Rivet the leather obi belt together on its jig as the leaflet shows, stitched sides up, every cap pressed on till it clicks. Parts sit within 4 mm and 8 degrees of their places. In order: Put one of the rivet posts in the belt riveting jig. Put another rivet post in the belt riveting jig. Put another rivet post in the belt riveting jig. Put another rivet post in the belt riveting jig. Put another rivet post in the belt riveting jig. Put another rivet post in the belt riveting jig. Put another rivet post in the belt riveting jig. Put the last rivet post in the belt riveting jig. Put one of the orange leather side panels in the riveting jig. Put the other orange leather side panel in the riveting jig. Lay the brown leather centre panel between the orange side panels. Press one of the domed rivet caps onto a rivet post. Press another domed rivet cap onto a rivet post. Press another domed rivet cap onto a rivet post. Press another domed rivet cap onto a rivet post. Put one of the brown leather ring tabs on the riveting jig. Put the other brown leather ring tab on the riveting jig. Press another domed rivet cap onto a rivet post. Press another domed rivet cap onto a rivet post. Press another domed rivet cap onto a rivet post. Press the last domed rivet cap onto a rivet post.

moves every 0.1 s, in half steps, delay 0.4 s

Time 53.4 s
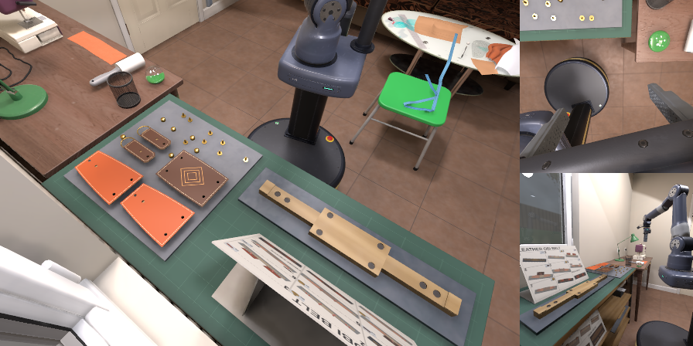C555 R456598465501600500407501536110e534513476

hold
B503504495
B511512484
B522523469
B531533456
B536539448
B538540446
B536537449
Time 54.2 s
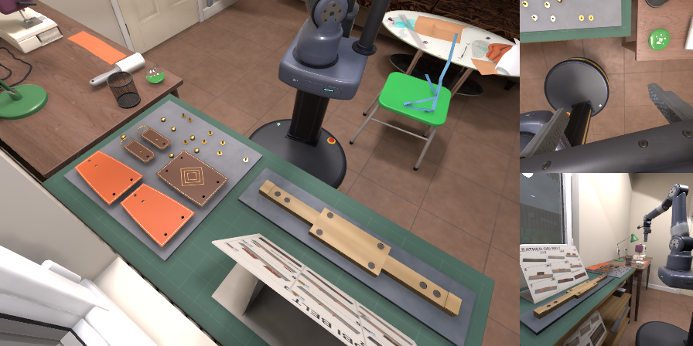C555 R457598465501600500408501539110e535513474

B529531458
R499500502 B520522471
B509509487
hold
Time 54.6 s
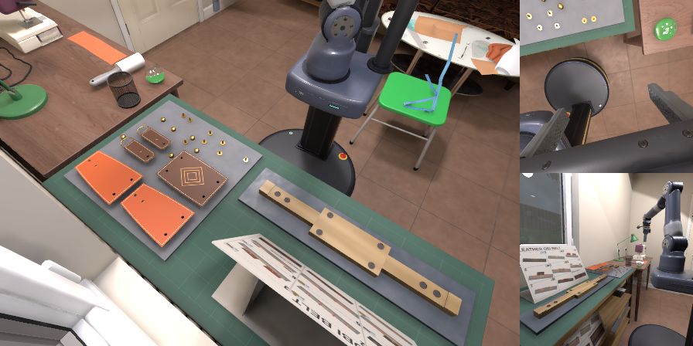C555 R463598460501600500415501553110e542513459

hold
hold
hold
hold
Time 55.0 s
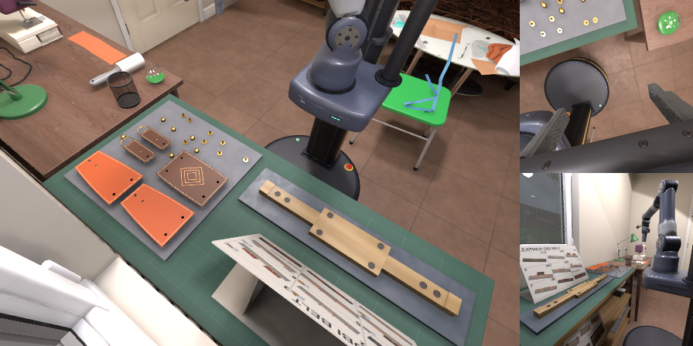C555 R465598457501600500419500559110e544513448

hold
R508512483500500500460
R515528465500500500460
R522544446500500500460
R529554433500500500460
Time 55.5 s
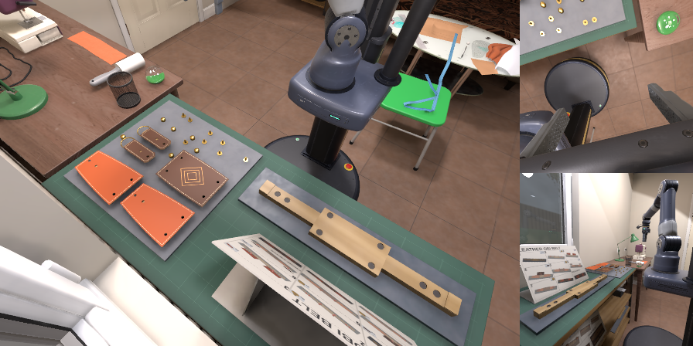C555 R465598458501600500419501559110e544513449

R532560424500500500460
R532560422498500501460
R532562422498500501460
R532562422498500501460
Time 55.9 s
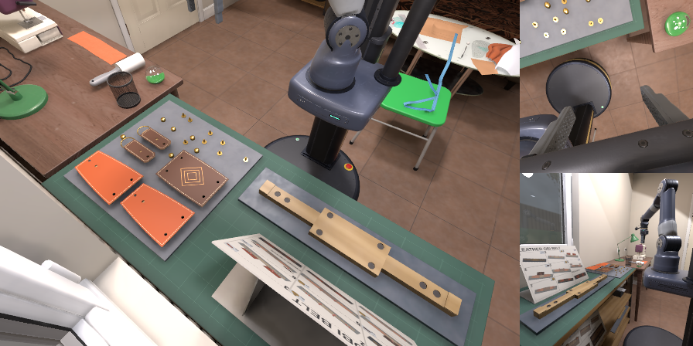C555 R468603451501600500419501559087e545512447

R532562422
R532562424
R532562424
R532562422
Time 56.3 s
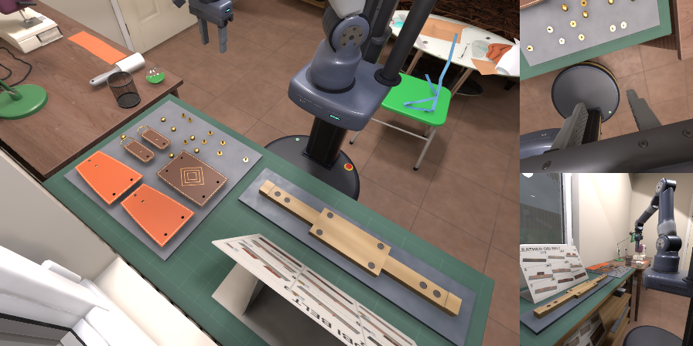C555 R475617434501600500419500559051e544513443

R532564422
R534564422
R532562422
R532562422
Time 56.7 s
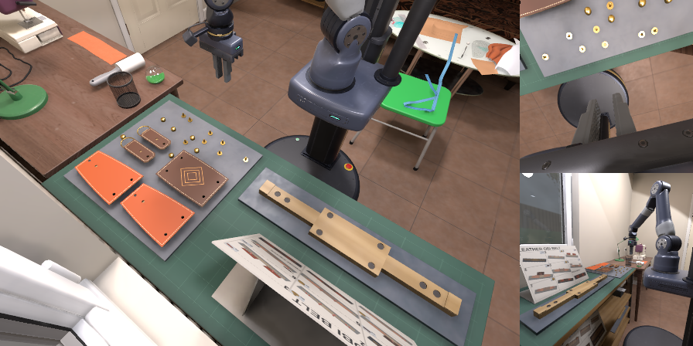C555 R482631418501600500419500559020e539514437

R532564422
R532564424
R527564434
R522564446498498501500
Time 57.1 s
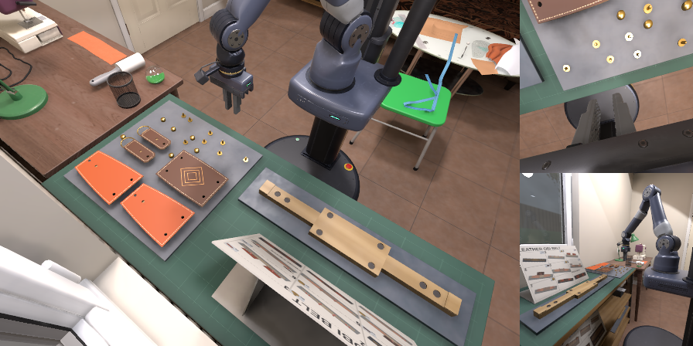C555 R489645401501600500419500559020e532519426

R513554465
R506538486
R501520498
hold
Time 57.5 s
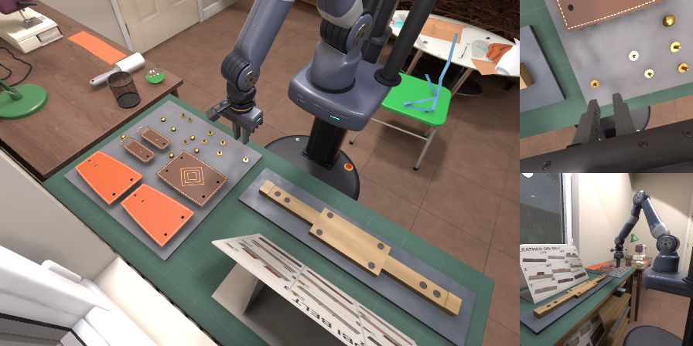C555 R495659385500600500419500559020e526527412

hold
R501500502
R501502502
R501514504
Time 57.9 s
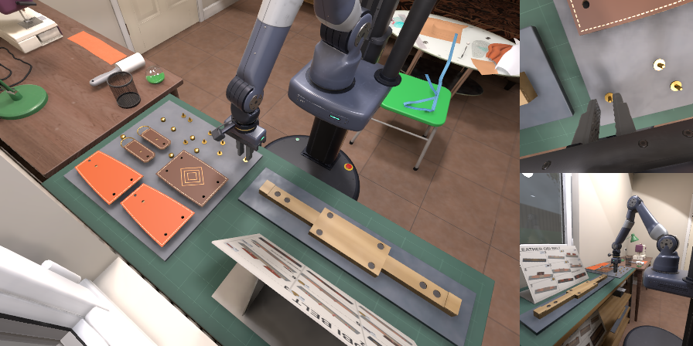C555 R497668380500600500419500558020e522533404

R500526506
R500528508
R502522506
R501512504
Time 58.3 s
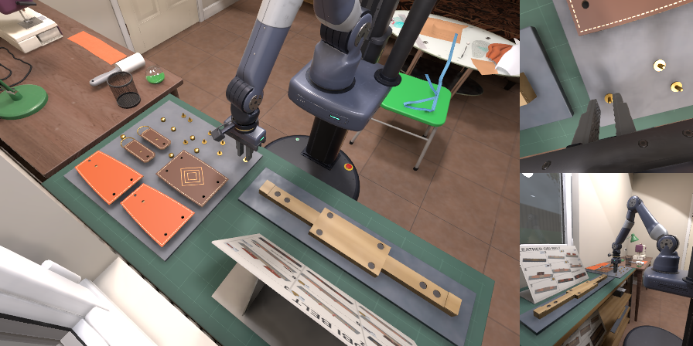C555 R497668380500600500419500558020e522533404

R501504502
hold
hold
hold
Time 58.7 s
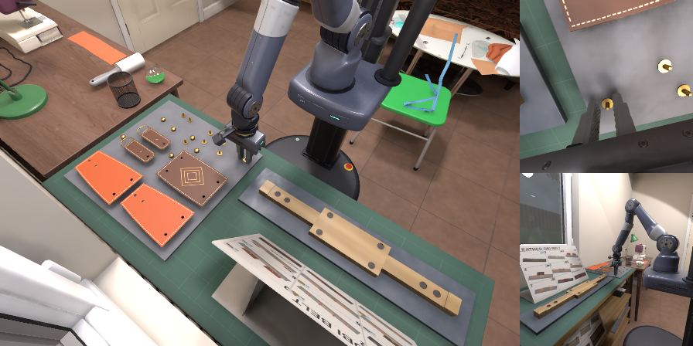C555 R497674381500600500419500558020e519536402

hold
R501498502
hold
hold
hold
R501498502500500500480
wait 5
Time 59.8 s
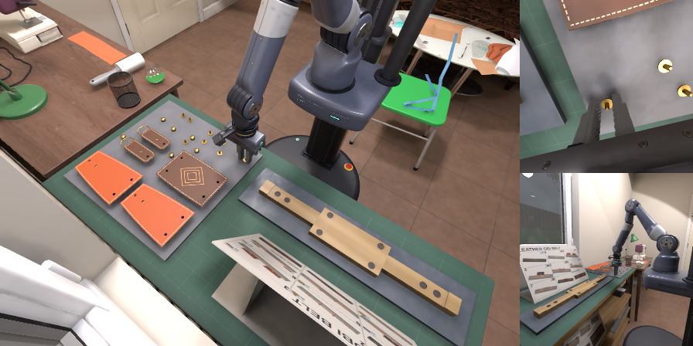C555 R497674381500600500419500558014e518537402

R500488500
R500464500
R512444492
R531434477
R550444456
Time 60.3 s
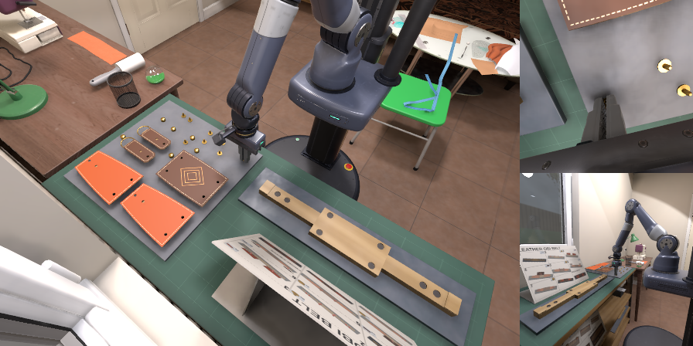C555 R497674381500600500419500558005e518537402

R566466441
R577486434
R581496429
R583500428
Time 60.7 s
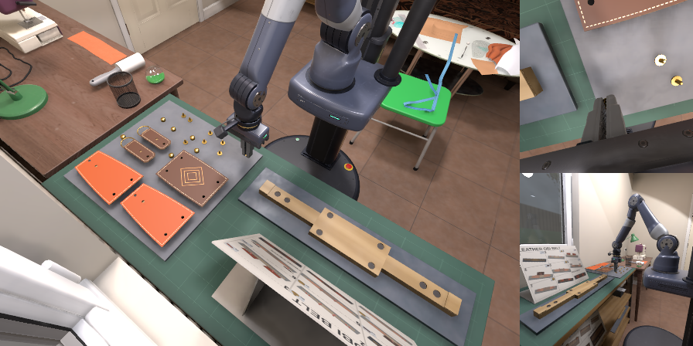C555 R500664379500600500419500558005e526530406

R584500430
R583500428
R582500431
R582500431
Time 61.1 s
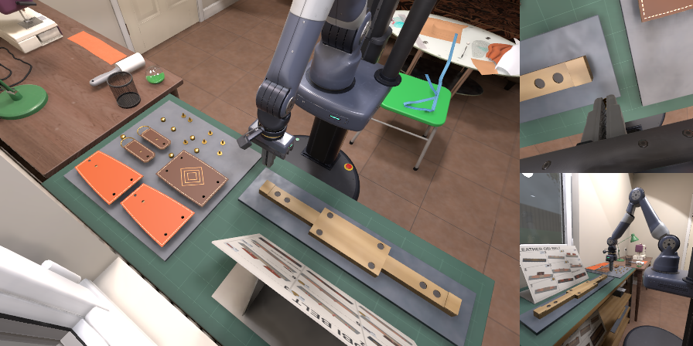C555 R516659365500600500419499558005e537527401

R582500431
R581500429
R580500431
R582498431
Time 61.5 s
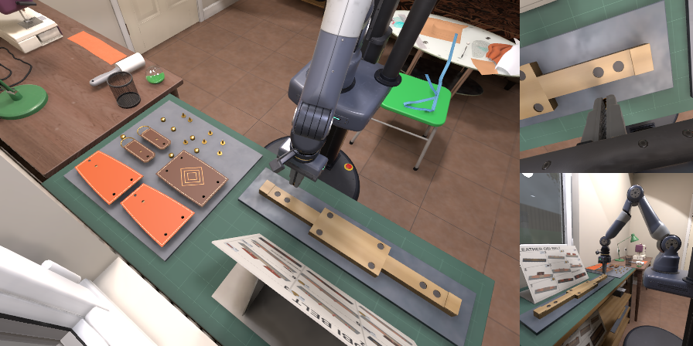C555 R534659349499600500419499558005e548530392

R582498431
R582500431
R582500431
R580498431
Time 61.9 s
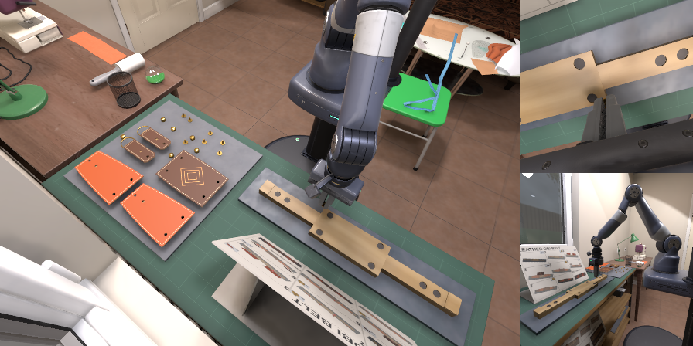C555 R552659334499600500419499558005e558534385

R580498431
R580500431
R580500431
R580498431
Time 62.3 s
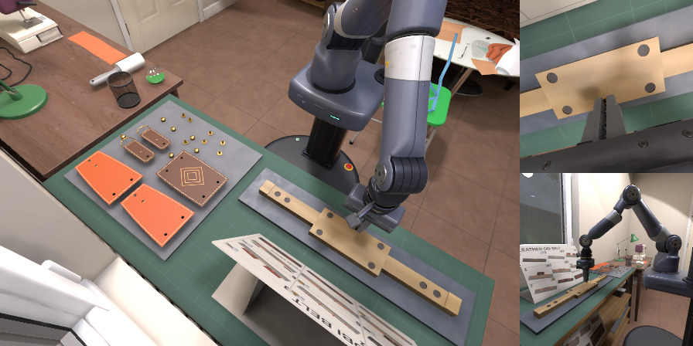C555 R570659318499600501419499558005e568541377

R580498431
R579502434
R575506437
R558512450
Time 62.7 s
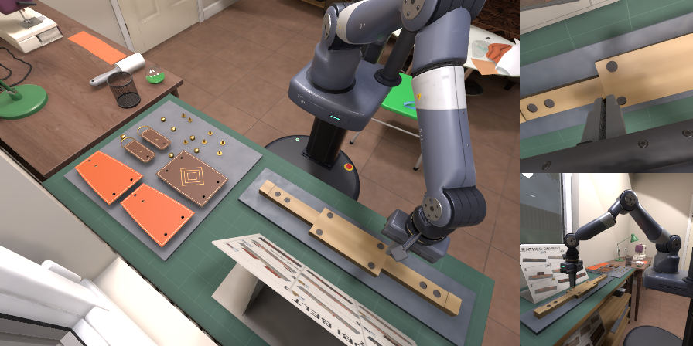C555 R587659302499600501419499558005e577552370

R537520469
R518518484
hold
hold
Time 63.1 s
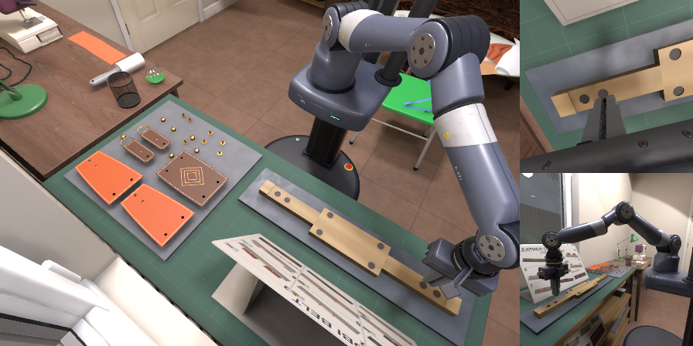C555 R605660287499600501419499558005e586570363

hold
hold
hold
R499496502
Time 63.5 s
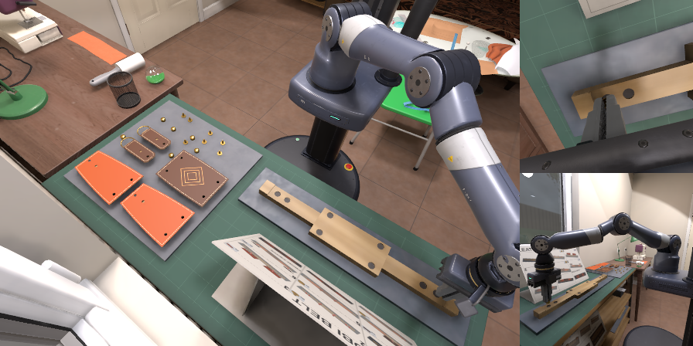C555 R610664283500600500419499558005e588580360

hold
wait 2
R499510504
R500522506
R502524506
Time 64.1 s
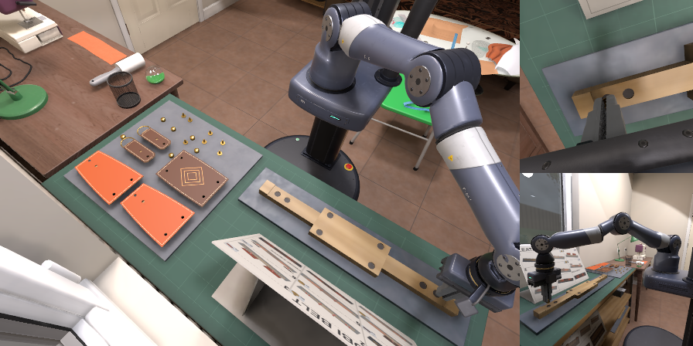C555 R610663283500600500419500558005e588580360

R501518504
hold
hold
R499502502500502500516
hold
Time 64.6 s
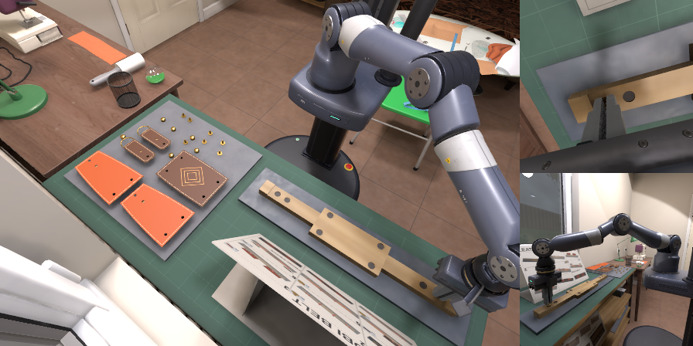C555 R610667283500600500419500558005e589581360

R499502502500500500500
hold
R499492502
R497474505
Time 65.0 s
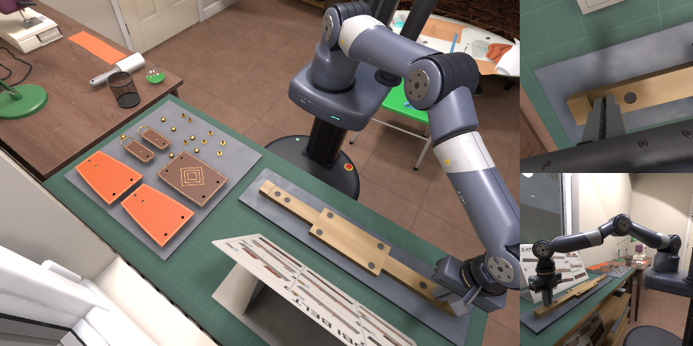C555 R610668283500600500419500559005e589582360

R490456509
R465462531
R439478555
R424488568
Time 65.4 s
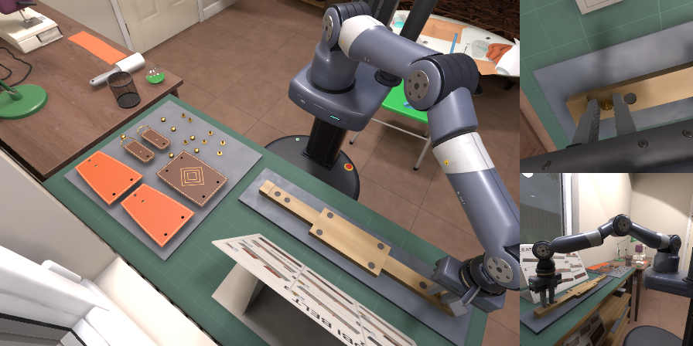C555 R610668283500600500419500559021e589582360

R421494571
R419496571
R417496574
R417498574
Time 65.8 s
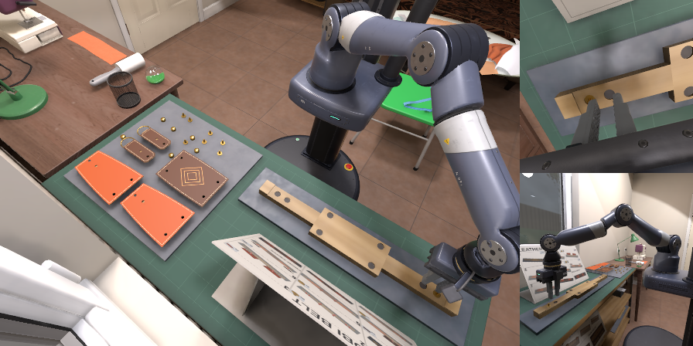C555 R603662289500600500419500559021e585567364

R419498573
R417498572
R419498571
R419498571
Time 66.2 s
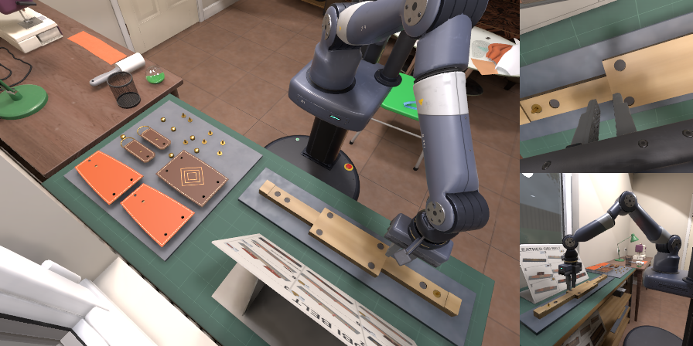C555 R585661305500600500419500559021e576551371

R417498574
R419498571
R417498572
R417498572
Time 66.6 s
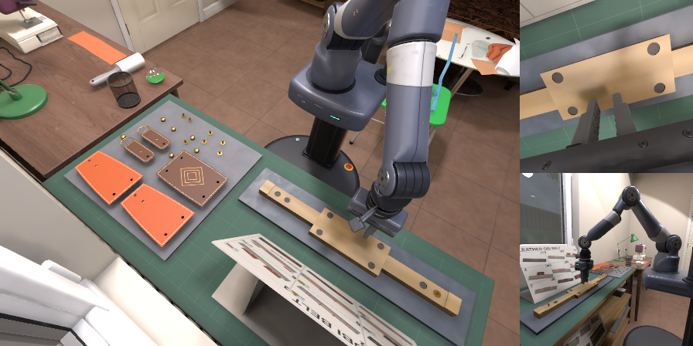C555 R567661320500600500419500559021e566541378

R419498573
R419498573
R417498572
R417498572
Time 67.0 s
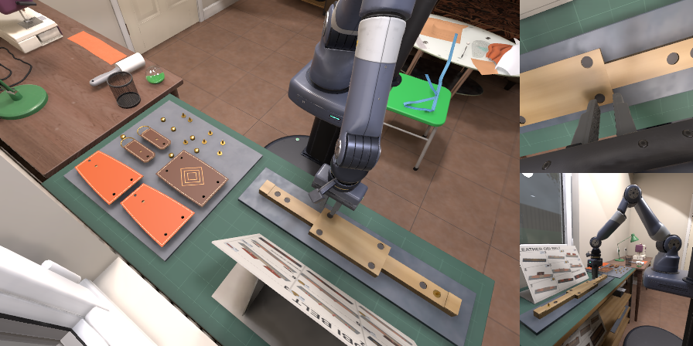C555 R550661336500600500419501559021e556534385

R417500574
R417500572
R417500572
R419498571
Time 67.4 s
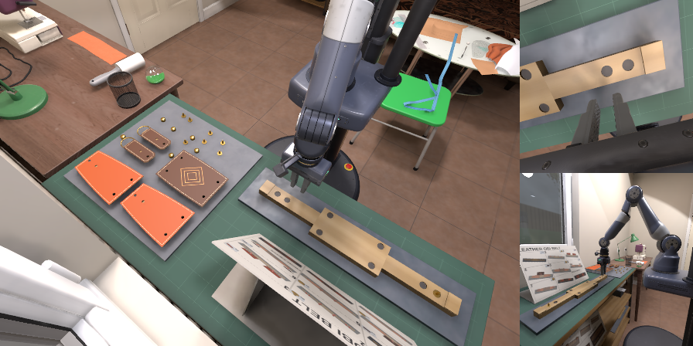C555 R530661353501600500419501559021e543529394

R419498573
R417498572
R417500572
R419500571
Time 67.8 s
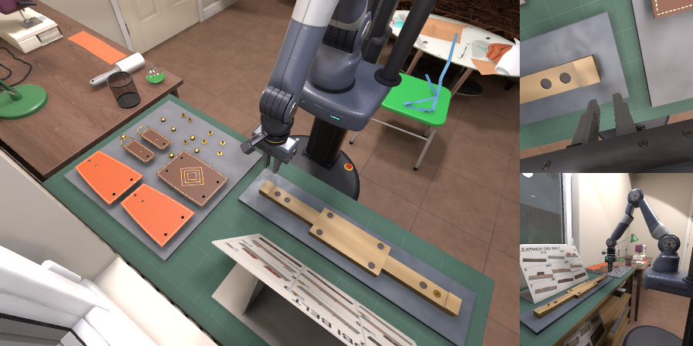C555 R514661366501600499419501559021e535528400

R418502569
R423510566502500501500
R434520559
R457530537
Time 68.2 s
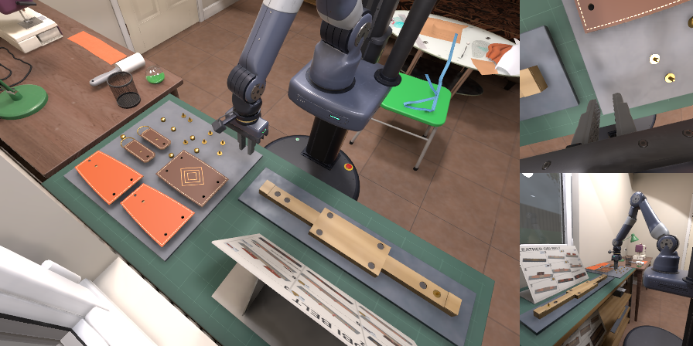C555 R496661382501600499419501559021e525528410

R481534514501500502500
R497522503
R500506500
hold
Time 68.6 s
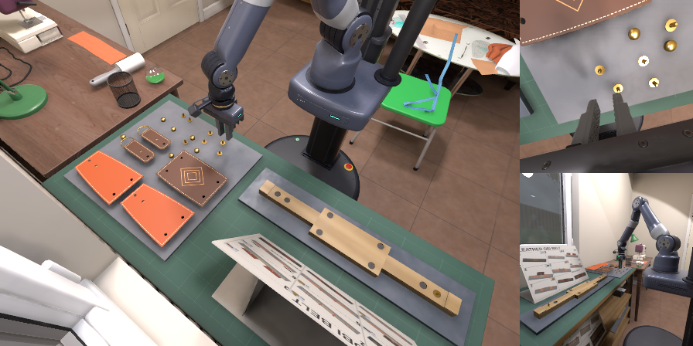C555 R480663396501600500419501559021e515531417

hold
hold
hold
R502500499
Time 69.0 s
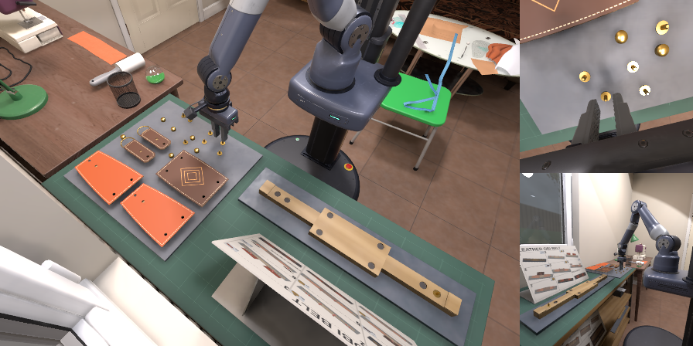C555 R478668398500600500419500559021e511534417

hold
R502500501
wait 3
R502512499
R502526499
R500528500
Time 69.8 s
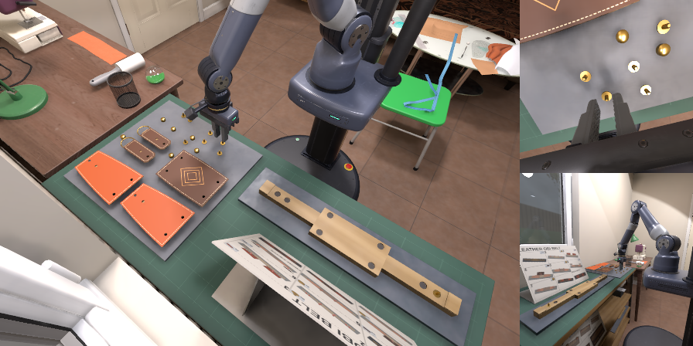C555 R478668398500600500419500559021e511534416

R500522500
R500512500
hold
hold
R502500501500500500480
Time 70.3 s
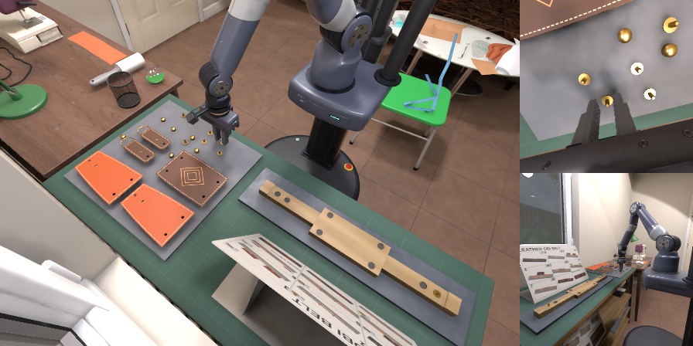C555 R478672398500600500419500559021e508537415

hold
hold
R500498500
R500494500
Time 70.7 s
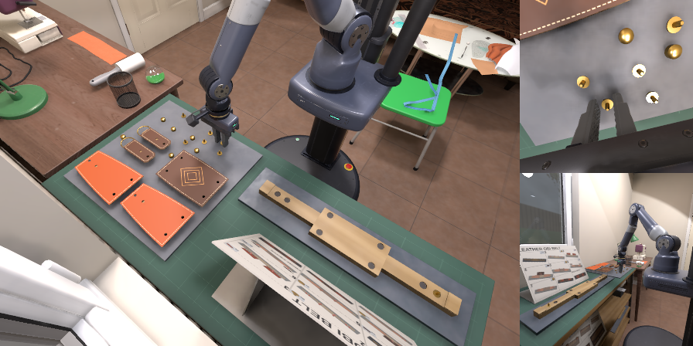C555 R478674398500600500419500559019e507538414

R500474500
R504452499
R522438483
R543436463
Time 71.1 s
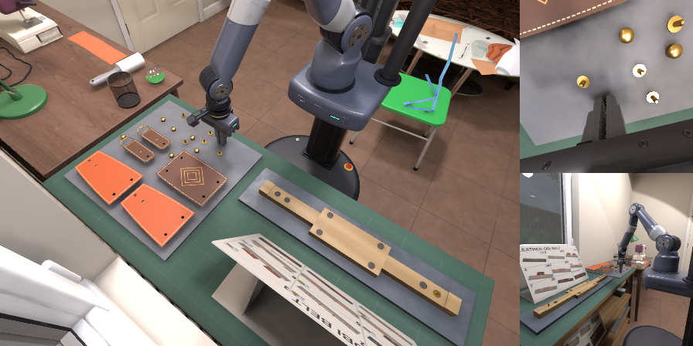C555 R478674398500600500419500559005e507539414

R564454446
R577476434
R581494429
R585498426
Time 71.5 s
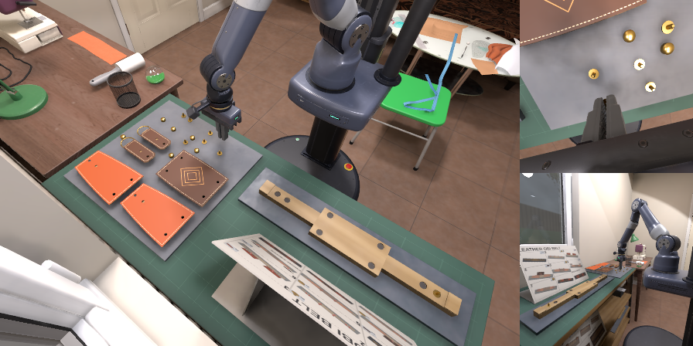C555 R481664395500600500419500559005e514532416

R585500428
R585500428
R585500428
R585500428
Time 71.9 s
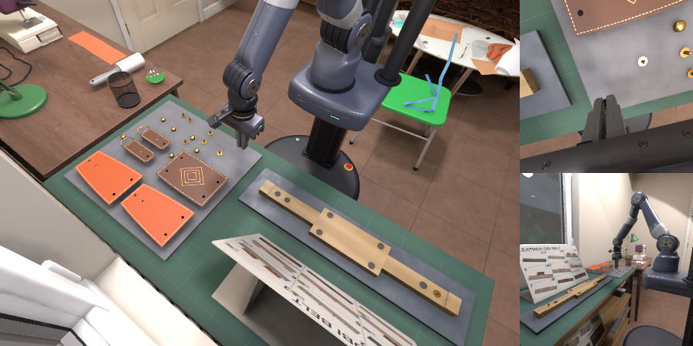C555 R497659380499600501419499559005e526527410

R583500428
R583500426
R585500426
R585500426
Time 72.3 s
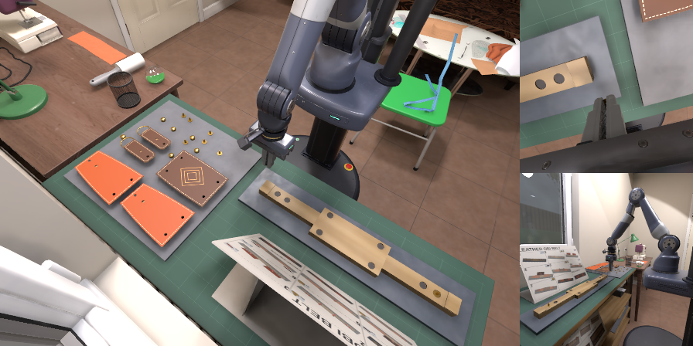C555 R516659364499600501419499559005e536527401

R585500428
R585500428
R583500428
R583500428
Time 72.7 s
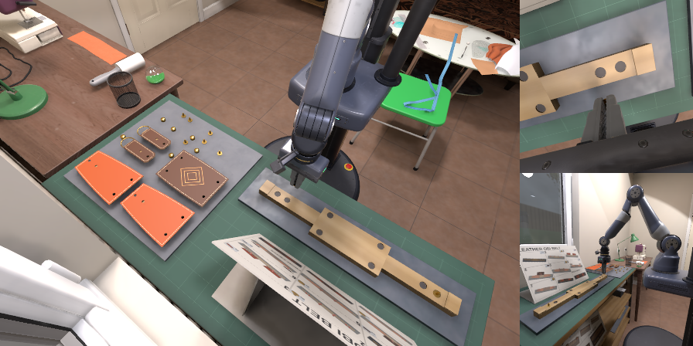C555 R534659348499600501419499559005e547529393

R581498429
R581498429
R583500428
R583500428
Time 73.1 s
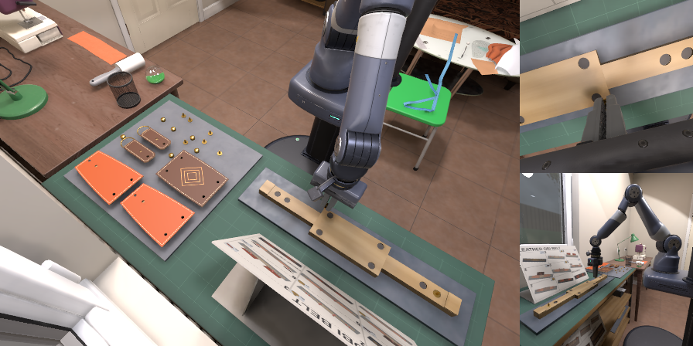C555 R553659332499600501419499559005e557534385

R582498431498500499500
R582498431
R582500431
R583500428
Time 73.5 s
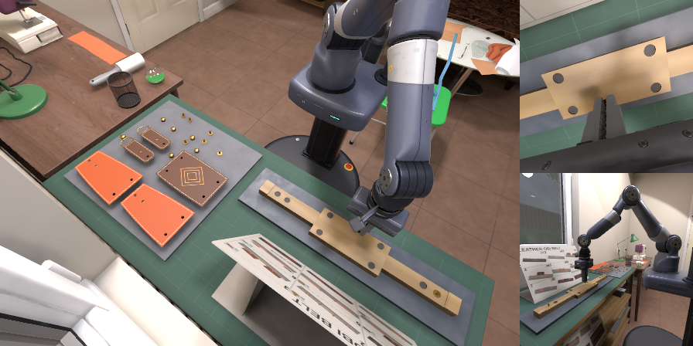C555 R571659316499600501419499559005e567541377

R578504432
R572510440
R550516458
R530520475
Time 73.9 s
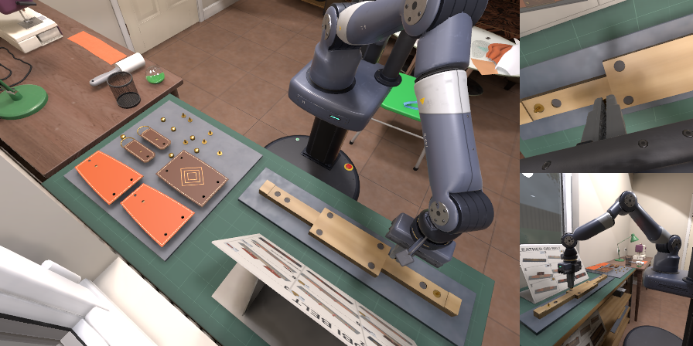C555 R589659300499600500419499559005e577552370

R512512490
hold
R499498502
hold
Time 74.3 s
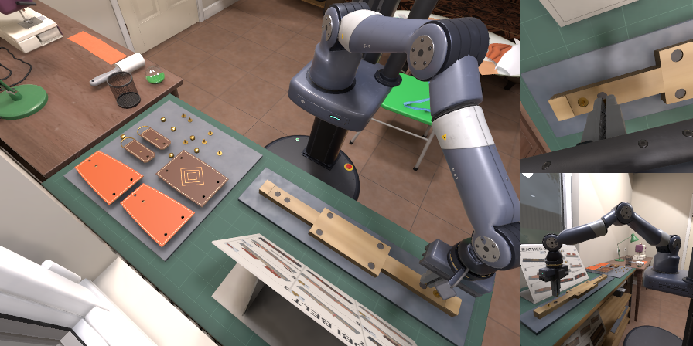C555 R603662288499600500419499559005e584568364

hold
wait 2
R497498503
hold
hold
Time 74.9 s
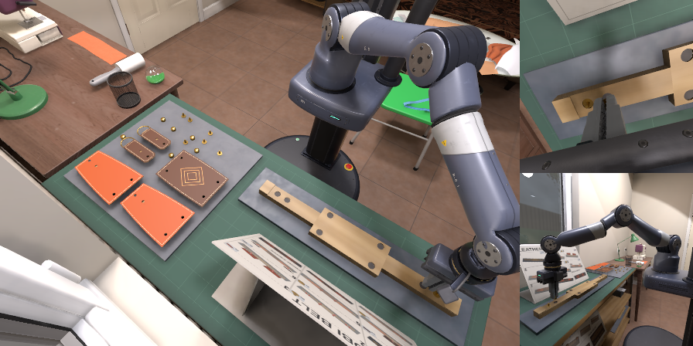C555 R604663288500600500419500559005e585570363

hold
R501510504
R501522504
R501524504
R499516502
R499508502
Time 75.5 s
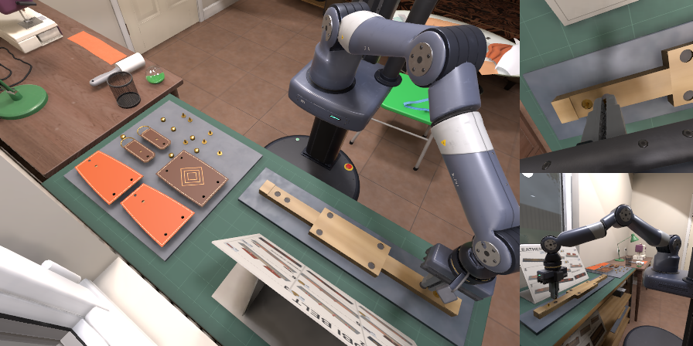C555 R603663288500600500419500559005e585570363

hold
hold
R499500502500500500516
hold
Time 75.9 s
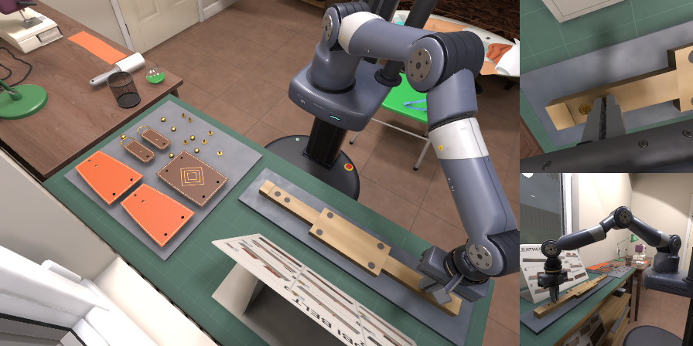C555 R604668288500600500419500559005e585573362

hold
hold
R499484502
R499464504
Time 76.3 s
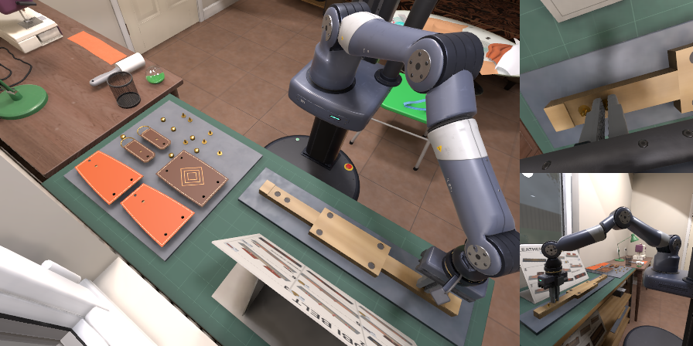C555 R604668288500600500419500559013e585573362

R480458518
R449468540
R425482557
R419492565
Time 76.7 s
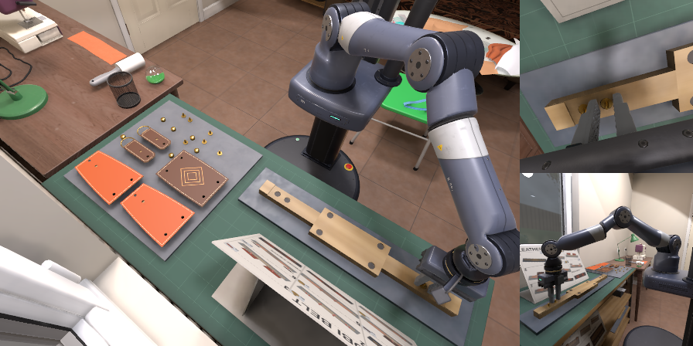C555 R603667288500600500419500559021e585572362

R419496565
R417496566
R416498568
R414498569
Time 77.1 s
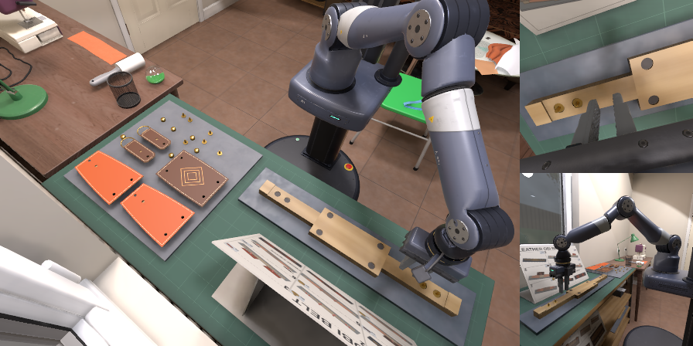C555 R592661297500600500419500559021e580559367

R415498566
R415498566
R416498568
R416498568
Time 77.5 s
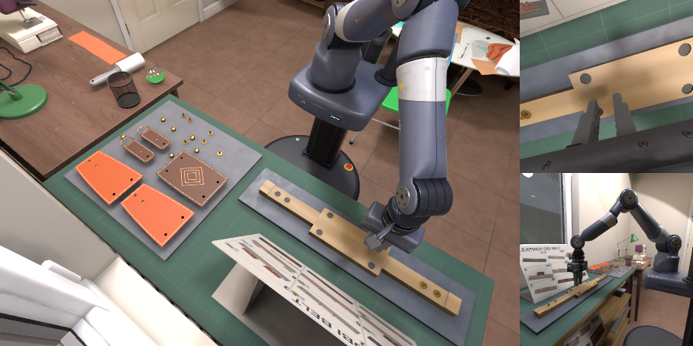C555 R574661311500600500419500559021e571547373

R413498567
R415498566
R416498568
R416498568
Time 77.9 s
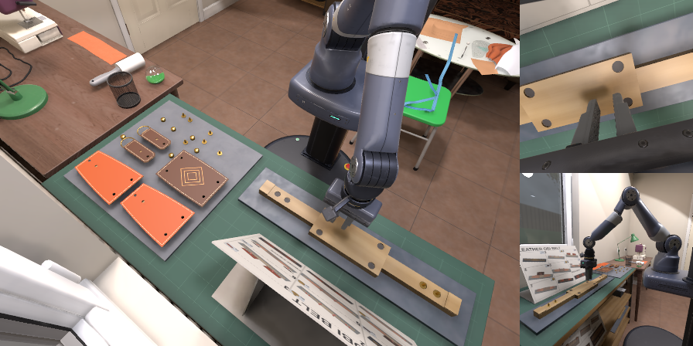C555 R555661326500600500419500559021e561539379

R414498569
R413498567
R415498566
R415498566
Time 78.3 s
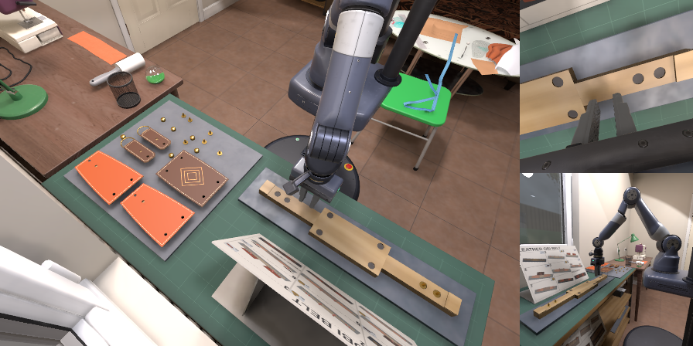C555 R537661340500600500419500559021e550534386

R416498568
R415500566
R416500568
R416500568
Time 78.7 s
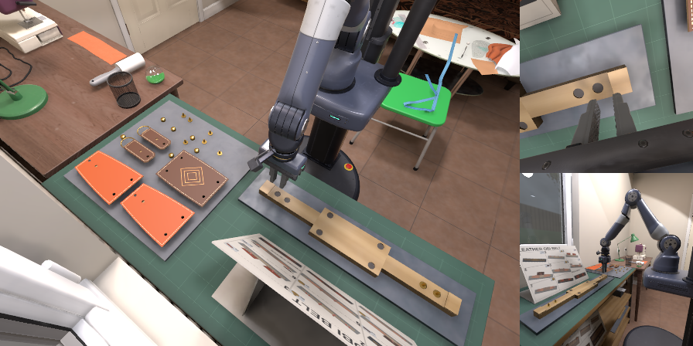C555 R518661354501600500419501559021e539531394

R416500568
R415500566
R420506563
R425516559
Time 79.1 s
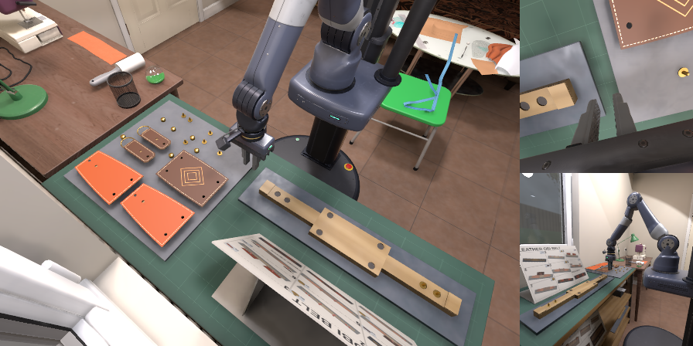C555 R500661369501600499419501559021e529531401

R444526545502500501500
R471532523
R492528507
hold
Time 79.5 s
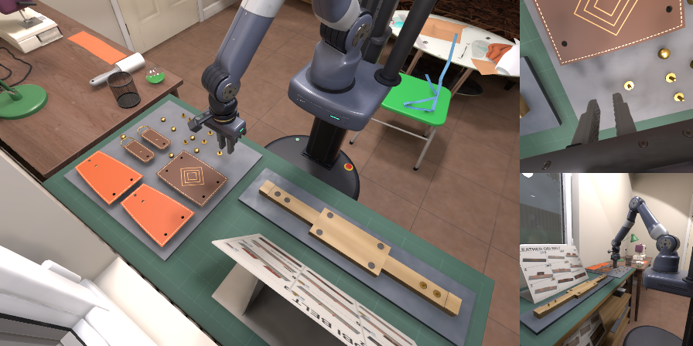C555 R482662383501600499419501559021e519532410

hold
R502498501
hold
R502506499
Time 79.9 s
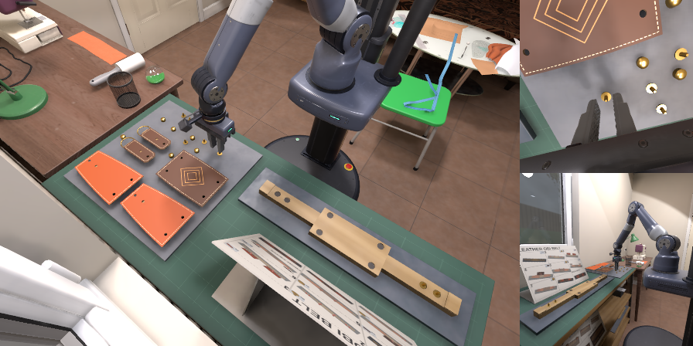C555 R476668387500600500419500559021e511537411

R502520499
R502528499
R502526499
R502516501
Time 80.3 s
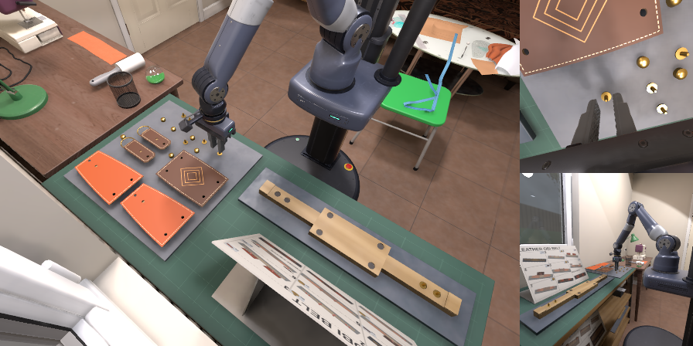C555 R476668387500600500419500559021e511537411

R501506502
hold
hold
hold
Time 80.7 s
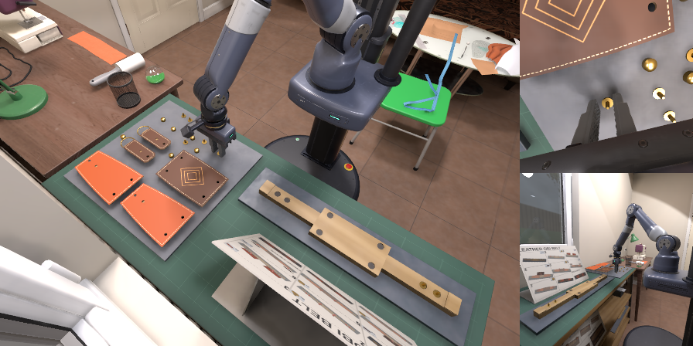C555 R476674387500600500419500559021e509540409

hold
R502500501
R504500501
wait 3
R500498500500500500480
hold
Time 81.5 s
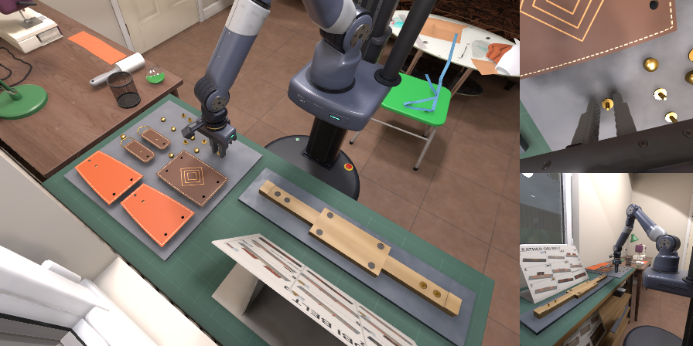C555 R477674387500600500419500559021e508541408

hold
R501500502
hold
hold
R501486502
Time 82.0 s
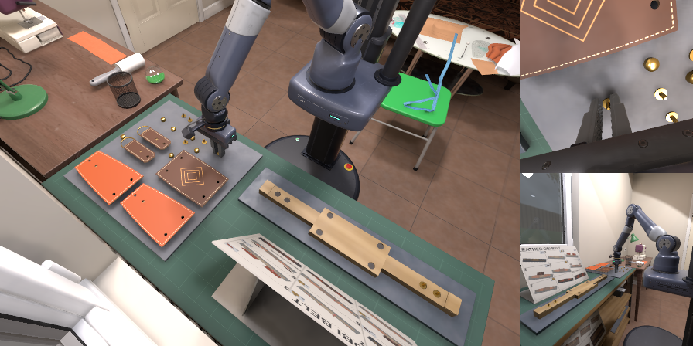C555 R477674387500600500419500559009e508541408

R502462501
R512442490
R532434472
R555444451
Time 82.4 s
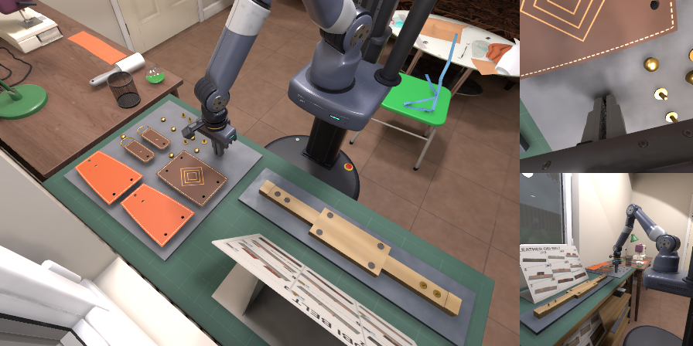C555 R477674387500600500419500559005e508541408

R573466437
R581486429
R585496426
R587498425
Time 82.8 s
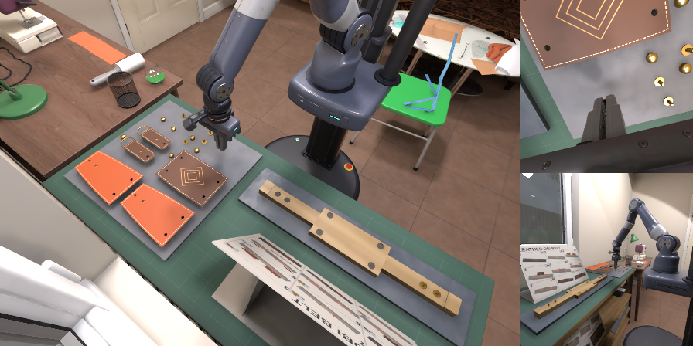C555 R481662383500600500419500559005e516534410

R587500425
R585500426498500499500
R583500426
R585500426
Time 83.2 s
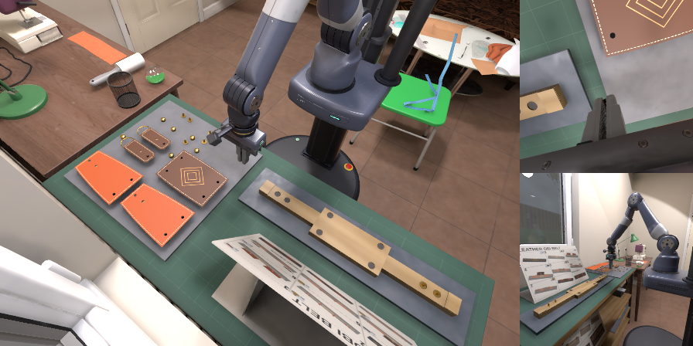C555 R499659367500600501419499559005e527530403

R587500425
R585498426
R583498428
R583500428
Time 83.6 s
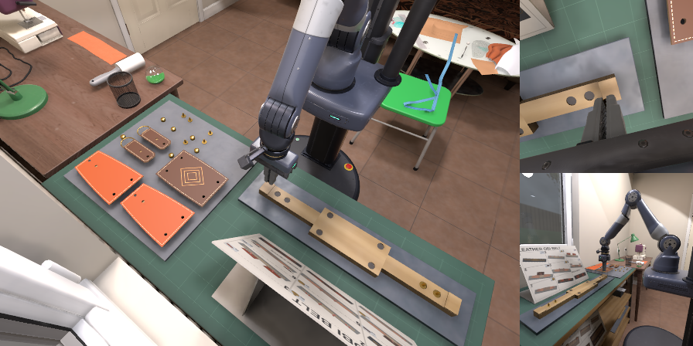C555 R517659351500600501419499559005e537531395

R585500426
R583498426
R583498428
R585500428
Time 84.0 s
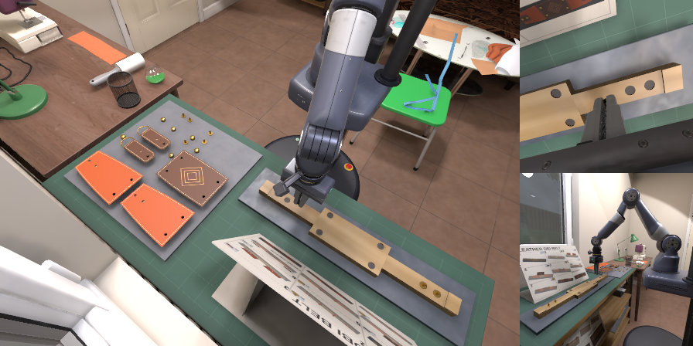C555 R536659334500600501419499559005e548534386

R585500428
R581502429
R576506432
R564512446
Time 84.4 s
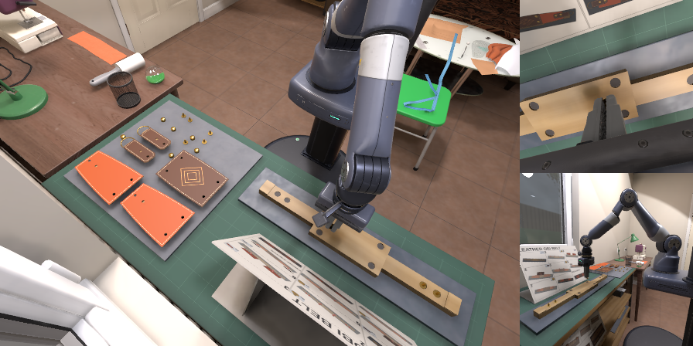C555 R554659318500600501419499559005e558541378

R541520467
R520518484
R505508494
hold
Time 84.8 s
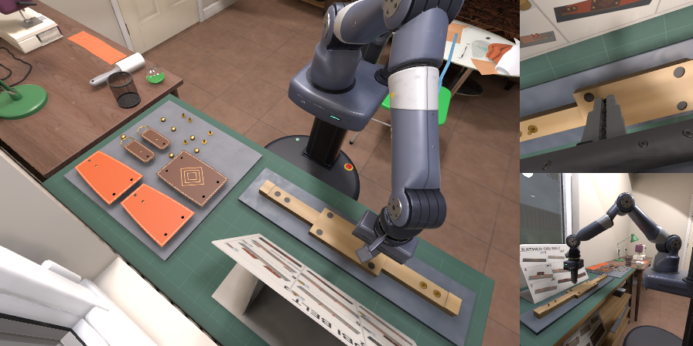C555 R572660302499600501419499559005e568550370

hold
hold
hold
hold
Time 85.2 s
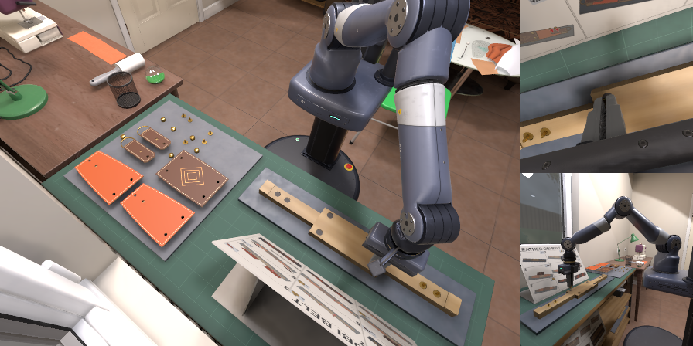C555 R576664299500600500419500559005e571556367

hold
R499496504
hold
R499498502
hold
R499500502
R499510502
R499522502
R501524502
R501518502
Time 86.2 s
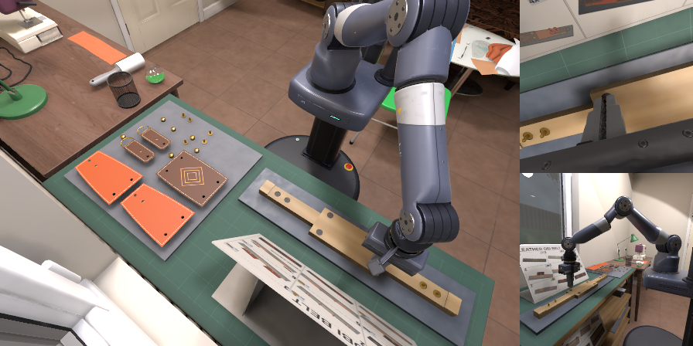C555 R575663299500600500419500559005e570556367

hold
hold
R499500502500500500516
hold
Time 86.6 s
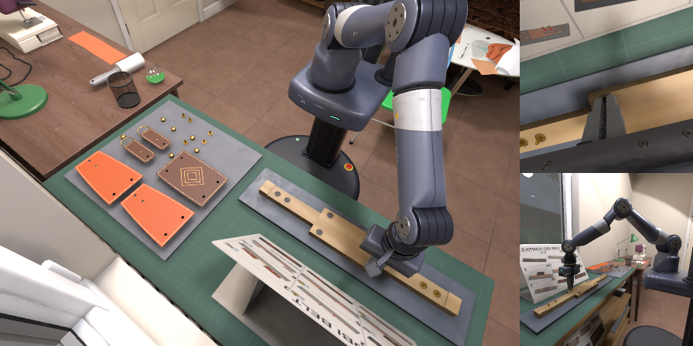C555 R575667299500600501419500559005e570558366

hold
hold
R499494502
R499476502
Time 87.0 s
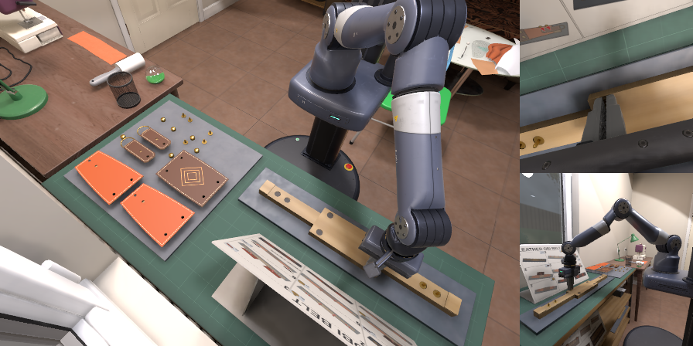C555 R575668299500600500419500559005e570559366

R492458509
R468460534
R441476561
R425488574
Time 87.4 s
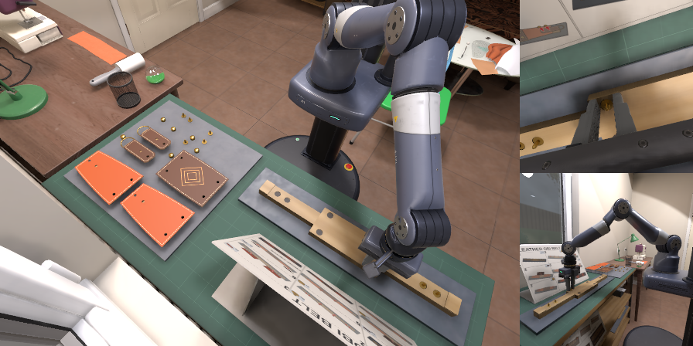C555 R575668299500600501419500559021e570558366

R424494576
R423498580
R423498579
R421498579
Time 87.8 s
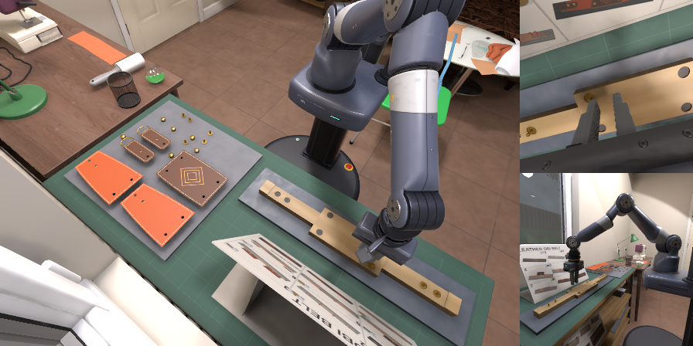C555 R568661306500600500419500559021e567549371

R423498579
R423498579
R421498579
R421498581
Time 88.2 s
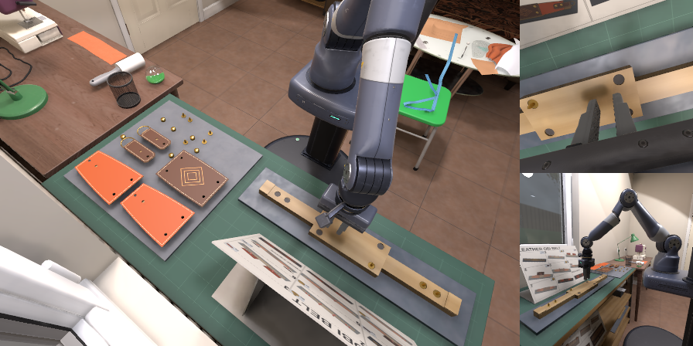C555 R552661322500600500419500559021e558540379

R423498580
R423498579
R421500579
R423500579
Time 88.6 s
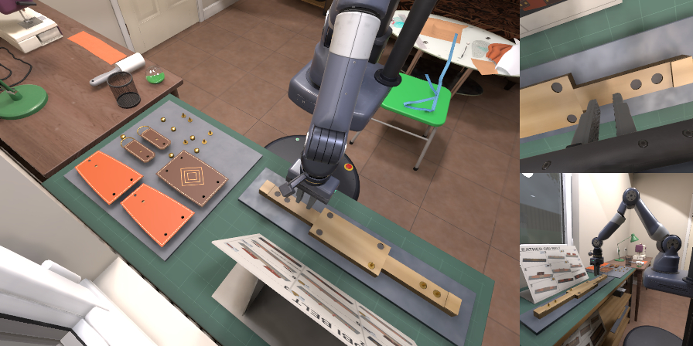C555 R535661339500600500419500559021e548534387

R423498579
R423498579501500502500
R421498579
R421500579
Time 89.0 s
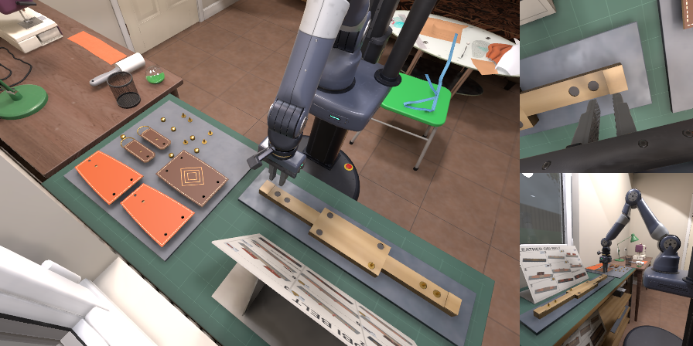C555 R518661356501600500419501559021e538531395

R423500580
R423500580
R421500579
R423500579
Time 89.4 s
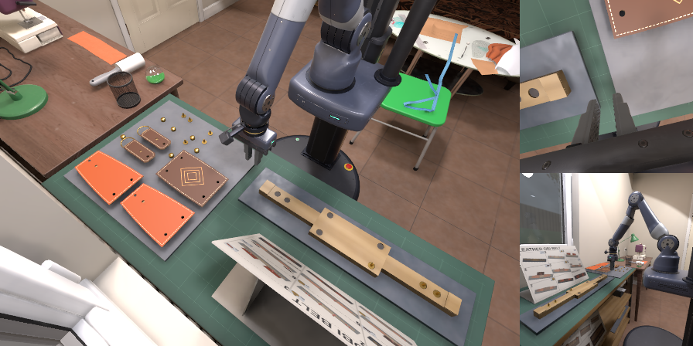C555 R501661373500600500419500559021e528529405

R424500576
R427510573
R437520564
R462530540
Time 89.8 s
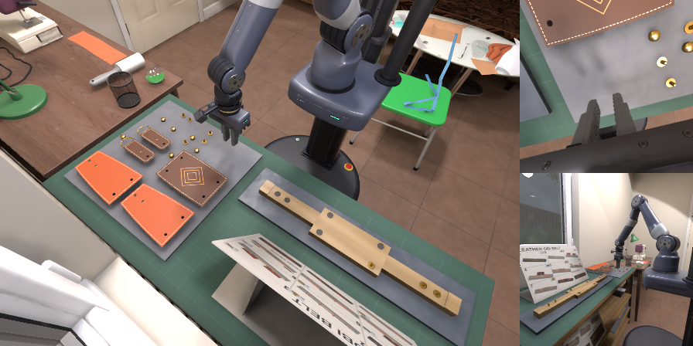C555 R484661390500600499419501559021e518530415

R484534517
R497522503
hold
hold
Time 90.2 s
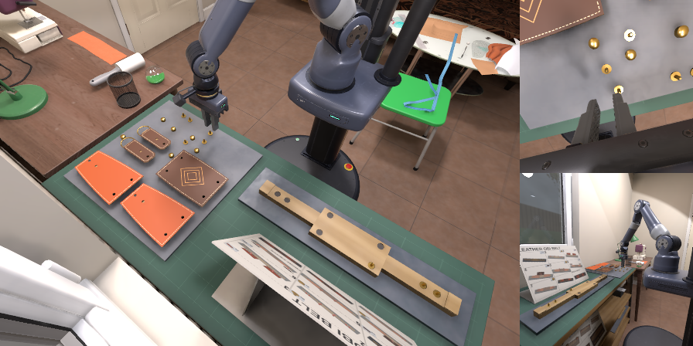C555 R469663406501600499419501559021e509533423

hold
hold
hold
R501500498
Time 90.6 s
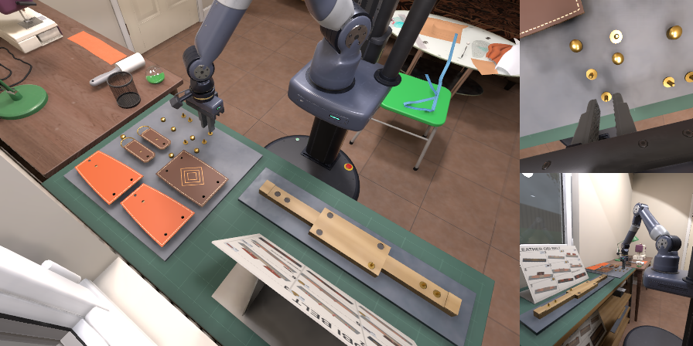C555 R467668408500600500419500559021e505536423

hold
R502500499
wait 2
R502512501
R502526501
R500528500
R500522500
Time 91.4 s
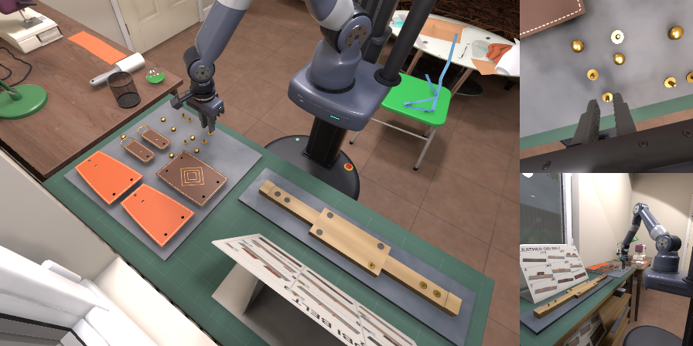C555 R467668407500600500419500559021e505536423

R502512499
hold
hold
R501500502
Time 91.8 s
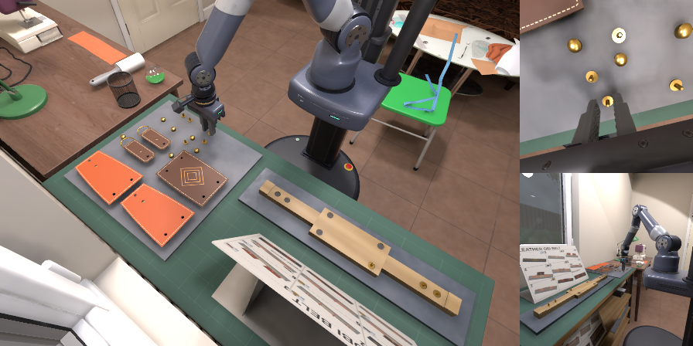C555 R467672407500600500419500559021e503539422

hold
hold
R500498500500500500480
hold
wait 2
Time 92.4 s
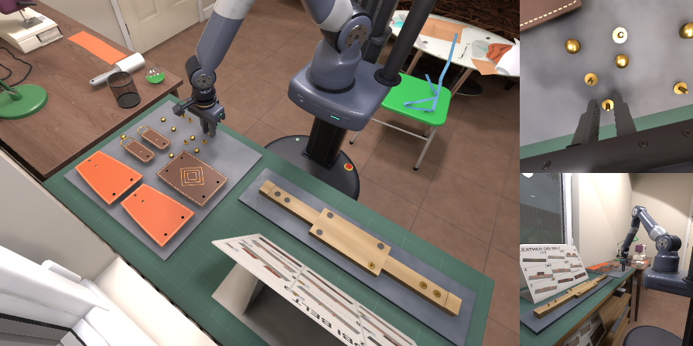C555 R467674407500600500419500559021e502541422

hold
hold
R502486501
R502464501
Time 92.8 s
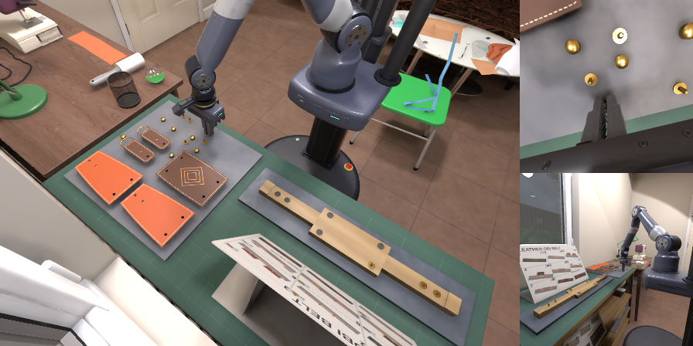C555 R467674407500600500419500559005e502540422

R512444492
R530434475
R552444456
R571466444
R581486435
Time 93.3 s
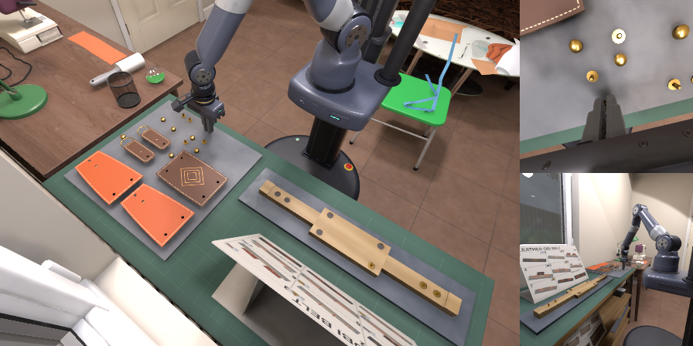C555 R467669407500600500419500559005e504538422

R584494430
R586498429
R584500430
R586500431
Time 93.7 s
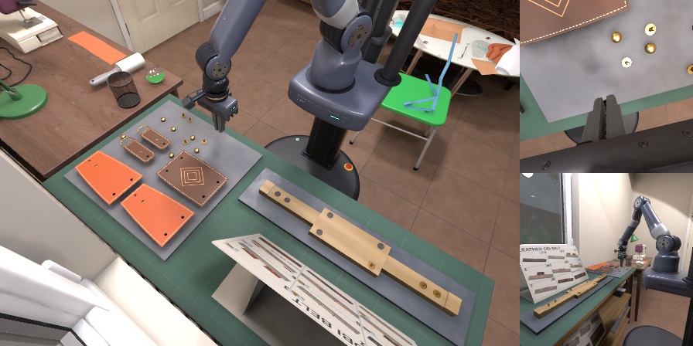C555 R479659397500600500419499559005e516529420

R586500431
R586500429
R586500429
R584500430
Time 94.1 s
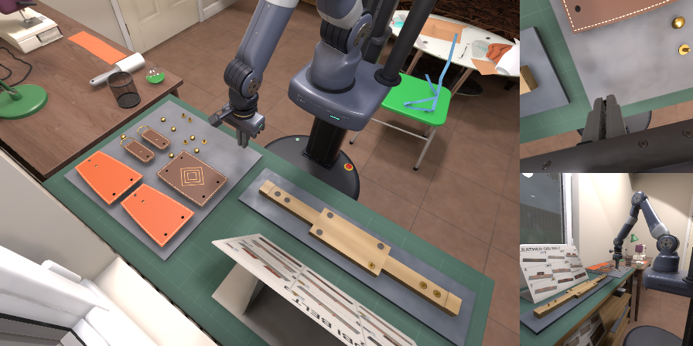C555 R498659382499600501419499559005e526527411

R584500430
R584498430
R586500431
R586500429
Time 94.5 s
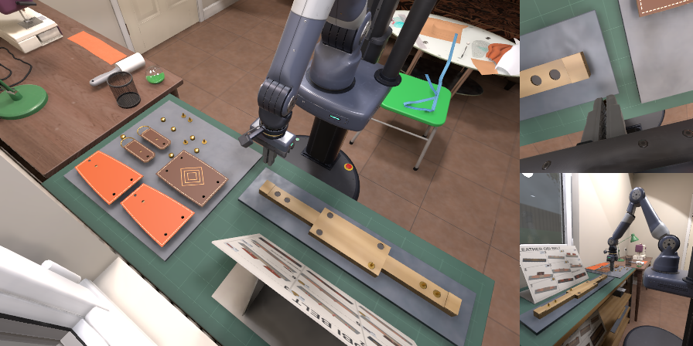C555 R517659367499600501419499559005e536527402

R586500429
R586500429
R584498430
R584500432
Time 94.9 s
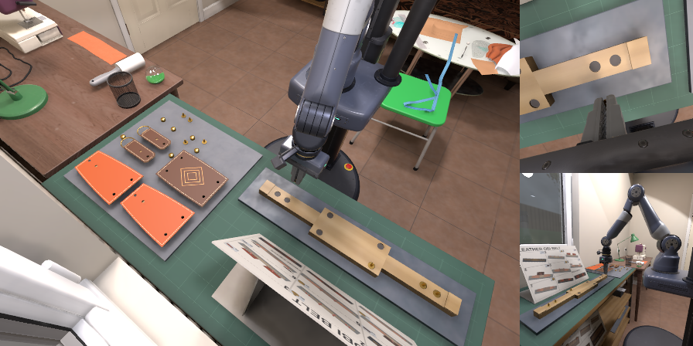C555 R537659350499600501419499559005e550529392

R583500432
R584500432
R584498432
R583502432
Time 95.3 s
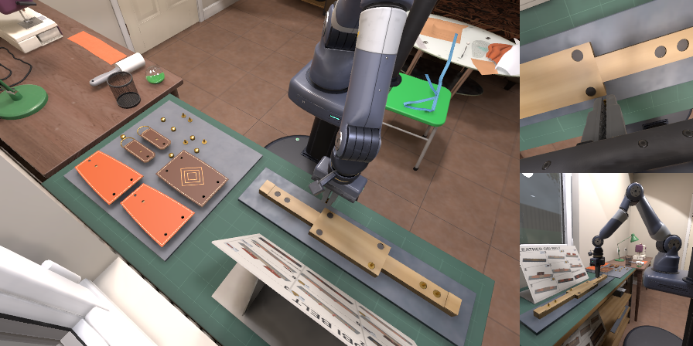C555 R554659336499600501419499559005e558532387

R576506439
R563514451
R541520467
R518518484
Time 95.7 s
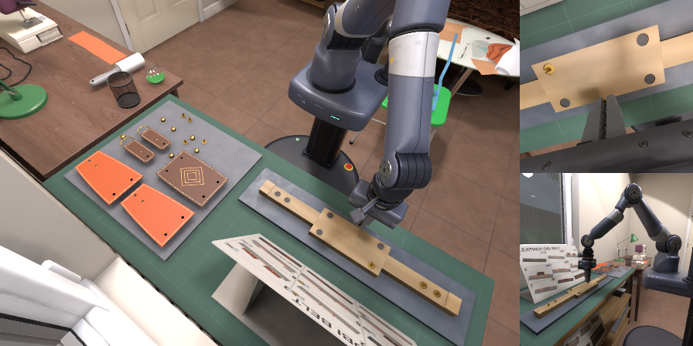C555 R572659321499600501419499559005e568539380

R505508496
hold
hold
hold
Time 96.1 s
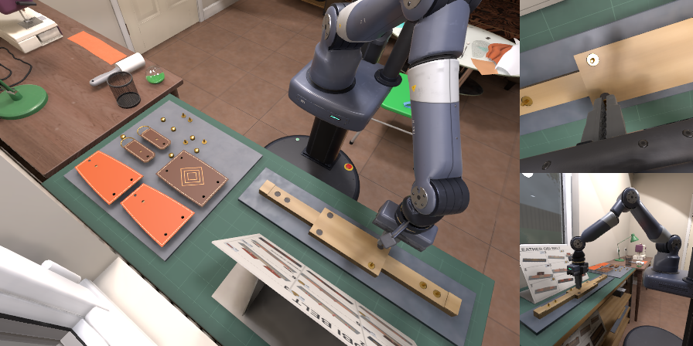C555 R584663311499600501419499559005e575547373

hold
R499498502
R497498503
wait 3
R501510502
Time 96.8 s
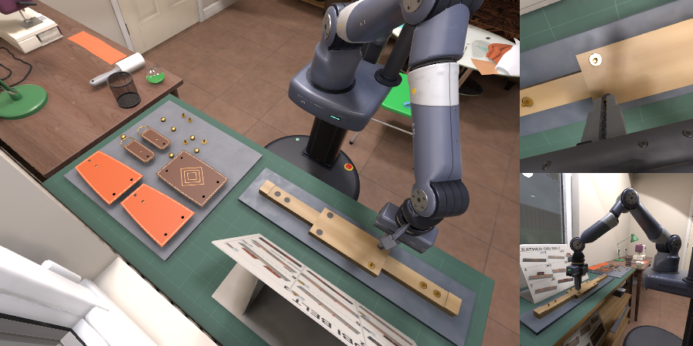C555 R584663311499600500419499559005e575548372

R501522504
R499524504
R499518502
hold
hold
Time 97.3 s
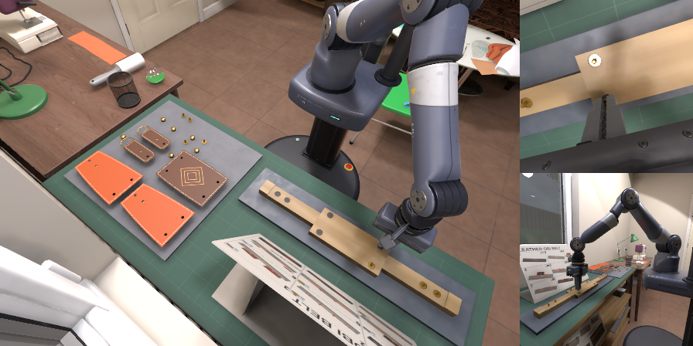C555 R584664311499600500419499559005e575549372

hold
R499500502
R499500502499500498515
hold
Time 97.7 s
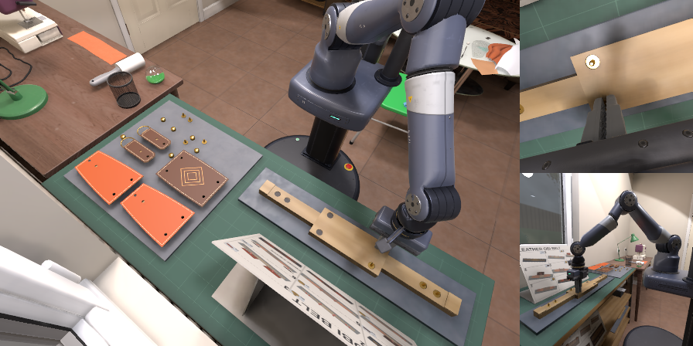C555 R584668311499600500419499559005e575551371

hold
hold
R499486502
R499464502
R480458516
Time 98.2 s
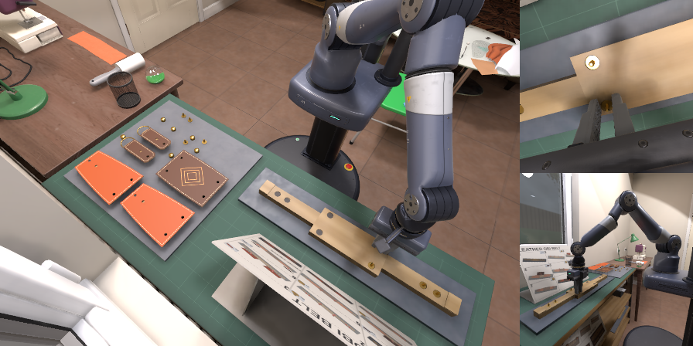C555 R584669311500600500419500559020e575551371

R449470540
R424482555
R415492560
R414498562
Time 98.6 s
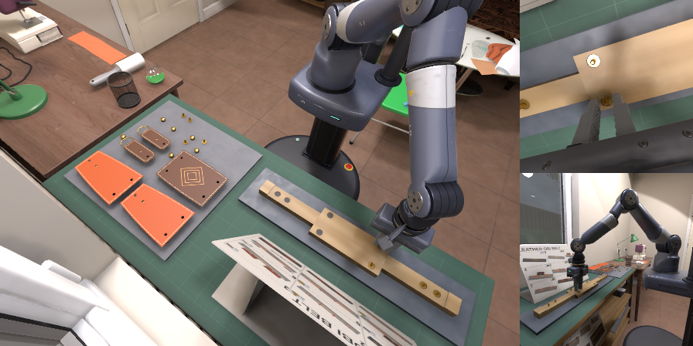C555 R583664311500600500419500559020e575549372

R413498565501500502500
R414498564
R413498565
R412498563
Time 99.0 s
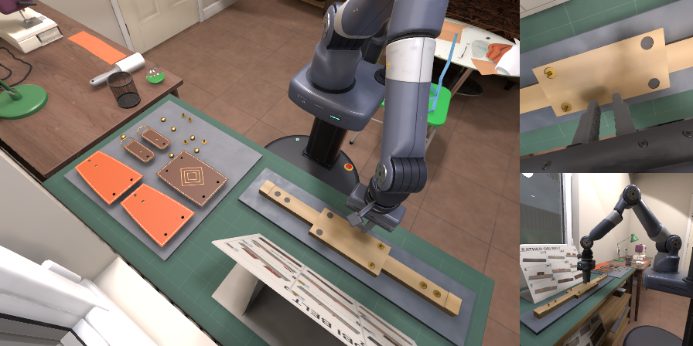C555 R567661323501600500419500559020e567540378

R411498565
R411498565
R413498565
R414498562
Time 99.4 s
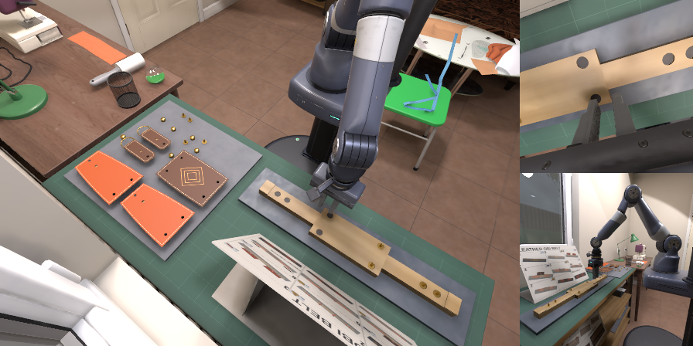C555 R548661336500600500419500559020e557535384

R414500564
R413500565
R413498565
R413498565
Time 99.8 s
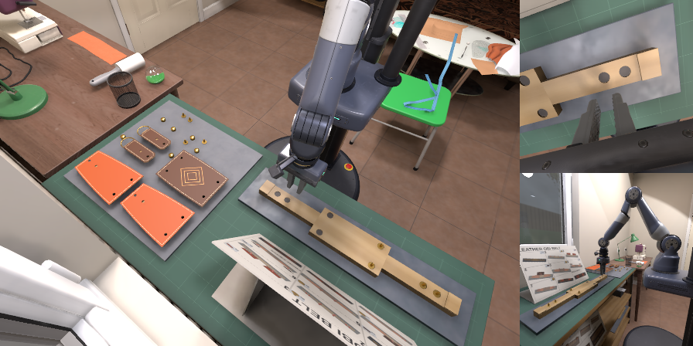C555 R529661350500600500419500559020e546531391

R414500562
R412500563
R413498565
R413498565
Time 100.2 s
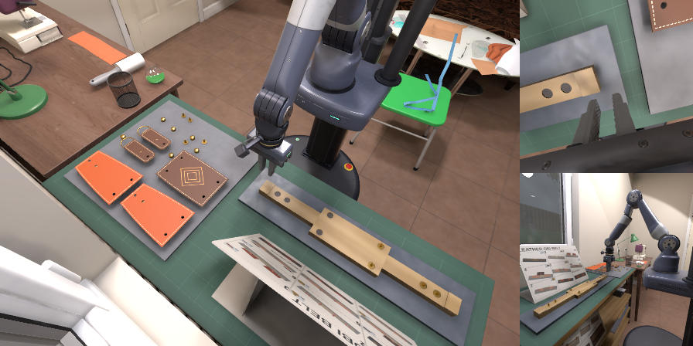C555 R511661364501600500419501559020e535530398

R413500565
R414500562
R414500562
R418506561
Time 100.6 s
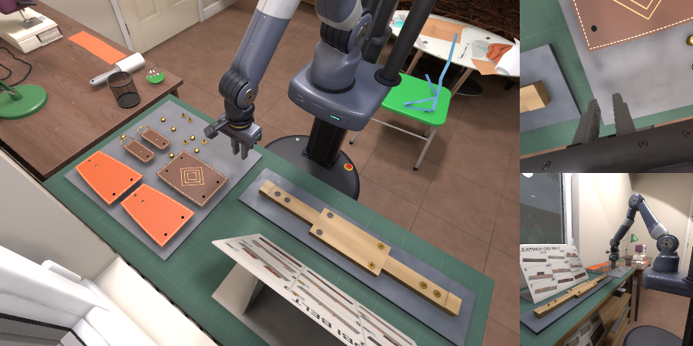C555 R492661378501600500419501559020e524530406

R425516557
R444526543
R471532521
R492528507
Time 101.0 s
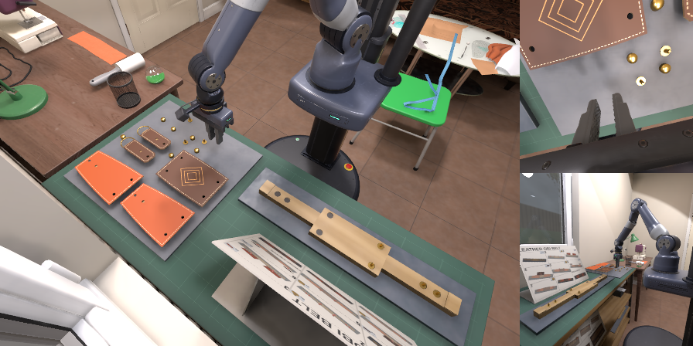C555 R473661391501600500419501559020e514533415

hold
R502502499501500502500
R502498499
hold
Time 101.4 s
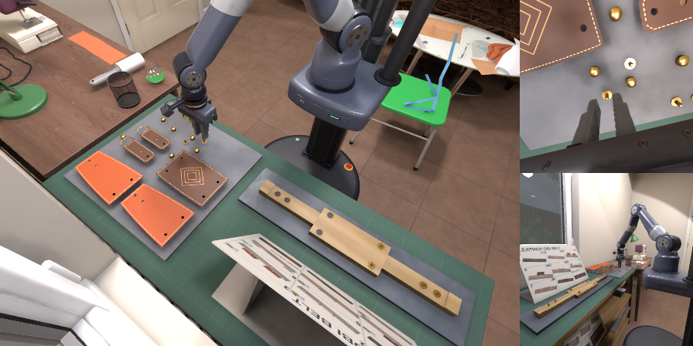C555 R463667398501600500419501559020e505538419

hold
hold
R502500499
hold
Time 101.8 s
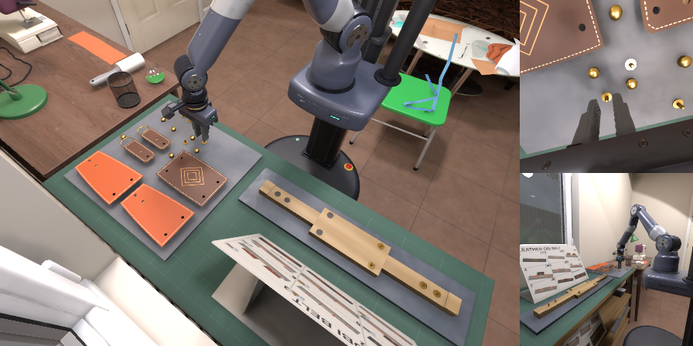C555 R463668398500600500419500559020e505539418

hold
R502498501
hold
R502502499
R500514500
R501524502
R501526502
R501522502
R500512500
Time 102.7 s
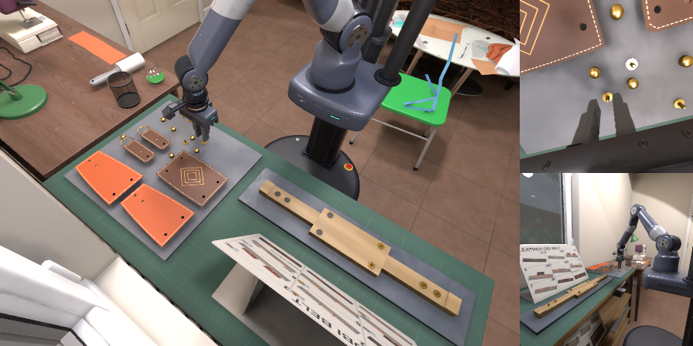C555 R463669398500600500419500559020e505539418

hold
hold
hold
R502500501500500500480
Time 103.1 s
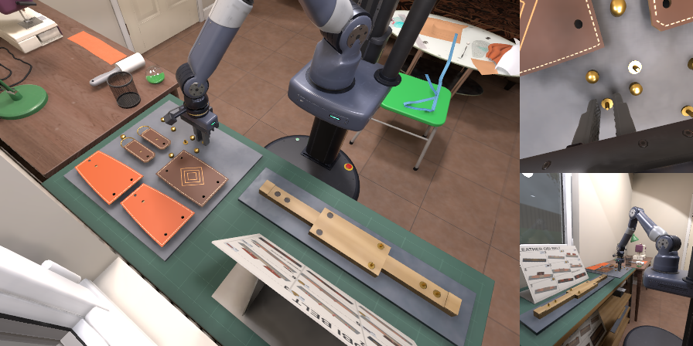C555 R463674398500600500419500559020e502543417

hold
hold
hold
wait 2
R500486500
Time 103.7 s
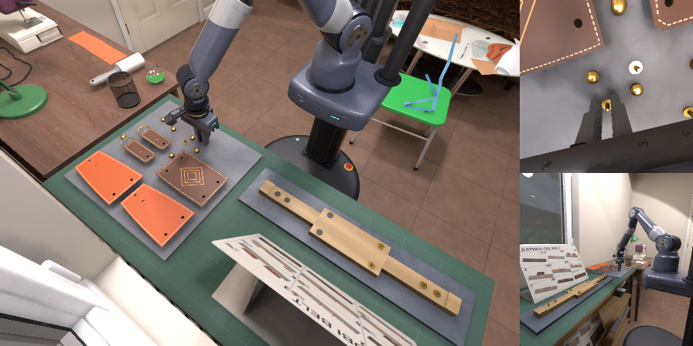C555 R463674398500600500419500559010e501543416

R500464500
R510444493
R527434478
R549444459
R565462444
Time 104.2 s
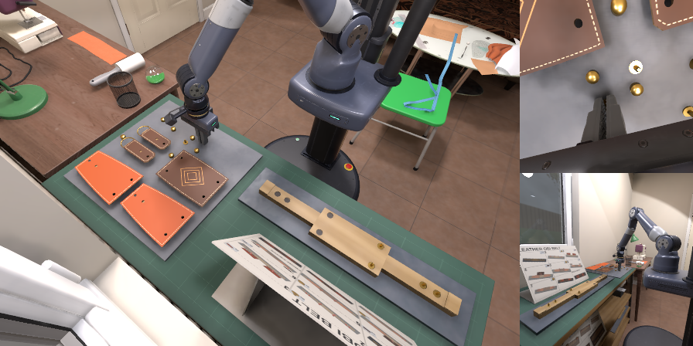C555 R463673398500600500419500559005e502543417

R575484437
R580494431
R580498431
R580498431
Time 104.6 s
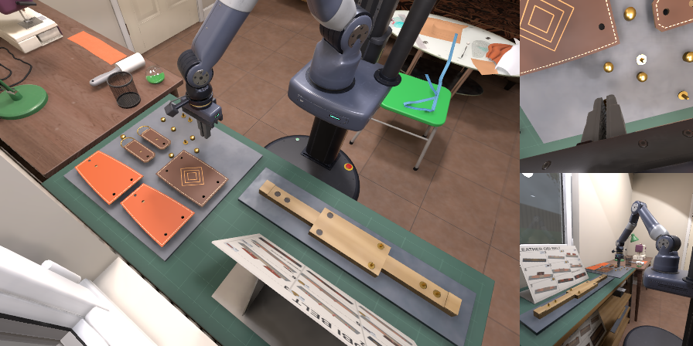C555 R469661393500600500419500559005e511534417

R581500429
R580500431
R580500431
R580500431
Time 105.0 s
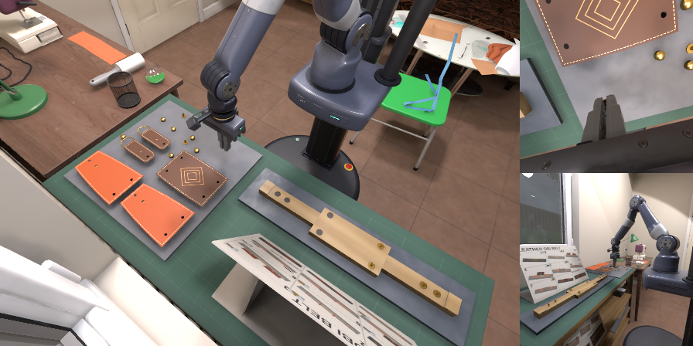C555 R485659379499600501419499559005e521531409

R579502434
R573506437
R556514450498500499500
R537520469
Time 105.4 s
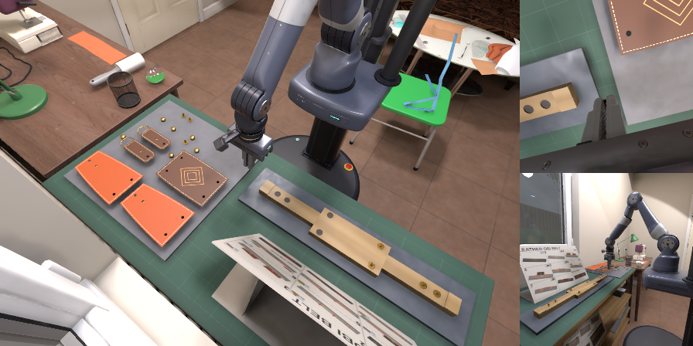C555 R503659363499600501419499559005e531530400

R518518484
hold
hold
hold
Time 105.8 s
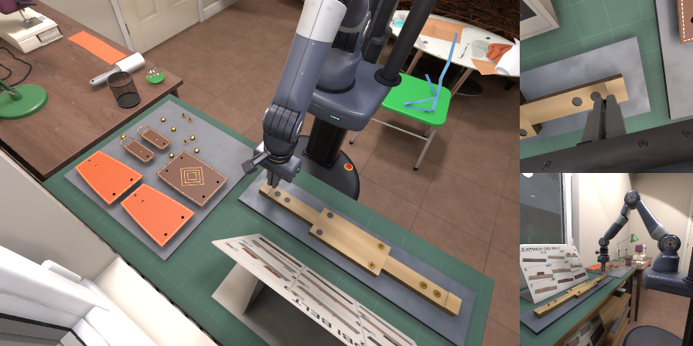C555 R518661350499600501419499559005e539533392

hold
hold
R499500502
hold
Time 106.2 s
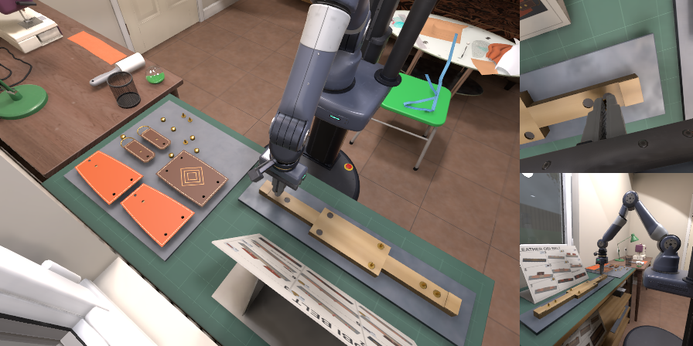C555 R520663347500600500419500559005e539534390

R499498502
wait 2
R501514504
R501526504
R501526504
R501516502
R501508502
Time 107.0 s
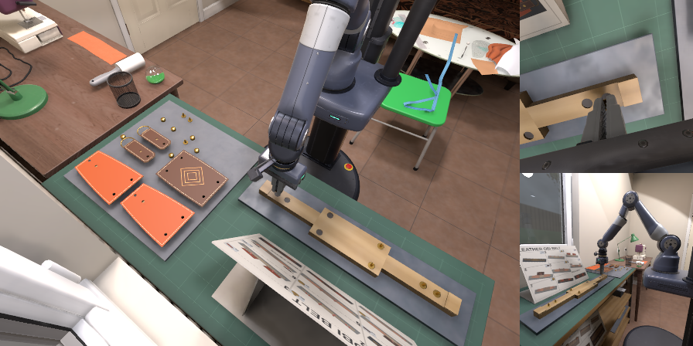C555 R520663348500600500419500559005e539534390

hold
hold
R501500502500500500515
hold
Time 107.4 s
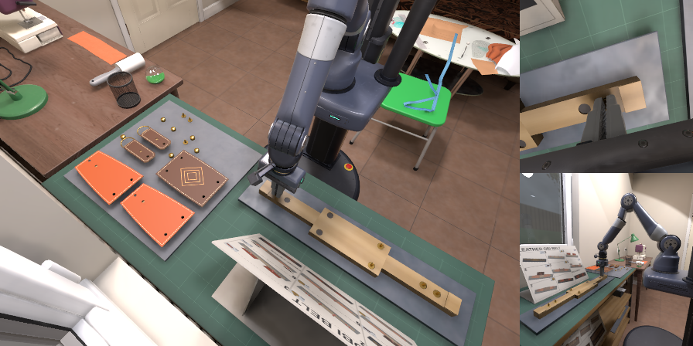C555 R520668348500600500419500559005e538537387

hold
hold
R499486502
R499466502
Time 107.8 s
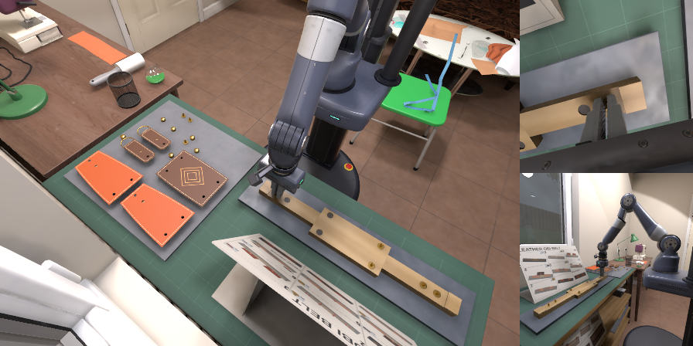C555 R520669348500600500419500559011e538538387

R481458514
R450470535
R427484550
R417492557
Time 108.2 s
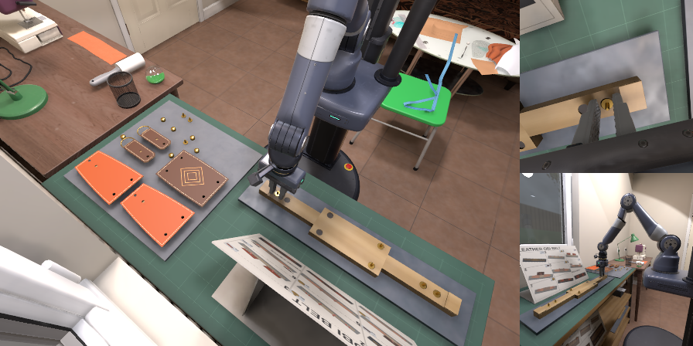C555 R520668348500600500419500559020e538537387

R415498560
R415500560
R413500560
R415498560
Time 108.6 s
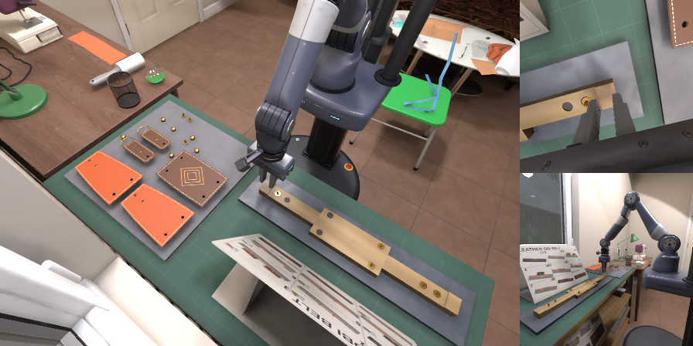C555 R511661354500600500419500559020e534533394

R413498560
R415498560
R415500560
R415500560
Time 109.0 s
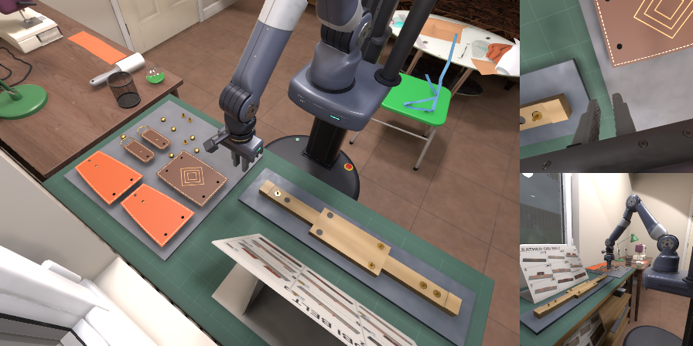C555 R492661367500600500419501559020e524533402

R415500560
R415500560
R420506556
R428516552
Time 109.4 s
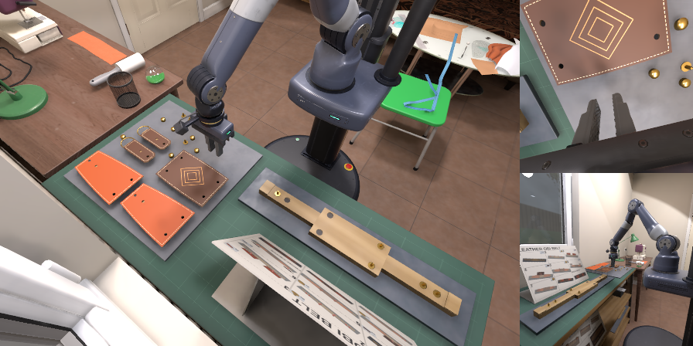C555 R474661380500600499419501559020e514535410

R447526538
R475532520
R493526506
R500512500
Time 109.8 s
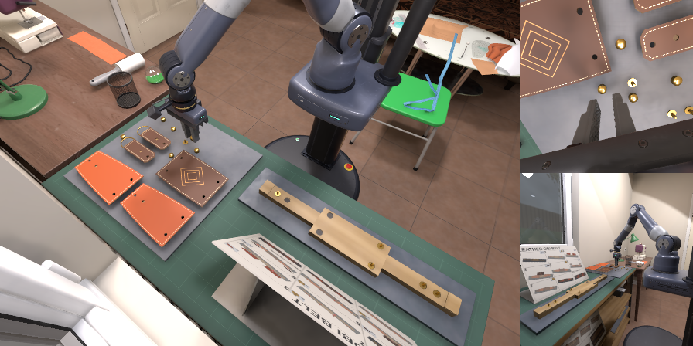C555 R455662392501600499419501559020e505540417

hold
hold
hold
hold
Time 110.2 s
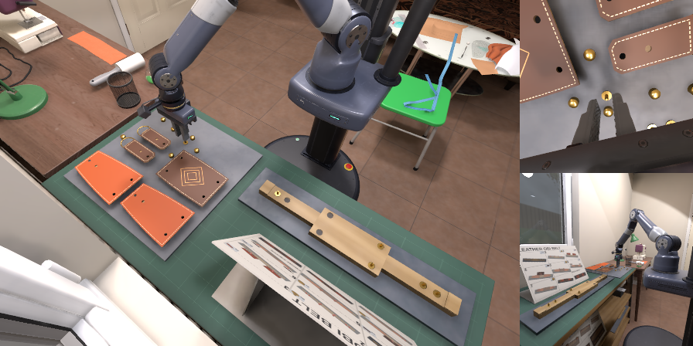C555 R448668397501600500419501559020e498546419

hold
R504498499
hold
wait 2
R501512502
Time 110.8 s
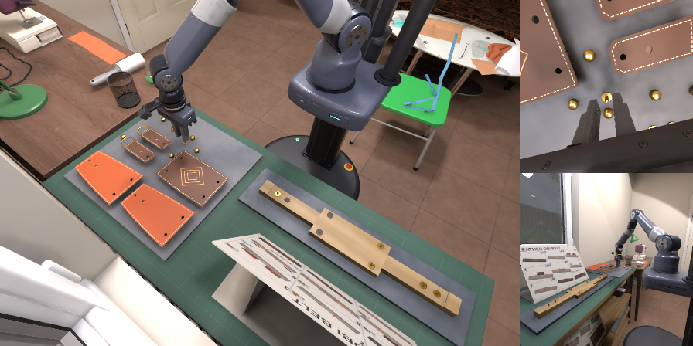C555 R448668397500600500419500559020e498546419

R501526502
R501528502
R500522500
R500512500
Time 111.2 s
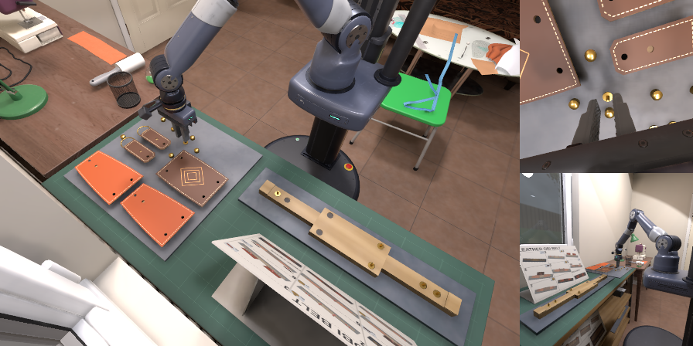C555 R448668397500600500419500559020e498546418

hold
hold
R502498501500500500480
hold
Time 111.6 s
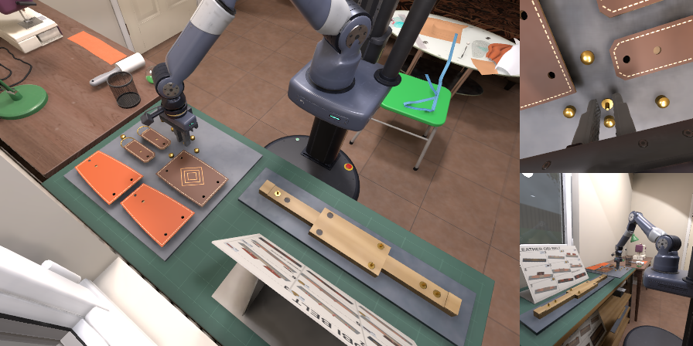C555 R448674397500600500419500559020e496549418

hold
hold
R500496500
R502474499
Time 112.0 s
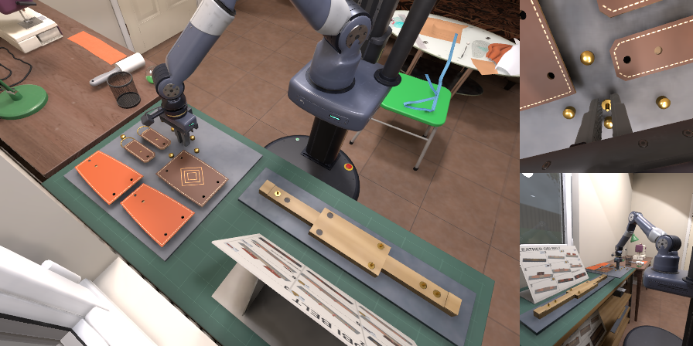C555 R448674397500600500419500559010e496550417

R506450498
R525434485
R549436467
R572454452
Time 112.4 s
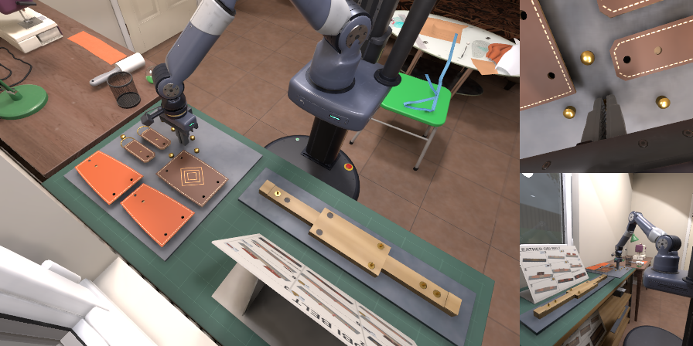C555 R448673397500600500419500559005e496549417

R586478444
R592492438
R594498435
R594498435
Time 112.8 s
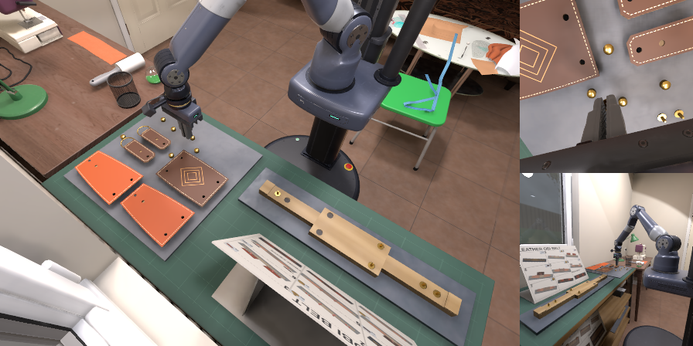C555 R455661392500600500419500559005e504540417

R594500437
R592500438
R594498437
R594498437
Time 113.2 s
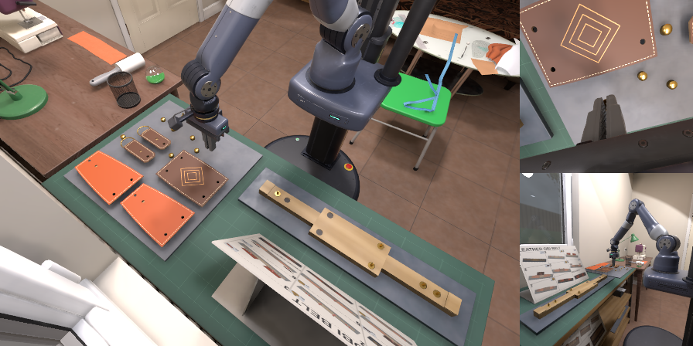C555 R475659378500600500419500559005e515534410

R594498437
R592498438
R592500438
R589504439
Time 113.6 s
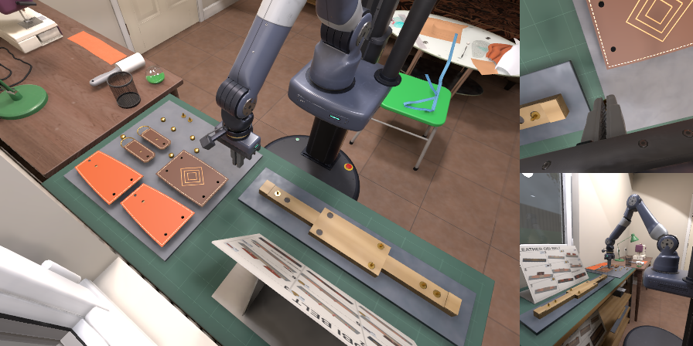C555 R495659364500600500419499559005e526532402

R580510446
R558518462
R535522477
R514514490
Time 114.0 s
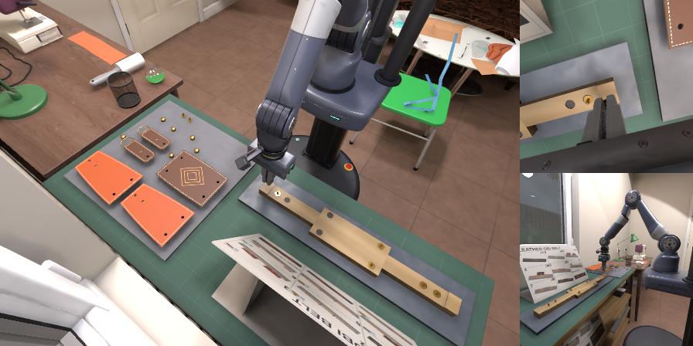C555 R516659351499600501419499559005e537532395

hold
hold
hold
hold
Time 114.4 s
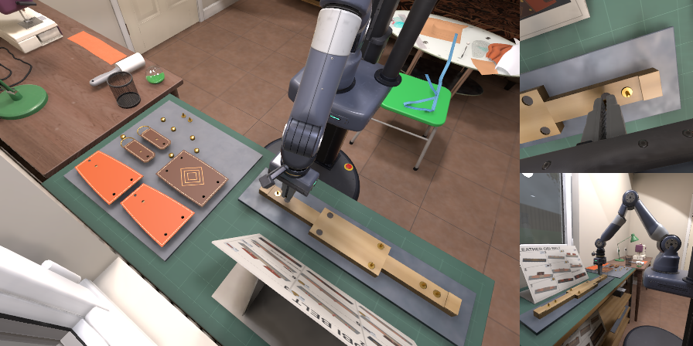C555 R527663343500600500419499559005e543535388

hold
R499498502
R497498505
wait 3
R500512500
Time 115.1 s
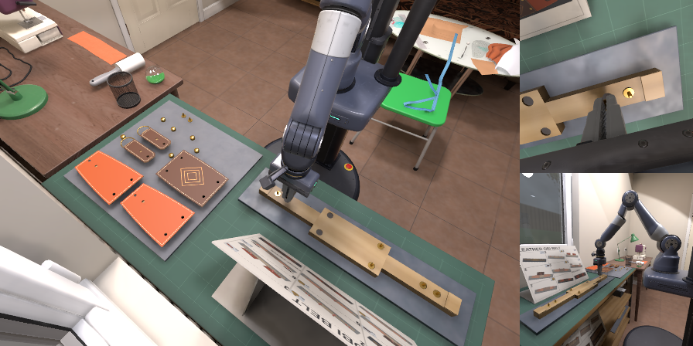C555 R527663343500600500419500559005e543535387

R501524502
R501524502
R501518502
R501510502
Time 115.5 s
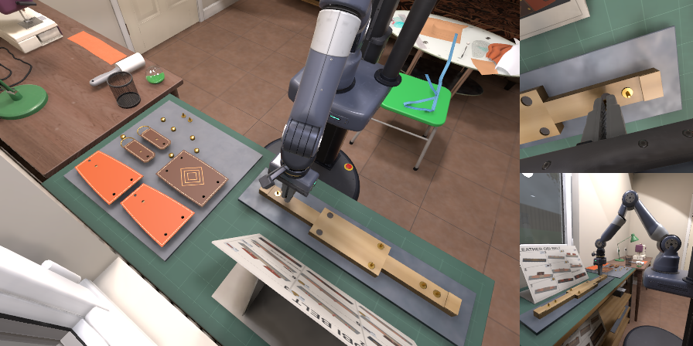C555 R526664343500600500419500559005e543535387

R501502502
hold
hold
R501500502500500500515
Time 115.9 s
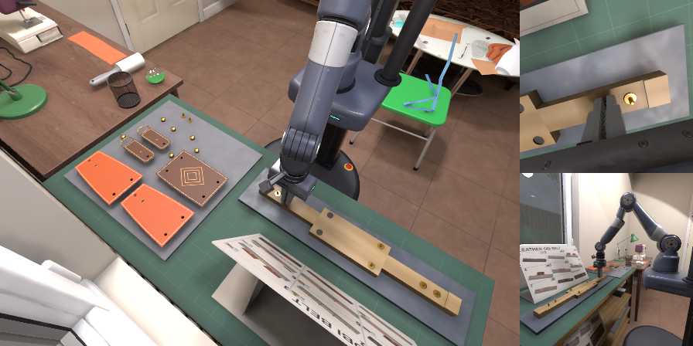C555 R527668343500600500419500559005e542538385

hold
hold
hold
R499488502
R499466502
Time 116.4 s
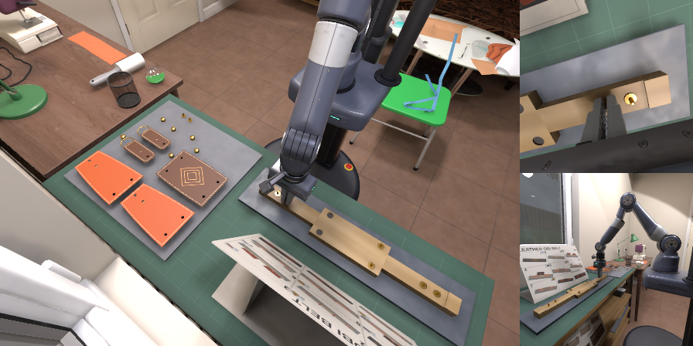C555 R527669343500600500419500559010e542538384

R482458518500496500500
R456468544500492500500
R437482564500488500500
R429492572500486500500
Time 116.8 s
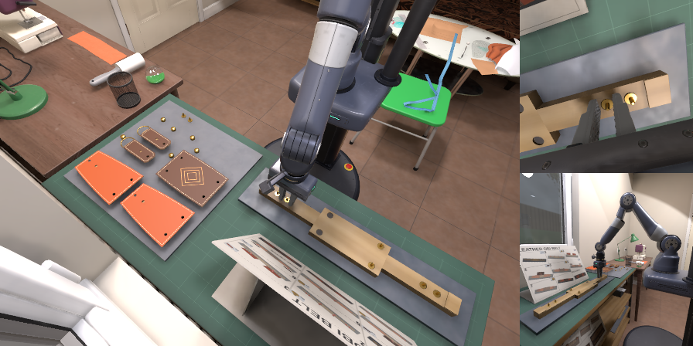C555 R527668343500600500419500559020e542538385

R428498575500486500500
R428498575500486500500
R426498575501486502500
R427500577501486502500
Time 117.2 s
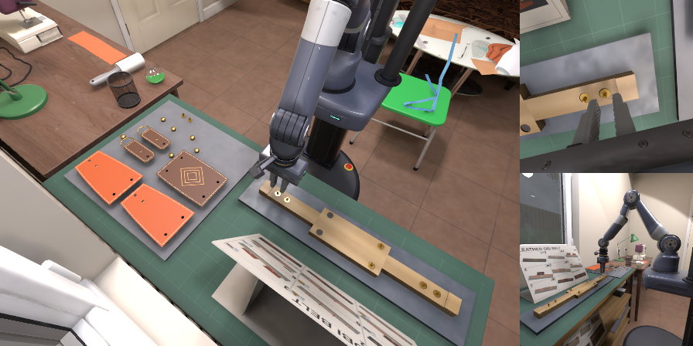C555 R519661351500600500416500554020e539532393

R427500577500486500500
R426498575502486499500
R426498575502486501500
R426500575501486502500
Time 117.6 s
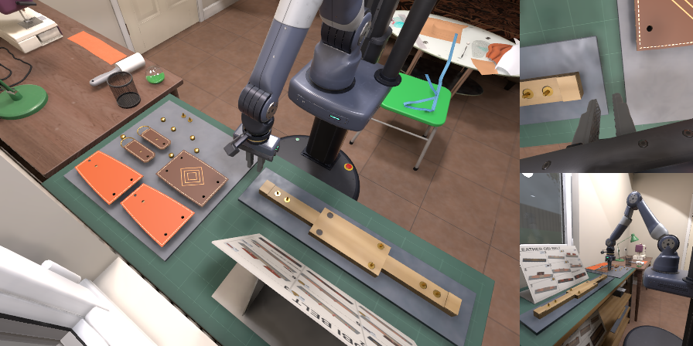C555 R503661367500600500411500545020e529530401

R426500575501486502500
R427500577502486501500
R428500575502486501500
R428498575501486502500
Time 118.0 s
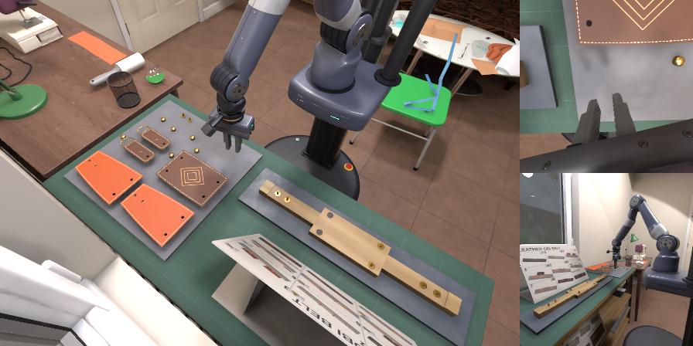C555 R487661383501600500406501535020e520530411

R428498575500486500500
R428500575500488500500
R431508570501488502500
R437518564502488501500
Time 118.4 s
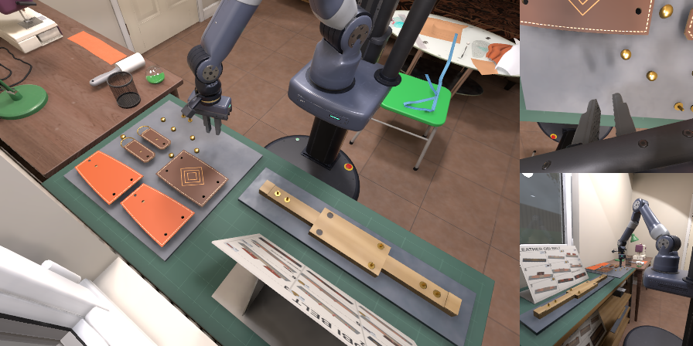C555 R471661400500600500403500525020e512532420

R454526549502490501500
R478532525
R495526506
R500512500
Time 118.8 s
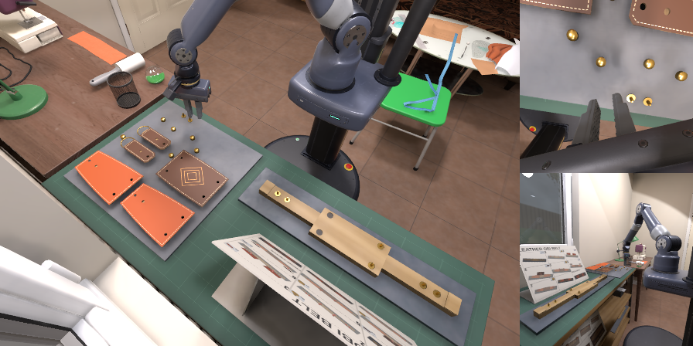C555 R455662416500600499401500515020e504536430

hold
hold
hold
hold
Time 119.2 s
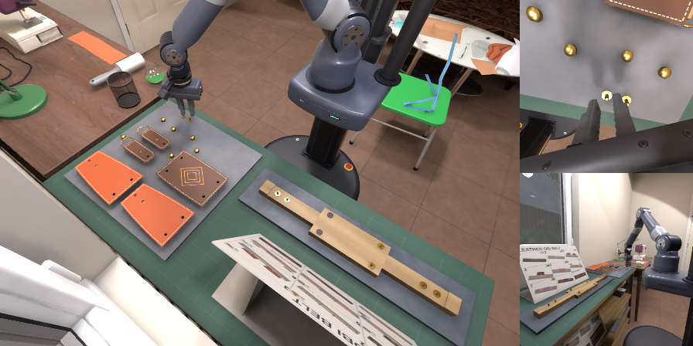C555 R448668422500600500401500510020e497542432

R504500499
hold
R502498499
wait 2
R502512499
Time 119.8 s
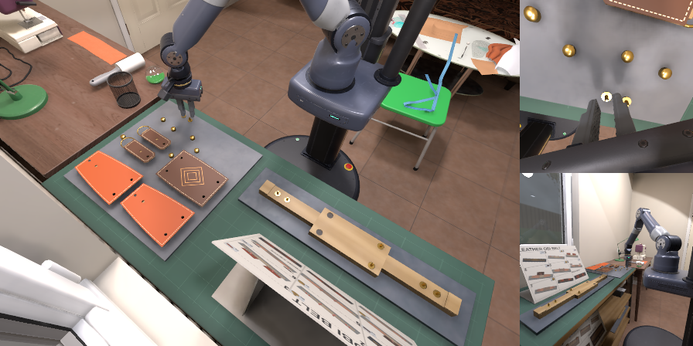C555 R449668422500600500401500510020e497542432

R502526499
R500530500
R500522500
R502512501
hold
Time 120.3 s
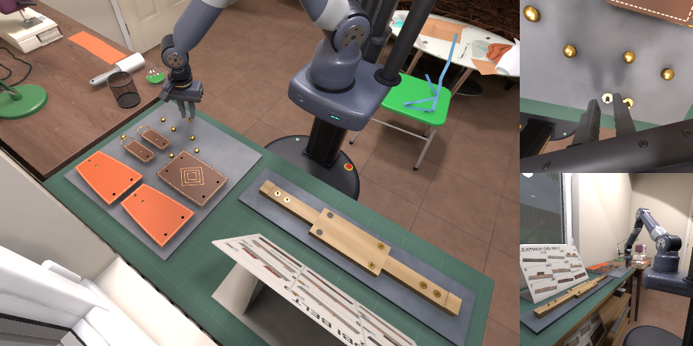C555 R449670422500600500401500510020e497542432

R500498500
R500498500
R500498500500500500480
hold
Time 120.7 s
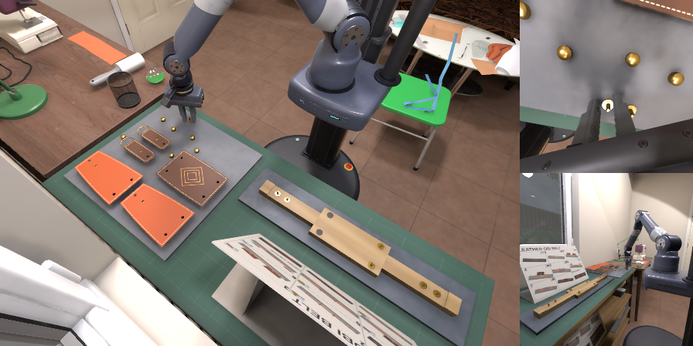C555 R449674422500600500401500510020e494546431

hold
hold
R502496501
R502474499
R503452497
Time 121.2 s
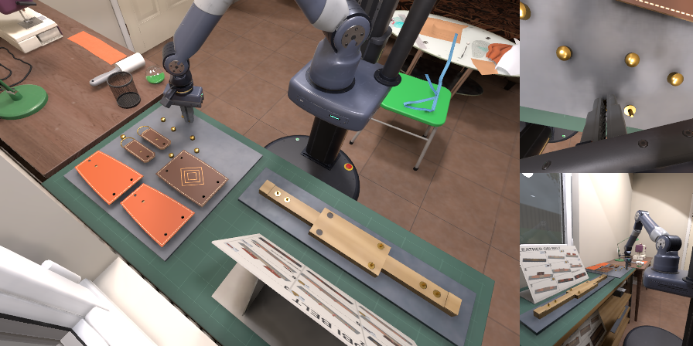C555 R449674422500600500401500510005e494546431

R520438482500502500500
R539436462500506500500
R559454439500508500500
R571476428499510498500
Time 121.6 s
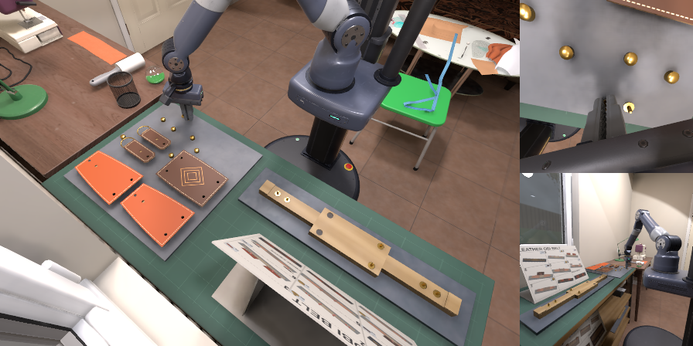C555 R449670421500600500401500510005e496544432

R575492422499512498500
R577496420498512501500
R577500421498512501500
R577500421498512499500
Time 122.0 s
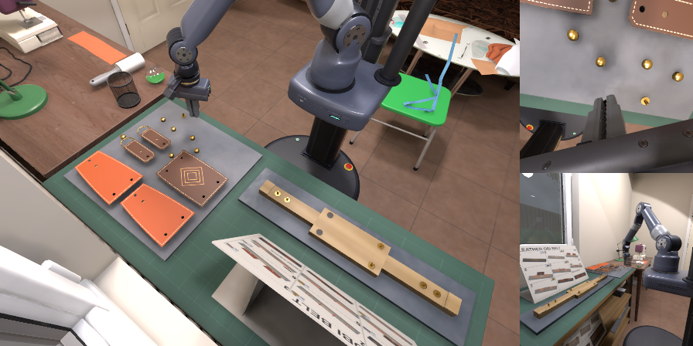C555 R458660412499600501401499515005e505535428

R577500420499512498500
R577498420499510498500
R579498419498510501500
R577500421498512501500
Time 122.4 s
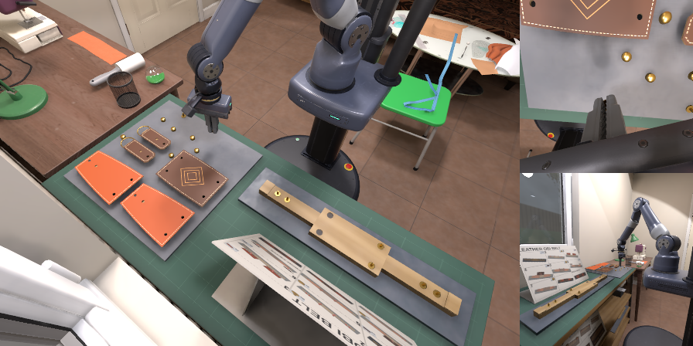C555 R475659394499600500403499524005e514531419

R575500422499512498500
R577498420499512498500
R577498421498512499500
R577500421498512499500
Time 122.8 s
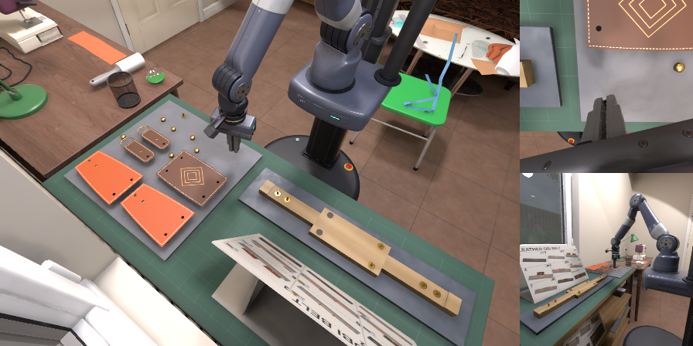C555 R492659377499600501405499532005e523529409

R577500420498512499500
R577500420499512498500
R577498421499512498500
R575498422498510501500
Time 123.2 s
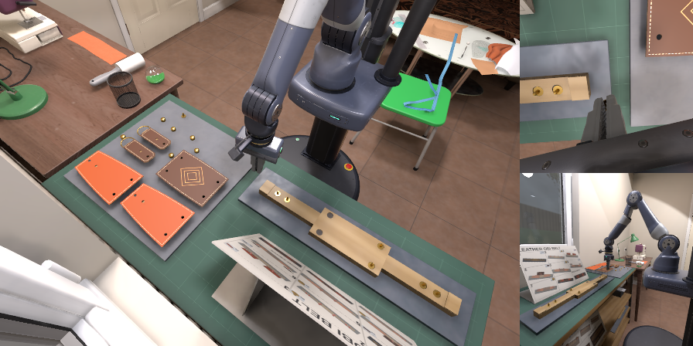C555 R508659360499600500409499541005e533530399

R577500421498510501500
R575500422499512498500
R572504425499512498500
R564510434498510499500
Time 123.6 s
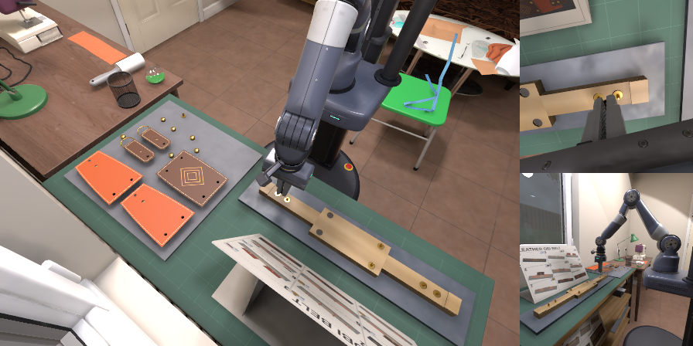C555 R525659342500600501413499549005e542533390

R547518453498506499500
R526522474499504498500
R510514491
hold
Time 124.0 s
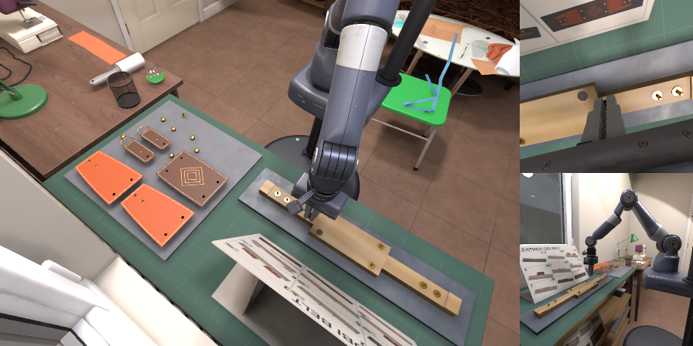C555 R541660325499600501418499557005e551538382

R501498502498500501500
hold
hold
hold
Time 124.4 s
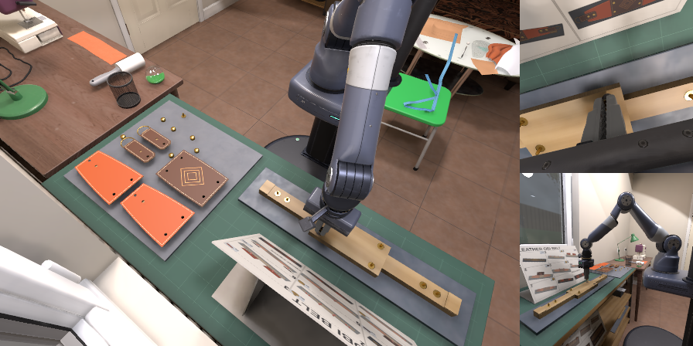C555 R546664320500600501419500559005e554544376

hold
R497498503
hold
R497498505
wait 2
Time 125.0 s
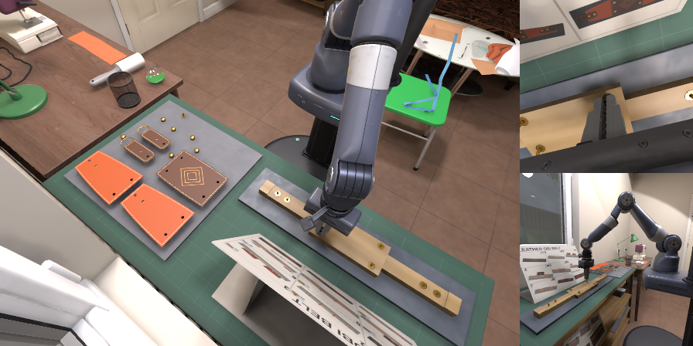C555 R546664320500600500419500559005e555543376

hold
R500510500
R500522500
R501524502
R499518502
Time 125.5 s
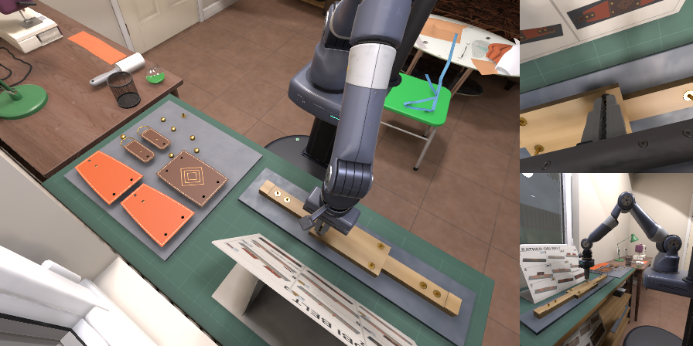C555 R546664320500600500419500559005e554543377

R499508502
hold
hold
R501500502500500500515
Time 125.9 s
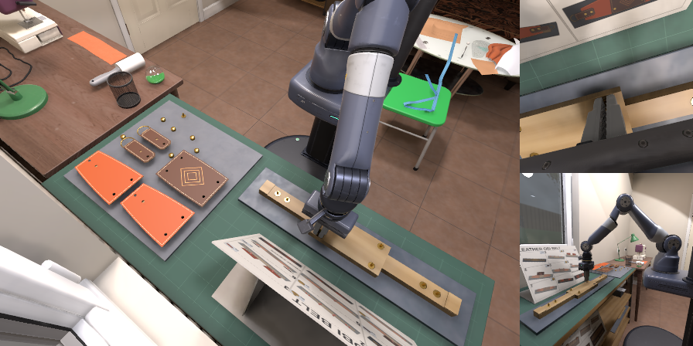C555 R546668320500600500419500559005e554546375

hold
hold
R499498502
R499486502
R497464503
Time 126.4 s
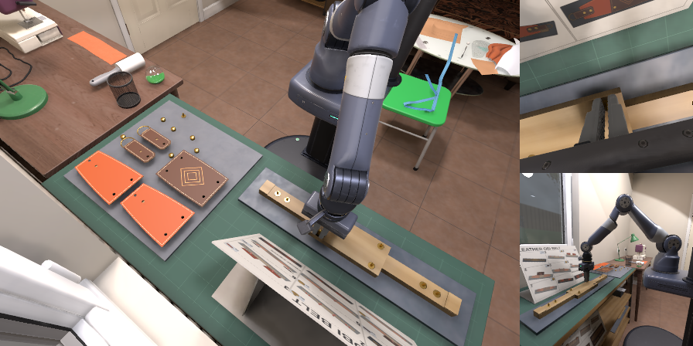C555 R546669320500600500419500559013e554546374

R481458520
R456468548
R435482569
R428492575
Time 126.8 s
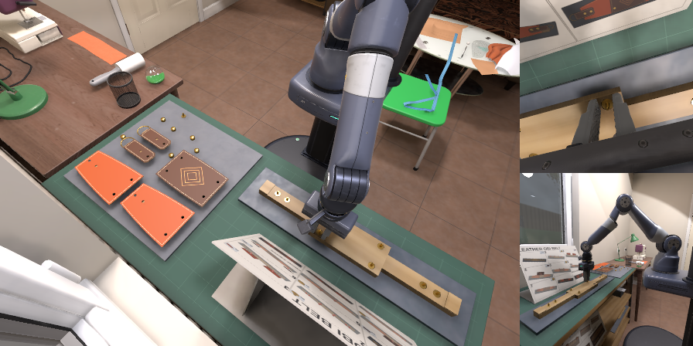C555 R546667320500600500419500559020e554546375

R427498577
R425498578
R423498580
R425498578
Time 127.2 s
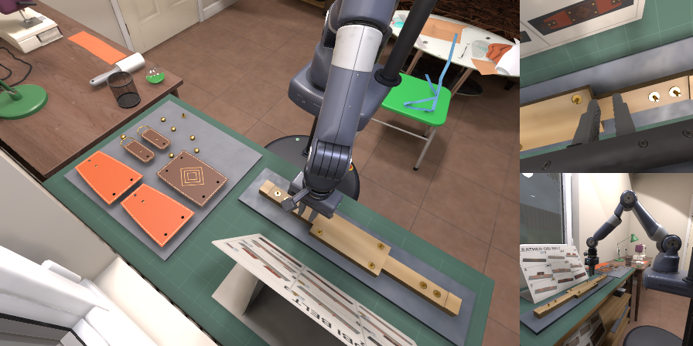C555 R535661330500600500419500559020e550539382

R425500578
R427498577
R425498580
R425498580
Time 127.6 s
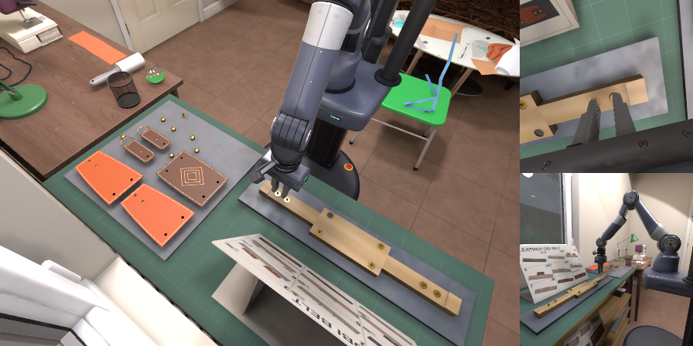C555 R519661347501600500419501559020e540534390

R425500578
R425500578
R425500578
R425498578
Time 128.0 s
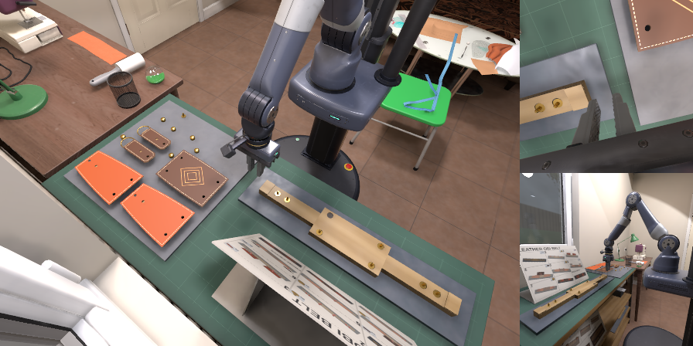C555 R503661364501600499419501559020e531531399

R427498577
R425500580
R427500577502500501500
R427500577
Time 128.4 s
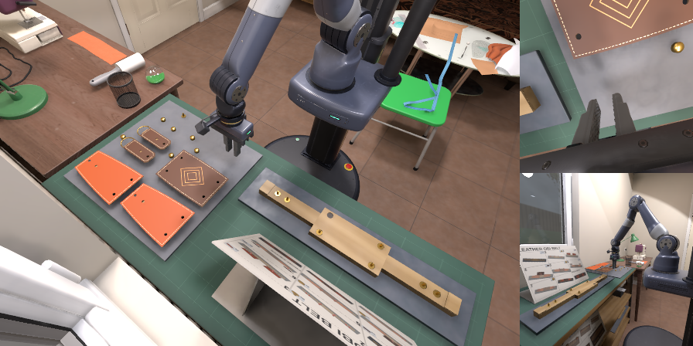C555 R487661380501600499419501559020e521531408

R427498577
R425498578501500502500
R425500578
R427502577
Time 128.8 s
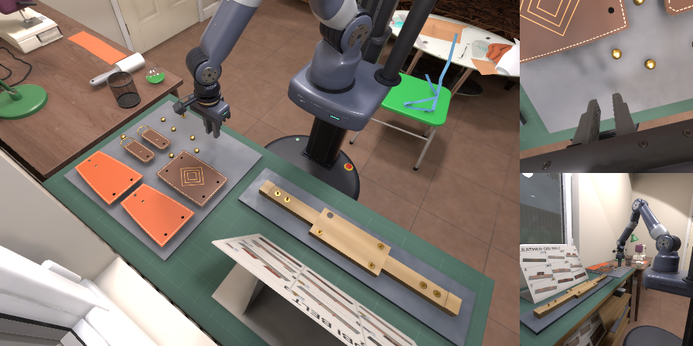C555 R470661397501600500419501559020e513532418

R430506574
R436514568
R452526551
R476534526
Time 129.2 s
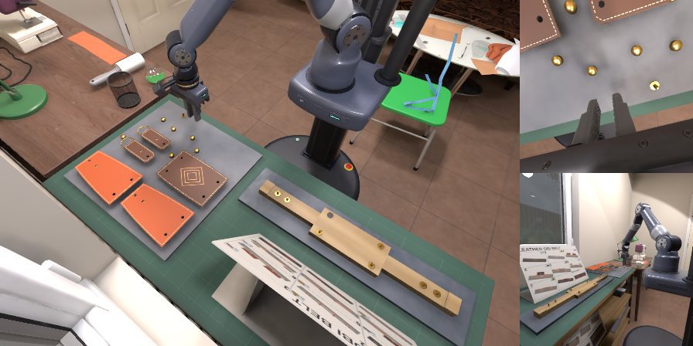C555 R454661414500600500419500559020e505536428

R493526506
R500512500
hold
hold
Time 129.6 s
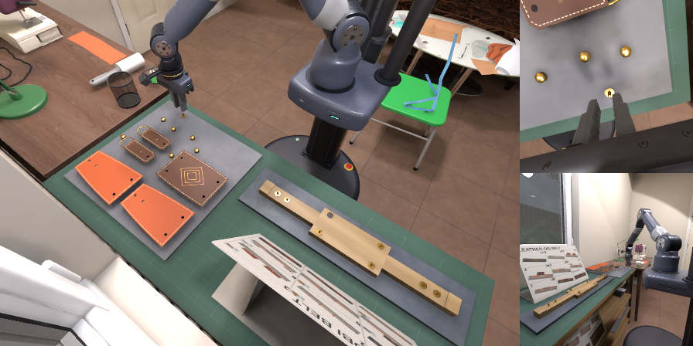C555 R442665427500600500419501559020e497542435

hold
hold
hold
R504498499
hold
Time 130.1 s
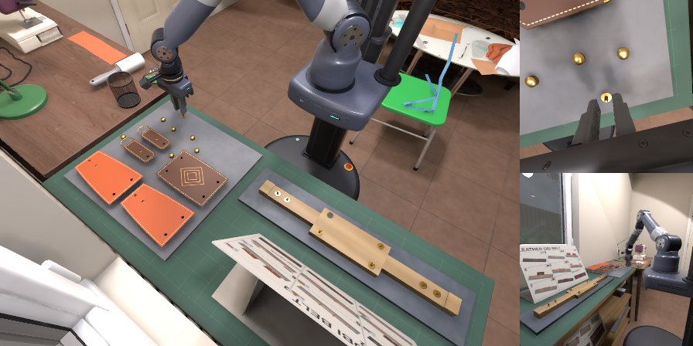C555 R441668427500600500419500559020e494545435

hold
R502500499
hold
R502502499
R500512500
R500524500
R502528501
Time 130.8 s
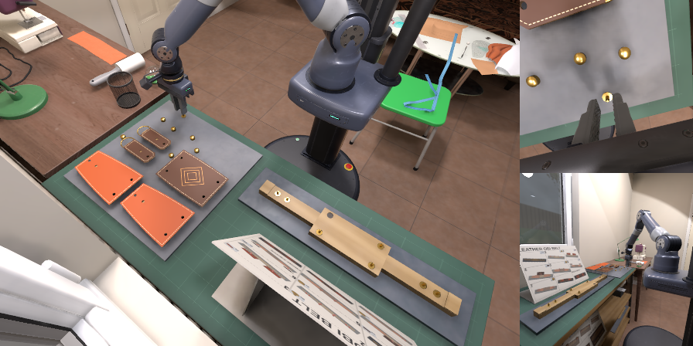C555 R442668427500600500419500559020e495545435

R502522501
R500512500
R500502500
hold
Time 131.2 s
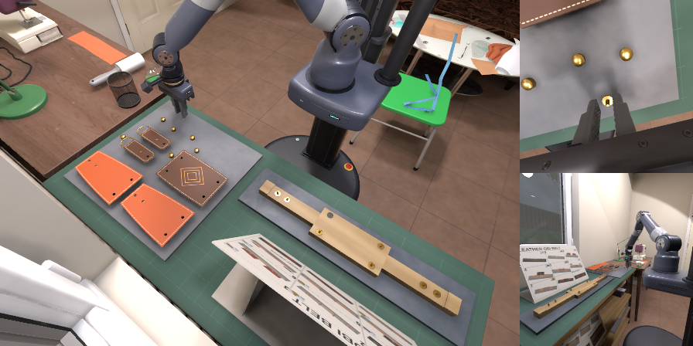C555 R442672427500600500419500559020e493547435

hold
R500498500500500500480
hold
R502500499
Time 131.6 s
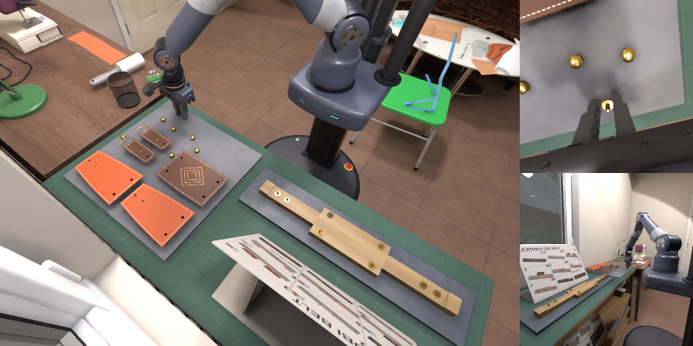C555 R442674427500600500419500559020e492549435

hold
R502496501
R502476501
R503454497
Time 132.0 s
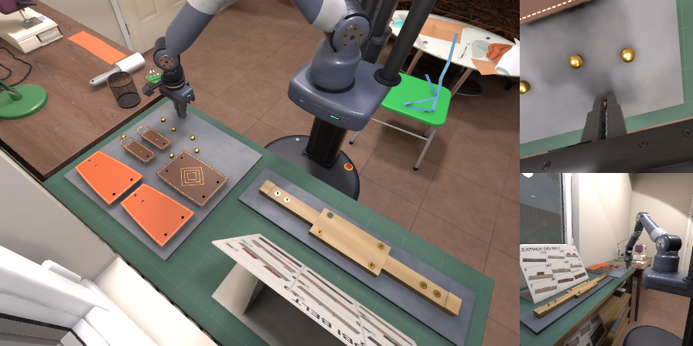C555 R442674427500600500419500559005e492548435

R520438484
R541436467
R559452452
R572474440
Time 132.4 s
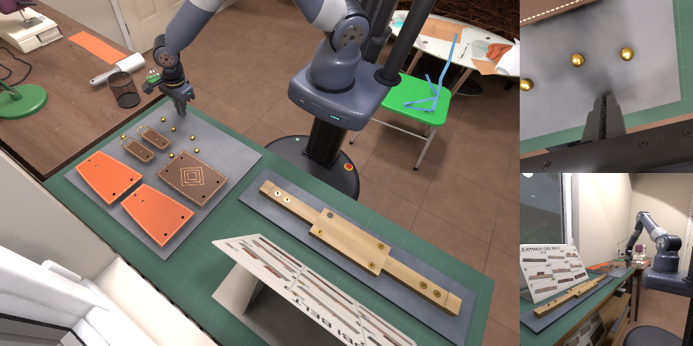C555 R442671427500600500419500559005e493547435

R581490433
R584496430
R584500432
R583500432
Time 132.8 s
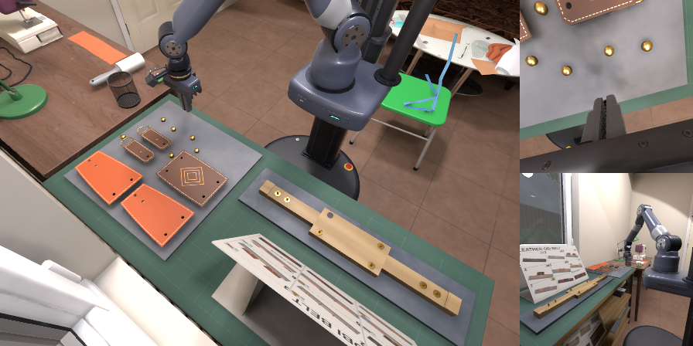C555 R451660419500600500419500559005e502537432

R582498431
R584498430
R584500432
R583500432
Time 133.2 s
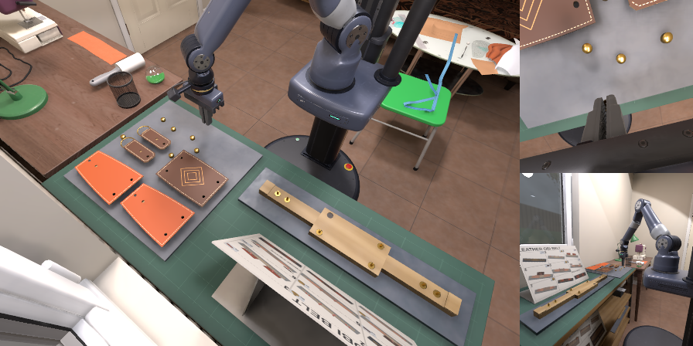C555 R469659404500600501419499559005e511531424

R582498431
R582498431
R583500432
R584500432
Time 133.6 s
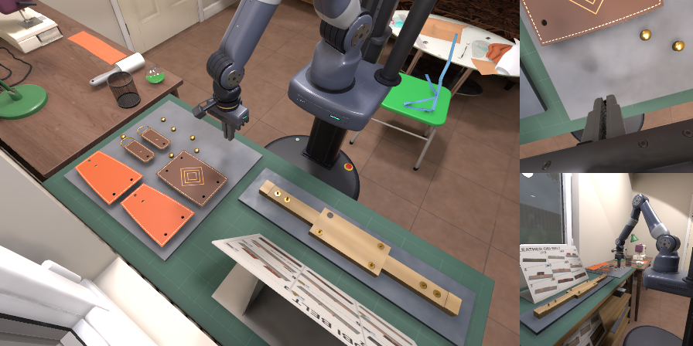C555 R487659389499600501419499559005e520528415

R583500432
R582500431
R582500431
R582498431
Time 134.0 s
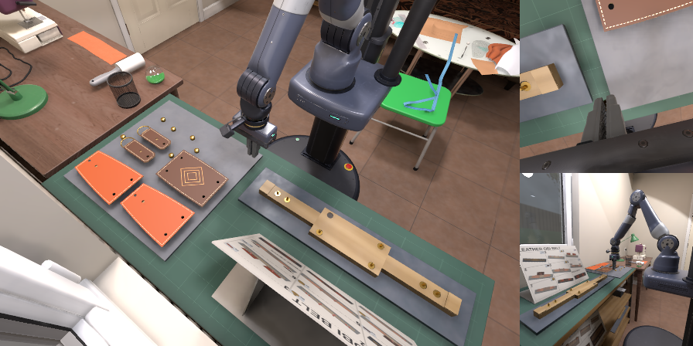C555 R505659374499600501419499559005e530527406

R582498431498500499500
R582500431
R583500432
R583500432
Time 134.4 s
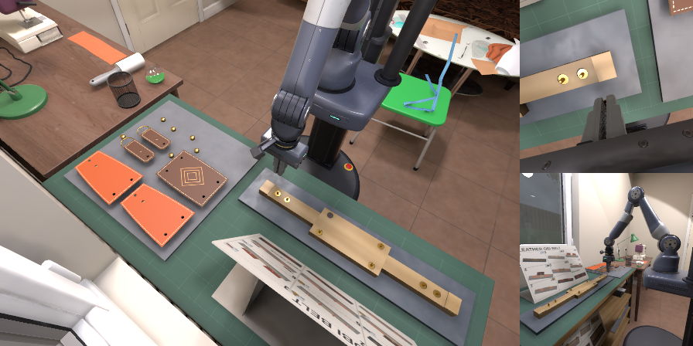C555 R523659359499600501419499559005e541528398

R577504436
R569510443499500498500
R549518461
R527520480
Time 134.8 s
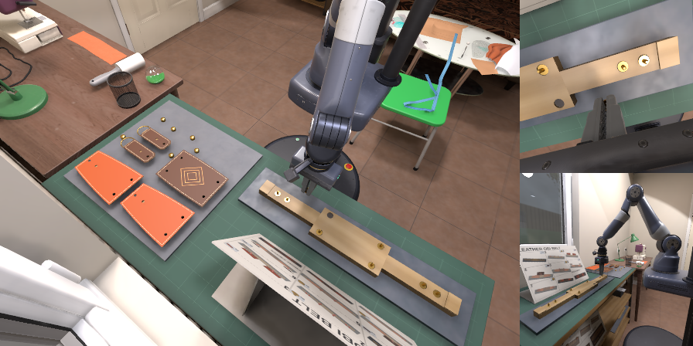C555 R541659343499600500419499559005e551531390

R510514491
hold
hold
hold
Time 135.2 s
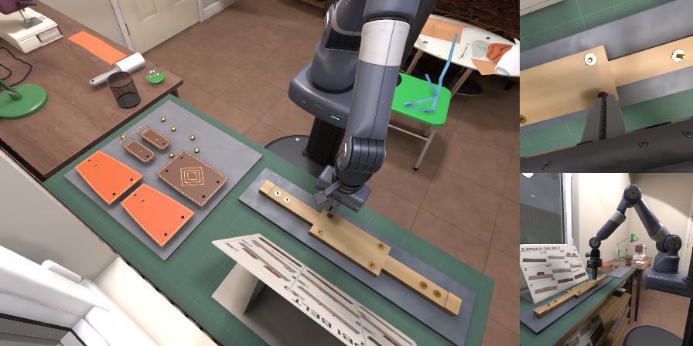C555 R554662333499600501419499559005e559536383

hold
hold
R497498505
hold
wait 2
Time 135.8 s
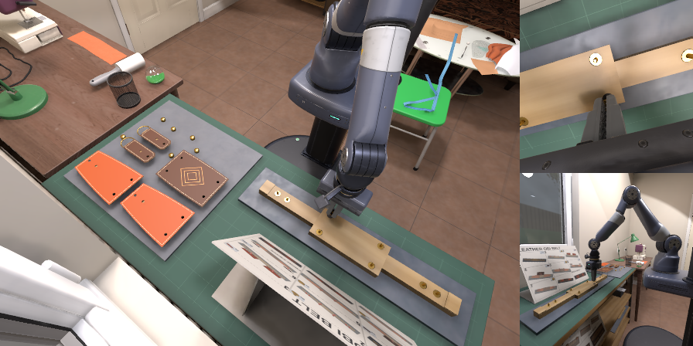C555 R555664332500600500419500559005e559537381

R499512502
R498524501
R498524501
R499516502
R499508502
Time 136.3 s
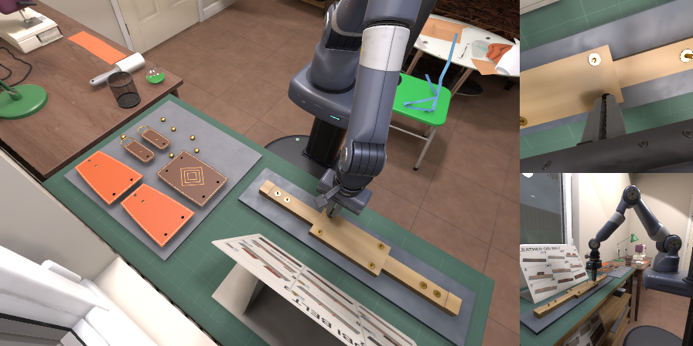C555 R555663332500600500419500559005e559537382

hold
hold
R501500502500500500540
R501498502500500500540
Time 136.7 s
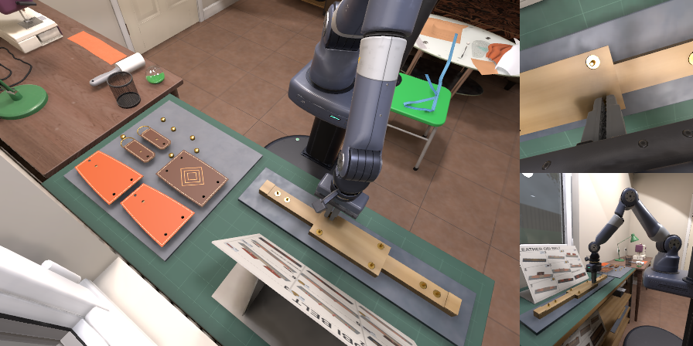C555 R555668332500600500419500559005e559540379

R499498502500500500540
R499492502498500501540
R499476502498500501540
R493460504500498500540
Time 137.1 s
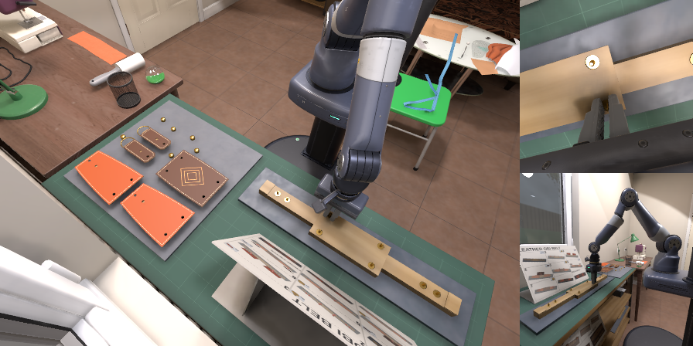C555 R555669332500600501419500559014e559540379

R463462517500486500540
R430472531500474500540
R410484541500468500540
R405492544500464500537
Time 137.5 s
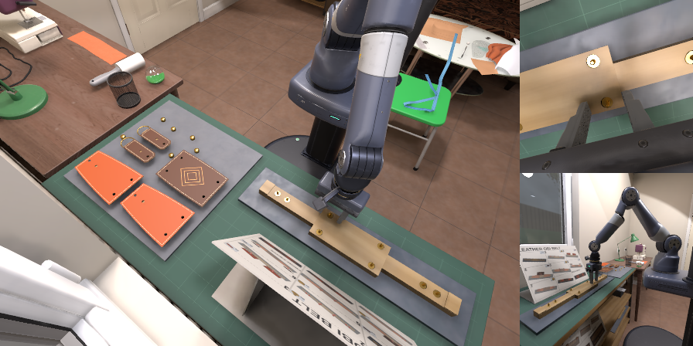C555 R554665332500600500419500559050e559539380

R404498542500464500500
R402498543501464502500
R402498543501462502500
R401498541501462502500
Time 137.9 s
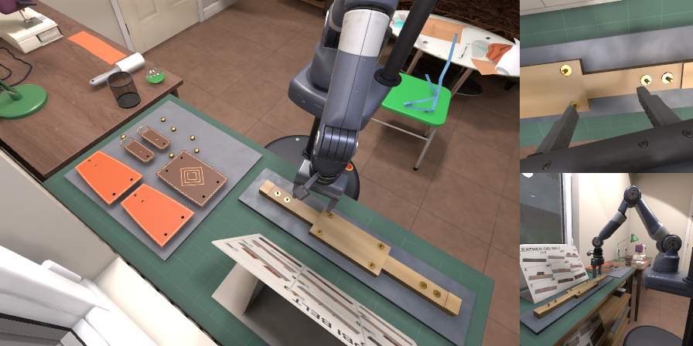C555 R539660339500600500409500541086e552534386

R400500535501462502500
R400500529501462502500
R398500521501462502500
R396498513501462502500
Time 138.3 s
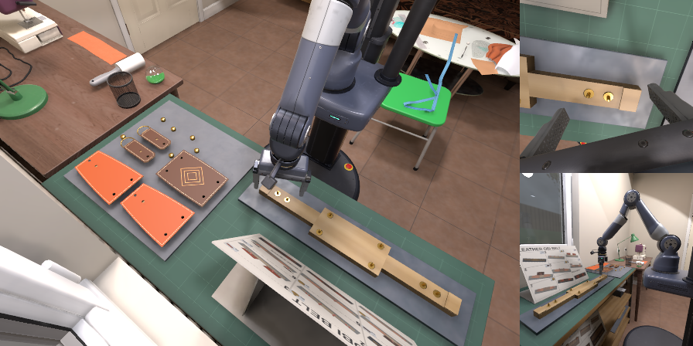C555 R518660348500600500401500514110e540533391

R395500505501462502500
R395500497501460502500
R396500486500460500500
R396498480500462500500
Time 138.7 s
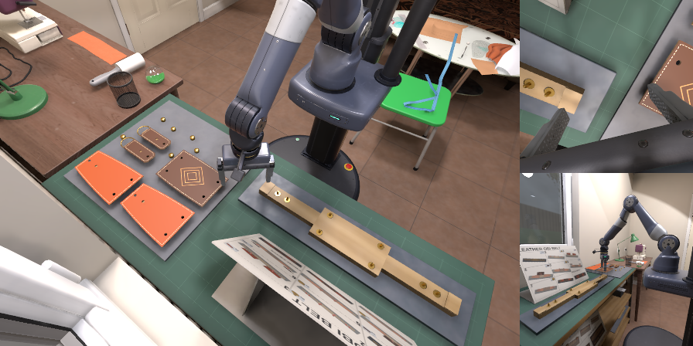C555 R496660353500600500401500486110e528535395

R401498474501462502500
R401500468501462502500
R405500465501464502500
R405500465499466502500
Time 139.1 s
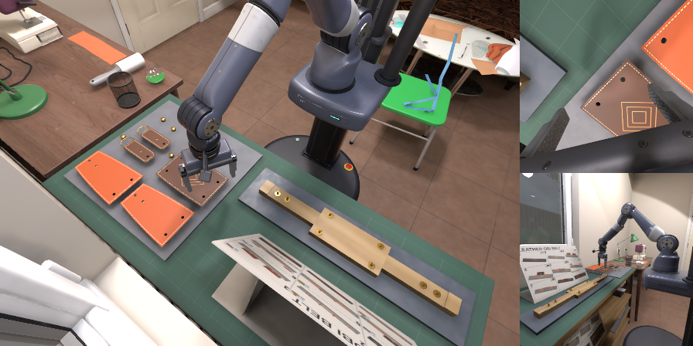C555 R473660351501600500410501457110e517543396

R406502465499466502500
R418506468498468501500
R441514477500478500500
R465516487499488502500
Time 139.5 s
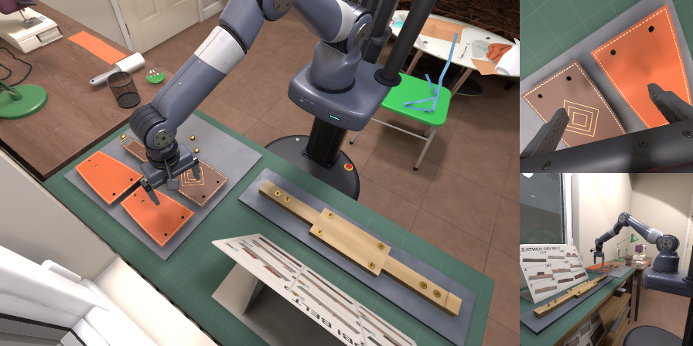C555 R451660344500600500425501434110e506557393

R486510494499494502500
hold
R500498500
hold
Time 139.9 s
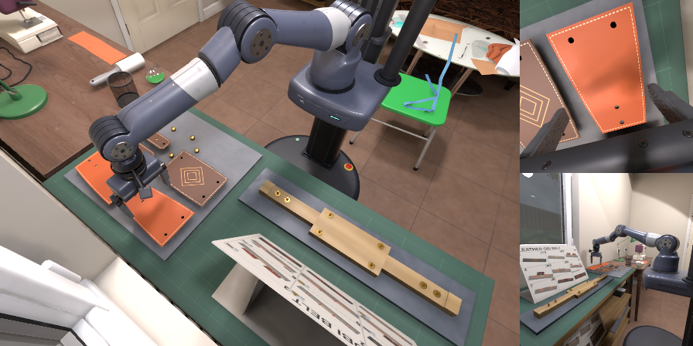C555 R436663338501600501440501420110e497578390

hold
hold
hold
hold
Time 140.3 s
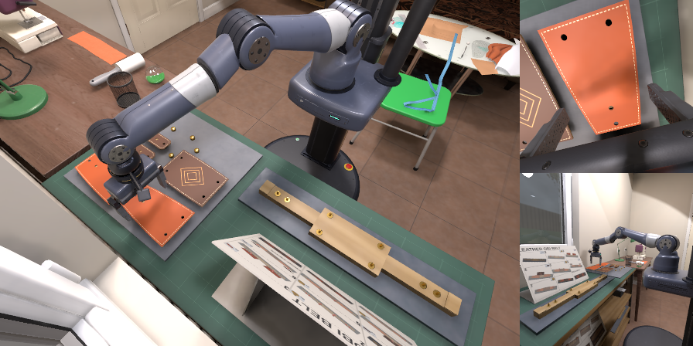C555 R434664337500600500441500419110e497582389

R502498499
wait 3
R502512501
R502528501
R502534501
R502532501
R502526501
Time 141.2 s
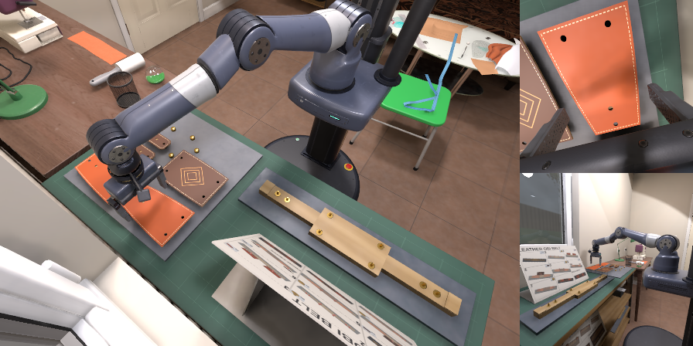C555 R435664337500600500441500419110e497582389

R500520500
R500510500
hold
hold
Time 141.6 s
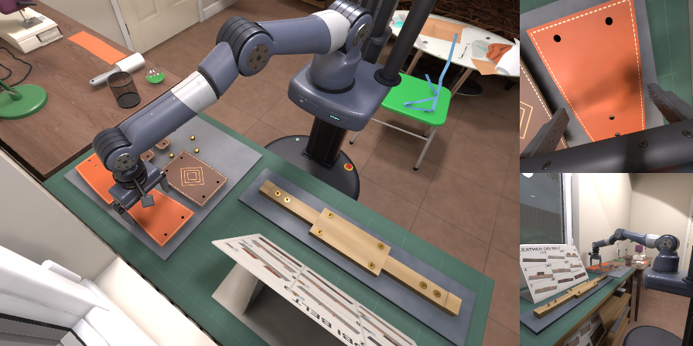C555 R435670337500600500441500419110e496585389

R501498502500500500460
R501498502500500500460
R501498502500502500460
R501498502500502500490
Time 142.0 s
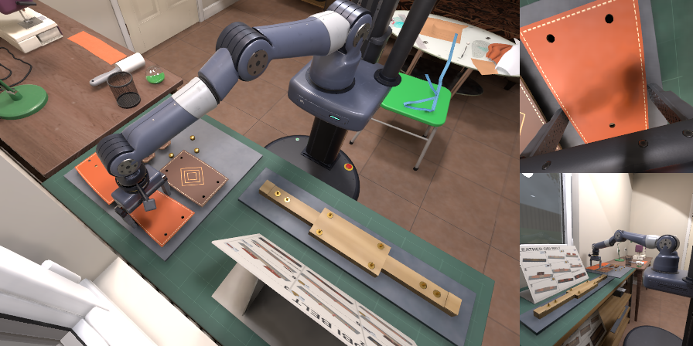C555 R435673337500600500441500419110e496588388

R502494501500500500490
R502474501500500500490
R506454505498502501500
R527446521498514501500
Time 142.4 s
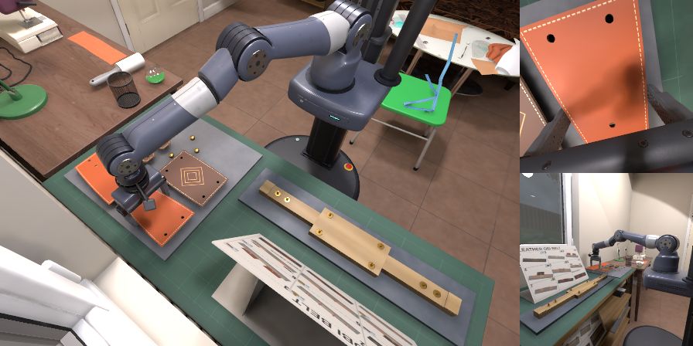C555 R435673337500600500441500419102e496588388

R553450539500528500500
R573466552500538500500
R582484562502544499500
R588494566501546498500
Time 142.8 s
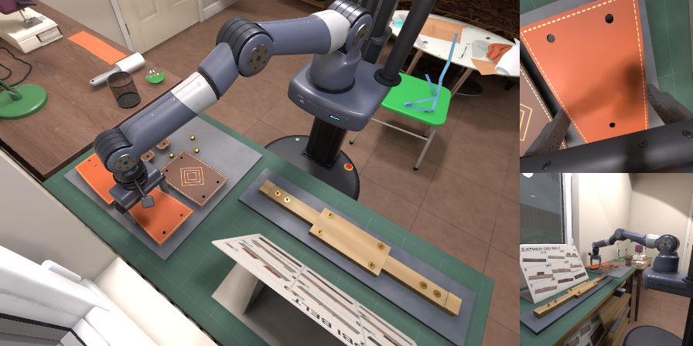C555 R435669337500600500440500420102e496583389

R588496566499546498500
R589498564499546498500
R592498561501548498500
R596498551501550498500
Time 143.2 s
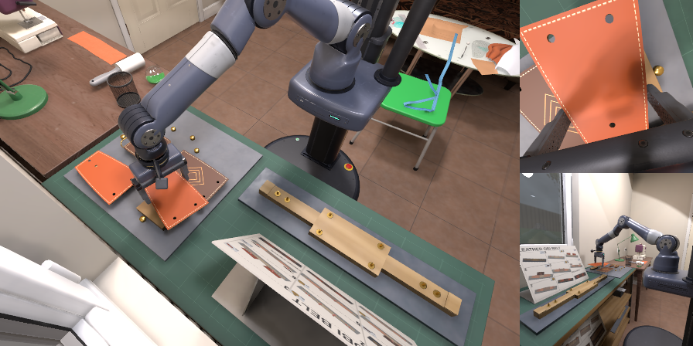C555 R449662347499600500421499439102e504558394

R600498542499552498500
R604498528499556498500
R606498515500556500500
R606500499500554500500
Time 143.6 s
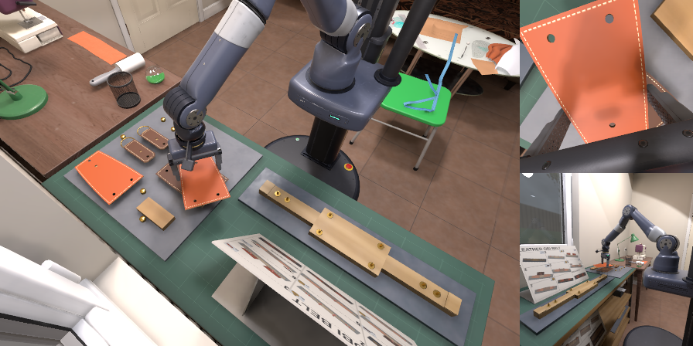C555 R469661361500600500405499470102e513543400

R604498485499554498500
R602498471499554498500
R599498461499552498500
R596500451499550498500
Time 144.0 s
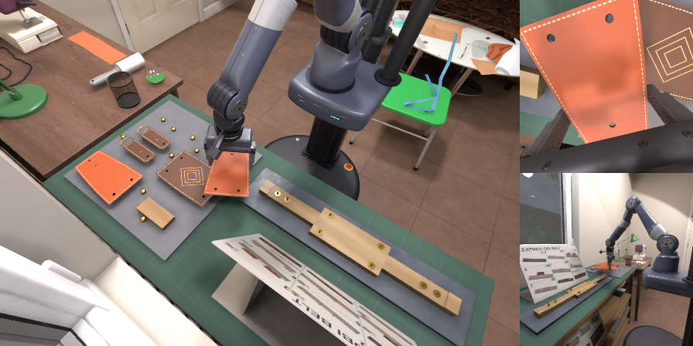C555 R491661367499600500401499511102e524533402

R593500446499548498500
R592498444499546498500
R590498445498546499500
R592498442498548499500
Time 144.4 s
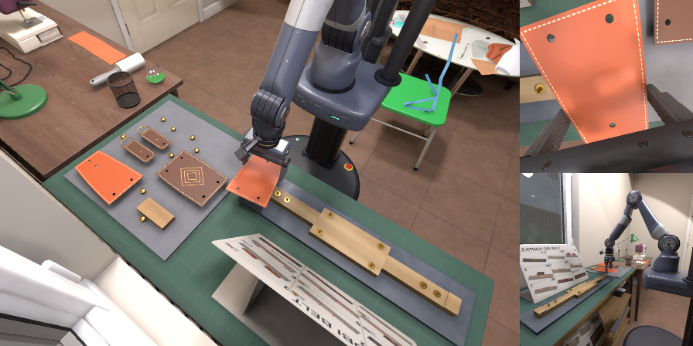C555 R513661361499600500413499549102e535530398

R592500442499548498500
R590500443499546498500
R590498445498548499500
R589498447498548499500
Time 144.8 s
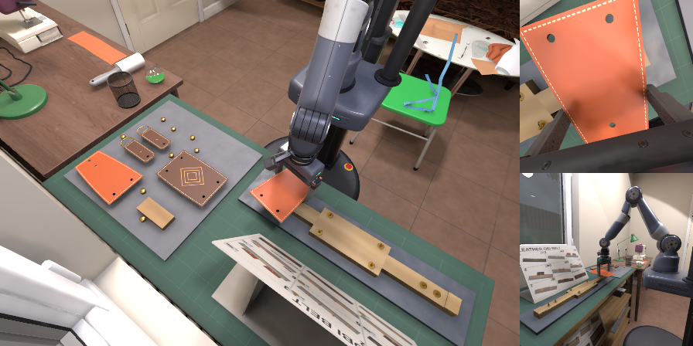C555 R533661349499600501436499577102e547531391

R592498444499548498500
R590500445499546498500
R590498445498546499500
R588498445498546499500
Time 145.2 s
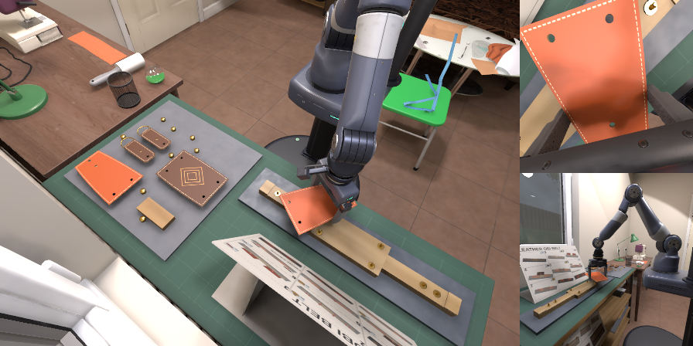C555 R553661337499600501467499594102e558534385

R590498445499548498500
R590498445499548498500
R590498445500546500500
R586500450500544500500
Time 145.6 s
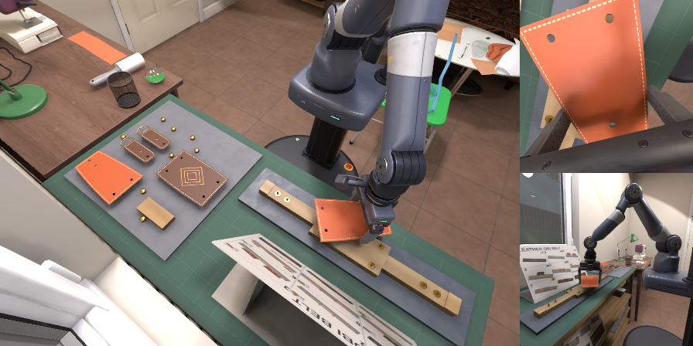C555 R573661324500600500502500600102e569539379

R577502455498540499500
R558504464498530499500
R537506477500520500500
R518504491500510500500
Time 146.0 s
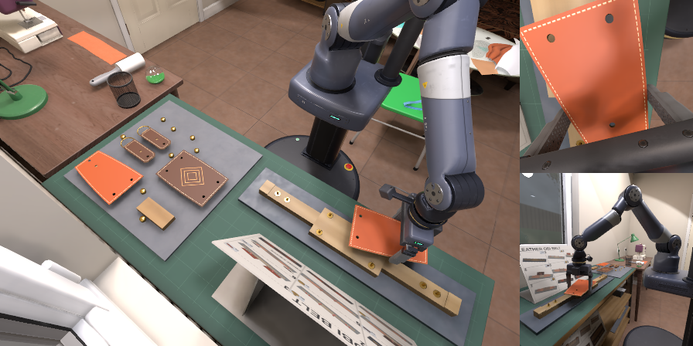C555 R593661312500600501537499593102e580548374

hold
hold
hold
hold
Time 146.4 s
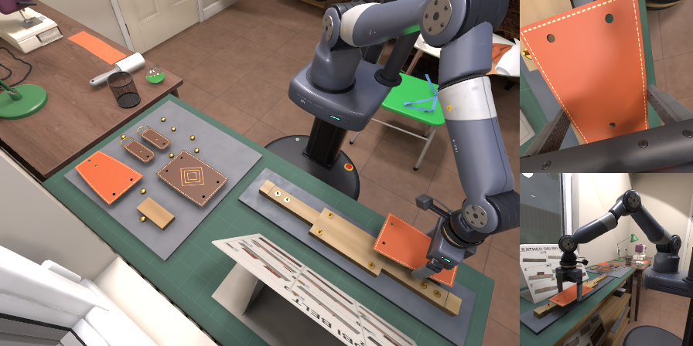C555 R606663304500600501558499582102e587556370

hold
hold
R497498503
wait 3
R487500485
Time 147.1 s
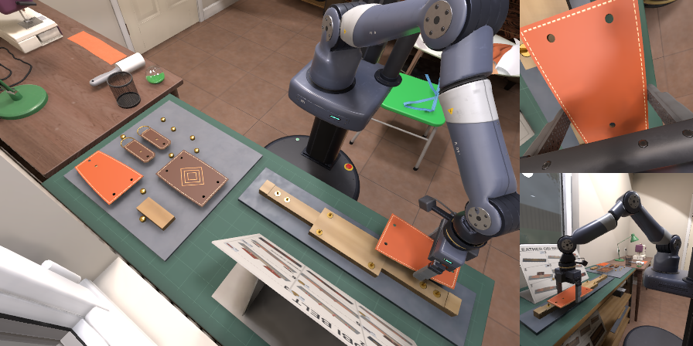C555 R607663303500600501558500581102e587556370

R474502468
R466506460
R467508459
R477516471
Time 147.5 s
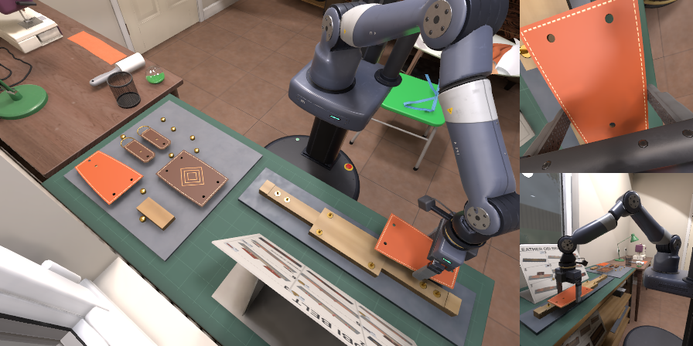C555 R606663304500600501558500581102e587556370

R487520485
R494520495
R496516501
R499514502
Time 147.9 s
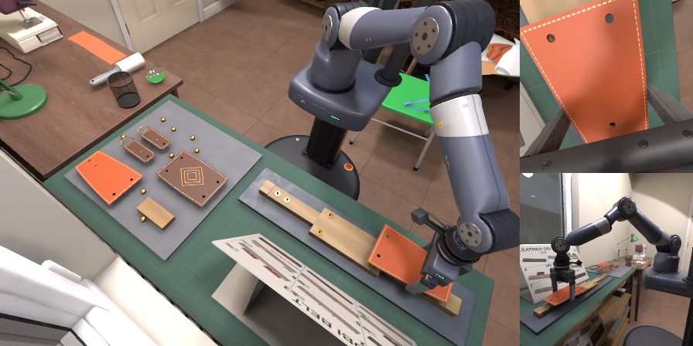C555 R600664295500600501558499581102e583563365

R499512502
R501508502
hold
hold
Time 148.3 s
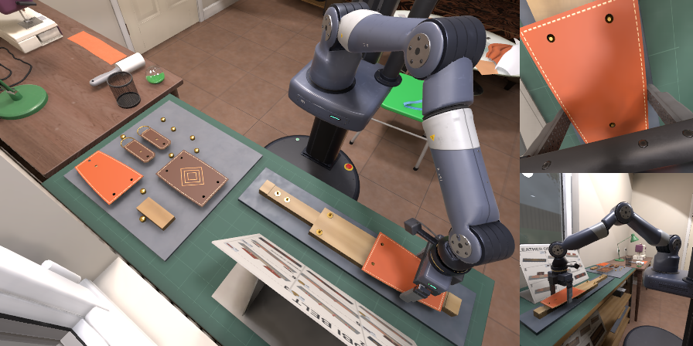C555 R598669293500600501558500581102e583567363

R501500502500500500510
hold
hold
hold
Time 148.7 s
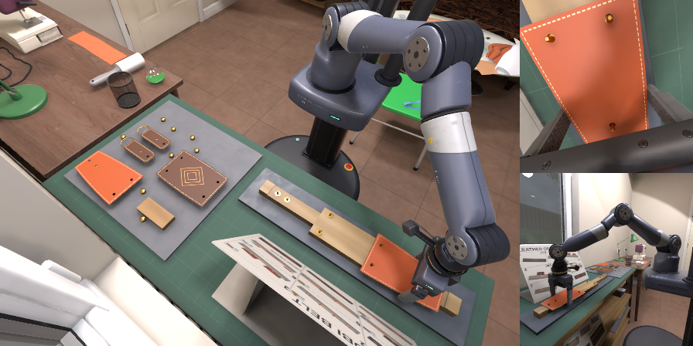C555 R598671293500600501558499581102e583568363

R499484502
R499462502
R481448512
R451452531
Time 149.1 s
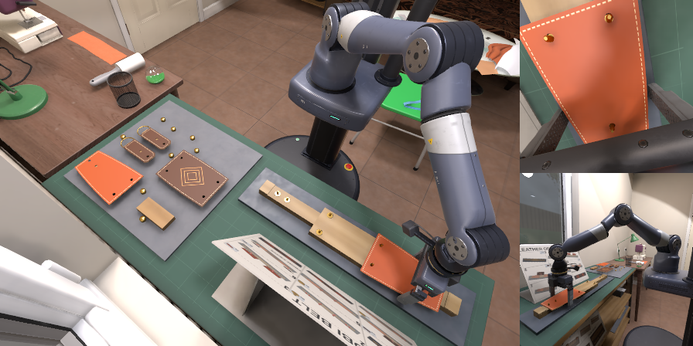C555 R599671293500600501558499581110e583569363

R426464546
R414480556
R409492560
R405496561
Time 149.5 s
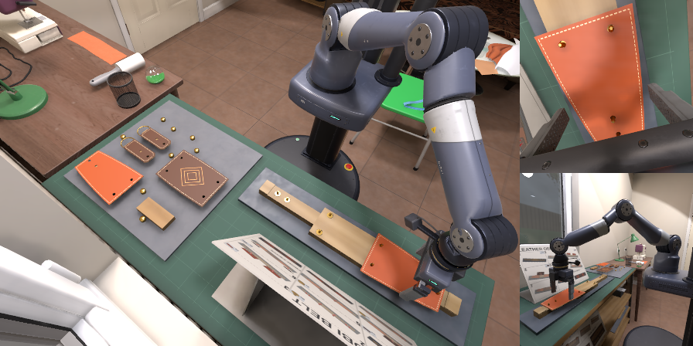C555 R596664295500600501558500581110e582564365

R405498561
R406498558
R405498561
R405498561
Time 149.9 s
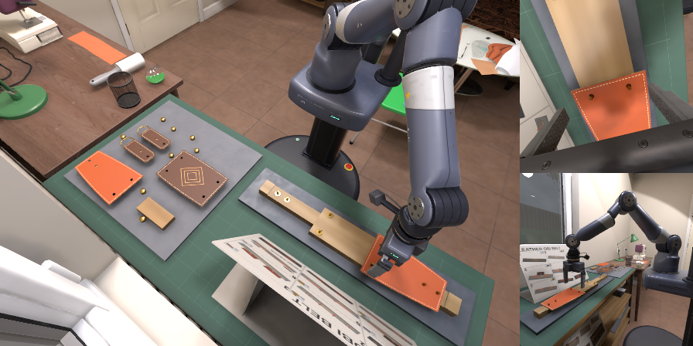C555 R577660306500600501558499581110e572550371

R405498561
R405498561
R406498558
R405498561
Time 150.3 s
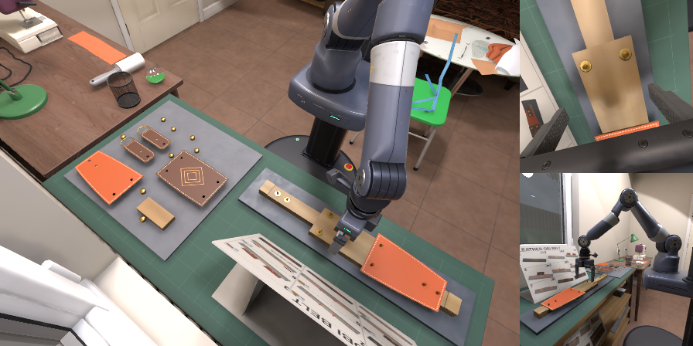C555 R556660319500600501558499581110e561542377

R405498561
R407498560
R404498557
R403498555
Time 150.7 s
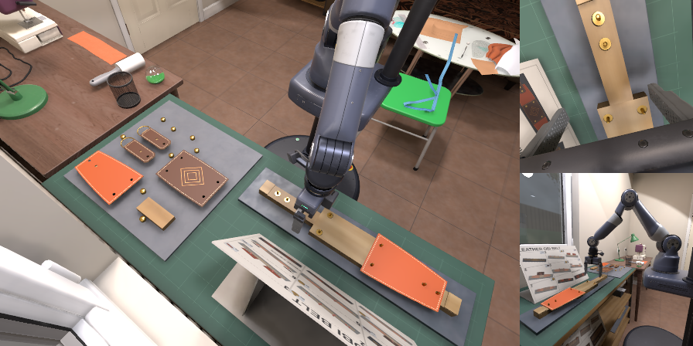C555 R536660332501600500558499581110e550537383

R399500548
R398498538
R395498526
R390498515
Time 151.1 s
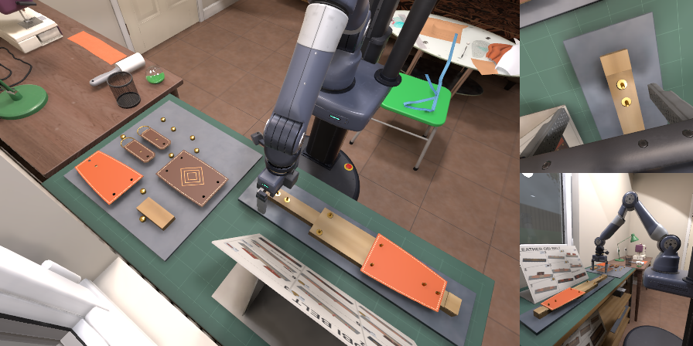C555 R515660344501600500558499581110e539535389

R391500504
R393500491
R394500479
R396500470
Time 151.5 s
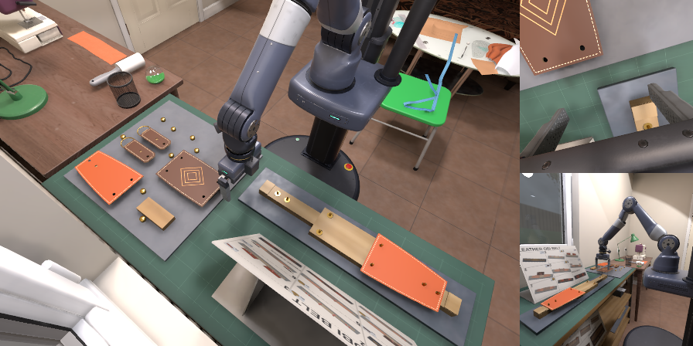C555 R492660351501600500558499581110e527537394

R400500462
R402498457
R404498455499500502500
R408500456
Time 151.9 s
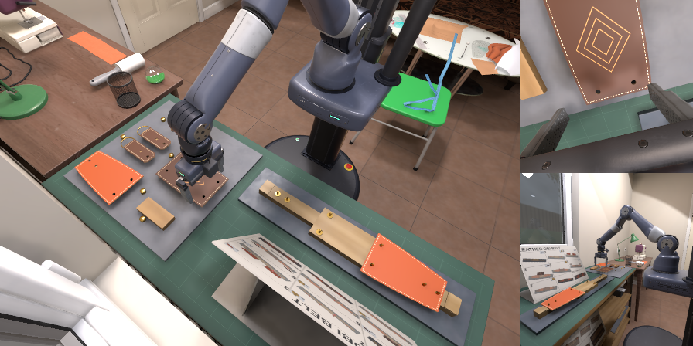C555 R469660348501600501558499581110e515546394

R423500464
R443498475
R466496485
R488498493
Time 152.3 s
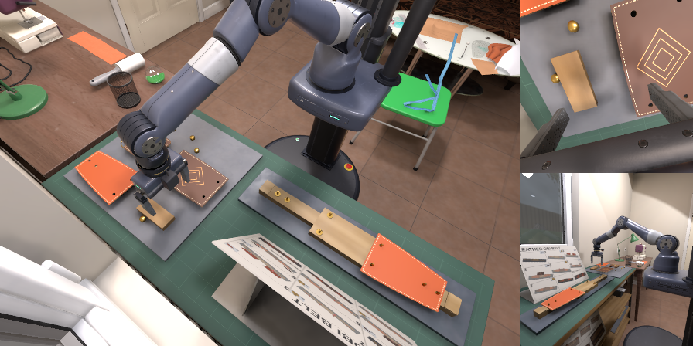C555 R448660338501600501558499581110e504563390

hold
hold
hold
hold
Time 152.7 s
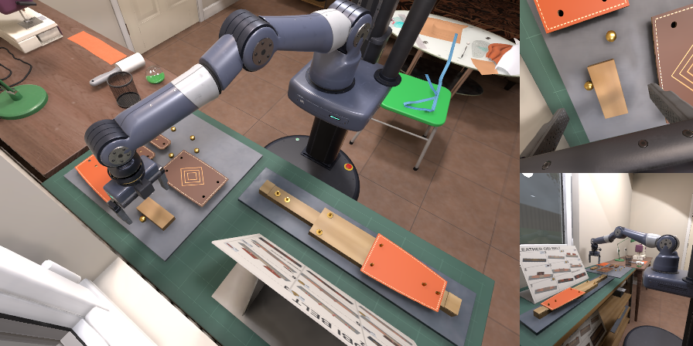C555 R437660333501600500558499581110e498581388

hold
R502498501
hold
R502498501
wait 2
B500497500
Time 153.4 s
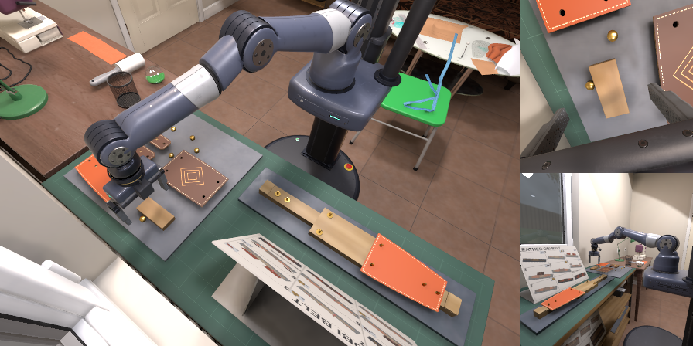C555 R437660333500600500558500581110e498581388

B500487500
B499473500
B499460500
B499450500
B499443500
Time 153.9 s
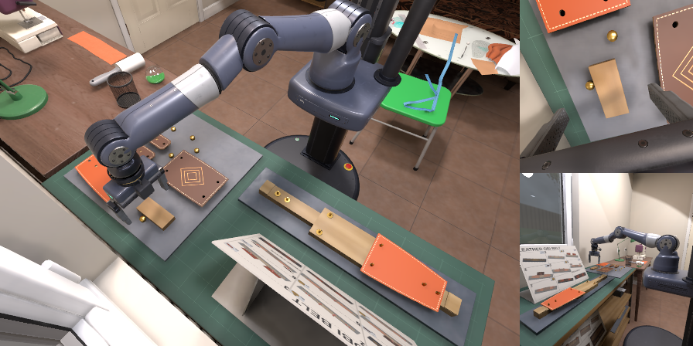C555 R436660333500600500558500581110e498581388

B498440500
B498441500
R502498501 B499445500
B499451500
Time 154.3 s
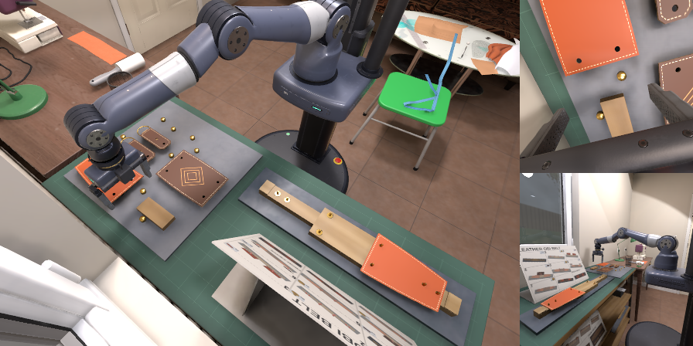C555 R421660345500600500558500581110e485581397

B499463500
B499475500
B500489500
hold
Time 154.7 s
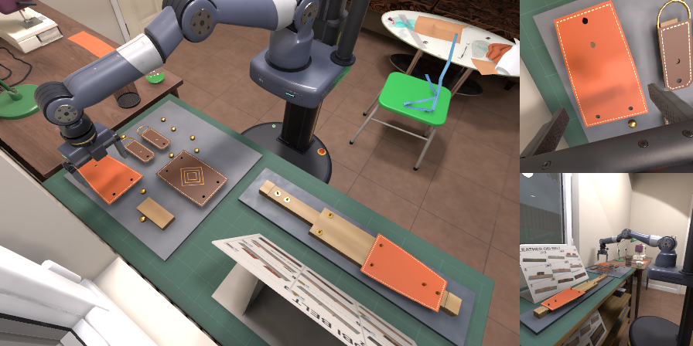C555 R401660360500600500558500581110e465581413

hold
hold
hold
R501512502
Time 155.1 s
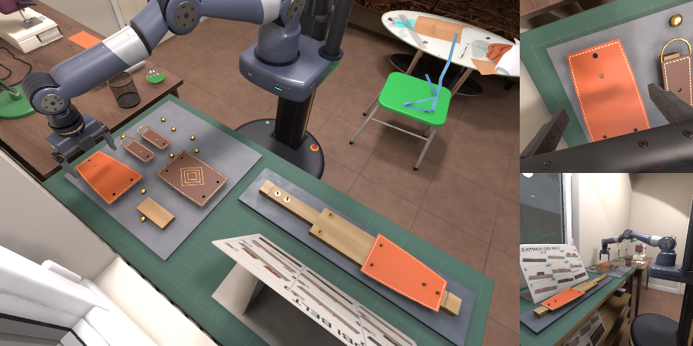C555 R394660366500600500558500581110e456581420

R500522500
R500518500
hold
hold
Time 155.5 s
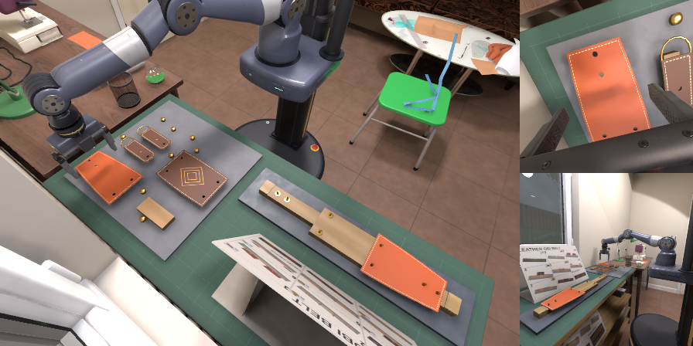C555 R394660365500600500558500581110e456581420

R501514504
R501528504
R501534504
R501532504
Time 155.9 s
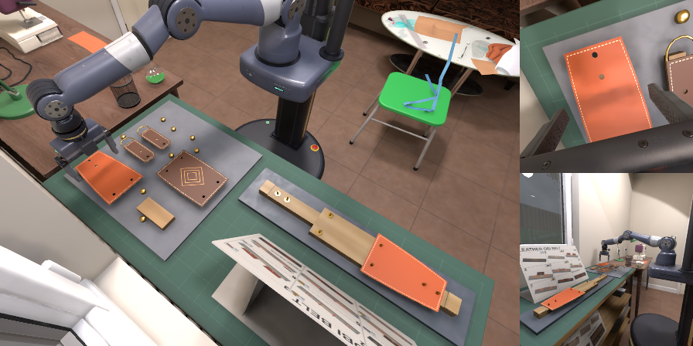C555 R394663365500600500558500581110e455584419

R501528504
R501522502
R500510500
hold
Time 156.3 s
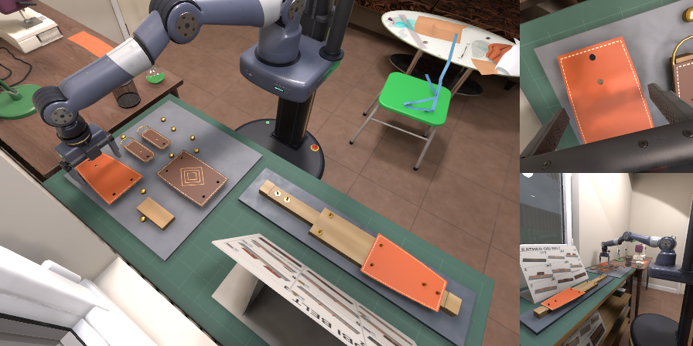C555 R394669365500600500558500581110e455586419

R502498501
hold
hold
R501498502500500500460
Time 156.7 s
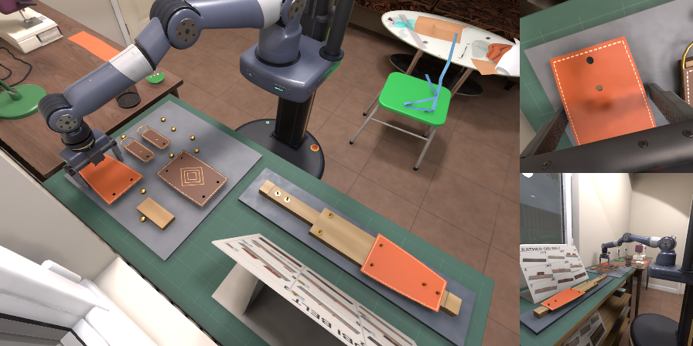C555 R394674366500600500558500581110e454589419

R501498502500500500460
R501498502500500500460
R501498502500500500490
R501494502500500500490
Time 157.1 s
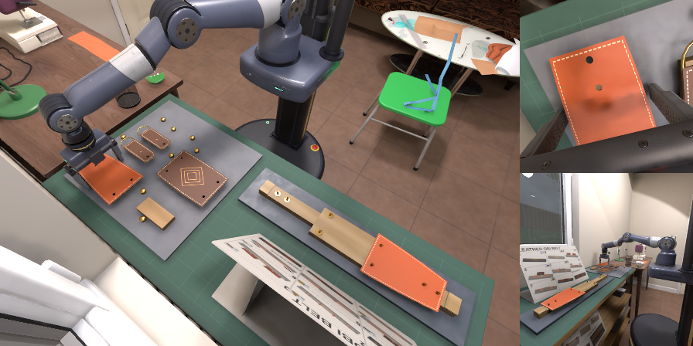C555 R394674366500600500558500581110e454589419

R502476501500500500490
R506454500
R533444499
R566450500
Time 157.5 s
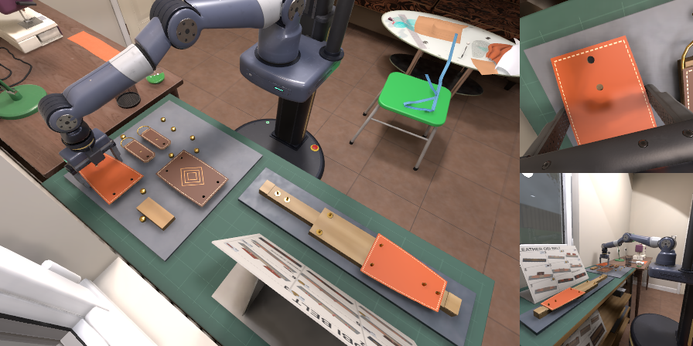C555 R394673366500600500558500581102e454589419

R591466499
R600484500
R606494499
R608496498
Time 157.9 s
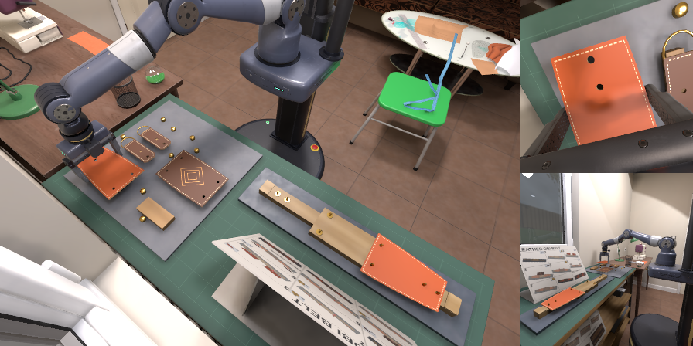C555 R399665365500600500558500581102e456580419

R610498497
R606498499
R606498499
R608498498
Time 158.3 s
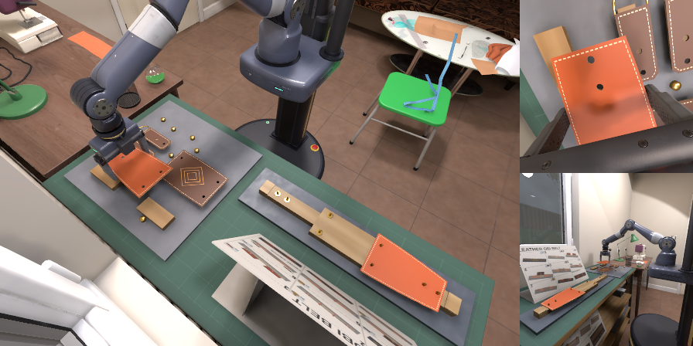C555 R421662365500600500558500581102e467560419

R608498498
R608498498
R608496500
R608498500
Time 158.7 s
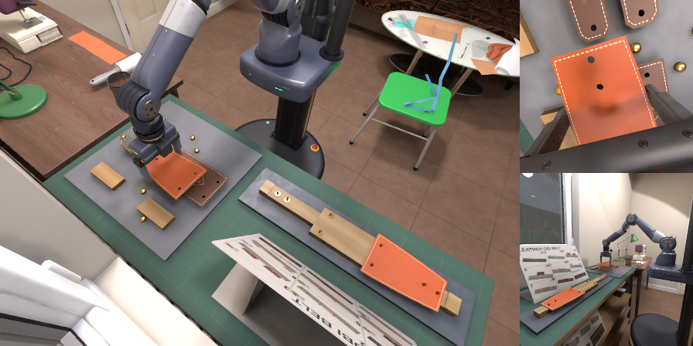C555 R444662364500600500558500581102e479549417

R606498499
R608498498
R606498501499500498500
R606498501
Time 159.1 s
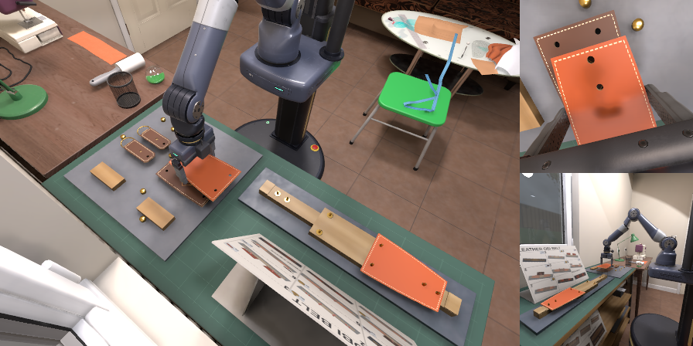C555 R468662364499600501558500581102e491543416

R608498500
R606498499
R608498498
R606498499
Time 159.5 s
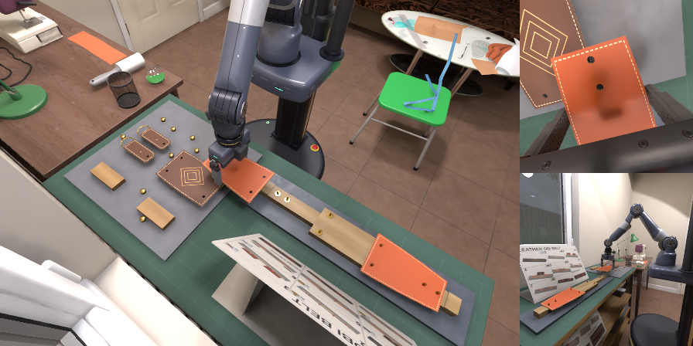C555 R491662363500600501558500581102e503539415

R600498500
R592500501
R569504501
R544508500
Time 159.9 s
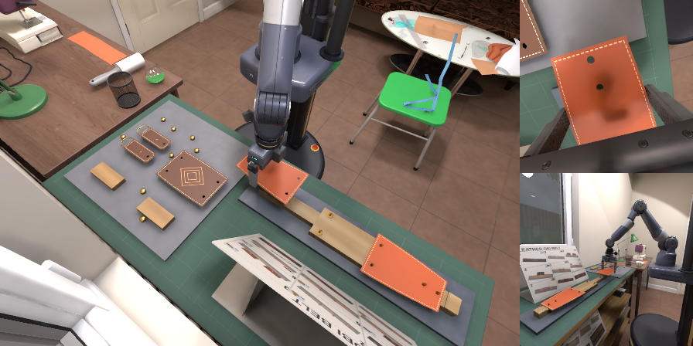C555 R514662363500600501558500581102e516537414

R521504500
hold
hold
hold
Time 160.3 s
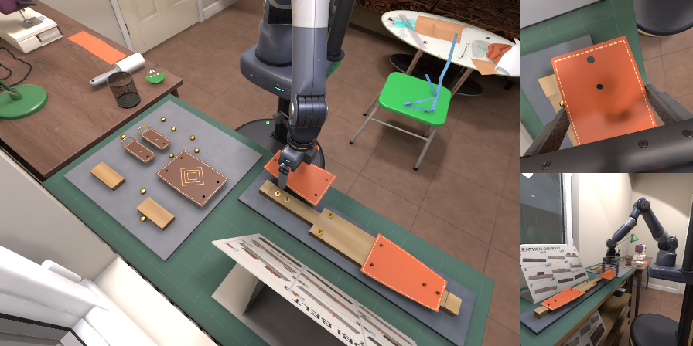C555 R532663362500600501558500581102e527537413

hold
hold
R499500502
R497500503
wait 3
R498498480
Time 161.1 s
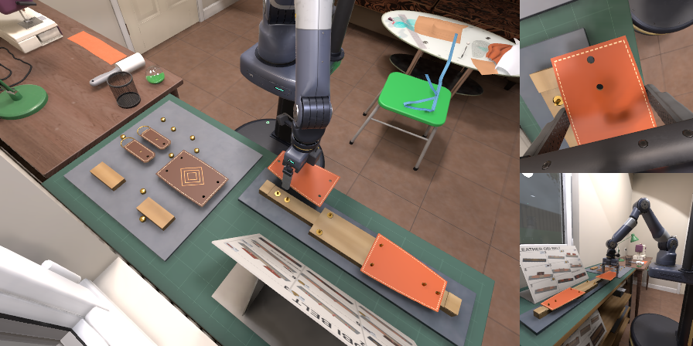C555 R534663362500600501558500581102e528538413

R498500457
R498504442498498501500
R497504438
R497504438
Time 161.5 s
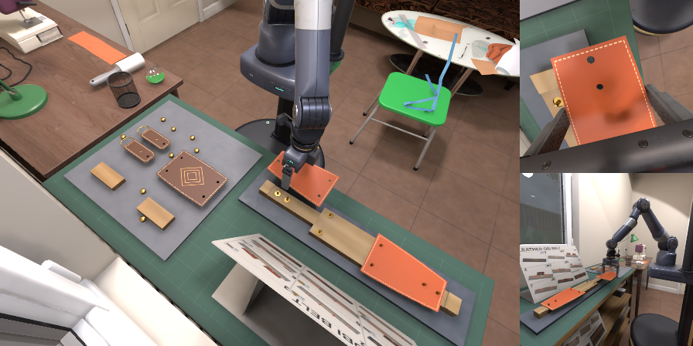C555 R533663362500600501558500581102e528538413

R496506443
R498512457
R499518473
R499520490
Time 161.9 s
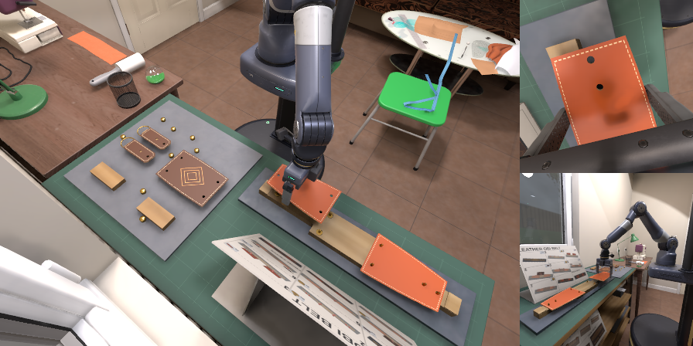C555 R533664349500600500558500582102e528544408

R499518498
R501516502
R501514502
R499506502
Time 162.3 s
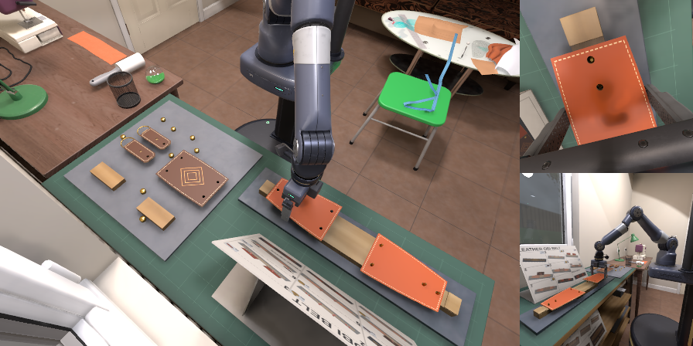C555 R532668340500600500558500582102e528551402

R499500502
hold
hold
R501500502500500500510
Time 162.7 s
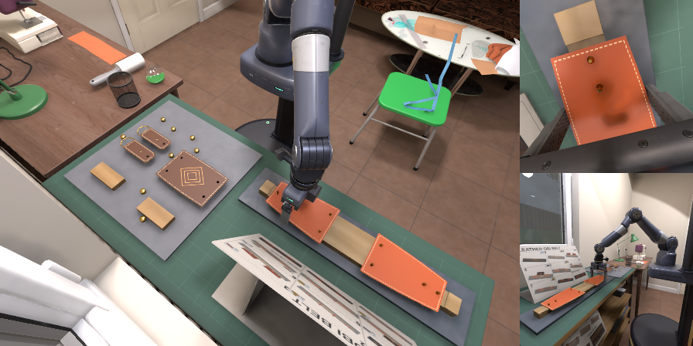C555 R533671340500600500558500582102e528554401

hold
hold
R499498502
R499484502
R499460502498498501500
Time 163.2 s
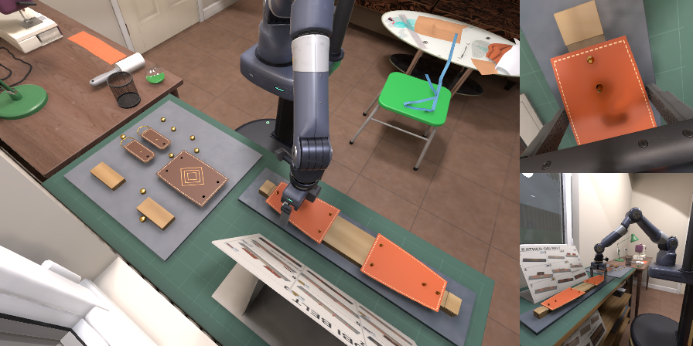C555 R533671340500600500558500582110e528554400

R489438505483496499500
R474424510461490495500
R452418520445490497500
R433426534440498503500
R419438544443506506500
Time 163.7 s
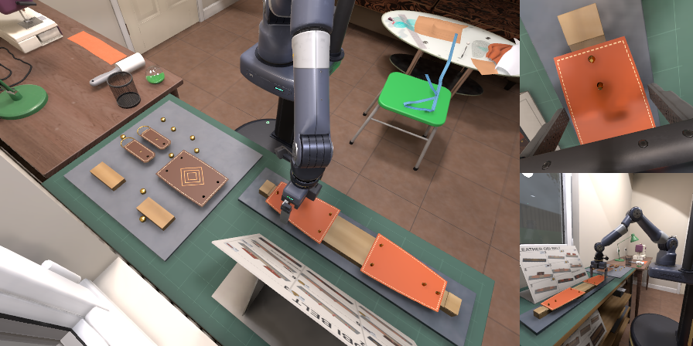C555 R532668340500600500557501582110e528551402

R410452549450514508500
R405466552455520509500
R402476557457522510500
R398486559461522515500
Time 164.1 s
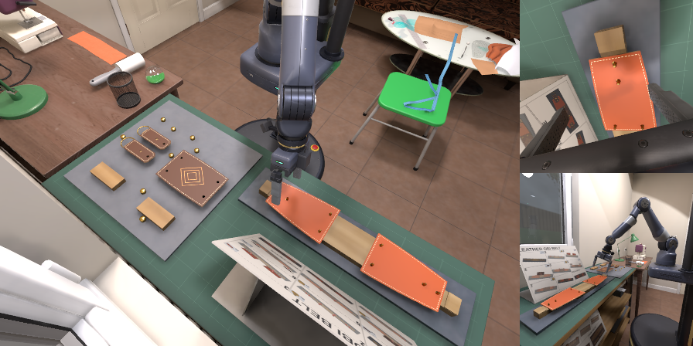C555 R523652344501593464553530579110e522532419

R396494559467520524500
R395506562472518533500
R399516560477516542500
R406528556483514549500
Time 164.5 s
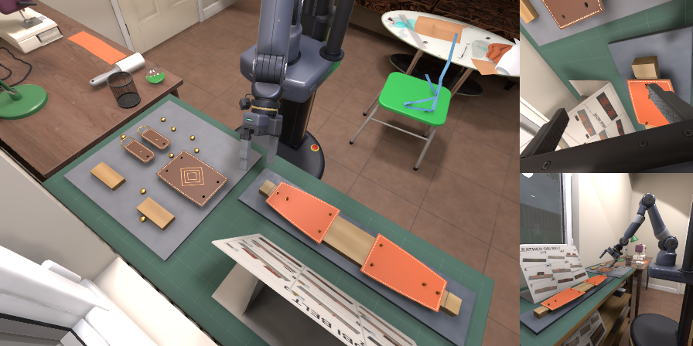C555 R503644356489575434559558556110e515524430

R417538551486512554500
R438540539489510549500
R462534526494506537500
R481520514496504522500
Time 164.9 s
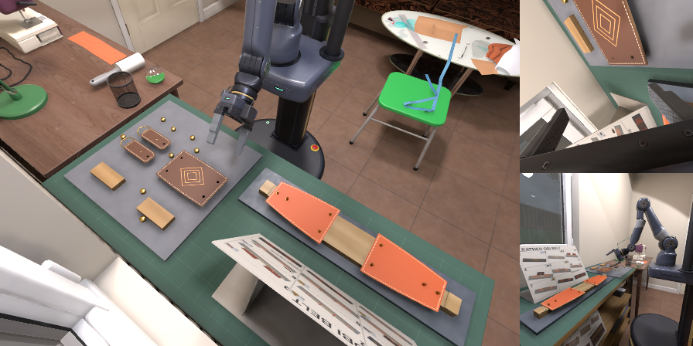C555 R481645368465554423549580534110e505530424

R493508506499502511500
hold
R500500500
hold
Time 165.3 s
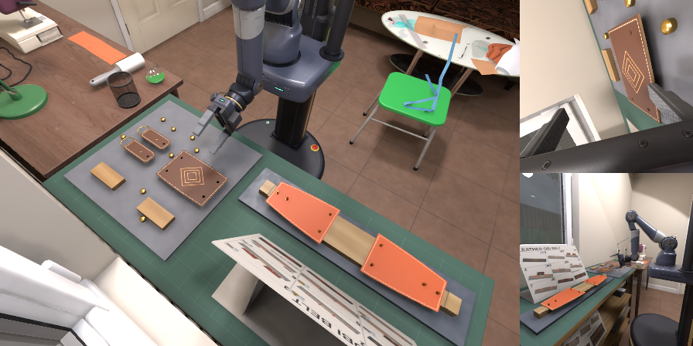C555 R468652377446532422521595525110e493550409

hold
hold
R500500500
hold
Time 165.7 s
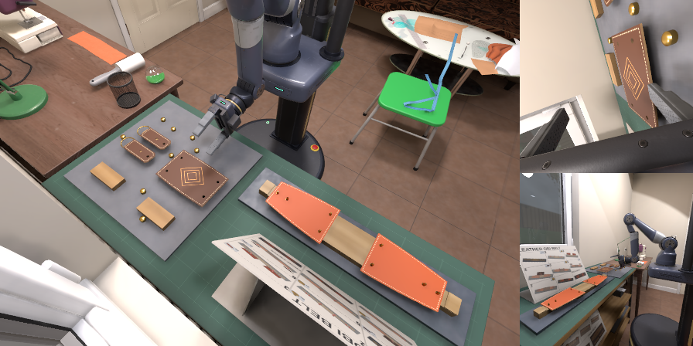C555 R467653377444529423516596524110e493554406

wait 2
R498512499499500498460
R494526495
R494532495
R494530495
R494530495
R492528494
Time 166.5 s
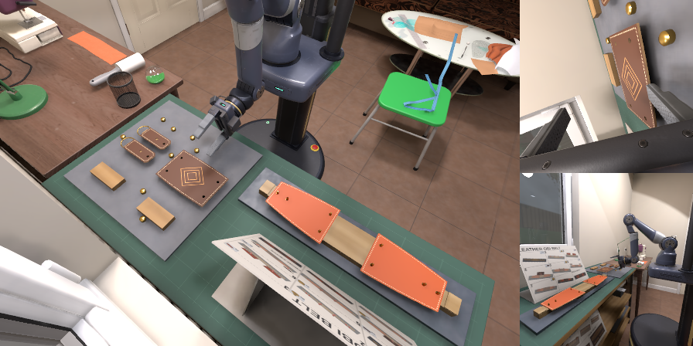C555 R466655376444530423517595524102e492555406

R491520490499498498500
R490512486
R487506485
R488502487
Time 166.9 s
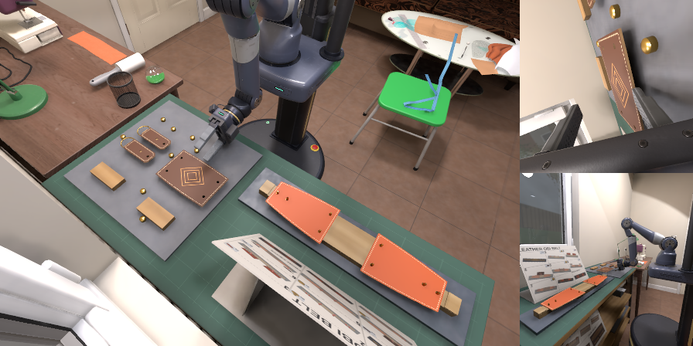C555 R465662375444530423517596524070e490562402

R493500492
hold
hold
hold
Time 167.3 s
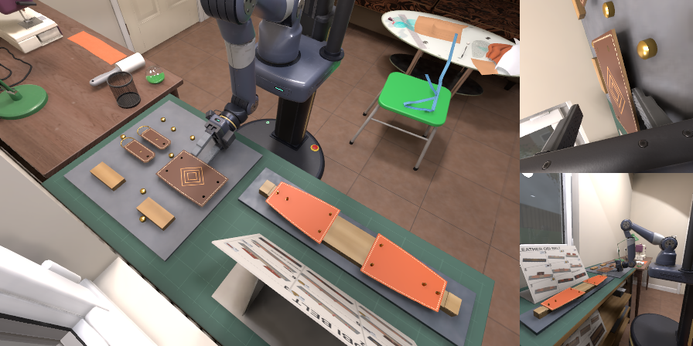C555 R463665372445530422518595524070e488565402

hold
hold
hold
R501498504
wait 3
R499500502500500500460
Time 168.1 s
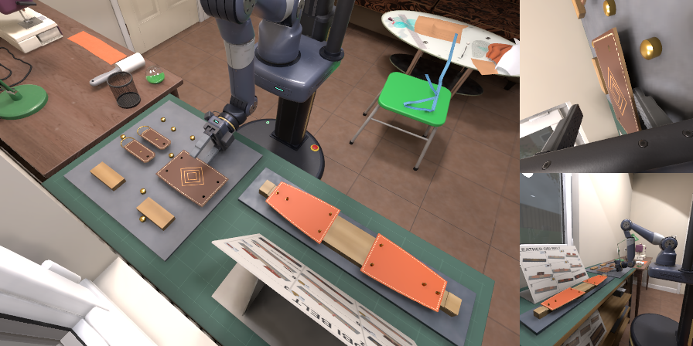C555 R462665371445530422518595524070e488565402

R499500502500500500460
R500498500500500500460
R500498500500500500460
R501498502500500500460
R501498502500500500460
R501498502498500501467
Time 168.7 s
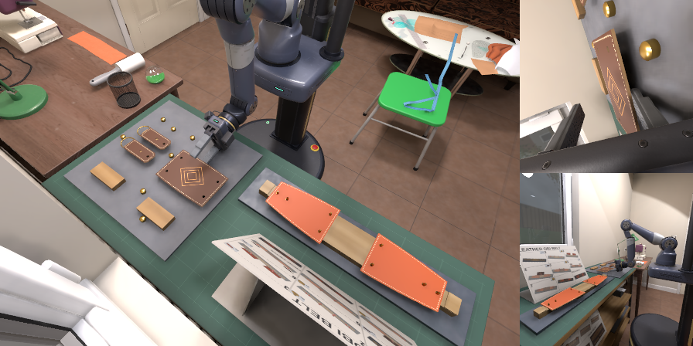C555 R462665371445530422518595524060e488565402

hold
hold
hold
hold
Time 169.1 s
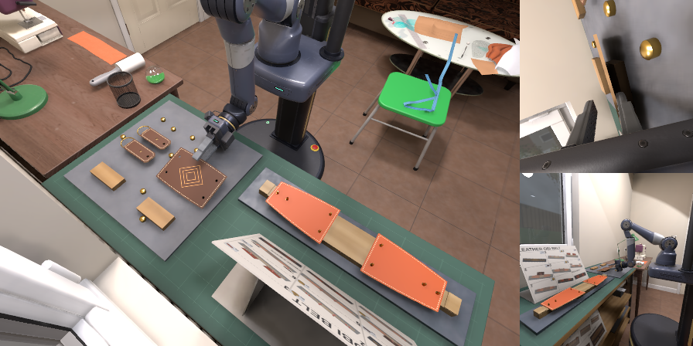C555 R462665371445530422518595524024e488565402

hold
R501486502
R501464502
R516448499
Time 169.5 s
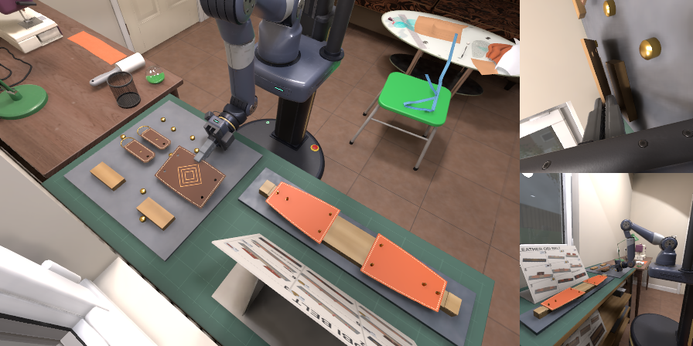C555 R462665371445530422518596524003e488565402

R544446495495502504500
R574462491492502509500
R596482487490500509500
R606496484488500510500
R605500482490500507500
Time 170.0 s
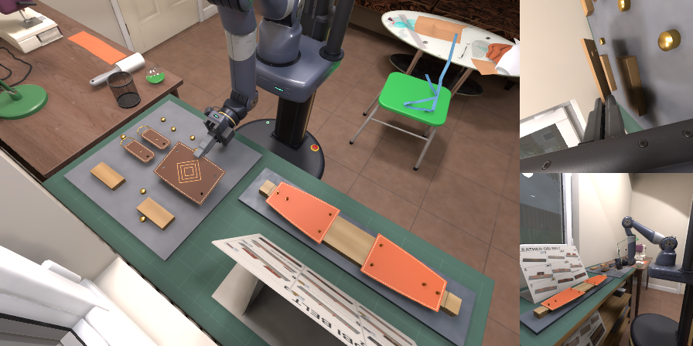C555 R464658371445530422518595524003e491558405

R607500475492500507500
R604498472493500506500
R603498466495500504500
R599498461
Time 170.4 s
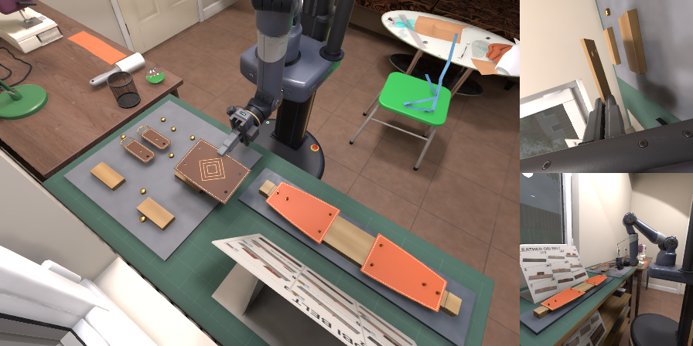C555 R483654368443521421512598517003e514559398

R598500457
R597498455
R597498455
R597498455
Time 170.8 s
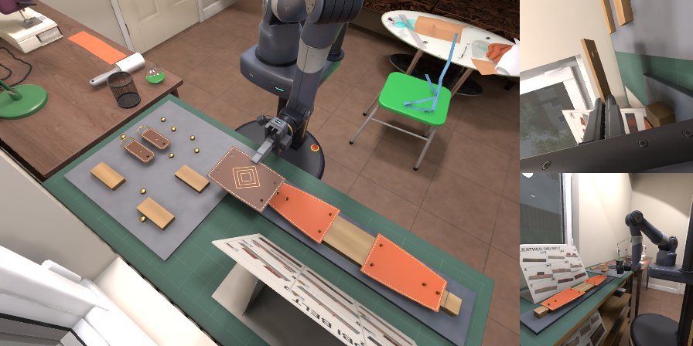C555 R506654361442515420508599512003e542562398

R597500453
R594502452
R594506450
R591508449
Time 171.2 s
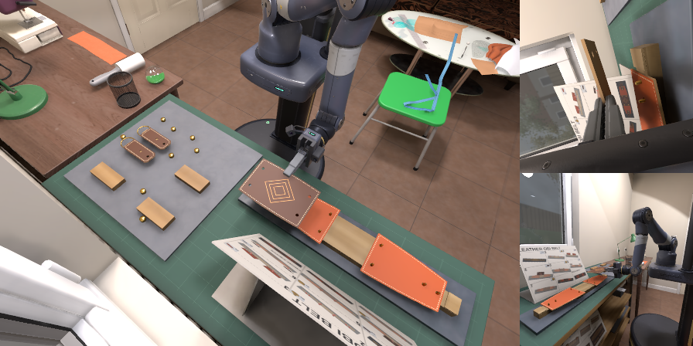C555 R527654351442514420508599512003e558562404

R589512447
R583514447
R568512453
R547510468
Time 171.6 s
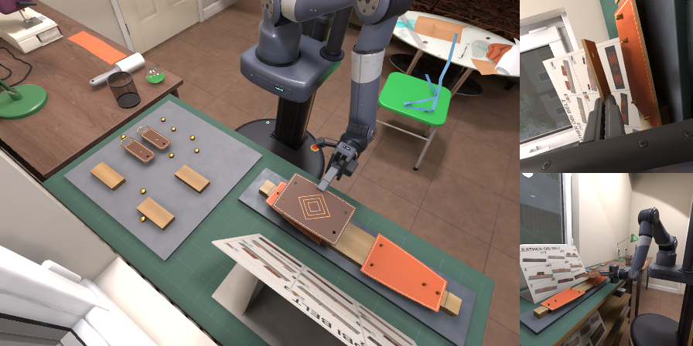C555 R549655341442515420508599512003e569566408

R526506482
R508500493498500501500
hold
hold
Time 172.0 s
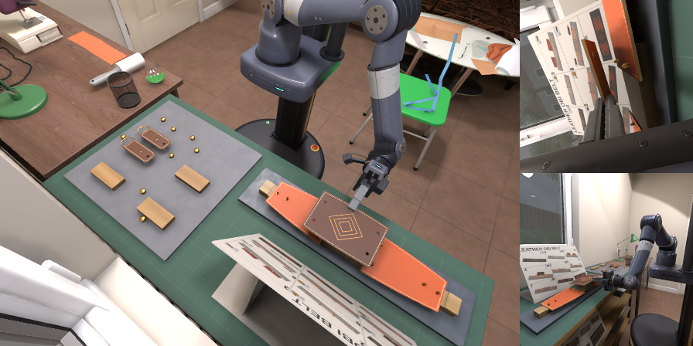C555 R567658329442515420508599512003e576575409

hold
hold
hold
hold
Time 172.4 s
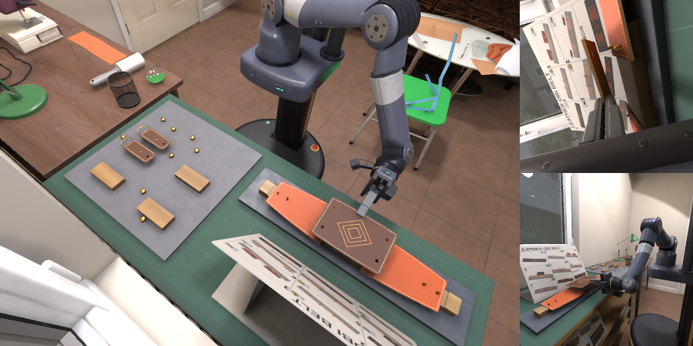C555 R570658327442514420508599511003e577579408

hold
R498512501501502498500
R501526502501502496500
R501526502
R501518502499500498500
R500510500
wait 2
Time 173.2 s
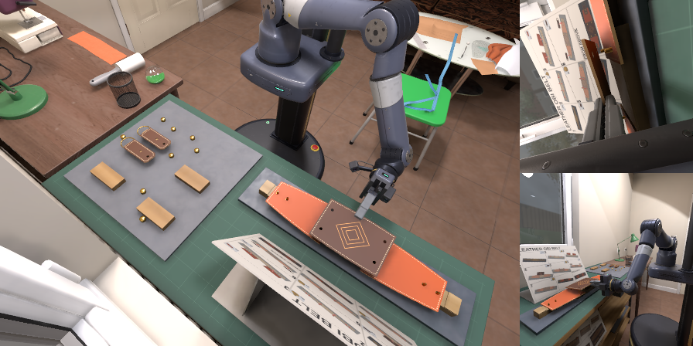C555 R570662327441515420510599512003e577581408

R499498502
R499498502500500500540
hold
hold
hold
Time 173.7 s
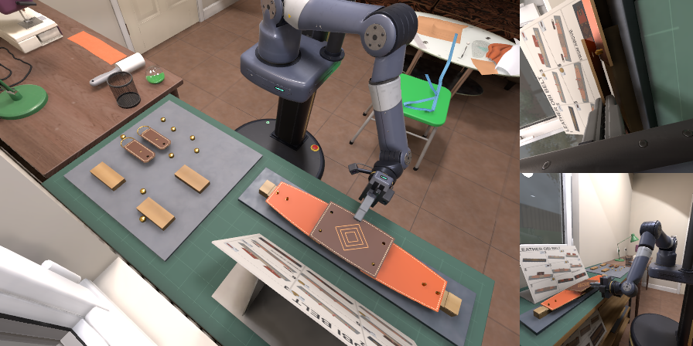C555 R570664326442516420510599512003e577583408

hold
hold
hold
hold
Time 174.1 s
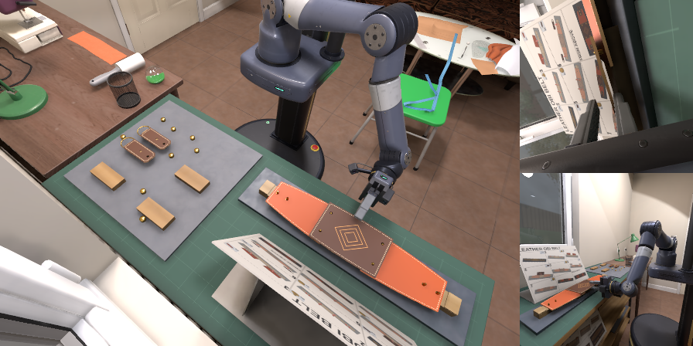C555 R570664327442516420510599512027e577583408

R501498504
R511498518
R520496534502498501500
R514486533512488507500
R498474521524476512500
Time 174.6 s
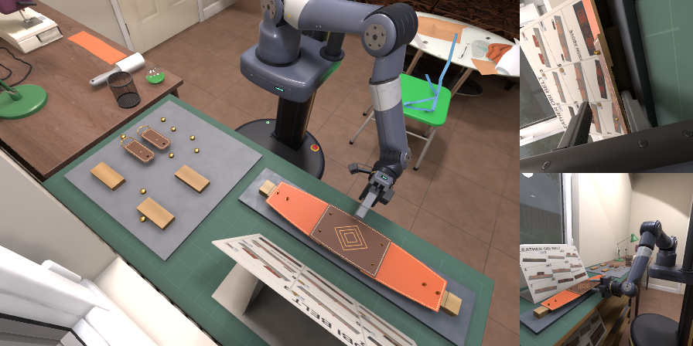C555 R570664327442516420510599512043e577583408

R478464511535466515500
R460460507540458517500
R441460513545456518500
R426462519547458518500
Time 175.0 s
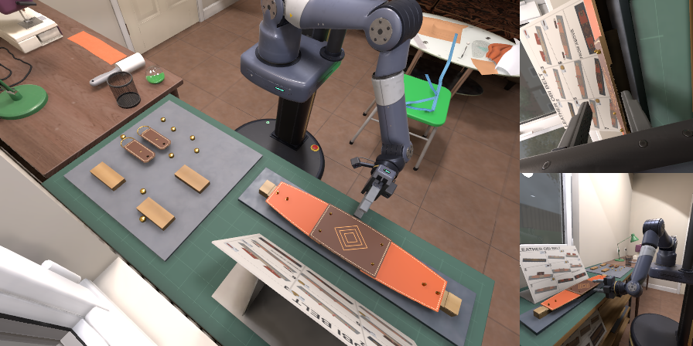C555 R574663332444518419507598516043e579579410

R415464524542460517500
R406468527540462516500
R398474529537468512500
R397480532533474507500
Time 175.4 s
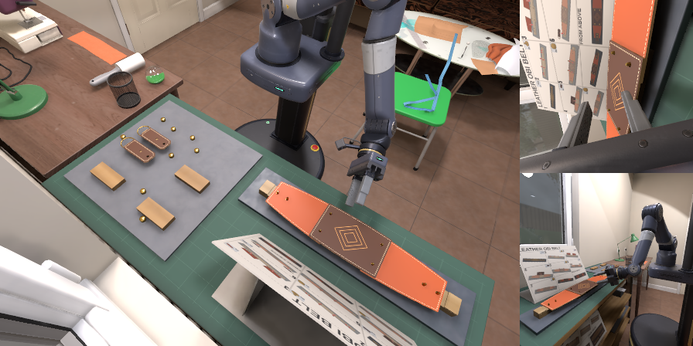C555 R566655334466537413486589543043e567556412

R395484532531486499500
R394486531527498492500
R391490527522508483500
R389492528521516477500
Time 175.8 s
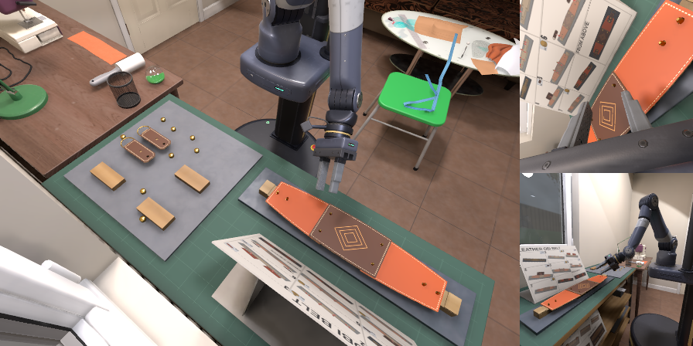C555 R546648340484559421462570560043e544536418

R389496528520520475500
R387498526518520474500
R388502524516520475500
R390504521514516475500
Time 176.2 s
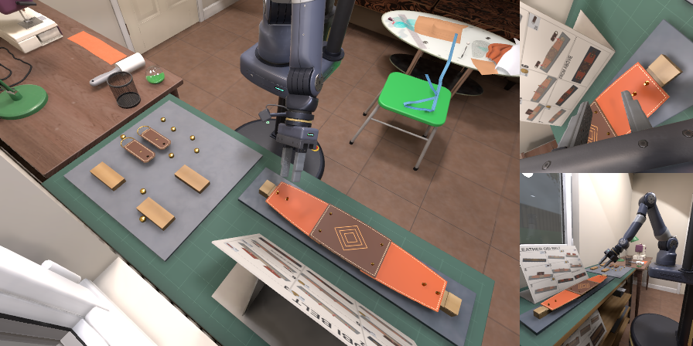C555 R523646346492575434462559572043e525528425

R391508519513508482500
R390508515513498486500
R391510511513486494500
R390512509515476502500
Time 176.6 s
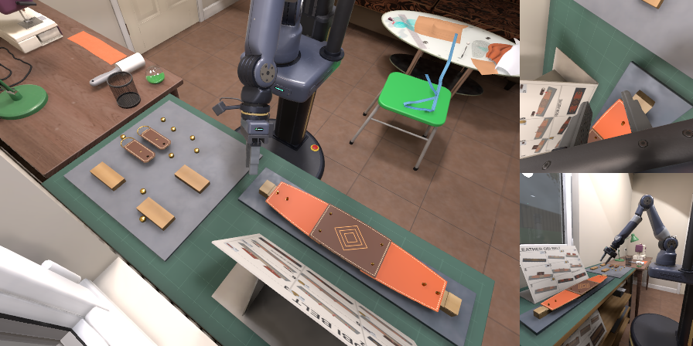C555 R499645351498584446485553583043e511526429

R392516506516466506500
R393518504515460508500
R391520498518458511500
R392522494521456515500
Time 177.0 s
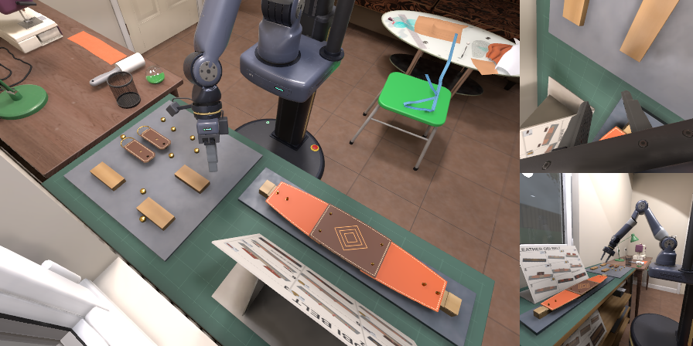C555 R475647354508589454489546588043e495530428

R392528487521454517500
R396530480521452517500
R400532473523454521500
R411530467523458521500
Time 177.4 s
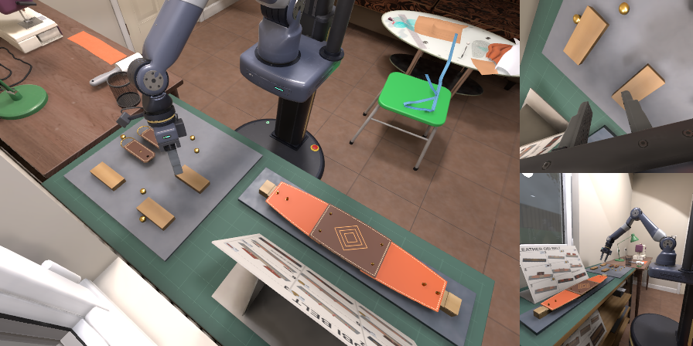C555 R451651355514594469461534586043e481541424

R435524471518470518500
R458516479510480514500
R480506489
R494502495501498504500
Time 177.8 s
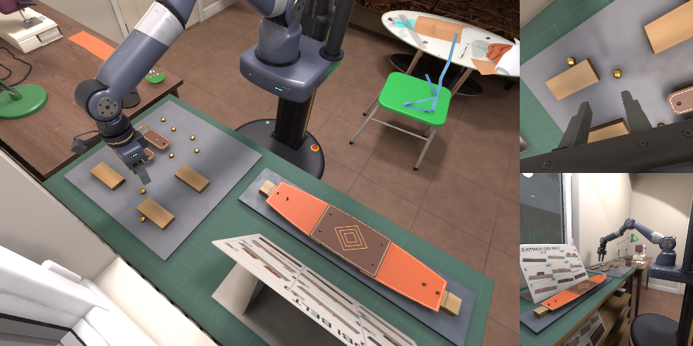C555 R428657351509599490430514570043e470561415

R500498500
hold
R501498502498500501500 B500501500
B503509500
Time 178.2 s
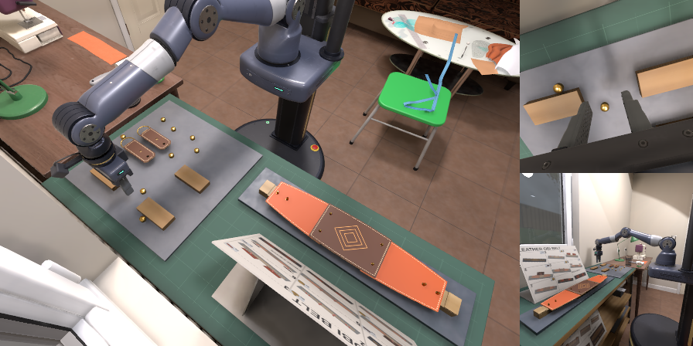C555 R418661346501600500419500558043e467578409

B507524500
B510537500
B511541500
B510536500
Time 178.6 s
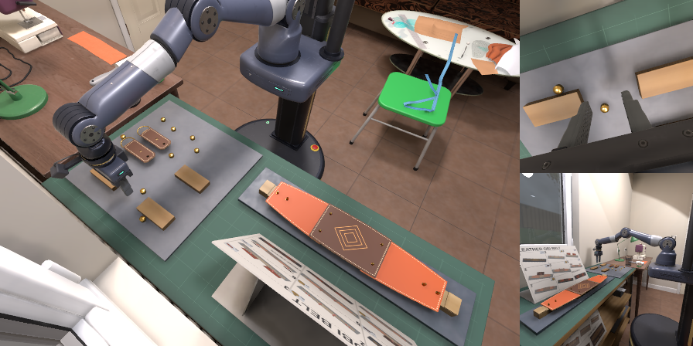C555 R418661346500600500419500558043e468578409

R499496502 B507524500
hold
hold
hold
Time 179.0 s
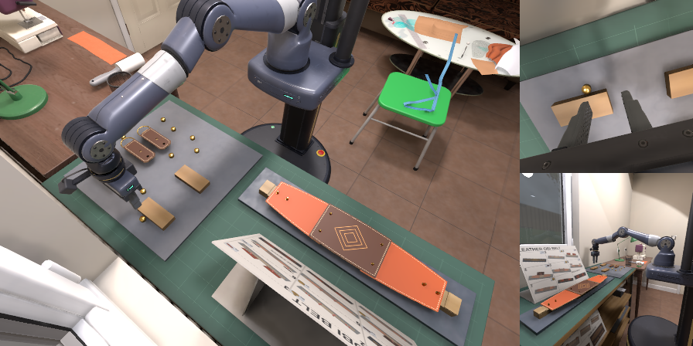C555 R427662334500600500419500558043e477578398

hold
hold
hold
hold
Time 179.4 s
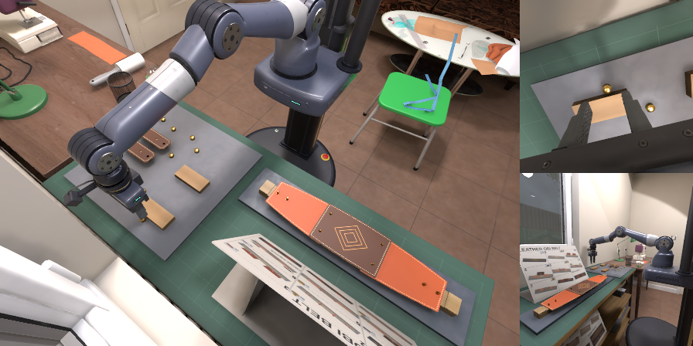C555 R430661330500600500419500558043e480578393

R501516502
R499532502
R499536502
R498526501
R500516500
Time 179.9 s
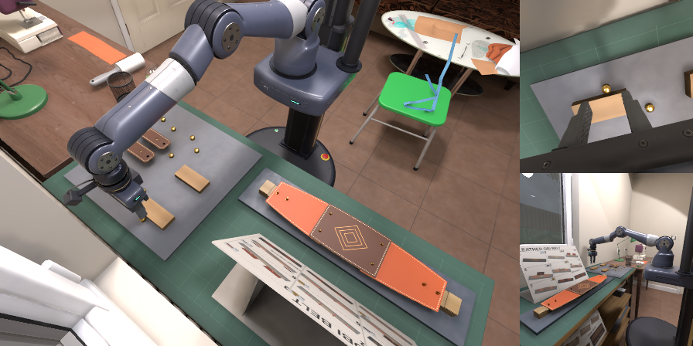C555 R430661330500600500419500558043e480578393

hold
hold
hold
hold
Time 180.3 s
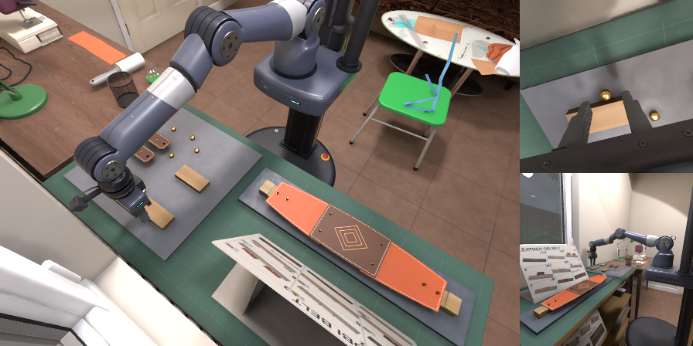C555 R430668330500600500419500558043e480583393

R503498503
hold
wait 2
R499512498500500500480
R496524495
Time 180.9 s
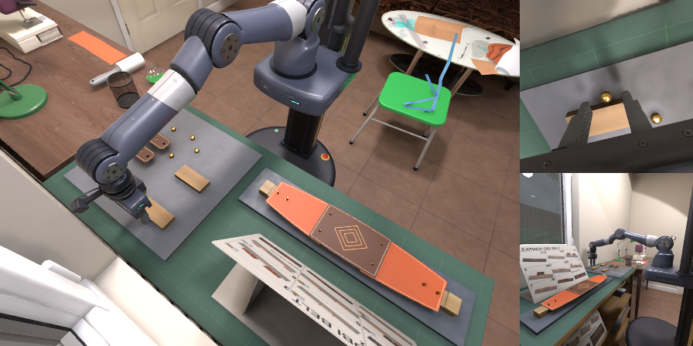C555 R430669330500600500419500558043e480583392

R497528497
R500522500
R501512502
hold
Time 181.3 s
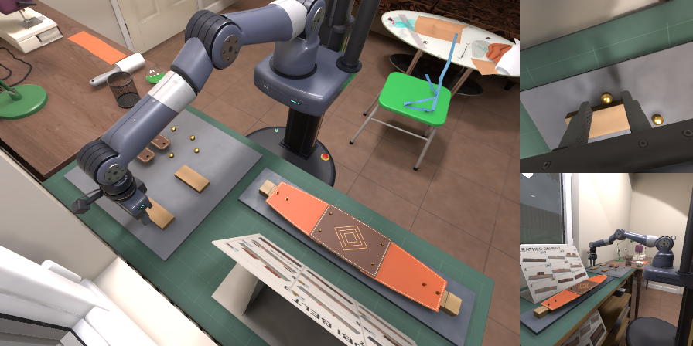C555 R430671329500600500419500558037e480584392

hold
hold
R501498502500500500478
hold
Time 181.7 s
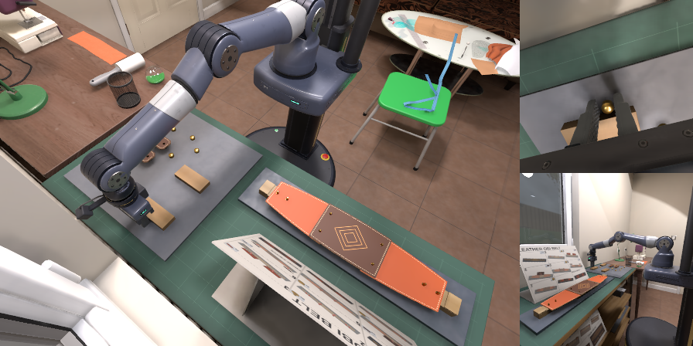C555 R430675329500600500419500558023e479589392

hold
hold
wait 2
R500486500
R498466499
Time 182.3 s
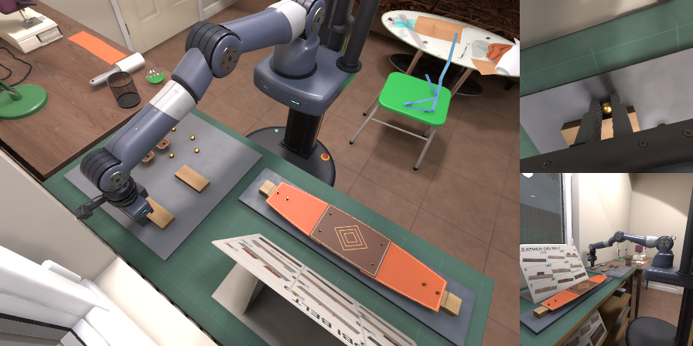C555 R430675329500600500419500558015e479589392

R509444504
R531432514
R557438523
R578460534
R595480539
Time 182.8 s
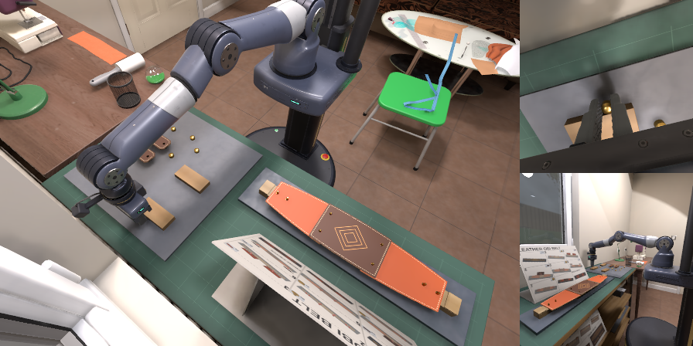C555 R430670328500600500419500558015e479588392

R600492542
R602498543
R602498543
R602498537
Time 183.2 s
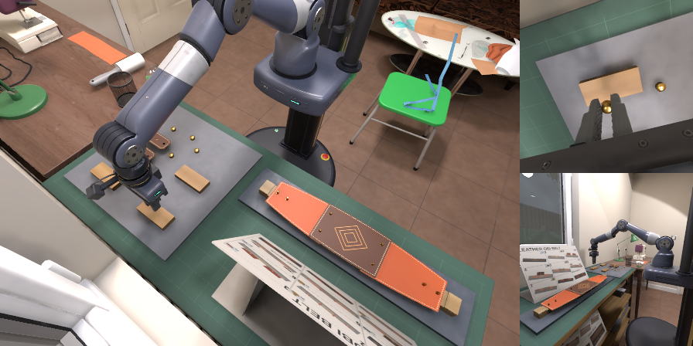C555 R443660334499600500419500558015e486566395

R604498530
R606498521
R608498513
R608498500
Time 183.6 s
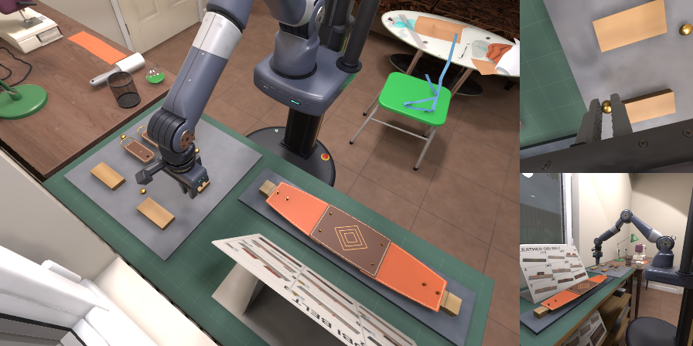C555 R465659343499600500419499558015e497549399

R609498487
R605498476
R603498466
R598500457
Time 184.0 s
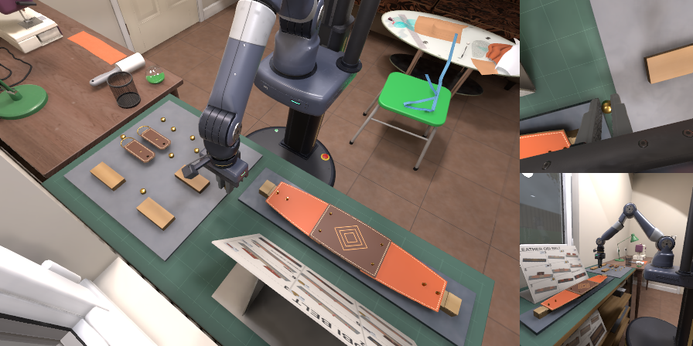C555 R489660346499600500419499558015e509540400

R593500448
R590498443
R589498441
R589498439498500499500
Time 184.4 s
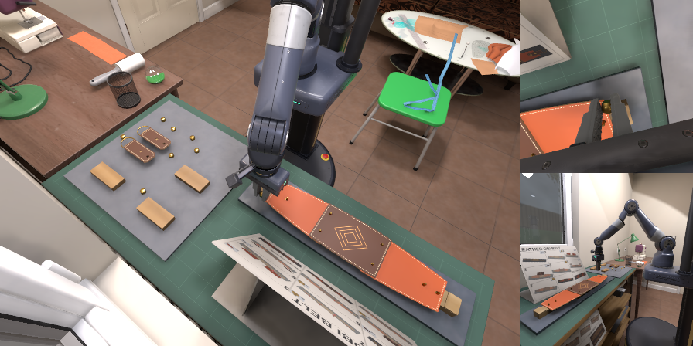C555 R511659340499600501419499558015e521539397

R589498439
R589498441
R589500441
R589500439
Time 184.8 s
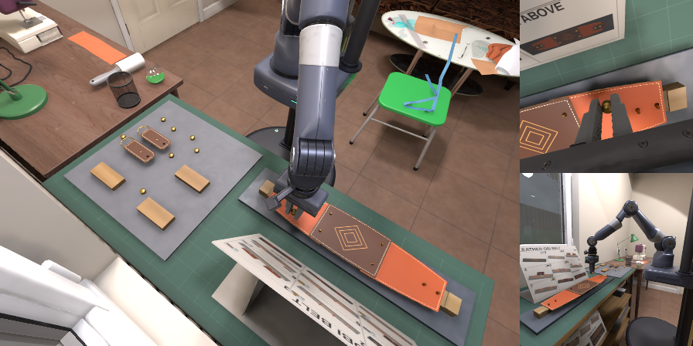C555 R531660327499600501419499558015e532545391

R589498439
R585498442
R582500445
R568504455
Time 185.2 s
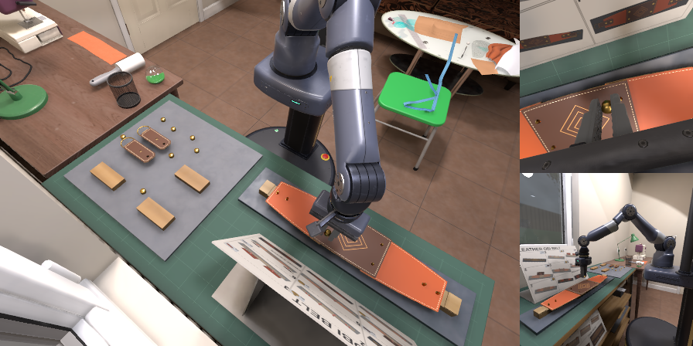C555 R551660313499600500419499559015e542554385

R547508470
R527506484
R511502495
hold
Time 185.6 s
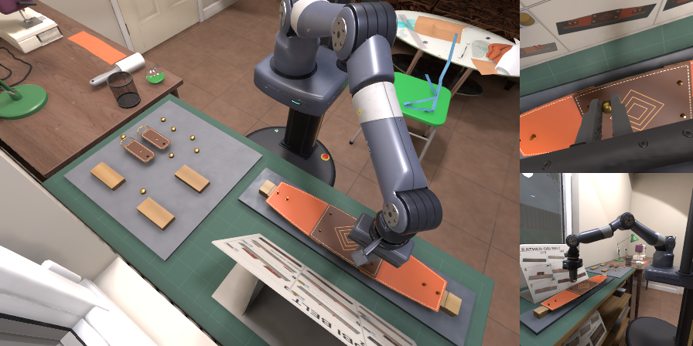C555 R569660301499600501419499558015e552569378

hold
hold
hold
hold
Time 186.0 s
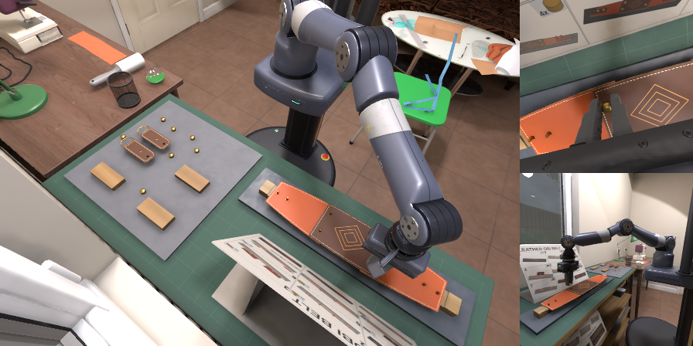C555 R574661297499600500419499558015e555579376

R498498501
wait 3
R503506510
R506516515
R506518513
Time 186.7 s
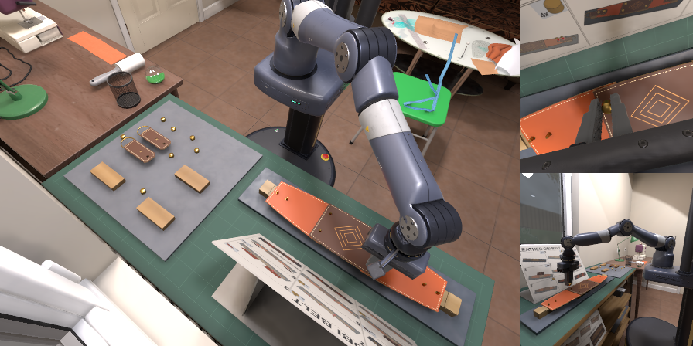C555 R574661297500600500419500558015e555579376

R502518508
R501514504
R501510502
R499504502
hold
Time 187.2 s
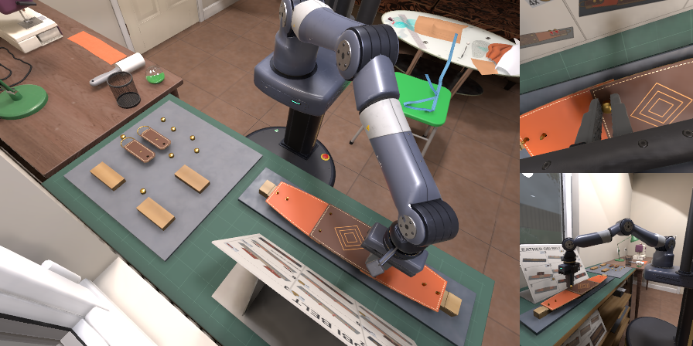C555 R575664299499600500419500558015e556578376

hold
R499508502
R499512502
R499516502
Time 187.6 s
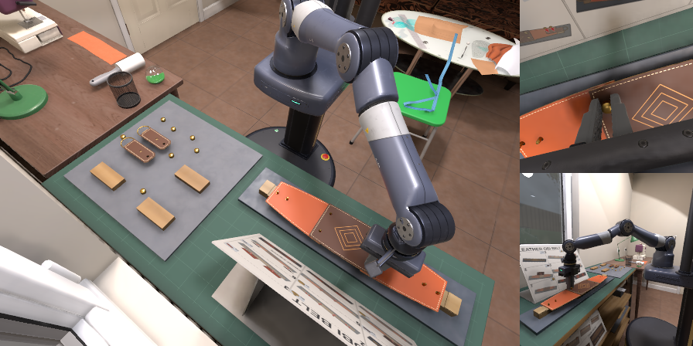C555 R575666299500600500419500558015e556579376

R499518502
hold
hold
R499508502
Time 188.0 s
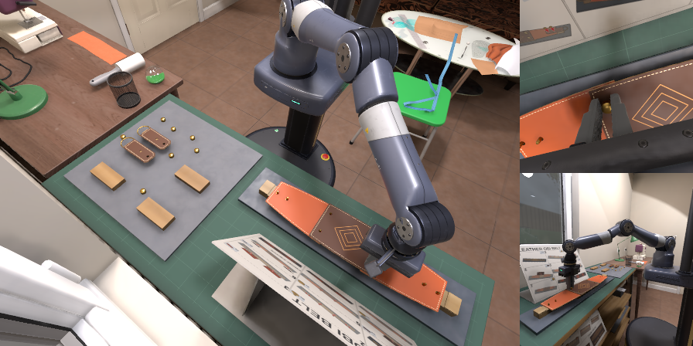C555 R575666299500600500419500558015e556580376

R499502502
hold
hold
R499502502500500500510
R499502502500500500507
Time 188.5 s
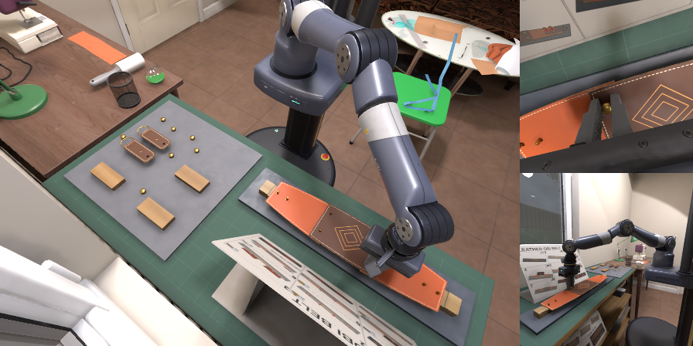C555 R575667299500600500419500558015e556580376

hold
hold
R497488505
R493466506
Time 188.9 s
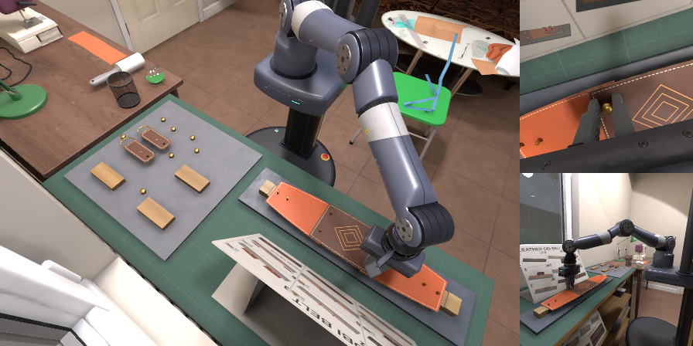C555 R575667299499600500419499558022e556580376

R474460518500506500500
R441474540500512500500
R419490557500516500500
R408494562500518500500
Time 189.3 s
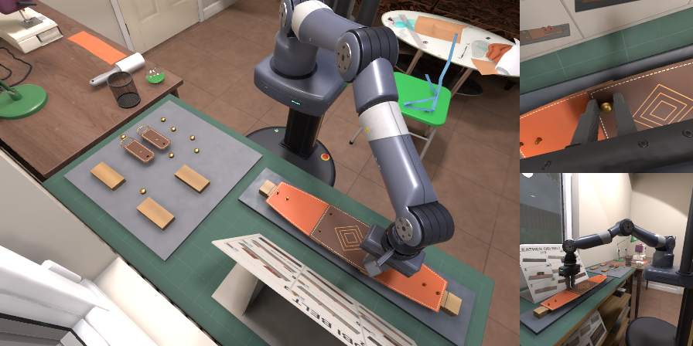C555 R575666299500600500419499558022e556579376

R408496562500520500500
R408498564500520500500
R408498564500518500500
R406498565500518500500
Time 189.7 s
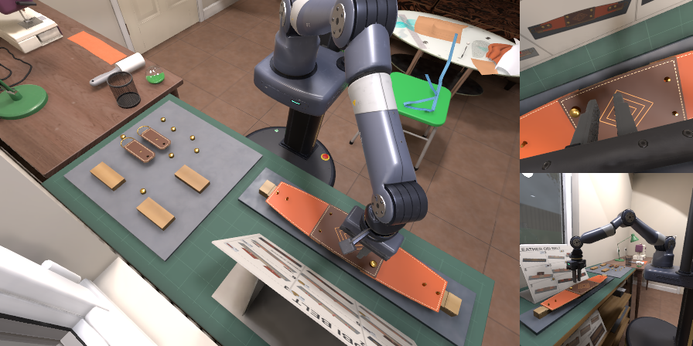C555 R561661308500600500425500566022e550564380

R406498565500520500500
R406498563502520499500
R408498562502518501500
R408498564501518502500
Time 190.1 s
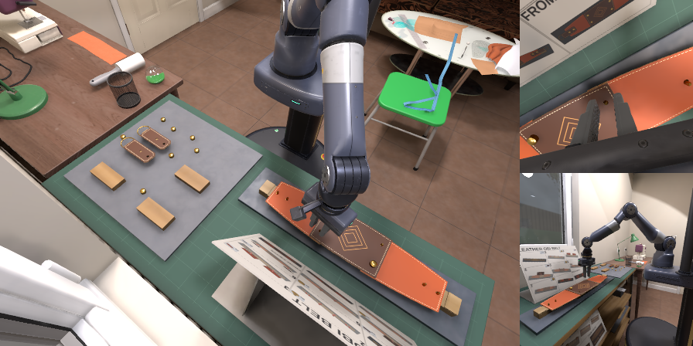C555 R541661321500600500435500576022e540551386

R408498564500518500500
R404498563500520500500
R405498561501520502500
R405498559501518502500
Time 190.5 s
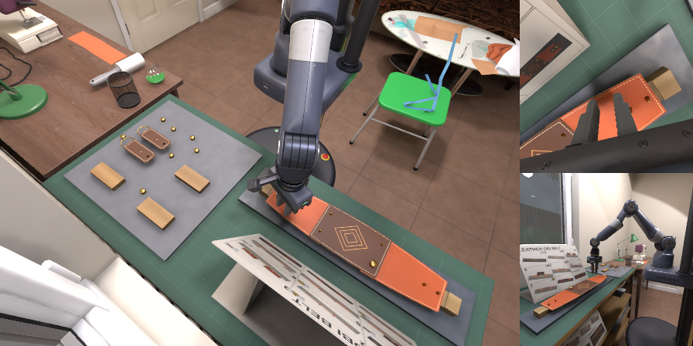C555 R521661335500600500447500585022e529543393

R403498559500518500500
R404498557500520500500
R402498557501520502500
R402500557501518502500
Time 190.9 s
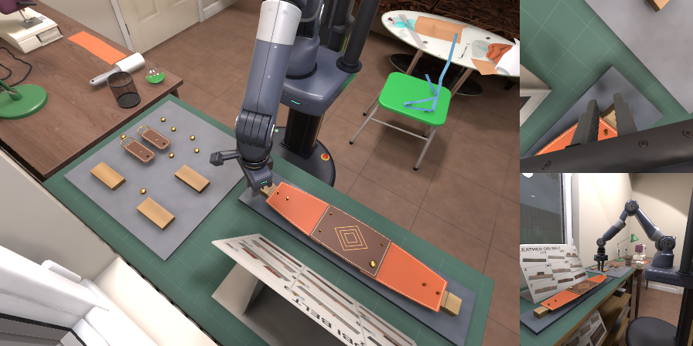C555 R498661350500600500461500592022e514538401

R402500555500518500500
R401498554500520500500
R401498554501520502500
R400498552501518502500
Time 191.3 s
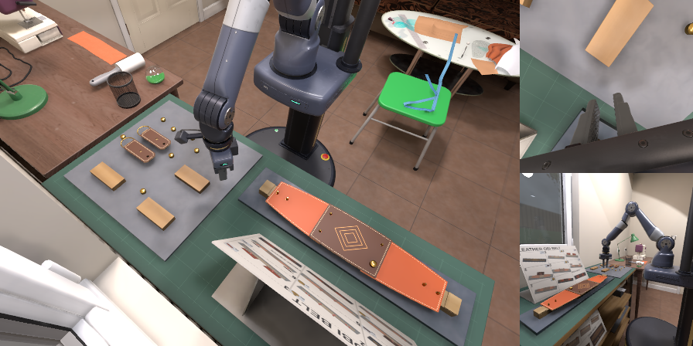C555 R479661360500600500473500596022e506536405

R402500551500518500500
R400500552500520500500
R398500552501520502500
R400498552502518501500
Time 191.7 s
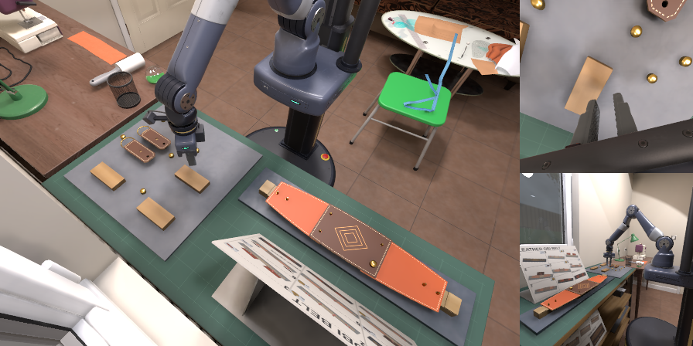C555 R458661372500600500488500599022e494537412

R402498551501518502500
R402498551501520502500
R400500552500520500500
R402500551500518500500
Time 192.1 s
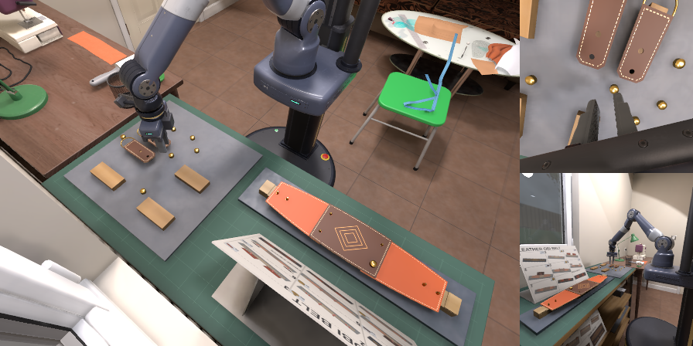C555 R436661382500600500502500600022e482541419

R408506549501518502500
R414518548501518502500
R435530535500512500500
R470538517
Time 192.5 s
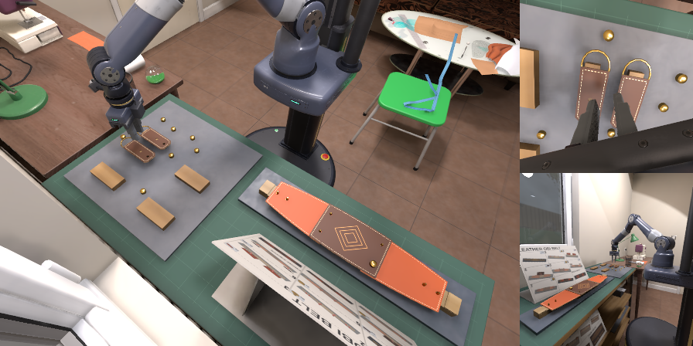C555 R414661393501600500517500599022e471548425

R495530504501502502500
R502512499
hold
hold
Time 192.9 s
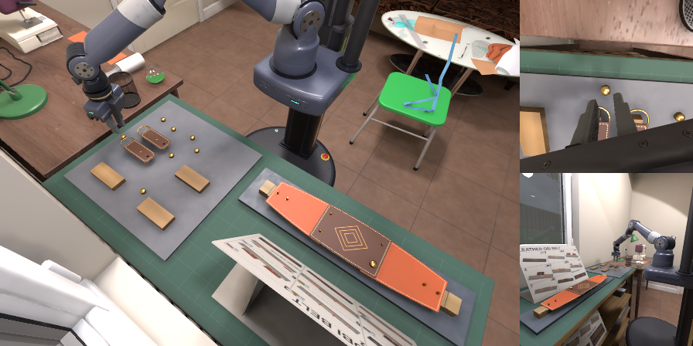C555 R398666402501600500527500596022e462559430

hold
hold
R504500499
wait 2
R502498501
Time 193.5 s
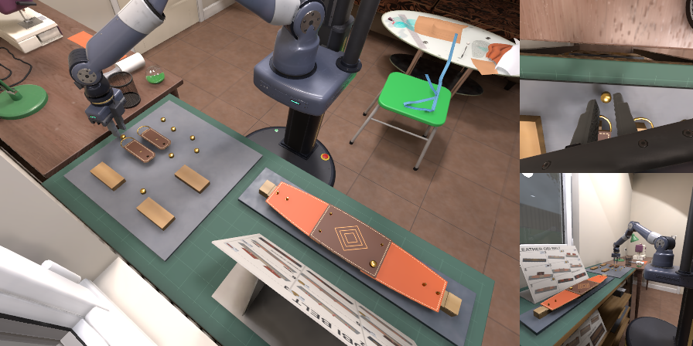C555 R397669402500600501527499596022e460562429

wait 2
R501512502
R501524502
R502526501
R502520501
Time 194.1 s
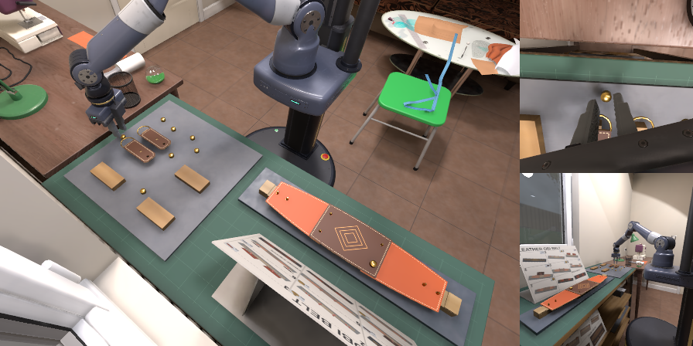C555 R398669401500600501527499596022e460562429

R502512501
hold
hold
hold
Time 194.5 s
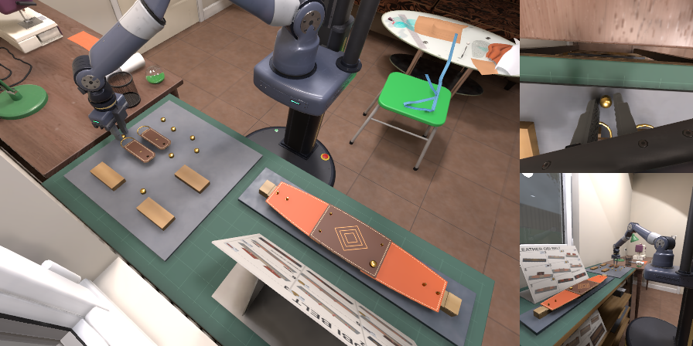C555 R398674402500600501527499596022e459564429

R500498500500500500478
hold
hold
hold
R502484501
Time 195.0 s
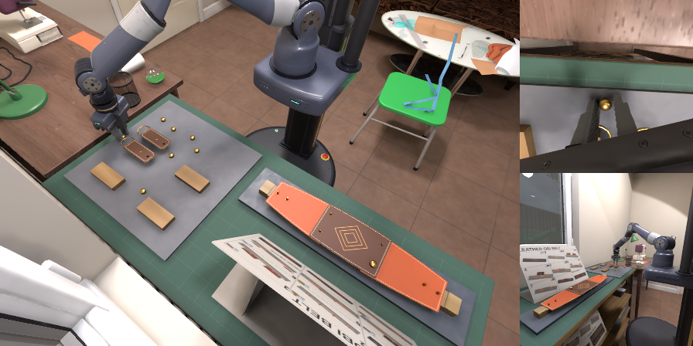C555 R398675402500600501527499596022e459565429

R502460501
R515440494498496501500
R537430483498492501500
R564442471500488500500
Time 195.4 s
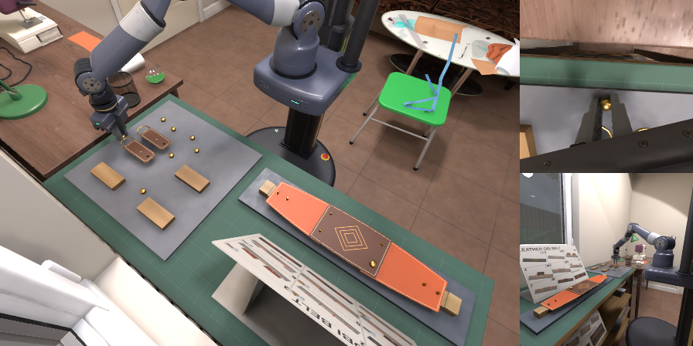C555 R398675402500600501527499596015e459565429

R586464459502484499500
R597484453502482499500
R601492452500482500500
R603496452499482498500
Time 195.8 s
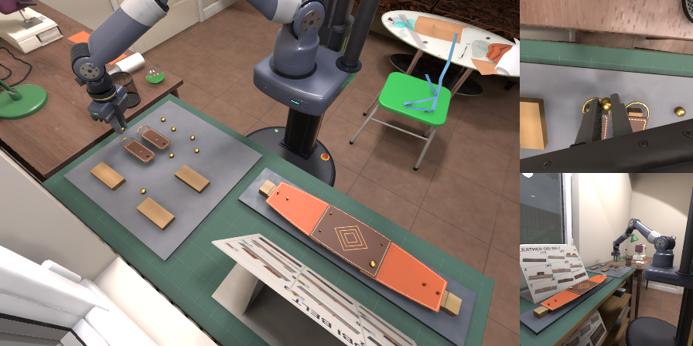C555 R403662399500600500523500597015e463556429

R605498451499480498500
R601500452499480498500
R601500452500482500500
R600498450500482500500
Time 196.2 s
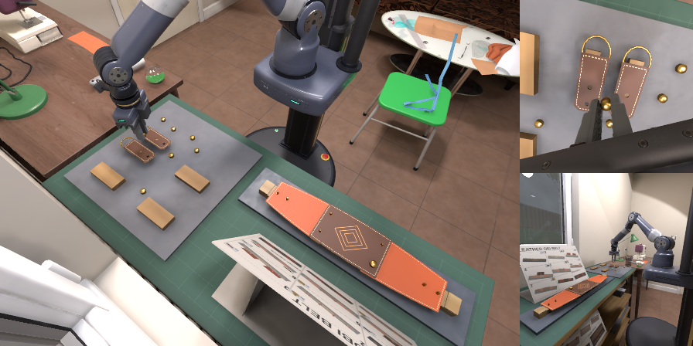C555 R424659389499600501510499599015e475545424

R604498449498480499500
R603498452498480499500
R601498452500482500500
R601498452499482498500
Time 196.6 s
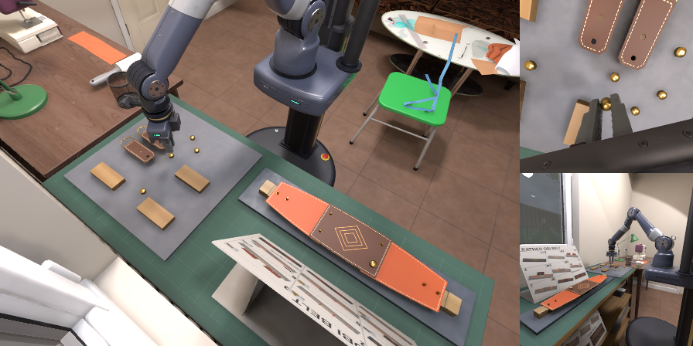C555 R446660378500600501496499600015e486539418

R603498452499480498500
R601498452499480498500
R601500452500482500500
R601500452500482500500
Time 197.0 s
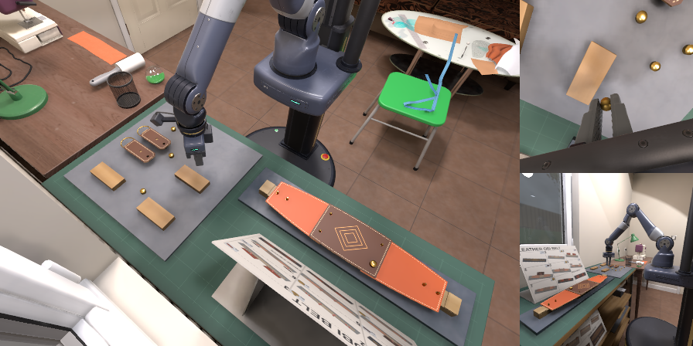C555 R468659367499600501481499598015e497536411

R601498452499480498500
R603498452499480498500
R603498452498482499500
R601498452498482499500
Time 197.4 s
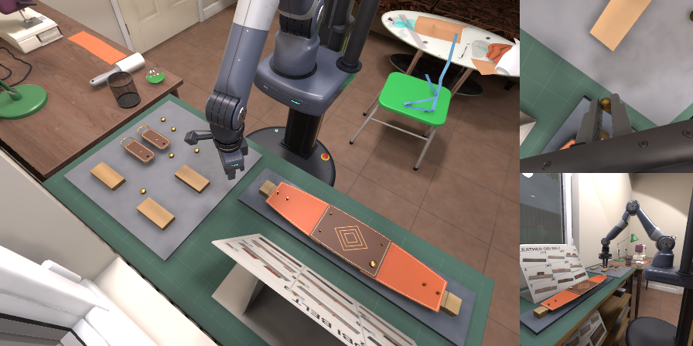C555 R491660356499600501467499595015e509535405

R599498453499482498500
R601500452500480500500
R601500452500480500500
R601498452499482498500
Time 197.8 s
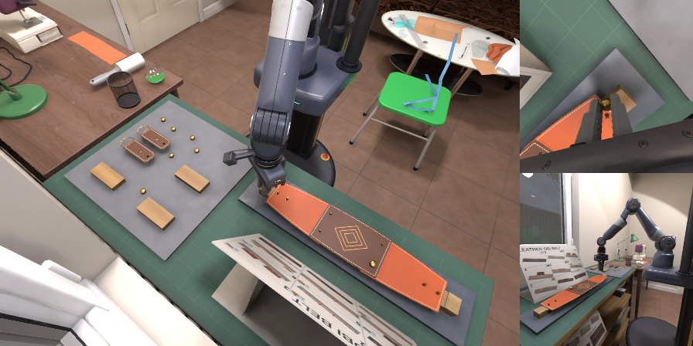C555 R513659345500600500454500589015e522537400

R601498452499482498500
R601498452499480498500
R601500454499480498500
R599498455498482501500
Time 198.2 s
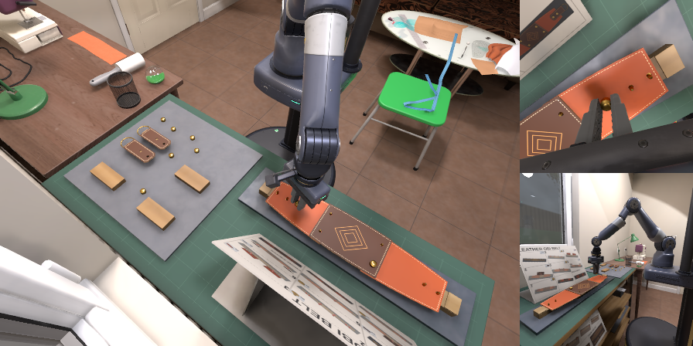C555 R535659334499600501441499581015e534541394

R599498453498482501500
R597500453499480498500
R594502456499482498500
R577504465499486498500
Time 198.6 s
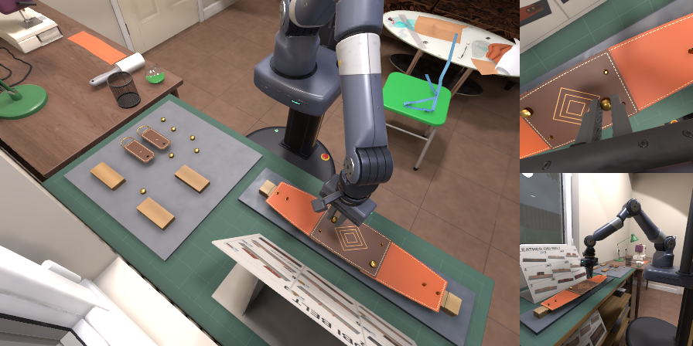C555 R557660324500600501430499572015e545548389

R555508476500490500500
R532508487498494501500
R511502495
R500498500
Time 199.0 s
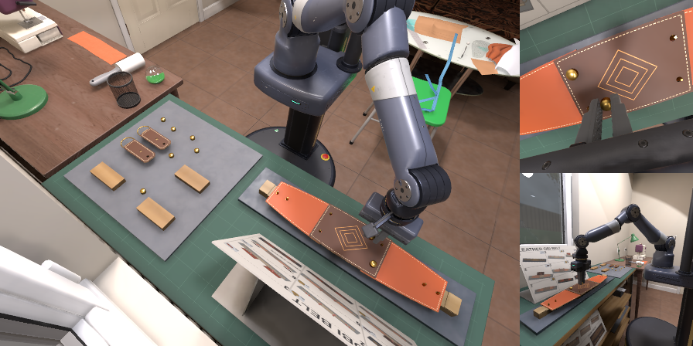C555 R580660313500600501421499561015e558561384

hold
hold
hold
hold
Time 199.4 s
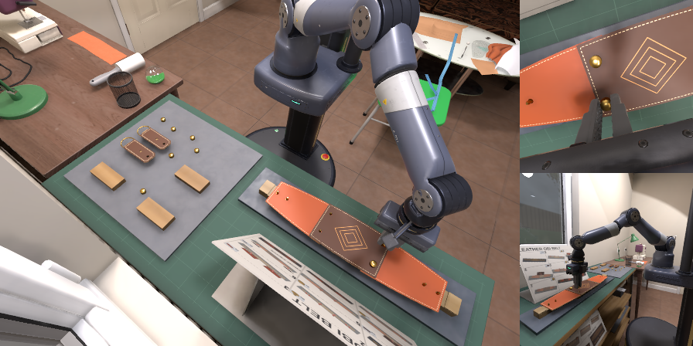C555 R584661310499600500419500559015e561565383

R497498503
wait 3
R502508508
R505518511
R505520509
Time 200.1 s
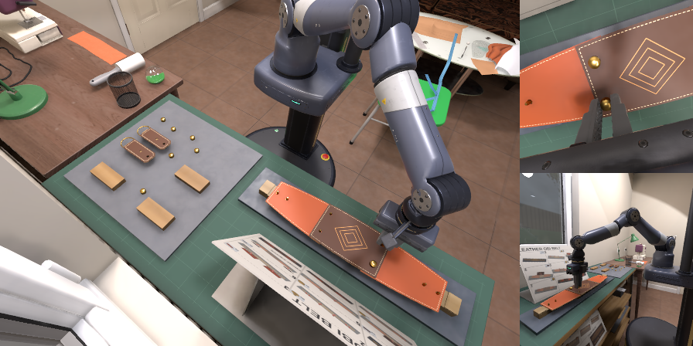C555 R583661311499600500419500559015e560565383

R502516508
R501512504
R501510502
hold
hold
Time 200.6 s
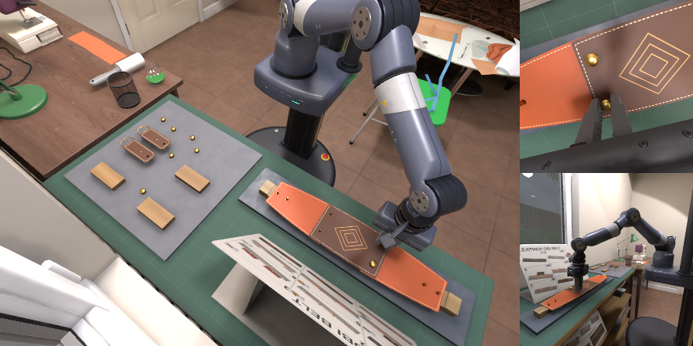C555 R584665312499600500419500559015e561566382

R499508502
R499512502
R499516502
R499518502
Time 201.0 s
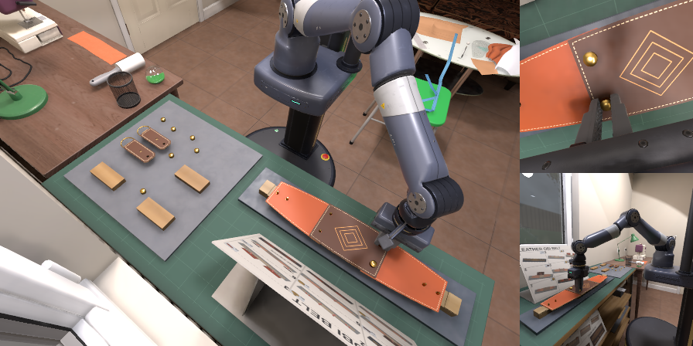C555 R584666312499600500419500559015e561567382

hold
hold
R499510502
R499504502
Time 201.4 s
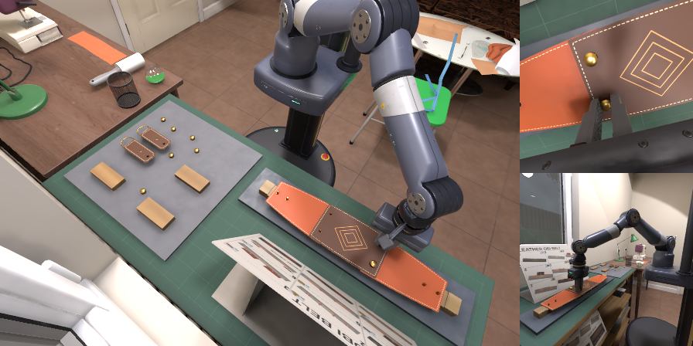C555 R584667312500600500419500559015e561567382

R499502504
hold
hold
R499502502502500499510
R499502502502500499507
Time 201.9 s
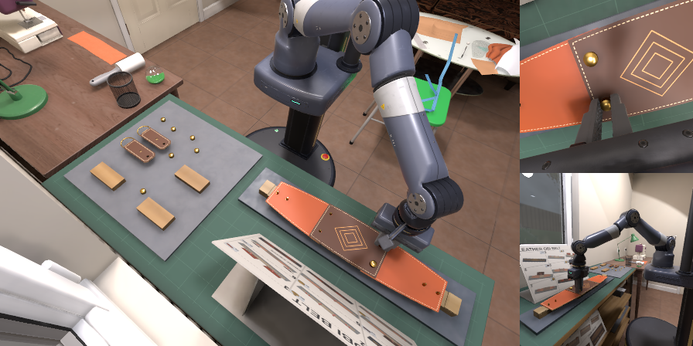C555 R584667312499600500419500559015e561567382

hold
hold
R497488505
R493468506
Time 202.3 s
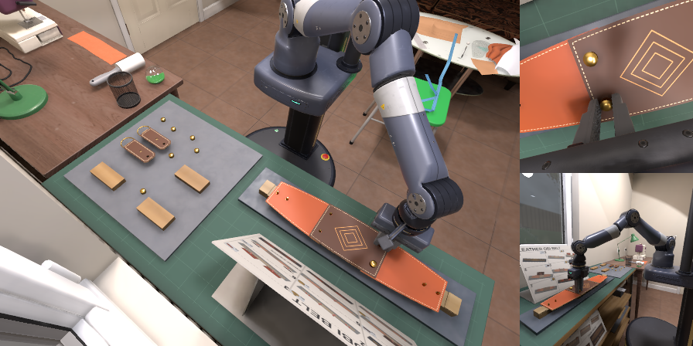C555 R584667312500600500419499559022e561567382

R471460515
R437474528
R412488540
R401494545
R399496548
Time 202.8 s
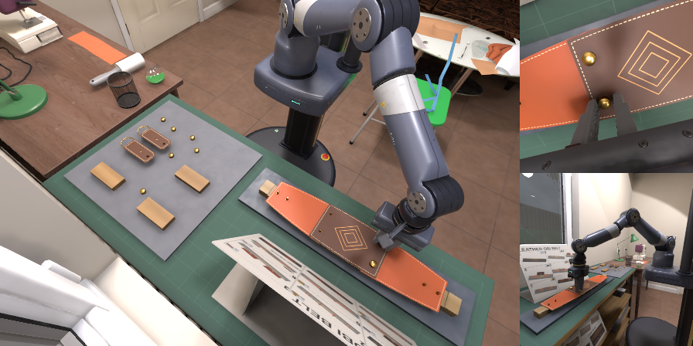C555 R584664313500600500419499559022e561565383

R399498548
R399498548
R399498546
R399498546
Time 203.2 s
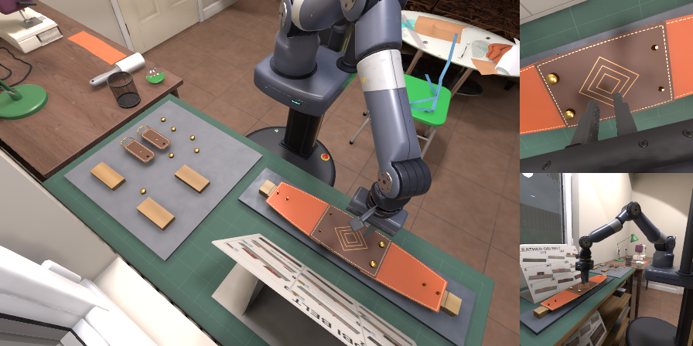C555 R567661320500600500419500559022e552553387

R399498548
R399498548
R399498548
R399498546
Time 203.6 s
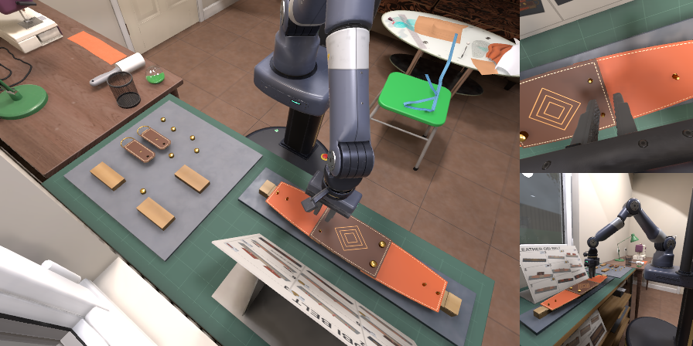C555 R545661330500600500419500559022e540544391

R398498542
R395500539
R394500535
R392498529
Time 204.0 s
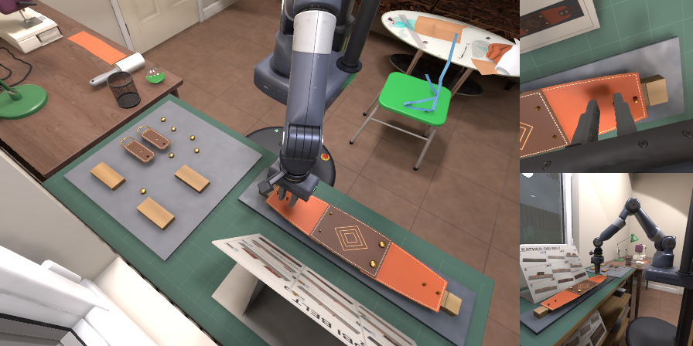C555 R523661340500600500419500559022e528539396

R393498525
R392498521
R392500515
R390500509
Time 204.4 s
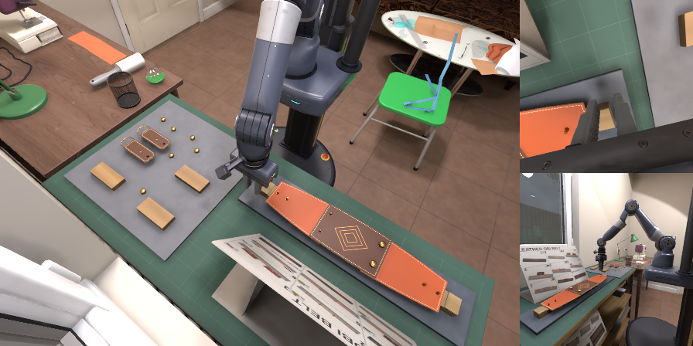C555 R500661348501600500419500559022e516538400

R389498505
R388498503
R392500500
R391500498
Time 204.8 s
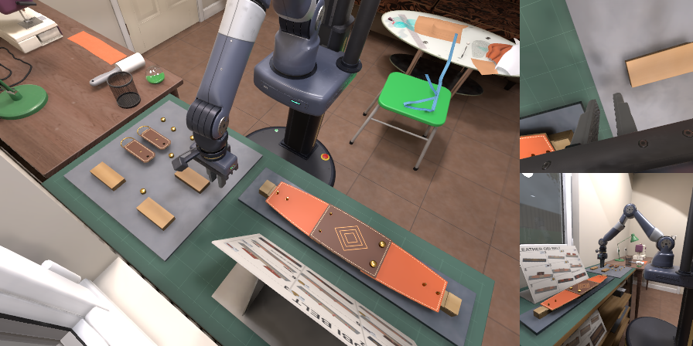C555 R477661352501600500419500559022e503541403

R391500496
R397506496
R404518499
R429530500
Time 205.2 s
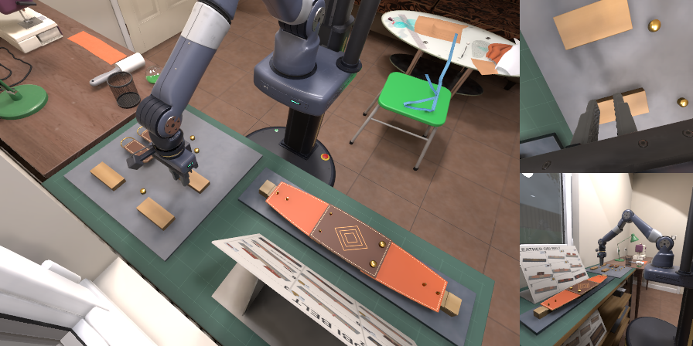C555 R453661352501600500419501559022e491548404

R467538501
R494530502
hold
hold
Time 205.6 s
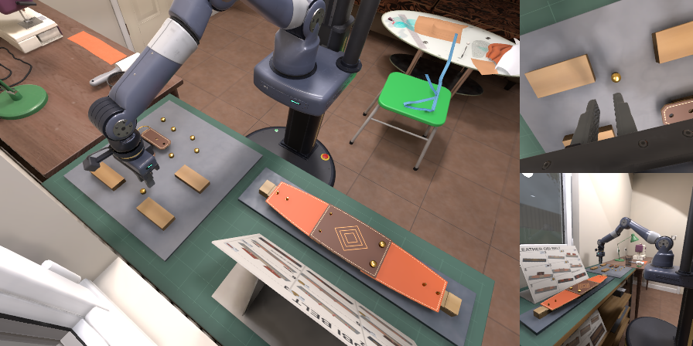C555 R430663351501600500419501559022e479561403

hold
R500500500
R500502500
R502512501
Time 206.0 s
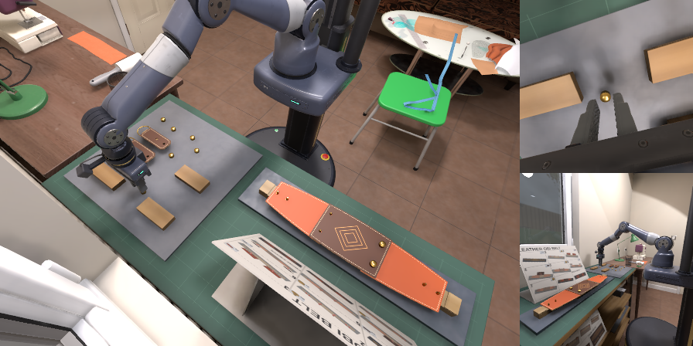C555 R425669351501600500419500559022e476567403

R502524501
R502528499
R502522499
R502512501
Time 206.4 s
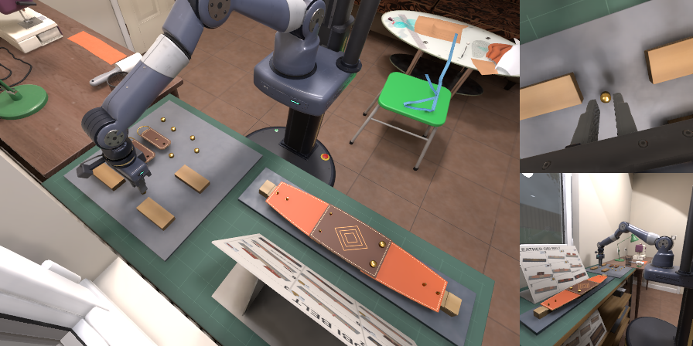C555 R425669351500600500419500559022e476567403

hold
hold
hold
hold
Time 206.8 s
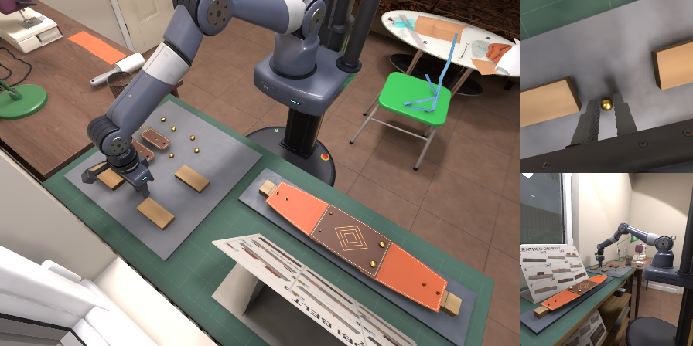C555 R426675351500600500419500559022e475570402

hold
hold
R502498499
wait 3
R501498502501500502478
hold
hold
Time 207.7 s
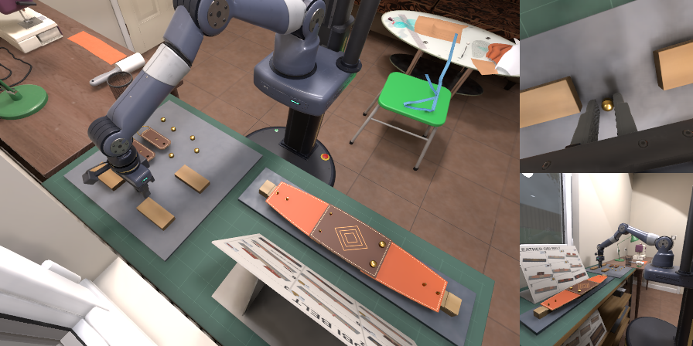C555 R426675351500600500419500559022e475571401

hold
R501488502
R501466502
R511442503
R530426504
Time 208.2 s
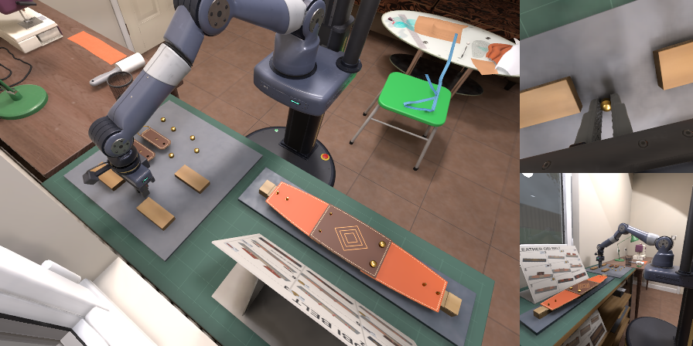C555 R426675351500600500419499559015e475570401

R557434502
R582456503
R597478505
R604490507499500498500
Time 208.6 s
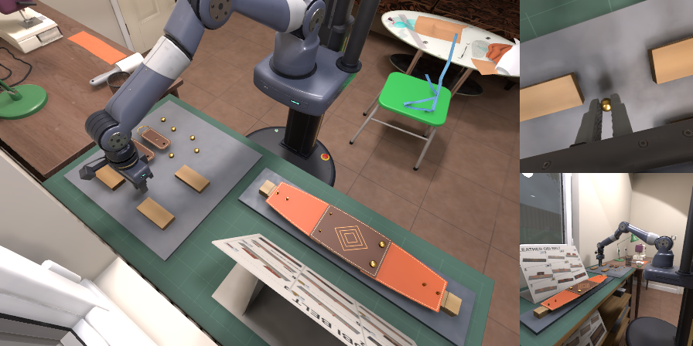C555 R427669351499600500419499559015e477566402

R606496507
R608498506
R607498504
R606498501
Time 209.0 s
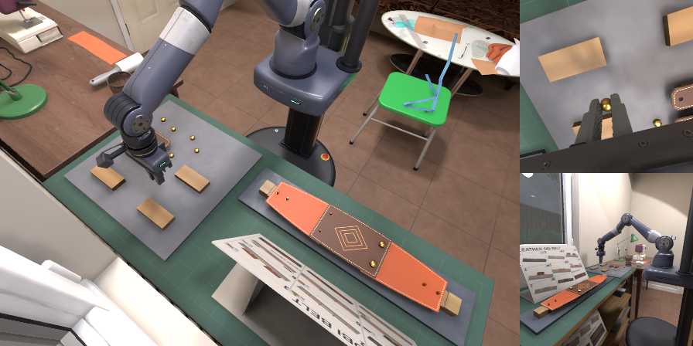C555 R443659351499600500419499559015e487551404

R605498497
R608498492
R607498488
R605498482
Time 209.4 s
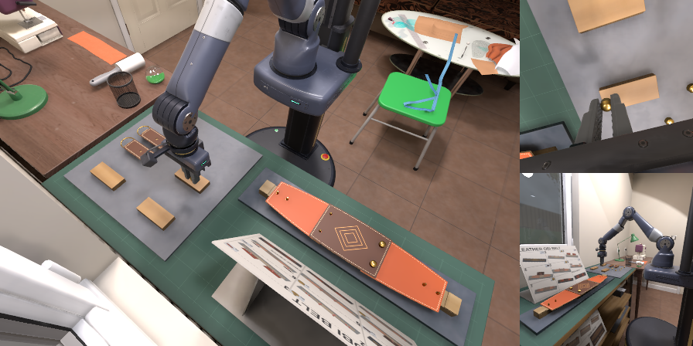C555 R466658353499600500419499559015e498542404

R601498475
R591498470
R575500472
R552500479
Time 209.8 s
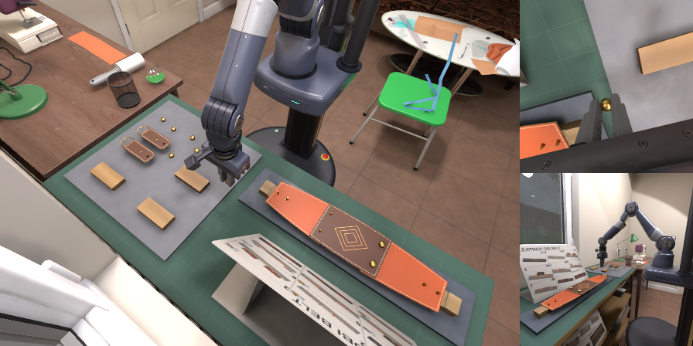C555 R489658351499600500419499559015e511537402

R530498487
R511498495
R502498499
hold
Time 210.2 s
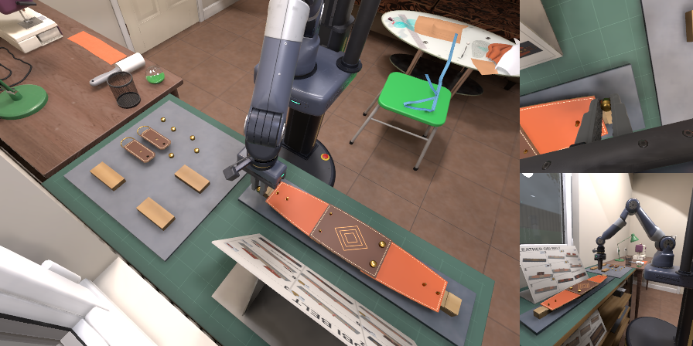C555 R509658344499600500419499559015e521537399

hold
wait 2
R499498502
hold
hold
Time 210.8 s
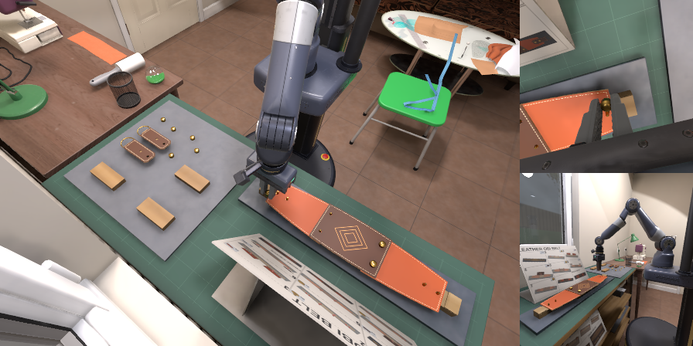C555 R513658342500600500419500559015e523538398

R499498502 B500501500
B500508500
B500522500
B500537500
B500549500
B500555500
B500556500
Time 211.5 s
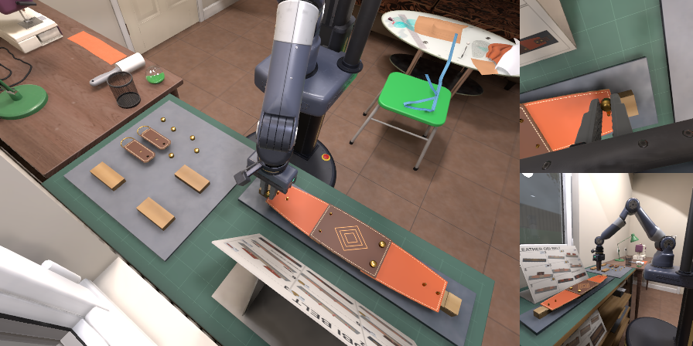C555 R514658341500600500419500559015e524538397

B500551500
B500542500
B500529500
B500514500
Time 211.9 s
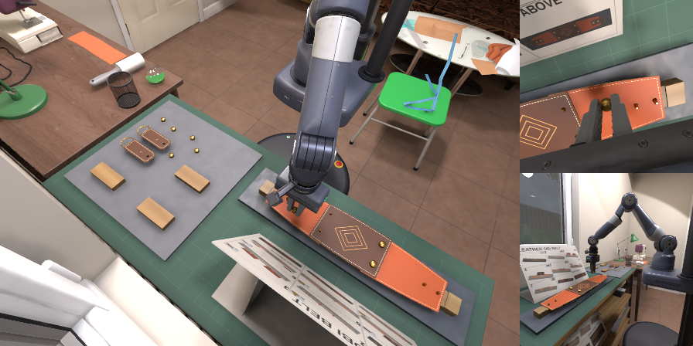C555 R532658328500600500419499559015e540538386

hold
hold
hold
hold
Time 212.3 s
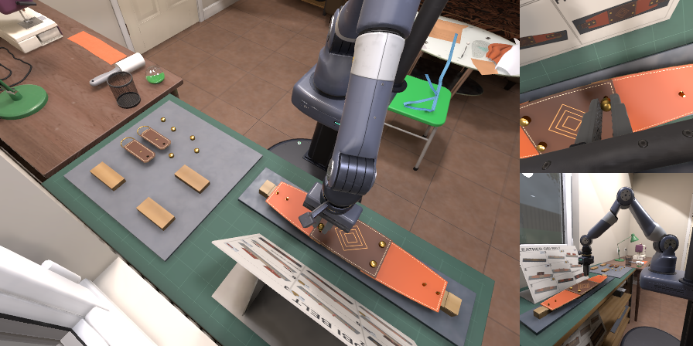C555 R545658319500600500419499559015e555538375

R501510502
R499520504
R499514504
hold
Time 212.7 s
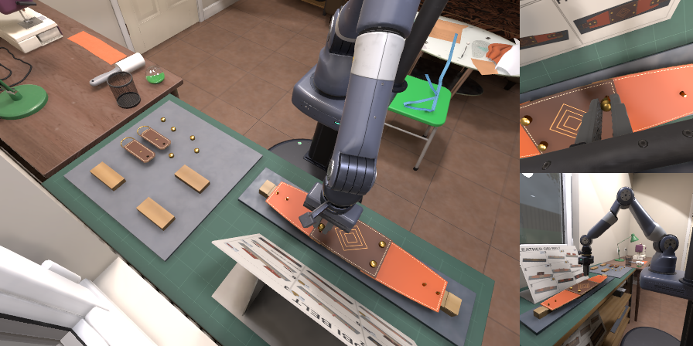C555 R545658319500600500419500559015e556538375

hold
R504510505
R507520510
R507520508
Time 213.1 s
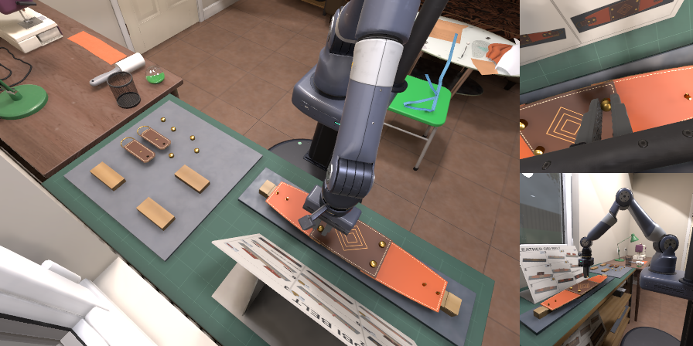C555 R545661319500600500419500559015e555539373

R504516505
R501514504
R499512504
hold
hold
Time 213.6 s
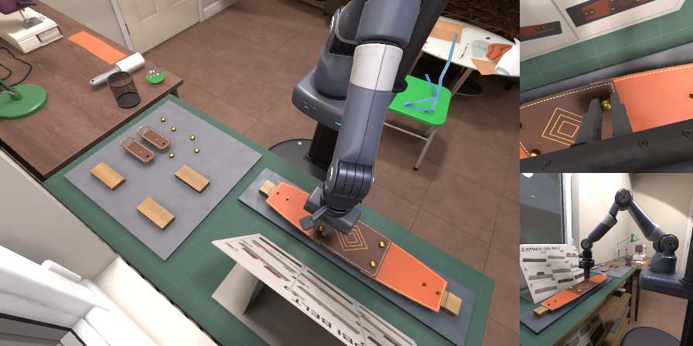C555 R546665320500600500419500559015e556540372

R501508502
R501514502
R499516502
R501518502
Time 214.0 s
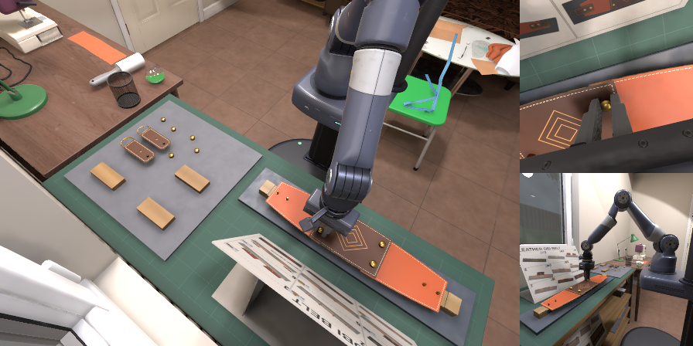C555 R547667321500600500419500559015e556542371

hold
hold
R499512502
R499506502
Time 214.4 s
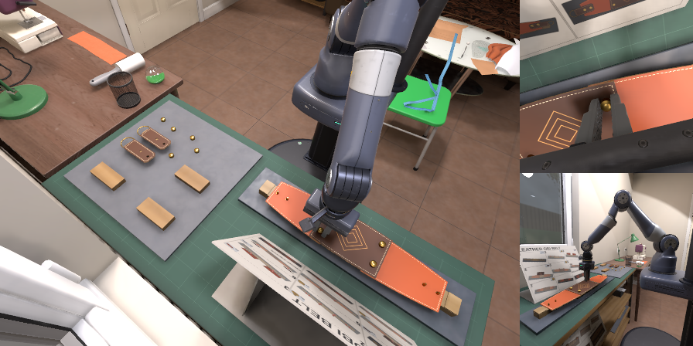C555 R547667320500600500419500559015e556542371

R499504502
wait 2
R501504502500500500510
R501504502500500500507
hold
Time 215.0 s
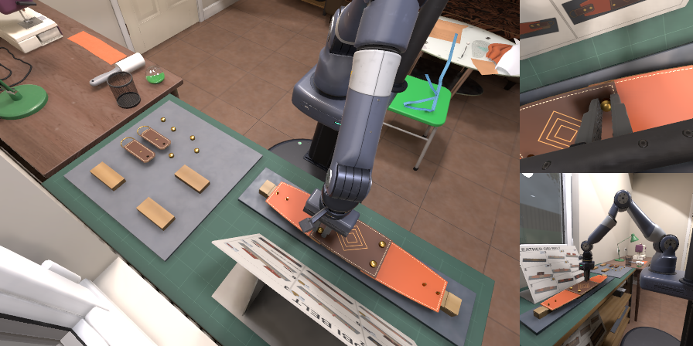C555 R547667320500600500419500559015e556542371

hold
R497490505
R493468506
R475460522
R445474547
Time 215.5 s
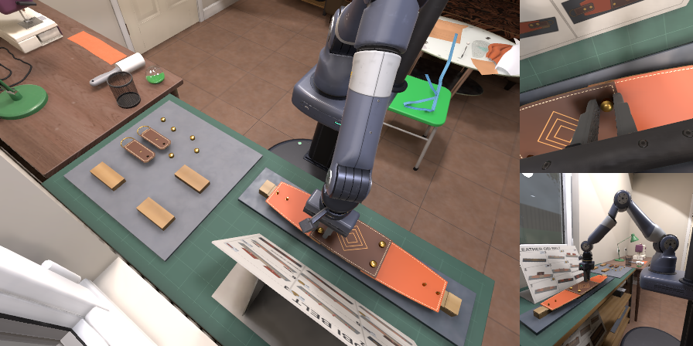C555 R547667320500600500419500559022e556542371

R423490566
R415496572
R413498575
R415498574
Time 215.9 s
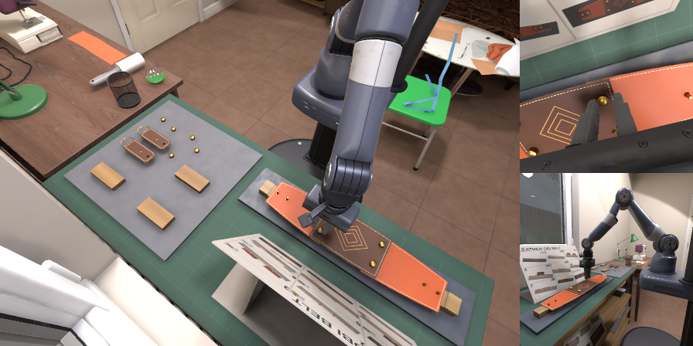C555 R544662322500600500419500559022e555538374

R413498573
R413498573
R413500575
R415500574
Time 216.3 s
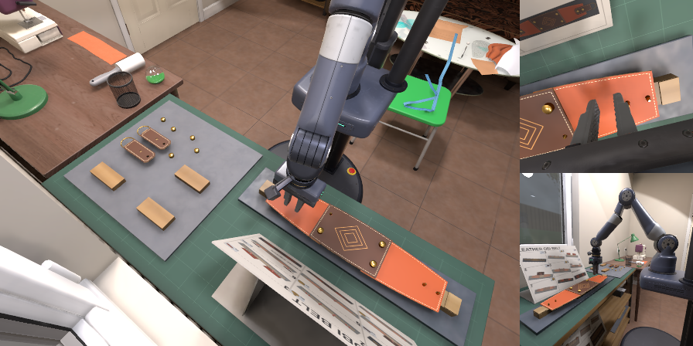C555 R527661337500600500419500559022e545534382

R413498575
R413498575
R415500572
R415500572
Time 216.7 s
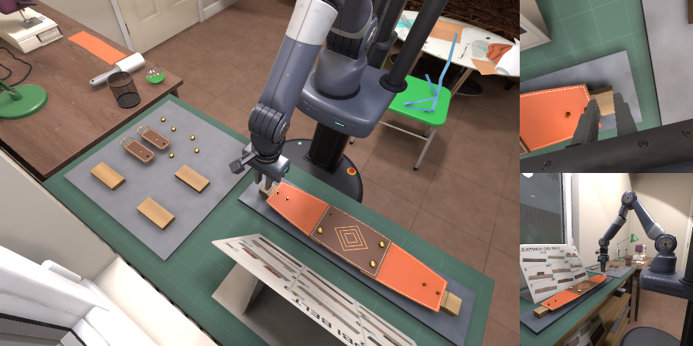C555 R508661353500600500419500559022e534532391

R413498573
R413500575
R415500574
R415500572
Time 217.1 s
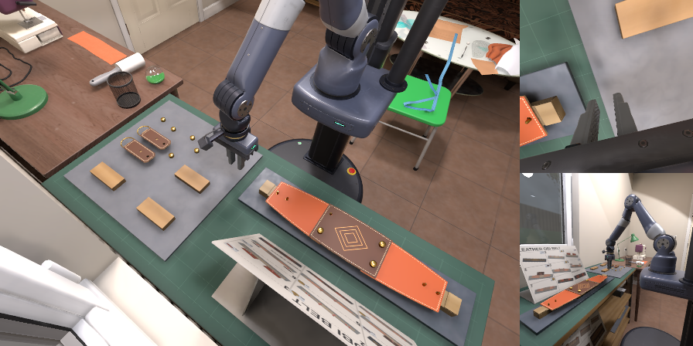C555 R489661369501600500419501559022e523532400

R415500572
R415498572
R415498574502500501500
R415500574
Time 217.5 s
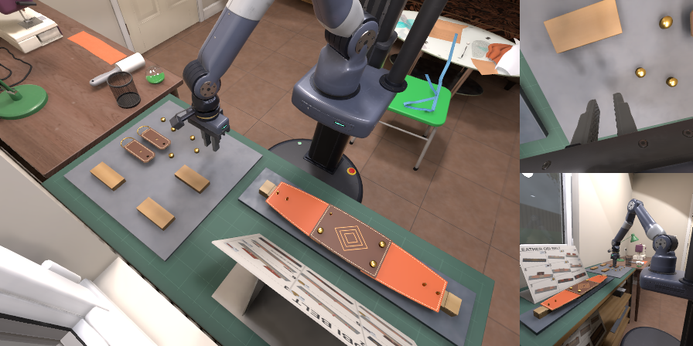C555 R470661385501600499419501559022e513535409

R415500572
R415500572
R421508571
R427518565
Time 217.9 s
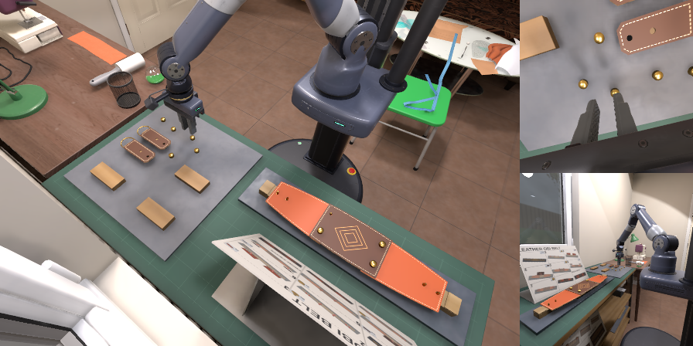C555 R452661400500600500419500559022e504539418

R445530547
R474538524
R495530506
R502512499
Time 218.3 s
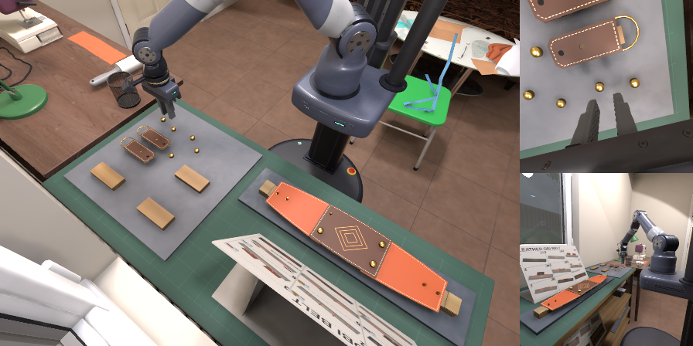C555 R433662416500600500419500559022e495548427

hold
hold
hold
hold
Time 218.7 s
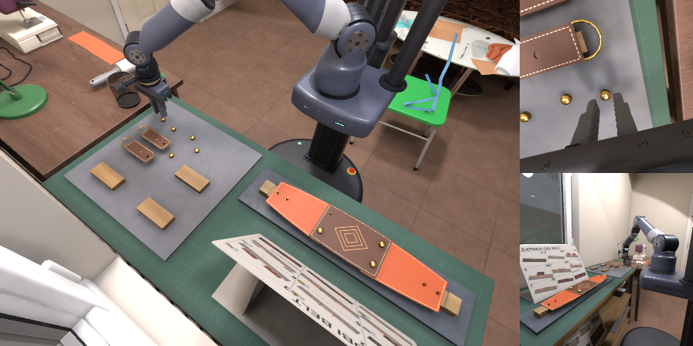C555 R426669422501600500419500559022e489556430

hold
R504498499
hold
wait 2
R502512499
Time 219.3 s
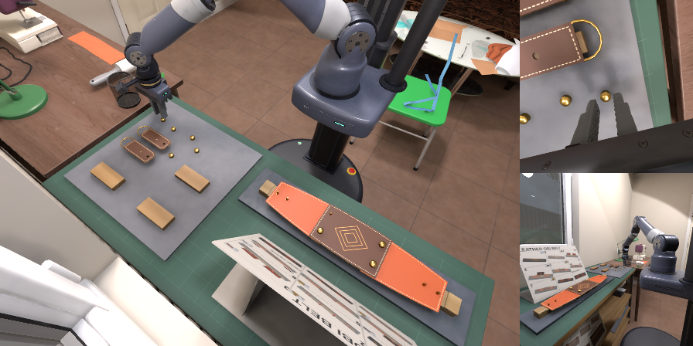C555 R426669422500600500419500559022e489556430

R500526500
R499530498
R502522499
R502510499
hold
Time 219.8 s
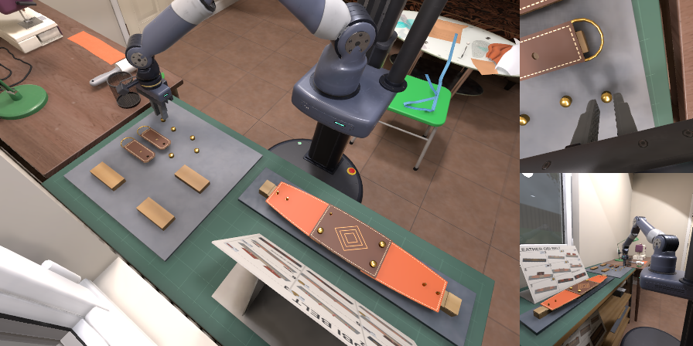C555 R426671422500600500419500559022e489556430

hold
R502500501500500500478
hold
hold
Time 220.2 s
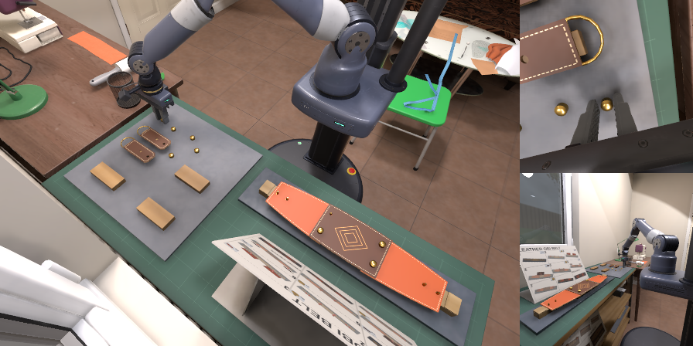C555 R426675422500600500419500559022e487560429

hold
R502494499
R502474499
R505450496
R523434485
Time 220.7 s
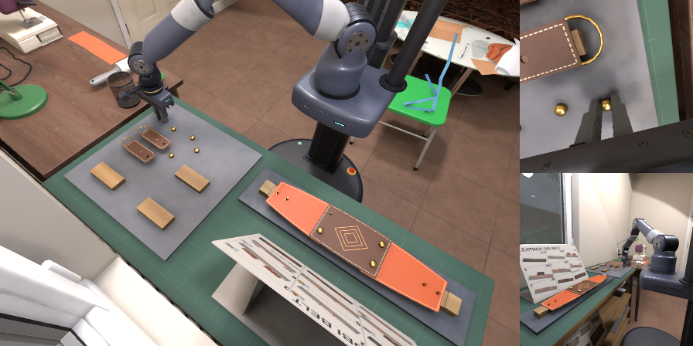C555 R426675422500600500419500559015e487560429

R545434468
R569452451
R583476443
R590490437
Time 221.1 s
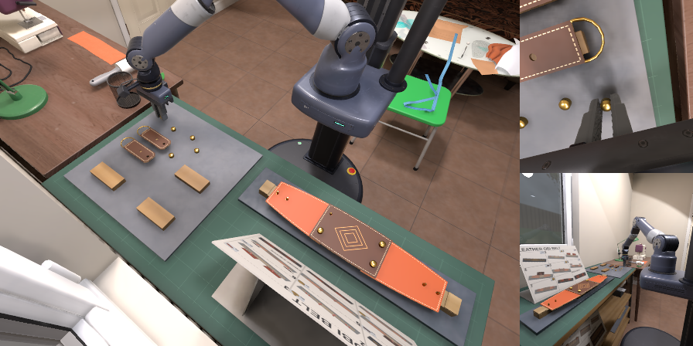C555 R426670422500600500419500559015e489556429

R594496435
R594498435
R592498436
R591498434
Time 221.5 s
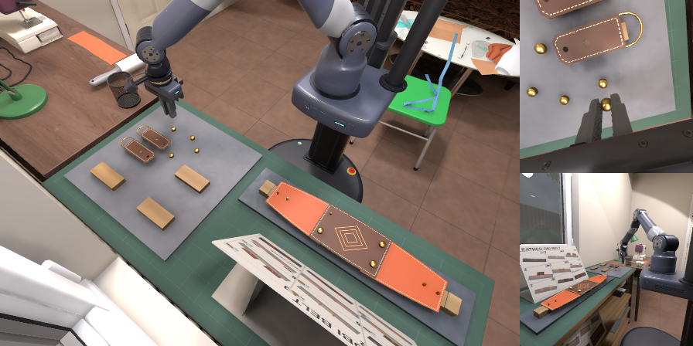C555 R439660412500600501419499559015e499543425

R593498434
R592498436
R594498435
R594500435
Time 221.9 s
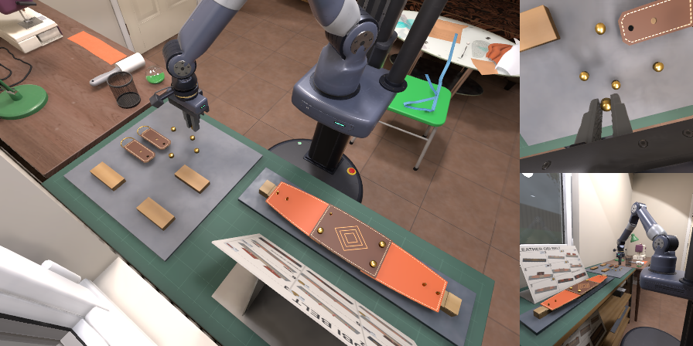C555 R460660398500600501419499559015e509536417

R592500436
R592498436498500499500
R591498434
R592500436
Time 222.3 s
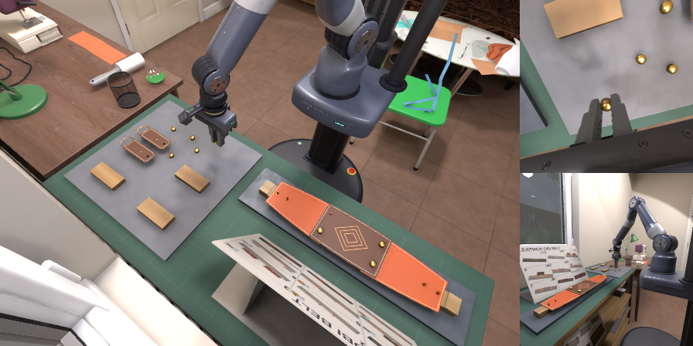C555 R480659384500600501419499559015e519531408

R594500435
R592498436
R591498434
R591498434
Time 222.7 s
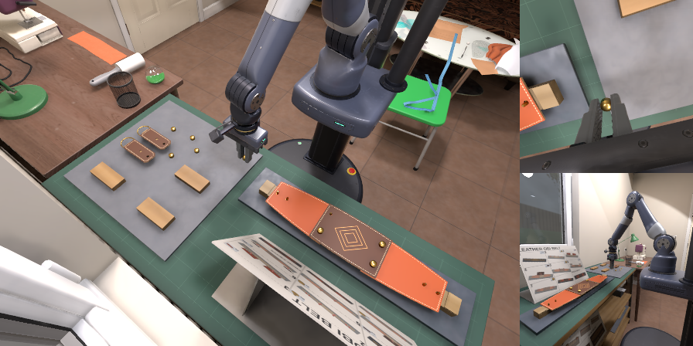C555 R500660370499600501419499559015e530528400

R593500434
R592500436
R592500436
R588500437
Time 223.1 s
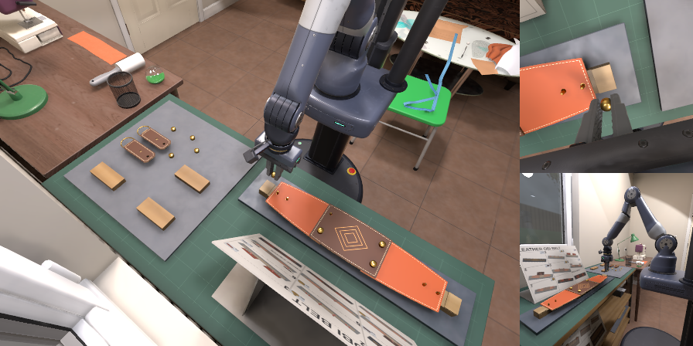C555 R520660356499600501419499559015e541528392

R579502442
R561506458
R540508472
R517504487
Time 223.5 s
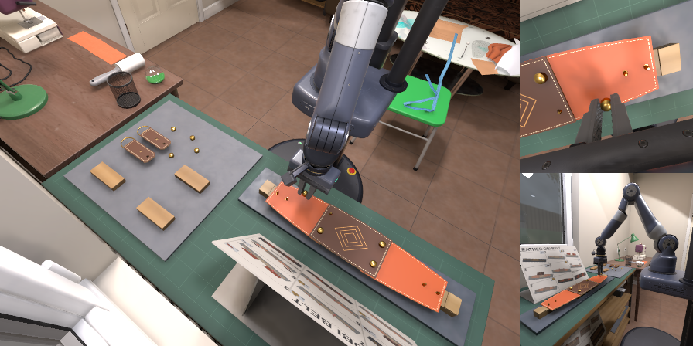C555 R540660342499600501419499559015e552530384

hold
hold
hold
R501500502
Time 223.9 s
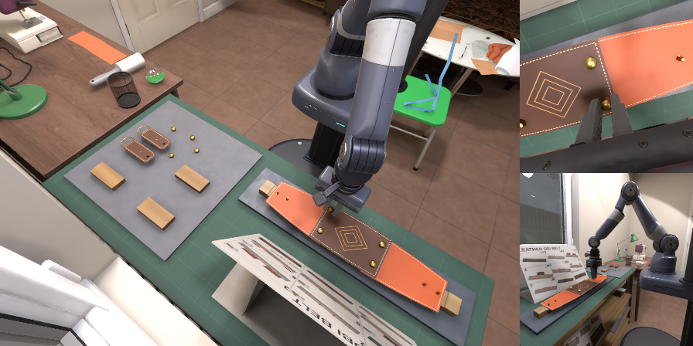C555 R554661332499600501419499559015e560533379

hold
R502508508
R504518513
R504520513
R502518508
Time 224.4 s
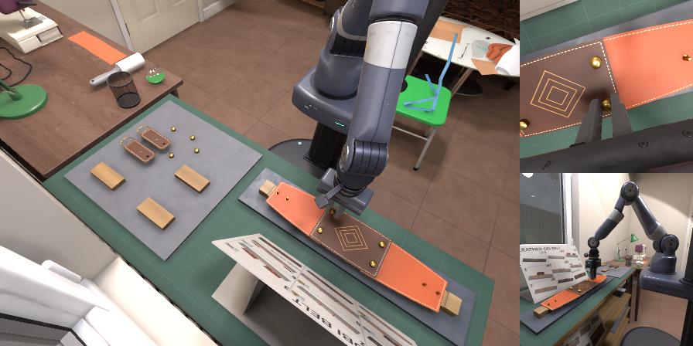C555 R554661331500600500419499559015e560534378

R501514504
R501512502
hold
R499502502
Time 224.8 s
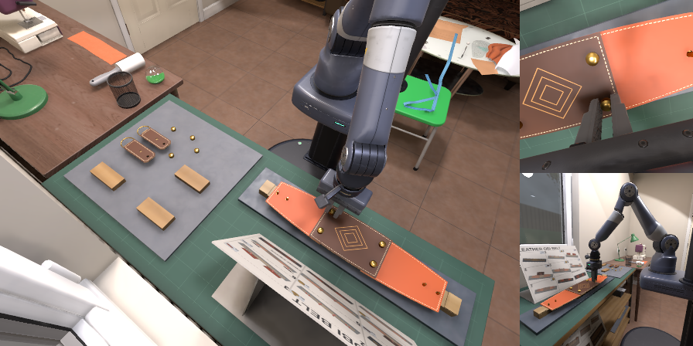C555 R555664333500600500419499559015e560535377

hold
hold
R499508502
R499514502
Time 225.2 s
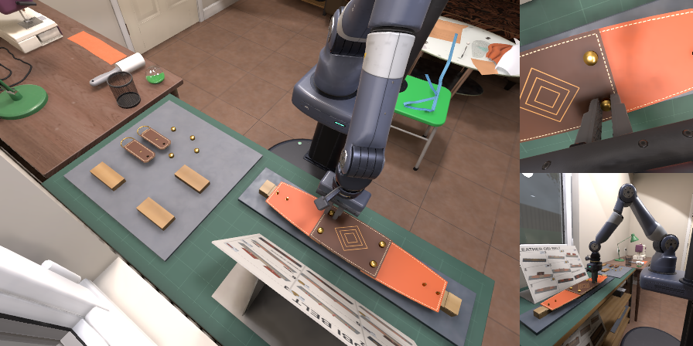C555 R555667333500600500419499559015e560536376

R499516502
R501518502
hold
hold
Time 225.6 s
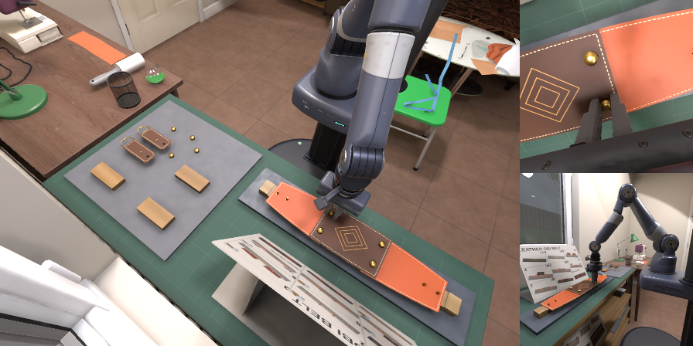C555 R555667333500600500419500559015e560536376

R501512502
R499506502
R499504502
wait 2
R501504502500500500538
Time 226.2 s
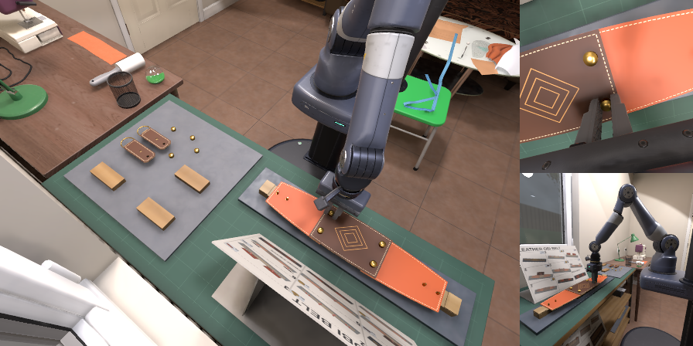C555 R555667333500600500419499559015e560536376

R501502502
hold
R499494502
R497478503
R489462505500504500500
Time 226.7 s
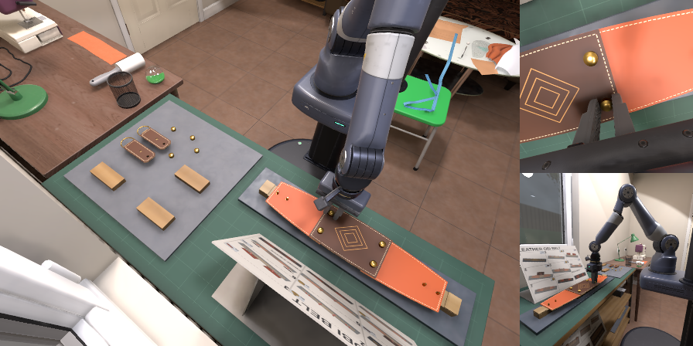C555 R555667333500600500419499559023e560536375

R459464516500514500500
R426478532500524500500
R405488540500528500500
R399494540500530500500
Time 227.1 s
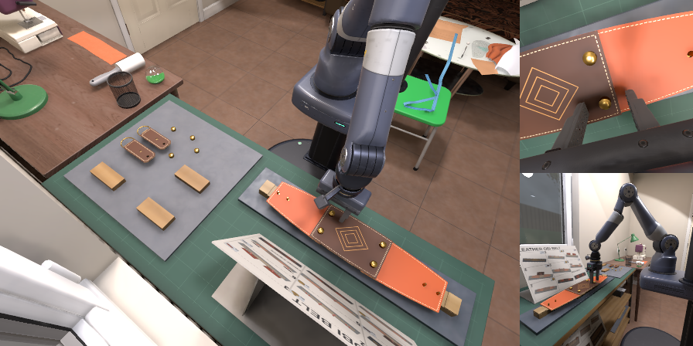C555 R555664333500600500419499559053e560535377

R399498540500532500500
R399500540500532500500
R400500541501530502500
R400500541501530502500
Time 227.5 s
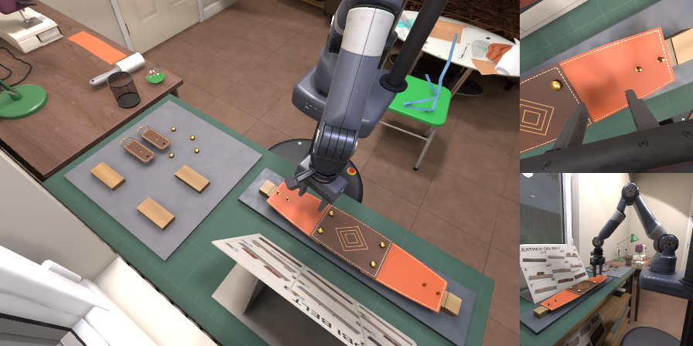C555 R539660339500600500431500572053e553531383

R399500540500532500500
R399500540500532500500
R400500541501532502500
R400498541501532502500
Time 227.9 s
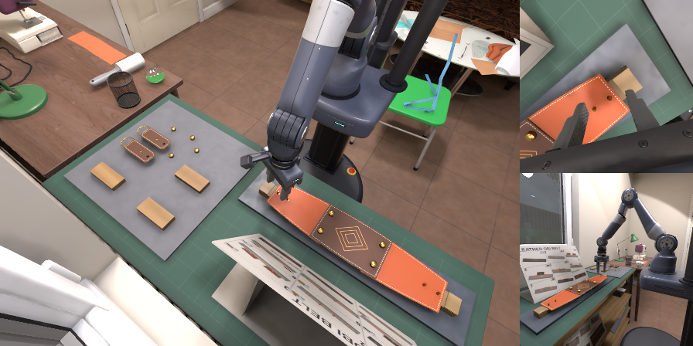C555 R517660348500600501450500586053e541531388

R401498539501530502500
R399500540501532502500
R401500541501532502500
R401498541500532500500
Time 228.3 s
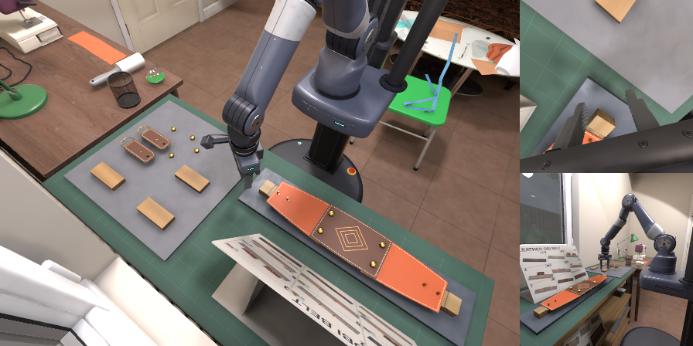C555 R495660356501600500472500596053e529533393

R400498541500530500500
R399500540501530502500
R401500539501532502500
R403500538501532502500
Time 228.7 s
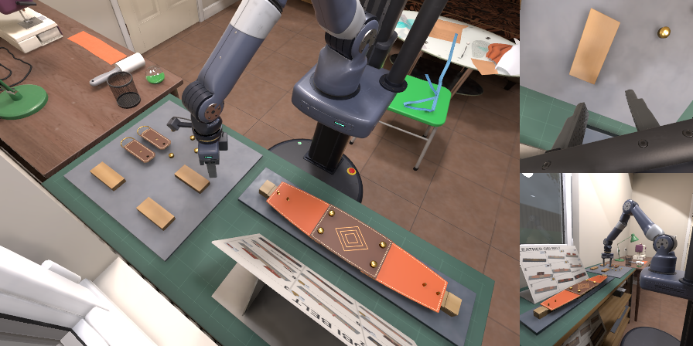C555 R473660365500600501496499600053e517537398

R400500541500532500500
R401498541500532500500
R401498539499530502500
R403500538499530502500
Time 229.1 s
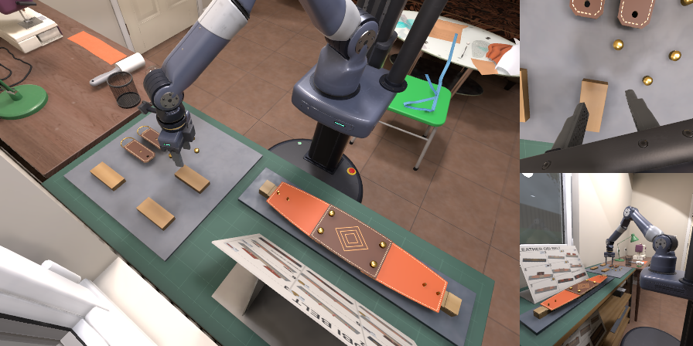C555 R451660373501600501520499598053e506544403

R407504539501530502500
R416508535501528502500
R438514524500520500500
R465516514500512500500
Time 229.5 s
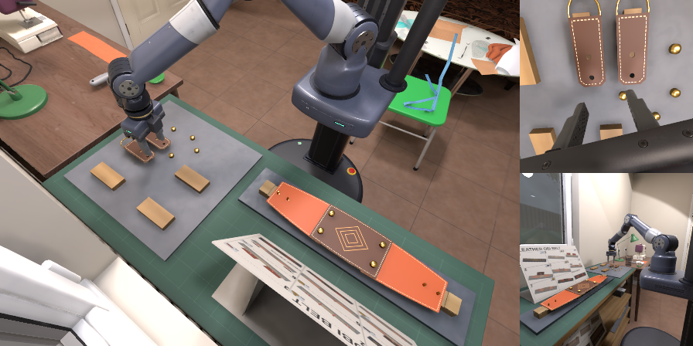C555 R429660381501600500542500591053e496555408

R485510506
hold
hold
R502498501
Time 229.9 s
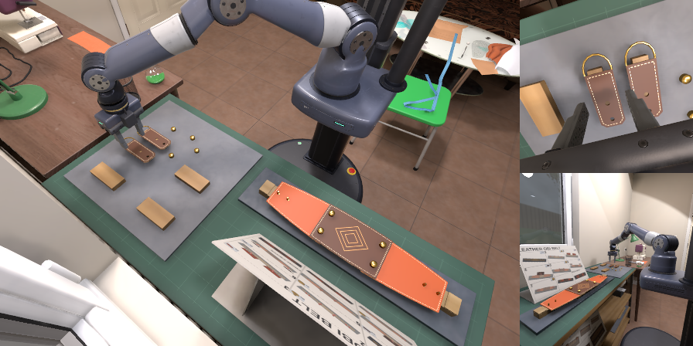C555 R413663388501600500558499582053e487570412

R502500501
R502512499
R502526499
R502534499
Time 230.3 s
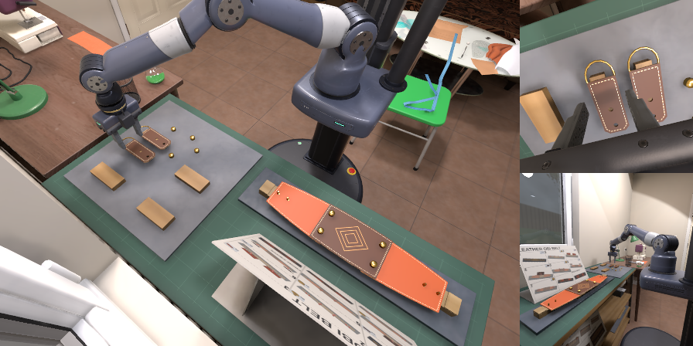C555 R412664388501600500559499581053e485573412

R500532500
R502528501
R502520501
R502510501
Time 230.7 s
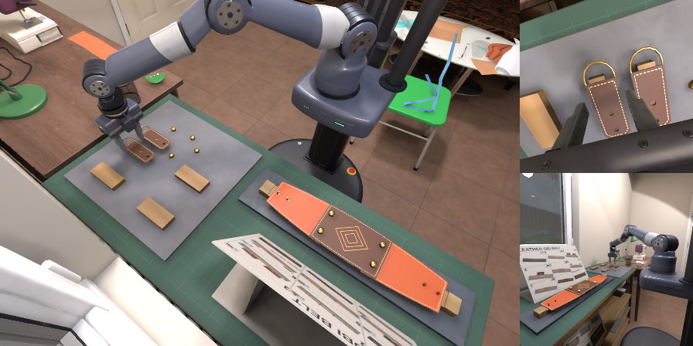C555 R412668388501600500559499581053e485575412

hold
hold
R502498499500502500460
R502498499500502500460
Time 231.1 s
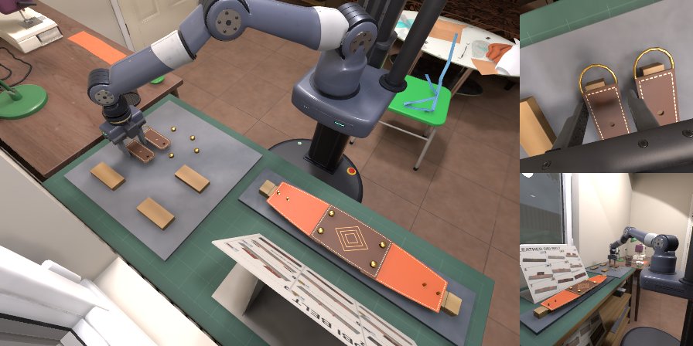C555 R412673388501600500559499581053e484579412

R502498501501500502460
R501498502501498502490
R501494502500500500490
R502476501500500500490
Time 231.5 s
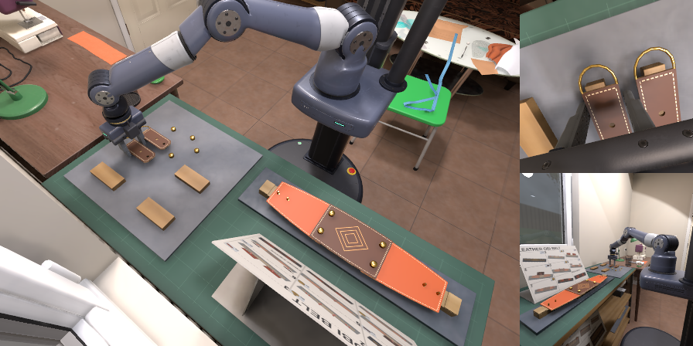C555 R412674388501600500559499580044e484579412

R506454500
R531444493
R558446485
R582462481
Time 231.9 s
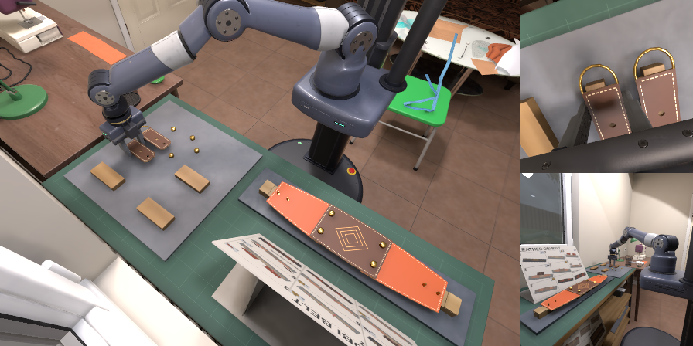C555 R412673388500600501559499581043e484579412

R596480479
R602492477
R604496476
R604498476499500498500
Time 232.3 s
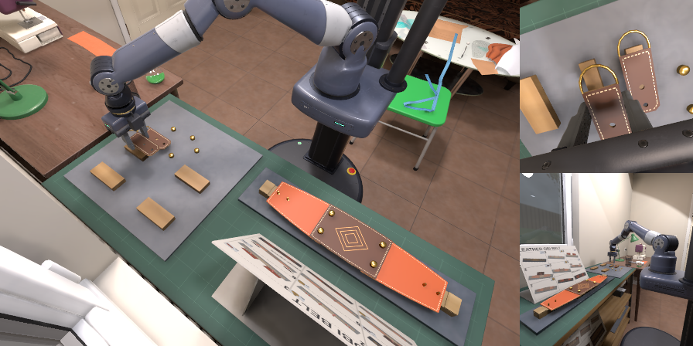C555 R420662386500600501559500581043e489566411

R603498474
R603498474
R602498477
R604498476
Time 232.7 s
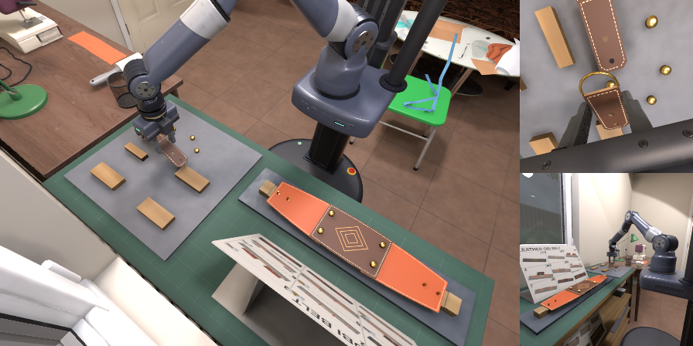C555 R442661381500600501559500581043e499550408

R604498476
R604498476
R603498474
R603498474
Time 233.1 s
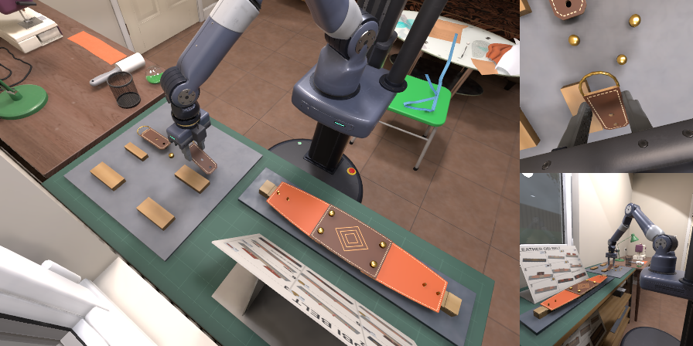C555 R464661375500600501559499581043e510540405

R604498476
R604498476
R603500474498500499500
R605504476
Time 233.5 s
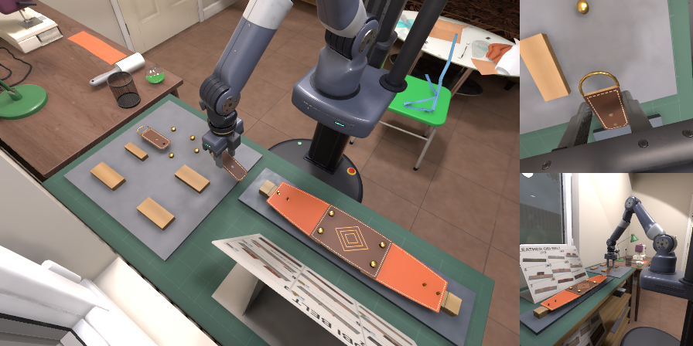C555 R486661370500600501559499581043e521533401

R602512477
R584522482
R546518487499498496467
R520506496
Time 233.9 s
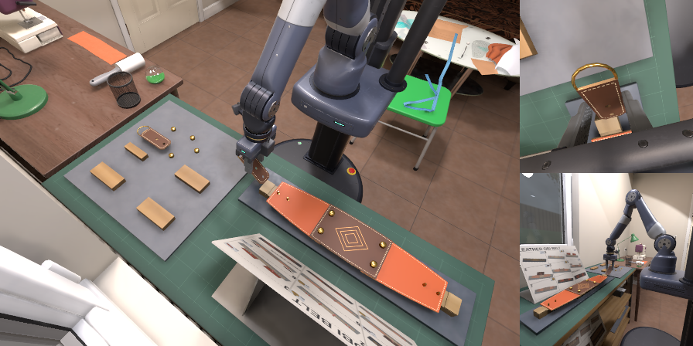C555 R506659365497600500559501580043e533528397

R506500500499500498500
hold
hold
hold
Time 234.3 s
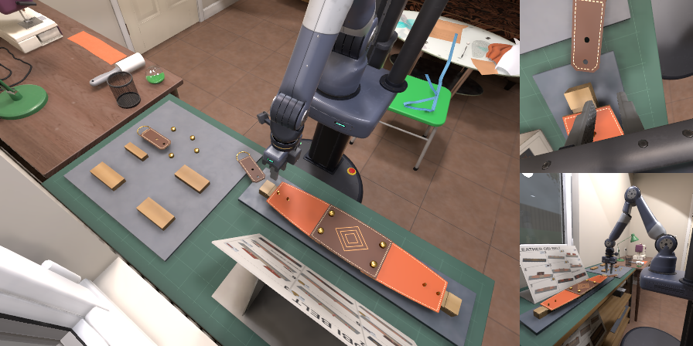C555 R521662361499600500558500581027e540528393

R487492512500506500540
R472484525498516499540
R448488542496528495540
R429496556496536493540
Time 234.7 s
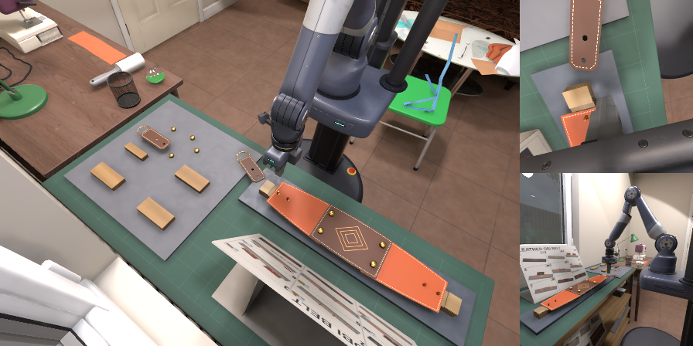C555 R522662361500600500559500581000e540528393

R422504560494540495540
R429512558494538495540
R451520541497526497540
R473526522499514498540
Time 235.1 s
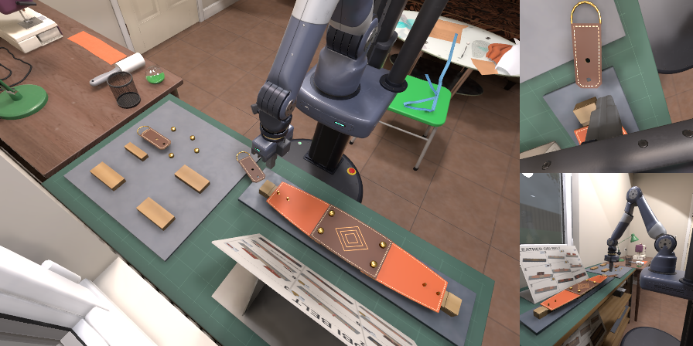C555 R513660368502600498570499571000e537526397

R490518507500506500537
hold
hold
hold
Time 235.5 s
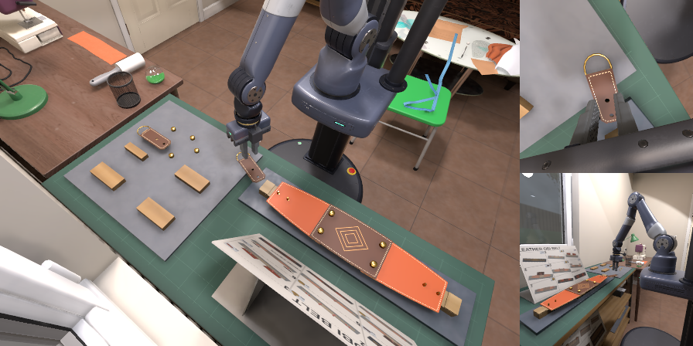C555 R500663378505600494585499553027e526528404

hold
R501502502
R500514500502500499500
R502528499
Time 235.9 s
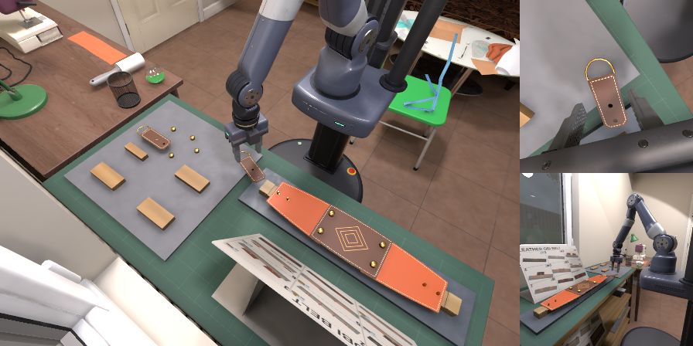C555 R500665378505600494586499551060e523530404

R502534499
R502534499502502499500
R502528499
R504522501
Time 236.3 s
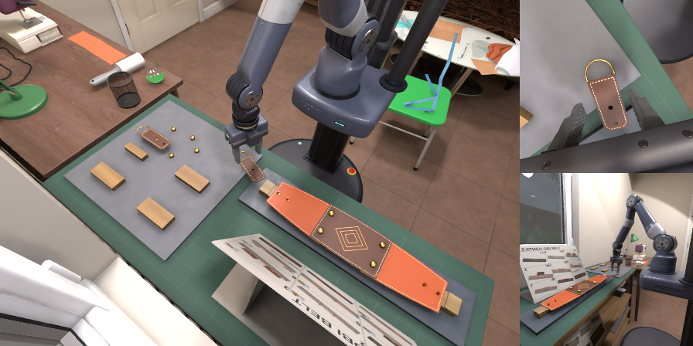C555 R500667378505600495586498551060e523531403

R502512501
hold
hold
R500498500501500502460
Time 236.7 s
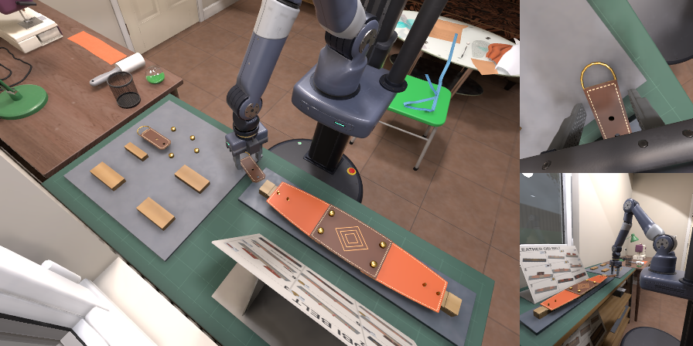C555 R500674378506600496586497551060e519536399

R500498500500500500460
R501498502500500500460
R501500502500500500460
R500500500500500500490
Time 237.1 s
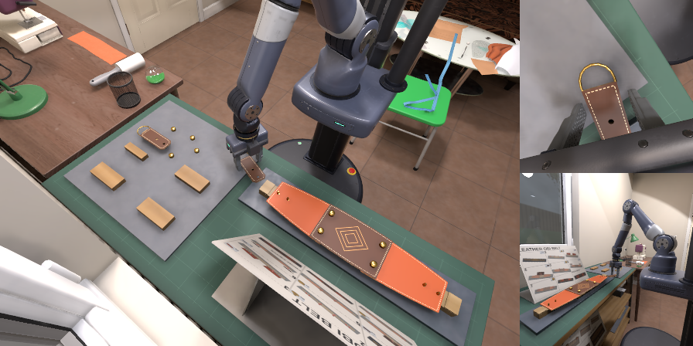C555 R500675378505600496586497551060e518537398

R500500500500500500490
R501496502500500500490
R501478502
R502456499500498500500
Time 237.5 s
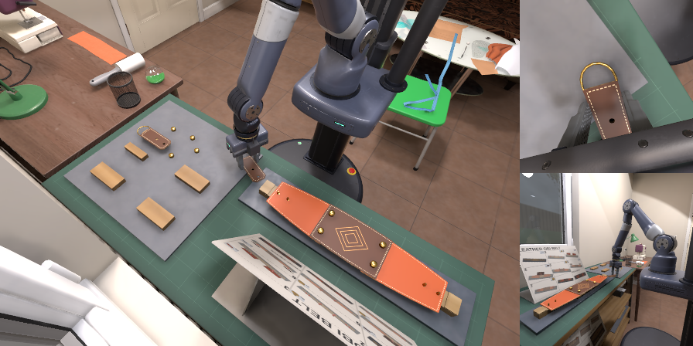C555 R500675378505600496586497551043e518537398

R514438492501492502500
R529432479501486502500
R550448463501474504500
R567468450504464505500
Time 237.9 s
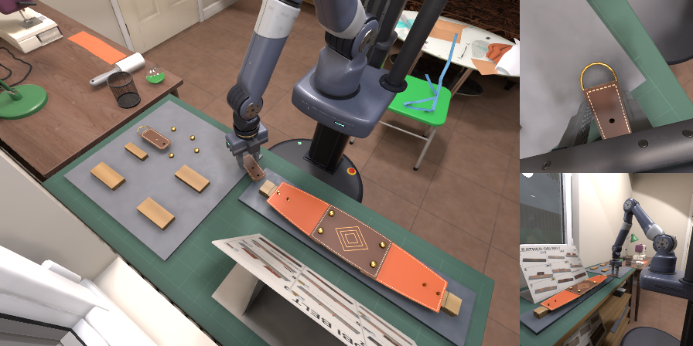C555 R500672378505600496586497551043e519536399

R572488446504462505500
R567498450501464504500
R552506462501472502500
R533508478500482500500
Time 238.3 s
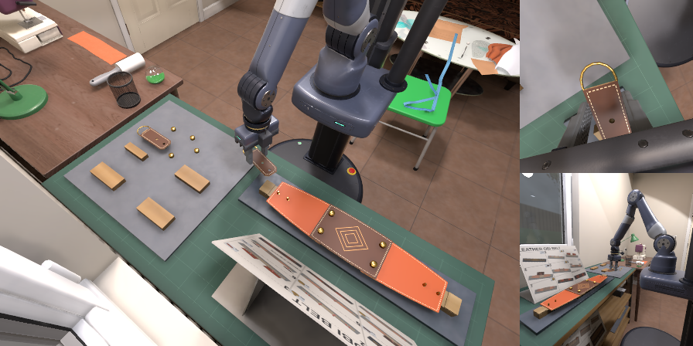C555 R508660372503600498578499563043e530527402

R516506489500492500500
hold
hold
hold
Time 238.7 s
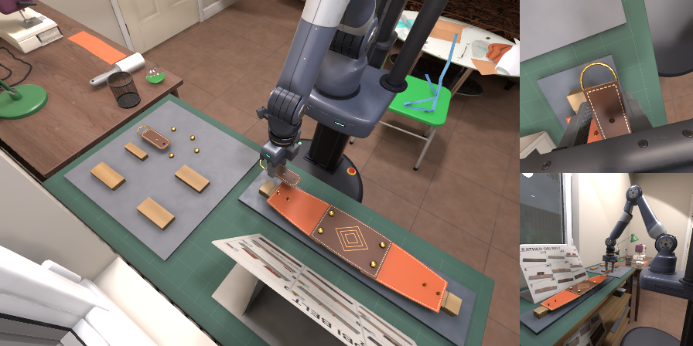C555 R521660362500600500560500580043e540526395

hold
hold
R499500502
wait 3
R487502483
R475506464
R472514460498500499500
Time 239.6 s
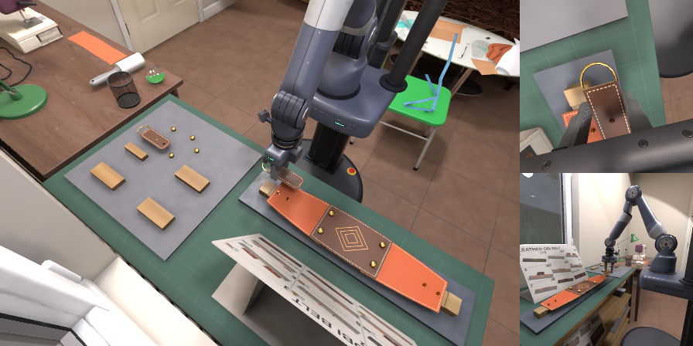C555 R522661361500600500559500581043e541527394

R475520465
R484522482
R494522495
R501520502
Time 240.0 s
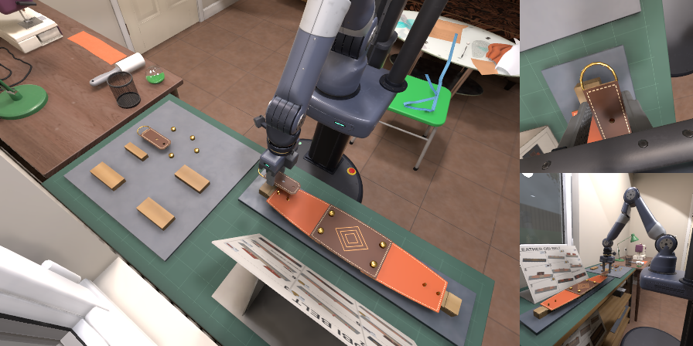C555 R518662356500600500559500581043e539529392

R501518502
R501510502
hold
hold
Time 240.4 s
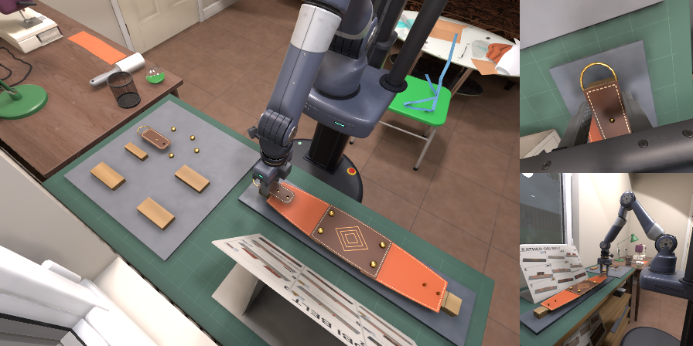C555 R515667353501600499559500581043e536534387

R501500502500500500517
hold
hold
hold
R500486500
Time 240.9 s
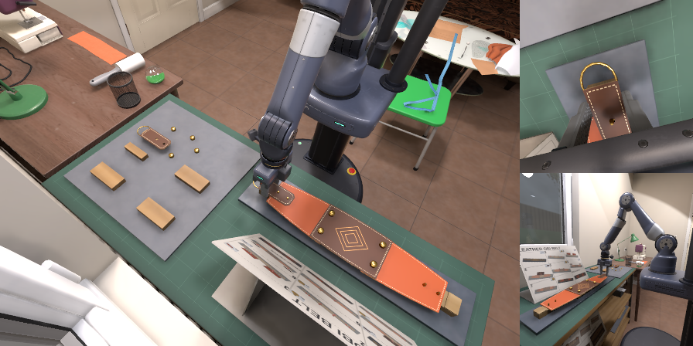C555 R516669353501600499559500581043e535535386

R498464501
R479456512
R446464530
R420478542
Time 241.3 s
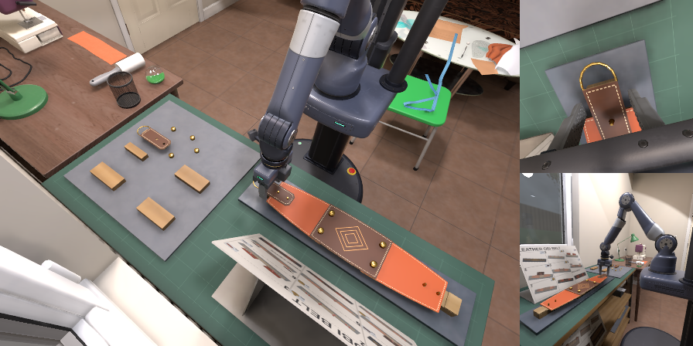C555 R516669353501600499559500581060e535535386

R408490549
R406496550
R406498550
R404500551
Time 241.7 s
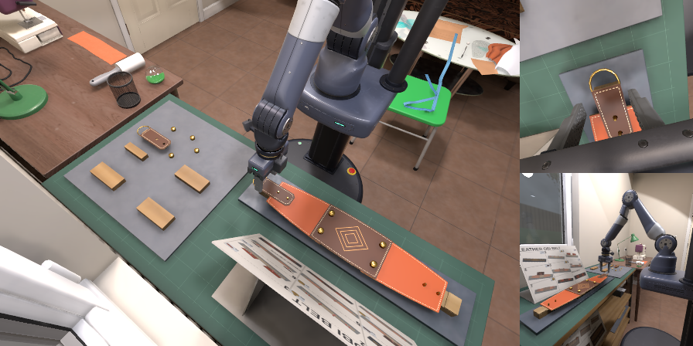C555 R510661355500600499559501581060e535531392

R405500552
R407500552502500501500
R406500550
R406500550
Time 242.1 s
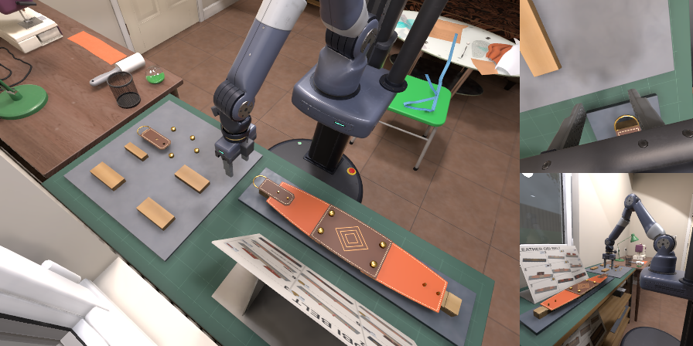C555 R490660366501600499559500581060e524532399

R406498550
R406498550
R404500551501500502500
R406500550
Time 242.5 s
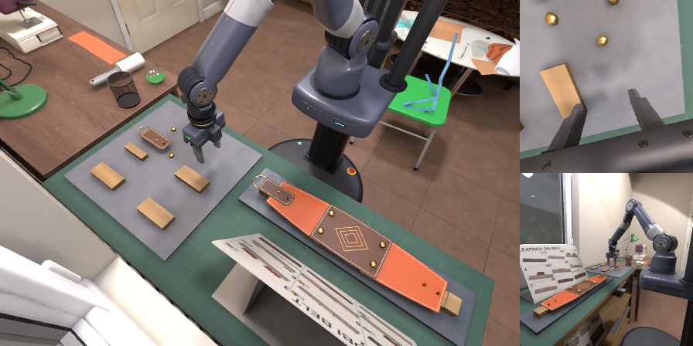C555 R469660377501600499559500581060e513536405

R406500550
R408502549
R413504546
R431510536
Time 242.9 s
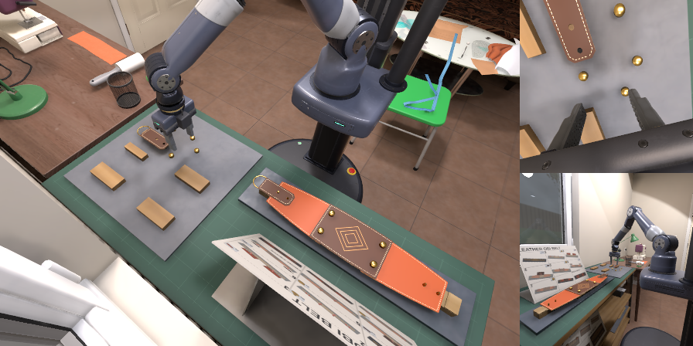C555 R448660387501600500559500581060e503543412

R457516525
R477514513
R493506504
hold
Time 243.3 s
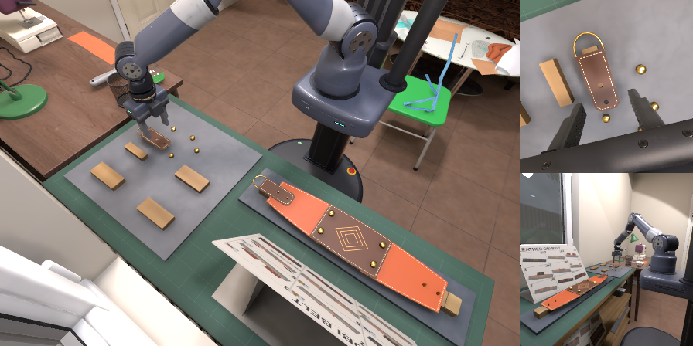C555 R428661398501600499559500581060e493554418

hold
hold
hold
hold
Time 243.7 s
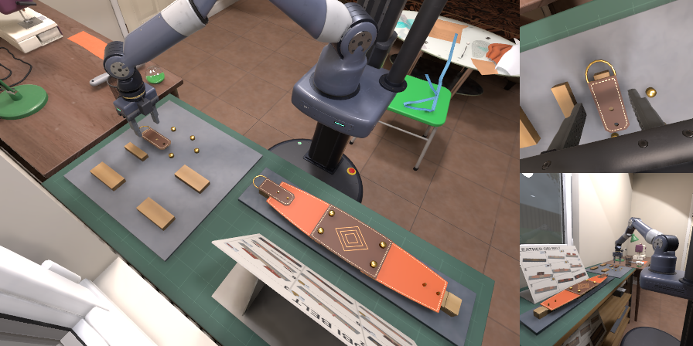C555 R421663401501600500559500581060e489559419

R504498499
hold
R502498499
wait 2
R502512499
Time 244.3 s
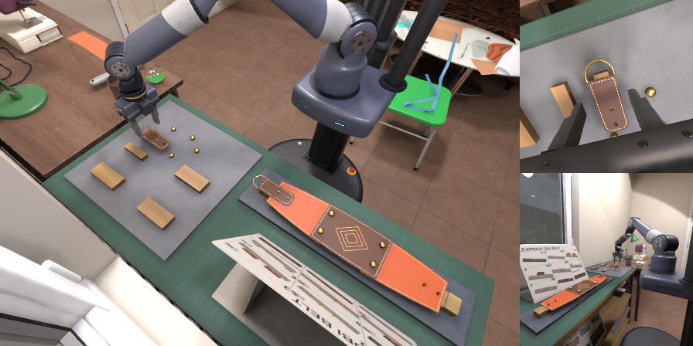C555 R421663401500600500559500581060e490559419

R502528499
R502536501
R502532501
R500526500
R500520500
R502510501
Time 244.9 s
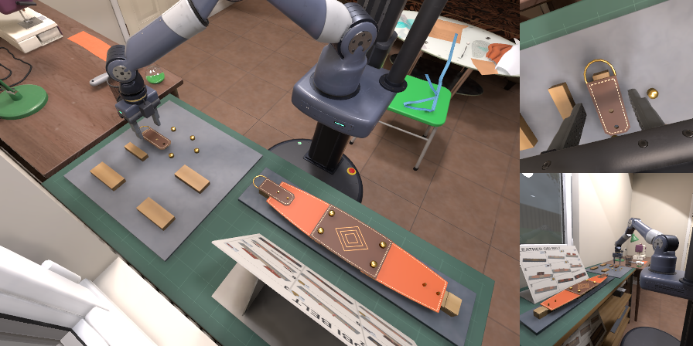C555 R421667401500600500559500581060e489561419

R502502501
hold
hold
R502498499500502500460
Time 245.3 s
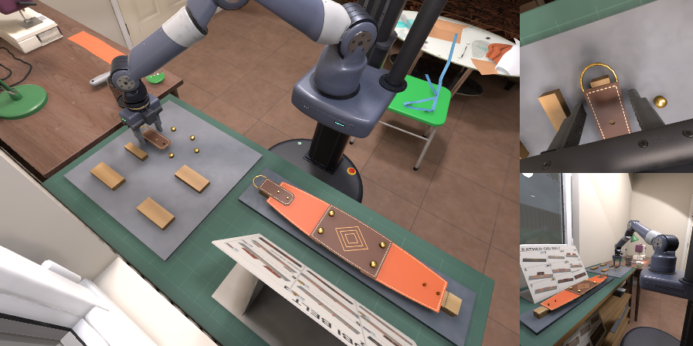C555 R421673401501600500559500581060e487565418

R502498499500502500460
R502498501501500502460
R501498502501500502460
R502500499500500500490
R502500499500500500490
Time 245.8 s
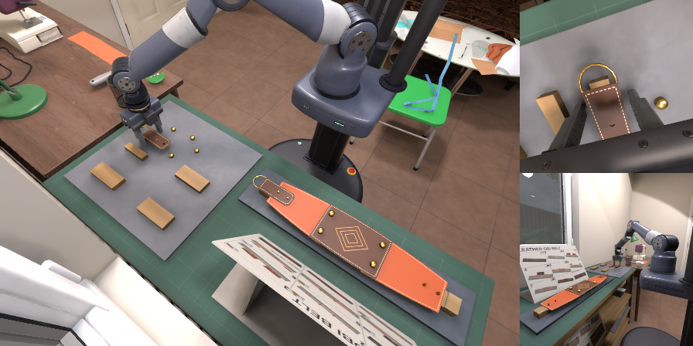C555 R421673401500600500559500581054e487565418

R502486501500500500490
R502462501
R516444491500492500500
R545440475500480500500
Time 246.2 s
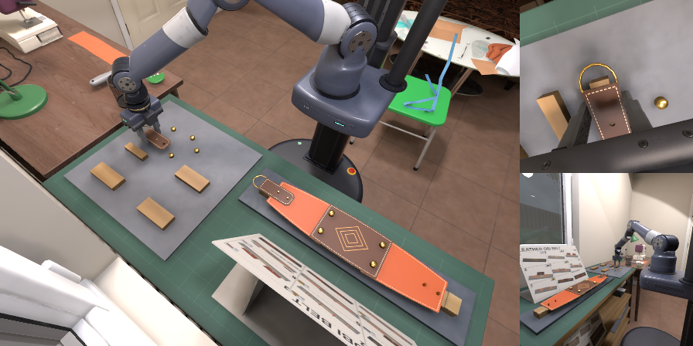C555 R421673401500600500559500580043e487565418

R570454461500468500500
R589474454500462500500
R596490449501458498500
R598494445501456498500
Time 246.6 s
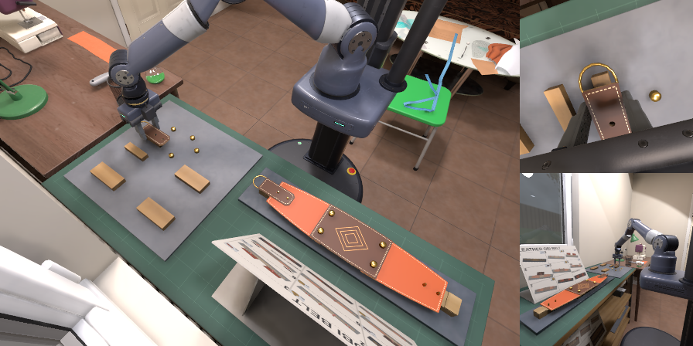C555 R423667400500600500558500582043e489560418

R598498445500456500500
R599498446498456501500
R599498446499456498500
R597498447499458498500
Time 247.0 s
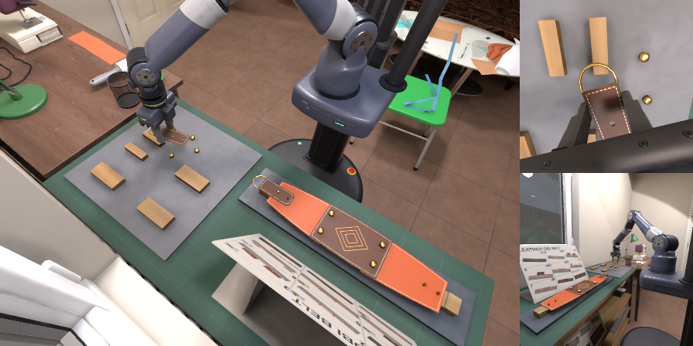C555 R440660390500600500533500594043e500547413

R597498447500458500500
R597498447500456500500
R599498446499456498500
R597498447499458498500
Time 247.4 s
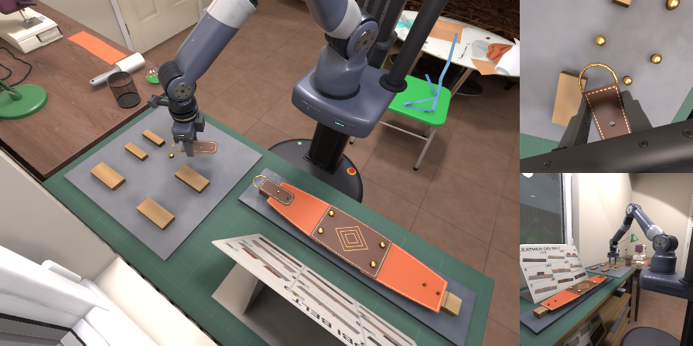C555 R462660378500600500500500600043e510539406

R597500447500458500500
R597500447500456500500
R599498446499456498500
R597498447499456498500
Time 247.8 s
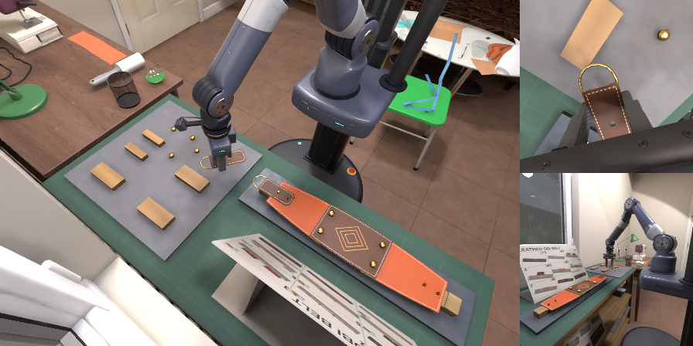C555 R483660366500600500468500595043e521534399

R597498447499456498500
R597498445499456498500
R597500447498458499500
R595500448498458501500
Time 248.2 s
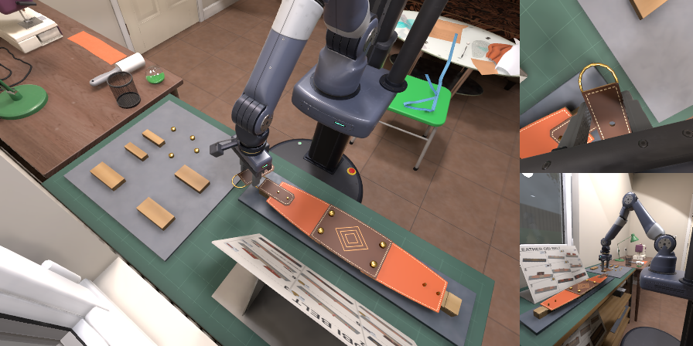C555 R507660353500600501436499577043e535532390

R597498447500456500500
R597498447499456498500
R597500447499458498500
R597500447499458498500
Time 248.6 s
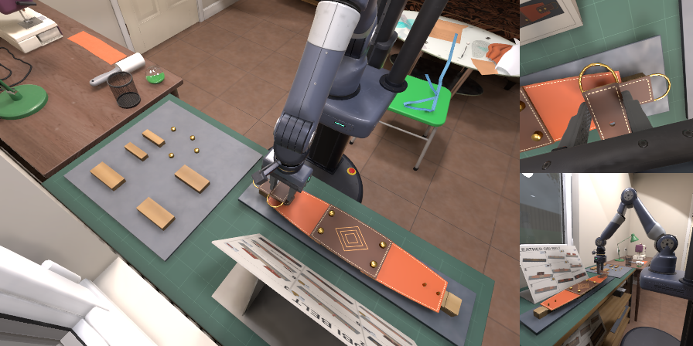C555 R525660343500600500416500555043e544532385

R597498447499456498500
R597498447500456500500
R597498447500456500500
R596498449499458498500
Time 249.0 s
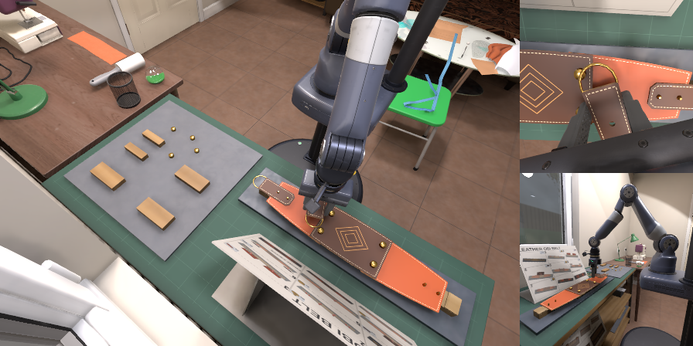C555 R546660331500600500403500525043e556534379

R596498449499458498500
R595500448498456499500
R597500447498456501500
R598498449500456500500
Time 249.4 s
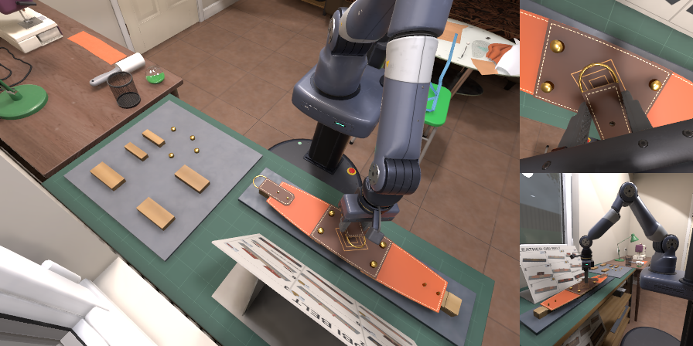C555 R568660319499600501400499491043e568538373

R596498449499458498500
R595498448499456498500
R593500448500458500500
R590502451498460501500
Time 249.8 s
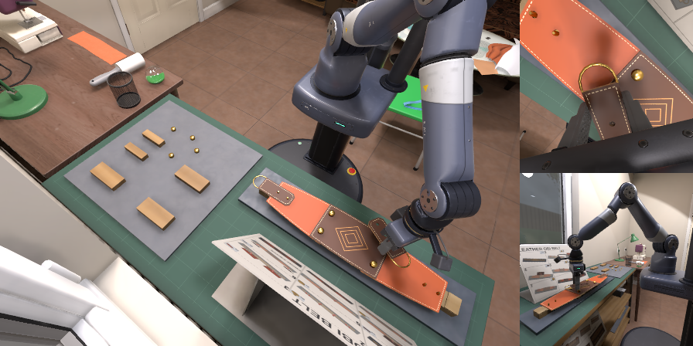C555 R589660307499600500409500459043e579545368

R574504460498466499500
R552506472499476498500
R529506485499486498500
R509502495
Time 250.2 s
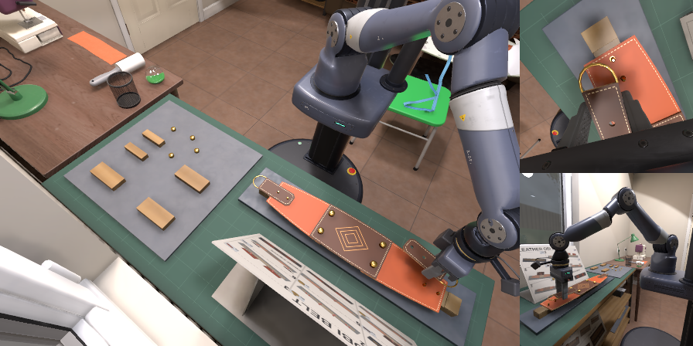C555 R610660295499600501427500432043e590556363

hold
hold
hold
hold
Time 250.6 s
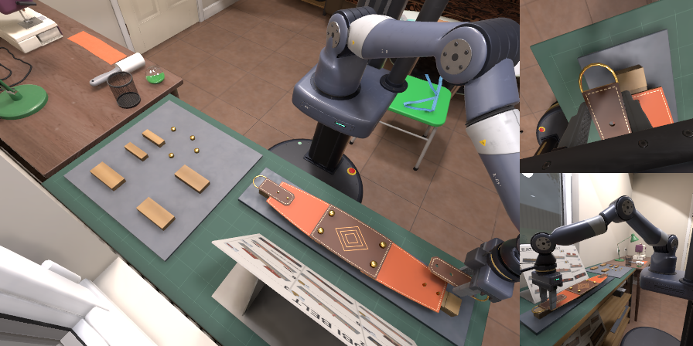C555 R622662289500600500441500419043e596566360

R499496504
R497496505
hold
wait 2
R485502484
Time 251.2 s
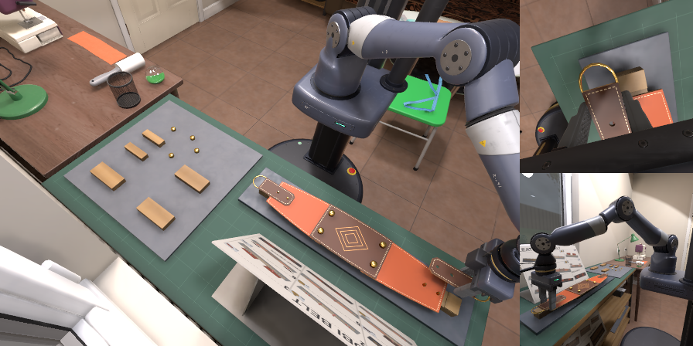C555 R622662289500600500441500419043e596566360

R472508467
R469514463
R475518470
R484522482
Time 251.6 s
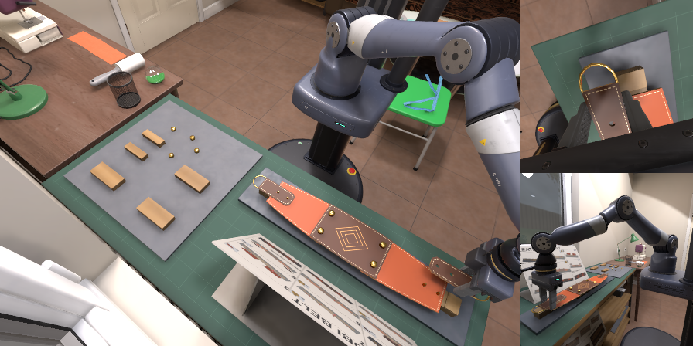C555 R622662288500600500441500419043e596566360

R494524495
R501520502
R499516502
R499508502
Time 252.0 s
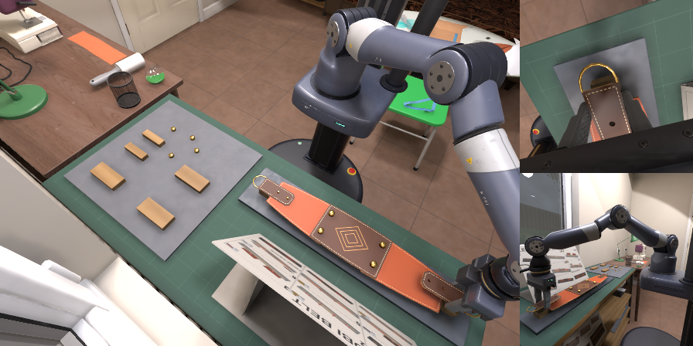C555 R616666281500600501441501419043e593574356

hold
R501500502500500500500
hold
hold
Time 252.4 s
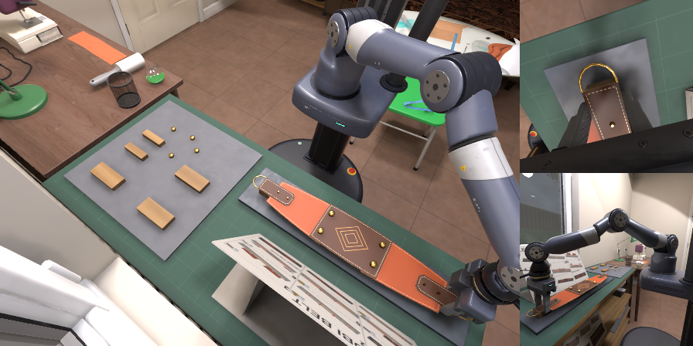C555 R616670280500600500441500419043e593577354

R499500502500500500510
hold
hold
hold
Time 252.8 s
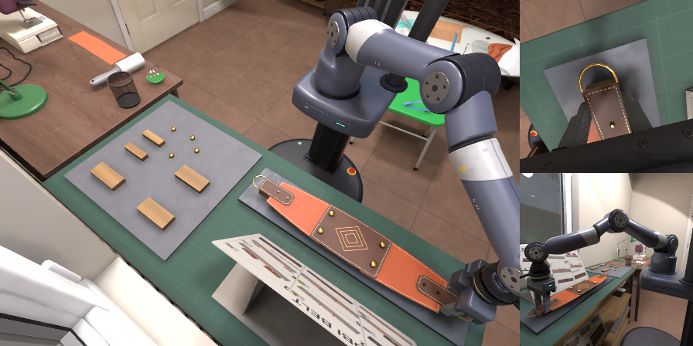C555 R616670280500600501441501419043e593578354

R501494502
R499474502
R492454507500504500500
R464452527500512500500
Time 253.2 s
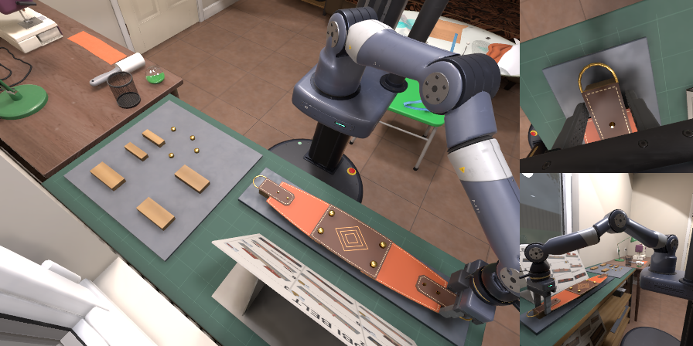C555 R616670280500600501441501419053e593578354

R433468549500518500500
R415482560500522500500
R410492563500526500500
R410496563500526500500
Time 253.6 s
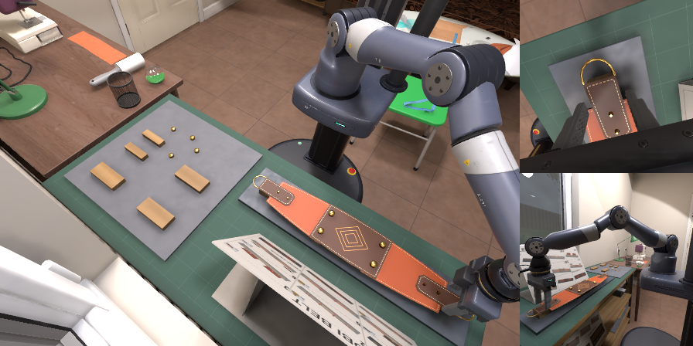C555 R614664281500600501439501421053e592574355

R408496564500526500500
R407496566501526502500
R408498564501526502500
R408498564500526500500
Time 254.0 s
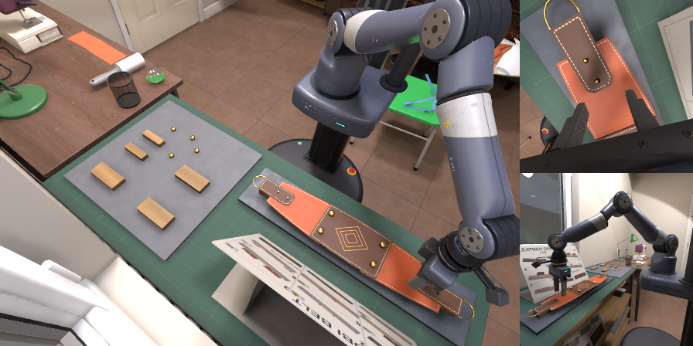C555 R596661294500600500426501432053e584556361

R408498564500526500500
R409498566500526500500
R409498566502526501500
R409498566502526501500
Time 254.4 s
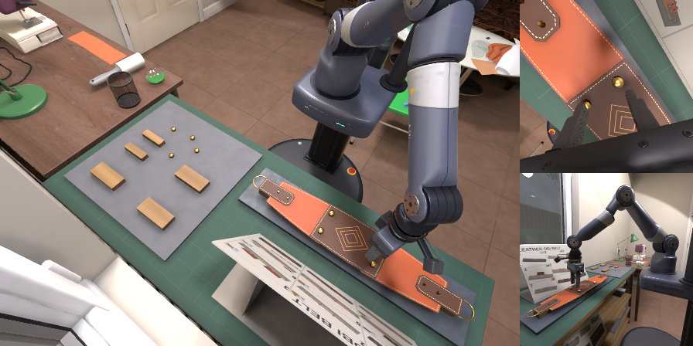C555 R576661308500600500414500448053e573545367

R408498564500526500500
R406498565500526500500
R408498564501526502500
R409498566501526502500
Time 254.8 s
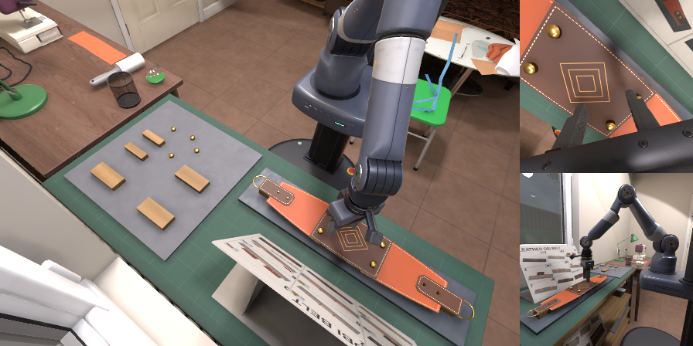C555 R556661322500600501406500466053e562538374

R407498566500526500500
R409500566500526500500
R409500566501526502500
R408498564501526502500
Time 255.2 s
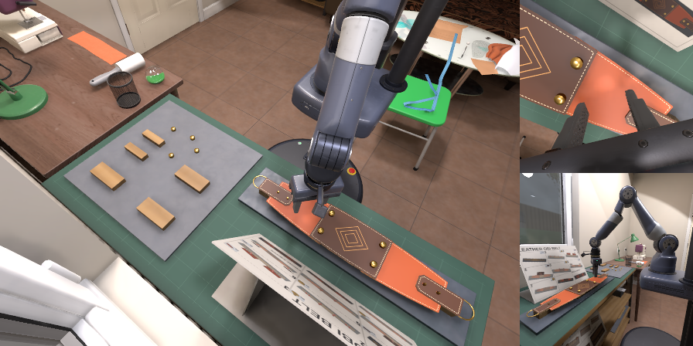C555 R536661336500600500401500486053e551534380

R407498566501526502500
R408498564501526502500
R410500563500526500500
R408500564500526500500
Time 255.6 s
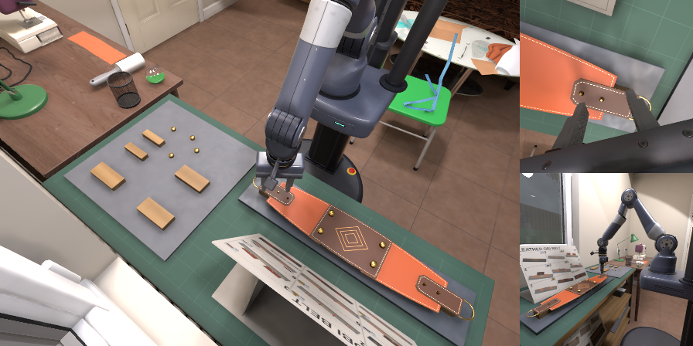C555 R516661350500600500400500505053e540531388

R409498566501526502500
R410498563502526501500
R408500564502526501500
R409500566501526502500
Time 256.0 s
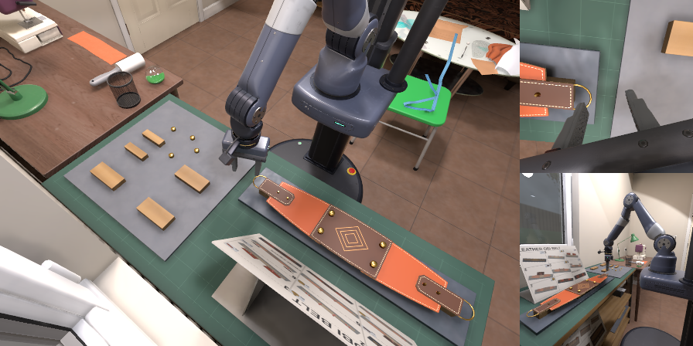C555 R496661363501600500403501525053e528532396

R409502566501526502500
R417514559500524500500
R427526550500520500500
R457534531501512502500
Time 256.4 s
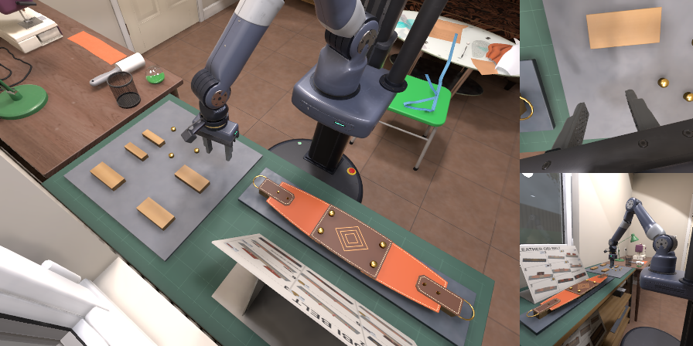C555 R476661377500600500410500544053e518534404

R487534512501504502500
R501522502
hold
hold
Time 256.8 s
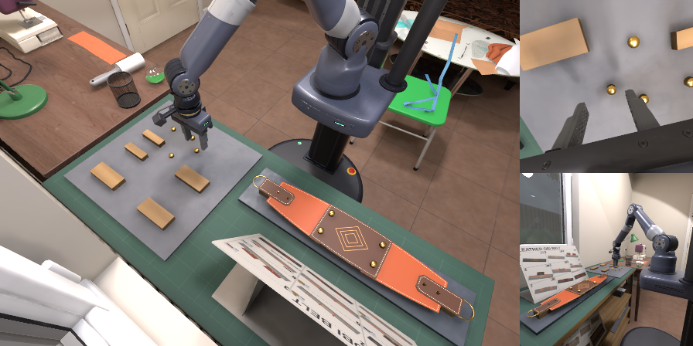C555 R459665389501600500419501558053e507540411

hold
hold
hold
R502500499
hold
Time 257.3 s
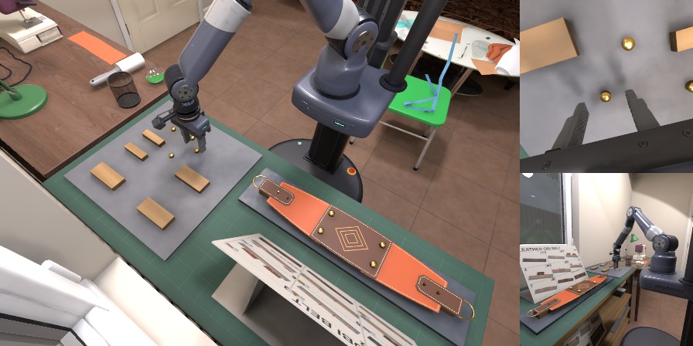C555 R458669389500600500419500559053e504543410

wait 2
R502512501500500500469
R502526499
R502528499
R500522500
R501512502
hold
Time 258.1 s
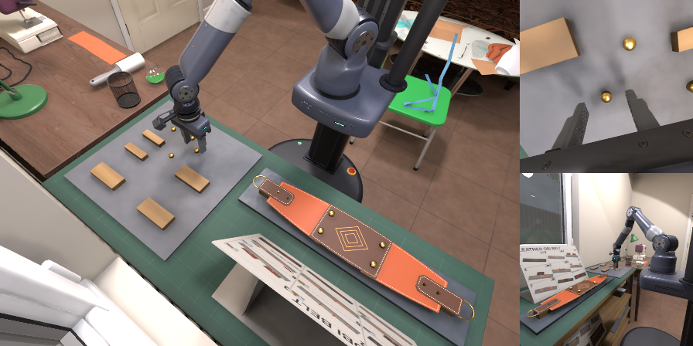C555 R459670389500600500419500559050e504544410

hold
hold
R502498501500500500478
hold
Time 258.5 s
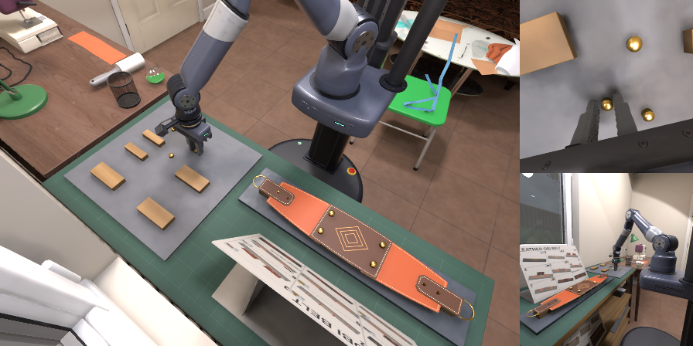C555 R459675389500600500419500559022e501547409

R500498500
hold
R500486500
R502464501
R513444494
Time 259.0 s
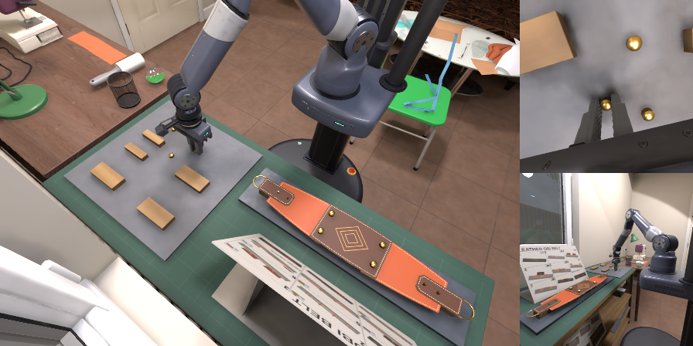C555 R459675389500600500419500559016e501547409

R530434481
R552440464
R573460450
R583482441
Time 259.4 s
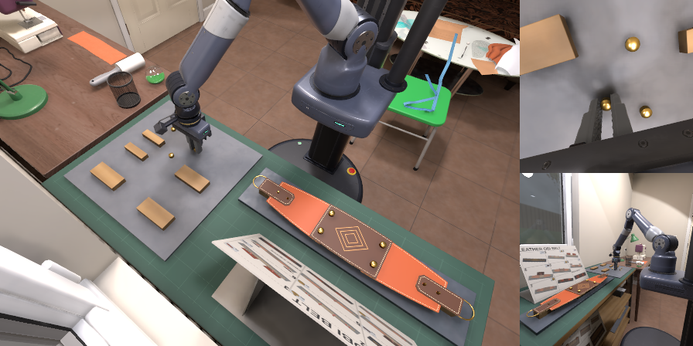C555 R459672389500600500419500559015e503545410

R586494438
R589498439
R589500439
R588500437
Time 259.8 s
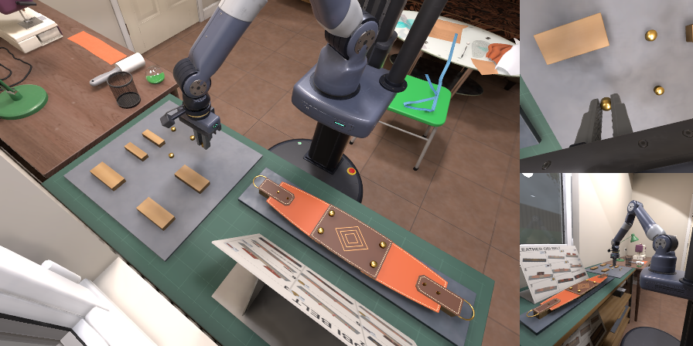C555 R469660382500600501419499559015e514535408

R588498437
R590498438498500499500
R589500439
R589500439
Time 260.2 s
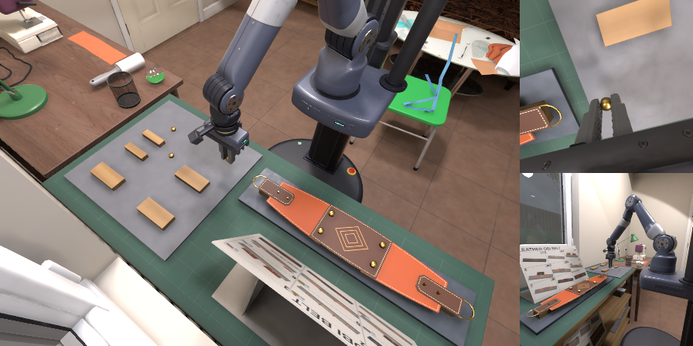C555 R488660368500600501419499559015e524532400

R589500439
R589498439
R589498439
R588498437
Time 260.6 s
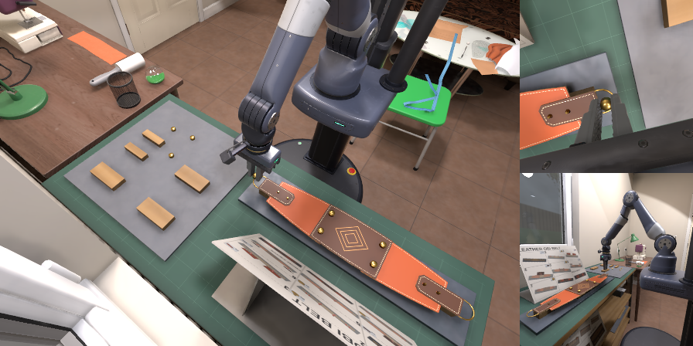C555 R507659355500600500419499559015e534531392

R589500439
R589500439
R589500439
R587498440
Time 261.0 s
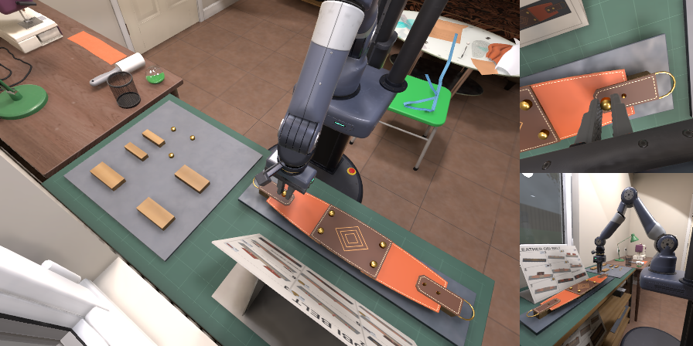C555 R527659341499600500419499559015e545532385

R587498440
R587498440
R589500439
R587498440
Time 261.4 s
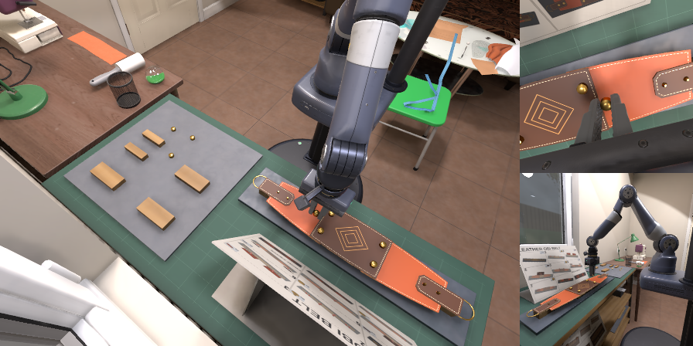C555 R546660327499600500419499559015e556535378

R587498440
R587498442
R587500442
R587498440
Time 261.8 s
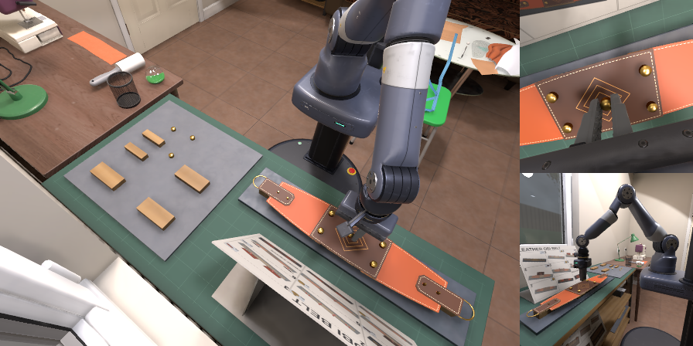C555 R565660314499600501419499559015e566540371

R585498440
R585500442
R582502445
R566504456
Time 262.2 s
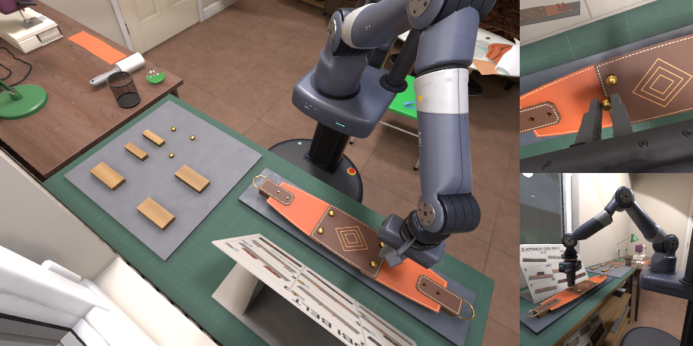C555 R584660300499600501419499559015e577548365

R546508470
R526508482
hold
hold
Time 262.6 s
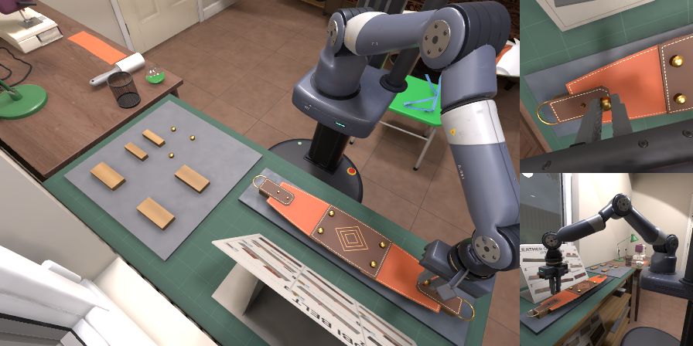C555 R603660287499600501419499559015e586561359

hold
hold
hold
R499498502
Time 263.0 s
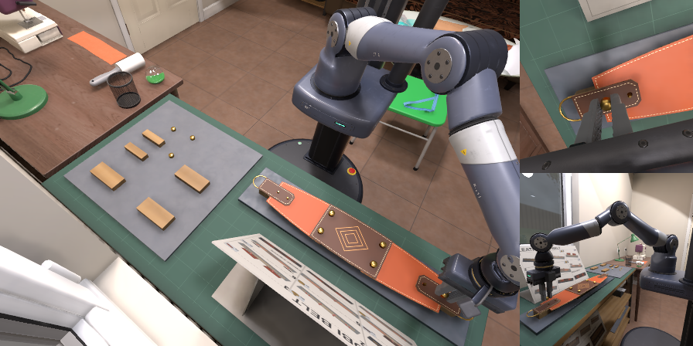C555 R610662282500600501419499559015e590569356

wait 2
R502506508
R506516513
R506520513
R502518508
R499514504
R499510502
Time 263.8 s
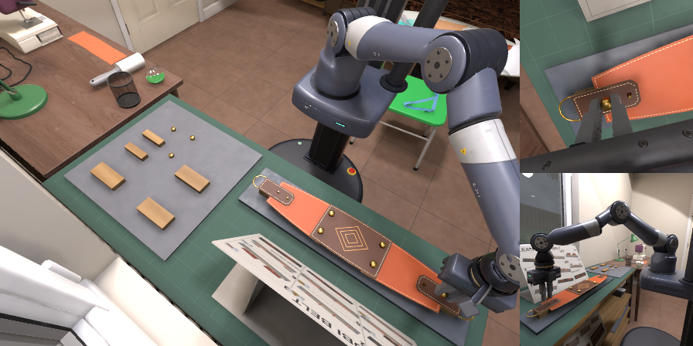C555 R610662283500600500419500559015e590568357

hold
hold
R499508502
R499512502
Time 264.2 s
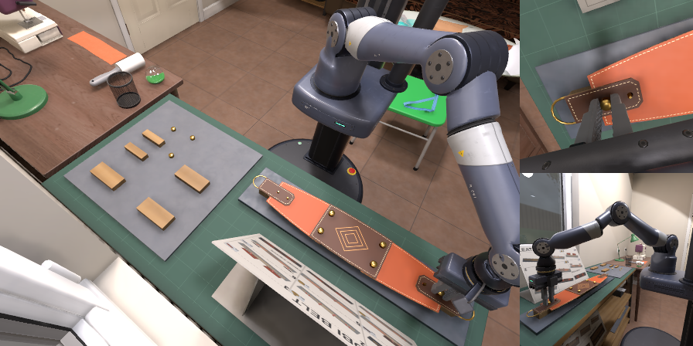C555 R610666284500600500419500559015e590569356

R499516502
R499518502
hold
hold
R499510504
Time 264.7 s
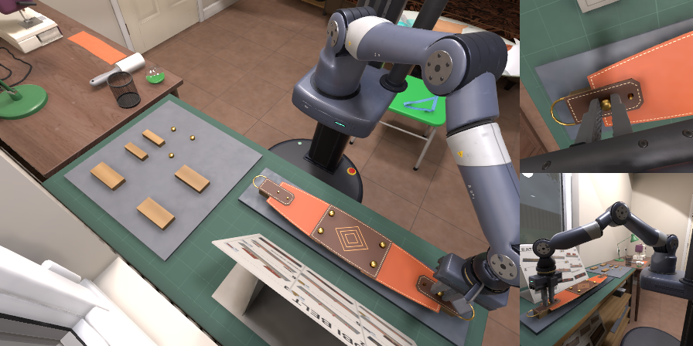C555 R610667284500600500419500559015e590570356

R499504504
hold
R497502503
hold
hold
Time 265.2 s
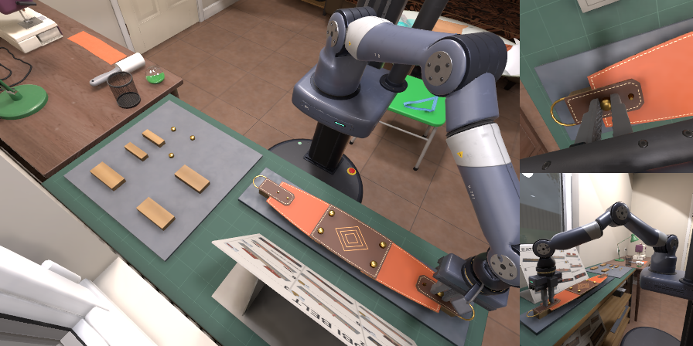C555 R611667284500600500419500559015e590570356

R499504502500500500510
R499504502500500500507
hold
R499500502
R497488505
R495468506
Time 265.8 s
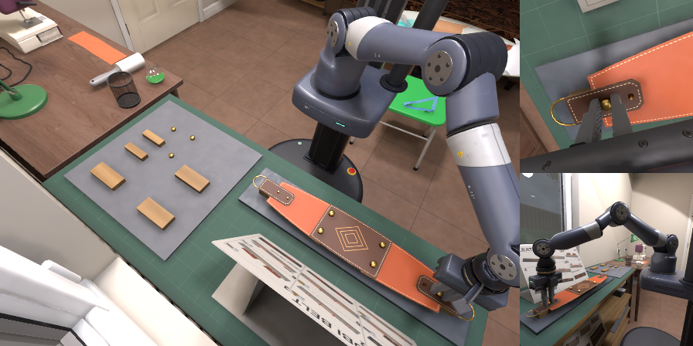C555 R611667284500600500419500559016e590570356

R478460517
R447474540
R425488557
R415494566
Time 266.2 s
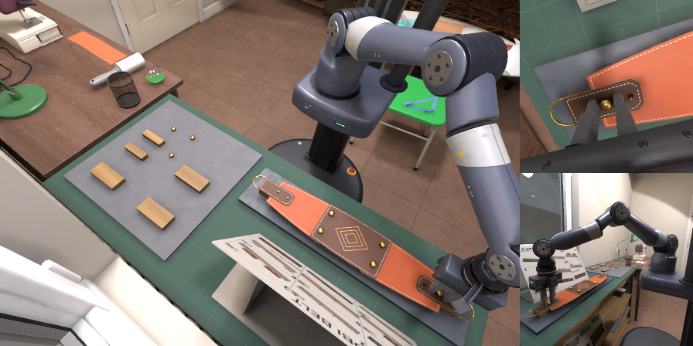C555 R610667284500600500419500559022e590569356

R415496566
R415498566
R415498566
R413498567
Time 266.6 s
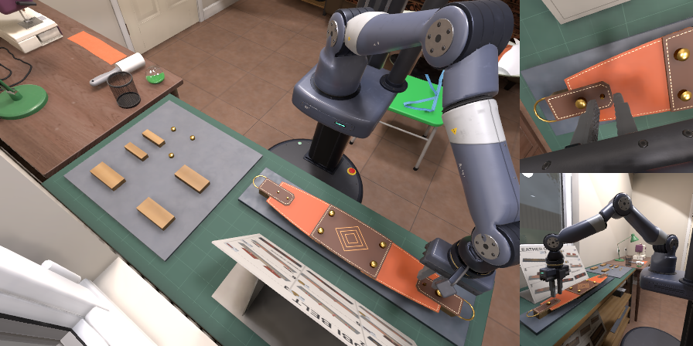C555 R600661291500600500419500559022e585557361

R413498567
R413498567
R415498566
R413498567
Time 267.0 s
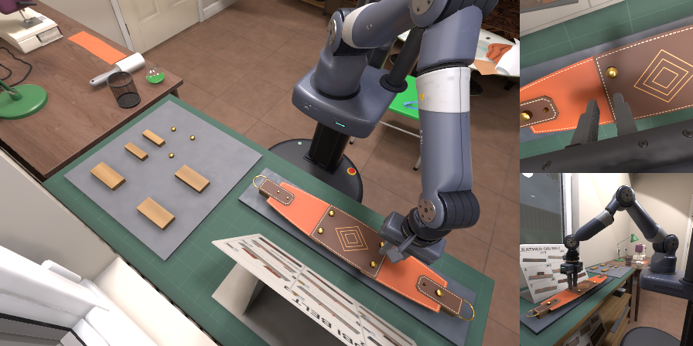C555 R582661306500600500419500559022e575545367

R413498567
R413498567
R414498564
R413498567
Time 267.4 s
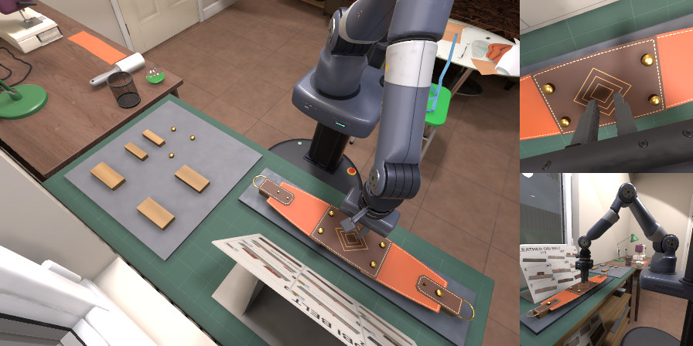C555 R563661320500600500419500559022e565538374

R413498567
R413500567
R415500566
R413498567
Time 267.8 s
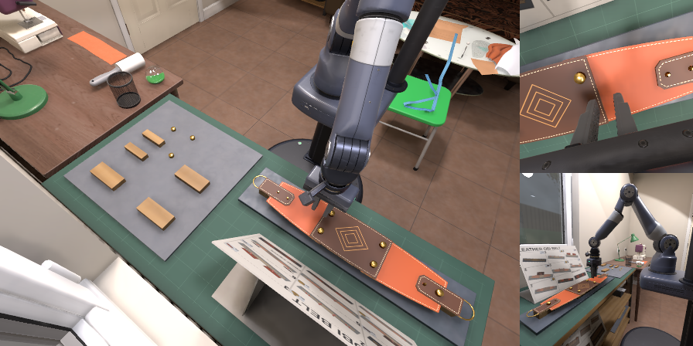C555 R544661334500600500419501559022e554533380

R415498566
R414500569
R413500567
R411498567
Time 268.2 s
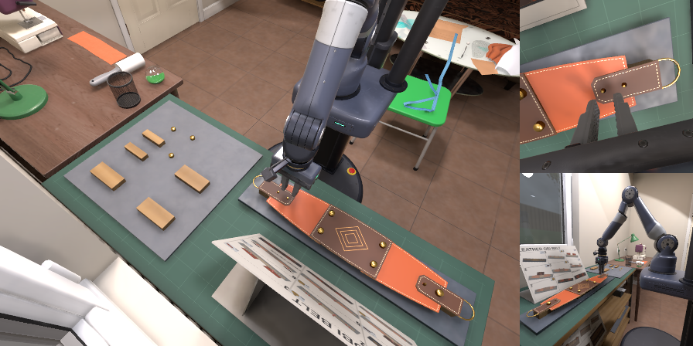C555 R526661348501600500419501559022e543530387

R413498565
R414500564
R413500567
R415498566502500501500
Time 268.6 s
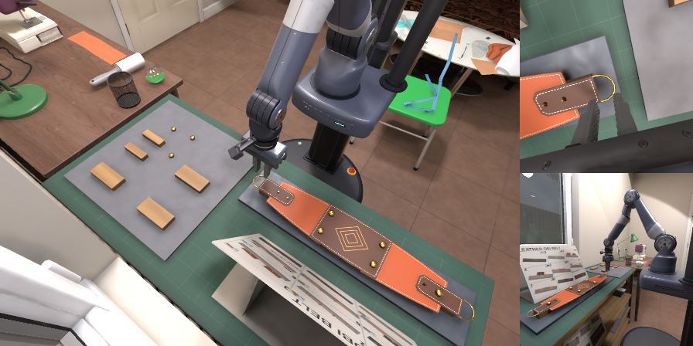C555 R507661362501600499419501559022e533529395

R415498566
R415500566
R414500564
R414502564
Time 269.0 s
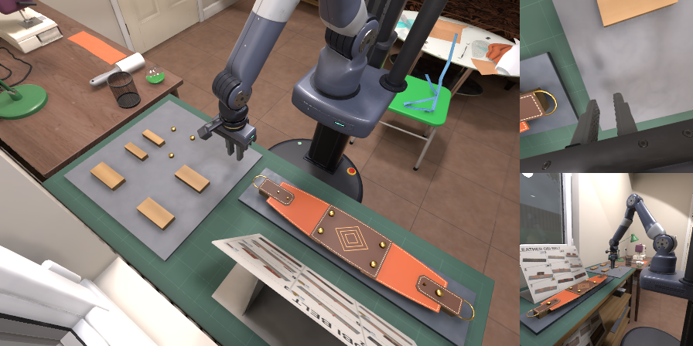C555 R488661376501600499419501559022e522531404

R418508563
R429520558
R450530542
R476536519
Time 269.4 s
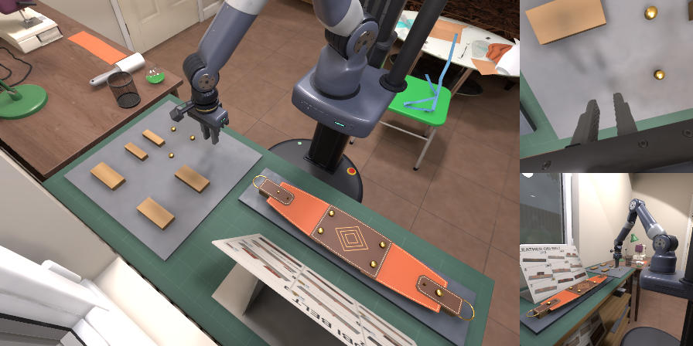C555 R469661391501600500419501559022e513534412

R495528504
R502514499
hold
hold
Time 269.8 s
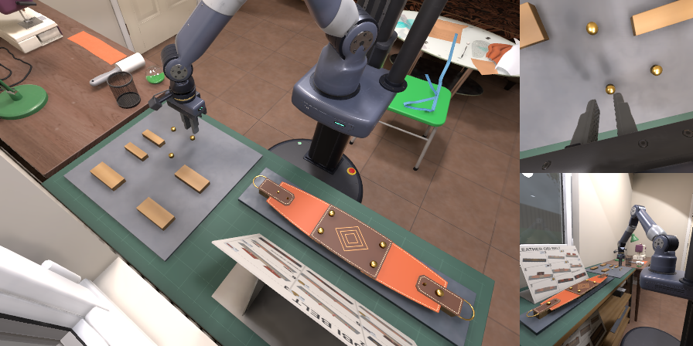C555 R454665402501600500419501559022e503540419

hold
hold
hold
R502500499
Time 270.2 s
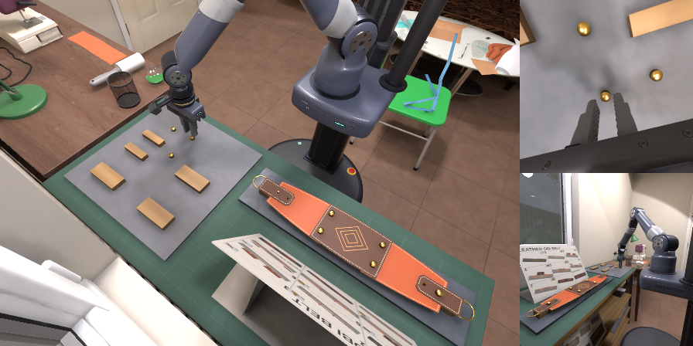C555 R453669403501600500419500559022e501543418

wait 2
R502498499
hold
R502500499
R501512502
R501526502
R500528500
R502522499
hold
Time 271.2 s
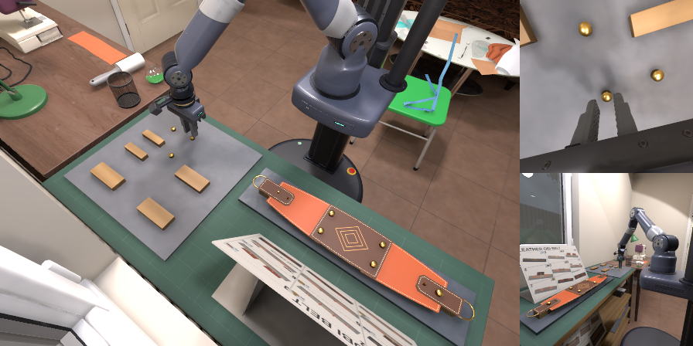C555 R454669402500600500419500559022e501543418

R502502501
hold
hold
R500498500500500500478
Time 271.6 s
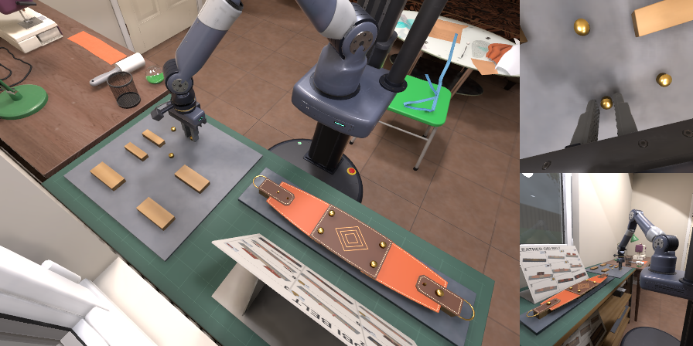C555 R453675402500600500419500559022e498547417

hold
hold
hold
R502486501
R502464501
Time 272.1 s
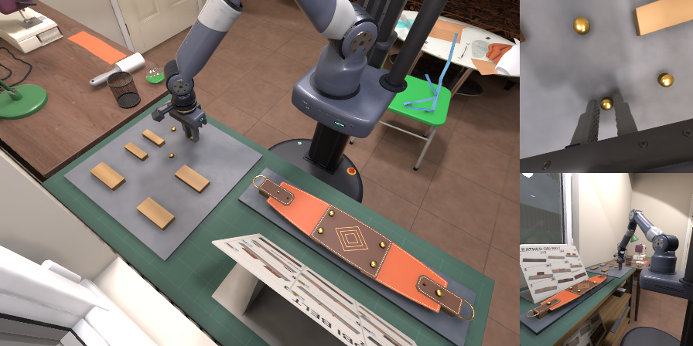C555 R453675402500600500419500559016e498547417

R512442492
R531432477
R553440460
R570464447500500500500
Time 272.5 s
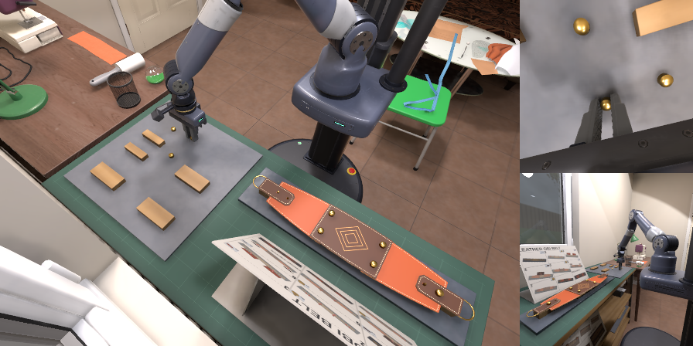C555 R454674402501600500419500559015e499546417

R582484437
R587494433
R589498433
R587500433
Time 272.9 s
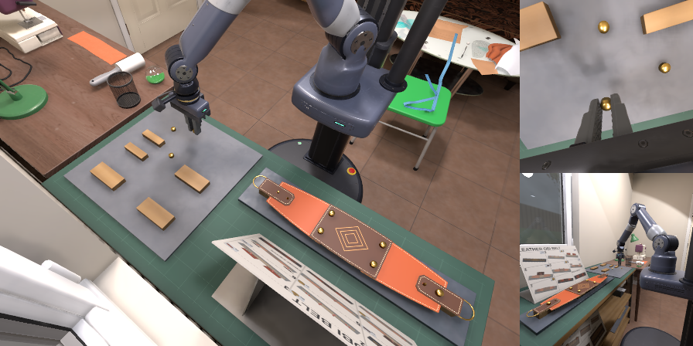C555 R460661398500600500419500559015e508536416

R587500433
R587500433
R587498433
R587498433
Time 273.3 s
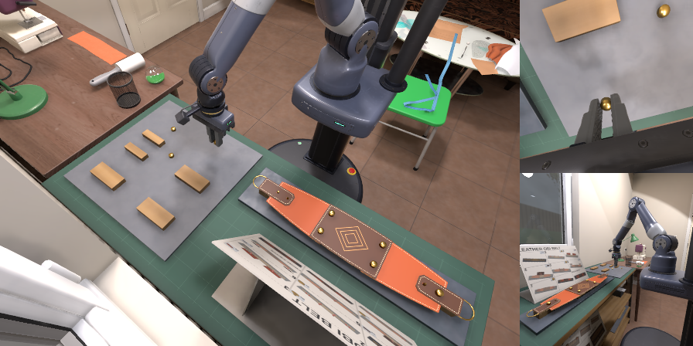C555 R478659383500600501419499559015e518531408

R589498433498500499500
R589500433
R587500433
R585500434
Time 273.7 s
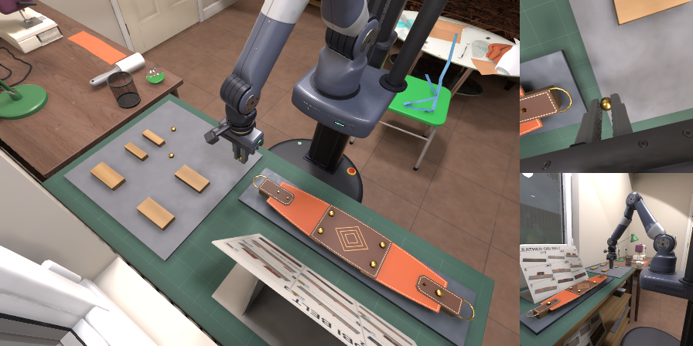C555 R497659369500600501419499559015e528529400

R587500433
R587500433
R587498433
R587498435
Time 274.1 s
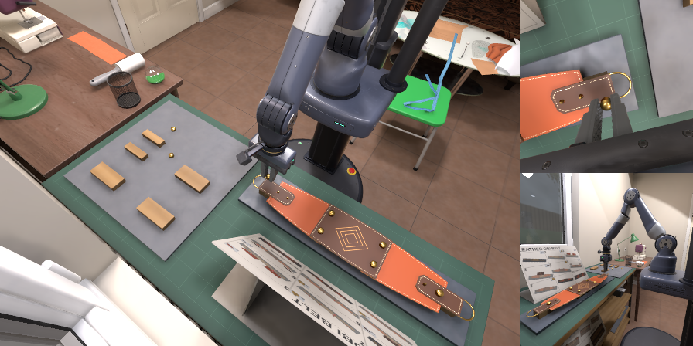C555 R516659354499600500419499559015e539529391

R587500435
R587500433
R587498433
R585498434
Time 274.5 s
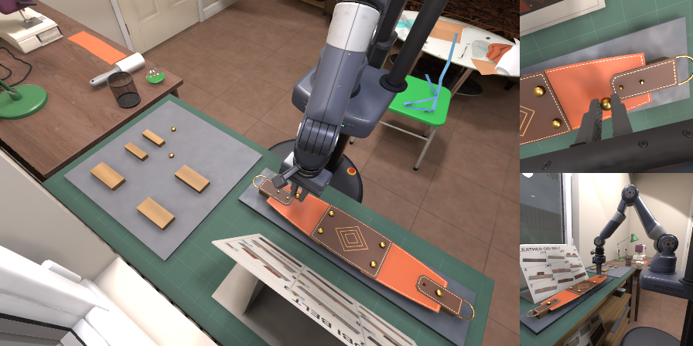C555 R535659339499600501419499559015e550531384

R586500436
R586500436
R587498435
R587498435
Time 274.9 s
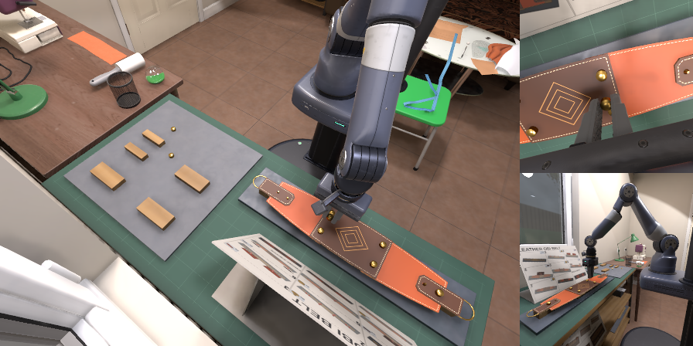C555 R554659325499600501419499559015e560535377

R586498436
R586498436
R584500436
R580502439
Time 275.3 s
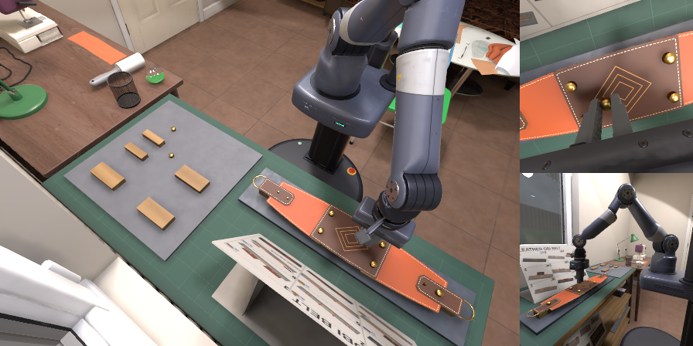C555 R573660310499600501419499559015e571542370

R567504450
R546506466
R526506482
hold
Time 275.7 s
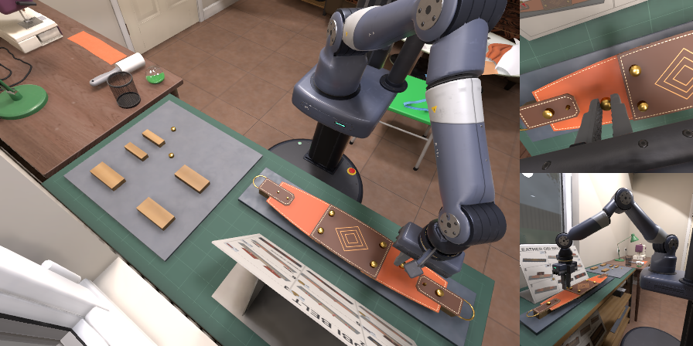C555 R592660296499600501419499559015e580552363

hold
R499498502
hold
hold
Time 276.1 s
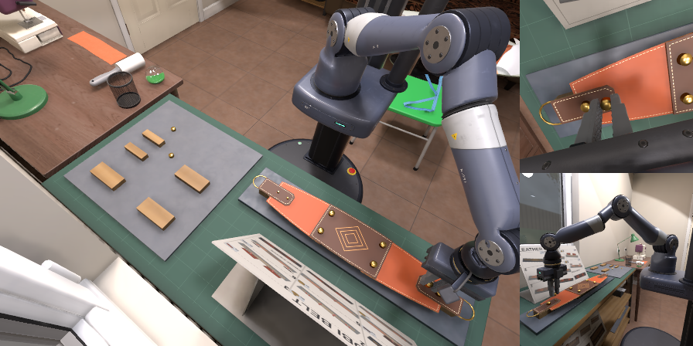C555 R603661287499600501419499559015e586562359

hold
R497498503
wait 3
R504508507
R506518513
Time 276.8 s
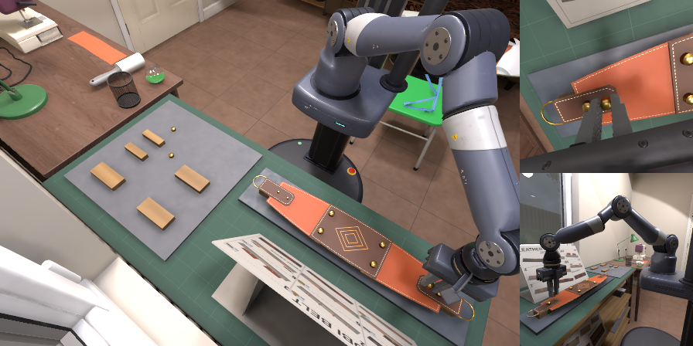C555 R603661287500600500419500559015e586562359

R505520511
R502516508
R501514504
R501510502
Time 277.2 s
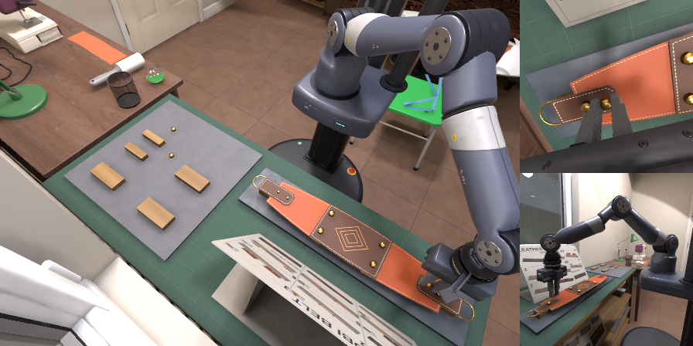C555 R603663288500600500419500559015e586562359

R499504502
R499504502
hold
hold
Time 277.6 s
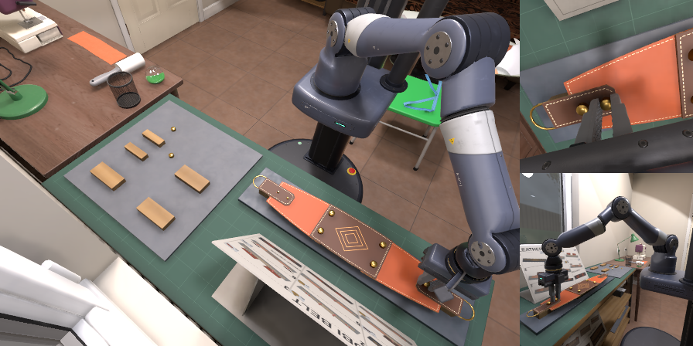C555 R604666289500600500419500559015e587563358

R499508502
R499512502
R499516502
R499518502
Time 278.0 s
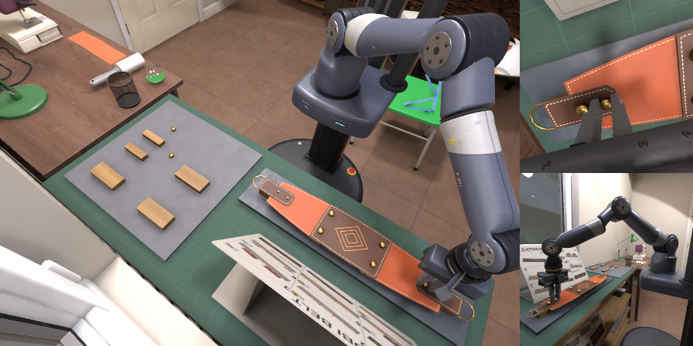C555 R604666289500600500419500559015e587563358

hold
hold
R499508504
R499502504
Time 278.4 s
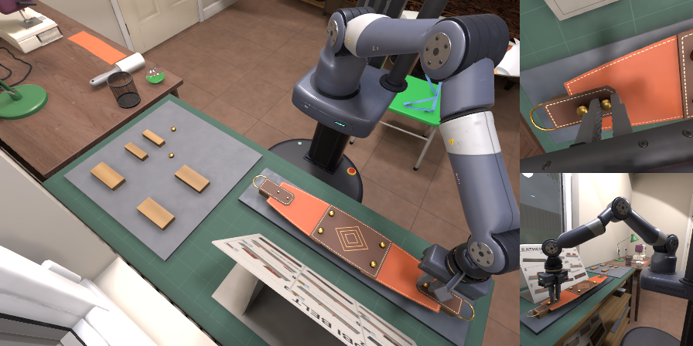C555 R604667289500600500419500559015e587564358

hold
hold
R499502504499500498510
R499502504500500500507
hold
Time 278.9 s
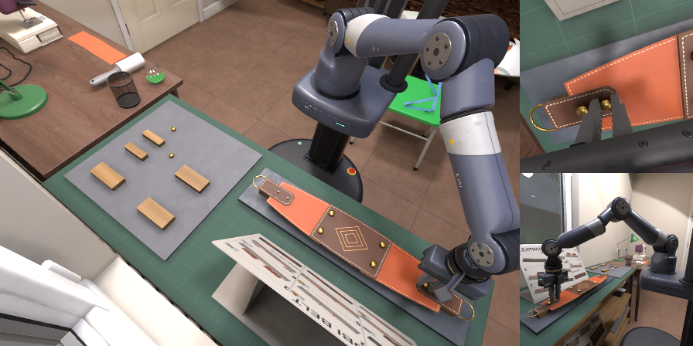C555 R604667289500600500419500559015e587564358

hold
R497488503
R493468504
R473460516
R440474536
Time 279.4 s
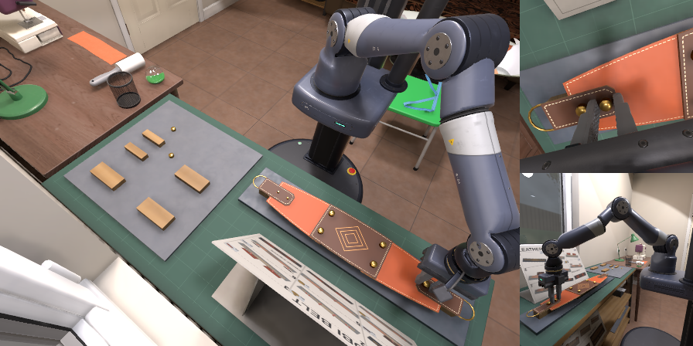C555 R604667289499600500419500559022e587564358

R414488550
R407496554
R406498556
R404498557
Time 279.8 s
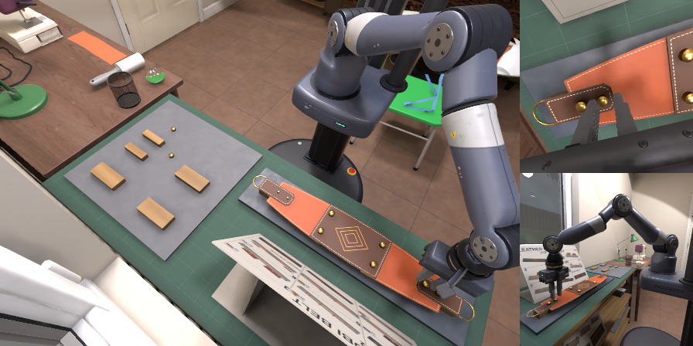C555 R602662290500600500419500559022e586559360

R404496557
R406498556
R404498557
R404498557
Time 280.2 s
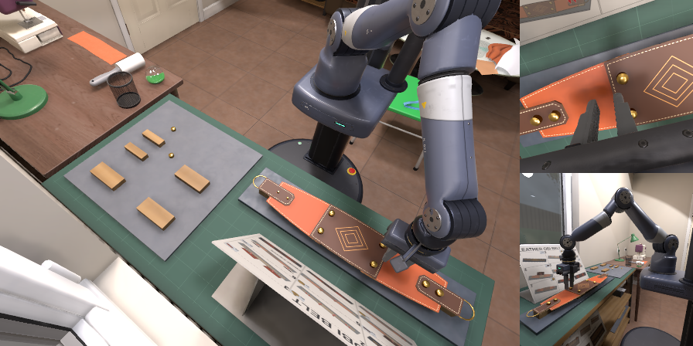C555 R582661301500600500419500559022e575548365

R404498557
R404498557
R404498557
R402498557
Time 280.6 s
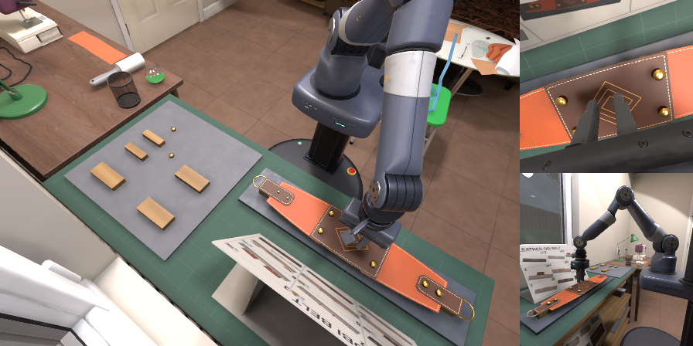C555 R562661313500600500419500559022e564541371

R406500556
R406500556
R404498557
R404498557
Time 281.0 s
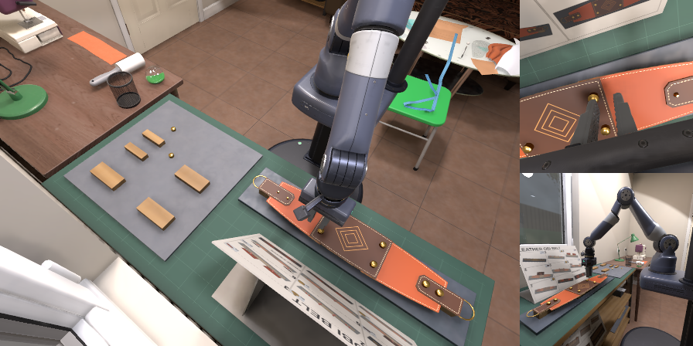C555 R541661325500600500419500559022e553536377

R405498559
R406498556
R406500556
R406500556
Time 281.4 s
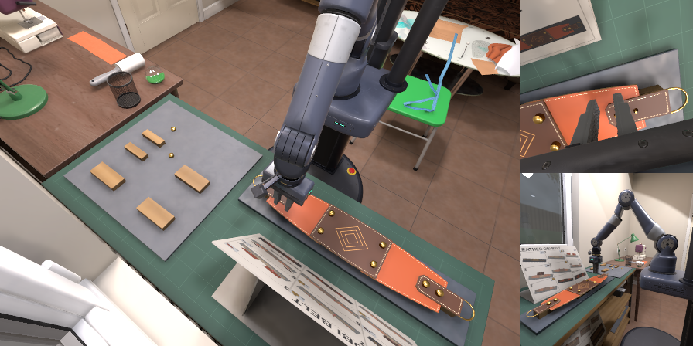C555 R520661337500600499419501559022e541535383

R406500556
R404498557
R406498556502500501500
R405500559
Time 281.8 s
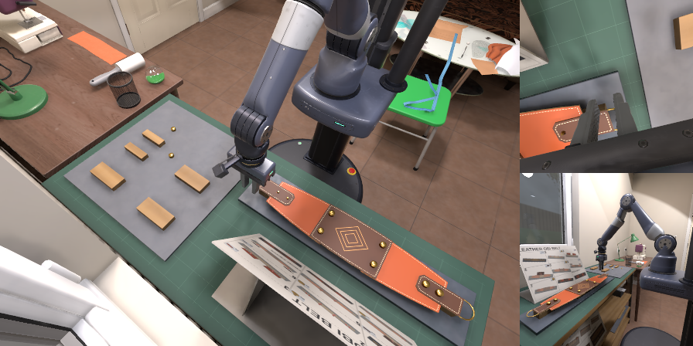C555 R499661349501600499419501559022e529535390

R406500556
R404498557
R406498556
R406500556
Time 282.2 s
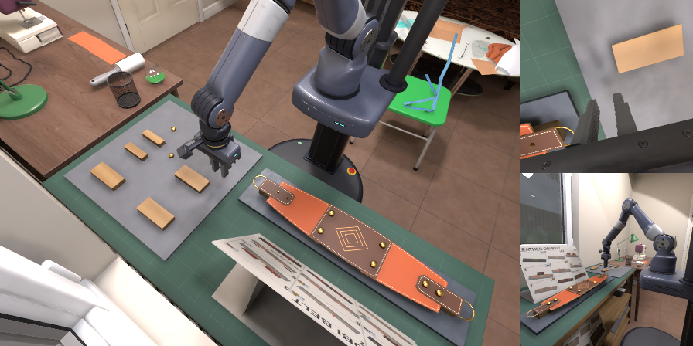C555 R478661361501600500419501559022e518537397

R411508553
R419520551
R440530538
R471536517
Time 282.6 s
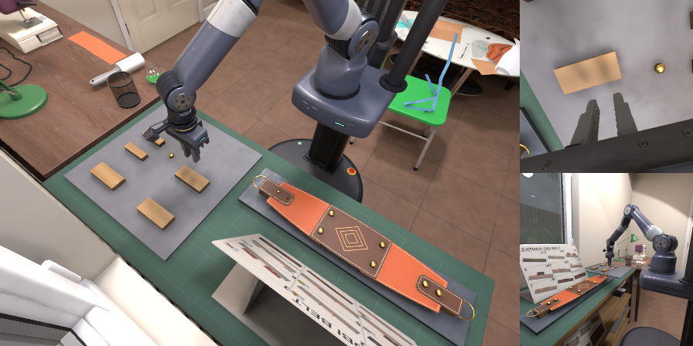C555 R457661373501600500419500559022e508542404

R495530504
hold
hold
R502498499
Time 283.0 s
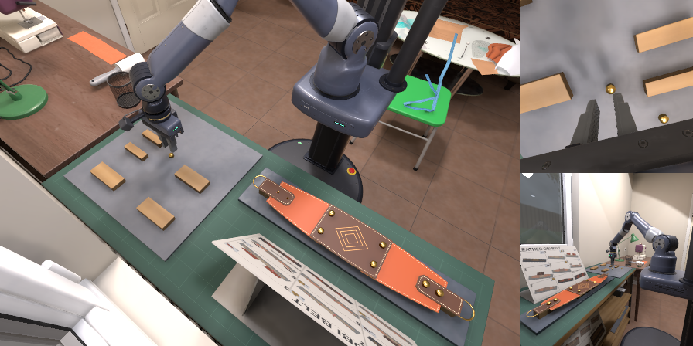C555 R440665384501600500419501559022e498551409

hold
hold
hold
R504498499
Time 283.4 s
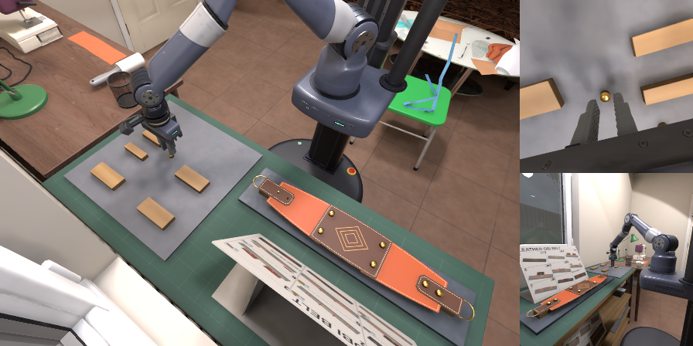C555 R439669384500600500419500559022e496554409

hold
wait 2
R502512501
R502526501
R501528502
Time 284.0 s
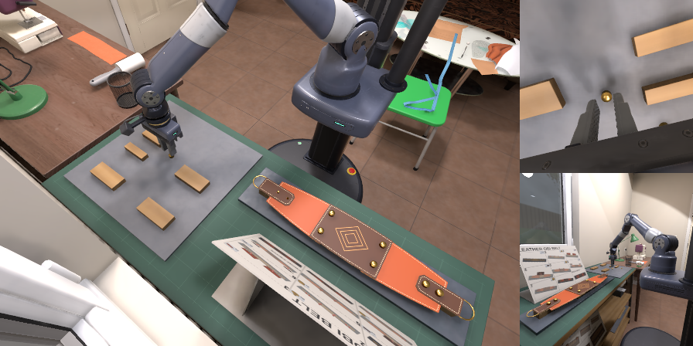C555 R440669384500600500419500559022e496554408

R500522500
R500512500
hold
hold
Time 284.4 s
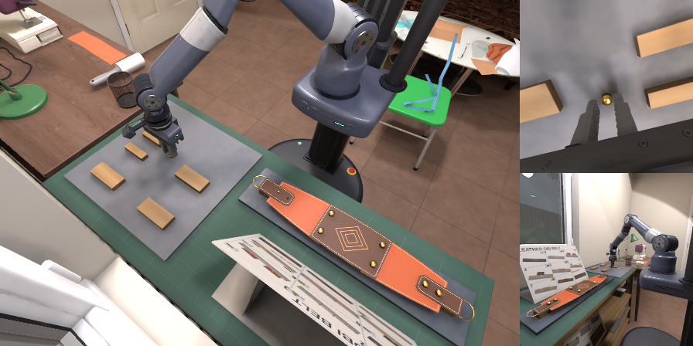C555 R440673384500600500419500559022e496555408

R502498501500500500478
hold
hold
hold
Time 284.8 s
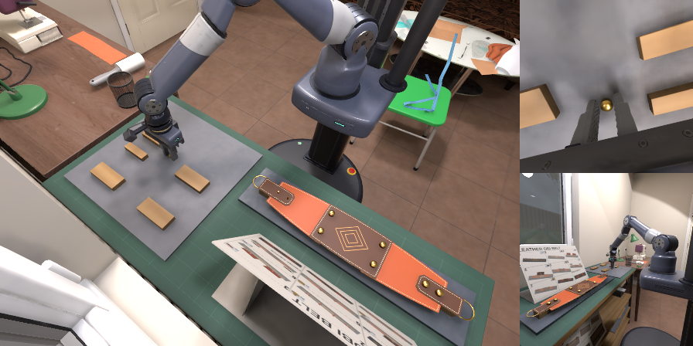C555 R440675384500600500419500559022e494557407

R502494501
R502476501
R504454499
R521438492
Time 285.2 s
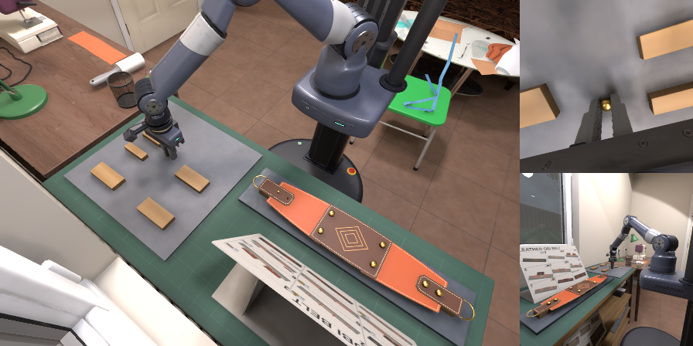C555 R440675384500600500419500559015e494557407

R543434481
R566450470
R583472462
R594488458
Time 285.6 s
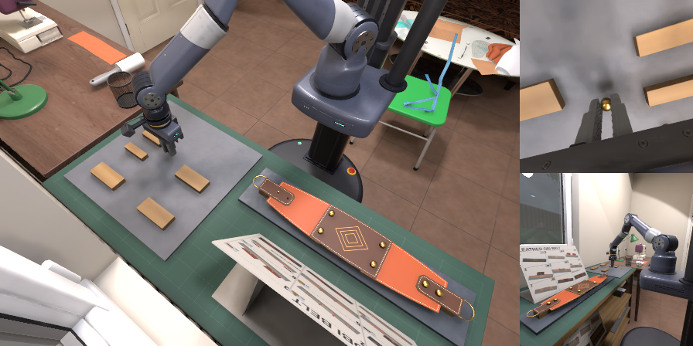C555 R440669383500600500419500559015e496554408

R596494458
R595498456
R597498455
R598498457
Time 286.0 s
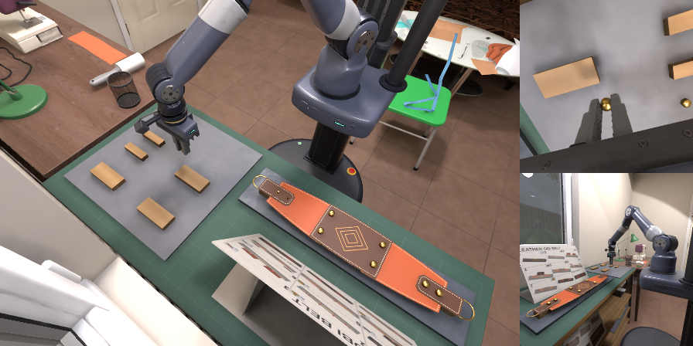C555 R456660376500600500419499559015e506543406

R596498458
R595500456
R597500455
R595498456
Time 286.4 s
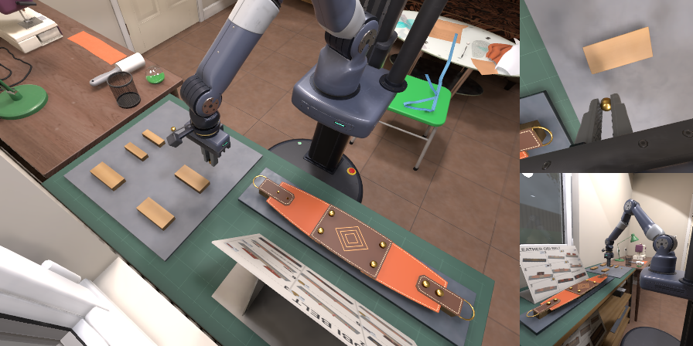C555 R477659367500600501419499559015e517536400

R594498458498500499500
R590500459
R581502464
R561506474
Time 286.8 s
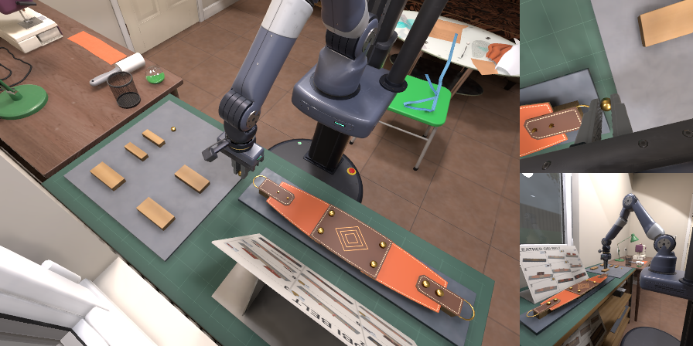C555 R498660357500600501419499559015e528533394

R539510485
R519506493
hold
hold
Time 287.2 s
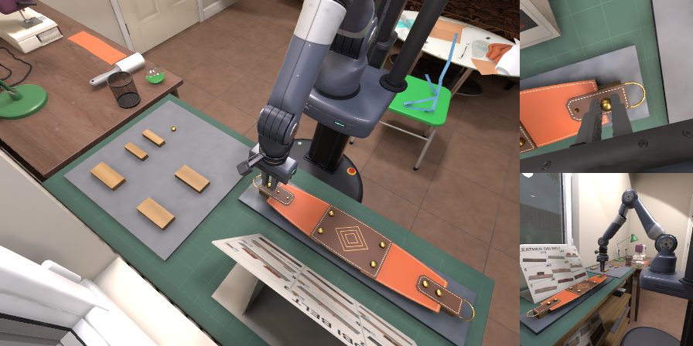C555 R516660348500600500419500559015e538531389

hold
hold
hold
R499500502
hold
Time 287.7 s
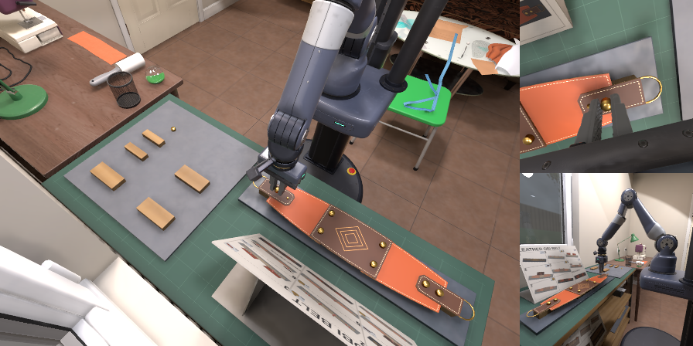C555 R520661347500600500419500559015e540532387

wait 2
R504508507
R508518512
R508522512
R504518507
R503514503
R501510502
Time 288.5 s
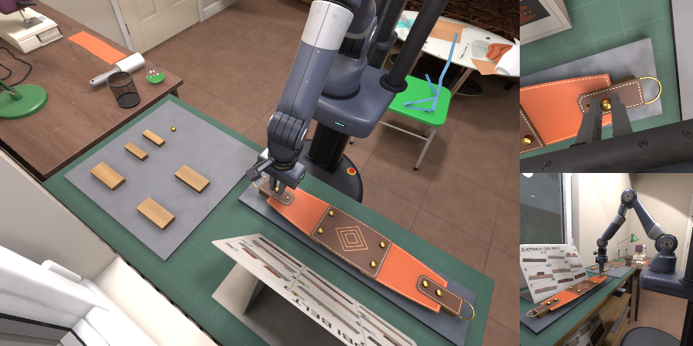C555 R520662347500600500419500559015e540532387

R501506502
hold
hold
R501508502
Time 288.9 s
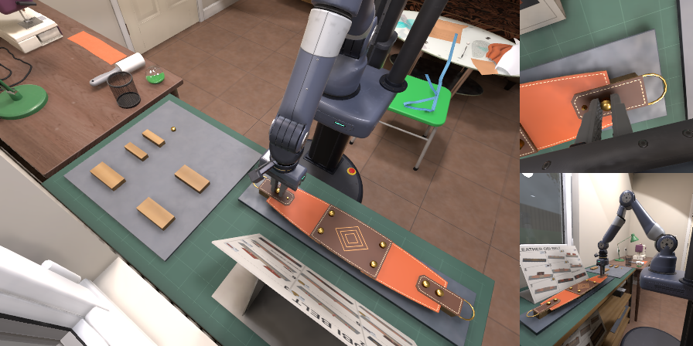C555 R521666349500600500419500559015e539534385

R501514502
R499516502
R501518502
hold
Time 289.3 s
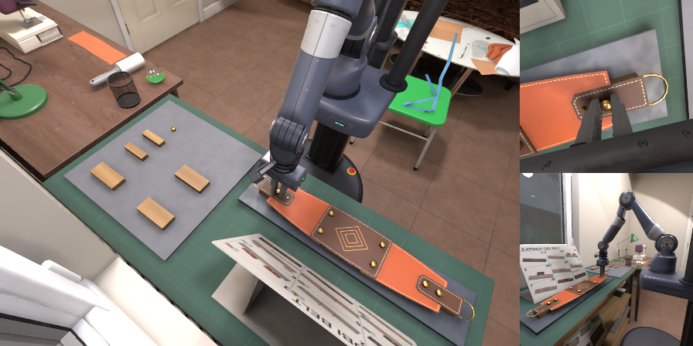C555 R521667349500600500419500559015e539534384

hold
R501510504
R501504504
hold
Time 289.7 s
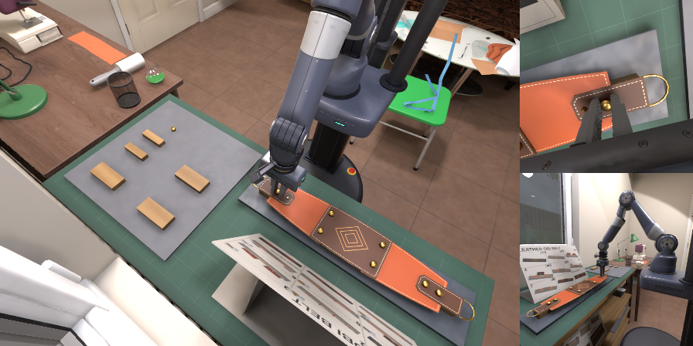C555 R521667349500600500419500559015e539535384

hold
R501504504502500499510
R501504504502500499507
hold
hold
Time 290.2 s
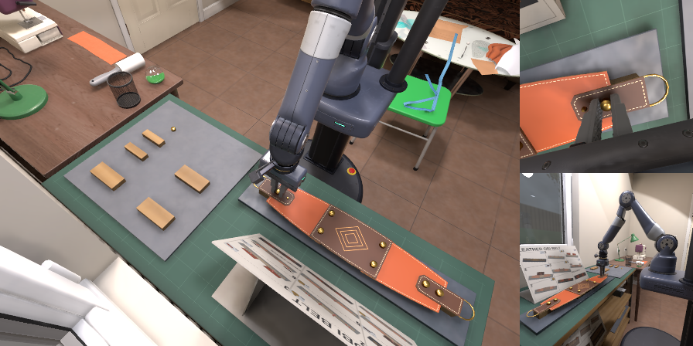C555 R521667349500600500419500559015e539534384

R499498502
R497478503
R488460510
R461466530
R431482551
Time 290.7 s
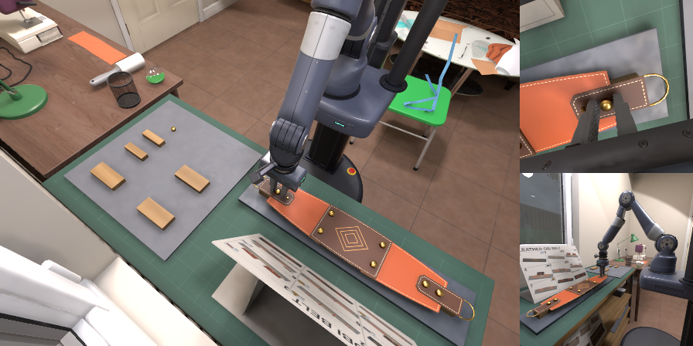C555 R521667349500600500419500559022e539535384

R416494564
R413498567
R411498567
R411498567
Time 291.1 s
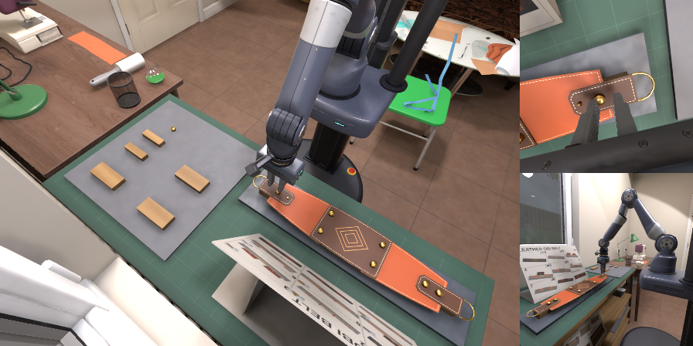C555 R517662351500600500419500559022e539531389

R413500567
R413500567
R413500567
R411500567
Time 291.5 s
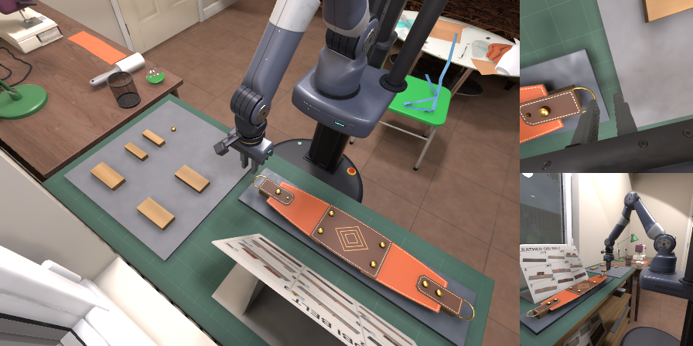C555 R499661365501600500419501559022e528531397

R411500567
R413500567
R413500567
R411500567
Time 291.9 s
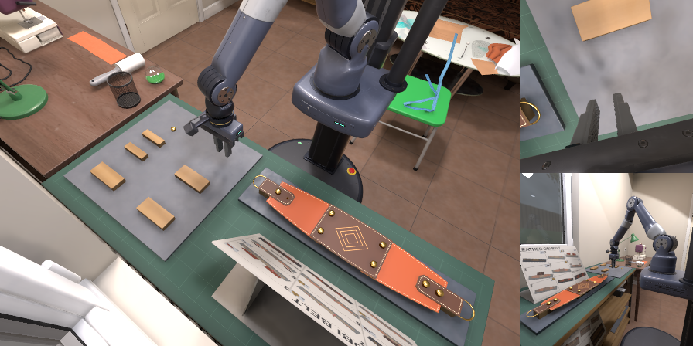C555 R480661379501600500419501559022e518533406

R413500567
R415502566
R422512560
R434526552
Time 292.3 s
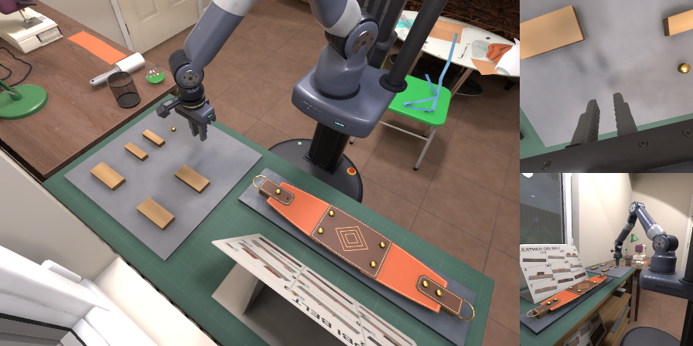C555 R460661394501600500419501559022e508537414

R459534533
R486536510
R500522500
hold
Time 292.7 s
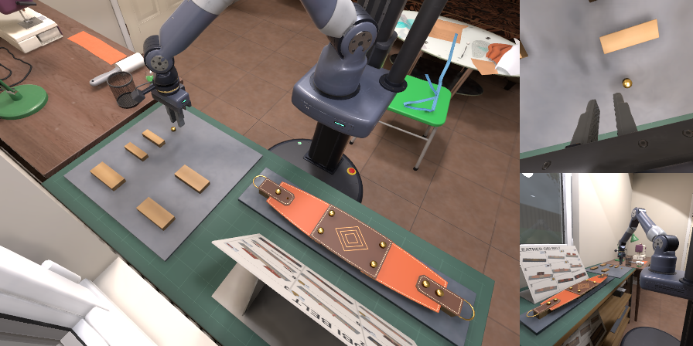C555 R442662408501600500419501559022e499544422

hold
hold
hold
R502498499
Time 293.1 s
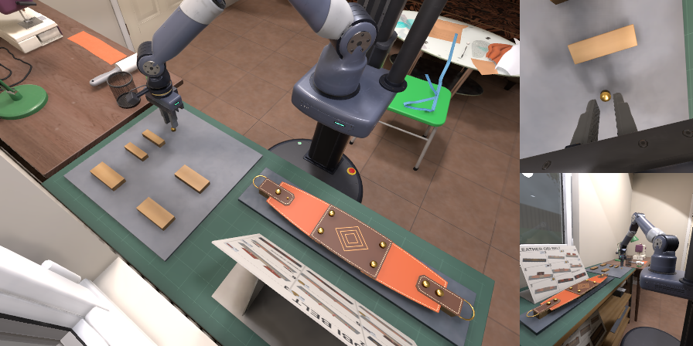C555 R436669412501600500419501559022e494551424

R504498499
hold
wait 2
R500512500
R500526500
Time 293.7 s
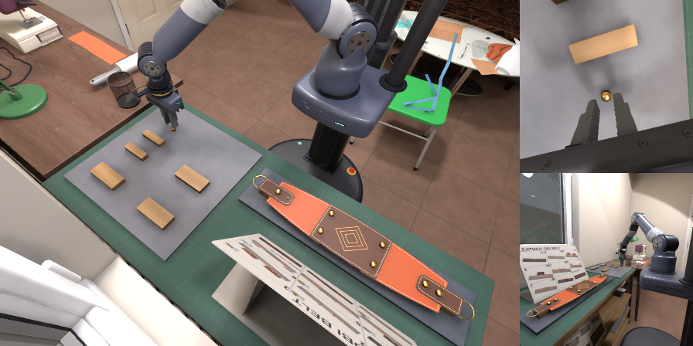C555 R436669412500600500419500559022e494550424

R500528500
R502522499
R502512499
hold
hold
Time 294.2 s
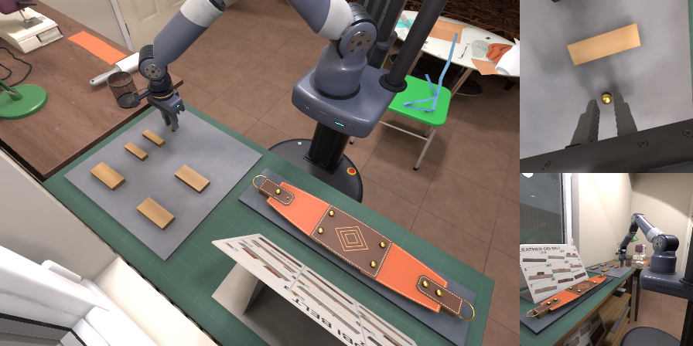C555 R436672411500600500419500559022e493552424

R501498502500500500478
hold
hold
hold
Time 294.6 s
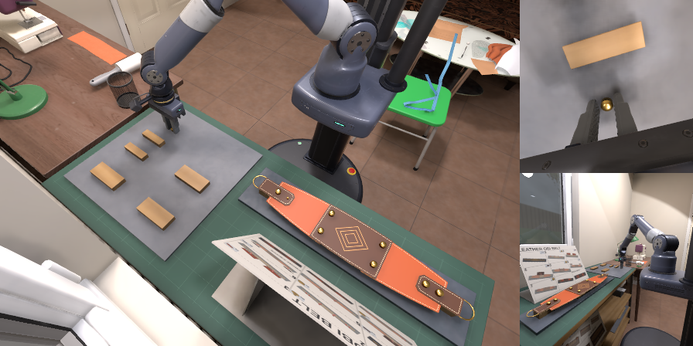C555 R436675411500600500419500559022e491554423

R502496499
R502476499
R506452498
R521436486
R539434470
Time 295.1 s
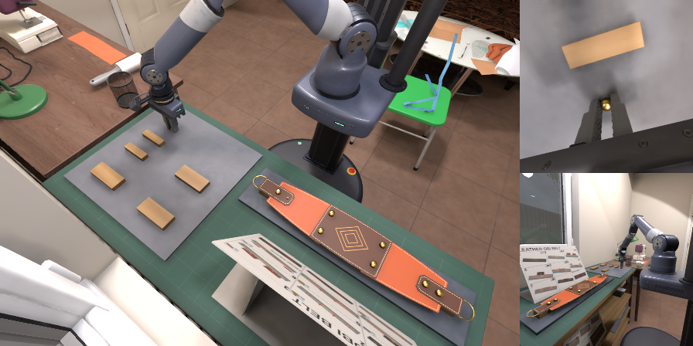C555 R436675411500600500419500559015e491554423

R559452454
R575472443500500500500
R584488436
R586496436
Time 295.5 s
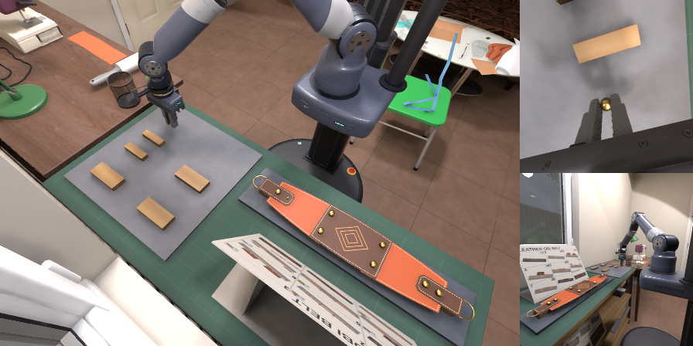C555 R438666410500600500419500559015e496548423

R587500435
R584500436
R585498434
R587498435
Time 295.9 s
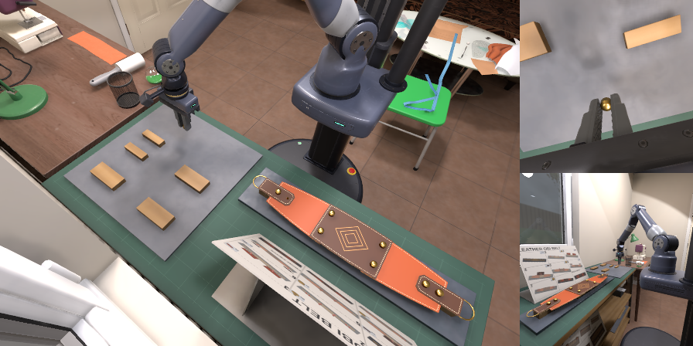C555 R453659398500600500419500559015e506538417

R587498435
R586500436
R585498434
R584498436
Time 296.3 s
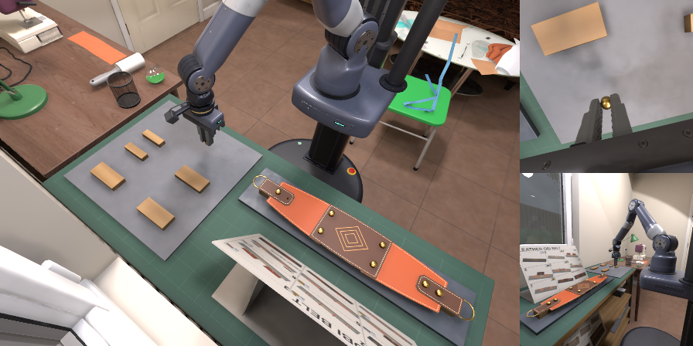C555 R471660384500600501419499559014e515533409

R584500436
R586500436
R586498436
R586498436
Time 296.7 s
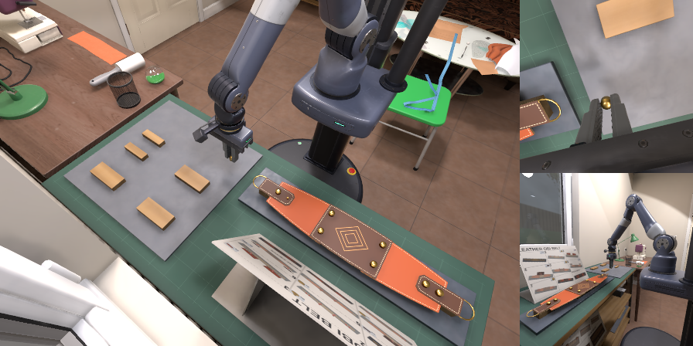C555 R490659370500600501419499559014e525531401

R580500439
R573504443
R554506457498500499500
R536508473
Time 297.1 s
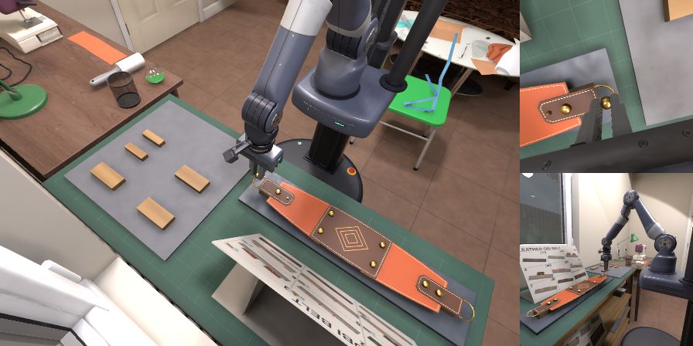C555 R509660356499600501419499559014e535530392

R516506489
hold
R501498502
hold
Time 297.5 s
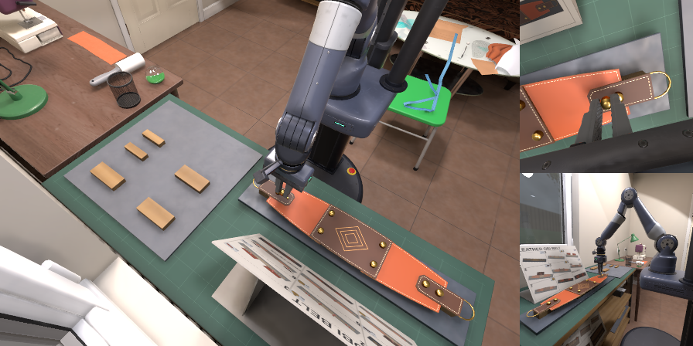C555 R524660344499600501419499559014e543532386

hold
hold
R499500502
R497500503
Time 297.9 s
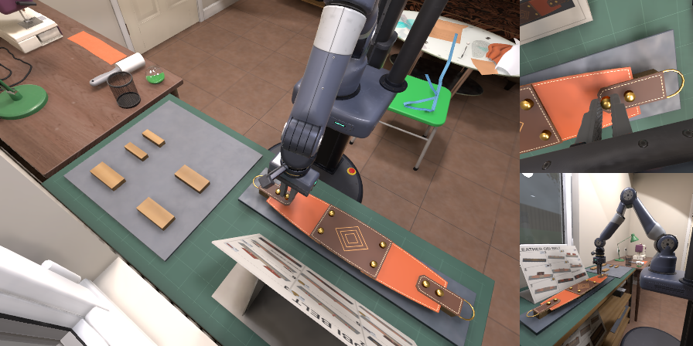C555 R526661342500600500419500559014e544532384

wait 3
R504508507
R505518511
R505520509
R504518505
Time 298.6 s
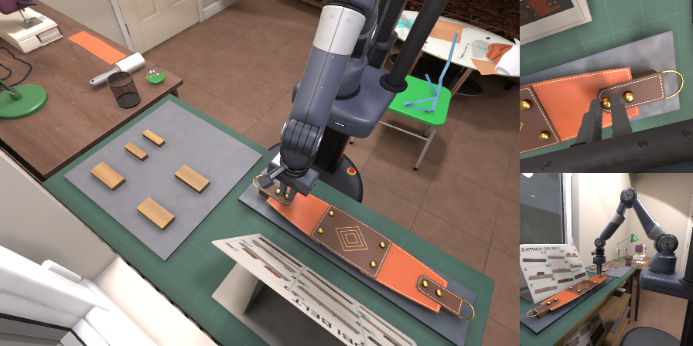C555 R526661342500600500419500559014e544532384

R501514504
R501510502
R501510502
hold
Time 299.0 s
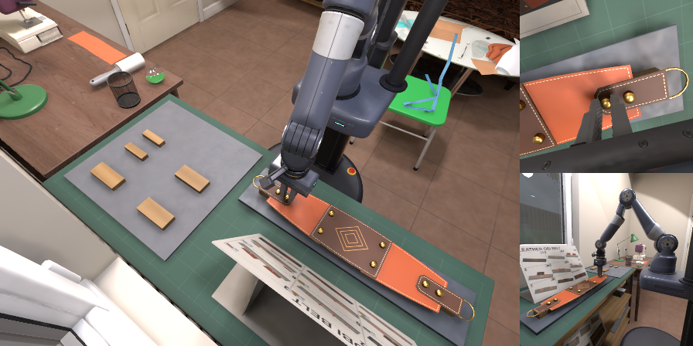C555 R527665344500600500419500559014e544534383

hold
R499514502
R501518502
R501520502
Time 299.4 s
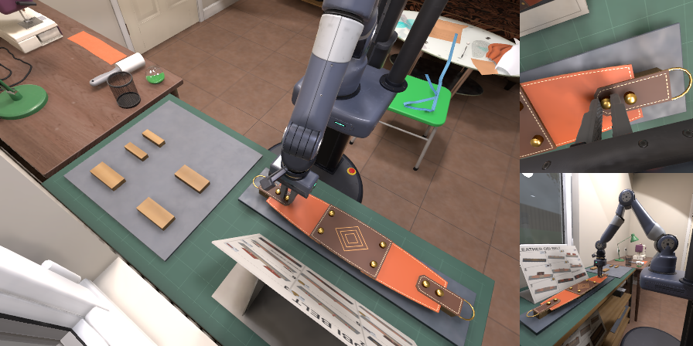C555 R527666344500600500419500559014e543534382

R501524502
hold
hold
R499516502
R499512502
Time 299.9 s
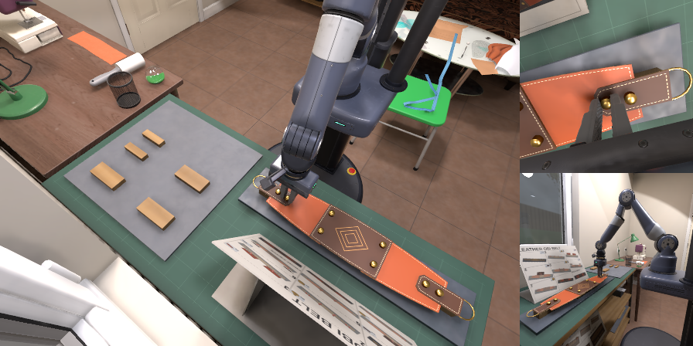C555 R527666344500600500419500559014e543534382

R501510504
hold
hold
R501502502
R499494502
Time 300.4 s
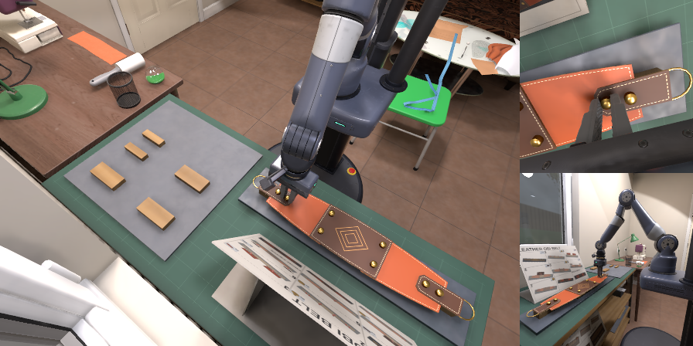C555 R527666344500600500419500559014e543535382

R499492502
R501494502
hold
hold
R501502502
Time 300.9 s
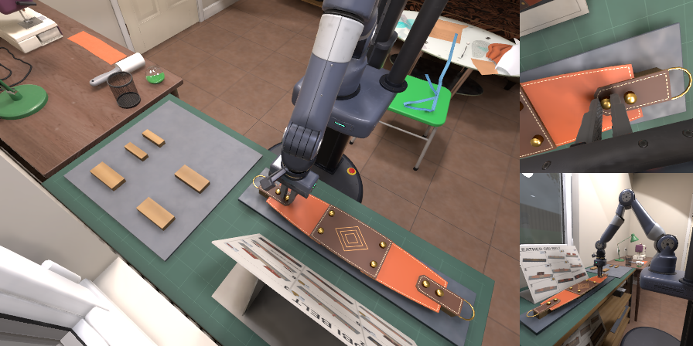C555 R527666344500600500419500559014e543534382

R501506502
hold
hold
R499502502
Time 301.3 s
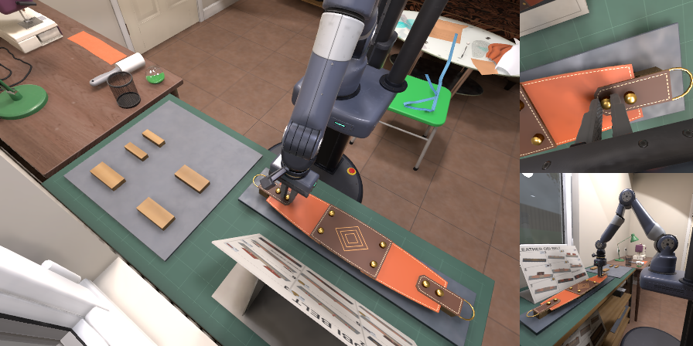C555 R527665344500600500419500559014e544534383

hold
R499502502500500500510
hold
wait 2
R501496502
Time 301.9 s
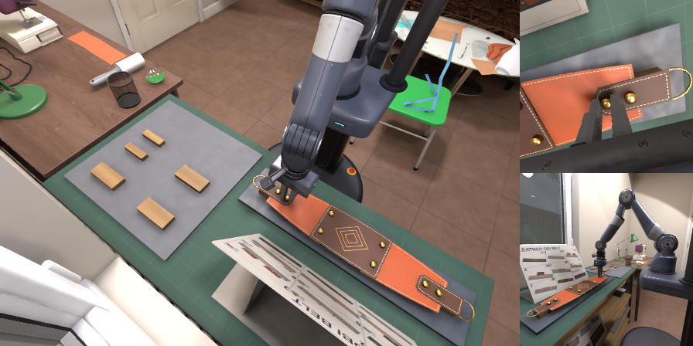C555 R527666344500600500419500559014e543534382

R500480500
R501462502
R499442504
R497432511
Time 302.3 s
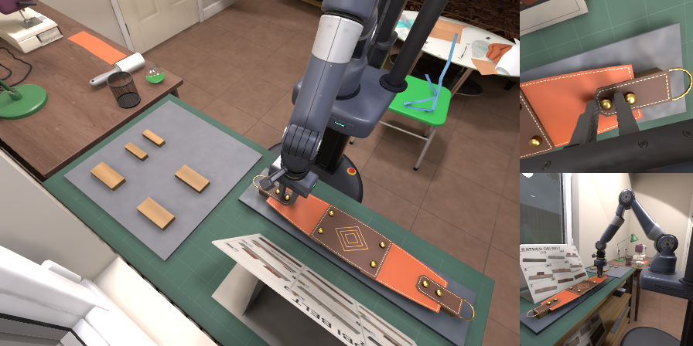C555 R527666344500600500419500559024e543535382

R490428524
R486432537
R480442547
R481456551
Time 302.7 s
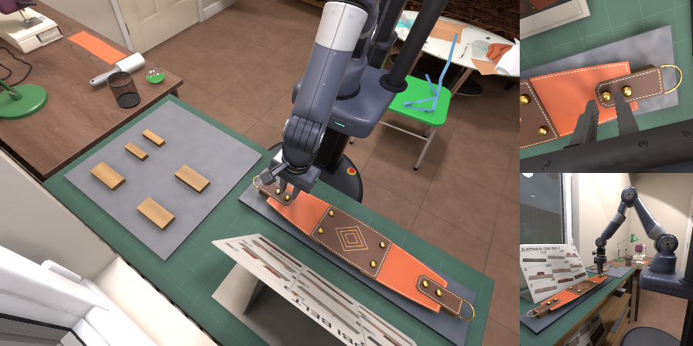C555 R527659344500600500419500559024e545530387

R484470544
R488482531
R494492514
hold
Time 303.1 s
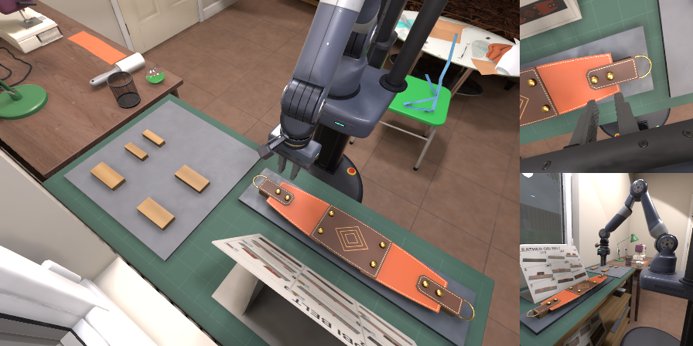C555 R524645351500600500419500559024e548521400

hold
hold
hold
hold
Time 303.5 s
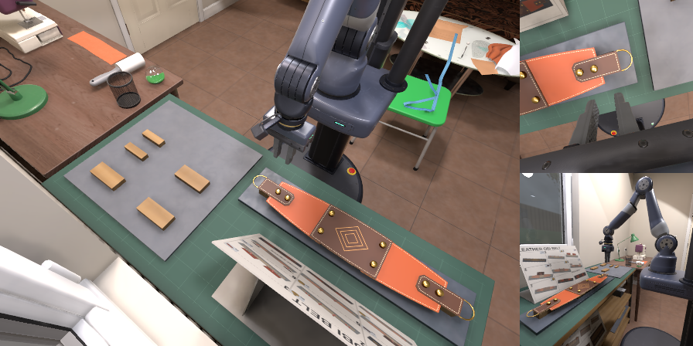C555 R522640358500600500419500559024e549518406

hold
hold
hold
hold
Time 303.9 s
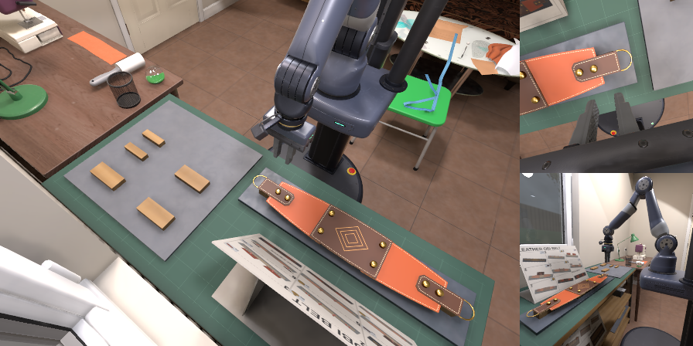C555 R522640358500600500419500559024e549518406

hold
hold
hold
hold
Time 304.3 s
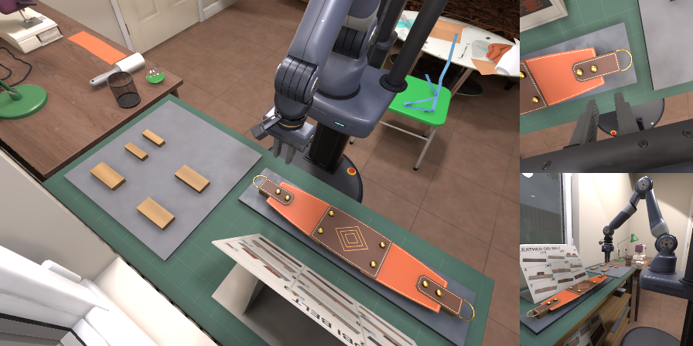C555 R522640358500600500419500559024e549518406

done
